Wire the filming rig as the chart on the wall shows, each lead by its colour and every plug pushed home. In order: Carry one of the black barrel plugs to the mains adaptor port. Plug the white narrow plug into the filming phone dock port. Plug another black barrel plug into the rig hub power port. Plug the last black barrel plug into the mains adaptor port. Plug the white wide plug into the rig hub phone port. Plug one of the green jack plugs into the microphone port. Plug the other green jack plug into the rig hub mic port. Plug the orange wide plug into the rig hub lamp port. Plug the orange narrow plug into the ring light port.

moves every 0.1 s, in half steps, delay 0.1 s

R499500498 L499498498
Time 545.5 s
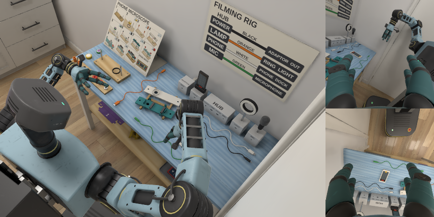C552 R526699369500600500415500553111t519434631i519566631m481566631r481434631e516633294 L435701442582507444452457424111t519566631i519434631m481434631r481566631e349732419

R499494498 L499494498
R499480498e501482502 L499480498e501482502
R499462498e501464502 L499464498e501464502
R499450498e501450502 L499450498e500450500
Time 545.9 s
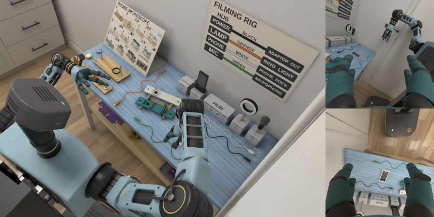C552 R526696369500600500415500553111t519434631i519566631m481566631r481434631e516631294 L435698442582507444452456424111t519566631i519434631m481434631r481566631e349729419

R498452496e501448502 L498452496e501450497
R498466496e501462502 L499466498e502464499
L499482498
hold
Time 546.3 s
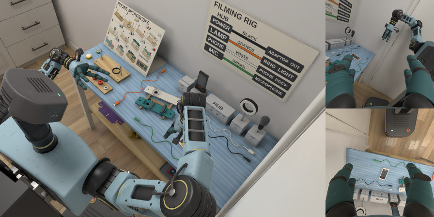C552 R526690369500600500415500553111t519434631i519566631m481566631r481434631e516624294 L435692442582507444452457424111t519566631i519434631m481434631r481566631e349723419

hold
hold
hold
B503501499
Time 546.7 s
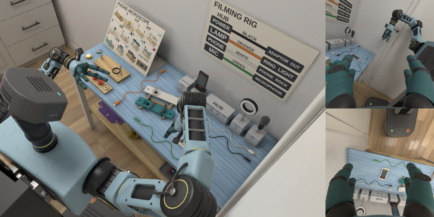C552 R526690369500600500415500553111t519434631i519566631m481566631r481434631e516624293 L435691442582507444452456424111t519566631i519434631m481434631r481566631e349723419

B510504497
B520508493
B531512490
B541516487
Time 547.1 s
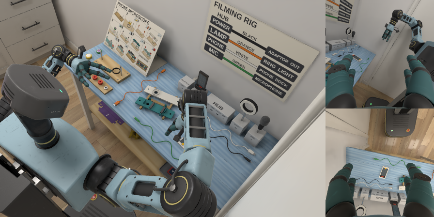C552 R528689374500600500416500554111t519434631i519566631m481566631r481434631e517624300 L438691449581507442450457425111t519566631i519434631m481434631r481566631e352723428

B549519484
B554520482
L498500501 B557521481
B558522481
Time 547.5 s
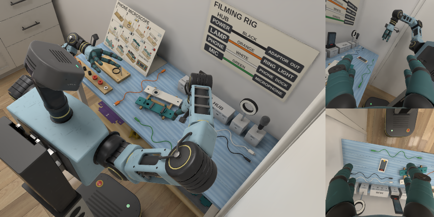C552 R535690393500600500419500559111t519434631i519566631m481566631r481434631e520624318 L449691472578507438446456428111t519566631i519434631m481434631r481566631e362723455

B556521482
B552519483
B546517485
R499498494 B539515487
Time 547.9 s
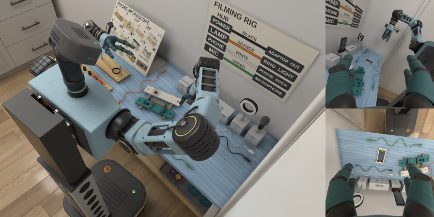C552 R543690410500600500422500563111t519434631i519566631m481566631r481434631e524624336 L461692494575507434443456431111t519566631i519434631m481434631r481566631e373723481

B529512490
B519507494
hold
hold
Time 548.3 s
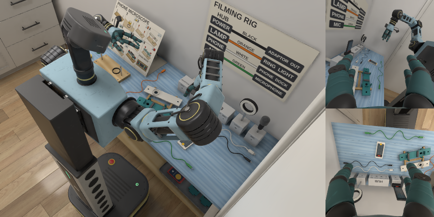C552 R547690417500600500423500564111t519434631i519566631m481566631r481434631e526624343 L466692503574507433441456432111t519566631i519434631m481434631r481566631e378723491

hold
hold
hold
hold
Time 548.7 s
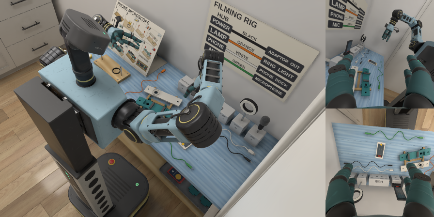C552 R547690416500600500423500564111t519434631i519566631m481566631r481434631e526624343 L466691501574507433441457432111t519566631i519434631m481434631r481566631e378723491

hold
hold
hold
R496500502504500503500
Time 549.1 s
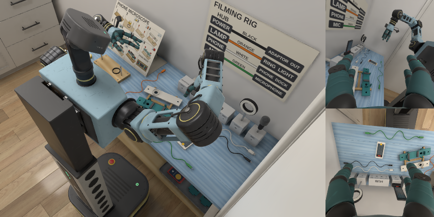C552 R547690416500600500423500564111t519434631i519566631m481566631r481434631e526624343 L466691502574507433441457432111t519566631i519434631m481434631r481566631e378723490

R491504512512498509500e503506494
R480508525527496519500e505514484
R468506541543494529500e505524472
R458498560562494539500e507536459
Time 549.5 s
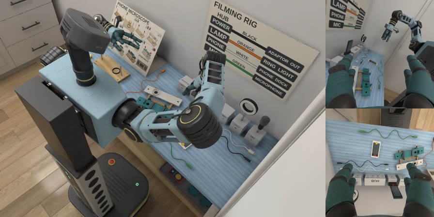C552 R544691420491599512423485562111t519434631i519566631m481566631r481434631e527626341 L466691502574507433441456432111t519566631i519434631m481434631r481566631e378723491

R455484580581498544500e511550453
R462462596600504548500e514562447
R479438607613516547500e519576444
R509416607619534546500e523590446
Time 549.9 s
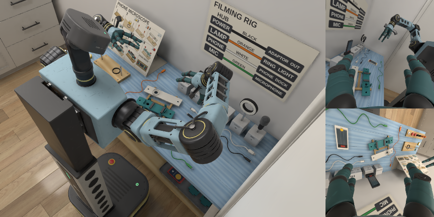C552 R536686437467575558434438542111t519434631i519566631m481566631r481434631e529635333 L466691502574507433441456432111t519566631i519434631m481434631r481566631e378723491

R545412598615554544500e527602453
R582428583602574544500e532612466
R606474565575588545500e538618481
R608542547539594549500
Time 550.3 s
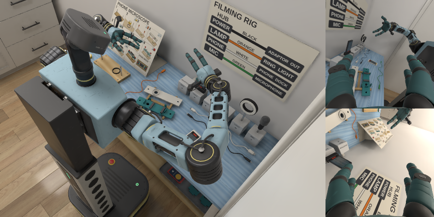C552 R547672453484519597464407512111t519434631i519566631m481566631r481434631e534652327 L466691502574507433441456432111t519566631i519434631m481434631r481566631e378723491

R581618535497586548500e546618518
R534672529458566535500e551608538
R488694520425536509500e552596556
R455682509405502481500e551578568
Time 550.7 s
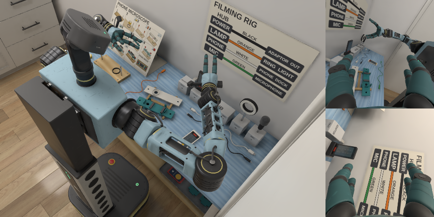C552 R559695459520530593492406532111t519434631i519566631m481566631r481434631e542670331 L466691502574507433442456432111t519566631i519434631m481434631r481566631e378723491

R433656494396470461500e547556572
R420626480396442452500e543538577
R414600468400424452500e539522583
R413580454405412456500e535514579
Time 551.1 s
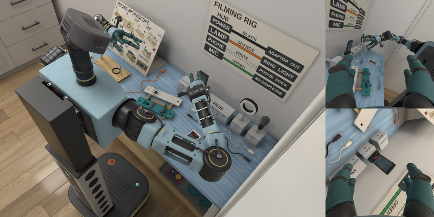C552 R547719456515573567459443571111t519434631i519566631m481566631r481434631e548678343 L466691502574507433442456432111t519566631i519434631m481434631r481566631e378723490

R417560445412406464500e530506579
R428542439418406472500e526496577
R440526437429410480500e520488569
R453514439438420484500e517488555
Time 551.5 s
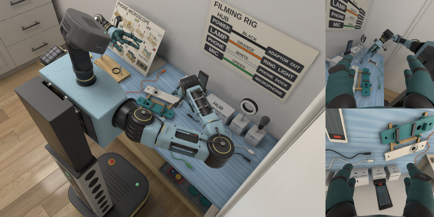C552 R535729446505595531416487553111t519434631i519566631m481566631r481434631e553677355 L466691502574507433442456432111t519566631i519434631m481434631r481566631e378723490

R466506446449432490500e512486551
R477500458459448493500
R486498471473466497500
R491498484486482499500
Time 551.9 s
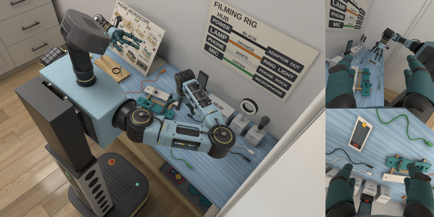C552 R530730437503600508403502523111t519434631i519566631m481566631r481434631e554676361 L466691502574507433442456432111t519566631i519434631m481434631r481566631e378723491

hold
hold
hold
hold
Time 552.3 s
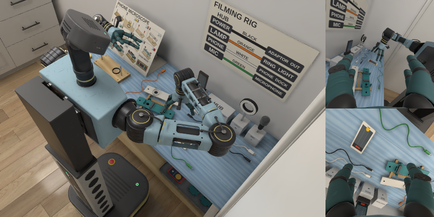C552 R530730436503600505402502520111t519434631i519566631m481566631r481434631e554675362 L466691502574507433441456432111t519566631i519434631m481434631r481566631e378723491

hold
hold
R499498498
hold
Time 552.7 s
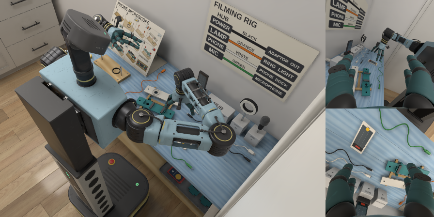C552 R530730437503600505402502520111t519434631i519566631m481566631r481434631e554676362 L466691502574507433441456432111t519566631i519434631m481434631r481566631e378723491

hold
hold
hold
hold
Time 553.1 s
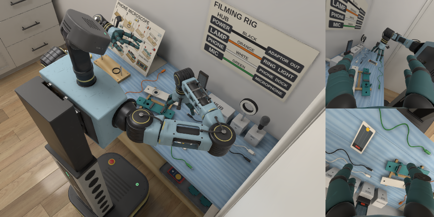C552 R530730437503600505402502521111t519434631i519566631m481566631r481434631e554675362 L466691502574507433441456432111t519566631i519434631m481434631r481566631e378723491

hold
hold
hold
hold
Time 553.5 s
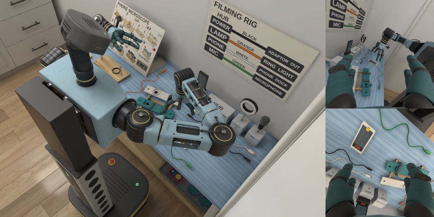C552 R530730437503600505402502521111t519434631i519566631m481566631r481434631e554675362 L466691502574507433441456432111t519566631i519434631m481434631r481566631e378723491

hold
hold
R513504507499486498500t500508500i500492500m500492500r500508500 L478496514500490500500
R528508517497470499500t500512500i500488500m500488500r500512500 L456494531500480500500
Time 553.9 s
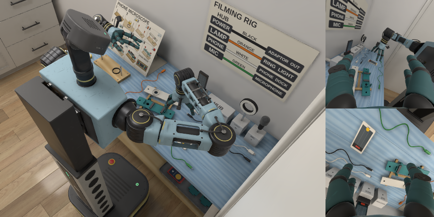C552 R530730437503600505402502519111t519435631i519565631m481565631r481435631e554676362 L466691502574507433442456431111t519566631i519434631m481434631r481566631e377723491

R541512530497450499500t500512500i500488500m500488500r500512500 L432492551500470500500
R549512535496438500500t500511500i500489500m500489500r500511500 L417490562500464500500
R553510537495428498500t500511500i500489500m500489500r500511500 L406488570500458500500
R552510535496424497500t500511495i500489497m500489497r500511497 L400488576500454500500
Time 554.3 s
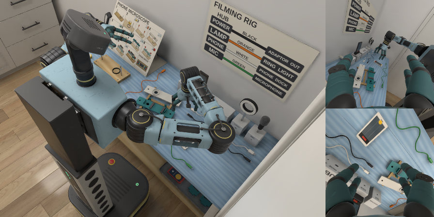C552 R538732442502600503401502487084t519451631i519551631m481551631r481449631e555676366 L453690512586507449457456421111t519566631i519434631m481434631r481566631e367723485

R549510535496422497500t500511489i500489492m500489492r500511492 L397488578500452500500
R548512533497424499500t500516483i500487486m500487486r500513486e501500531 L397488578500452500500
R541514530497430499500t500514484i500485483m500485483r500515483e500498534 L400488576500454500500
R534516525497440499500t500511489i500487486m500487486r500513486 L405488573500458500500
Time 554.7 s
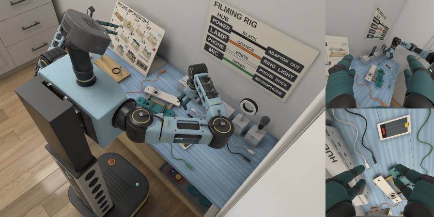C552 R546734448500600501416501446050t519469616i519535620m481535620r481465620e555677371 L437688526597507475480456412111t519566631i519434631m481434631r481566631e360723478

R524518519497456499500t500509493i500490489m500490489r500510489 L417490564500462500500
R516520512498472501500t500509497i500491494m500491494r500509494 L430490555500468500500
R508514507500484500500t500503498i500492496m500492496r500508496 L455492534500478500500
Rt500504499i500497498m500497498r500503498 L477496517
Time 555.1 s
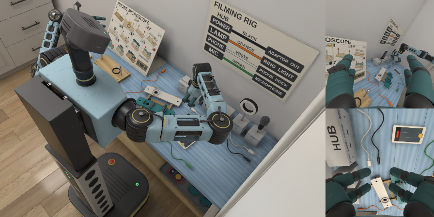C552 R549737451500600500429499429028t519479610i519523610m481523610r481477610e555678375 L424687536600507494497456410111t519566631i519434631m481434631r481566631e358722475

R502502499t500501499i500498499m500498499r500502499
Rt500504498i500497498m500497498r500503498 L497498499
Rt500501500i500499500m500499500r500501500
Rt500503499i500495498m500495498r500505498
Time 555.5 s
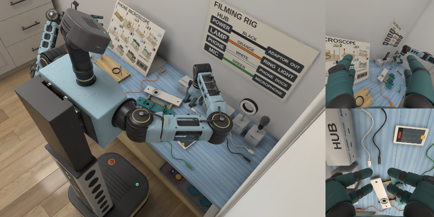C552 R549737451500600500430500428023t519481608i519520608m481520608r481480608e555678375 L423686537600507496499456410111t519566631i519434631m481434631r481566631e357722475

Rt500499501i500500501m500500501r500500501
Ri500499501m500499501r500501501
Rm500501501r500499501 L500498496
hold
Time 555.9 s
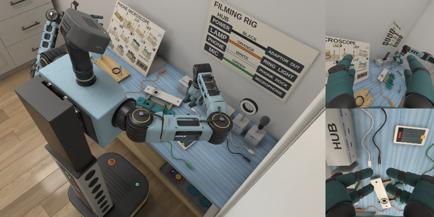C552 R549737451500600500430500428022t519481609i519519609m481519609r481481609e555678375 L423686537600507496499456410111t519566631i519434631m481434631r481566631e357722475

hold
hold
R503520496
R504544495
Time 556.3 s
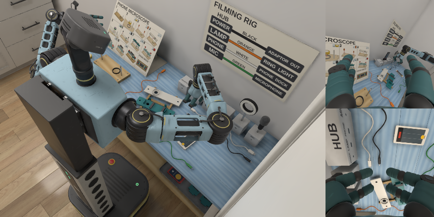C552 R549738451500600500430500428022t519480609i519519609m481520609r481480609e555678375 L423686537600507496499456410111t519566631i519434631m481434631r481566631e357722475

R507574492
R510594490
R510598490
R509590491
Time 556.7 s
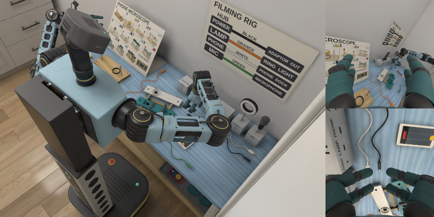C552 R551752450500600499430499429022t519480609i519519609m481520609r481480609e554683375 L423686537600507496499456410111t519566631i519434631m481434631r481566631e357722475

R507572492
R505552493
R502530495
hold
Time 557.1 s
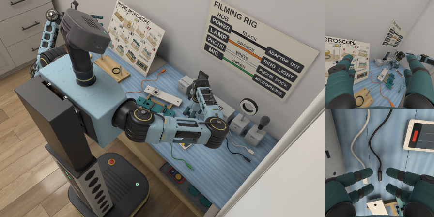C552 R552762449500600500430500428022t519480609i519519609m481520609r481480609e553687375 L423686537600507496499456410111t519566631i519434631m481434631r481566631e357722475

hold
hold
hold
R502500499
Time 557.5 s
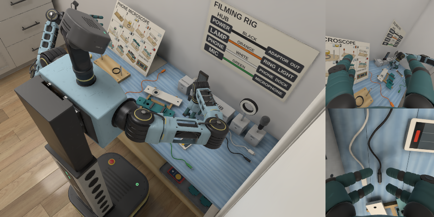C552 R552763449500600500430500428022t519480609i519519609m481520609r481480609e553687375 L423686537600507496499456410111t519566631i519434631m481434631r481566631e357722475

R502506499
R501510497
R501514497
R503514496500498500500
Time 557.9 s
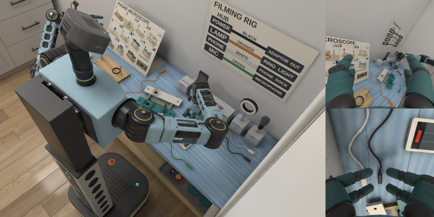C552 R552764449500600500430500429022t519480609i519519609m481520609r481480609e553687376 L423686537600507496499456410111t519566631i519434631m481434631r481566631e357722475

R503514496
R501512497
R501514497e500498504
R501514497500498500500
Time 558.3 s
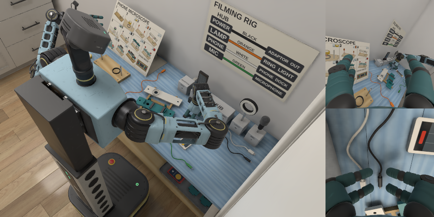C552 R553767449500600500431500428022t519480609i519519609m481520609r481480609e553688376 L423686537600507496499456410111t519566631i519434631m481434631r481566631e357722475

R501514497
R501512497
R499514498
R499514498
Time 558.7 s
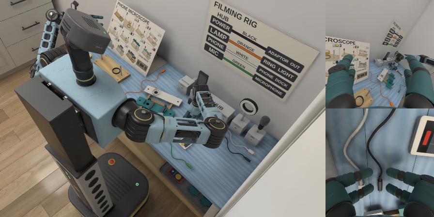C552 R553769449500600500431500427022t519480609i519519609m481520609r481480609e553688377 L423686537600507496499456410111t519566631i519434631m481434631r481566631e357722475

R499514498
R499514498
R499514498
R499512498
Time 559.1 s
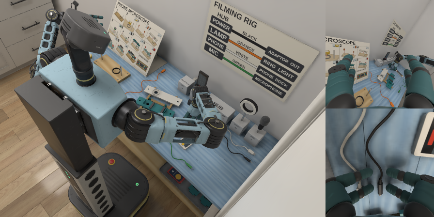C552 R553772449500600500431500427022t519480609i519519609m481520609r481480609e552690377 L423686537600507496499456410111t519566631i519434631m481434631r481566631e357722475

R501512497
R499498498
Ri500501500
hold
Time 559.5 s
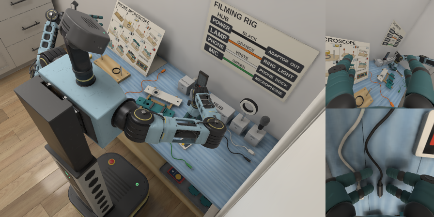C552 R553772449500600500431500427022t519480609i519519609m481520609r481480609e552690377 L423686537600507496499456410111t519566631i519434631m481434631r481566631e357722475

Rr500500501
hold
hold
R501502497
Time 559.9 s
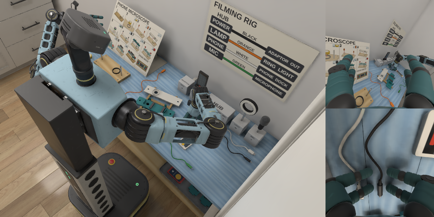C552 R553772449500600500431500427023t519480609i519520609m481520609r481480609e552690377 L423686537600507496499456410111t519566631i519434631m481434631r481566631e357722475

Rt500505500i500495500m500495500r500505500
Rr500505500
Rt500505500r500505500
R499502498t500505500i500495500m500495500r500505500
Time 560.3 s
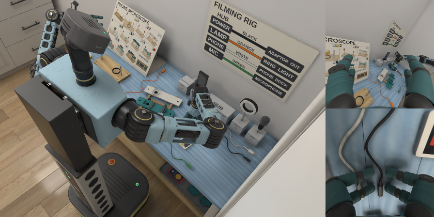C552 R553772449500600500431500427014t519485609i519516609m481516609r481485609e552690377 L423686537600507496499456410111t519566631i519434631m481434631r481566631e357722475

Rt500505500i500495500m500495500r500505500
Rt500505500
Rt500505500i500495500m500500501
Rt500505500i500495500m500501500r500499500
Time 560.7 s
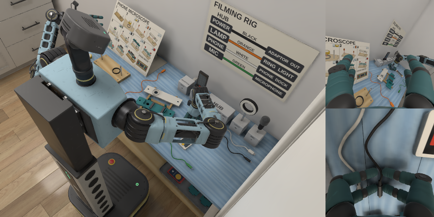C552 R553772449500600500431500427004t519491609i519511609m481512609r481488609e552690377 L423686537600507496499456410111t519566631i519434631m481434631r481566631e357722475

Rt500505500i500495500
Rt500505500i500495500
Rt500505500i500497500
Rt500501499i500498498m500498499r500503499
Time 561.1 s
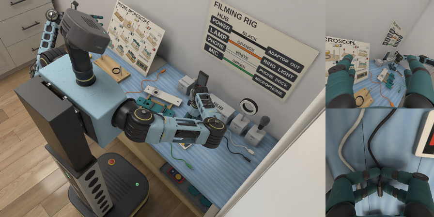C552 R553772449500600500431500427000t519494610i519509610m481513609r481487609e552690377 L423686537600507496499456410111t519566631i519434631m481434631r481566631e357722475

R501504497503500501500t500503497i500495496m500494497r500506497
Ri500493496r500506497
hold
Ri500494497
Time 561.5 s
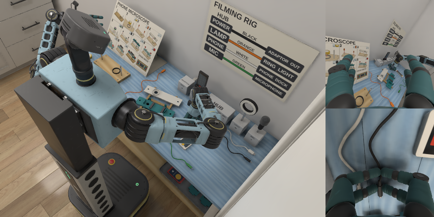C552 R553772449500600501431500427000t519494609i519509609m481511608r481489608e552690377 L423686537600507496499456410111t519566631i519434631m481434631r481566631e357722475

hold
hold
R502492499
R502480499
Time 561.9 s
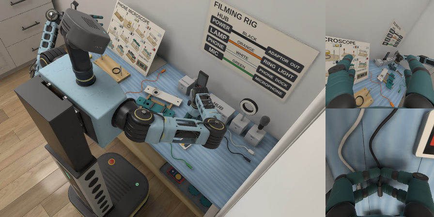C552 R553772449500600500431500427000t519494609i519508609m481511608r481489608e552690377 L423686537600507496499456410111t519566631i519434631m481434631r481566631e357722475

R491462496500510500500
R473448492500524500500
R443442488500542500500
R418444488500556500500
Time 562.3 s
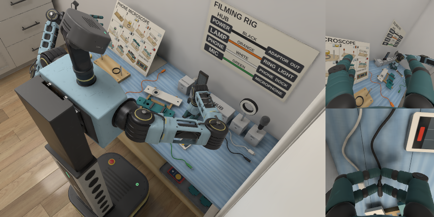C552 R549765448500600501424501436000t519494609i519508609m481511608r481489608e553687374 L423686537600507496499456410111t519566631i519434631m481434631r481566631e357722475

R398450493500564500500
R392460498498568501500
R390468508499570503500
R397476520499570503500e495508549
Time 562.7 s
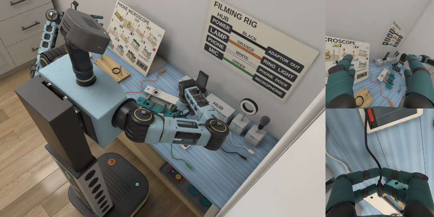C552 R532757448501600501405501468000t519494609i519508609m481511608r481489608e553687375 L423686537600507496499456410111t519566631i519434631m481434631r481566631e357722475

R408482532499570503500
R418486543498570501500
R435490552500570500500
R450494562500568500500
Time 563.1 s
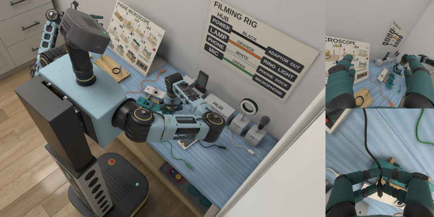C552 R518755454501600500400501509000t519494609i519508609m481511608r481489608e551690386 L423686537600507496499456410111t519566631i519434631m481434631r481566631e357722475

R472500570501568502500
R492504577501568502500
R517510584503570501500
R535516588502568499500
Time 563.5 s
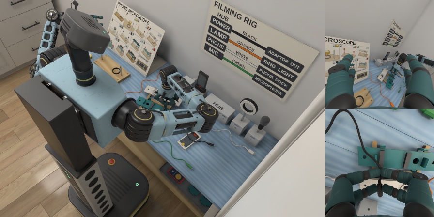C552 R515755467500600499412500547000t519494609i519508609m481511608r481489608e546693398 L423686537600507496499456410111t519566631i519434631m481434631r481566631e357722475

R548526583502560499500
R553534571502546499500
R548536554504528498500
R538534536504514498500
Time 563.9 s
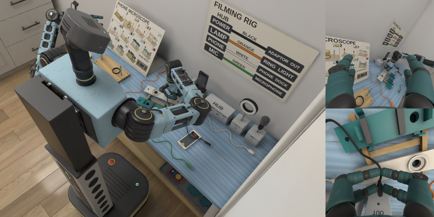C552 R523760480500600499429501570000t519494609i519508609m481511608r481489608e541695407 L423686537600507496499456410111t519566631i519434631m481434631r481566631e357722475

R524522519
hold
hold
hold
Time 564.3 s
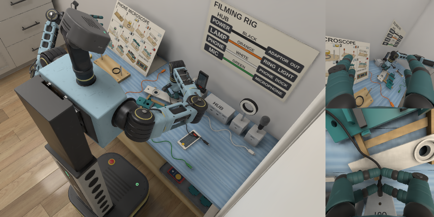C552 R526763483500600500431500572000t519494609i519508609m481511608r481489608e539696409 L423686537600507496499456410111t519566631i519434631m481434631r481566631e357722475

hold
R501500497
hold
hold
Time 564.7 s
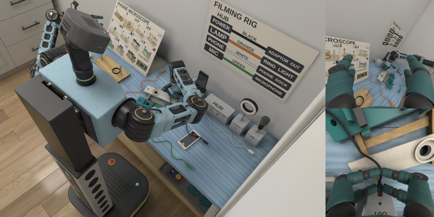C552 R526763483501600500431500572000t519494609i519508609m481511608r481489608e539696408 L423686537600507496499456410111t519566631i519434631m481434631r481566631e357722475

R503500496
hold
hold
hold
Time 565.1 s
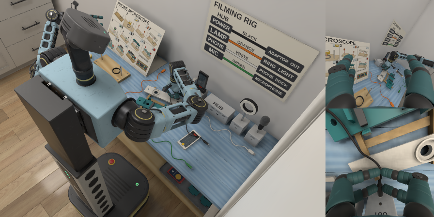C552 R526764483501600500431500572000t519494609i519508609m481511608r481489608e539696408 L423686537600507496499456410111t519566631i519434631m481434631r481566631e357722475

R504498500
R507498505
R511496508
R511496508
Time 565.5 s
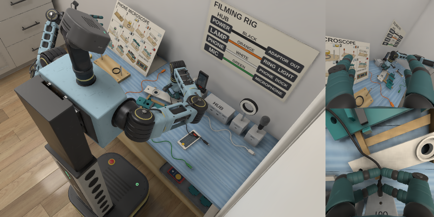C552 R527763484501600500430500572000t519494609i519508609m481511608r481489608e539696409 L423686537600507496499456410111t519566631i519434631m481434631r481566631e357722475

R511496508
R512498509501500502500
R517498514
R521498518
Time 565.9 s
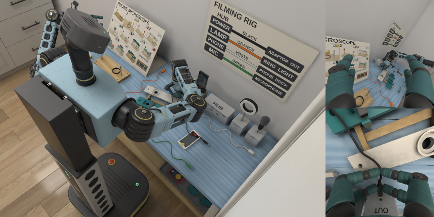C552 R529763486500600500431500572000t519494609i519508609m481511608r481489608e538695410 L423686537600507496499456410111t519566631i519434631m481434631r481566631e357722475

R519498514
Re495492512
Ri500495497m500497499
Rr500503499
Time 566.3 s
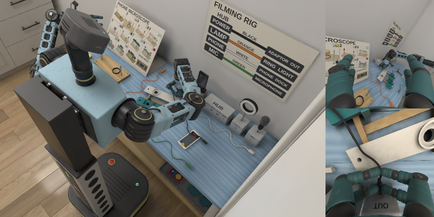C552 R531763487500600500430500572000t519494609i519508609m481510607r481490608e537695412 L423686537600507496499456410111t519566631i519434631m481434631r481566631e357722475

hold
hold
hold
R501500497
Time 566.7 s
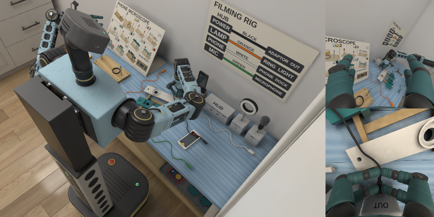C552 R531763488500600500430500572000t519494609i519508609m481510608r481491608e537694412 L423686537600507496499456410111t519566631i519434631m481434631r481566631e357722475

hold
hold
hold
R501498497
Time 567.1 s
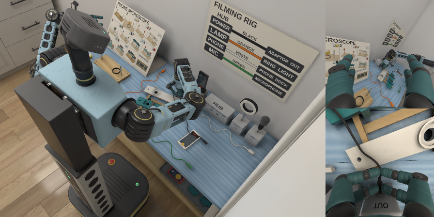C552 R531763488500600500430500572000t519494609i519508609m481510608r481491608e537694412 L423686537600507496499456410111t519566631i519434631m481434631r481566631e357722475

hold
hold
hold
hold
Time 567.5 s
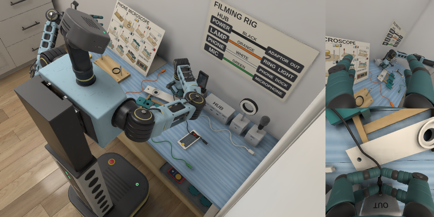C552 R531763488500600500430500572000t519494609i519508609m481510608r481491608e537694412 L423686537600507496499456410111t519566631i519434631m481434631r481566631e357722475

Rt500501498i500497497m500499499r500501499
Rt500496499i500501498m500502500r500498500
Rt500492500i500505500m500504501r500495501
Rt500492500i500506500m500505501r500494501
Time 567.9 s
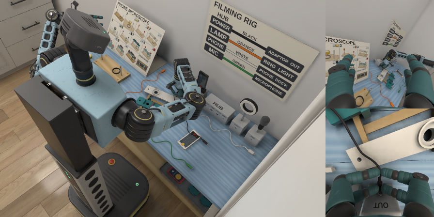C552 R531763488500600500431500572002t519491609i519510608m481511608r481489608e537694412 L423686537600507496499456410111t519566631i519434631m481434631r481566631e357722475

R499500498
Rr500498501
hold
hold
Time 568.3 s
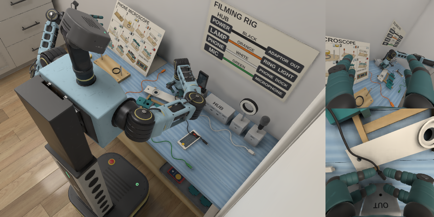C552 R531763488500600500431500572013t519485609i519514609m481515609r481485609e537694412 L423686537600507496499456410111t519566631i519434631m481434631r481566631e357722475

R502506499
R504514500t500502500i500498500m500498500r500502500
R504516500499500498500t500505500i500495500m500495500r500505500
Rr500505500
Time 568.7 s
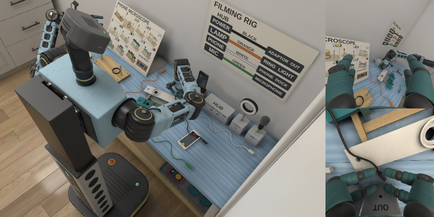C552 R531765488500600500431500572010t519487609i519513609m481513609r481487609e537695413 L423686537600507496499456410111t519566631i519434631m481434631r481566631e357722475

Rt500505500i500495500m500495500r500505500
R501500497t500505500i500495500m500495500r500505500
Rt500505500i500495500m500495500r500505500
Rt500504500i500495500m500495500r500505500
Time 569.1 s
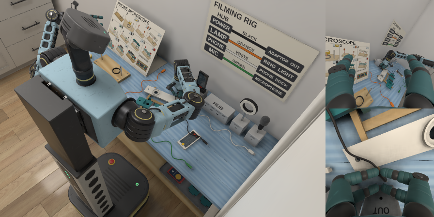C552 R532765488501600500431501572000t519493609i519507609m481508609r481493609e536695413 L423686537600507496499456410111t519566631i519434631m481434631r481566631e357722475

R502496499t500502499i500497498m500497498r500503498
R503494501i500497498r500503498
R505492504t500502498m500497498
R507492505i500497498r500503498
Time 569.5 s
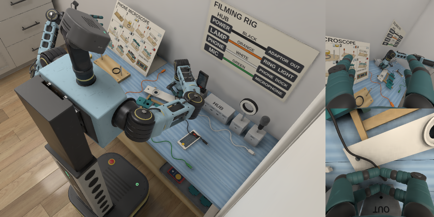C552 R532765488500600500431501572000t519494609i519506609m481507609r481494609e536695413 L423686537600507496499456410111t519566631i519434631m481434631r481566631e357722475

R508492507t500502499
R510494506
R508494507m500498498
R507496505
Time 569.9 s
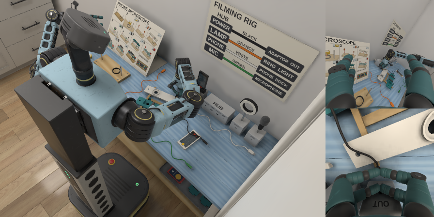C552 R533764490500600500431501572000t519494609i519506609m481506609r481494609e535694415 L423686537600507496499456410111t519566631i519434631m481434631r481566631e357722475

Rt500501499i500498498r500502498
R502498499m500498499
hold
hold
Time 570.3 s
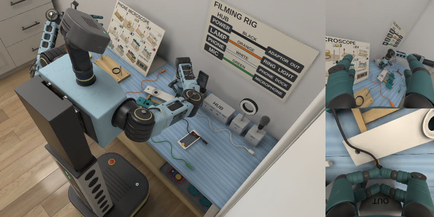C552 R534764490501600500430501572000t519494609i519506609m481506609r481494609e535694415 L423686537600507496499456410111t519566631i519434631m481434631r481566631e357722475

R495498496501492502500t500500499i500499499m500499499r500501499
R488496491501484502500t500495500i500505500m500505500r500495500
R482496487501476502500t500487500i500513500m500513500r500487500
R479496487500472500500t500486500i500517500m500517500r500483500
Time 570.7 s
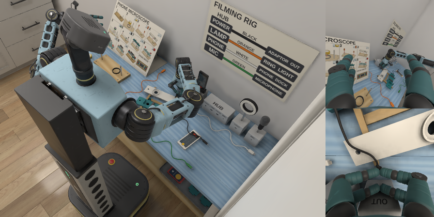C552 R532763490500600500425500567005t519489609i519510609m481510609r481490609e536694414 L423686537600507496499456410111t519566631i519434631m481434631r481566631e357722475

R482496487500474500500t500487500
R485496490500480500500i500508500m500508500r500492500
R492498493501488502500m500503500
Rt500499500i500501500
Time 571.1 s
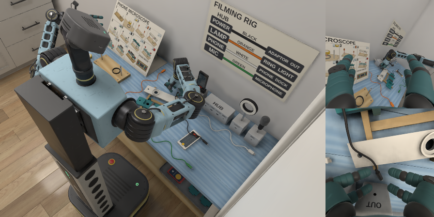C552 R530763488500600500418500557031t519476609i519523609m481523609r481477609e537694413 L423686537600507496499456410111t519566631i519434631m481434631r481566631e357722475

hold
Rt500501500i500499500
Rr500501500
hold
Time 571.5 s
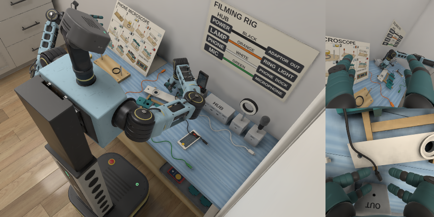C552 R530763488499600500417499556030t519477609i519523609m481523609r481476609e537694413 L423686537600507496499456410111t519566631i519434631m481434631r481566631e357722475

R499498489495498503500t500505500i500495500m500495500r500505500
R495498478482494510500r500505500
R491500466472490515500t500505500i500495500m500495500r500505500
R488502461467488518500t500501499i500499499m500499499r500502499
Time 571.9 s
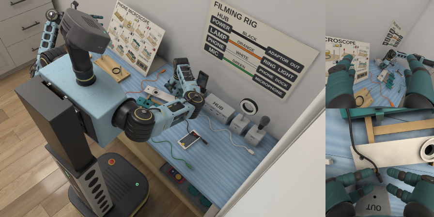C552 R529763486495600493416500554021t519482609i519519609m481519609r481481609e536694414 L423686537600507496499456410111t519566631i519434631m481434631r481566631e357722475

R489506463469490519500t500503499i500495498m500495498r500505498
R490510469473492517500t500501500i500498499m500498499r500502499
R494512476482494512500t500504498i500494497m500494497r500505497
R497514486489496506500t500500501i500501501m500500501r500499501
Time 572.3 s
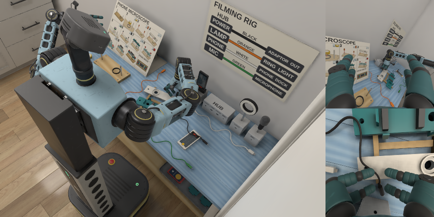C552 R527765480487596476413500549015t519484608i519516608m481516608r481484608e532695418 L423686537600507496499456410111t519566631i519434631m481434631r481566631e357722475

R498512492
R500508496
hold
hold
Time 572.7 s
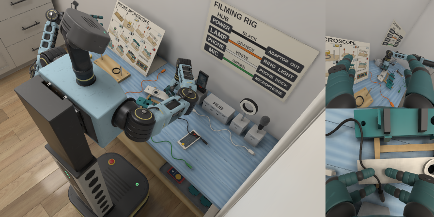C552 R527766479486596474413500548017t519484609i519517609m481516608r481484608e531696419 L423686537600507496499456410111t519566631i519434631m481434631r481566631e357722475

Rt500505500i500495500m500496501r500504501
hold
Rt500505500m500496501r500504501
Rt500505500i500495500m500495500r500504501
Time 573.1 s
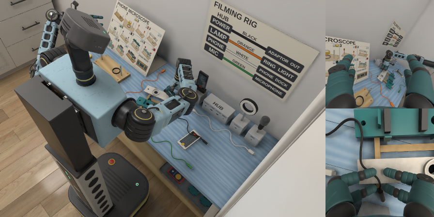C552 R527766479486596474413500548008t519488609i519513609m481513609r481487609e530696419 L423686537600507496499456410111t519566631i519434631m481434631r481566631e357722475

Rt500505500i500495500m500495500r500504500
Rt500505500m500495500r500505500
Rt500505500i500495500m500495500r500505500
Rt500505500i500495500m500495500r500505500
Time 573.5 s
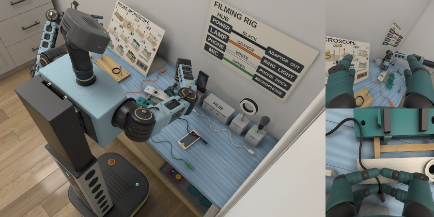C552 R527766479486596474413500548000t519494609i519508609m481508609r481492609e530696419 L423686537600507496499456410111t519566631i519434631m481434631r481566631e357722475

Rt500505500i500495500m500495500r500505500
Rt500505500i500495500m500494500r500505500
Rt500505499i500494499m500494499r500506499
Ri500493498m500498498r500501498
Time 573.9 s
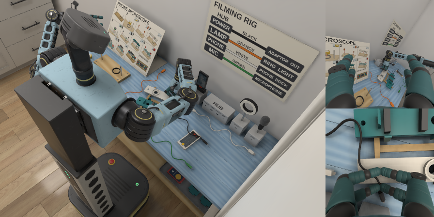C552 R527766480486596475413500548000t519496612i519507612m481506612r481493611e531696419 L423686537600507496499456410111t519566631i519434631m481434631r481566631e357722475

Rt500504497i500496496m500496496r500504497
Rt500506494i500492493m500492493r500507494
Rt500508492i500489490m500489491r500511492
Rt500509492i500487489m500487490r500512491
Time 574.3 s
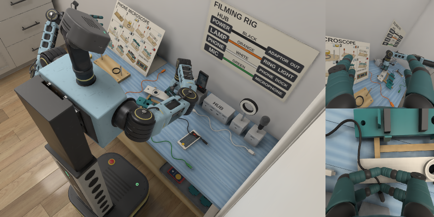C552 R527766479486596474413500548000t519497611i519507611m481506611r481493610e530696419 L423686537600507496499456410111t519566631i519434631m481434631r481566631e357722475

hold
Ri500488490
hold
hold
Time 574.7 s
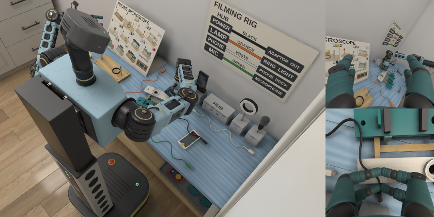C552 R527766479486596474413500548000t519497610i519507611m481505611r481494610e530696419 L423686537600507496499456410111t519566631i519434631m481434631r481566631e357722475

hold
R501494497
R500488496
R500478496502498499500
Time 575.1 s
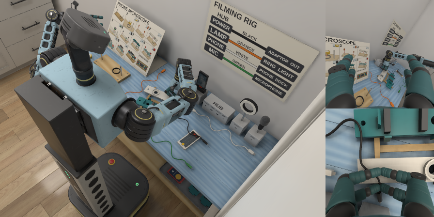C552 R527766479486596474413500548000t519497610i519507611m481505611r481494610e531696419 L423686537600507496499456410111t519566631i519434631m481434631r481566631e357722475

R501470493504496498500
R505462488513486495500
R505458481520476491500e551478451
R508460477522474490500
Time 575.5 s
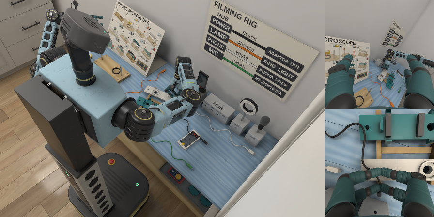C552 R527760478490597480409500542000t519497610i519507611m481505611r481494610e536694414 L423686537600507496499456410111t519566631i519434631m481434631r481566631e357722475

R507468476518478492500
R505480484511486496500
R501490490
hold
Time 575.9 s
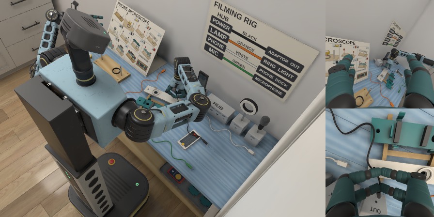C552 R528756476496599487406500533000t519497610i519507611m481505611r481494610e542691408 L423686537600507496499456410111t519566631i519434631m481434631r481566631e357722475

hold
hold
hold
hold
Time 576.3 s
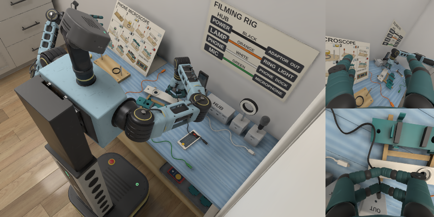C552 R529756476496599487406500533000t519497610i519507611m481505611r481494610e542691407 L423686537600507496499456410111t519566631i519434631m481434631r481566631e357722475

hold
hold
hold
hold
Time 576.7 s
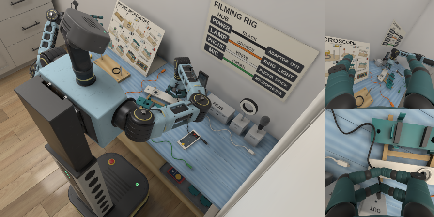C552 R528756476496599487406500533000t519497610i519507611m481505611r481494610e542691407 L423686537600507496499456410111t519566631i519434631m481434631r481566631e357722475

hold
hold
hold
hold
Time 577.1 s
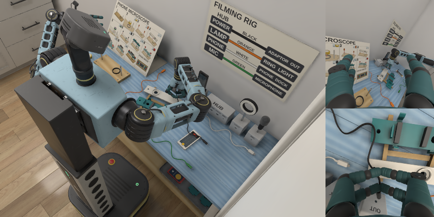C552 R528756476496599487406500533000t519497610i519507611m481505611r481494610e542691407 L423686537600507496499456410111t519566631i519434631m481434631r481566631e357722475

hold
hold
hold
hold
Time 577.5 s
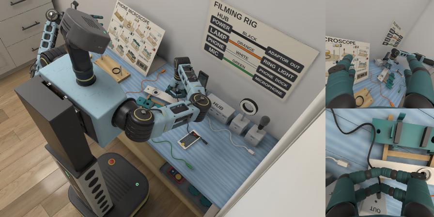C552 R528756476496599487406500533000t519497610i519507611m481505611r481494610e542691407 L423686537600507496499456410111t519566631i519434631m481434631r481566631e357722475

R502498492502494499500
R507496484504488500500
R512496473509480500500
R518496463512472500500
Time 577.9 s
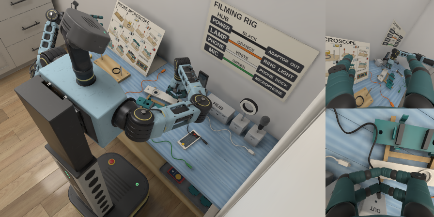C552 R529756474497599489404500528000t519497610i519507611m481505611r481494610e544691405 L423686537600507496499456410111t519566631i519434631m481434631r481566631e357722475

R524498452513464499500
R530498447515456498500
R534502442514452497500
R536504441512448498500
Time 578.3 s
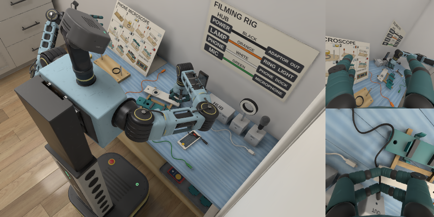C552 R534756466499600497400499504000t519497610i519507611m481505611r481494610e549690393 L423686537600507496499456410111t519566631i519434631m481434631r481566631e357722475

R541512441508448498500
R544518444506448499500
R547528444502448499500
R550534442500448500500
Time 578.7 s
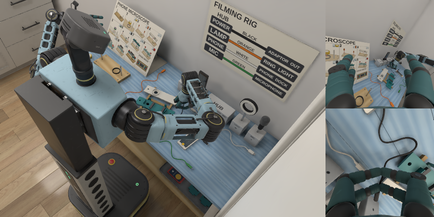C552 R541759457500600502403501474000t519497610i519507611m481505611r481494610e552690382 L423686537600507496499456410111t519566631i519434631m481434631r481566631e357722475

R555544438497450499500
R556550435498452501500
R549550439498462501500e502498458
R542542447500472500500
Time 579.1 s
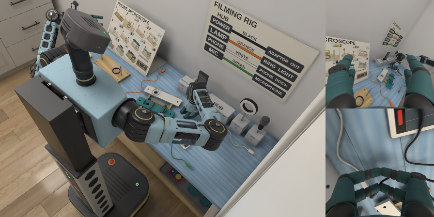C552 R550766447500600501414500449000t519497610i519507611m481505611r481494610e553690373 L423686537600507496499456410111t519566631i519434631m481434631r481566631e357722475

R528532459500482500500
R519522471t500508494i500488491
R511512483499494498500t500503495i500493493m500493493r500507494
Rt500494498i500502497m500503497r500497498
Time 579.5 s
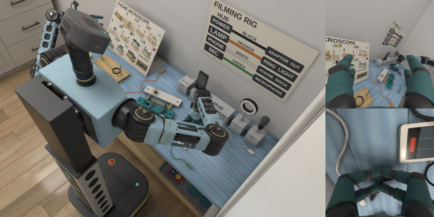C552 R555771442500600500419500442000t519497610i519507611m481505611r481494610e553690370 L423686537600507496499456410111t519566631i519434631m481434631r481566631e357722475

Rt500488499i500508498m500510498r500491499
Rt500489500i500509500m500511499r500490500
Rm500509500r500491500
Rr500496500
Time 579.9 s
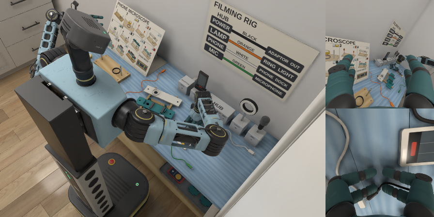C552 R555771442500600500419500441013t519485609i519514609m481515609r481485609e553690370 L423686537600507496499456410111t519566631i519434631m481434631r481566631e357722475

Rm500501500
Rt500496500i500504500m500504500r500497500
R499494498
R497484499m500503500
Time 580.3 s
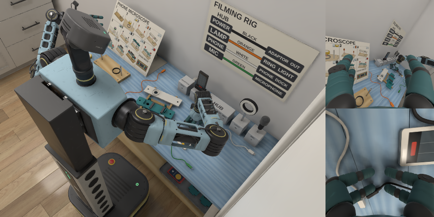C552 R555771442500600500419500441020t519482609i519518609m481518609r481482609e553690370 L423686537600507496499456410111t519566631i519434631m481434631r481566631e357722475

R495468503
R491456509
R486450519
R481456527
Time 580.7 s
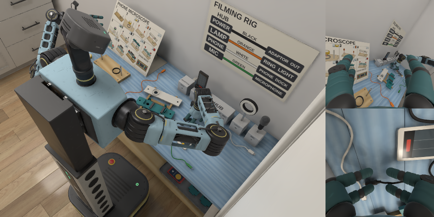C552 R554765443500600500419500441022t519481609i519519609m481519609r481481609e553688369 L423686537600507496499456410111t519566631i519434631m481434631r481566631e357722475

R480476525
R483498519
R491506509
hold
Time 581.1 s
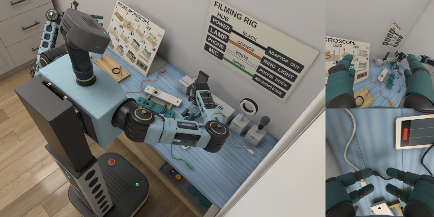C552 R551763447500600500419500441022t519481609i519519609m481519609r481481609e553688373 L423686537600507496499456410111t519566631i519434631m481434631r481566631e357722475

hold
hold
R501486497
R504472498501504502500
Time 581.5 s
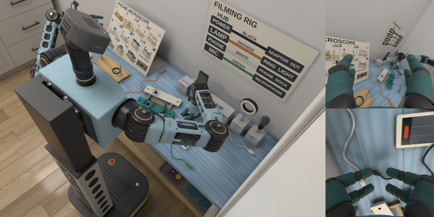C552 R551762447500600500419500441022t519481609i519519609m481519609r481481609e553688373 L423686537600507496499456410111t519566631i519434631m481434631r481566631e357722475

R503472496501516502500
R502482495500532500500
R501494493500550500500
R499500494500562500500
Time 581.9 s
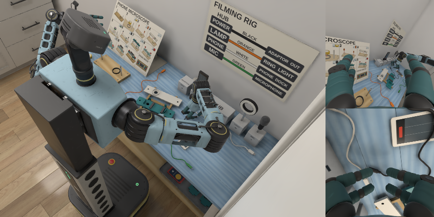C552 R551759447500600500411500454022t519481609i519519609m481519609r481481609e553687372 L423686537600507496499456410111t519566631i519434631m481434631r481566631e357722475

R497504495500568500500e500500500
R497506495500570500500
R495508496500570500500
R496508497500570500500
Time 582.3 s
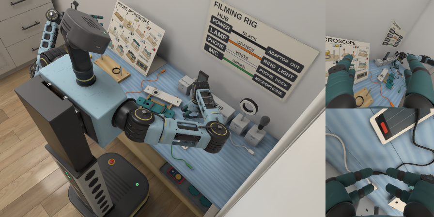C552 R551760446500600500400500492022t519481609i519519609m481519609r481481609e553688371 L423686537600507496499456410111t519566631i519434631m481434631r481566631e357722475

R495508498500570500500
R496508500500570500500
R496506500500570500500
R495506503500570500500
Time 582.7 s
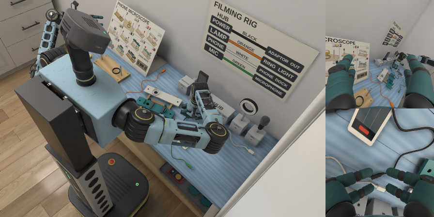C552 R550761446500600500406500533022t519481609i519519609m481519609r481481609e553689371 L423686537600507496499456410111t519566631i519434631m481434631r481566631e357722475

R495506503500572500500
R496506505500572500500
R496506505500572500500e500502512
R498506505502570499500
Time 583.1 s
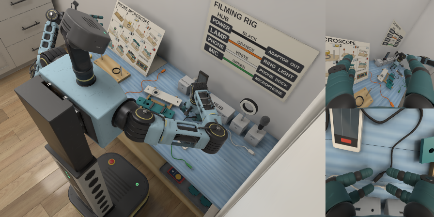C552 R549763447500600500427500568022t519481609i519519609m481519609r481481609e552691373 L423686537600507496499456410111t519566631i519434631m481434631r481566631e357722475

R498504505502570499500
R499504507500568500500
R499504507500564500500
R499504507500556500500
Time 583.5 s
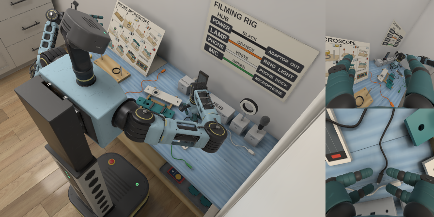C552 R549763448500600500459500591022t519481609i519519609m481519609r481481609e552691374 L423686537600507496499456410111t519566631i519434631m481434631r481566631e357722475

R498502505500544500500
R499502503500530500500
R498500501500518500500
hold
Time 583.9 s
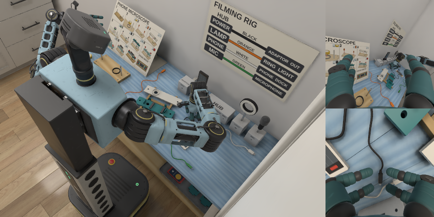C552 R549764449500600499480501598022t519481609i519519609m481519609r481481609e552692375 L423686537600507496499456410111t519566631i519434631m481434631r481566631e357722475

hold
hold
hold
hold
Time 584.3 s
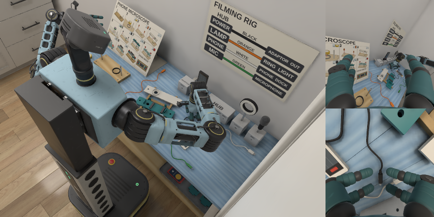C552 R549764450500600499481501598022t519481609i519519609m481519609r481481609e552692375 L423686537600507496499456410111t519566631i519434631m481434631r481566631e357722475

hold
hold
hold
R497516499502500499500
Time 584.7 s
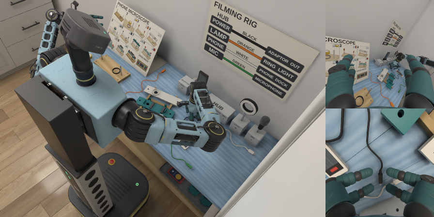C552 R549764450500600499481501598022t519481609i519519609m481519609r481481609e552692375 L423686537600507496499456410111t519566631i519434631m481434631r481566631e357722475

R493534499
R493542499
R496538497
R499526498
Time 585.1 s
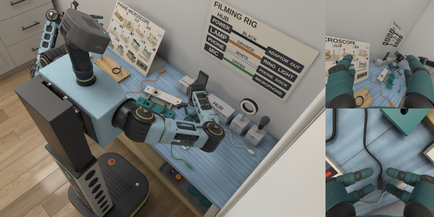C552 R548770450500600500481500598022t519481609i519519609m481519609r481481609e551695376 L423686537600507496499456410111t519566631i519434631m481434631r481566631e357722475

R501518497
hold
hold
R499502498
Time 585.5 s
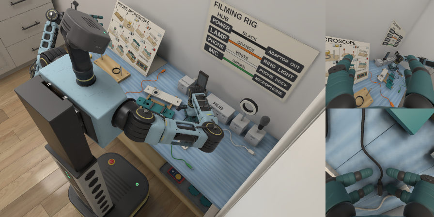C552 R548772450500600500481500598022t519481609i519519609m481519609r481481609e551696376 L423686537600507496499456410111t519566631i519434631m481434631r481566631e357722475

Rt500505500i500495500m500495500r500505500
hold
Rt500505500r500505500
Rt500505500i500495500m500495500r500505500
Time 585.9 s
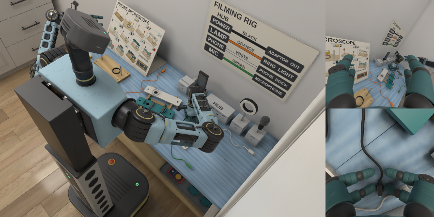C552 R548772450500600500481500598013t519485609i519515609m481515609r481485609e551696376 L423686537600507496499456410111t519566631i519434631m481434631r481566631e357722475

Rt500505500i500495500m500495500r500505500
Rt500505500m500495500r500505500
Rt500505500i500495500m500501500r500499500
Rt500505500i500495500m500501500r500499500
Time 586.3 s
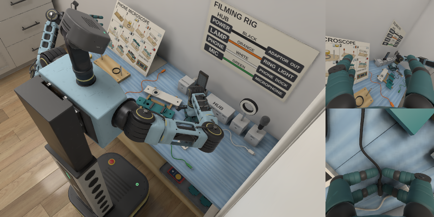C552 R548772450501600500481500598003t519491609i519510609m481512609r481488609e551696376 L423686537600507496499456410111t519566631i519434631m481434631r481566631e357722475

Rt500505500i500495500
Rt500505500i500495500
Rt500501499i500498499m500498499r500503499
Rt500503497i500495496m500495497r500506497
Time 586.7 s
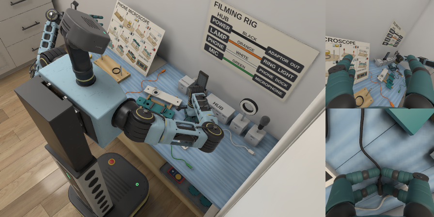C552 R548772450500600500481500598000t519493610i519510610m481513609r481487609e551696376 L423686537600507496499456410111t519566631i519434631m481434631r481566631e357722475

Ri500494496m500494497r500506497
Rt500504497i500494496
hold
hold
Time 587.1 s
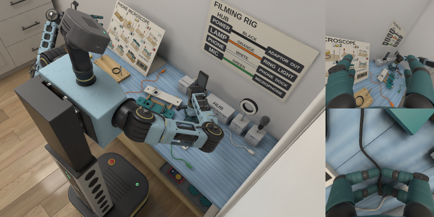C552 R548772450500600500481500598000t519493609i519509609m481511608r481489608e551696376 L423686537600507496499456410111t519566631i519434631m481434631r481566631e357722475

hold
hold
hold
hold
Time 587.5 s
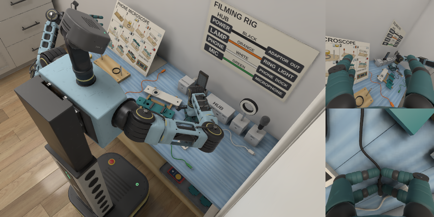C552 R548772450501600500481500598000t519493609i519509609m481511608r481489608e551696376 L423686537600507496499456410111t519566631i519434631m481434631r481566631e357722475

hold
hold
hold
hold
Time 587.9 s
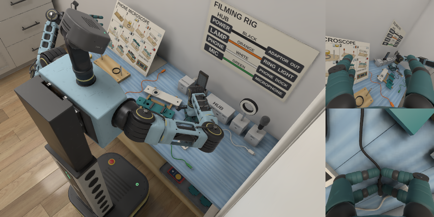C552 R548772450501600500481500598000t519493609i519509609m481511608r481489608e551696376 L423686537600507496499456410111t519566631i519434631m481434631r481566631e357722475

R501492497
R501478497
R495452498500494500500
R480428502500488500500
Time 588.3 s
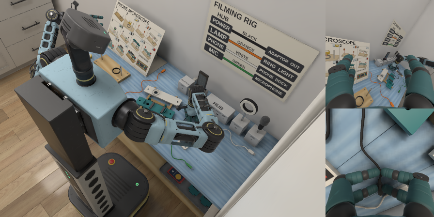C552 R548769450501600500480500598000t519493609i519509609m481511608r481489608e551695375 L424686537600507496499456410111t519566631i519434631m481434631r481566631e357722475

R454406507500480500500
R425394517500472500500e509468516
R398404531502466499500e505474538
R380428548504460498500e497484565
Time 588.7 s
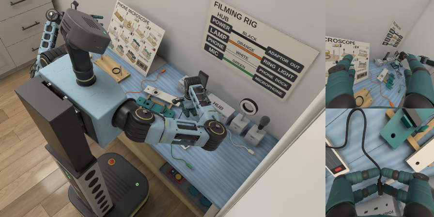C552 R538753452501600501467499594000t519493609i519509609m481511608r481489608e552690377 L423686537600507496499456410111t519566631i519434631m481434631r481566631e357722475

R379464571502456499500
R394496593500454500500
R440530611496454502500
R485552618496458502500
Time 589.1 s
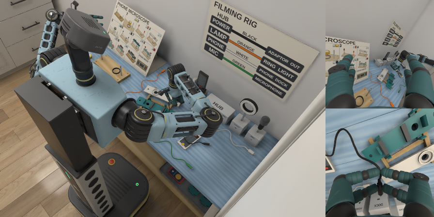C552 R521750466501600501444500583000t519493609i519509609m481511608r481489608e548691395 L423686537600507496499456410111t519566631i519434631m481434631r481566631e357722475

R527562606496466502500
R547562586500476500500
R548552558
R539540538
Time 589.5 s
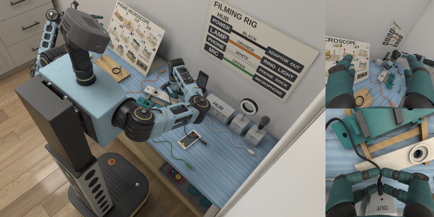C552 R526760483500600499431501573000t519493609i519509609m481511608r481489608e540694409 L423686537600507496499456410111t519566631i519434631m481434631r481566631e357722475

R524522519
R513510507
hold
hold
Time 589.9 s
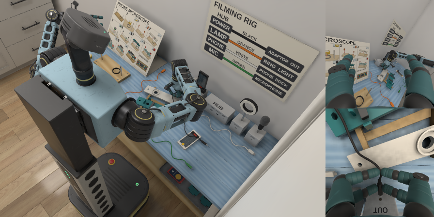C552 R529763485501600500431501572000t519493609i519509609m481511608r481489609e538695410 L423686537600507496499456410111t519566631i519434631m481434631r481566631e357722475

hold
hold
hold
R503500501500502500500
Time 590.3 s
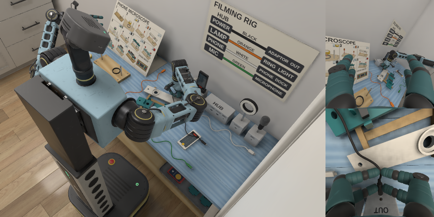C552 R529763485501600500431501572000t519493609i519509609m481511608r481489609e538695410 L423686537600507496499456410111t519566631i519434631m481434631r481566631e357722475

R504498503501504502500
R504498503501506502500
R505498504501506502500
R510498510
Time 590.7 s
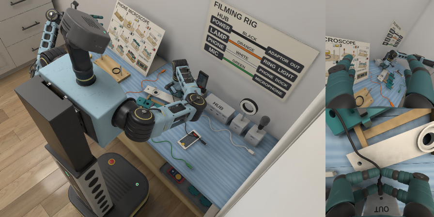C552 R529763486500600500433500574000t519493609i519509609m481511608r481489608e538695411 L423686537600507496499456410111t519566631i519434631m481434631r481566631e357722475

R519498517
R515498515
R511498508t500503498i500495497r500503498
hold
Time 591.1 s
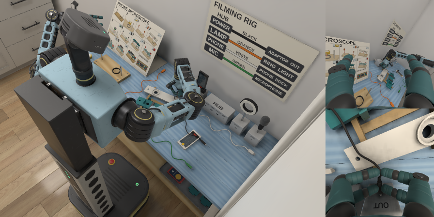C552 R531763488500600500433500574000t519493609i519509609m481510608r481490608e536695413 L423686537600507496499456410111t519566631i519434631m481434631r481566631e357722475

Rm500498499r500502499
hold
Rt500504498i500494497m500497499r500503499
R502500499
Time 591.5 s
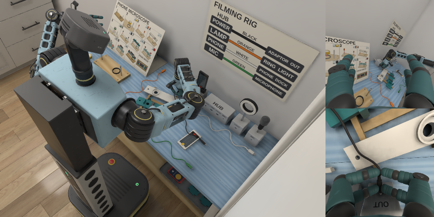C552 R531763488500600500433500574000t519493609i519509609m481510608r481491608e536695413 L423686537600507496499456410111t519566631i519434631m481434631r481566631e357722475

R500500496
R497500495t500504497i500494496m500497498r500503498
R496500493
R496500493
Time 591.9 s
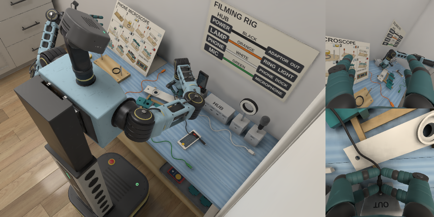C552 R531763488500600500433500574000t519493610i519509610m481510608r481491608e537695413 L423686537600507496499456410111t519566631i519434631m481434631r481566631e357722475

hold
hold
hold
hold
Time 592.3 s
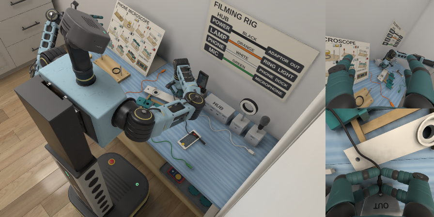C552 R531763488500600500433500574000t519493610i519509610m481510608r481491608e537695412 L423686537600507496499456410111t519566631i519434631m481434631r481566631e357722475

R504500498
R505500502
R507500505
R510500506
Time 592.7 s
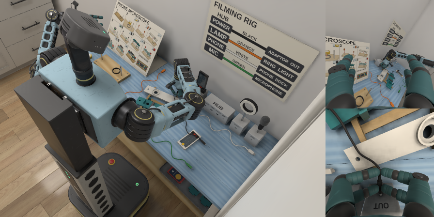C552 R531763488500600500433500574000t519493610i519509610m481510608r481491607e537695413 L423686537600507496499456410111t519566631i519434631m481434631r481566631e357722475

R511500508
R501500497
hold
hold
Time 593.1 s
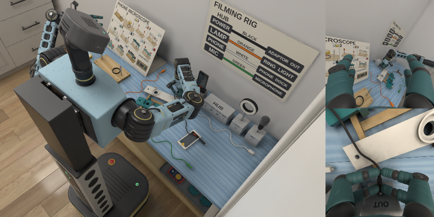C552 R532763489500600500433500574000t519493610i519509610m481510608r481491607e536695413 L423686537600507496499456410111t519566631i519434631m481434631r481566631e357722475

hold
hold
hold
hold
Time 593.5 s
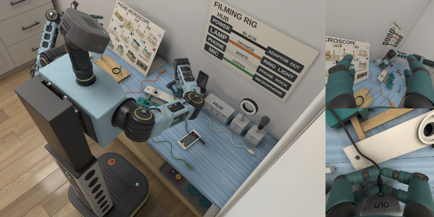C552 R531763488500600500433500574000t519493610i519509610m481510608r481491607e536695413 L423686537600507496499456410111t519566631i519434631m481434631r481566631e357722475

Rt500501498i500497497m500499499r500501500
Rt500496499i500502499m500502501r500496501
Rt500493499i500505499m500504501r500494502
Rt500493500i500506500m500505502r500494502
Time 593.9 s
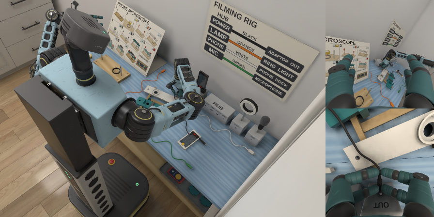C552 R531763488500600500433500574005t519490609i519511609m481511608r481489608e537695413 L423686537600507496499456410111t519566631i519434631m481434631r481566631e357722475

Rt500495500m500504501
hold
Ri500501500
R498500496
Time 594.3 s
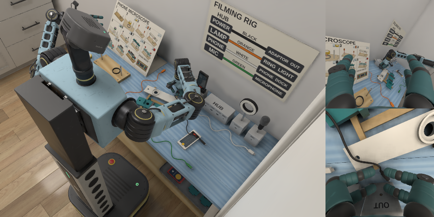C552 R531764488500600500433500575014t519485609i519515609m481515609r481485609e536695413 L423686537600507496499456410111t519566631i519434631m481434631r481566631e357722475

R497504495497498504500
R496508493494496506500
Rt500501500
hold
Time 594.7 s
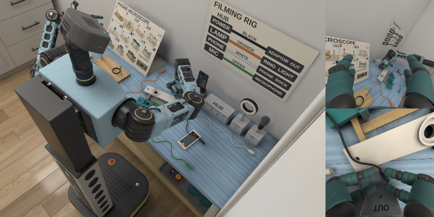C552 R531765488498600498432500573014t519485609i519515609m481515609r481485609e536695414 L423686537600507496499456410111t519566631i519434631m481434631r481566631e357722475

hold
hold
hold
R501500497
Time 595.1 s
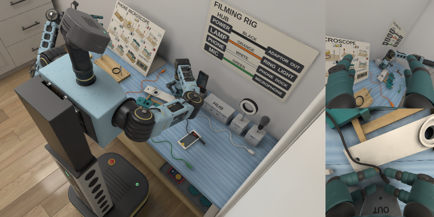C552 R531765488497600497432500573013t519486609i519515609m481515609r481485609e535695414 L423686537600507496499456410111t519566631i519434631m481434631r481566631e357722475

R503500496
hold
hold
hold
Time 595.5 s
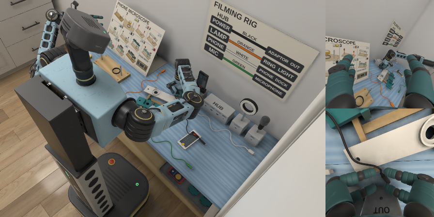C552 R531765488497600497432500573013t519486609i519515609m481515609r481485609e536696414 L423686537600507496499456410111t519566631i519434631m481434631r481566631e357722475

R498486492t500492500i500507500m500507500r500493500
R498472488502500499500t500489501i500510501m500510501r500489501
R498464485515500494500
R501464486528500489500i500506500
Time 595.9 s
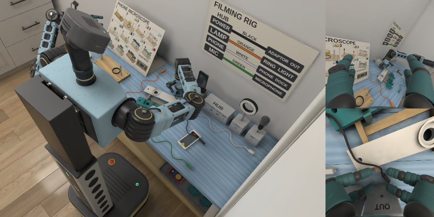C552 R531762487498600499432499573030t519476609i519522610m481523610r481477610e538695411 L423686537600507496499456410111t519566631i519434631m481434631r481566631e357722475

R505466484544500480500m500503500
R509468479554500477500r500499500
R512468475561500473500
R514468472561498471500
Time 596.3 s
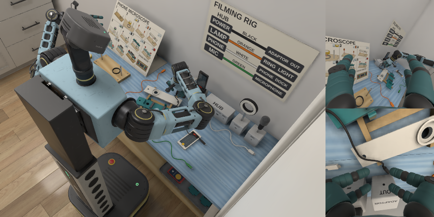C552 R533756484511596527431488572034t519475610i519525610m481525610r481475610e547695396 L423686537600507495499456410111t519566631i519434631m481434631r481566631e357722475

R521468468562498468500
R528472459559498465500
R545482441544500464500
R561494425526502468500e510488398
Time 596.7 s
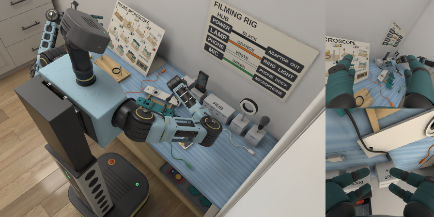C552 R538751479528578556427478565034t519475610i519525610m481526610r481475610e550696378 L423686537600507495499456410111t519566631i519434631m481434631r481566631e357722475

R567512419495502482500e510474431
R561528428467502502500
R546536443447500520500
R533538457439500529500
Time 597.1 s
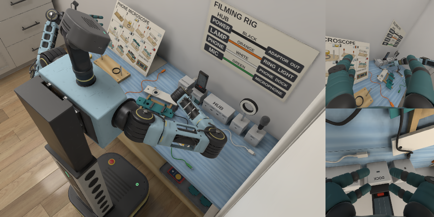C552 R548755467531582548427488567034t519475610i519525610m481526610r481475610e552691369 L423686537600507496499456410111t519566631i519434631m481434631r481566631e357722475

R521534468438500537500
R512530475439498538500
R506526483446498539500
R502520487455498534500
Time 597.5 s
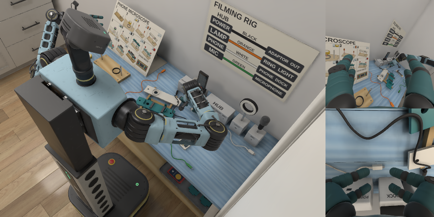C552 R551761461513598517428497569034t519475610i519525610m481526610r481475610e552690378 L423686537600507496499456410111t519566631i519434631m481434631r481566631e357722475

R501518493466500526500
R498514496477500517500
R498510496487500509500
hold
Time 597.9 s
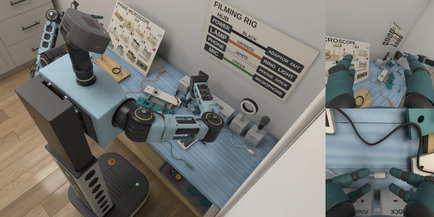C552 R551764460500600501428500569034t519475610i519525610m481526610r481475610e551691385 L423686537600507496499456410111t519566631i519434631m481434631r481566631e357722475

hold
hold
R506502503t500505499i500495499m500495499r500505499
R512508509500498500500t500511499i500488499m500489499r500511499
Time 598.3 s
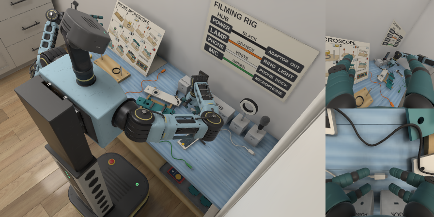C552 R551764460500600500428500569033t519475610i519525609m481525610r481475610e551691386 L423686537600507496499456410111t519566631i519434631m481434631r481566631e357722475

R515518510t500511499
R511526508t500501499i500498499m500497499r500503499
R506530503t500505497i500492495m500491495r500509495
R504528500t500501500i500498499m500498499r500502499
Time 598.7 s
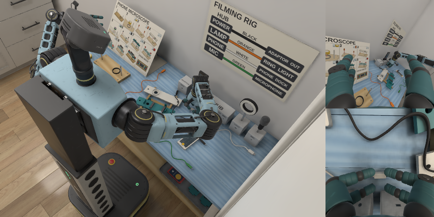C552 R553768462499600499427500569016t519483608i519516608m481516608r481484608e550693388 L423686537600507496499456410111t519566631i519434631m481434631r481566631e357722475

R501522497t500507497i500491495m500491495r500509495
R499518498t500509495i500488492m500488492r500512492
R495510496502506499500t500500501i500500501m500499501r500501501
R491506491500516500500t500503499i500496499m500495499r500505499
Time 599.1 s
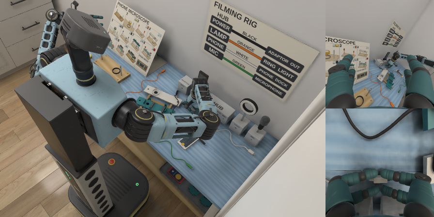C552 R553771462500600500428500569000t519491605i519506602m481507603r481494603e549694389 L423686537600507496499456410111t519566631i519434631m481434631r481566631e357722475

R486500487500526500500t500497504i500506507m500505506r500494506
R484500484500532500500m500504504
R481498483500536500500r500495504e504496486
R481500483500538500500
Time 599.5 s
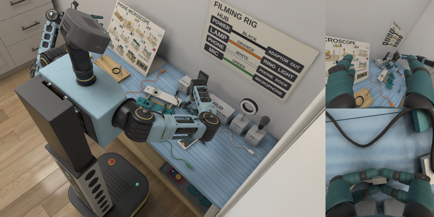C552 R550772460500600500440500580006t519489609i519511609m481511608r481489608e549695387 L423686537600507496499456410111t519566631i519434631m481434631r481566631e357722475

R482498485500534500500
R486496487500528500500
R490484490500518500500
R493472492500506500500t500494500i500506500m500506500r500494500
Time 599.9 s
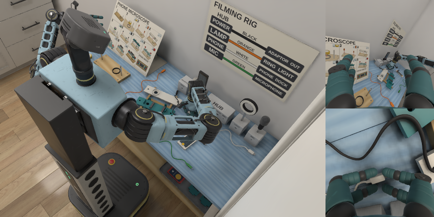C552 R548771458500600500455500589007t519489609i519512609m481512609r481488609e550694385 L423686537600507496499456410111t519566631i519434631m481434631r481566631e357722475

R496464493501488502500t500491500i500509500m500509500r500491500
R498464492501470502500r500492500
R499470489500452500500
R499476487500440500500
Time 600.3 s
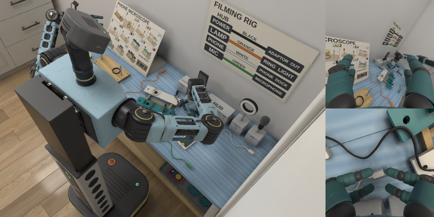C552 R548765457500600500444500583023t519480609i519520609m481520609r481480609e551692382 L423686537600507496499456410111t519566631i519434631m481434631r481566631e357722475

R499482487500434500500
R502486487500430500500
R505490488498430501500
R503492489498430501500e504488498
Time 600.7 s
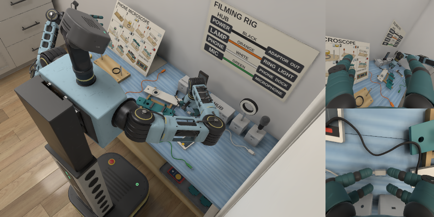C552 R548763455500600500416500555025t519480609i519521609m481521609r481479609e552690380 L423686537600507496499456410111t519566631i519434631m481434631r481566631e357722475

R504494491500430500500e504488498
R505494493500430500500e504488498
R505496493500430500500e503490501
R506498494500430500500
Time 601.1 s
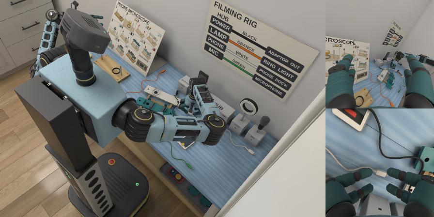C552 R549762454500600500401500517025t519480609i519521609m481521609r481479609e553688380 L423686537600507496499456410111t519566631i519434631m481434631r481566631e357722475

R509500495500430500500
R507504496500430500500
R508506498500436500500
R506508499500444500500
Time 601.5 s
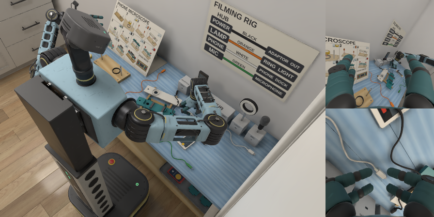C552 R550762454500600499403500477025t519480609i519521609m481521609r481479609e553688380 L423686537600507496499456410111t519566631i519434631m481434631r481566631e357722475

R504508500500458500500
R504508498502470499500
R502506499502482499500
hold
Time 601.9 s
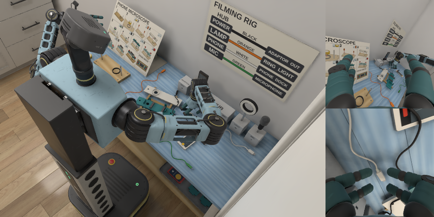C552 R551764454500600500410500457025t519480609i519521609m481521609r481479609e552688380 L423686537600507496499456410111t519566631i519434631m481434631r481566631e357722475

hold
hold
hold
hold
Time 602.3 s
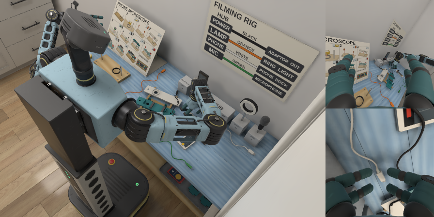C552 R551764454500600500410500456025t519480609i519521609m481521609r481479609e552688380 L423686537600507496499456410111t519566631i519434631m481434631r481566631e357722475

hold
R499498498
hold
hold
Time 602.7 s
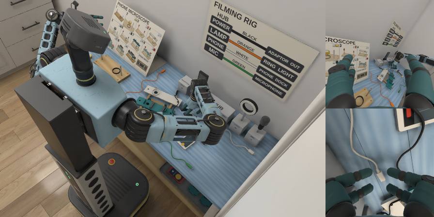C552 R551764454500600500410500456025t519480609i519521609m481521609r481479609e552688380 L423686537600507496499456410111t519566631i519434631m481434631r481566631e357722475

R501504497500488500500
R501508497500476500500
R504512498500466500500
R504512498500462500500
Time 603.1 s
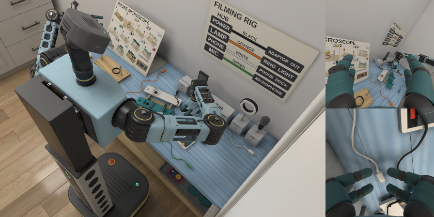C552 R551765454500600500415500447025t519480609i519521609m481521609r481479609e552689380 L423686537600507496499456410111t519566631i519434631m481434631r481566631e357722475

R504512498500462500500
R504512498500462500500
R504514498500462500500
R504514498500464500500
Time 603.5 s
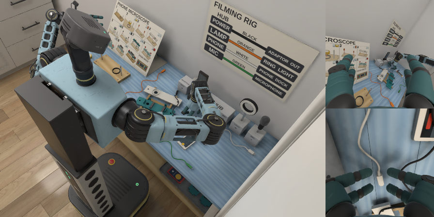C552 R552767454500600499429500429025t519480609i519521609m481521609r481479609e552689381 L423686537600507496499456410111t519566631i519434631m481434631r481566631e357722475

R501518497502474499500
R501522497
R501522497
R501518497
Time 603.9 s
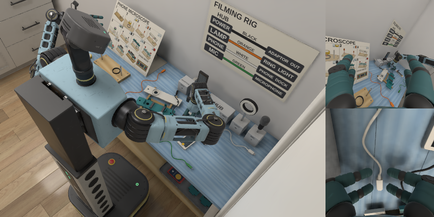C552 R552771454500600500438500422025t519480609i519521609m481521609r481479609e552691381 L423686537600507496499456410111t519566631i519434631m481434631r481566631e357722475

R499510498500500500500
R499504498
hold
Rt500505500i500495500m500495500r500505500
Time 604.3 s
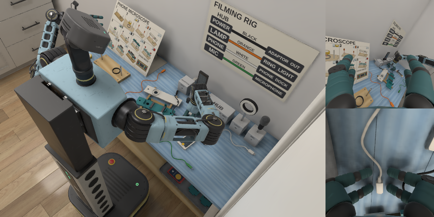C552 R552772454500600500438500422024t519480609i519520609m481521609r481479609e551691382 L423686537600507496499456410111t519566631i519434631m481434631r481566631e357722475

hold
Rt500505500
Rt500505500i500495500m500495500r500505500
Rt500505500i500495500r500504500
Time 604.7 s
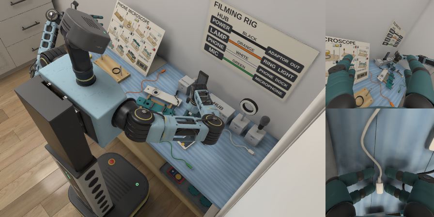C552 R552772454500600500438500422014t519485609i519515609m481516609r481484609e551691382 L423686537600507496499456410111t519566631i519434631m481434631r481566631e357722475

Rt500505500m500496500r500504500
Rt500505500i500495500m500500501r500499500
Rt500505500i500495500
Rt500505500m500501500r500499500
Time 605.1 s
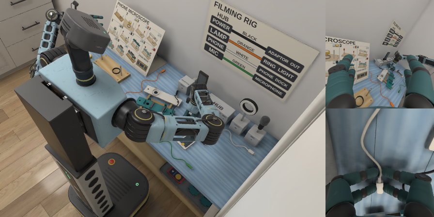C552 R552772454500600500438500422002t519492609i519510609m481514609r481485609e551691382 L423686537600507496499456410111t519566631i519434631m481434631r481566631e357722475

Rt500505500i500495500
Rt500505500i500495500
Rt500505500
Rt500502498i500497498m500497499r500503499
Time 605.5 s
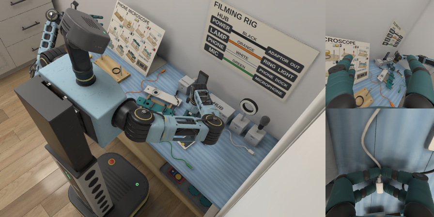C552 R552772454500600500438500422000t519495610i519509610m481515609r481485609e551691382 L423686537600507496499456410111t519566631i519434631m481434631r481566631e357722475

Rt500505495i500492493m500491495r500508495
Rt500508492i500487489m500487492r500512492
Rr500512492
hold
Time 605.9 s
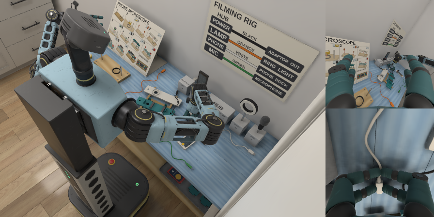C552 R552772454500600500438500422000t519495609i519508609m481511608r481487608e551691382 L423686537600507496499456410111t519566631i519434631m481434631r481566631e357722475

hold
hold
hold
hold
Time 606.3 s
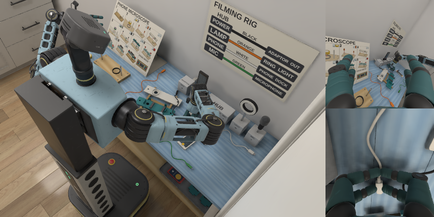C552 R552772454500600500438500422000t519495609i519508609m481511608r481487608e551691382 L423686537600507496499456410111t519566631i519434631m481434631r481566631e357722475

hold
hold
hold
hold
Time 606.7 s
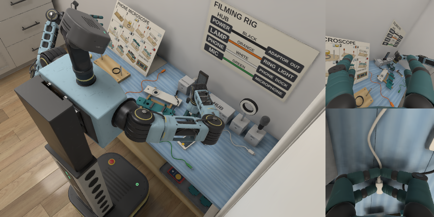C552 R552772454500600500438500422000t519495609i519507608m481511608r481487608e551691382 L423686537600507496499456410111t519566631i519434631m481434631r481566631e357722475

R499490498
R499482498500502500500e504486498
R496472497500512500500
R492466498500526500500
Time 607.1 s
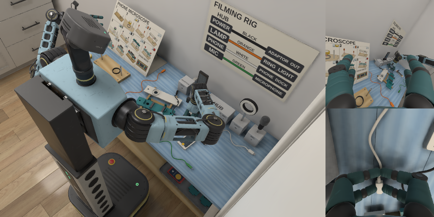C552 R552770454500600500436500423000t519495609i519507608m481511608r481487608e552690381 L423686537600507496499456410111t519566631i519434631m481434631r481566631e357722475

R487464498500542500500
R486464499500554500500
R483468498500560500500
R481474499501564502500
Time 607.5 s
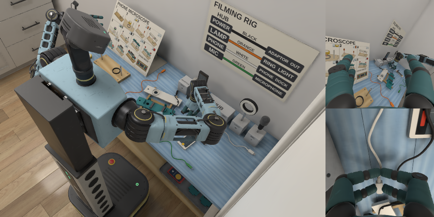C552 R550764454501600500418500443000t519495609i519507608m481511608r481487608e553688380 L423686537600507496499456410111t519566631i519434631m481434631r481566631e357722475

R481478499501564502500
R480482502500566500500
R481484503500566500500
R481488506498566501500e500498512
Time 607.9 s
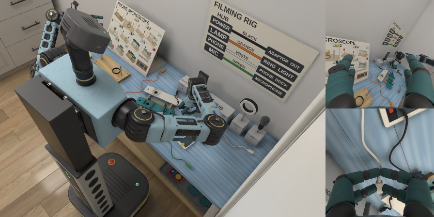C552 R546761454500600500402500478000t519495609i519507608m481511608r481487608e553688380 L423686537600507496499456410111t519566631i519434631m481434631r481566631e357722475

R482490508500564500500
R482492510500564500500
R482494510500564500500
R482496512501564502500
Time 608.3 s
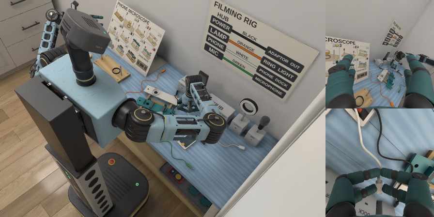C552 R543759456500600500401500515000t519495609i519507608m481511608r481487608e552688382 L423686537600507496499456410111t519566631i519434631m481434631r481566631e357722475

R485498515501564502500
R488500520501566502500
R493504524500566500500
R499508530500564500500
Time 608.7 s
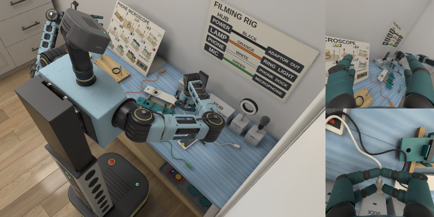C552 R541760459500600500414500551000t519495609i519507608m481511608r481487608e551690385 L423686537600507496499456410111t519566631i519434631m481434631r481566631e357722475

R510514538500552500500
R521518543500538500500e486506544
R528518542
R527514533
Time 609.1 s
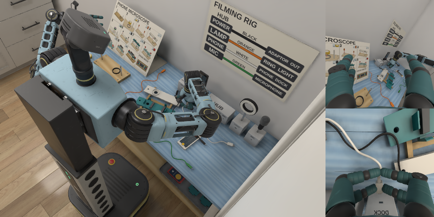C552 R544762466499600499430500571000t519495609i519507608m481511608r481487608e549691392 L423686537600507496499456410111t519566631i519434631m481434631r481566631e357722475

R520508519502502499500
hold
hold
R502498499502500499500
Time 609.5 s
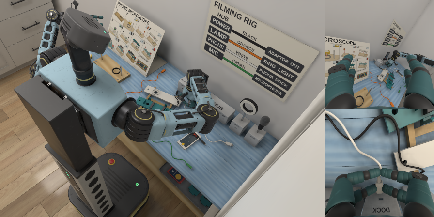C552 R546763469499600500430500572000t519495609i519507608m481511608r481487608e548692394 L423686537600507496499456410111t519566631i519434631m481434631r481566631e357722475

hold
hold
hold
R502500499
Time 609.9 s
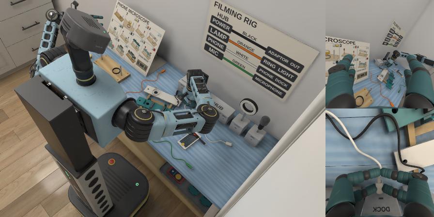C552 R546763469500600500431500572000t519495609i519507608m481511608r481487608e548692394 L423686537600507496499456410111t519566631i519434631m481434631r481566631e357722475

R504500503
R505500504
R506498506500502500500
R507498508
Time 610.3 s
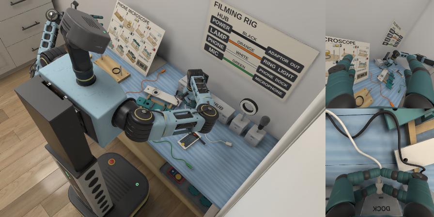C552 R547764470500600500431500572000t519495609i519507608m481511608r481487608e548692395 L423686537600507496499456410111t519566631i519434631m481434631r481566631e357722475

R507498508
R507498508
R507498508
R508498507501500497500
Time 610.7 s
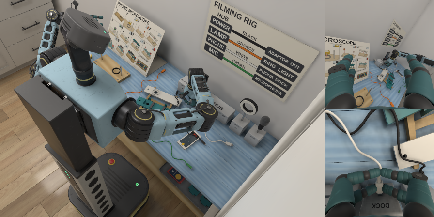C552 R548763472499600500431500573000t519495609i519507608m481511608r481487608e547692397 L423686537600507496499456410111t519566631i519434631m481434631r481566631e357722475

R508500507
R509500509
R512500509
R513500511
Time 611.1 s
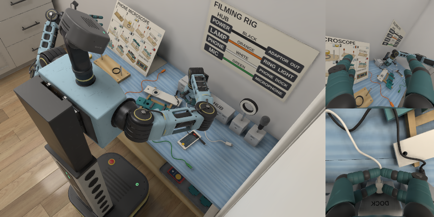C552 R549763473501600500431501572000t519495609i519507608m481511608r481487608e546692398 L423686537600507496499456410111t519566631i519434631m481434631r481566631e357722475

R516500512
R517500514i500489492
R516500512
R516498512
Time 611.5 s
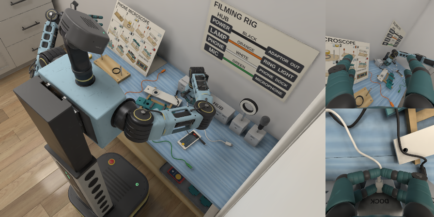C552 R550763474501600500431501572000t519496608i519507608m481511608r481487608e546692400 L423686536600507496499456410111t519566631i519434631m481434631r481566631e357722475

R502500499
hold
hold
hold
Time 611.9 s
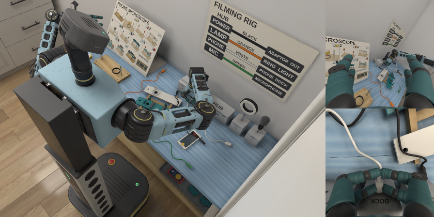C552 R550764474501600500431501573000t519496608i519507608m481511608r481487608e546692399 L423686537600507496499456410111t519566631i519434631m481434631r481566631e357722475

hold
hold
R501500497500500500500
hold
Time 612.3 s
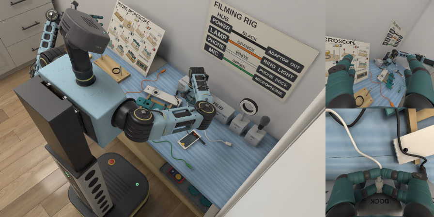C552 R550763474501600500431501573000t519496608i519507608m481511608r481487608e546692399 L423686537600507496499456410111t519566631i519434631m481434631r481566631e357722475

hold
hold
hold
hold
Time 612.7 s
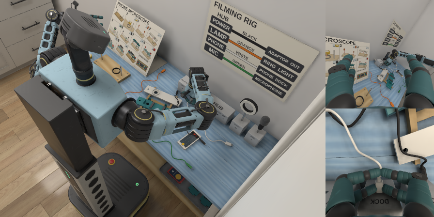C552 R550763474501600500431501573000t519496608i519507608m481511608r481487608e546692399 L423686537600507496499456410111t519566631i519434631m481434631r481566631e357722475

hold
hold
hold
hold
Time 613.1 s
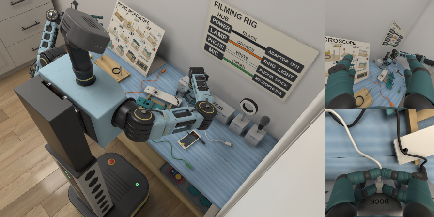C552 R550763474501600500431501573000t519496608i519507608m481511608r481487608e546692399 L423686537600507496499456410111t519566631i519434631m481434631r481566631e357722475

hold
hold
hold
Rt500506496i500490493m500491494r500510494
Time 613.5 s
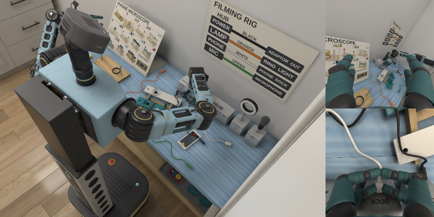C552 R550763474501600500431501573000t519496608i519507608m481511608r481487608e546692399 L423686537600507496499456410111t519566631i519434631m481434631r481566631e357722475

Rt500498498i500498496m500497497r500504496
Rt500489500i500508500m500504500r500497500
Rt500487500i500512501m500507501r500494501
Rt500487501i500512501m500508501r500494501
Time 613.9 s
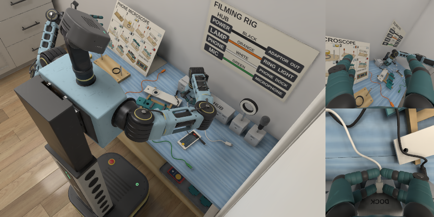C552 R550764474501600500431501573008t519487608i519512608m481514608r481485608e546692399 L423686537600507496499456410111t519566631i519434631m481434631r481566631e357722475

Rt500493501i500508501m500506501r500495501
Ri500503500m500503501r500498501
hold
R498492496
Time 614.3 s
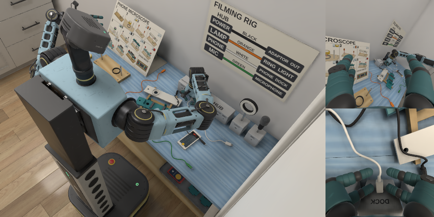C552 R550764474501600500431501573022t519481609i519519609m481520609r481481609e546692399 L423686537600507496499456410111t519566631i519434631m481434631r481566631e357722475

R500480496499500503500m500499500
R497466490
R494452481
R490444465504500498500m500501500
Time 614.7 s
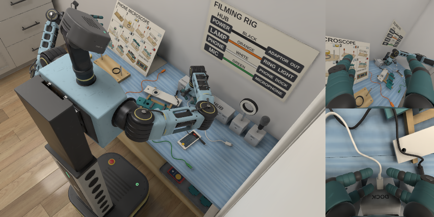C552 R550759472500600500431500573022t519481609i519519609m481519609r481481609e547690397 L423686537600507496499456410111t519566631i519434631m481434631r481566631e357722475

R488442449511500491500m500501500
R489448440522504486500
R492460440536514478500
R496472447546522472500
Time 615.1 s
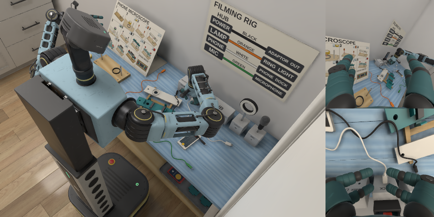C552 R548750464508599511433497574022t519481609i519519609m481520609r481481609e552687383 L423686537600507495499456410111t519566631i519434631m481434631r481566631e357722475

R496480452554528470500
R499482453557534471500
R499482448557538475500
R500482445556540481500
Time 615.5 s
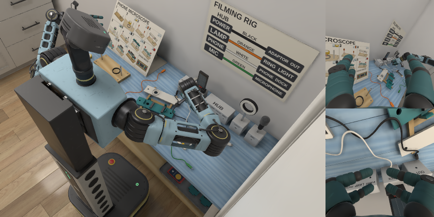C552 R549747457529588537446483583022t519480609i519519609m481520609r481481609e553687363 L423686537600507495499456410111t519566631i519434631m481434631r481566631e357722475

R504484441554544486500
R507488434552548492500
R511492430550552500500
R515498423543556508500
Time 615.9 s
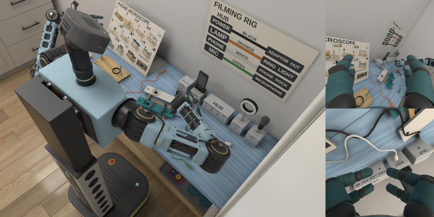C552 R550744447546572552468459585022t519480609i519519609m481520609r481481609e549686348 L423686537600507495499456410111t519566631i519434631m481434631r481566631e357722475

R517504420535560517500
R520510420526562527500
R522518424515560535500
R524526427505556543500
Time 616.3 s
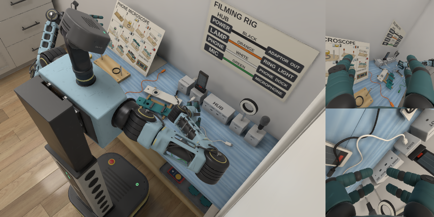C552 R554746434554570546504443582022t519480609i519519609m481520609r481481609e546682339 L423686537600507496499456410111t519566631i519434631m481434631r481566631e357722475

R523530435497552548500
R521534443490550551500
R519536451483546555500
R515540457477540558500
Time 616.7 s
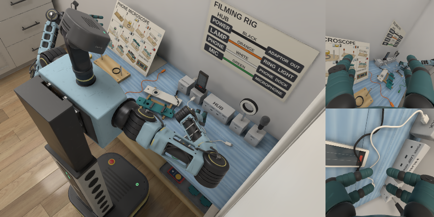C552 R558752424542586528543453577022t519480609i519519609m481520609r481481609e545679337 L423686537600507496499456410111t519566631i519434631m481434631r481566631e357722475

R515542464476534559500
R511540474475528557500
R505538481473518554500
R501534486477510545500
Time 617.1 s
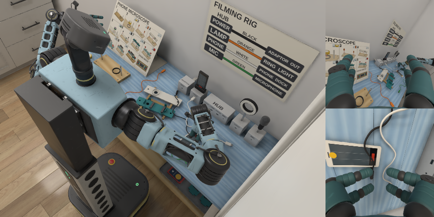C552 R559759418515598509567483572022t519480609i519519609m481520609r481481609e547681341 L424686537600507496499456410111t519566631i519434631m481434631r481566631e357722475

R500528491483504532500e514514533
R499522494490502519500
hold
hold
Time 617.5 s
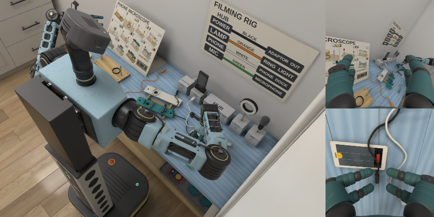C552 R559764417500600501570499572022t519480609i519519609m481520609r481481609e548683345 L424686537600507496499456410111t519566631i519434631m481434631r481566631e357722475

hold
hold
R497504499506500506500
R495508498514502513500
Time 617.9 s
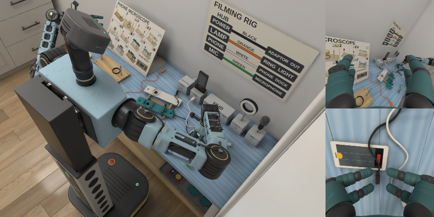C552 R559764417499600501570500572022t519480609i519519609m481520609r481481609e548683345 L423686537600507496499456410111t519566631i519434631m481434631r481566631e357722475

R495512498520504519500
R492512498521504521500
R492514498521504521500
R493514499521502521500
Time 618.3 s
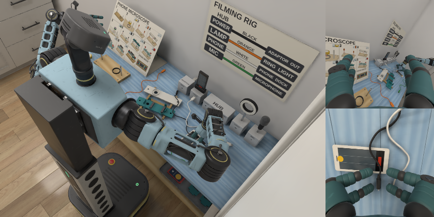C552 R557766417488599512571500570022t519480609i519519609m481520609r481481609e547682342 L424686537600507496499456410111t519566631i519434631m481434631r481566631e357722475

R495518498515502515500
R496524497
R499522498
R499518498
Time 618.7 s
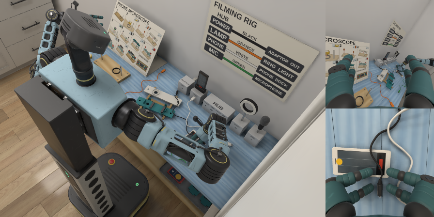C552 R557770417482597519572500570022t519480609i519519609m481520609r481481609e547682341 L424686537600507496499456410111t519566631i519434631m481434631r481566631e357722475

R499510498
hold
Rm500499500
Rt500505500i500495500m500495500r500505500
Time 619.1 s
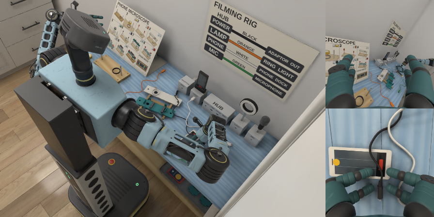C552 R557770417482597519572500570022t519480609i519519609m481520609r481481609e547683342 L423686537600507496499456410111t519566631i519434631m481434631r481566631e357722475

hold
Rt500505500i500495500
Rt500505500i500495500m500496501r500504501
Rt500505500i500495500m500496501r500504501
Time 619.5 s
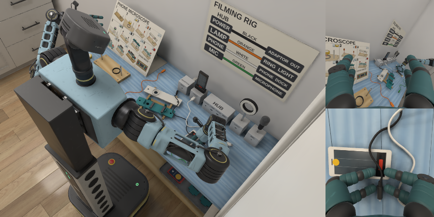C552 R557771417482597519572500570011t519486609i519514609m481515608r481486608e547683342 L423686537600507496499456410111t519566631i519434631m481434631r481566631e357722475

Rt500505500i500495500m500496501r500504501
Rt500505500i500495500m500500501r500500501
Rt500505500i500495500
Rt500505500i500495500m500501500r500499500
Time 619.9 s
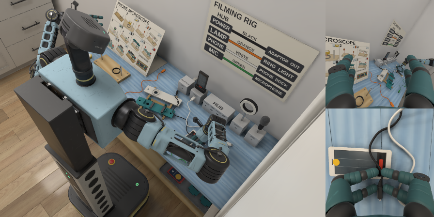C552 R557771417482597518572500570000t519492609i519508609m481513609r481488609e547683342 L423686537600507496499456410111t519566631i519434631m481434631r481566631e357722475

Rt500505500i500495500
Rt500505500i500495500
Rt500505500i500495500
Rt500505499i500494499
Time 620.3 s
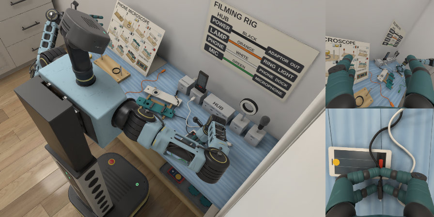C552 R557770417482597519572500570000t519495610i519507610m481514609r481487609e547683342 L423686537600507496499456410111t519566631i519434631m481434631r481566631e357722475

hold
Ri500493498
hold
Rt500505495i500493494m500495497r500505497
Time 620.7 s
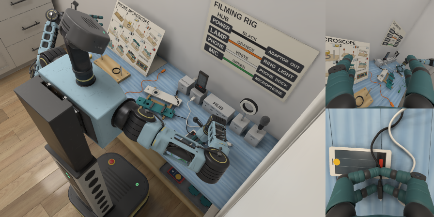C552 R557770417482596519572500570000t519496611i519507611m481514609r481487609e547683342 L423686537600507496499456410111t519566631i519434631m481434631r481566631e357722475

Rt500509492i500487489m500489493r500511493
Rt500512489i500483484m500485488r500515488
Rm500487490r500513490
Ri500484486
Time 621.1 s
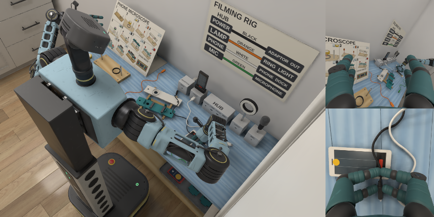C552 R557770417482596519572500570000t519496610i519507610m481511607r481490607e547683342 L423686537600507496499456410111t519566631i519434631m481434631r481566631e357722475

R499504498504500503500i500483485m500487490r500513490
R499504498510500510500t500512489r500514489
R499504498511500512500m500487489
hold
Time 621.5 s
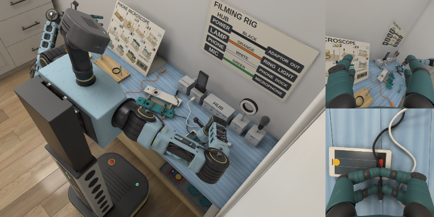C552 R556771417478595523572500570000t519496610i519507610m481511607r481490607e547683341 L423686537600507496499456410111t519566631i519434631m481434631r481566631e357722475

hold
Rm500487490
hold
hold
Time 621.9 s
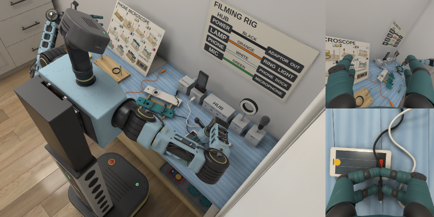C552 R556770417476594524572500570000t519496610i519507610m481511607r481490607e547682341 L423686537600507496499456410111t519566631i519434631m481434631r481566631e357722475

hold
hold
hold
hold
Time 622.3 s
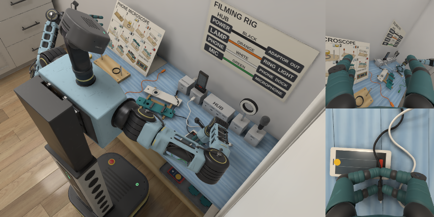C552 R556770417477594524572500570000t519496610i519507610m481511607r481490607e547683341 L423686537600507496499456410111t519566631i519434631m481434631r481566631e357722475

hold
hold
hold
hold
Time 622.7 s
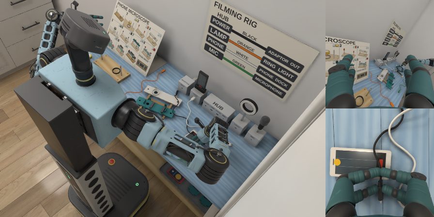C552 R556770417477594524572500570000t519496610i519507610m481511607r481490607e547683341 L423686537600507496499456410111t519566631i519434631m481434631r481566631e357722475

hold
hold
hold
hold
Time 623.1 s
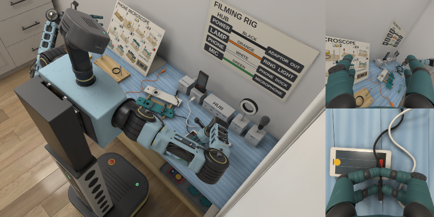C552 R556770417477594524572500570000t519496610i519507610m481511607r481490607e547683341 L423686537600507496499456410111t519566631i519434631m481434631r481566631e357722475

hold
hold
hold
hold
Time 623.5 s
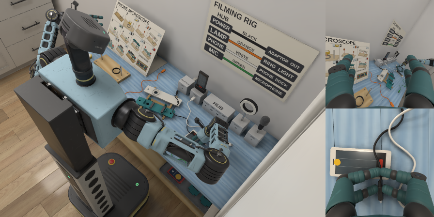C552 R556770417477594524572500570000t519496610i519507610m481511607r481490607e547683341 L423686537600507496499456410111t519566631i519434631m481434631r481566631e357722475

hold
hold
hold
hold
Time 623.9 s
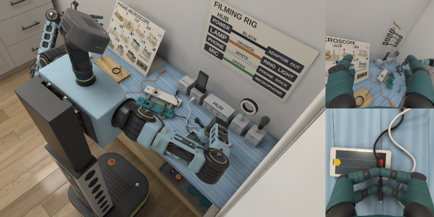C552 R556770417477594524572500570000t519496610i519507610m481511607r481490607e547683341 L423686537600507496499456410111t519566631i519434631m481434631r481566631e357722475

hold
hold
hold
hold
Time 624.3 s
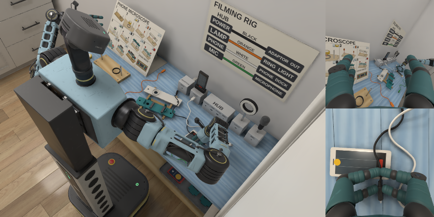C552 R556770417477594524572500570000t519496610i519507610m481511607r481490607e547683341 L423686537600507496499456410111t519566631i519434631m481434631r481566631e357722475

hold
hold
hold
hold
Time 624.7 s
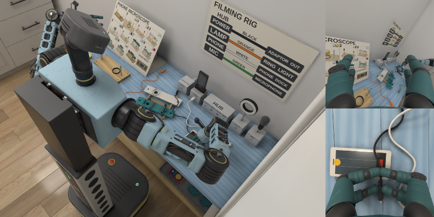C552 R556770417477594524572500570000t519496610i519507610m481511607r481490607e547683341 L423686537600507496499456410111t519566631i519434631m481434631r481566631e357722475

hold
hold
hold
hold
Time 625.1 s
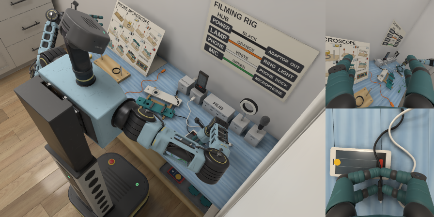C552 R556770417477594524572500570000t519496610i519507610m481511607r481490607e547683341 L423686537600507496499456410111t519566631i519434631m481434631r481566631e357722475

R501494497
R501482497
R494466497501490497500
R485452497501476493500t500510492i500486488m500490493r500510493
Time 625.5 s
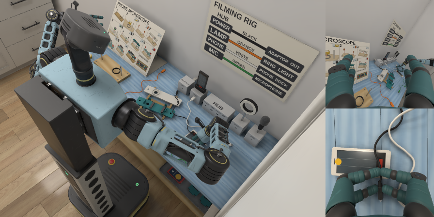C552 R557768417476594524571500571000t519496610i519507610m481511607r481490607e546681340 L424686537600507496499456410111t519566631i519434631m481434631r481566631e357722475

R468446500500458488500t500507495i500490493m500494497r500506497
R455444505501446486500t500508494i500489492m500493496r500507496
R447452516498440485500t500509493i500487490m500491494r500509494
R449460528498436485500t500510492i500486488m500489492r500511492
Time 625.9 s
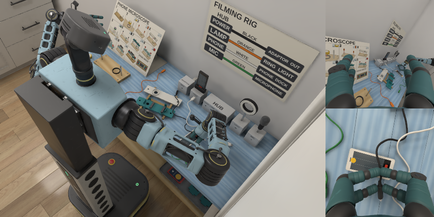C552 R550759418478596518549495587000t519496610i519507610m481512608r481489608e546679338 L423686537600507496499456410111t519566631i519434631m481434631r481566631e357722475

R456470540498434488500t500511490i500484486m500488490r500512490
R464478550499434489500t500510491i500485487m500489491r500511491
R474484556497434490500t500511491i500484487m500488491r500512491
R481488561497434490500t500512490i500483485m500487490r500513490
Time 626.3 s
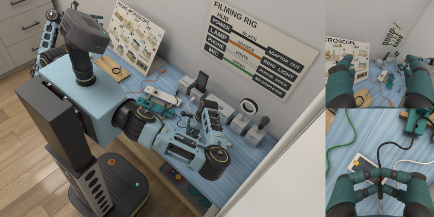C552 R544755425480598509512494599000t519496610i519507610m481511608r481490608e549683346 L424686537600507496499456410111t519566631i519434631m481434631r481566631e357722475

R492492564498434492500t500512489i500482484m500486489r500514489e522526586
R502498565496434493500
R515502565497434495500
R527506565495434496500
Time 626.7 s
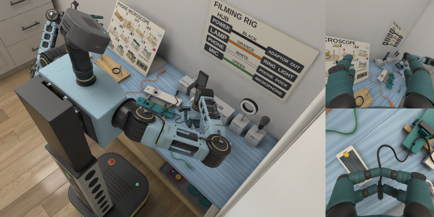C552 R544755436483598499474496596000t519496610i519507610m481511608r481490608e552688361 L424686537600507496499456410111t519566631i519434631m481434631r481566631e357722475

R538514564496434497500
R545520564496436497500
R551530559497444499500
R551536552497454499500
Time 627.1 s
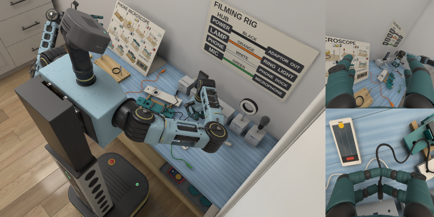C552 R551758447485598490440499580000t519496610i519507610m481511608r481490608e552691377 L423686537600507496499456410111t519566631i519434631m481434631r481566631e357722475

R545536539499472498500
R536532528499486498500
R522522515501496497500
hold
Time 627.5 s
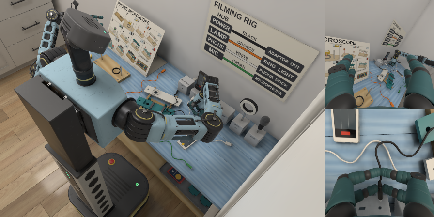C552 R557763453486598487431499572000t519496610i519507610m481511608r481490608e550693386 L423686537600507496499456410111t519566631i519434631m481434631r481566631e357722475

hold
Rt500510492i500486488m500490492r500510492
Rt500507495i500490493m500494496r500506496
Rm500495496r500505496
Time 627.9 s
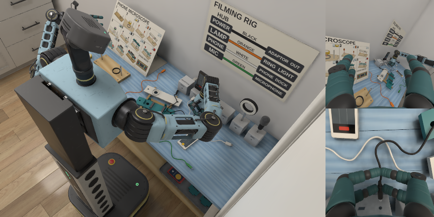C552 R558764453487598488431500572000t519496610i519507610m481511608r481490608e550693386 L423686537600507496499456410111t519566631i519434631m481434631r481566631e357722475

R502498499502500499500m500494496r500506496
R503498501503500496500
R506498503t500507494
R507498505504500495500
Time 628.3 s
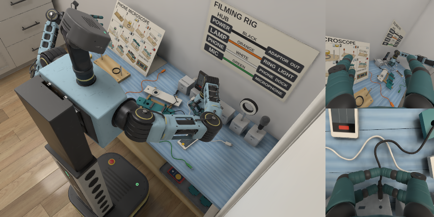C552 R558764453488599488431500572000t519496610i519507610m481512608r481489608e550693386 L423686537600507496499456410111t519566631i519434631m481434631r481566631e357722475

R507498505504502495500
R507498505504502495500
R509498504504502495500
R507498505
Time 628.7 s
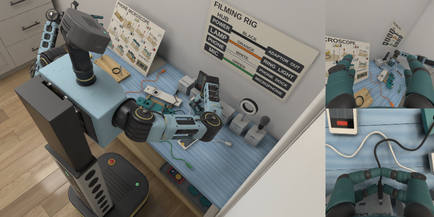C552 R560764455490599491431500573000t519496610i519507610m481512608r481489608e550693386 L423686537600507496499456410111t519566631i519434631m481434631r481566631e357722475

R507498505
R507500505
R507500505
R508498507
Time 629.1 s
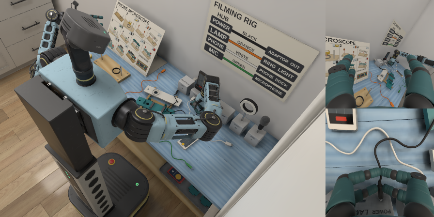C552 R561764456491599491431500573000t519496610i519507610m481512608r481489608e550693387 L423686537600507496499456410111t519566631i519434631m481434631r481566631e357722475

R507498505500500500500t500508493i500488490m500492494r500508494
Rt500509492i500486488m500490492r500510492
Rt500510491i500485487m500488491r500512491
R502500499t500511490i500483485m500487490r500513490
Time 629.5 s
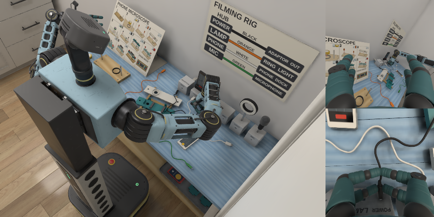C552 R561764456491599491431500573000t519496610i519507610m481511608r481490608e549693388 L423686537600507496499456410111t519566631i519434631m481434631r481566631e357722475

Rt500512489i500482483m500486488r500514488
hold
hold
hold
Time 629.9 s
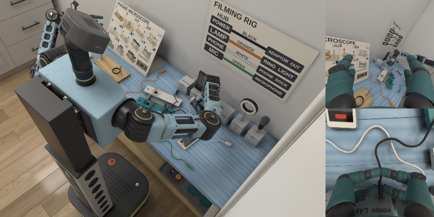C552 R561764456491599491431500573000t519496610i519507610m481511607r481490607e550693388 L423686537600507496499456410111t519566631i519434631m481434631r481566631e357722475

hold
Rt500513488m500485488r500514488
R503498501
R505498504
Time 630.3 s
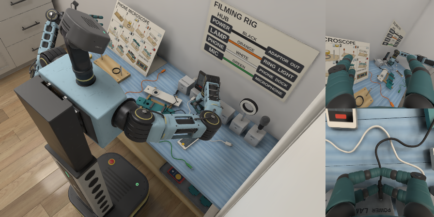C552 R561764456491599491431500573000t519496610i519507610m481511607r481490607e550693388 L423686537600507496499456410111t519566631i519434631m481434631r481566631e357722475

R508498507
R509498509
R513500511i500481482
R514500513
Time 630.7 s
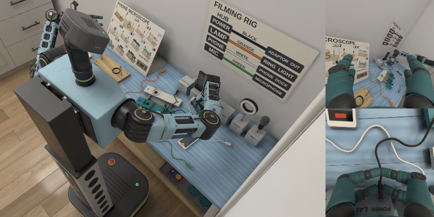C552 R562764457491599491431500573000t519496610i519507610m481511607r481490607e549693389 L423686537600507496499456410111t519566631i519434631m481434631r481566631e357722475

R514500513
R513498511
R516500512
hold
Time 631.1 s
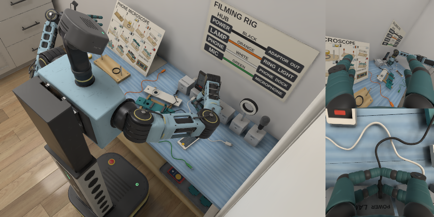C552 R562763457491599491431500573000t519496610i519507610m481511607r481490607e549693390 L423686536600507496499456410111t519566631i519434631m481434631r481566631e357722475

R503502501
hold
hold
Rr500515488
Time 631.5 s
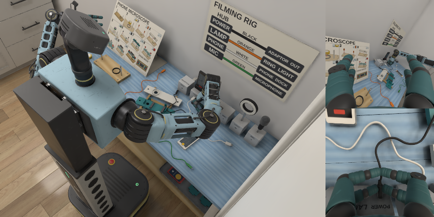C552 R562764458491599492431500573000t519496610i519507610m481511607r481490607e549693390 L423686537600507496499456410111t519566631i519434631m481434631r481566631e357722475

hold
hold
R502500499500500500500
hold
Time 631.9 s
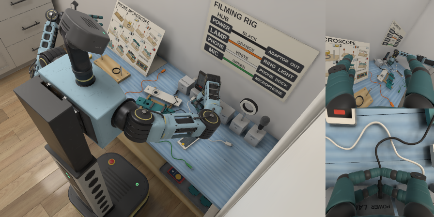C552 R562763457491599492431500573000t519496610i519507610m481511607r481490607e549693389 L423686537600507496499456410111t519566631i519434631m481434631r481566631e357722475

hold
hold
Rt500512488i500482483m500486488r500514488
Rt500506493i500489489m500491493r500509493
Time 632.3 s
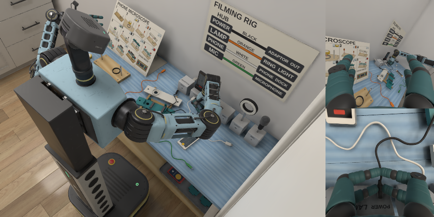C552 R562763457492599492431500573000t519496610i519507610m481511607r481490607e549693389 L423686537600507496499456410111t519566631i519434631m481434631r481566631e357722475

Rt500494497i500502496m500500499r500499499
Rt500488499i500511499m500507502r500493502
Rt500487500i500513500m500507502r500492502
Ri500510502m500507502r500492502
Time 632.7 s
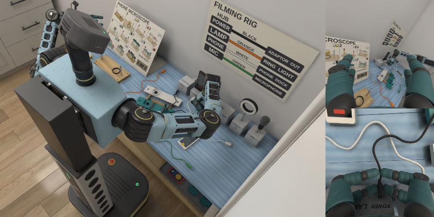C552 R563764458491599492431500573010t519487608i519513608m481515608r481485608e549693389 L423686537600507496499456410111t519566631i519434631m481434631r481566631e357722475

R498500496m500504501r500496501
Rm500501500r500499500
R498496496
R499486498
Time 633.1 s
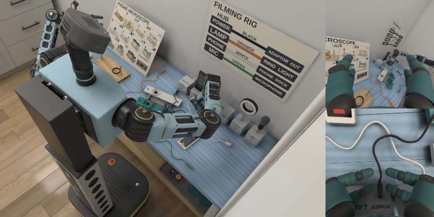C552 R562764458491599492431500573019t519482609i519518609m481519609r481481609e549693389 L423686537600507496499456410111t519566631i519434631m481434631r481566631e357722475

R499472498
R495462498502500499500
R491458500508500493500t500498500i500502500m500502500r500498500
R488466502520498482500
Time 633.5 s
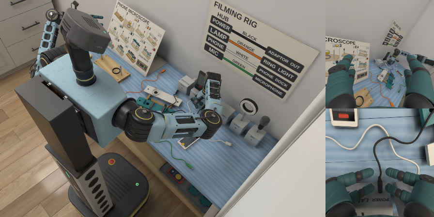C552 R562758458492599493431500573020t519482609i519518609m481519609r481481609e550692387 L423686537600507496499456410111t519566631i519434631m481434631r481566631e357722475

R487474505532498471500
R483480507542496465500
R481482511548496460500
R476482515553494459500
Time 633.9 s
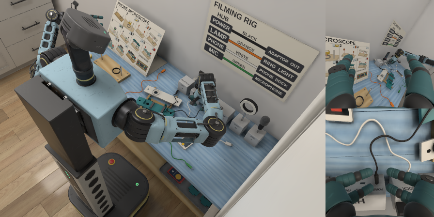C552 R560755460511598514430498571023t519480609i519520609m481520609r481480609e552691376 L423686537600507495499456410111t519566631i519434631m481434631r481566631e357722475

R471480523555492458500
R461478533557490459500
R448478542556488465500
R426482561549482473500
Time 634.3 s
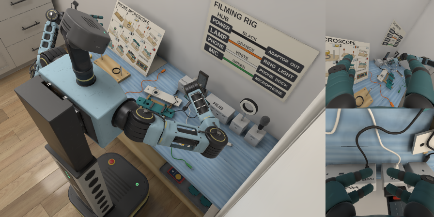C552 R555751465532584544426493566023t519480609i519520609m481520609r481480609e552692367 L423686537600507496499456410111t519566631i519434631m481434631r481566631e357722475

R410490577533478486500e492530539
R404506583505478504500e493524582
R410520577476480518500
R425530562455484527500
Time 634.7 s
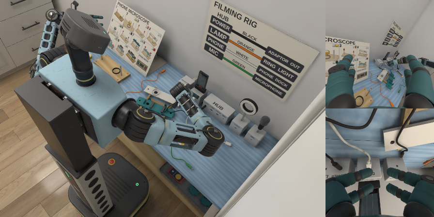C552 R540751479527579555418489557023t519480609i519520609m481520609r481480609e550697377 L423686537600507496499456410111t519566631i519434631m481434631r481566631e357722475

R441532546443486529500
R456532531439490529500
R466528521438492528500
R475524514443494525500
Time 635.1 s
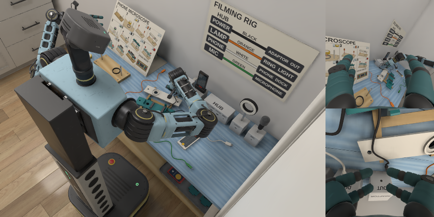C552 R531758485511596525416495554023t519480609i519520609m481520609r481480609e545696397 L423686537600507496499456410111t519566631i519434631m481434631r481566631e357722475

R483520507450494521500
R489520501463496516500
R493516499475498509500
R496510497489500504500
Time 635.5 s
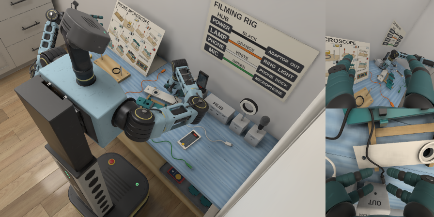C552 R529761486500600501415499553023t519480609i519520609m481520609r481480609e539696409 L423686537600507496499456410111t519566631i519434631m481434631r481566631e357722475

R499504498
hold
hold
R501500497498500501500t500501500i500499500m500499500r500501500
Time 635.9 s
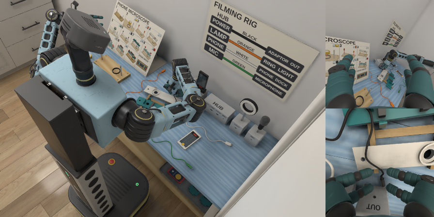C552 R529762486500600499415500553023t519480609i519520609m481520609r481480609e538696410 L423686537600507496499456410111t519566631i519434631m481434631r481566631e357722475

R497500495489502509500i500498499m500498499r500502499
R492500493475504516500t500503498i500495497m500495497r500505497
R488504491467506523500t500501500i500498499m500498499r500502499
R486508492463504525500t500503499i500495498m500495498r500505498
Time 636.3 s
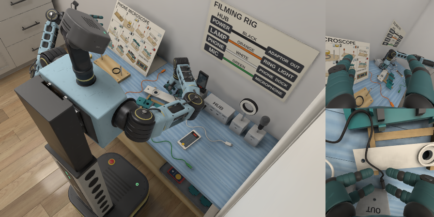C552 R527762485492599488416500554018t519482608i519517608m481517607r481483608e534696415 L423686537600507496499456410111t519566631i519434631m481434631r481566631e357722475

R486514492468504520500t500500501i500500501m500500501r500500501
R489516492475502516500t500502499i500496499m500496499r500504499
R493518492484502509500t500500501i500500501m500500501r500500501
R496516493t500503498i500496498m500496498r500504498
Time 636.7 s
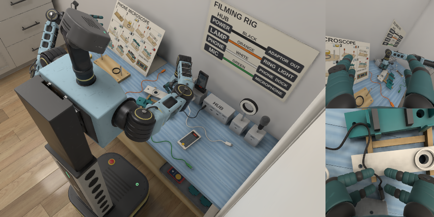C552 R525765484481594472417500556014t519484608i519514607m481515607r481485607e523695425 L423686537600507496499456410111t519566631i519434631m481434631r481566631e357722475

R497514495t500500501i500499500m500500501r500501500
Rt500503499i500496498m500496498r500504498
R499504498t500500502i500502502m500502502r500498502
Rt500500501
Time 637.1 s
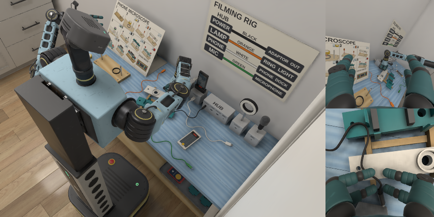C552 R525767483481594471417500556010t519486608i519512607m481513607r481487607e522696426 L423686537600507496499456410111t519566631i519434631m481434631r481566631e357722475

R501500497
Rt500505500i500496501m500496501r500504501
Rr500504501
Rt500505500r500505500
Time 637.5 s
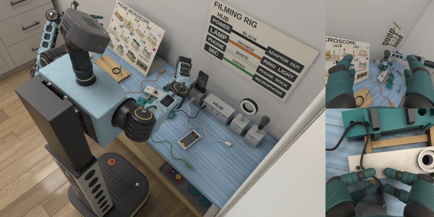C552 R525767483481594471417500556007t519488609i519512609m481513609r481488609e521696426 L423686537600507496499456410111t519566631i519434631m481434631r481566631e357722475

Rt500505500i500495500m500495500r500505500
Rt500505500i500495500m500495500r500505500
Rt500505500i500495500m500495500r500505500
Rt500505500i500495500m500495500r500505500
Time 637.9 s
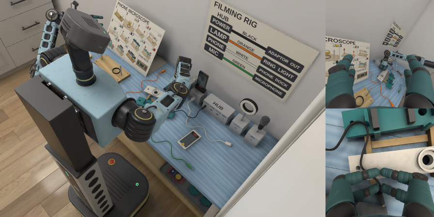C552 R525767483481594471417500556000t519494609i519507609m481508609r481492609e521696426 L423686537600507496499456410111t519566631i519434631m481434631r481566631e357722475

Rt500505500i500495500m500495500r500505500
Rt500505499i500494499m500494499r500506499
Rt500505499m500499499r500501499
Rt500503497i500495496m500495496r500504496
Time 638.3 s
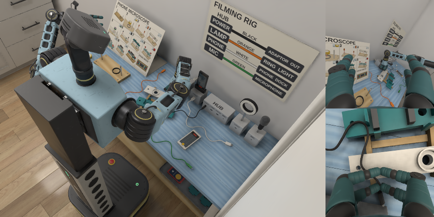C552 R525767483481594472417500556000t519495611i519507612m481507611r481493611e521696426 L423686537600507496499456410111t519566631i519434631m481434631r481566631e357722475

Rt500506495i500491493m500492494r500508494
Rt500508493i500488490m500488491r500512491
Rt500508493i500488490m500488491r500512491
Ri500488490
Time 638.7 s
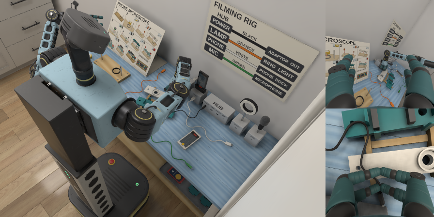C552 R525767483481594472417500556000t519496610i519506611m481506610r481494610e521696426 L423686537600507496499456410111t519566631i519434631m481434631r481566631e357722475

R500498496
hold
hold
hold
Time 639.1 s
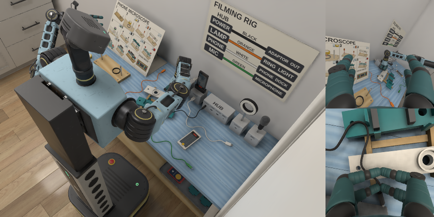C552 R525767483481594472417500556000t519496610i519506611m481506610r481494610e521696426 L423686537600507496499456410111t519566631i519434631m481434631r481566631e357722475

hold
hold
hold
hold
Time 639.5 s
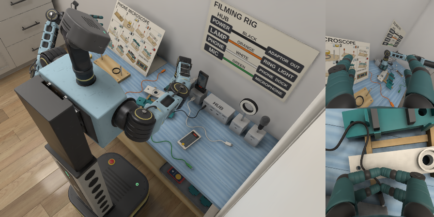C552 R525767483481594472417500556000t519496610i519506611m481506610r481494610e522696426 L423686537600507496499456410111t519566631i519434631m481434631r481566631e357722475

hold
hold
hold
R500496496
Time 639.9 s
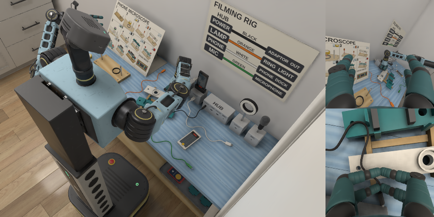C552 R525767483481594471417500556000t519496610i519506611m481506610r481494610e521696426 L423686537600507496499456410111t519566631i519434631m481434631r481566631e357722475

R500488496504498498500
R502476495507494496500
R502460487512488493500
R502446478517478493500e569484448
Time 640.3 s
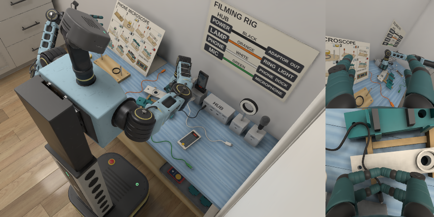C552 R526764483484595474415500553000t519496610i519506611m481506610r481494610e527696422 L423686537600507496499456410111t519566631i519434631m481434631r481566631e357722475

R499440464519464494500
R494440453520452496500
R490448441519444497500
R489454438516440496500
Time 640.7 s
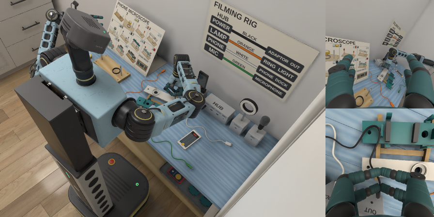C552 R525755477493598483405499532000t519496610i519506611m481506610r481494610e539693410 L423686537600507495499456410111t519566631i519434631m481434631r481566631e357722475

R489462435512438498500
R489468435511436499500
R489474435506436499500
R489478435506436499500
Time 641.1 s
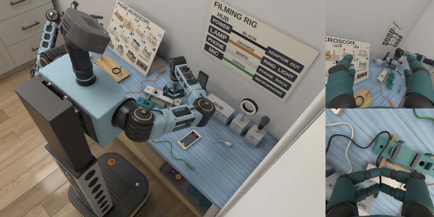C552 R524749467500599490400500496000t519496610i519506611m481506610r481494610e546691399 L423686537600507495499456410111t519566631i519434631m481434631r481566631e357722475

R489482435504436498500
R490486432502436499500
R492490431502436499500
R494494430500436500500
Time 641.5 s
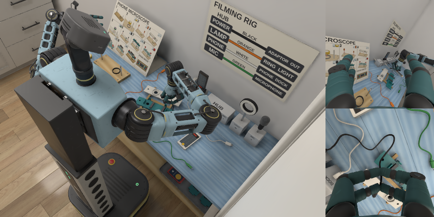C552 R522746456505600493408502460000t519496610i519506611m481506610r481494610e550689390 L423686537600507495499456410111t519566631i519434631m481434631r481566631e357722475

R494500430497436499500
R494504428497436499500e513484445
R499510423496436500500
R506514419496438500500
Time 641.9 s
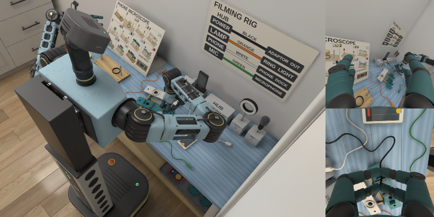C552 R521747444508600495429502429000t519496610i519506611m481506610r481494610e553687379 L423686537600507495499456410111t519566631i519434631m481434631r481566631e357722475

R521524411495442498500
R536534405495448498500
R557546405494464497500
R573550414
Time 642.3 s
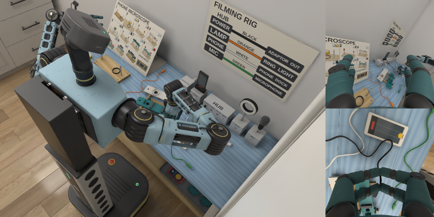C552 R527752429510599495454500411000t519496610i519506611m481506610r481494610e553685364 L423686537600507495499456410111t519566631i519434631m481434631r481566631e357722475

R577550428495498496500
R574542443498506496500
R558534456498508496500
R544522471500508496500
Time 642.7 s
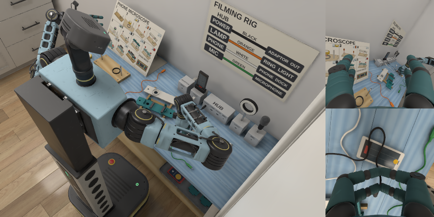C552 R539760419512599493454499411000t519496610i519506611m481506610r481494610e551683352 L423686537600507496499456410111t519566631i519434631m481434631r481566631e357722475

R524512482
hold
hold
hold
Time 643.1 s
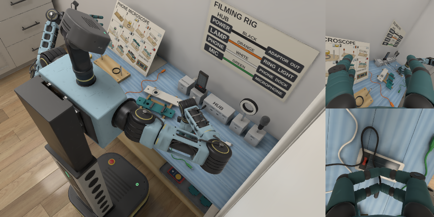C552 R542761417513599493452500412000t519496610i519506611m481506610r481494610e550683350 L423686537600507496499456410111t519566631i519434631m481434631r481566631e357722475

R500500500
hold
hold
hold
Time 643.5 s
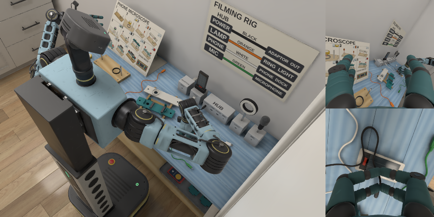C552 R542761417513599493452500412000t519496610i519506611m481506610r481494610e550683350 L423686537600507496499456410111t519566631i519434631m481434631r481566631e357722475

hold
hold
hold
hold
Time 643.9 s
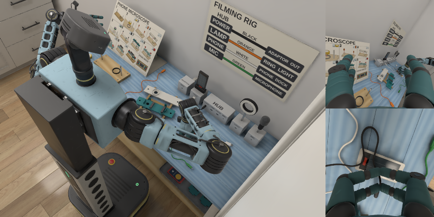C552 R542761417513599493452500412000t519496610i519506611m481506610r481494610e550683350 L423686537600507496499456410111t519566631i519434631m481434631r481566631e357722475

hold
hold
hold
hold
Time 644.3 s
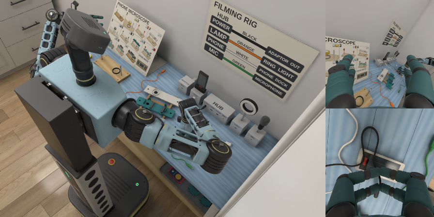C552 R542761417513599493452500412000t519496610i519506611m481506610r481494610e550683350 L423686537600507496499456410111t519566631i519434631m481434631r481566631e357722475

hold
hold
hold
hold
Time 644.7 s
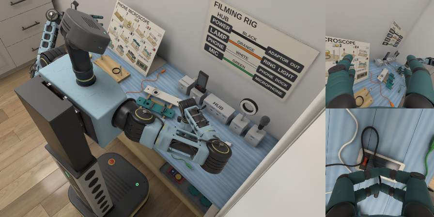C552 R542761417513599493452500412000t519496610i519506611m481506610r481494610e550683350 L423686537600507496499456410111t519566631i519434631m481434631r481566631e357722475

R503506496
R505514493501500502500
R509522491
R510528490
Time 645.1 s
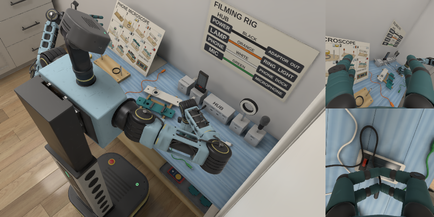C552 R543763417513599493452500412000t519496610i519506611m481506610r481494610e550683350 L423686537600507496499456410111t519566631i519434631m481434631r481566631e357722475

R509528491501500502500
R508526493
R506518494
R504512495m500489491
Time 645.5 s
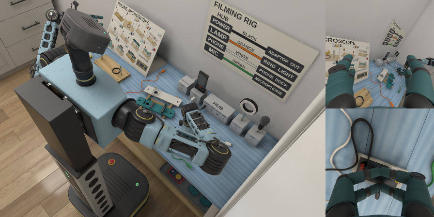C552 R545768416512599493452500412000t519496610i519506611m481506610r481494610e550684349 L423686537600507496499456410111t519566631i519434631m481434631r481566631e357722475

R503508496t500502496i500494493m500494494r500505494
R501504497t500492498i500505497m500505497r500495498
Rt500488499i500512499m500512499r500488499
Rt500487500i500513500m500513500r500487500
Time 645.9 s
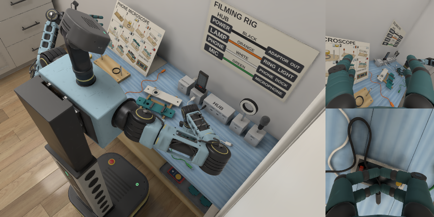C552 R545769415512599493452500412003t519490608i519509608m481510608r481490608e550684349 L423686537600507496499456410111t519566631i519434631m481434631r481566631e357722475

Rt500491501m500511501r500489501
Ri500505500m500505500r500495500
hold
hold
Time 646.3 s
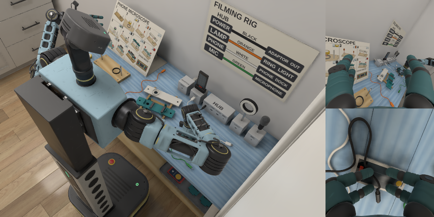C552 R545769415512599493452500412021t519481609i519519609m481519609r481481609e550684349 L423686537600507496499456410111t519566631i519434631m481434631r481566631e357722475

hold
R499500498501500502500
R497498499500500500500
R491498505495500491500
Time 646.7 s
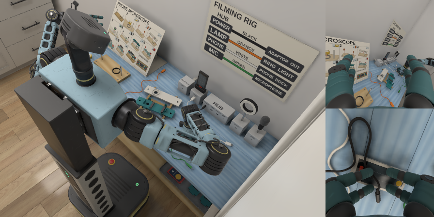C552 R545769415511599494452500412022t519481609i519519609m481519609r481481609e550684349 L423686537600507496499456410111t519566631i519434631m481434631r481566631e357722475

R483496511490502482500
R477496517486502475500
R477498520486502474500e512522567
R479502516488502479500
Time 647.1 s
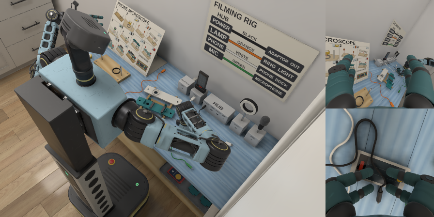C552 R542768418522597487451500413022t519481609i519519609m481519609r481481609e551688357 L423686537600507496499456410111t519566631i519434631m481434631r481566631e357722475

R487508509492500486500
R493510504496500493500
R497510499
Rm500500501
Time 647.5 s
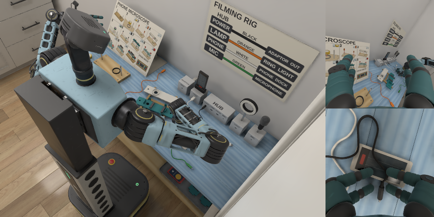C552 R541770419528594484451500413022t519481609i519519609m481519608r481481609e552690362 L423686537600507496499456410111t519566631i519434631m481434631r481566631e357722475

R499502498
hold
Rt500505500i500495500m500495500r500505500
hold
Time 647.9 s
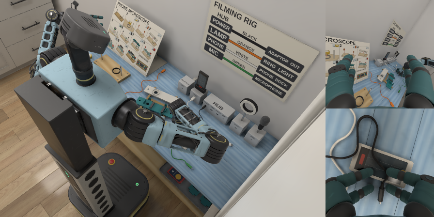C552 R541770419528594484451500413020t519482609i519519609m481518609r481481609e552690362 L423686537600507496499456410111t519566631i519434631m481434631r481566631e357722475

Rt500505500i500495500m500495500
Rt500505500i500495500m500495500r500505500
Rt500505500i500495500m500495500r500505500
Rt500505500i500495500m500495500
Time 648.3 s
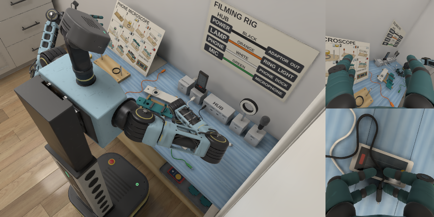C552 R541770419528594484451500413007t519489609i519513609m481512609r481487609e552690362 L423686537600507496499456410111t519566631i519434631m481434631r481566631e357722475

Rt500505500i500495500m500501500r500499500
Rt500505500i500495500m500501500
Rt500505500i500495500
Rt500505500i500495500
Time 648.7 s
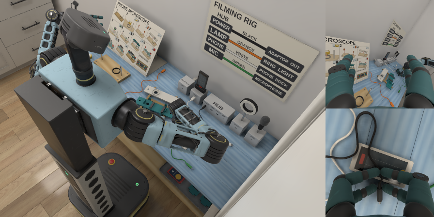C552 R541770419528595484451500413000t519494610i519508610m481513609r481486609e552690362 L423686537600507496499456410111t519566631i519434631m481434631r481566631e357722475

Rt500506499i500494499
Ri500494499
Rt500504497i500495496m500496498r500504498
Rt500506494i500490492m500491495r500509495
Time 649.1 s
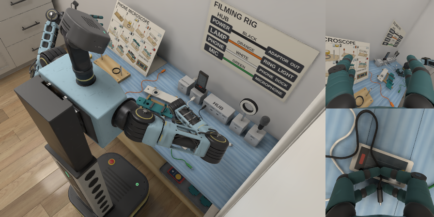C552 R541770419528594484451500413000t519495612i519508612m481512609r481486609e552690362 L423686537600507496499456410111t519566631i519434631m481434631r481566631e357722475

Rt500507493i500489491m500491494r500509495
Rm500492495
hold
hold
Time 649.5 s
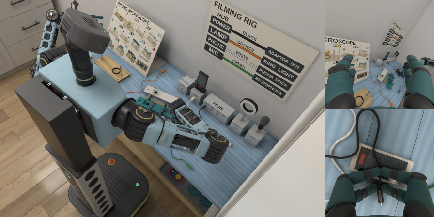C552 R541770419528594484451500413000t519496610i519507610m481510608r481488608e552690362 L423686537600507496499456410111t519566631i519434631m481434631r481566631e357722475

hold
hold
R500500500
hold
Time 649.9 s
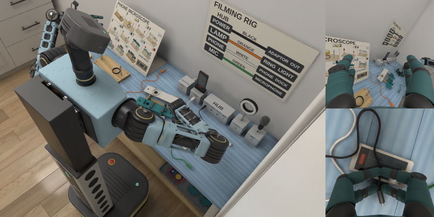C552 R541770419528594484451500413000t519496610i519507610m481510608r481489608e552690362 L423686537600507496499456410111t519566631i519434631m481434631r481566631e357722475

hold
hold
R501498497501508497500
R503496494501518497500
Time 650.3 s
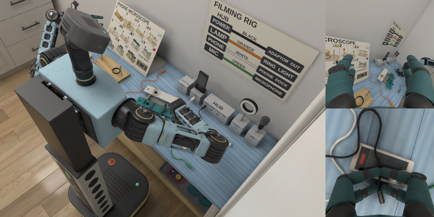C552 R541770419529594484450500413000t519496610i519507610m481510608r481489608e552690362 L423686537600507496499456410111t519566631i519434631m481434631r481566631e357722475

R504494491501524497500
R504494491500524500500t500506495i500490493
R503496494500516500500t500502496i500495494m500496497r500504497
Rt500494498i500503497m500502499r500499499
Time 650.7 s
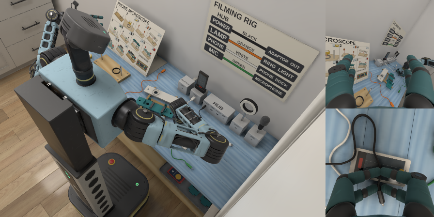C552 R541769418527594480439501420000t519495610i519507610m481510608r481489608e552690362 L423686537600507496499456410111t519566631i519434631m481434631r481566631e357722475

Rt500489499i500508499m500506501r500496501
Rt500489500i500509500m500506501r500495501
Ri500507501
Rr500498501
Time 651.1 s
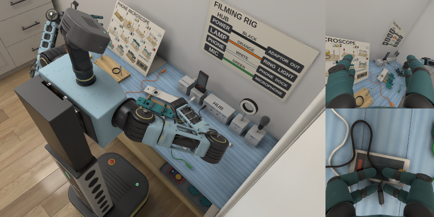C552 R541769418527594480439500421014t519484609i519515609m481515609r481485609e552690362 L423686537600507496499456410111t519566631i519434631m481434631r481566631e357722475

hold
hold
R495500503500492500500t500501500
R488500507500486500500
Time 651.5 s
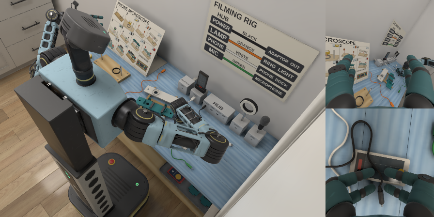C552 R541769418527594480439500421016t519483609i519516609m481516609r481484609e552690362 L423686537600507496499456410111t519566631i519434631m481434631r481566631e357722475

R486502508500482500500
R488504507500482500500
R493504504
hold
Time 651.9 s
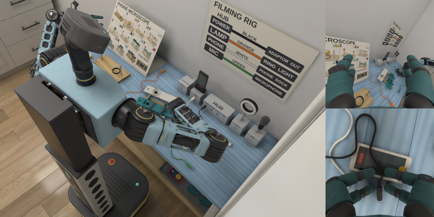C552 R540770420529594482447500415015t519484609i519516609m481516609r481484609e552691364 L423686537600507496499456410111t519566631i519434631m481434631r481566631e357722475

hold
R499500498500498500500
hold
R499500498
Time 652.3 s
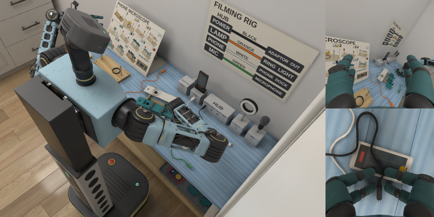C552 R539770420529594483448500414015t519484609i519516609m481516609r481484609e552691364 L423686537600507496499456410111t519566631i519434631m481434631r481566631e357722475

R497500499501502502500
R495502503502504504500
R493502504502504504500t500505500i500495500m500495500r500505500
hold
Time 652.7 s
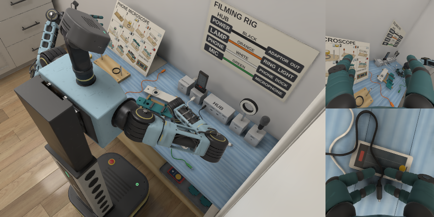C552 R539770420527595483447500415014t519485609i519515609m481516609r481485609e552691364 L423686537600507496499456410111t519566631i519434631m481434631r481566631e357722475

R498502501501502502500i500495500m500495500r500505500
R499500498t500505500i500495500m500495500r500505500
Rt500505500i500495500m500501500r500499500
Ri500495500m500501500r500499500
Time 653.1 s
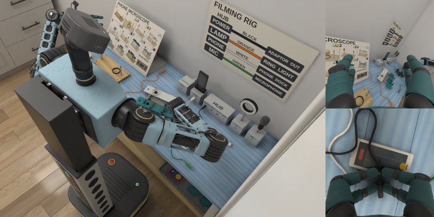C552 R538770421526595483447500416002t519492609i519510609m481512610r481488610e552691364 L423686537600507496499456410111t519566631i519434631m481434631r481566631e357722475

Rt500505500i500495499
Rt500505501i500495500
Rt500505500i500494499
Rt500502499i500498499
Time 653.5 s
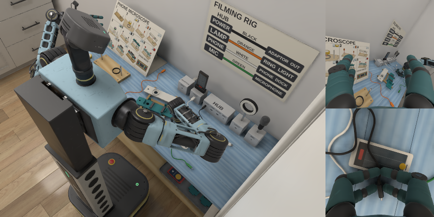C552 R538770420526595483446500416000t519495611i519508611m481513609r481487609e552691364 L423686537600507496499456410111t519566631i519434631m481434631r481566631e357722475

Rt500506495i500491493m500492496r500508496
Rt500510491i500485487m500486491r500514491
Rt500512488i500481482m500482486r500518486
Rt500509491i500485487m500487490r500513490
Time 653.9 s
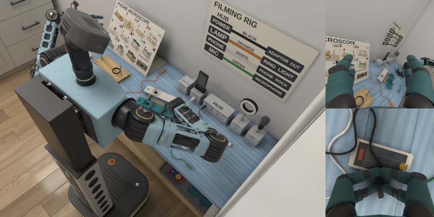C552 R538770420526595483446500416000t519496610i519507610m481510608r481489609e552691364 L423686537600507496499456410111t519566631i519434631m481434631r481566631e357722475

Rt500506495i500490492m500492495r500508494
Ri500491493m500493496r500508495
hold
Rm500493495
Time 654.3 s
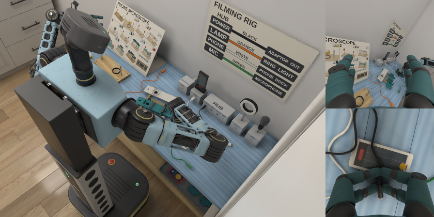C552 R538770420526595483446500416000t519495609i519507610m481510609r481489609e552691364 L423686537600507496499456410111t519566631i519434631m481434631r481566631e357722475

Ri500490493
hold
hold
hold
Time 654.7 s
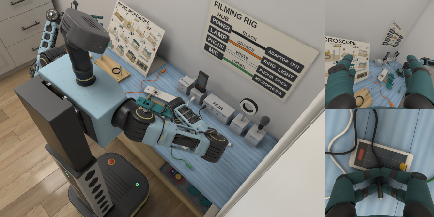C552 R538770420526595483446500416000t519495609i519507610m481510609r481489609e552691364 L423686537600507496499456410111t519566631i519434631m481434631r481566631e357722475

hold
hold
hold
hold
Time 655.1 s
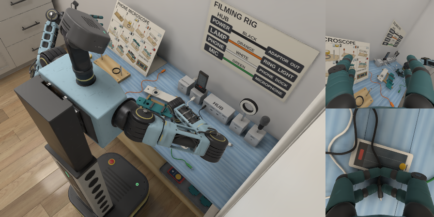C552 R538770420526595483446500416000t519495609i519507610m481510609r481489609e552691364 L423686537600507496499456410111t519566631i519434631m481434631r481566631e357722475

hold
hold
hold
hold
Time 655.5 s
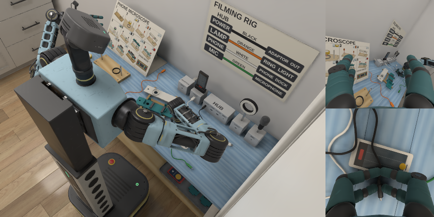C552 R538770420526595483446500416000t519495609i519507610m481510609r481489609e552691364 L423686537600507496499456410111t519566631i519434631m481434631r481566631e357722475

hold
hold
hold
hold
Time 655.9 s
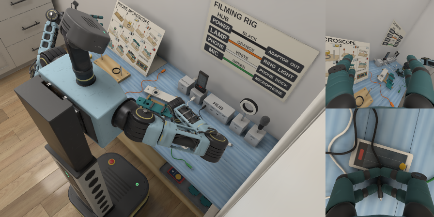C552 R538770420526595483446500416000t519495609i519507610m481510608r481489609e552691364 L423686537600507496499456410111t519566631i519434631m481434631r481566631e357722475

hold
hold
hold
hold
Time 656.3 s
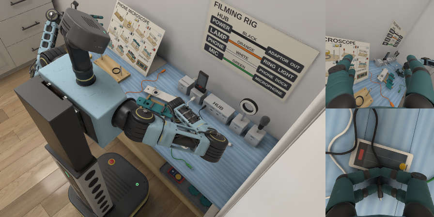C552 R538770420526595483446500416000t519495609i519507610m481510608r481489609e552691364 L423686537600507496499456410111t519566631i519434631m481434631r481566631e357722475

hold
hold
hold
hold
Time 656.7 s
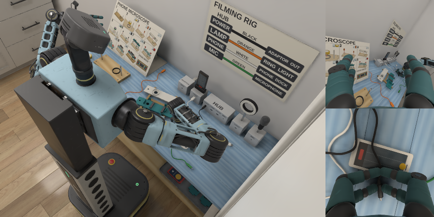C552 R538770420526595483446500416000t519495609i519507610m481510608r481489609e552691364 L423686537600507496499456410111t519566631i519434631m481434631r481566631e357722475

R501494497499504498500
R503488494498510496500
R510488490
R516492487
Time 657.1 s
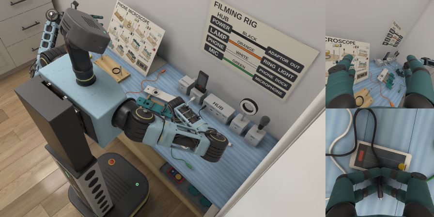C552 R539769420527595482443500418000t519495609i519507610m481510608r481489609e552690364 L423686537600507496499456410111t519566631i519434631m481434631r481566631e357722475

R515500490
R510504492
R503506496t500502497i500494495m500496497r500506496
Rt500495499i500502497m500501499r500500498
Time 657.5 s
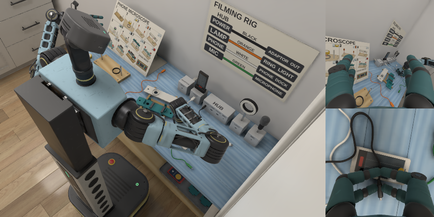C552 R541769419527594481443500418000t519495609i519507610m481510608r481489609e552690362 L423686537600507496499456410111t519566631i519434631m481434631r481566631e357722475

Rt500490500i500507499m500504501r500497500
Rt500490500i500509499m500505500r500496499
Ri500509501m500504501r500496500
Rt500497500i500505500r500498500
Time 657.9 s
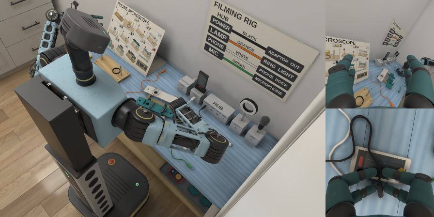C552 R541769419527594481443500418013t519485609i519515609m481515609r481485609e552690362 L423686537600507496499456410111t519566631i519434631m481434631r481566631e357722475

Ri500501500m500501500
hold
R500504500
R500506500
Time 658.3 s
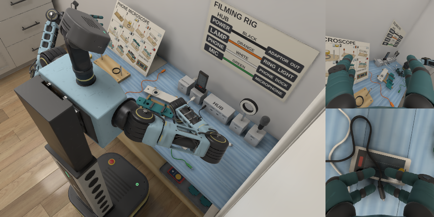C552 R541769419527594481443500418015t519485609i519516609m481516609r481484609e552690362 L423686537600507496499456410111t519566631i519434631m481434631r481566631e357722475

R497506499
hold
R499502498
Rm500500501
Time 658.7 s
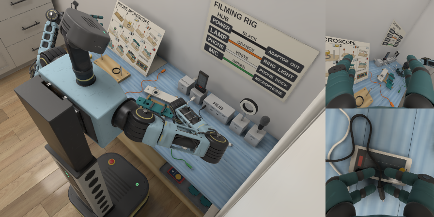C552 R541770419527594481443500418015t519484609i519516609m481516609r481485609e552690363 L423686537600507496499456410111t519566631i519434631m481434631r481566631e357722475

Rr500500501
hold
R499502498500494500500
R500502500500482500500m500499501
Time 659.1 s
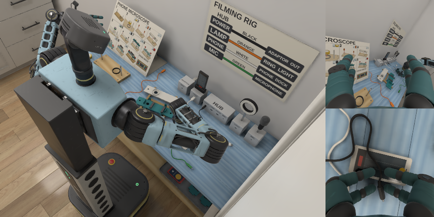C552 R541770419527594481443500418015t519484609i519516609m481515609r481485609e552690363 L423686537600507496499456410111t519566631i519434631m481434631r481566631e357722475

R500502500499478498500t500505500i500495500m500495500r500505500
R499500498499482498500
R499500498t500505500i500495500m500495500
Rt500505500i500495500m500501500r500499500
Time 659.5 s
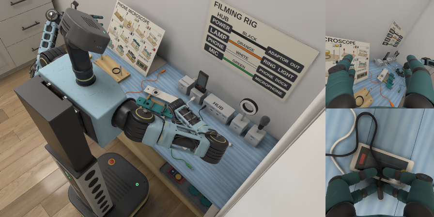C552 R541770419529594484452500412006t519489609i519512609m481512609r481488609e552690362 L423686537600507496499456410111t519566631i519434631m481434631r481566631e357722475

Rt500505500i500495500m500501500r500499500
Rt500505500i500495500
Rt500505500i500495500
Rt500505499i500494499
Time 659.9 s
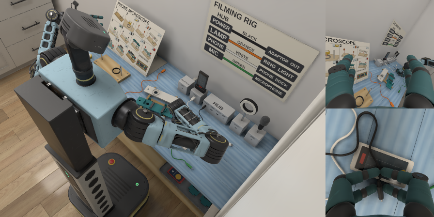C552 R541770419529594484452500412000t519493610i519508610m481513609r481487609e552690362 L423686537600507496499456410111t519566631i519434631m481434631r481566631e357722475

Rt500506499i500499499
Rt500505496i500492494m500494497r500506497
Rt500509492i500486488m500487492r500513492
Rt500511488i500480482m500483486r500517486
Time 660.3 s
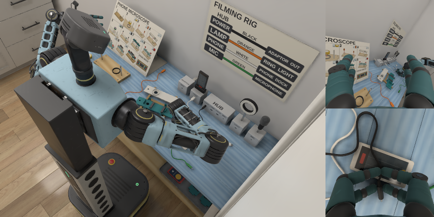C552 R541770419529594484452500412000t519496610i519508610m481511608r481488608e552690362 L423686537600507496499456410111t519566631i519434631m481434631r481566631e357722475

Rt500510490i500483485m500486489r500515489
Rt500507494i500488491m500490493r500510493
Rt500506495i500490493m500493495r500508495
Rt500505496i500491494m500493496r500507496
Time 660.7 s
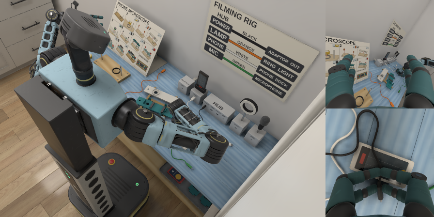C552 R541770419529594484452500412000t519495609i519507609m481511608r481489608e552690362 L423686537600507496499456410111t519566631i519434631m481434631r481566631e357722475

hold
hold
hold
R501490497
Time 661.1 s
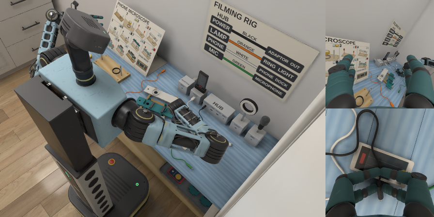C552 R541770419529594484452500412000t519495609i519507610m481511609r481488609e552690362 L423686537600507496499456410111t519566631i519434631m481434631r481566631e357722475

R501478497502502499500
R496460500504512500500
R489446509508524502500
R476436522514542504500
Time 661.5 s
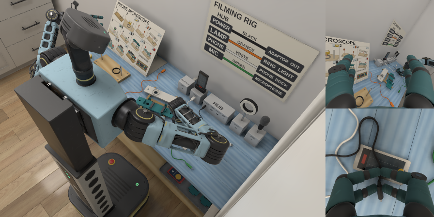C552 R540765419528595485448502415000t519495609i519507610m481511609r481488609e552688361 L423686537600507496499456410111t519566631i519434631m481434631r481566631e357722475

R464434538516556505500t500507495i500489492m500491494r500509494
R456440552516566505500t500508494i500487490m500489492r500511492
R451450561516568505500t500509493i500486489m500488491r500512491
R449462569515570506500t500510491i500485487m500487489r500514489e503508571
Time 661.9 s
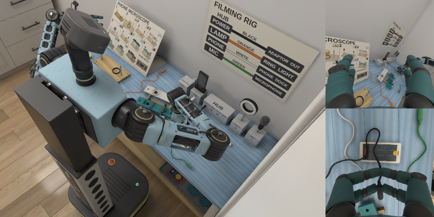C552 R533755427521597485422507438000t519495609i519507610m481511608r481488609e553688367 L423686537600507496499456410111t519566631i519434631m481434631r481566631e357722475

R448472572515570506500t500511490i500483485m500485488r500515487
R450482575512570505500m500485487r500516487
R452488579512570505500
R459494582510570506500
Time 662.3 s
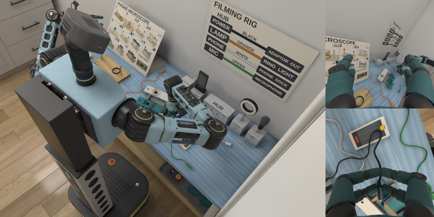C552 R525751440512598485403508475000t519495609i519507610m481510608r481489608e552691380 L423686537600507496499456410111t519566631i519434631m481434631r481566631e357722475

R465498586510572506500
R471504589508572507500
R480510591506572506500
R489516593506570506500
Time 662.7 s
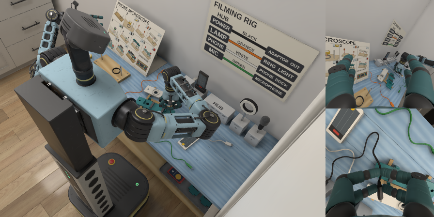C552 R519751455502599486402505517000t519495609i519507610m481510608r481489608e548695392 L423686537600507496499456410111t519566631i519434631m481434631r481566631e357722475

R500520596504570507500
R515528597503570505500
R525534598501570506500
R538542589500560504500
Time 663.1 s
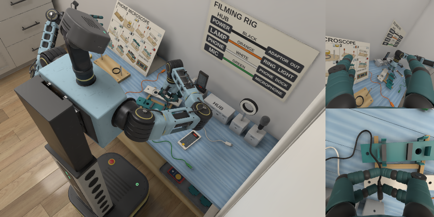C552 R520755472493599487416501555000t519495609i519507610m481510608r481489608e541698404 L423686537600507496499456410111t519566631i519434631m481434631r481566631e357722475

R543546577502548504500
R543544556503530501500
R538536536
R527522519
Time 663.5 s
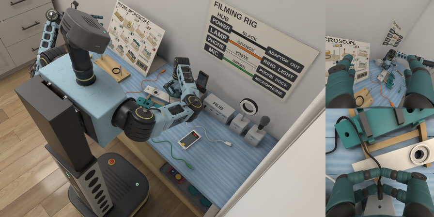C552 R526763483488599488430500572000t519495609i519507610m481510608r481489608e534699413 L423686537600507496499456410111t519566631i519434631m481434631r481566631e357722475

hold
R507504501
Rt500509493i500486489m500489492r500512491
Rt500506495i500490493m500493495r500508495
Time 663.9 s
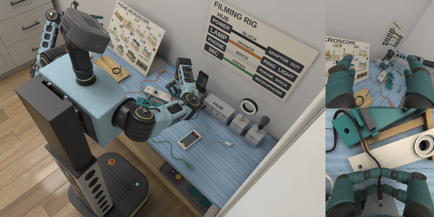C552 R528764485489599489430500572000t519495609i519507610m481510608r481489608e533699414 L423686537600507496499456410111t519566631i519434631m481434631r481566631e357722475

Ri500491493r500507495
R502498499502502499500i500490493r500508495
R503496501501506497500r500508494
R505494504501508497500
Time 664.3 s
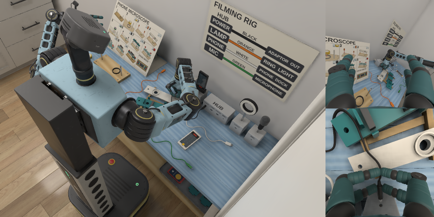C552 R528764485489599490431500573000t519495609i519507610m481511608r481488609e533699414 L423686537600507496499456410111t519566631i519434631m481434631r481566631e357722475

R506496506
R506496506
R507498505
R507498505
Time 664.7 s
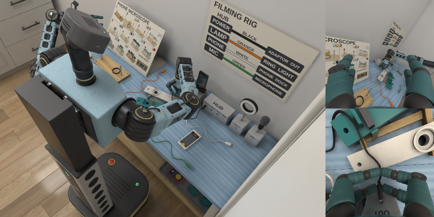C552 R529764486490599490433500574000t519495609i519507610m481511608r481488609e532698416 L423686537600507496499456410111t519566631i519434631m481434631r481566631e357722475

R509498504
R507498505
Rt500507495i500489492m500491494r500509493
Rt500508494i500487490m500489493r500511492
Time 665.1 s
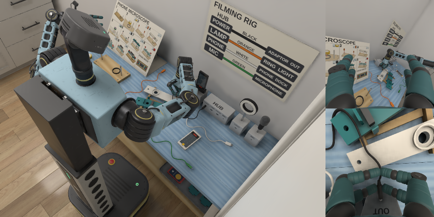C552 R530764487490599490433500574000t519495609i519507610m481511608r481488609e531698417 L423686537600507496499456410111t519566631i519434631m481434631r481566631e357722475

Rt500509492i500486488m500488491r500513490
Rt500510491i500484486m500486489r500514488
R501500497t500511490i500483485m500485488r500516487
R501498497t500512489i500482483m500484486r500517485
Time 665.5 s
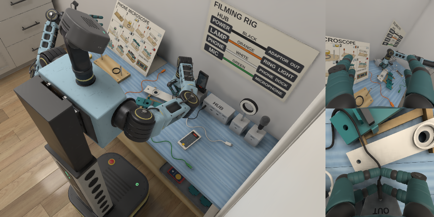C552 R530764487490599490433500574000t519495609i519507610m481510608r481489609e531698417 L423686537600507496499456410111t519566631i519434631m481434631r481566631e357722475

hold
hold
hold
hold
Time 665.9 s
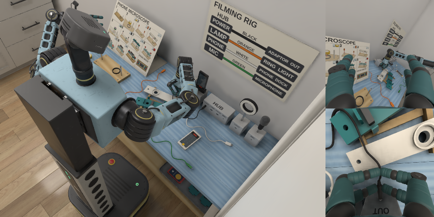C552 R530764487490599490433500574000t519495609i519507610m481510608r481489609e532698416 L423686537600507496499456410111t519566631i519434631m481434631r481566631e357722475

hold
R503498501
R506498503
R510498506
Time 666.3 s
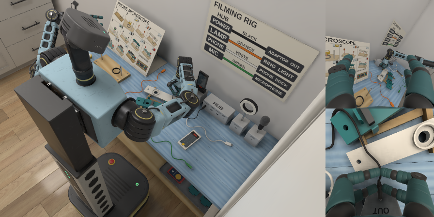C552 R530764487490599490433500574000t519495609i519507610m481510608r481489609e531698417 L423686537600507496499456410111t519566631i519434631m481434631r481566631e357722475

R512498509
R516498512
R517498514
R516498512
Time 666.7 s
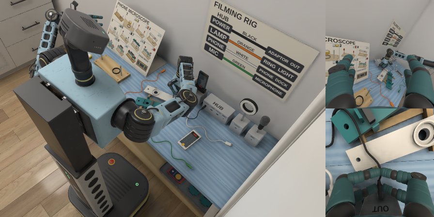C552 R531764488490599490433500574000t519495609i519507610m481510608r481489609e530697419 L423686537600507496499456410111t519566631i519434631m481434631r481566631e357722475

hold
R501500497
hold
hold
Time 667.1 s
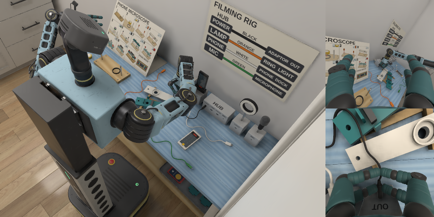C552 R531763488490599490433500574000t519495609i519507609m481510608r481489608e530697418 L423686537600507496499456410111t519566631i519434631m481434631r481566631e357722475

hold
hold
hold
R501498497500500500500
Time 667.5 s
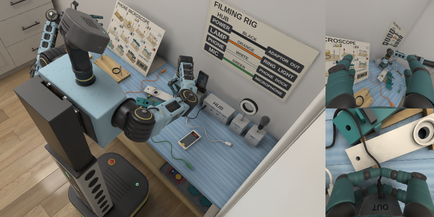C552 R531763488490599490433500574000t519495609i519507609m481510608r481489608e530697418 L423686537600507496499456410111t519566631i519434631m481434631r481566631e357722475

hold
hold
hold
hold
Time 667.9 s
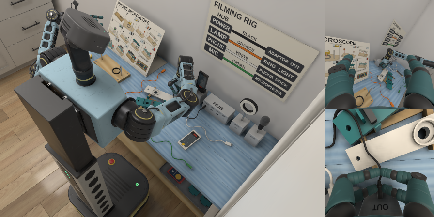C552 R531763488490599490433501574000t519495609i519507609m481510608r481489608e530697418 L423686537600507496499456410111t519566631i519434631m481434631r481566631e357722475

hold
hold
hold
hold
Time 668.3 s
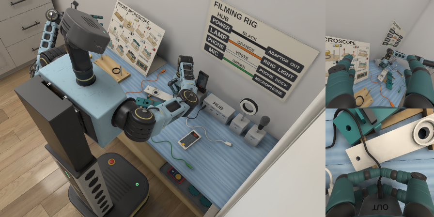C552 R531763488490599490433501574000t519495609i519507610m481510608r481489608e530697418 L423686537600507496499456410111t519566631i519434631m481434631r481566631e357722475

hold
hold
hold
hold
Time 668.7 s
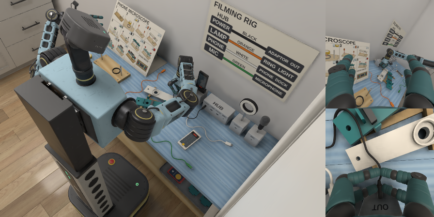C552 R531763488490599490433501574000t519495609i519507610m481510608r481489608e530697418 L423686537600507496499456410111t519566631i519434631m481434631r481566631e357722475

Rt500507492i500487488m500488490r500512490
Rt500497497i500499495m500498496r500503496
Rt500488499i500510499m500507500r500495500
Rt500487501i500512501m500508501r500493501
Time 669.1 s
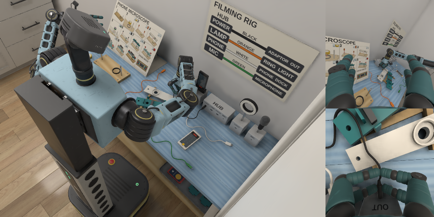C552 R531763488490599490433501574000t519492607i519508608m481512608r481487608e530697418 L423686537600507496499456410111t519566631i519434631m481434631r481566631e357722475

Rt500487502i500513501m500508501r500493501
Rt500495501i500507501m500505501
Rt500499500i500502500m500501500r500498500
R498498496
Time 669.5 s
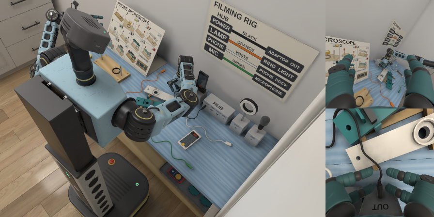C552 R531763488490599490433501574022t519481609i519519609m481519609r481481609e530697418 L423686537600507496499456410111t519566631i519434631m481434631r481566631e357722475

R500488496t500501500m500499500r500501500
R502476492
R505462481
R508454468503500501500t500496500i500503500m500504500r500496500
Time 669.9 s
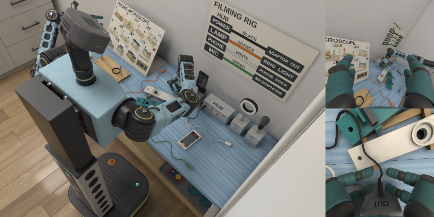C552 R531760488490599490433501574020t519482609i519519609m481518609r481482609e532697416 L423686537600507496499456410111t519566631i519434631m481434631r481566631e357722475

R511458462515502494500r500496500
R515468457529506486500t500497500i500503500
R521478454545512478500
R526482452554518475500
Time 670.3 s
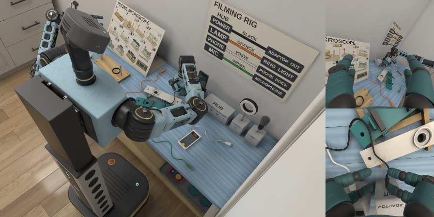C552 R534754482497600505435495576027t519478609i519521609m481522609r481478609e542698403 L423686537600507495499456410111t519566631i519434631m481434631r481566631e357722475

R531484444558522473500
R537484439560526472500
R545482429557530471500
R554482420554534470500
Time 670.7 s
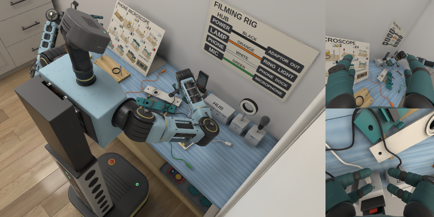C552 R541752473517592537445478580027t519478609i519522609m481522609r481478609e549699378 L423686537600507495499456410111t519566631i519434631m481434631r481566631e357722475

R569484405548540471500
R581490391542544472500
R591494383531548478500
R596500381519548485500
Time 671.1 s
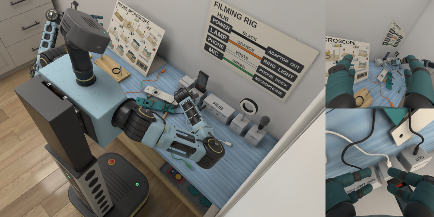C552 R554749457541576551461464585027t519478609i519522609m481522609r481478609e548695355 L423686537600507495499456410111t519566631i519434631m481434631r481566631e357722475

R598506380507548496500
R600512379497548506500
R599518381487548518500
R598526384481546531500
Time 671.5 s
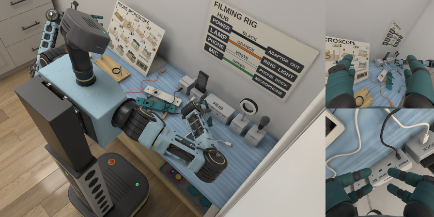C552 R571751437552576539485463592027t519478609i519522609m481522609r481478609e546687342 L423686537600507496499456410111t519566631i519434631m481434631r481566631e357722475

R591530392478544542500
R580532405476540552500
R565532423475534557500
R551532440477528561500e515514535
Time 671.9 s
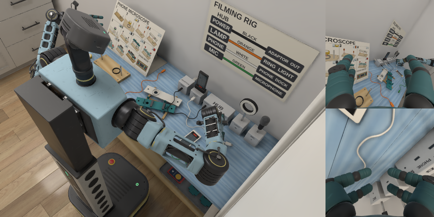C552 R585757420536592516516477596027t519478609i519522609m481522609r481478609e546683341 L424686537600507496499456410111t519566631i519434631m481434631r481566631e357722475

R536528457480522559500
R523524471483518553500
R511522483486512542500
R504520491490506528500
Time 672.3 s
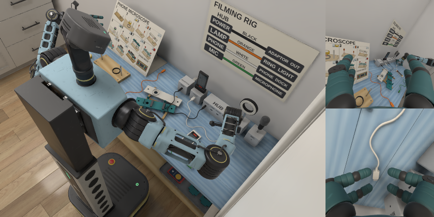C552 R590762413506600503532495595027t519478609i519522609m481522609r481478609e549687348 L424686537600507496499456410111t519566631i519434631m481434631r481566631e357722475

R500514496494502515500
R499506498
hold
hold
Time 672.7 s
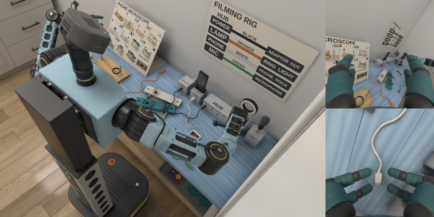C552 R590764413500600501533500595027t519478609i519522609m481522609r481478609e549689351 L424686537600507496499456410111t519566631i519434631m481434631r481566631e357722475

hold
R498518496500512500500
R497534495500520500500
R497542495500520500500
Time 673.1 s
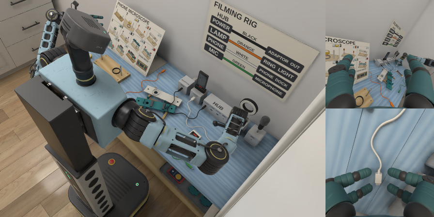C552 R590766413500600500537500593027t519478609i519522609m481522609r481478609e549690351 L424686537600507496499456410111t519566631i519434631m481434631r481566631e357722475

R498536496
R497528499
R497518499
hold
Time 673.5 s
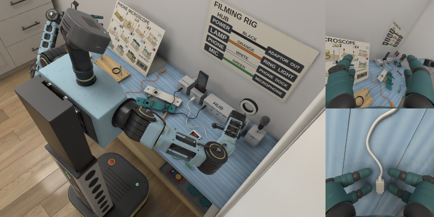C552 R590772413500600500542500591027t519478609i519522609m481522609r481478609e549692353 L424686537600507496499456410111t519566631i519434631m481434631r481566631e357722475

hold
hold
Rt500505500i500495500m500495500r500505500
hold
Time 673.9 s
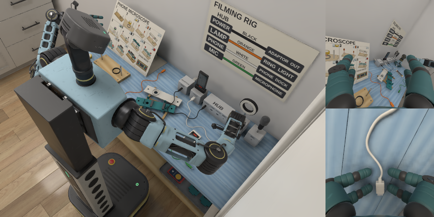C552 R590772413500600500542500591026t519479609i519521609m481521609r481479609e549692353 L423686537600507496499456410111t519566631i519434631m481434631r481566631e357722475

Rt500505500
Rt500505500i500495500m500495500r500505500
R499502498t500505500i500495500m500495500r500504500
Rt500505500r500504500
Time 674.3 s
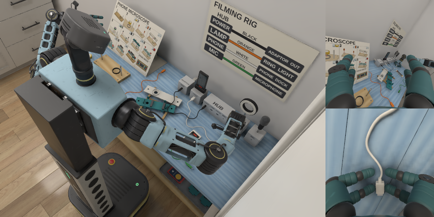C552 R590772413500600500542500591013t519486609i519515609m481516609r481484608e549692353 L423686537600507496499456410111t519566631i519434631m481434631r481566631e357722475

Rt500505500i500495500m500501500r500499500
Rt500505500i500495500
Rt500505500
Rt500504501i500496501
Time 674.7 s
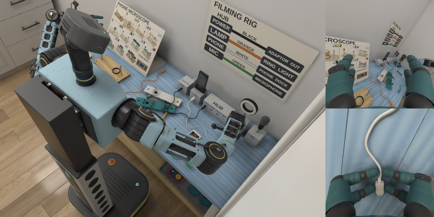C552 R590772413500600500542500591002t519492609i519510609m481516608r481484608e549692353 L423686537600507496499456410111t519566631i519434631m481434631r481566631e357722475

Rt500504501i500496501r500499501
Rt500505501i500495501
Rt500505500i500495500
Rt500502498i500497498m500497499r500503499
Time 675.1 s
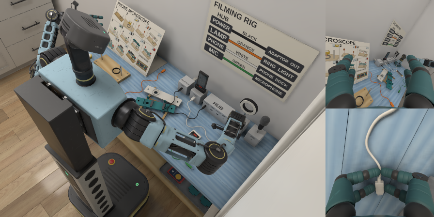C552 R590772413500600501542499591000t519495611i519509610m481516608r481483609e549692353 L423686537600507496499456410111t519566631i519434631m481434631r481566631e357722475

Rt500505495i500491493m500492496r500509495
Rt500508493i500487490m500488493r500513492
Rt500508493i500487490m500489493r500512492
hold
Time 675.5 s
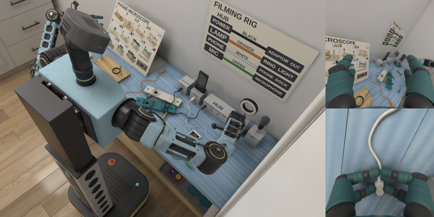C552 R590772413500600501542500591000t519495609i519508609m481513608r481486608e549692353 L423686537600507496499456410111t519566631i519434631m481434631r481566631e357722475

hold
hold
hold
hold
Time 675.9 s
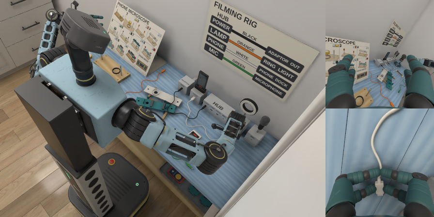C552 R590772413500600501542500591000t519495609i519508609m481513607r481486608e549692353 L423686537600507496499456410111t519566631i519434631m481434631r481566631e357722475

hold
hold
hold
hold
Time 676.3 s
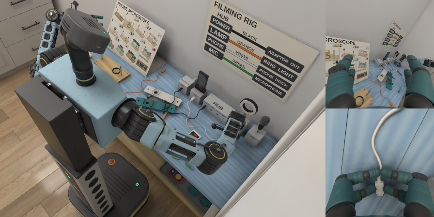C552 R590772413500600501542500591000t519495609i519508609m481513607r481486608e549692353 L423686537600507496499456410111t519566631i519434631m481434631r481566631e357722475

R499492498
R498482501500498500500
R492468507500488500500
R483458514500474500500
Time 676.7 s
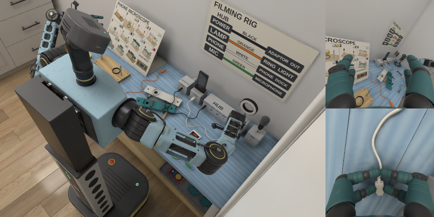C552 R590770413500600500540500591000t519495609i519508609m481513607r481486608e549691352 L424686537600507496499456410111t519566631i519434631m481434631r481566631e357722475

R472454524500458500500
R465456531500446500500
R461462537500438500500
R460468540500436500500
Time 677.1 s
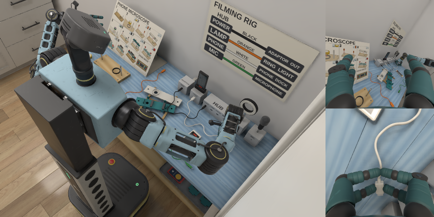C552 R584763418500600500514499599000t519495609i519508609m481513607r481486608e549689352 L424686537600507496499456410111t519566631i519434631m481434631r481566631e357722475

R461476542500434500500
R462484544501434502500
R463490545501434502500
R464494547501436502500e508506535
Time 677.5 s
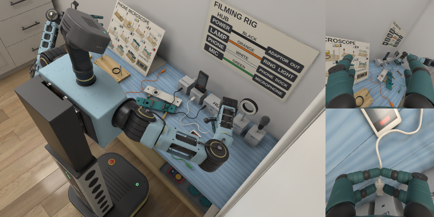C552 R578759425500600501476499597000t519495609i519508609m481513607r481486608e550690355 L424686537600507496499456410111t519566631i519434631m481434631r481566631e357722475

R468500550500436500500
R473504551500436500500
R481510552500442500500
R489514550500450500500
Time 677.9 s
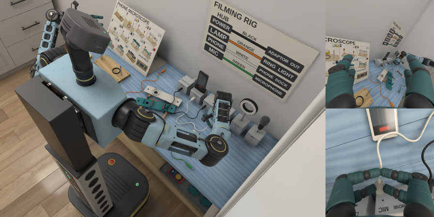C552 R574760434499600500442500582000t519495608i519508609m481513607r481486608e551692362 L423686537600507496499456410111t519566631i519434631m481434631r481566631e357722475

R498518542500466500500
R506518536
R507514521
hold
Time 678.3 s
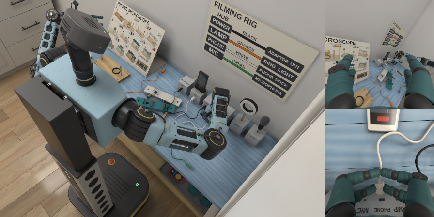C552 R574763440499600500431500572000t519495608i519508609m481513607r481486608e551695369 L424686537600507496499456410111t519566631i519434631m481434631r481566631e357722475

hold
hold
hold
R501498502502502499500
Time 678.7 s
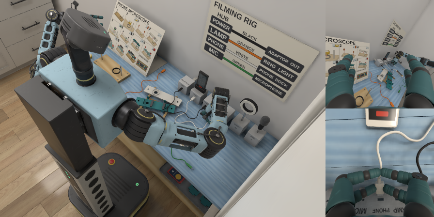C552 R574764441499600500431500572000t519495608i519508609m481513607r481486608e551695369 L423686537600507496499456410111t519566631i519434631m481434631r481566631e357722475

R504498507
R507498508502502499500
R508498510501502497500
R508498507
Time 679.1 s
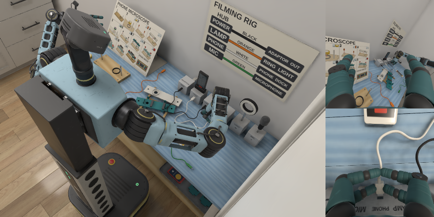C552 R575763442500600500431500573000t519495608i519508609m481513607r481486608e551695370 L423686537600507496499456410111t519566631i519434631m481434631r481566631e357722475

R508498507
R508498507
R507498508
R509498509
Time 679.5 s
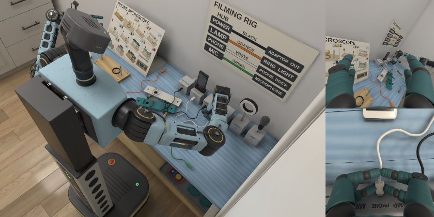C552 R576763443500600500432500573000t519495608i519508609m481513607r481486608e551695372 L423686537600507496499456410111t519566631i519434631m481434631r481566631e357722475

R509498509
R510498510
R511500512
R514500513
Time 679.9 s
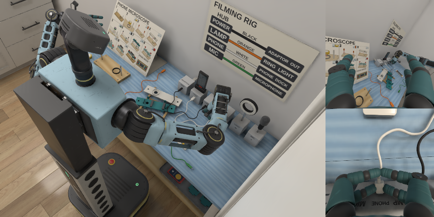C552 R577763444501600500432500573000t519495608i519507609m481513607r481486608e551695374 L423686537600507496499456410111t519566631i519434631m481434631r481566631e357722475

R514500513
R514500513
R514498513
hold
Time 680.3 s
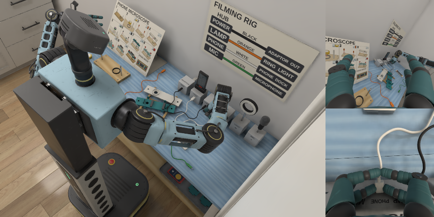C552 R578763445501600500432500573000t519495608i519507609m481513607r481486608e550696375 L423686536600507496499456410111t519566631i519434631m481434631r481566631e357722475

R503502501
hold
hold
R504500503
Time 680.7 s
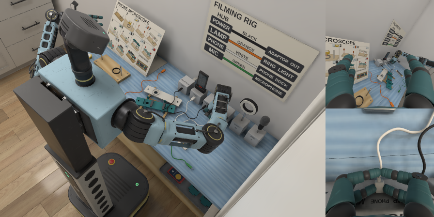C552 R578763445501600501432500573000t519495608i519507609m481513607r481486608e551696375 L423686537600507496499456410111t519566631i519434631m481434631r481566631e357722475

hold
hold
R502500499500500500500
hold
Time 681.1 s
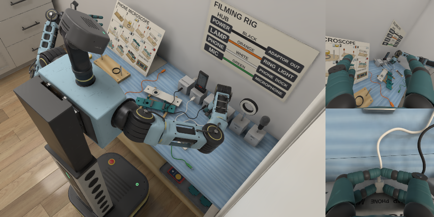C552 R578763445501600501432500573000t519495608i519507609m481513607r481486608e551696375 L423686537600507496499456410111t519566631i519434631m481434631r481566631e357722475

hold
hold
hold
R499500498500500500500
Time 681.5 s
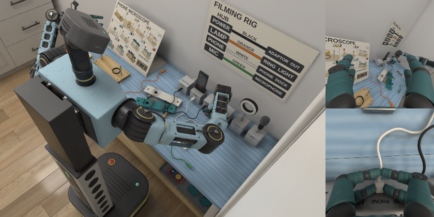C552 R578763445501600501432500573000t519495608i519507609m481513607r481486608e551696374 L423686537600507496499456410111t519566631i519434631m481434631r481566631e357722475

hold
hold
hold
hold
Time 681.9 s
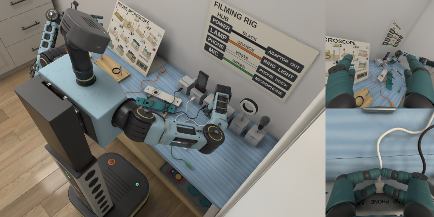C552 R578763445502600501432500573000t519495608i519507609m481513607r481486608e551696374 L423686537600507496499456410111t519566631i519434631m481434631r481566631e357722475

hold
hold
hold
Rt500507495
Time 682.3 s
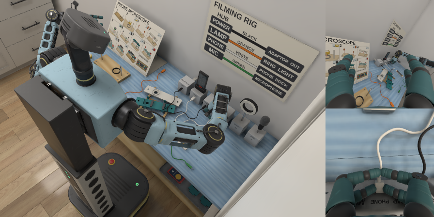C552 R578763445501600501432500573000t519495608i519508609m481513607r481486608e551696374 L423686537600507496499456410111t519566631i519434631m481434631r481566631e357722475

Rt500501498i500495495m500495497r500506496
Rt500491500i500506499m500502500r500499499
Rt500488500i500512500m500507502r500494501
Rt500486501i500514501m500507502r500494501
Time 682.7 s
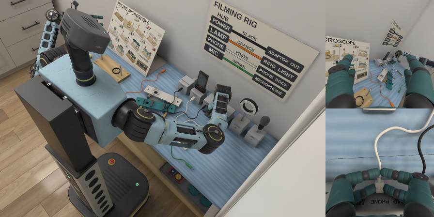C552 R578763445501600501432500573006t519489608i519511608m481515608r481484608e551696374 L423686537600507496499456410111t519566631i519434631m481434631r481566631e357722475

Rt500490501i500510501m500507502r500494501
Rm500503501r500497501
Rt500498500i500501500m500501500r500499500
R499496498
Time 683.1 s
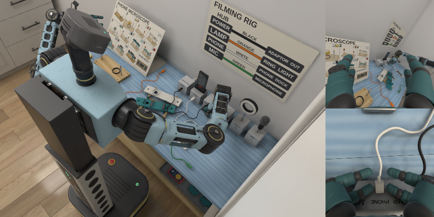C552 R578763445501600501432500573025t519479609i519521609m481521609r481479609e551696374 L423686537600507496499456410111t519566631i519434631m481434631r481566631e357722475

R500484500
R499472498501500502500
R494462489502500499500
R487460477504504495500t500501500i500499500m500499500r500501500
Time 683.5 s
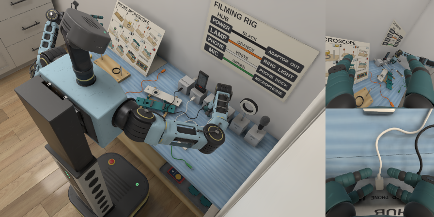C552 R578760445501600501432500573025t519479609i519521609m481521609r481479609e551694373 L424686537600507496499456410111t519566631i519434631m481434631r481566631e357722475

R479464466513514486500t500502499i500496498m500496498r500504498
R471470456520526478500t500501500i500499500m500499500r500501500
R462476448527538474500
R455482438529548475500
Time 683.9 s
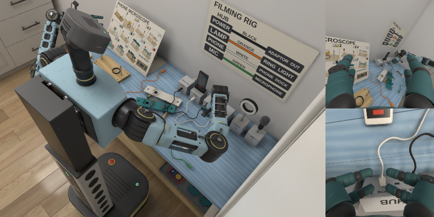C552 R574754439513599510442500581022t519480609i519519609m481519609r481481608e551691359 L423686537600507495499456410111t519566631i519434631m481434631r481566631e357722475

R449486428531556481500
R442490420529558486500
R438494413526562493500
R437498407522562499500
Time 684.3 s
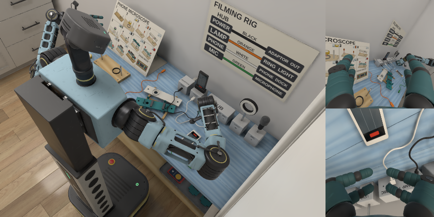C552 R566752427528594519471489595023t519480609i519519609m481519609r481480609e547683341 L423686537600507495499456410111t519566631i519434631m481434631r481566631e357722475

R437502402520564503500
R435506399516566507500
R436510396512566514500
R439514397508566518500
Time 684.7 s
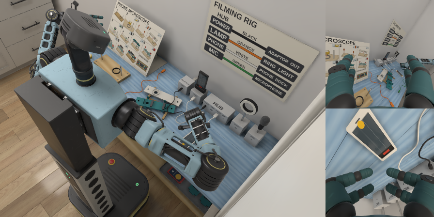C552 R555753410533593518508479597023t519480609i519519609m481519609r481480609e541671330 L423686537600507496499456410111t519566631i519434631m481434631r481566631e357722475

R441520398504564523500
R446526402499562528500
R450528409496560534500e470460475
R455530418495558537500e473474481
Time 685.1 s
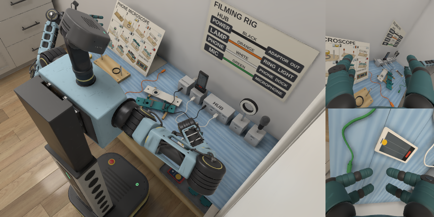C552 R546757394524597509545481588023t519480609i519519609m481519609r481480609e535662325 L423686537600507496499456410111t519566631i519434631m481434631r481566631e357722475

R463530433493550538500e482482485
R473530451494540535500
R485526469495526528500
R490522482495516521500
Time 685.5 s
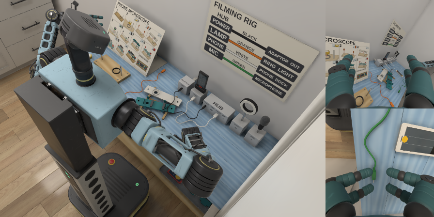C552 R540762384505600502567495574023t519480609i519519609m481519609r481480609e533660323 L423686537600507496499456410111t519566631i519434631m481434631r481566631e357722475

R495514491498506513500
hold
R499502498
hold
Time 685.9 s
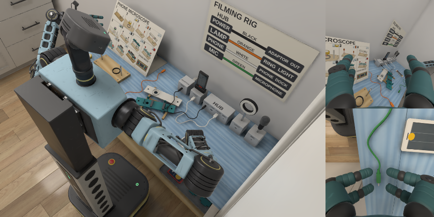C552 R540764383500600501570499572023t519480609i519519609m481519609r481480609e534660324 L424686537600507496499456410111t519566631i519434631m481434631r481566631e357722475

hold
R495518498
R491536500498500501500
R491544500
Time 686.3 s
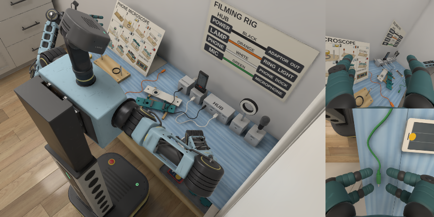C552 R539766383500600501569500572023t519480609i519519609m481519609r481480609e535662324 L423686537600507496499456410111t519566631i519434631m481434631r481566631e357722475

R495538498
R496528497
R497518499
R499510498
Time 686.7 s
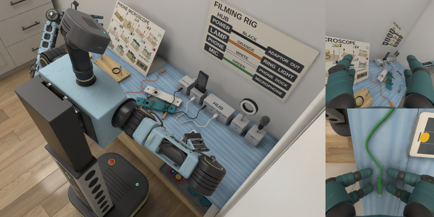C552 R538772383499600500570501572023t519480609i519519609m481519609r481480609e537666326 L424686537600507496499456410111t519566631i519434631m481434631r481566631e357722475

hold
hold
Rt500505500i500495500m500495500r500505500
hold
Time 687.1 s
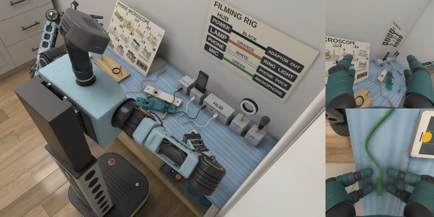C552 R538772383500600500570500572021t519481609i519519609m481519609r481481609e537666326 L423686537600507496499456410111t519566631i519434631m481434631r481566631e357722475

Rt500505500
Rt500505500i500495500m500496500r500505500
Rt500505501i500496501m500496501r500504501
Ri500496501m500496501r500504501
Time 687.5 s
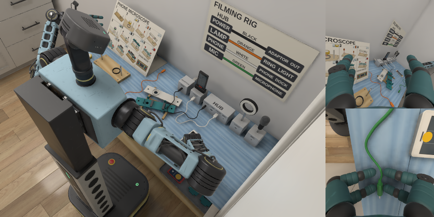C552 R538772383499600500570500572008t519488609i519513609m481513608r481487608e537666326 L423686537600507496499456410111t519566631i519434631m481434631r481566631e357722475

Rt500505501i500496501m500496501r500504501
Rt500505500i500495500m500501500r500499500
Rt500505500i500495500
R500504500500500500500t500506500i500495500
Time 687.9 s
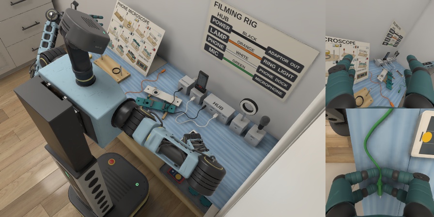C552 R538772383500600500570500572000t519493610i519509609m481513609r481487609e537666326 L423686537600507496499456410111t519566631i519434631m481434631r481566631e357722475

Ri500495500
Rt500501499i500498499m500498499r500503499
Rt500503497i500495496m500494497r500506497
Ri500493495m500493497r500507497
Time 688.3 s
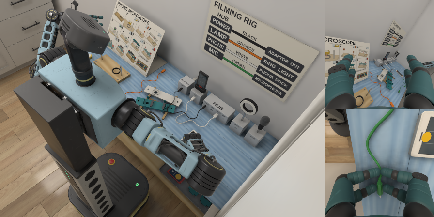C552 R538772383499600500570500572000t519494610i519509609m481512608r481488609e537666326 L423686537600507496499456410111t519566631i519434631m481434631r481566631e357722475

Rt500504497
hold
hold
Rm500496498
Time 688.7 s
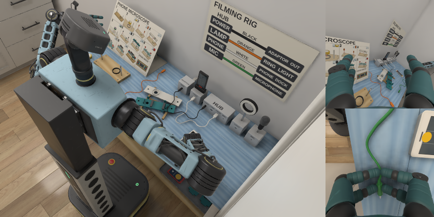C552 R538772383500600500570500572000t519494609i519508609m481511608r481489609e537666326 L423686537600507496499456410111t519566631i519434631m481434631r481566631e357722475

hold
hold
hold
hold
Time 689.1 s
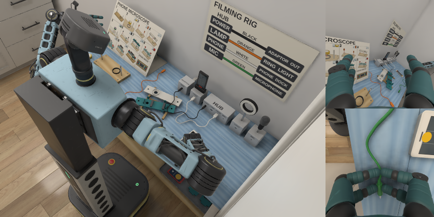C552 R538772384500600500570500572000t519494609i519508609m481511608r481489609e537666326 L423686537600507496499456410111t519566631i519434631m481434631r481566631e357722475

hold
hold
hold
hold
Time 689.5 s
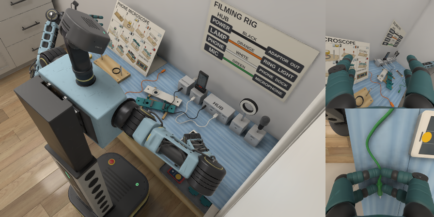C552 R538772384500600500570500572000t519494609i519508609m481511608r481489609e537666326 L423686537600507496499456410111t519566631i519434631m481434631r481566631e357722475

R497492499
R499478498
R507452492500494500500
R521428479500488500500
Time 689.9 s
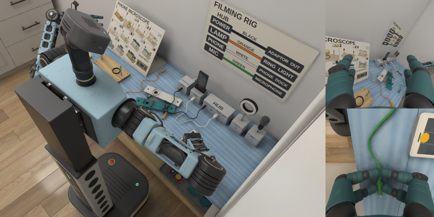C552 R539769383500600500569500572000t519494609i519508609m481511609r481489609e536664325 L424686537600507496499456410111t519566631i519434631m481434631r481566631e357722475

R544406460500476500500
R566392441499466498500
R581382432499460489500e410410465
R586380432497456479500e402422467
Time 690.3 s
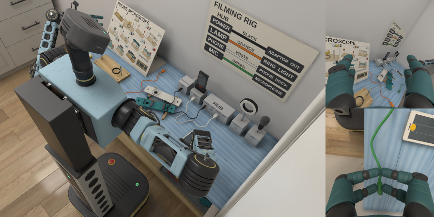C552 R548752375502600500556499583000t519494609i519508609m481511609r481489609e525649320 L424686537600507496499456410111t519566631i519434631m481434631r481566631e357722475

R586378437492456465500
R582378441487454455500
R579380449481456449500
R578386459477456446500e419464490
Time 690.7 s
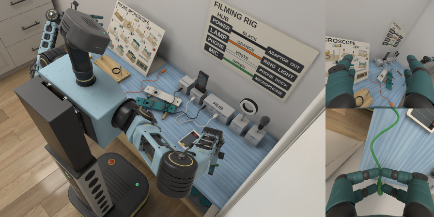C552 R563732366524597497532494594000t519494609i519508609m481511609r481489609e509639316 L423686537600507496499456410111t519566631i519434631m481434631r481566631e357722475

R579398470475454450500e440494483
R581414481471450456500e467498491
R584448499474446473500e510500501
R582488521477442495500
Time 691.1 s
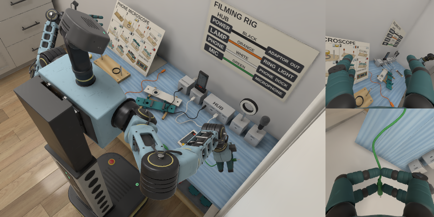C552 R577717362548587495504504600000t519494609i519508609m481511609r481489609e502637315 L423686537600507496499456410111t519566631i519434631m481434631r481566631e357722475

R575532541480442518500
R565566556485446536500
R555590563489450547500
R549604571492452552500
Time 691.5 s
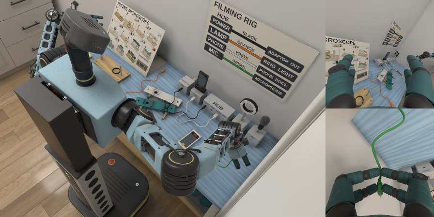C552 R588725370535594499471512595000t519494609i519508609m481511609r481489609e521644319 L423686537600507496499456410111t519566631i519434631m481434631r481566631e357722475

R548616579492452552500
R552622586493452550500
R557622592494452540500
R563618593496454530500
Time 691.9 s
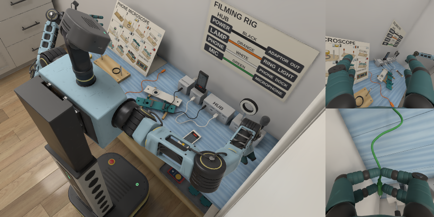C552 R597744384507600500444503583000t519494609i519508609m481511609r481489609e541669331 L424686537600507496499456410111t519566631i519434631m481434631r481566631e357722475

R563604589498466517500
R557588578498478508500
R547564561498488501500
R536546544
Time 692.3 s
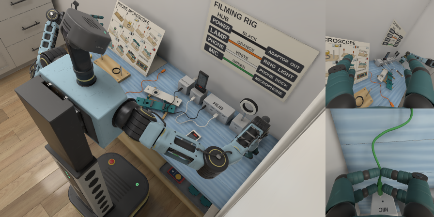C552 R607760397497600500431498573000t519494609i519508609m481511609r481489609e549691351 L424686537600507496499456410111t519566631i519434631m481434631r481566631e357722475

R521526525
hold
hold
hold
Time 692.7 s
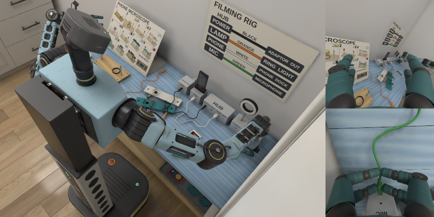C552 R610763400498600500431499572000t519494609i519508609m481511609r481489609e549694357 L424686537600507496499456410111t519566631i519434631m481434631r481566631e357722475

hold
R502498504501502497500
R504498507
R508498510501502497500
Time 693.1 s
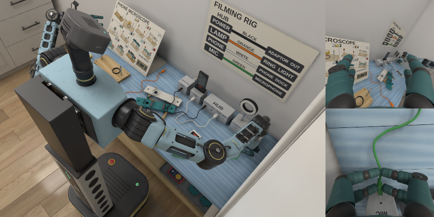C552 R610763401499600500431500572000t519494609i519508609m481511609r481489609e549694357 L424686537600507496499456410111t519566631i519434631m481434631r481566631e357722475

R508498510
R507498508501502497500
R506498511
R517498518
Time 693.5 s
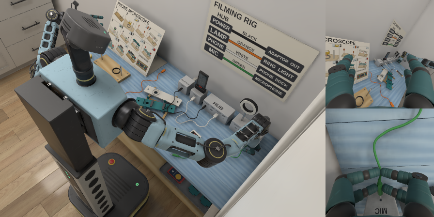C552 R612763403500600500432500573000t519494609i519508609m481511609r481489609e550695359 L424686537600507496499456410111t519566631i519434631m481434631r481566631e357722475

R523498526
R520500523
hold
Rt500503498i500495497m500497498r500504497
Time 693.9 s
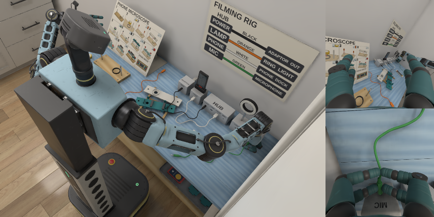C552 R615763405500600500432500573000t519494609i519508609m481511608r481489609e550695366 L423686537600507496499456410111t519566631i519434631m481434631r481566631e357722475

hold
hold
R500500500
hold
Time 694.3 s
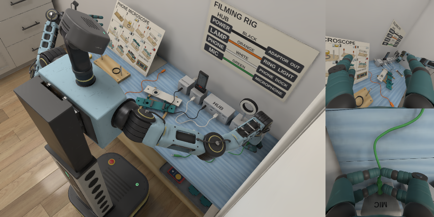C552 R615763406501600500432500573000t519494609i519508609m481511608r481489609e550695366 L423686537600507496499456410111t519566631i519434631m481434631r481566631e357722475

hold
hold
hold
Rt500501498i500497498m500498499r500502498
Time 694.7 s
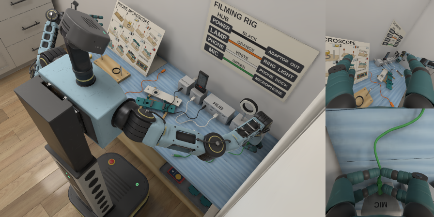C552 R615763406501600500432500573000t519494609i519508609m481511608r481489609e550695365 L423686537600507496499456410111t519566631i519434631m481434631r481566631e357722475

Rt500496499i500502499m500501500r500499499
Rt500492500i500506500m500504501r500497500
Rt500492500i500507500m500504501r500497501
Rt500494500m500504501r500497501
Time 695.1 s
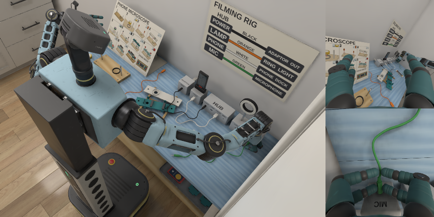C552 R615763406501600500432500573008t519488609i519512609m481513609r481487609e551695366 L424686537600507496499456410111t519566631i519434631m481434631r481566631e357722475

Rt500497500m500502500
Rt500499500r500499500
hold
R497504499493500495500
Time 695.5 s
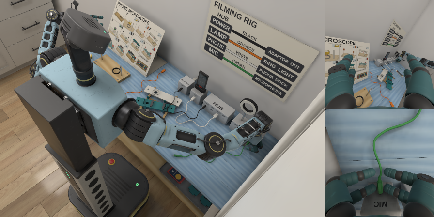C552 R615763406501600500432500573013t519485609i519515609m481515609r481485609e551695366 L424686537600507496499456410111t519566631i519434631m481434631r481566631e357722475

R498510501484500488500t500503500i500496500m500497500r500504500
R498512501483500486500t500505500i500495500m500495500r500505500
Ri500495500r500505500
Rt500505500i500495500m500495500r500500499
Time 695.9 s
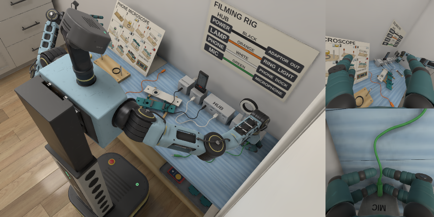C552 R615765406507600493432510573006t519489609i519511609m481512609r481487610e550696366 L424686537600507496499456410111t519566631i519434631m481434631r481566631e357722475

Rt500505500i500495500m500501500r500499499
Rt500505500i500495500
Rt500505500i500495500
Rt500502498i500497497m500496498r500503498
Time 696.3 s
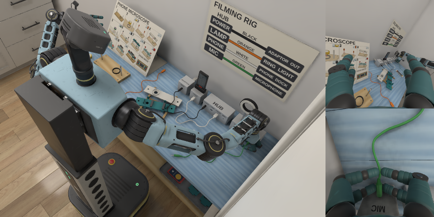C552 R615765406507599492432511573001t519492610i519509611m481513609r481486609e550696366 L424686537600507496499456410111t519566631i519434631m481434631r481566631e357722475

Rt500507494i500489491m500488493r500511493
Rt500511489i500483484m500482487r500517487
Rt500512489i500481483m500482485r500518485
R500496500
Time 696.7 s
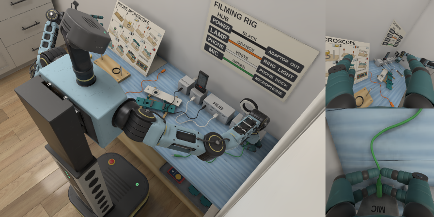C552 R615765406507599492432511573000t519493608i519508609m481509608r481488608e550696366 L424686537600507496499456410111t519566631i519434631m481434631r481566631e357722475

R501494502
R505494504i500483485r500517486
R508494510
R510494510
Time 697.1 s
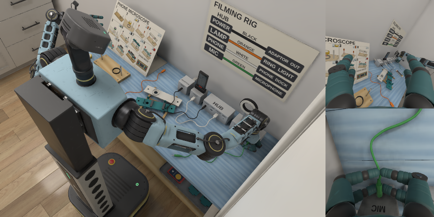C552 R615765406507599492432511573000t519493608i519507609m481509609r481489608e550696367 L423686536600507496499456410111t519566631i519434631m481434631r481566631e357722475

R512494514
R512494514
R513492516
hold
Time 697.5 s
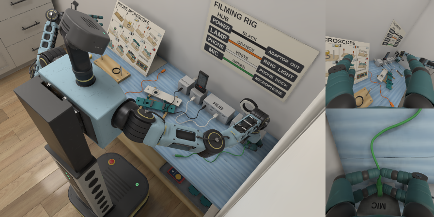C552 R616765407507599492432511573000t519493608i519507608m481510609r481489608e550696370 L424686537600507496499456410111t519566631i519434631m481434631r481566631e357722475

hold
hold
hold
R501500502500500500500
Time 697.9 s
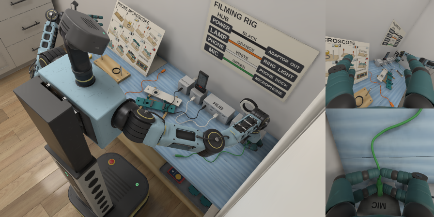C552 R617765407507599492432511573000t519493608i519507609m481510609r481489608e550696370 L423686536600507496499456410111t519566631i519434631m481434631r481566631e357722475

hold
hold
hold
R500500500
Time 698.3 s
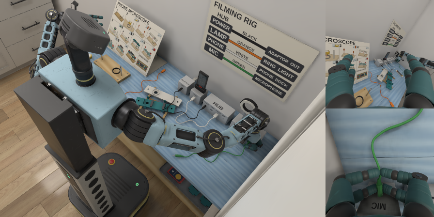C552 R616765407507599492432511573000t519493608i519507609m481510609r481489608e550696369 L423686537600507496499456410111t519566631i519434631m481434631r481566631e357722475

hold
hold
hold
R499500498
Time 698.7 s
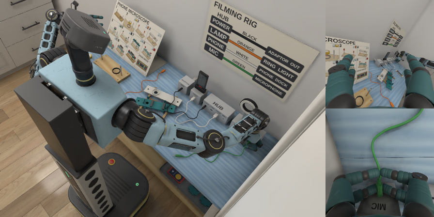C552 R616765407507599492432511573000t519493608i519507609m481509609r481489608e550696369 L423686537600507496499456410111t519566631i519434631m481434631r481566631e357722475

hold
hold
hold
hold
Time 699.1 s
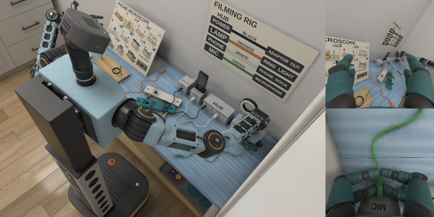C552 R616765407507599492432511573000t519493608i519507609m481509609r481489608e550696369 L423686537600507496499456410111t519566631i519434631m481434631r481566631e357722475

Rt500508493i500486488m500486488r500513489
Rt500499497i500497495m500496494r500504495
Rt500491500i500508500m500506499r500495500
Rt500489501i500511501m500508500r500493501
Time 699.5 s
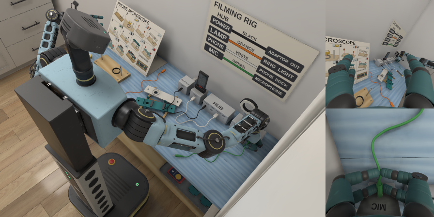C552 R616765407507599492432511573001t519491607i519508607m481511608r481488608e550696369 L424686537600507496499456410111t519566631i519434631m481434631r481566631e357722475

Rt500489503i500512502m500509501r500493502
Rt500494501m500506501
Rt500499500i500503500m500502500r500498500
Rt500501500
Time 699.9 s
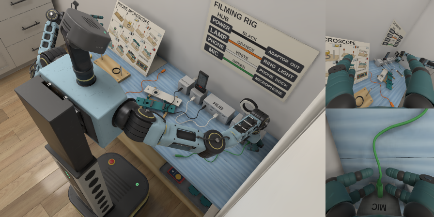C552 R616765407507599492432511573022t519481609i519519609m481519609r481482609e550696369 L424686537600507496499456410111t519566631i519434631m481434631r481566631e357722475

R501486502i500499500m500499500
R504470507502500499500
R496456505503500496500
R481454499503500494500t500498500i500501500m500501500r500499500
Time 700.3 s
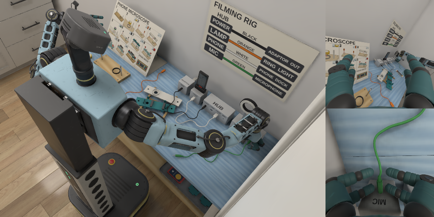C552 R617762407508599492432511573020t519482609i519518609m481518609r481482609e551695368 L424686537600507496499456410111t519566631i519434631m481434631r481566631e357722475

R466458489503488485500m500502500
R455466481504472477500
R444472476502454474500
R434476475499442473500
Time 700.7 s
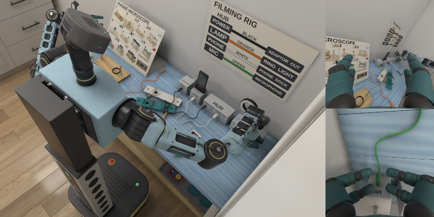C552 R611756405520598496425518564023t519480609i519519609m481519609r481481609e549691351 L424686537600507495499456410111t519566631i519434631m481434631r481566631e357722475

R425480475495436475500
R418484475492432477500
R411488476488430482500
R406490474483430486500
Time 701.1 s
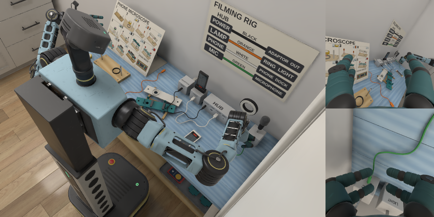C552 R599752401535593502411533531023t519480609i519520609m481520609r481481609e544678336 L424686537600507496499456410111t519566631i519434631m481434631r481566631e357722475

R402492476481430490500
R401496477477430492500
R399498478477430495500
R397500479476430497500
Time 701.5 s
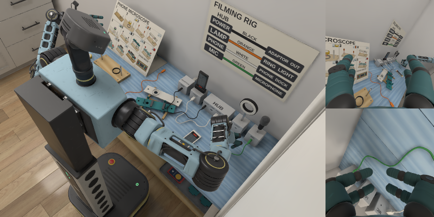C552 R584751398540591506409541490023t519480609i519520609m481520609r481481609e540666330 L424686537600507496499456410111t519566631i519434631m481434631r481566631e357722475

R395504480476432502500
R394506481475432505500
R393510484475432509500
R394514486475430512500e490478494
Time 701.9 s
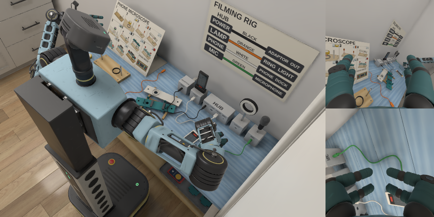C552 R566752395537593508421536451023t519480609i519520609m481520609r481481609e537658328 L424686537600507496499456410111t519566631i519434631m481434631r481566631e357722475

R396520486475432516500
R398522490477432520500
R403526490479434523500
R408530491479434528500
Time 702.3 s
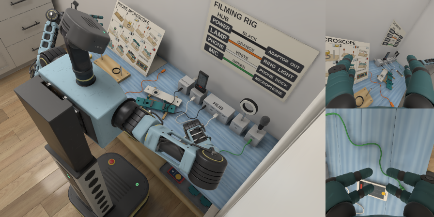C552 R549756393525597507444520420023t519480609i519520609m481520609r481481609e537657328 L424686537600507496499456410111t519566631i519434631m481434631r481566631e357722475

R422532495481442531500
R436534496483450532500
R456530499488464527500
R472526499491476521500
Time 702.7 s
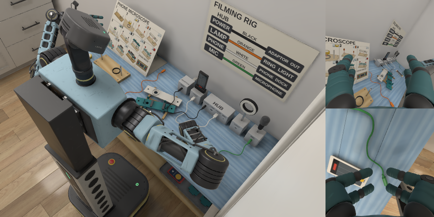C552 R538761392507600502469504405023t519480609i519520609m481520609r481481609e539662329 L424686537600507496499456410111t519566631i519434631m481434631r481566631e357722475

R484518500494488515500
R492510498
R496504497
hold
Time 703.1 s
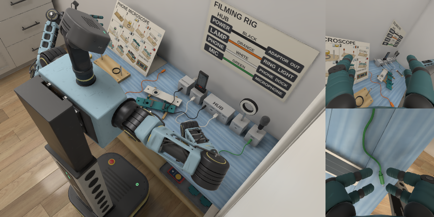C552 R536764392500600499474499403023t519480609i519520609m481520609r481481609e540665330 L424686537600507496499456410111t519566631i519434631m481434631r481566631e357722475

hold
R499508498502490499500
R501518497502480499500
R499526498502472499500
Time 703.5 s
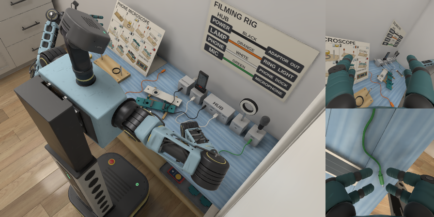C552 R536765392501600500479500402023t519480609i519520609m481520609r481481609e540666330 L423686537600507496499456410111t519566631i519434631m481434631r481566631e357722475

R498528496501472502500
R498528496501480502500
R498528496
R499524498502496499500
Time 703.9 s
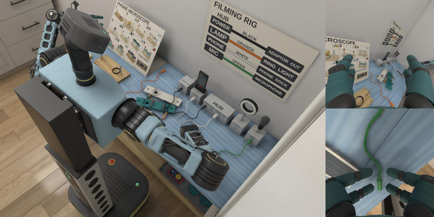C552 R536770392500600500491500400023t519480609i519520609m481520609r481481609e541669331 L424686537600507496499456410111t519566631i519434631m481434631r481566631e357722475

R499518498
R499512498
hold
hold
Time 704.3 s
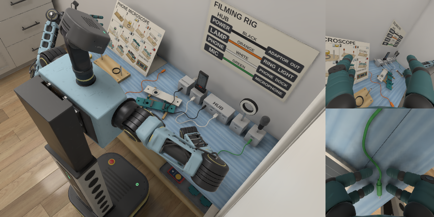C552 R536772392500600501492501400023t519480609i519519609m481520609r481481609e541671331 L423686537600507496499456410111t519566631i519434631m481434631r481566631e357722475

Rt500505500i500495500m500495500r500505500
hold
hold
Rt500504501i500496501m500496501r500504501
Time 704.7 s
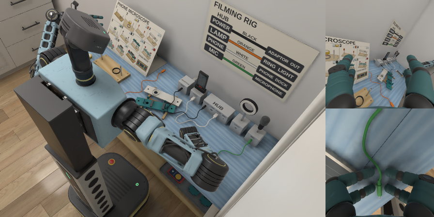C552 R536772392500600501492501400014t519485608i519515608m481515608r481485608e541671331 L423686537600507496499456410111t519566631i519434631m481434631r481566631e357722475

Rt500504501i500496501m500496501r500504501
Rt500504501i500496501m500496501r500504501
Rt500505500i500495500m500496500r500505500
Rt500505500i500495500m500501500r500499500
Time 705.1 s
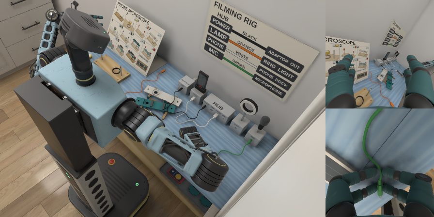C552 R536772392500600501492501400005t519490609i519511609m481512609r481488609e541671331 L423686537600507496499456410111t519566631i519434631m481434631r481566631e357722475

Rt500505500i500495500
Rt500505500i500495500
Rt500505500i500495500
Rt500501500i500499500m500499500r500501500
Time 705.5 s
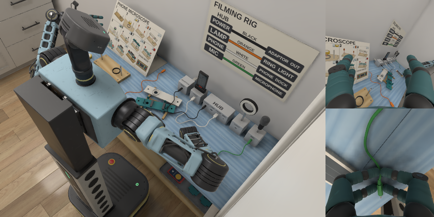C552 R536772392500600501492501400000t519494610i519508610m481513609r481487609e541671331 L423686537600507496499456410111t519566631i519434631m481434631r481566631e357722475

Rt500502498i500496497m500496498r500504498
Rt500503497i500494496m500494497r500506497
hold
hold
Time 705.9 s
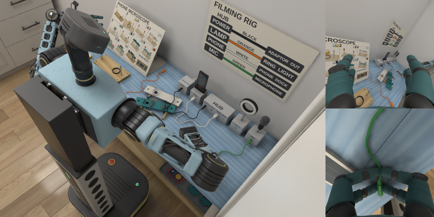C552 R536772392500600501492501400000t519494609i519508609m481512608r481488609e541671331 L423686537600507496499456410111t519566631i519434631m481434631r481566631e357722475

hold
hold
hold
hold
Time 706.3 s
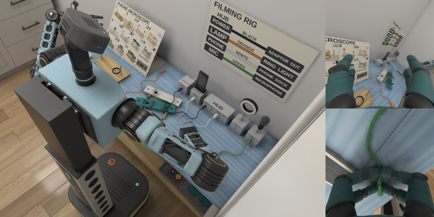C552 R536772392500600501492501400000t519494609i519508609m481511608r481488609e541671331 L423686537600507496499456410111t519566631i519434631m481434631r481566631e357722475

hold
hold
hold
hold
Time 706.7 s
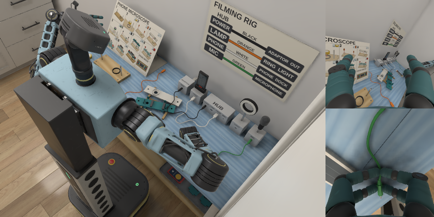C552 R536772392500600501492501400000t519494609i519508609m481511608r481488609e541671331 L423686537600507496499456410111t519566631i519434631m481434631r481566631e357722475

R502494499
R504484503500502500500
R510474506500512500500
R516468507500524500500
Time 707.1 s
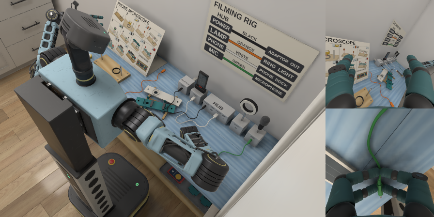C552 R536770392500600501490501400000t519494609i519508609m481511608r481488609e541670331 L424686537600507496499456410111t519566631i519434631m481434631r481566631e357722475

R523468512498540501500
R529468516498552501500
R534472520500560500500
R535476522500564500500
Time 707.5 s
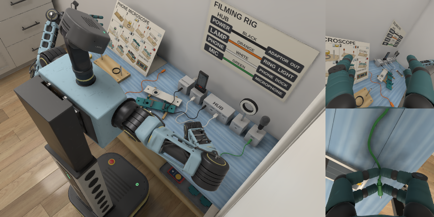C552 R541765395500600500464500407000t519494609i519508609m481511608r481488609e541668331 L424686537600507496499456410111t519566631i519434631m481434631r481566631e357722475

R536480524500566500500
R536482524500566500500
R535484526500564500500
R535486526500564500500
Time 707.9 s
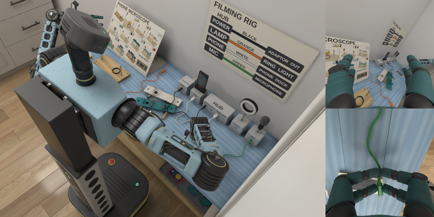C552 R547762399500600500432500427000t519494609i519508609m481511608r481488609e542671332 L424686537600507496499456410111t519566631i519434631m481434631r481566631e357722475

R536488528500564500500
R536488528499564498500
R535490531499564498500
R536492533499564498500
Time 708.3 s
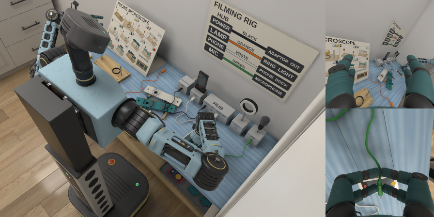C552 R553760404500600499410499457000t519494609i519508609m481511608r481489609e543677334 L424686537600507496499456410111t519566631i519434631m481434631r481566631e357722475

R534494534500564500500
R534494534500564500500
R535496535502564499500
R536498537500564500500
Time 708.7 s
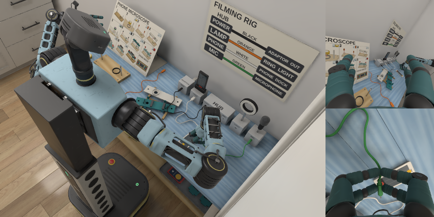C552 R559759410499600499400499493000t519494609i519508609m481511608r481489609e545684338 L424686537600507496499456410111t519566631i519434631m481434631r481566631e357722475

R537500539499564498500
R538500541499564498500
R538502543501564497500
R539504545501564497500
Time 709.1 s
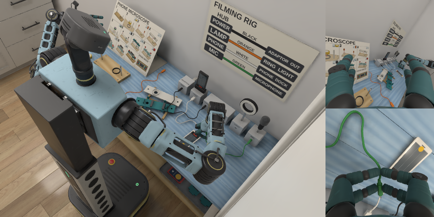C552 R566759417499600499405499530000t519494609i519508609m481511608r481489608e546692345 L424686537600507496499456410111t519566631i519434631m481434631r481566631e357722475

R541506546501564497500
R542508548500564500500
R541510546500556500500e507530558
R540512544502546499500
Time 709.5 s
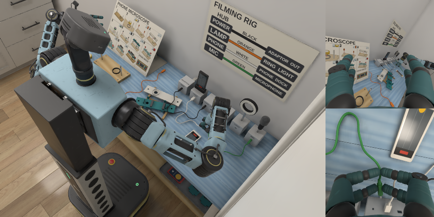C552 R573761425498600499422499562000t519494609i519508609m481511608r481489608e547699354 L424686537600507496499456410111t519566631i519434631m481434631r481566631e357722475

R536514537501530497500
R532514528
R521510518
hold
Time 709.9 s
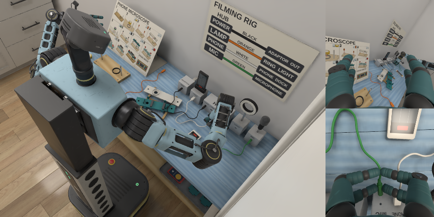C552 R578763431498600500431499572000t519494609i519508609m481511608r481489608e547702362 L424686537600507496499456410111t519566631i519434631m481434631r481566631e357722475

hold
hold
hold
R502498504
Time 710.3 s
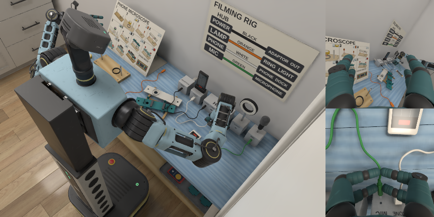C552 R579763431499600500431499572000t519494609i519508609m481511608r481489608e547702362 L423686537600507496499456410111t519566631i519434631m481434631r481566631e357722475

R507498508499502498500
R509498511501504497500
R512498514501506497500
R520498519
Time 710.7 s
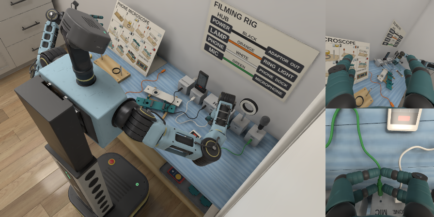C552 R580763433500600500432500573000t519494609i519508609m481511608r481489608e547702364 L424686537600507496499456410111t519566631i519434631m481434631r481566631e357722475

R525498525
R521500521
hold
Ri500495497m500498499
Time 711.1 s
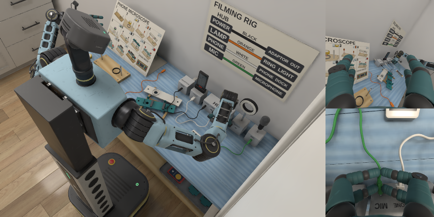C552 R583763436500600500433500574000t519494609i519508610m481510607r481490608e547703369 L423686537600507496499456410111t519566631i519434631m481434631r481566631e357722475

hold
hold
R500500500r500503499
hold
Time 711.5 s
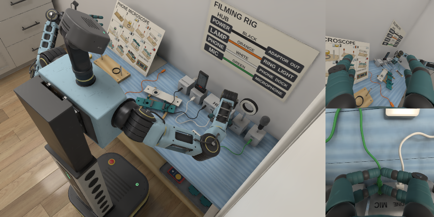C552 R583763436500600500433500574000t519494609i519508610m481510607r481490608e547703369 L423686537600507496499456410111t519566631i519434631m481434631r481566631e357722475

hold
hold
Ri500496497m500499500r500502499
Rt500499499i500499498m500501501r500500499
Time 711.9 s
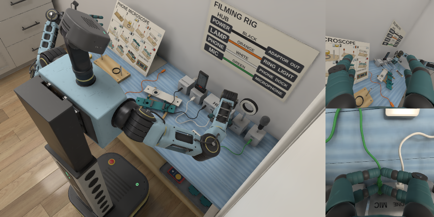C552 R583763436500600500433500574000t519494609i519508610m481510607r481490608e547703369 L423686537600507496499456410111t519566631i519434631m481434631r481566631e357722475

Rt500494500i500504499m500504502r500497501
Rt500492500i500507499m500505502r500496501
Rt500492500m500505502r500496501
Rt500496500r500496501
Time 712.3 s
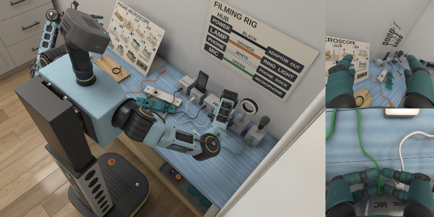C552 R584763437500600500433500574010t519487609i519513609m481514609r481487609e547703369 L424686537600507496499456410111t519566631i519434631m481434631r481566631e357722475

hold
Rr500499500
R499500498504500503500
R501504502510498510500r500501500
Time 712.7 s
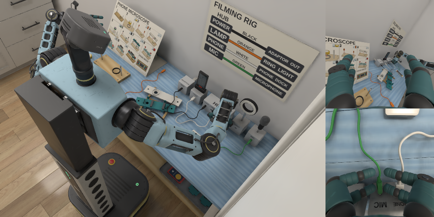C552 R583763437500600500433500574013t519485609i519515609m481515609r481484609e547703369 L423686537600507496499456410111t519566631i519434631m481434631r481566631e357722475

R502506504518498515500
R501508502522498520500
R500508500521498518500
R499506498514498513500
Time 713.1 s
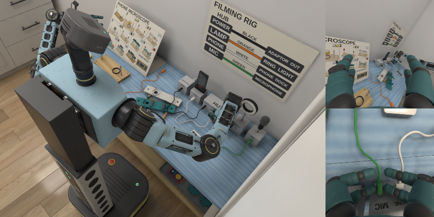C552 R584765437490599511433485573013t519485609i519515609m481515609r481485609e547703368 L424686537600507496499456410111t519566631i519434631m481434631r481566631e357722475

hold
Rm500499500
Rt500505500i500495500m500495500r500505500
hold
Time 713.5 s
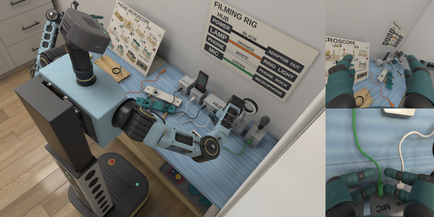C552 R583765437487598514433481572012t519486609i519515609m481514609r481486609e547704367 L423686537600507496499456410111t519566631i519434631m481434631r481566631e357722475

Rt500505500m500495500r500505500
Rt500505500i500495500m500501500r500499500
Rt500505500i500495500
Rt500505500r500499499
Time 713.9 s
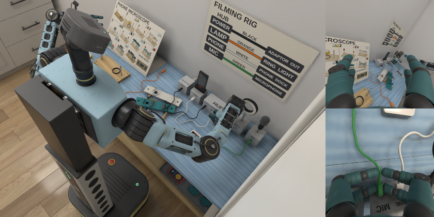C552 R583765437487598514433481572001t519492609i519509609m481513609r481487610e547704367 L423686537600507496499456410111t519566631i519434631m481434631r481566631e357722475

Rt500503500i500497500
Rt500504496i500493495m500493496r500507496
Rt500508492i500486489m500486490r500514490
Rt500512488i500481482m500481484r500519484
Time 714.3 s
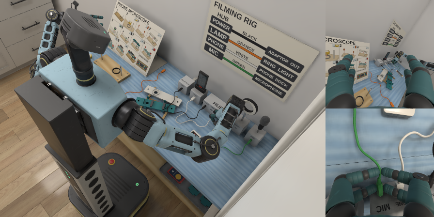C552 R583765437487598514433481572000t519493609i519509609m481511609r481489609e547704367 L424686537600507496499456410111t519566631i519434631m481434631r481566631e357722475

R500498500m500483485r500518485
R501496502i500483485r500517486
R504494503
R506494506
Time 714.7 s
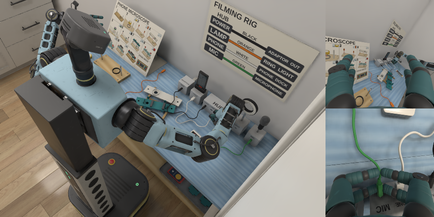C552 R583765438487598513433481572000t519493609i519508608m481511608r481490608e547704368 L423686537600507496499456410111t519566631i519434631m481434631r481566631e357722475

R510494510
R511494512
R514494513
R514494513
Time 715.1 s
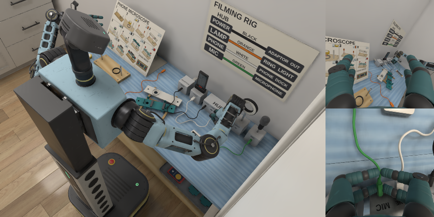C552 R584765438487598513433481572000t519493609i519508608m481511608r481490608e547704370 L423686536600507496499456410111t519566631i519434631m481434631r481566631e357722475

hold
R508494507
R508494507
hold
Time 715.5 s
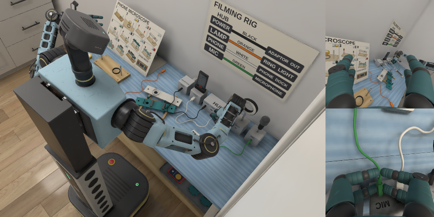C552 R585765439487598513433481572000t519493609i519508608m481511608r481489609e547704371 L423686536600507496499456410111t519566631i519434631m481434631r481566631e357722475

hold
R500500500500500500500
hold
R501500502
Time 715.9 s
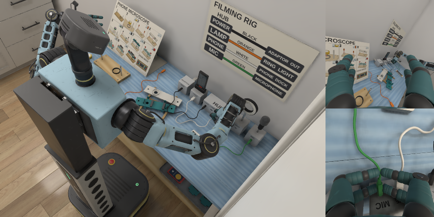C552 R585765439487598513433482572000t519493609i519508608m481510608r481490608e547704370 L423686537600507496499456410111t519566631i519434631m481434631r481566631e357722475

hold
R500500500
hold
hold
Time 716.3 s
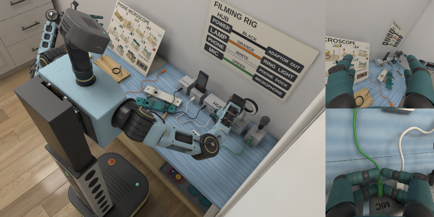C552 R585765439487598513433482572000t519493609i519508608m481510608r481490608e547704370 L423686537600507496499456410111t519566631i519434631m481434631r481566631e357722475

hold
R499500498m500484486
hold
hold
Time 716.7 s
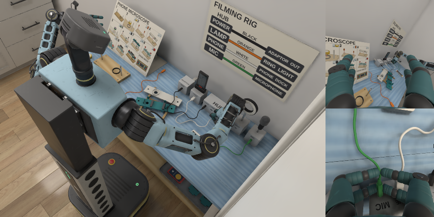C552 R585765439487598513433482572000t519493609i519508608m481510608r481490608e547704370 L423686537600507496499456410111t519566631i519434631m481434631r481566631e357722475

hold
Ri500483485
Rt500508492i500486488m500486489r500514488
Rt500500497i500496495m500496495r500505495
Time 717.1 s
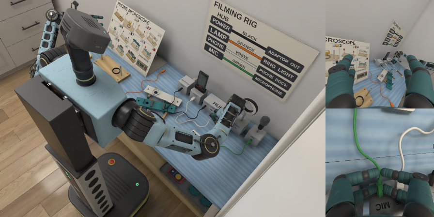C552 R585765439487598513433482572000t519493609i519508608m481510608r481490608e547704370 L423686537600507496499456410111t519566631i519434631m481434631r481566631e357722475

Rt500491500i500507500m500505500r500495500
Rt500489501i500510501m500508501r500493501
Rt500489502i500511502m500508502r500492501
Rt500495501m500507502
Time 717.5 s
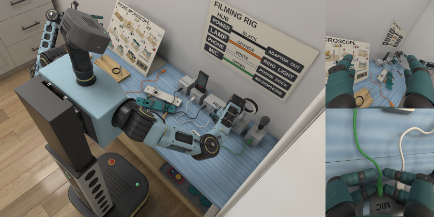C552 R585765439487598513433481572017t519483609i519516609m481516608r481484609e547704369 L424686537600507496499456410111t519566631i519434631m481434631r481566631e357722475

Ri500503500m500506501r500498500
Ri500500501m500505502
R499488503t500501500i500499500
R501470506502500499500
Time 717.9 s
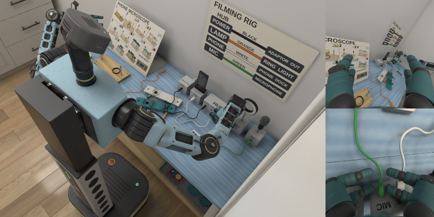C552 R585765438487598513433481572021t519482609i519519609m481519608r481482609e547704369 L424686537600507496499456410111t519566631i519434631m481434631r481566631e357722475

R490458508
R473452501t500497500i500503500m500502500r500497500
R456458499507498492500t500496500i500504500r500496500
R445464500514496481500
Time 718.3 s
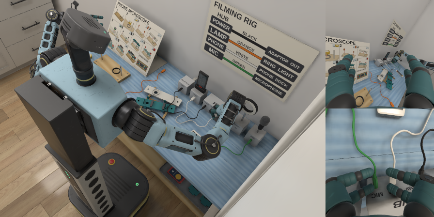C552 R581758440489598515432481571024t519480609i519520609m481522610r481480609e548702366 L424686537600507496499456410111t519566631i519434631m481434631r481566631e357722475

R439474502523486467500r500498500
R436482504527476458500
R434486504530466451500
R431486508529460450500
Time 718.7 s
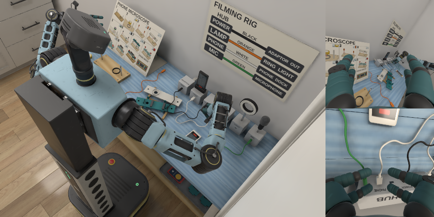C552 R572754441509596528422489561028t519478609i519522609m481522610r481478609e546699352 L423686537600507495499456410111t519566631i519434631m481434631r481566631e357722475

R428486510527454449500
R423488513522452449500
R419488515519450451500
R414488518517448452500
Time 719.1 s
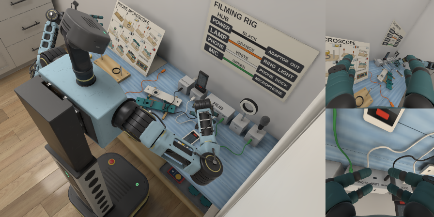C552 R560752443526585545408508538028t519478609i519522609m481522610r481478609e544694342 L423686537600507496499456410111t519566631i519434631m481434631r481566631e357722475

R409488518515446453500
R406488520513446454500
R401488523512444455500
R395490526508442457500
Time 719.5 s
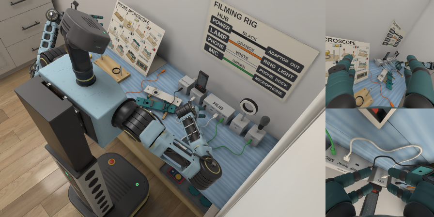C552 R545750447531573561406532510028t519478609i519522609m481522610r481478609e542695340 L423686537600507496499456410111t519566631i519434631m481434631r481566631e357722475

R390490529505440459500
R385492532503440460500
R380494532500438463500
R377496534497436465500
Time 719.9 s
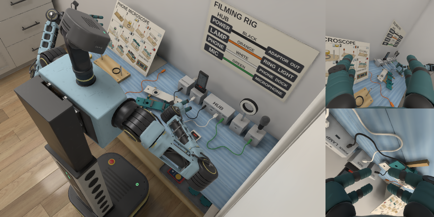C552 R526748452524565572418554479028t519478609i519522609m481522610r481478609e540702342 L423686537600507496499456410111t519566631i519434631m481434631r481566631e357722475

R375498535494434469500
R374500537491434471500
R374502537486434471500
R374506537482434471500
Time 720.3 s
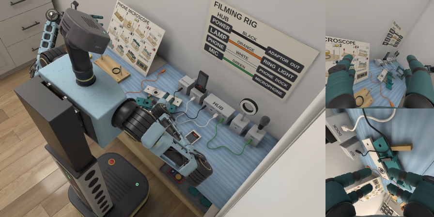C552 R505749458509566575443565450028t519478609i519522609m481522610r481478609e539711351 L423686537600507496499456410111t519566631i519434631m481434631r481566631e357722475

R376508536478436473500
R381510536476436472500
R384512534471438473500
R389514534469438473500
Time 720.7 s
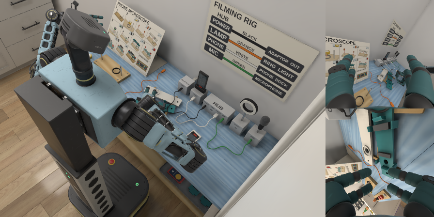C552 R484751465495575566477563426028t519478609i519522609m481522610r481478609e536719371 L423686537600507496499456410111t519566631i519434631m481434631r481566631e357722475

R395516533467440473500
R401518532464442472500
R408520528459444472500
R416522526458446473500
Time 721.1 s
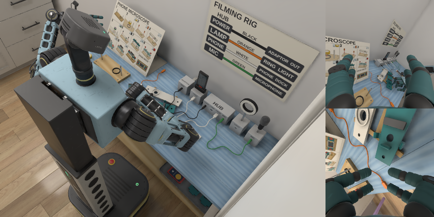C552 R467755470489588546514547413028t519478609i519522609m481522610r481478609e530720395 L423686537600507496499456410111t519566631i519434631m481434631r481566631e357722475

R424524524456448474500
R432524522454450475500e419476613
R444524515455456477500e417472598
R457524510457464480500e429460587
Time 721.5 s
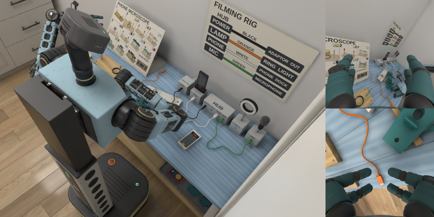C552 R455759474494598518545519413028t519478609i519522609m481522610r481478609e517715415 L423686537600507496499456410111t519566631i519434631m481434631r481566631e357722475

R472522507466476484500e445460567
R483520502474486489500
R491514500
hold
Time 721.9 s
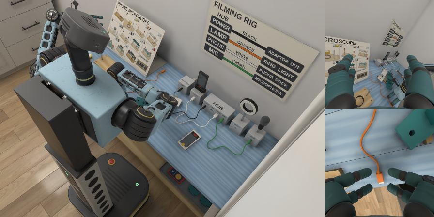C552 R451763474501600501556500417028t519478609i519522609m481522610r481478609e509710424 L423686537600507496499456410111t519566631i519434631m481434631r481566631e357722475

hold
R501500497500500500500
hold
hold
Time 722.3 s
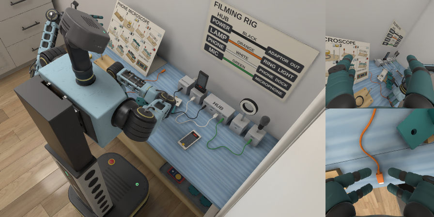C552 R451764474501600500556499417028t519478609i519522609m481522610r481478609e509710424 L423686537600507496499456410111t519566631i519434631m481434631r481566631e357722475

R499518498500488500500
R500536500501478502500
R500544500501480502500
R501538497501488502500
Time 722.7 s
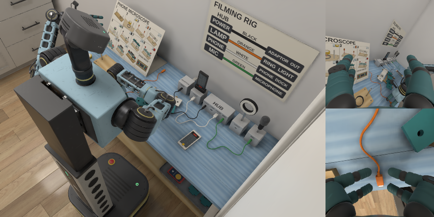C552 R451768475500600500563500422028t519478609i519522609m481522610r481478609e508711424 L423686537600507496499456410111t519566631i519434631m481434631r481566631e357722475

R501528497
R501518497
R499510498
hold
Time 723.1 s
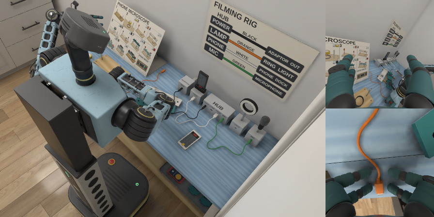C552 R451772474500600500564500423028t519478609i519522609m481522609r481478609e508712423 L423686537600507496499456410111t519566631i519434631m481434631r481566631e357722475

hold
Rt500505500i500495500m500495500r500505500
hold
hold
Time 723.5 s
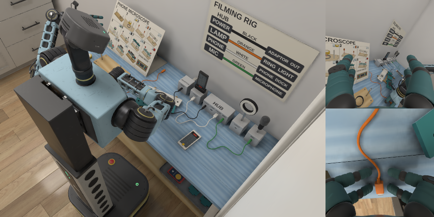C552 R451772474500600500564500423021t519482609i519519609m481519609r481481609e508712423 L423686537600507496499456410111t519566631i519434631m481434631r481566631e357722475

Rt500505500i500495500m500495500r500505500
Ri500496501m500496501r500504501
Rt500504501i500496501m500496501r500504501
Rt500504501i500496501m500501501r500499501
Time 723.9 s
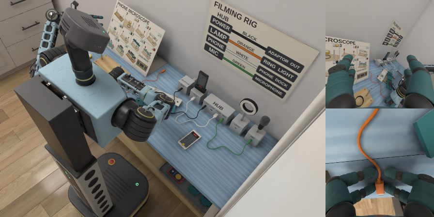C552 R451772474500600500564500423012t519486609i519515609m481515609r481485609e508712423 L423686537600507496499456410111t519566631i519434631m481434631r481566631e357722475

Rt500505500i500495500m500501500r500499500
Rt500505500i500495500
Rt500505500i500495500
Rt500505500i500495500
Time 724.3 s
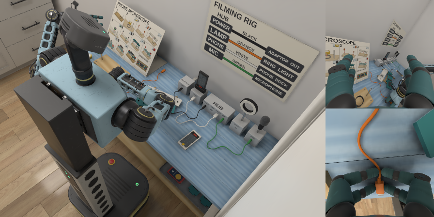C552 R451772474500600500564500423001t519492609i519509609m481516609r481484609e508712423 L423686537600507496499456410111t519566631i519434631m481434631r481566631e357722475

Rt500505500i500495500
Rt500505500i500495500
Rt500502499i500497498m500497499r500503499
Rt500505495i500492494m500492495r500509495
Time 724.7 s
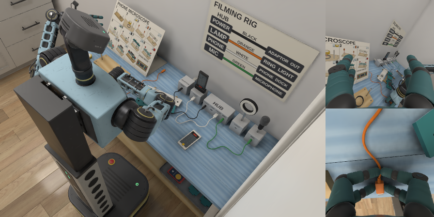C552 R451772474500600500564500423000t519494610i519509610m481516609r481484609e508712423 L423686537600507496499456410111t519566631i519434631m481434631r481566631e357722475

Rt500507493i500488490m500487492r500513492
Rt500508493i500487490r500512492
Rt500507494i500488491
hold
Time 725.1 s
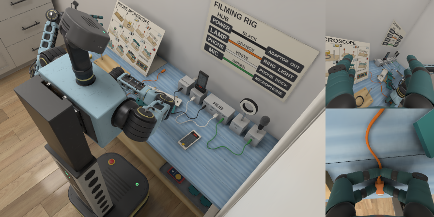C552 R451772474500600500564500423000t519495608i519508608m481514608r481486608e508712423 L423686537600507496499456410111t519566631i519434631m481434631r481566631e357722475

hold
hold
hold
hold
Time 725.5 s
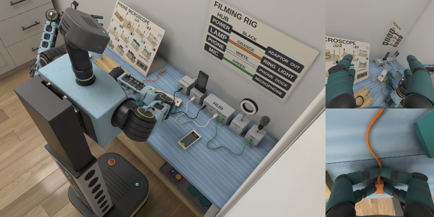C552 R451772474500600500564500423000t519495608i519507608m481514608r481486608e508712423 L423686537600507496499456410111t519566631i519434631m481434631r481566631e357722475

hold
hold
hold
hold
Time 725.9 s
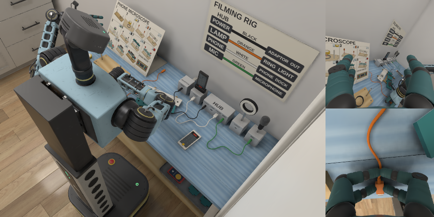C552 R451772474500600500564500423000t519495608i519507608m481514608r481486608e508712423 L423686537600507496499456410111t519566631i519434631m481434631r481566631e357722475

hold
hold
hold
hold
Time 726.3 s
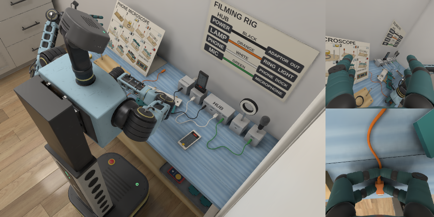C552 R451772474500600500564500423000t519495608i519507608m481514608r481486608e508712423 L423686537600507496499456410111t519566631i519434631m481434631r481566631e357722475

hold
hold
hold
hold
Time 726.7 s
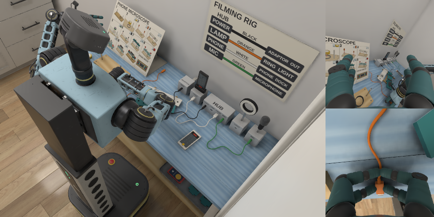C552 R451772474500600500564500423000t519495608i519507608m481514608r481486608e508712423 L423686537600507496499456410111t519566631i519434631m481434631r481566631e357722475

Ri500489492
hold
hold
hold
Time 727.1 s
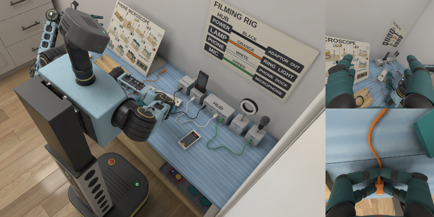C552 R451772474500600500564500423000t519495608i519507608m481514608r481486608e508712423 L423686537600507496499456410111t519566631i519434631m481434631r481566631e357722475

hold
hold
hold
Rt500507495
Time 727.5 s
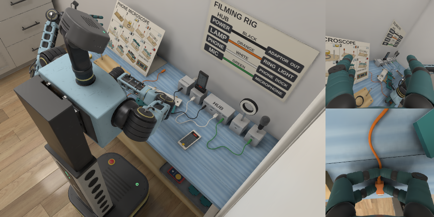C552 R451772474500600500564500423000t519495608i519507608m481514608r481486608e508712423 L423686537600507496499456410111t519566631i519434631m481434631r481566631e357722475

hold
hold
hold
hold
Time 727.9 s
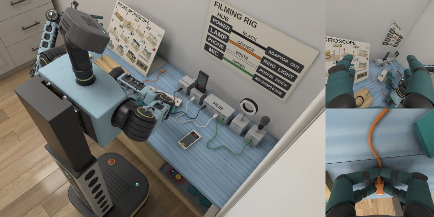C552 R451772474500600500564500423000t519495608i519507608m481514608r481486608e508712423 L423686537600507496499456410111t519566631i519434631m481434631r481566631e357722475

hold
hold
hold
hold
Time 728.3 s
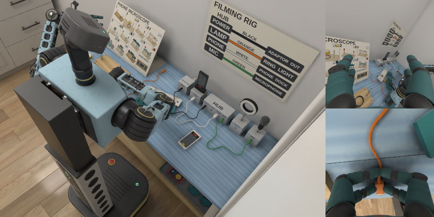C552 R451772474500600500564500423000t519495608i519507608m481514608r481486608e508712423 L423686537600507496499456410111t519566631i519434631m481434631r481566631e357722475

hold
hold
hold
hold
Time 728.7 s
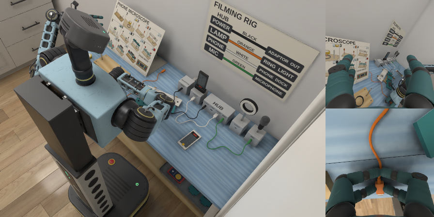C552 R451772474500600500564500423000t519495608i519507608m481514608r481486608e508712423 L423686537600507496499456410111t519566631i519434631m481434631r481566631e357722475

hold
hold
hold
hold
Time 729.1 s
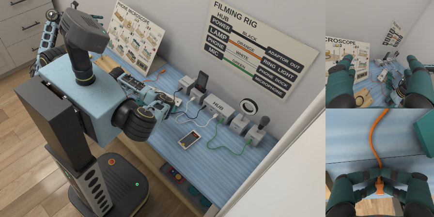C552 R451772474500600500564500423000t519495608i519507608m481514608r481486608e508712423 L423686537600507496499456410111t519566631i519434631m481434631r481566631e357722475

hold
hold
hold
hold
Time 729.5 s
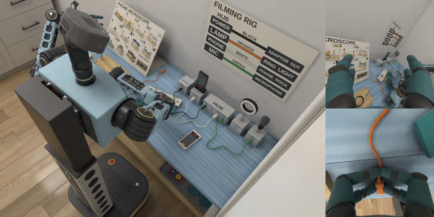C552 R451772474500600500564500423000t519495608i519507608m481514608r481486608e508712423 L423686537600507496499456410111t519566631i519434631m481434631r481566631e357722475

hold
hold
hold
hold
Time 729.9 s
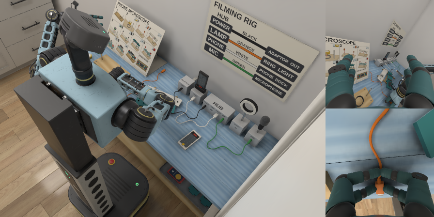C552 R451772474500600500564500423000t519495608i519507608m481514608r481486608e508712423 L423686537600507496499456410111t519566631i519434631m481434631r481566631e357722475

hold
hold
hold
R501500497
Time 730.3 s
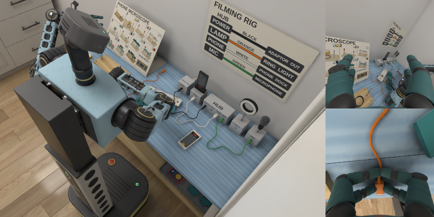C552 R451772474500600500564500423000t519495608i519507608m481514608r481486608e508712423 L423686537600507496499456410111t519566631i519434631m481434631r481566631e357722475

R504490498
R503476496
R497448499497502504500
R492422502494504510500e511470519
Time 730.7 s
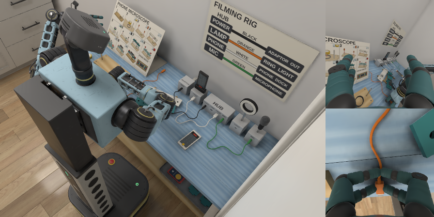C552 R451769474500600500564500423000t519495608i519507609m481514608r481486608e509711423 L423686537600507496499456410111t519566631i519434631m481434631r481566631e357722475

R481390506484512525500e512458525
R470368507474518540500e507458526
R464358509467524548500e505454525
R462358510463528553500e498462522
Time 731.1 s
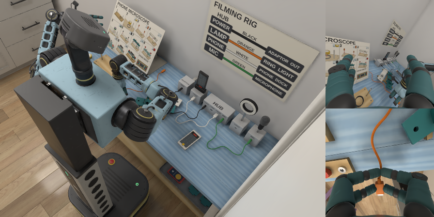C552 R447749476482598489557501418000t519496608i519508609m481514608r481486608e510704427 L423686537600507496499456410111t519566631i519434631m481434631r481566631e357722475

R464360509462530555500e496470518
R464362506462532555500e502470515
R470362503463536553500e507478508
R476360502465540552500e510488501
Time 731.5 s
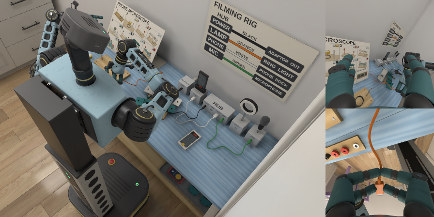C552 R440726477451584476541498409000t519496608i519508609m481514608r481486608e511699430 L423686537600507496499456410111t519566631i519434631m481434631r481566631e357722475

R487356498468544550500i500488490e518502490
R501356490472548548500e530512479
R525358475476554543500
R550366459479558537500
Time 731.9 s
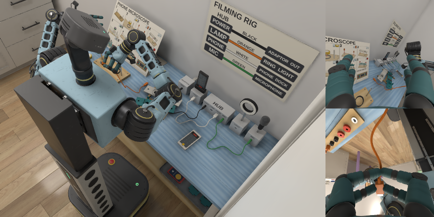C552 R439702476425563481516490402000t519496608i519508609m481514608r481486608e516700427 L423686537600507496499456410111t519566631i519434631m481434631r481566631e357722475

R574382436481558531500
R592400415482554526500
R606422398481546520500
R612440388481540515500
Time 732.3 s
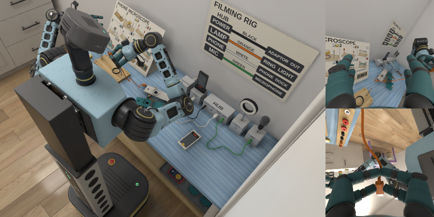C552 R453684465413550503486481403000t519496608i519508609m481514608r481486608e530705413 L423686537600507495499456410111t519566631i519434631m481434631r481566631e357722475

R614456384479534512500
R615466382477530508500e566506368
R618476382477526504500
R620484381476524502500
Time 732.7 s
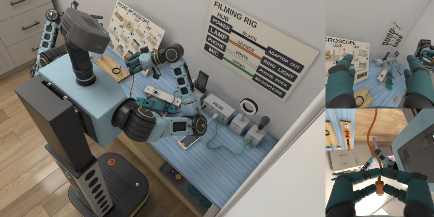C552 R473677446413546515468469411000t519496608i519508609m481514608r481486608e542707391 L423686537600507495499456410111t519566631i519434631m481434631r481566631e357722475

R622492385477524499500
R625500387475526496500
R630510396473528492500
R632520409473530488500
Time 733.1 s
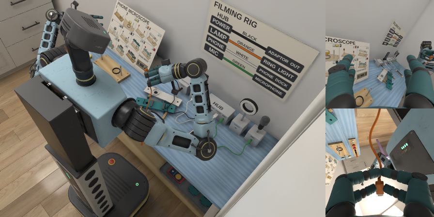C552 R494676429416550523453458422000t519496608i519508609m481514608r481486608e545706365 L423686537600507495499456410111t519566631i519434631m481434631r481566631e357722475

R633538443469536481500e495460388
R628558480467540473500e501440406
R609578531466544468500e511438446
R588592568466546464500e518454492
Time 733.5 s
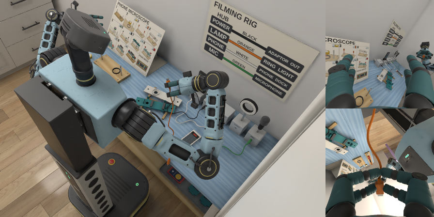C552 R515685424429564530433453443000t519496608i519508609m481514608r481486608e545698349 L424686537600507496499456410111t519566631i519434631m481434631r481566631e357722475

R570604589466548464500
R561612594465550462500
R559616577463552466500
R560616558460554469500
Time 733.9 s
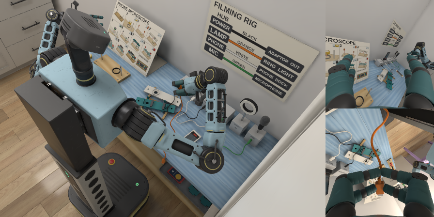C552 R527703439452582531413459472000t519496608i519508609m481514608r481486608e548697356 L424686537600507496499456410111t519566631i519434631m481434631r481566631e357722475

R562616534459556472500
R566614516460558474500
R570614503461560476500
R572614494462560477500
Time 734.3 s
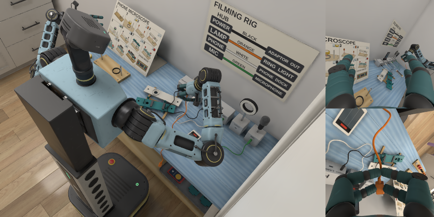C552 R538723444473594522405470510000t519496608i519508609m481514608r481486608e548699360 L423686537600507496499456410111t519566631i519434631m481434631r481566631e357722475

R577616490462560477500
R580618488464562476500
R585622488467562477500
R587624493471562477500
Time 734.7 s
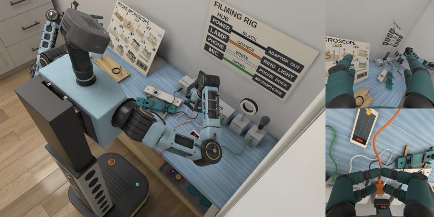C552 R552743442489599508413486547000t519496608i519508609m481514608r481486608e547702363 L423686537600507496499456410111t519566631i519434631m481434631r481566631e357722475

R582614507478554480500
R573598524485544485500
R554572532492530490500
R538550532497518495500
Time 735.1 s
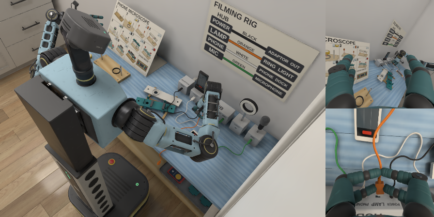C552 R565760445498600499428499569000t519496608i519508609m481514608r481486608e545707372 L424686537600507496499456410111t519566631i519434631m481434631r481566631e357722475

R521528521
hold
hold
hold
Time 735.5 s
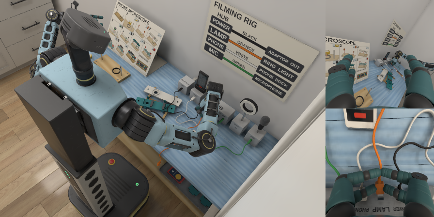C552 R567763448499600499430500572000t519496608i519508609m481514608r481486608e545708375 L423686537600507496499456410111t519566631i519434631m481434631r481566631e357722475

R500500500502500499500
hold
hold
hold
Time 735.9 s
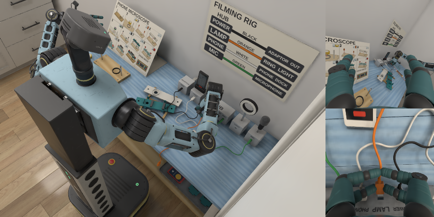C552 R567763448499600500430500572000t519496608i519508609m481514608r481486608e545708375 L423686537600507496499456410111t519566631i519434631m481434631r481566631e357722475

hold
R499486498
R496472497
R499448489
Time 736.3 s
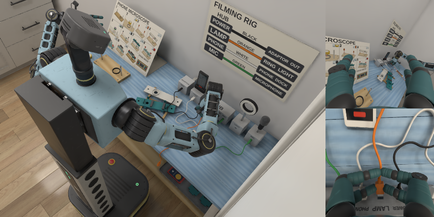C552 R567761448499600500430500572000t519496608i519508609m481514608r481486608e545707375 L423686537600507496499456410111t519566631i519434631m481434631r481566631e357722475

R501430477503500501500
R513414445508498502500
R523408414515494506500
R531410387516492505500
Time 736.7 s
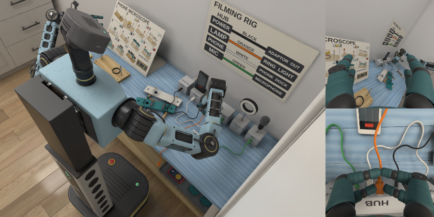C552 R569749441498600504430496571000t519495608i519508609m481514608r481486608e547703366 L423686537600507495499456410111t519566631i519434631m481434631r481566631e357722475

R532416372515492503500
R528422364512494500500
R521426360507498496500
R510428360501500493500
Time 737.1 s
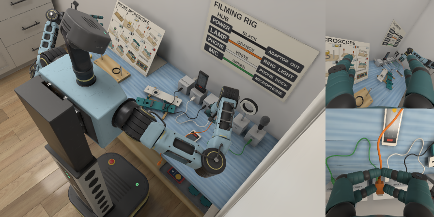C552 R574736420498599512428490568000t519495608i519508609m481514608r481486608e546687342 L424686537600507495499456410111t519566631i519434631m481434631r481566631e357722475

R499428361495502487500e439274399
R488428363490506482500e414274427
R482426359487510480500
R482426359486514474500
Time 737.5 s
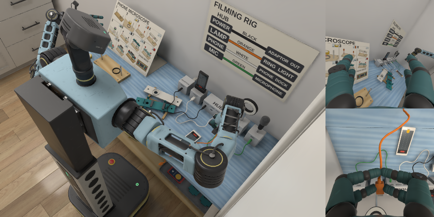C552 R574724397509599508429500570000t519495608i519508609m481514608r481486608e534651327 L424686537600507496499456410111t519566631i519434631m481434631r481566631e357722475

R485422362487516468500
R503414373493518458500e353424453
R526406390503516452500e364484440
R561406428518512449500e401530440
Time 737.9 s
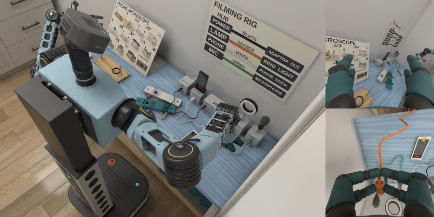C552 R575710376531595503438518576000t519495608i519507609m481514608r481486608e510636318 L423686537600507496499456410111t519566631i519434631m481434631r481566631e357722475

R591412466530506451500e446550452
R612426509538498456500
R620442543542492465500
R610466579539488476500
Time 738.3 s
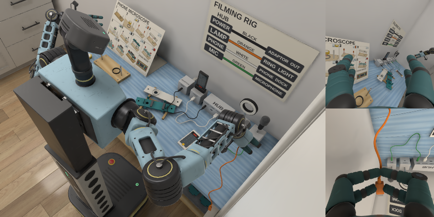C552 R591697375553582520443517580000t519496608i519507609m481514608r481486608e506644312 L423686537600507496499456410111t519566631i519434631m481434631r481566631e357722475

R588492605536486487500
R555522625527484499500
R523546633516484509500
R494564634507484517500
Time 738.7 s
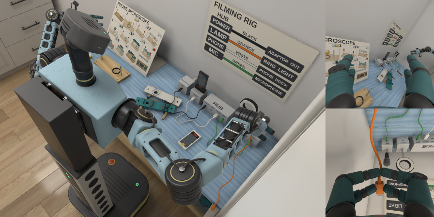C552 R603698394552576538436506577000t519496608i519507609m481514608r481486608e523652317 L424686537600507496499456410111t519566631i519434631m481434631r481566631e357722475

R472576627499486523500
R455584621495486528500
R444588613490488531500
R434590605486490533500
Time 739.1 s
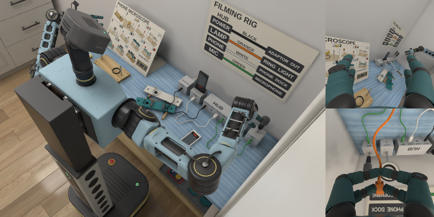C552 R597712415537584540430497571000t519495608i519508609m481514608r481486608e538664327 L424686537600507496499456410111t519566631i519434631m481434631r481566631e357722475

R428592597482492533500
R420594590477494533500
R414596584472496532500
R410598577466498530500
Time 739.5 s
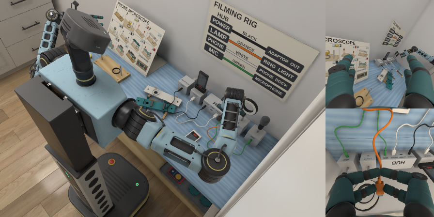C552 R584728431518594529428492569000t519495608i519507609m481514608r481486608e548681343 L424686537600507496499456410111t519566631i519434631m481434631r481566631e357722475

R407600572464500529500
R409606564462502526500
R419612556462504523500
R445610546470502516500
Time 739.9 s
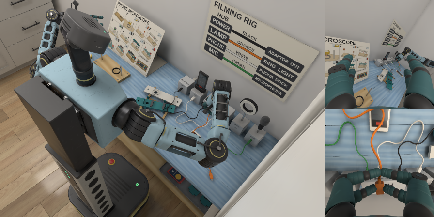C552 R569746442503600508430496571000t519495608i519507609m481514608r481486608e550695363 L424686537600507496499456410111t519566631i519434631m481434631r481566631e357722475

R473602538480502509500
R497582527
R510560518
R511534508
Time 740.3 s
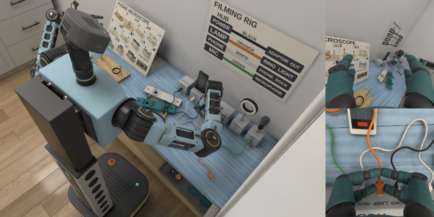C552 R566761447498600498431500572000t519495608i519507609m481514608r481486608e548702374 L423686537600507496499456410111t519566631i519434631m481434631r481566631e357722475

R507514501504500498500
hold
hold
hold
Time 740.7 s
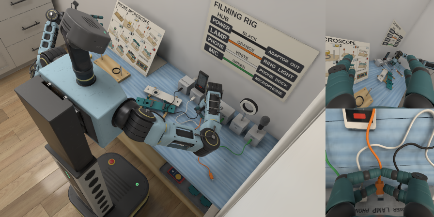C552 R567763448499600500431500572000t519495608i519507609m481514608r481486608e548702374 L423686537600507496499456410111t519566631i519434631m481434631r481566631e357722475

R500500500
R504500503
R507500505502502499500
R508500507
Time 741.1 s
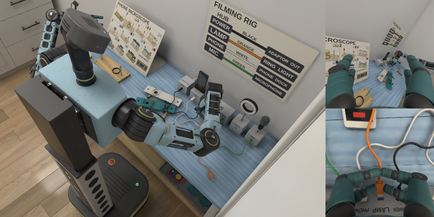C552 R567763448499600500431499572000t519495608i519507609m481514608r481486608e548702374 L423686537600507496499456410111t519566631i519434631m481434631r481566631e357722475

R508500507501504497500
R508500507
R508498507
R508498507
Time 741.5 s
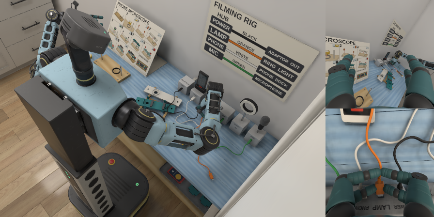C552 R569763450500600500432500573000t519495608i519507609m481514608r481486608e548703376 L423686537600507496499456410111t519566631i519434631m481434631r481566631e357722475

R508498507
R509498509
R510498510
R512498509
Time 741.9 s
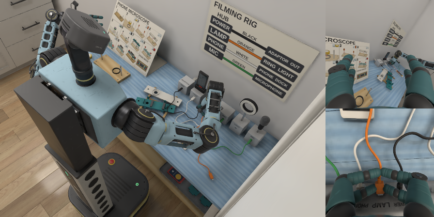C552 R570763451500600500432500573000t519495608i519507609m481514608r481486608e547703378 L423686537600507496499456410111t519566631i519434631m481434631r481566631e357722475

R513500511
R515500510
R516500512
R513498511
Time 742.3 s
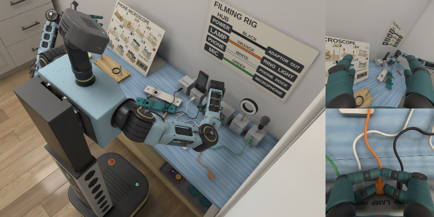C552 R571763452500600500432500573000t519495608i519507609m481514608r481486608e547703379 L423686537600507496499456410111t519566631i519434631m481434631r481566631e357722475

R516498512
hold
R502500499
hold
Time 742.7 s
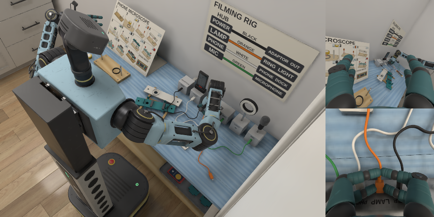C552 R571763452501600500432500573000t519495608i519507609m481514608r481486608e547703380 L423686536600507496499456410111t519566631i519434631m481434631r481566631e357722475

hold
hold
hold
hold
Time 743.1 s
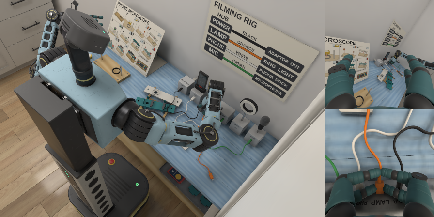C552 R571763452501600500432500573000t519495608i519507609m481514608r481486608e547703379 L423686537600507496499456410111t519566631i519434631m481434631r481566631e357722475

R499500498500500500500
hold
hold
R502500499
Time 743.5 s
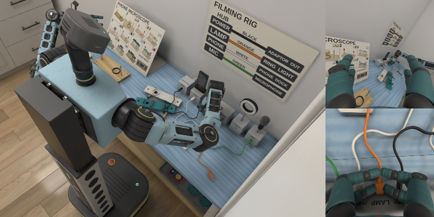C552 R571764452501600500432500574000t519495608i519507609m481514608r481486608e547703379 L423686537600507496499456410111t519566631i519434631m481434631r481566631e357722475

R499498498
hold
hold
hold
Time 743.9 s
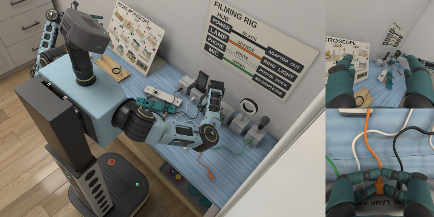C552 R571763452501600500432500573000t519495608i519507609m481514608r481486608e547703379 L424686537600507496499456410111t519566631i519434631m481434631r481566631e357722475

hold
Rt500502497i500493494m500493495r500508495
Rt500492500i500504498m500500499r500500499
Rt500485501i500512500m500506501r500494501
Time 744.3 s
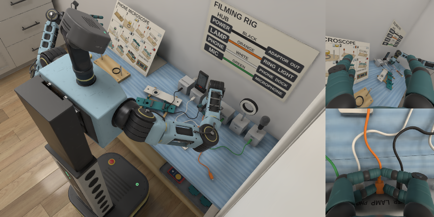C552 R571763452501600500432500574000t519494608i519508609m481514608r481486608e547703379 L423686537600507496499456410111t519566631i519434631m481434631r481566631e357722475

Ri500514500m500507501r500493500
Rt500490501i500512501m500507501r500493501
Ri500506501m500504501
Ri500502500m500501500r500496501
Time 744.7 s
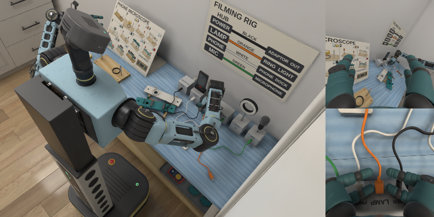C552 R570763452501600500432500573025t519480609i519521609m481521609r481480608e547703379 L423686537600507496499456410111t519566631i519434631m481434631r481566631e357722475

Rr500496501
R503490496
R503476494501500502500r500497502
R498460483
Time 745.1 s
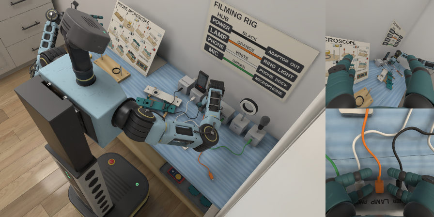C552 R571762452501600500432500573025t519479609i519521609m481521609r481477609e548702378 L423686537600507496499456410111t519566631i519434631m481434631r481566631e357722475

R491450471502500499500r500501500
R489456463509504488500r500502499
R490466462523510476500r500503499
R492478461534520466500
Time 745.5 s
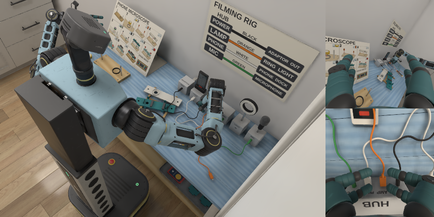C552 R570755447507600505434500575026t519479609i519521609m481521609r481478609e549700369 L423686537600507495499456410111t519566631i519434631m481434631r481566631e357722475

R491482459542528461500
R490482457545536461500
R488482454549540464500
R489482451549544468500
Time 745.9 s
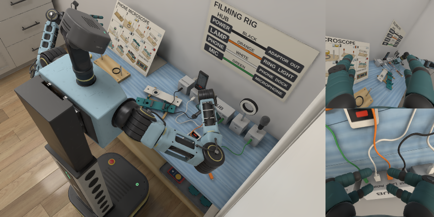C552 R569752441532591526449494586026t519479609i519521609m481521609r481479609e547695350 L423686537600507495499456410111t519566631i519434631m481434631r481566631e357722475

R489482447549546473500
R489482442547548478500
R490482437549552485500
R491484430547554490500
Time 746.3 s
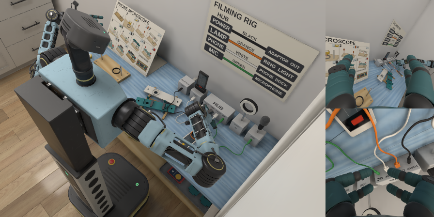C552 R568749431553576537472475593026t519479609i519521609m481521609r481479609e544685338 L423686537600507496499456410111t519566631i519434631m481434631r481566631e357722475

R492484424546558497500
R496486418541560505500
R497490415538562511500
R497494412533562518500
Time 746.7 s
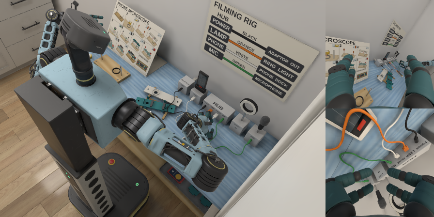C552 R568746418565568535503452588026t519479609i519521609m481521609r481480609e542674332 L423686537600507496499456410111t519566631i519434631m481434631r481566631e357722475

R500498413528562526500
R501502415523562533500
R501504419520562539500
R502508426513560545500
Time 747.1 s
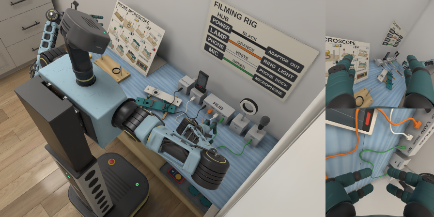C552 R568746404563574523541444572026t519479609i519521609m481521609r481480609e539661330 L424686537600507496499456410111t519566631i519434631m481434631r481566631e357722475

R503512432511556549500
R505516438507552553500e478464489
R506520444504550557500
R503522452501546559500
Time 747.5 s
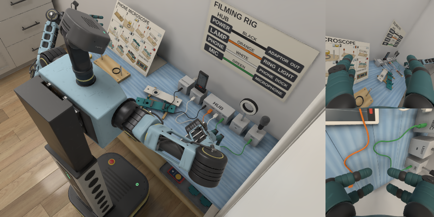C552 R568749393544590509575458551026t519479609i519521609m481521609r481480609e536654328 L423686537600507496499456410111t519566631i519434631m481434631r481566631e357722475

R504524461499544560500
R502522471500536557500
R501522481499530553500
R500520488500518541500
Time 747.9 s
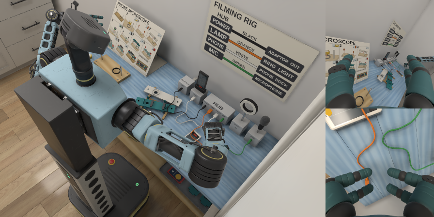C552 R568754387513599502594487532026t519479609i519521609m481521609r481480609e537656328 L424686537600507496499456410111t519566631i519434631m481434631r481566631e357722475

R498520492498510529500
R497514495498504517500
hold
R497502499
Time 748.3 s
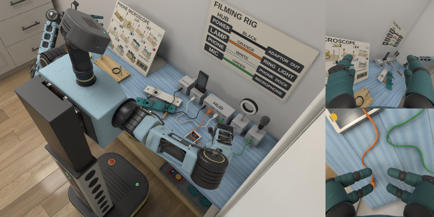C552 R568757386500600501596500528026t519479609i519521609m481521609r481480609e538660329 L424686537600507496499456410111t519566631i519434631m481434631r481566631e357722475

hold
hold
R497486495
R493474488
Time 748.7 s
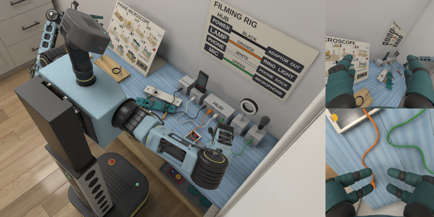C552 R568756386500600500596500528026t519479609i519521609m481521609r481480609e538660329 L424686537600507496499456410111t519566631i519434631m481434631r481566631e357722475

R486472467
R481486444
R486520433
R494550435
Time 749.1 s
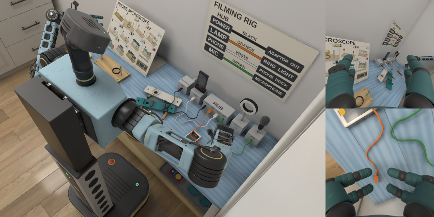C552 R566754379500600501596500528026t519479609i519521609m481521609r481480609e534652327 L423686537600507496499456410111t519566631i519434631m481434631r481566631e357722475

R500560454
R502554471
R499534487
hold
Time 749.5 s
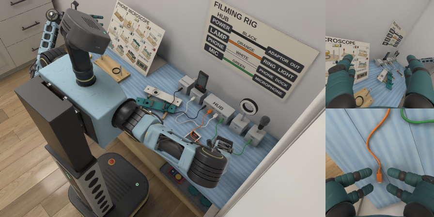C552 R566763373500600500596500528026t519479609i519521609m481521609r481480609e536654328 L424686537600507496499456410111t519566631i519434631m481434631r481566631e357722475

hold
hold
hold
R499518498500496500500
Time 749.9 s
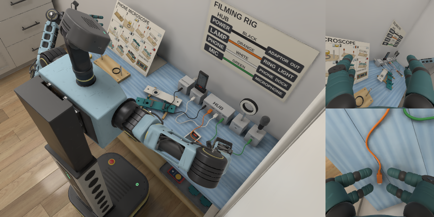C552 R566764373500600500596500528026t519479609i519521609m481521609r481480609e536655328 L424686537600507496499456410111t519566631i519434631m481434631r481566631e357722475

R498534496499492498500
R497542495499492498500
R496538497
R497528499
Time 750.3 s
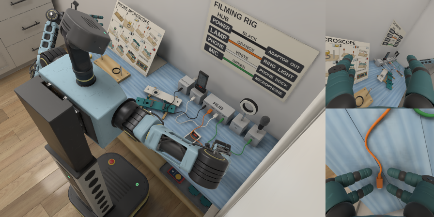C552 R566770372500600500595500532026t519479609i519521609m481521609r481480609e538659328 L424686537600507496499456410111t519566631i519434631m481434631r481566631e357722475

R497520499
R499510498
hold
hold
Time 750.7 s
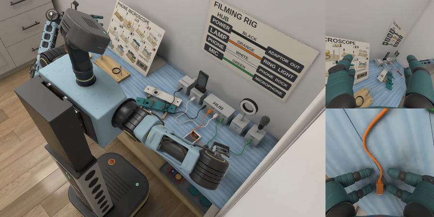C552 R566772372500600500595500532025t519479609i519521609m481521609r481480609e538661329 L423686537600507496499456410111t519566631i519434631m481434631r481566631e357722475

Rt500505500i500495500m500495500r500505500
hold
hold
Rt500504501i500496501m500495501r500504501
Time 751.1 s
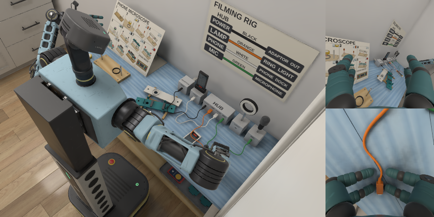C552 R566772372501600500595500532017t519484608i519517608m481517609r481484608e538661329 L423686537600507496499456410111t519566631i519434631m481434631r481566631e357722475

Rt500504501i500496501m500496501r500504501
Rt500504501i500496501m500495501r500504501
Rt500505500i500495500m500500501r500500501
Rt500505500i500495500m500501500r500499500
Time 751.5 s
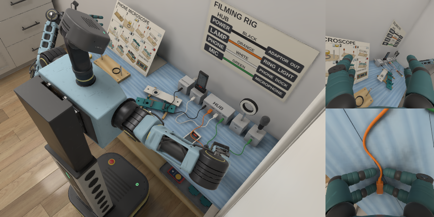C552 R566772372501600500595499532008t519488609i519513609m481513610r481486609e538660329 L423686537600507496499456410111t519566631i519434631m481434631r481566631e357722475

Rt500505500i500495500
Rt500505500i500495500
Rt500505500i500495500
Rt500505500i500495500
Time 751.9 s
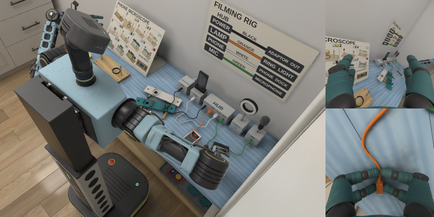C552 R566772372501600500595499532000t519494610i519509610m481515609r481485609e538660329 L423686537600507496499456410111t519566631i519434631m481434631r481566631e357722475

Rt500501499i500499499m500499499r500501499
Rt500504497i500494496m500494497r500506497
Rt500506494i500489492m500489493r500511493
Rt500508493i500487490m500487491r500513491
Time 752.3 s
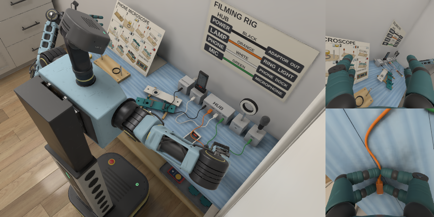C552 R566772373501600500595499532000t519494609i519508609m481513608r481487609e538660329 L424686537600507496499456410111t519566631i519434631m481434631r481566631e357722475

Rm500489492r500512492
hold
hold
hold
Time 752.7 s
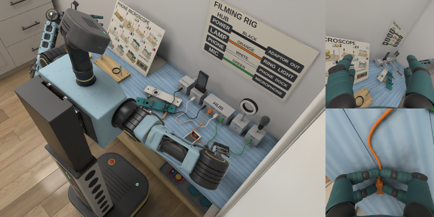C552 R566772372501600500595500532000t519495608i519507608m481512608r481488608e538661329 L424686537600507496499456410111t519566631i519434631m481434631r481566631e357722475

hold
hold
hold
hold
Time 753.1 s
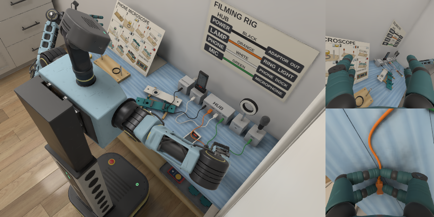C552 R566772372500600500595500532000t519495608i519507608m481512608r481488608e538661329 L424686537600507496499456410111t519566631i519434631m481434631r481566631e357722475

hold
hold
hold
R500492500
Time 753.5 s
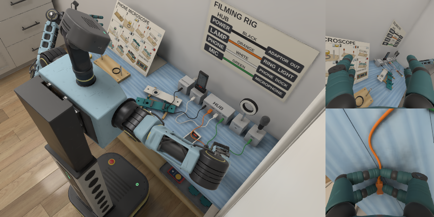C552 R566772372500600500595500532000t519495608i519507608m481512608r481488608e538661329 L424686537600507496499456410111t519566631i519434631m481434631r481566631e357722475

R502482504500498500500
R504472511500486500500
R506466519500474500500
R511464528500456500500
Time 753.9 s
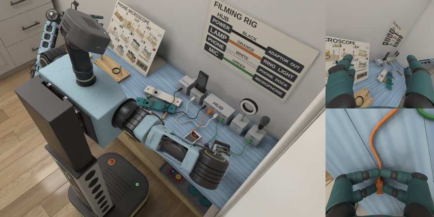C552 R566769374500600500593500538000t519495608i519507608m481512608r481488608e538659328 L424686537600507496499456410111t519566631i519434631m481434631r481566631e357722475

R516466537500444500500
R520470544501436502500
R521474546501434502500
R522478547500432500500
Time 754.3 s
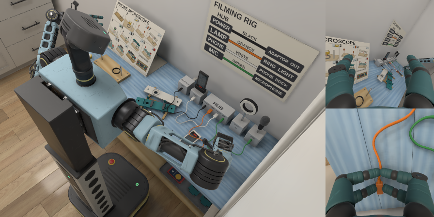C552 R569763381500600500575500567000t519495608i519507608m481512608r481488608e539661329 L424686537600507496499456410111t519566631i519434631m481434631r481566631e357722475

R522480547500432500500
R524482548500432500500
R526486547500434500500
R528488546502434499500t500507495
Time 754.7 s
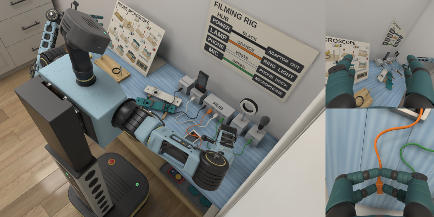C552 R573760389499600500543501590000t519495608i519507608m481512608r481488608e541668331 L424686537600507496499456410111t519566631i519434631m481434631r481566631e357722475

R529490548502432499500
R532492549502432499500
R532494549500432500500
R534498550500432500500
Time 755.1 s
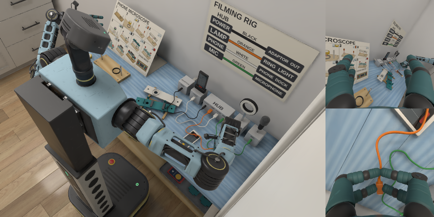C552 R579759397499600500505500600000t519495608i519507608m481512608r481488608e544678335 L424686537600507496499456410111t519566631i519434631m481434631r481566631e357722475

R535498551500432500500
R536500553502432499500
R539502554501434497500
R542506555501434497500
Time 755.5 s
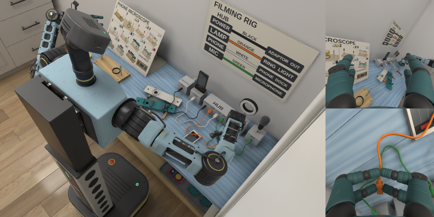C552 R585759406499600500466499594000t519495608i519507608m481512608r481488608e546689343 L424686537600507496499456410111t519566631i519434631m481434631r481566631e357722475

R544508555501434497500
R546512555501440497500
R544514551501450497500
R536516544499468498500
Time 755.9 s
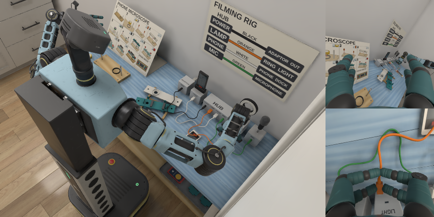C552 R593761416498600500436499576000t519495608i519507608m481512608r481488608e548696355 L424686537600507496499456410111t519566631i519434631m481434631r481566631e357722475

R529514536
R517510523
R508504510501498497500
hold
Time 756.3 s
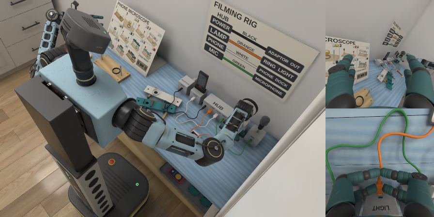C552 R596763421499600499430499572000t519495608i519507608m481512608r481488608e549699362 L424686537600507496499456410111t519566631i519434631m481434631r481566631e357722475

hold
hold
hold
R501500502500502500500
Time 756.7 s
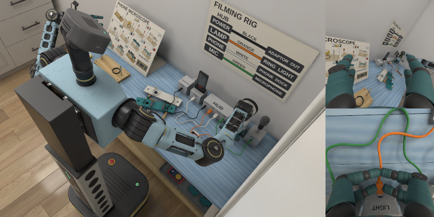C552 R596763421499600500430500571000t519495608i519507608m481512608r481488608e549698362 L424686537600507496499456410111t519566631i519434631m481434631r481566631e357722475

R505500504500504500500
R507500508501504497500
R508500510
R508500510
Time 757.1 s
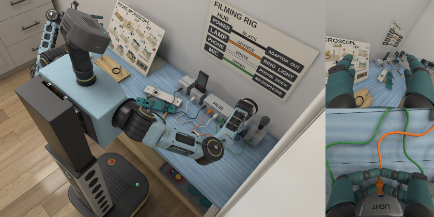C552 R597763422500600500431500573000t519495608i519507608m481512608r481488608e549699363 L424686537600507496499456410111t519566631i519434631m481434631r481566631e357722475

R509500509500502500500
R509500509
R510500510
R511500512
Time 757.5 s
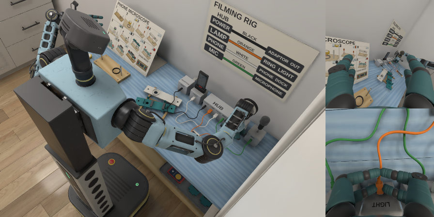C552 R598763423500600500432500573000t519495608i519507608m481512608r481488608e549699366 L423686536600507496499456410111t519566631i519434631m481434631r481566631e357722475

R514500513
R515500515
R514500513
R514500513
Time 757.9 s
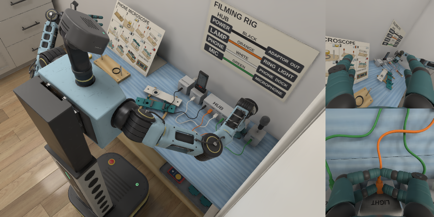C552 R599763424500600500432500573000t519495608i519507608m481512608r481488608e549699368 L423686536600507496499456410111t519566631i519434631m481434631r481566631e357722475

R503502501
hold
hold
hold
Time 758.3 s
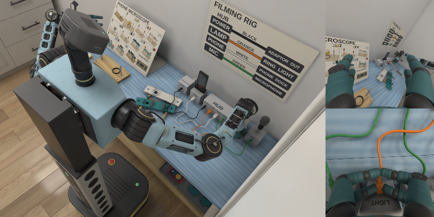C552 R599764424501600500432501573000t519495608i519507608m481512608r481488608e549699367 L423686537600507496499456410111t519566631i519434631m481434631r481566631e357722475

hold
hold
R502500499500500500500
hold
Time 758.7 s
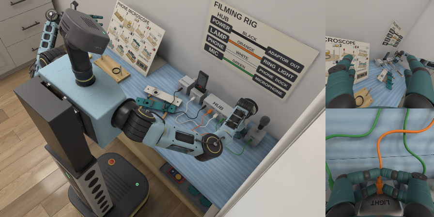C552 R599764424501600500432501573000t519495608i519507608m481512608r481488608e549699367 L423686537600507496499456410111t519566631i519434631m481434631r481566631e357722475

hold
hold
hold
R499500498500500500500
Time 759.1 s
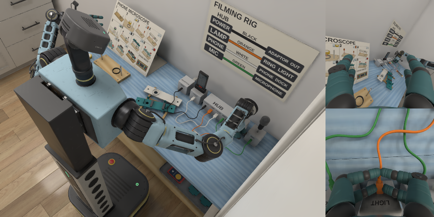C552 R599764424501600500432501573000t519495608i519507608m481512608r481488608e549699366 L423686537600507496499456410111t519566631i519434631m481434631r481566631e357722475

hold
hold
hold
hold
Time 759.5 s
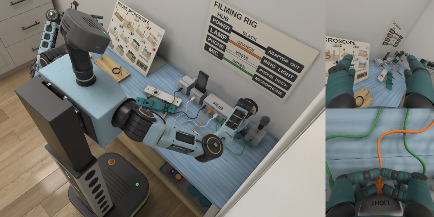C552 R599764424501600500432501573000t519495608i519507608m481512608r481488608e549699366 L423686537600507496499456410111t519566631i519434631m481434631r481566631e357722475

hold
hold
hold
Ri500489492r500511493
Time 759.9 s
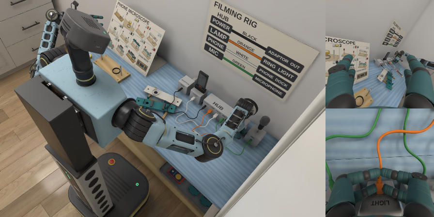C552 R599764424501600500432501573000t519495608i519507608m481512608r481488608e549699366 L423686537600507496499456410111t519566631i519434631m481434631r481566631e357722475

Rt500501497i500495495m500494496r500506495
Rt500492500i500505499m500502500r500499499
Rt500487500i500511500m500507501r500494500
Rt500486501i500512501m500507501r500494501
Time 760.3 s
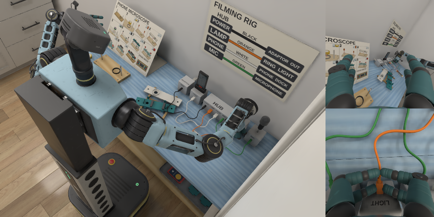C552 R599764424501600500432501573005t519489608i519510608m481514608r481486608e549699366 L423686537600507496499456410111t519566631i519434631m481434631r481566631e357722475

Rt500491501i500510501m500507501r500494501
Rt500497501i500505501m500503501r500497501
Ri500501500
R499494498
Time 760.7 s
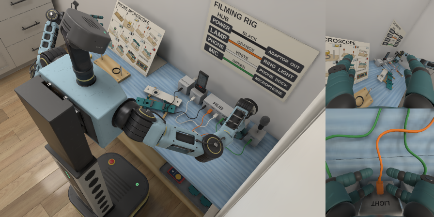C552 R599764424501600500432501573022t519481609i519519609m481520609r481481609e549699366 L424686537600507496499456410111t519566631i519434631m481434631r481566631e357722475

R500484500501500502500
R500468500
R495452496
R491440491501498497500t500493501i500506501m500506501r500494501
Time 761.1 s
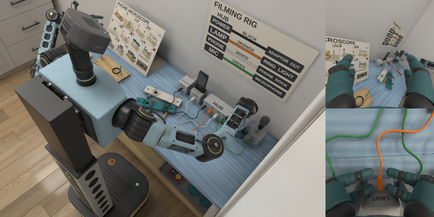C552 R599760424500600500432500573022t519481609i519519609m481520609r481481609e549698365 L424686537600507496499456410111t519566631i519434631m481434631r481566631e357722475

R484432484506500483500t500491503i500509503m500508503r500492503
R479430482516500466500
R475432480523500451500
R471436480527500442500
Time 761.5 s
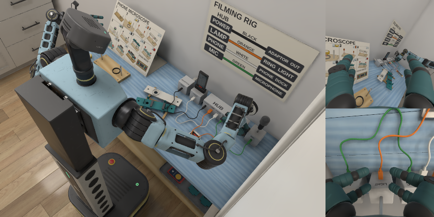C552 R597748421517598507433506574038t519473612i519527612m481527612r481473612e549692351 L424686537600507495499456410111t519566631i519434631m481434631r481566631e357722475

R466436480529500436500
R460434481529498436500r500499500
R454432479528496443500
R452432479524496452500
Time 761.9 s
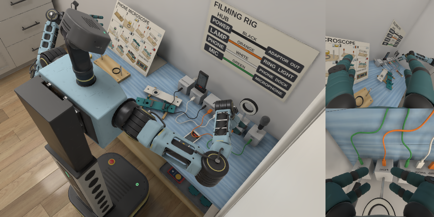C552 R593737418551583521438519576039t519472612i519528612m481527612r481472612e544675334 L424686537600507496499456410111t519566631i519434631m481434631r481566631e357722475

R455442481517496465500
R464454485512498477500
R479472491
hold
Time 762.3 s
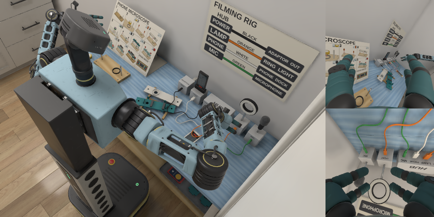C552 R587728416564571529440523577039t519472612i519528612m481527612r481472612e539662329 L423686537600507496499456410111t519566631i519434631m481434631r481566631e357722475

hold
hold
hold
hold
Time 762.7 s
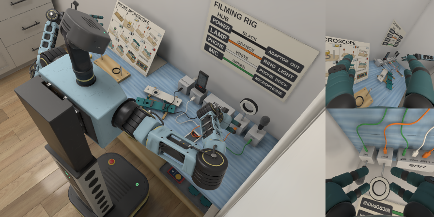C552 R586728416564571529440522577039t519472612i519528612m481527612r481472612e539661329 L424686537600507496499456410111t519566631i519434631m481434631r481566631e357722475

hold
hold
hold
hold
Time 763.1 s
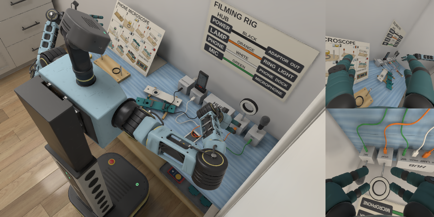C552 R586728415564571529440522577039t519472612i519528612m481527612r481472612e539661329 L424686537600507496499456410111t519566631i519434631m481434631r481566631e357722475

hold
hold
hold
hold
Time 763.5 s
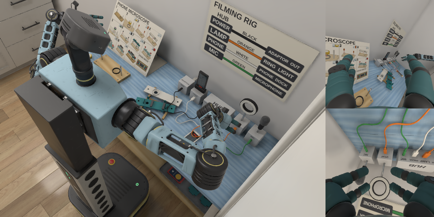C552 R586728415564571529440522577039t519472612i519528612m481527612r481472612e539661329 L424686537600507496499456410111t519566631i519434631m481434631r481566631e357722475

hold
hold
hold
hold
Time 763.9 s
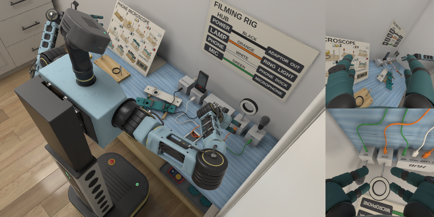C552 R586728415564571529440522577039t519472612i519528612m481527612r481472612e539661329 L424686537600507496499456410111t519566631i519434631m481434631r481566631e357722475

done
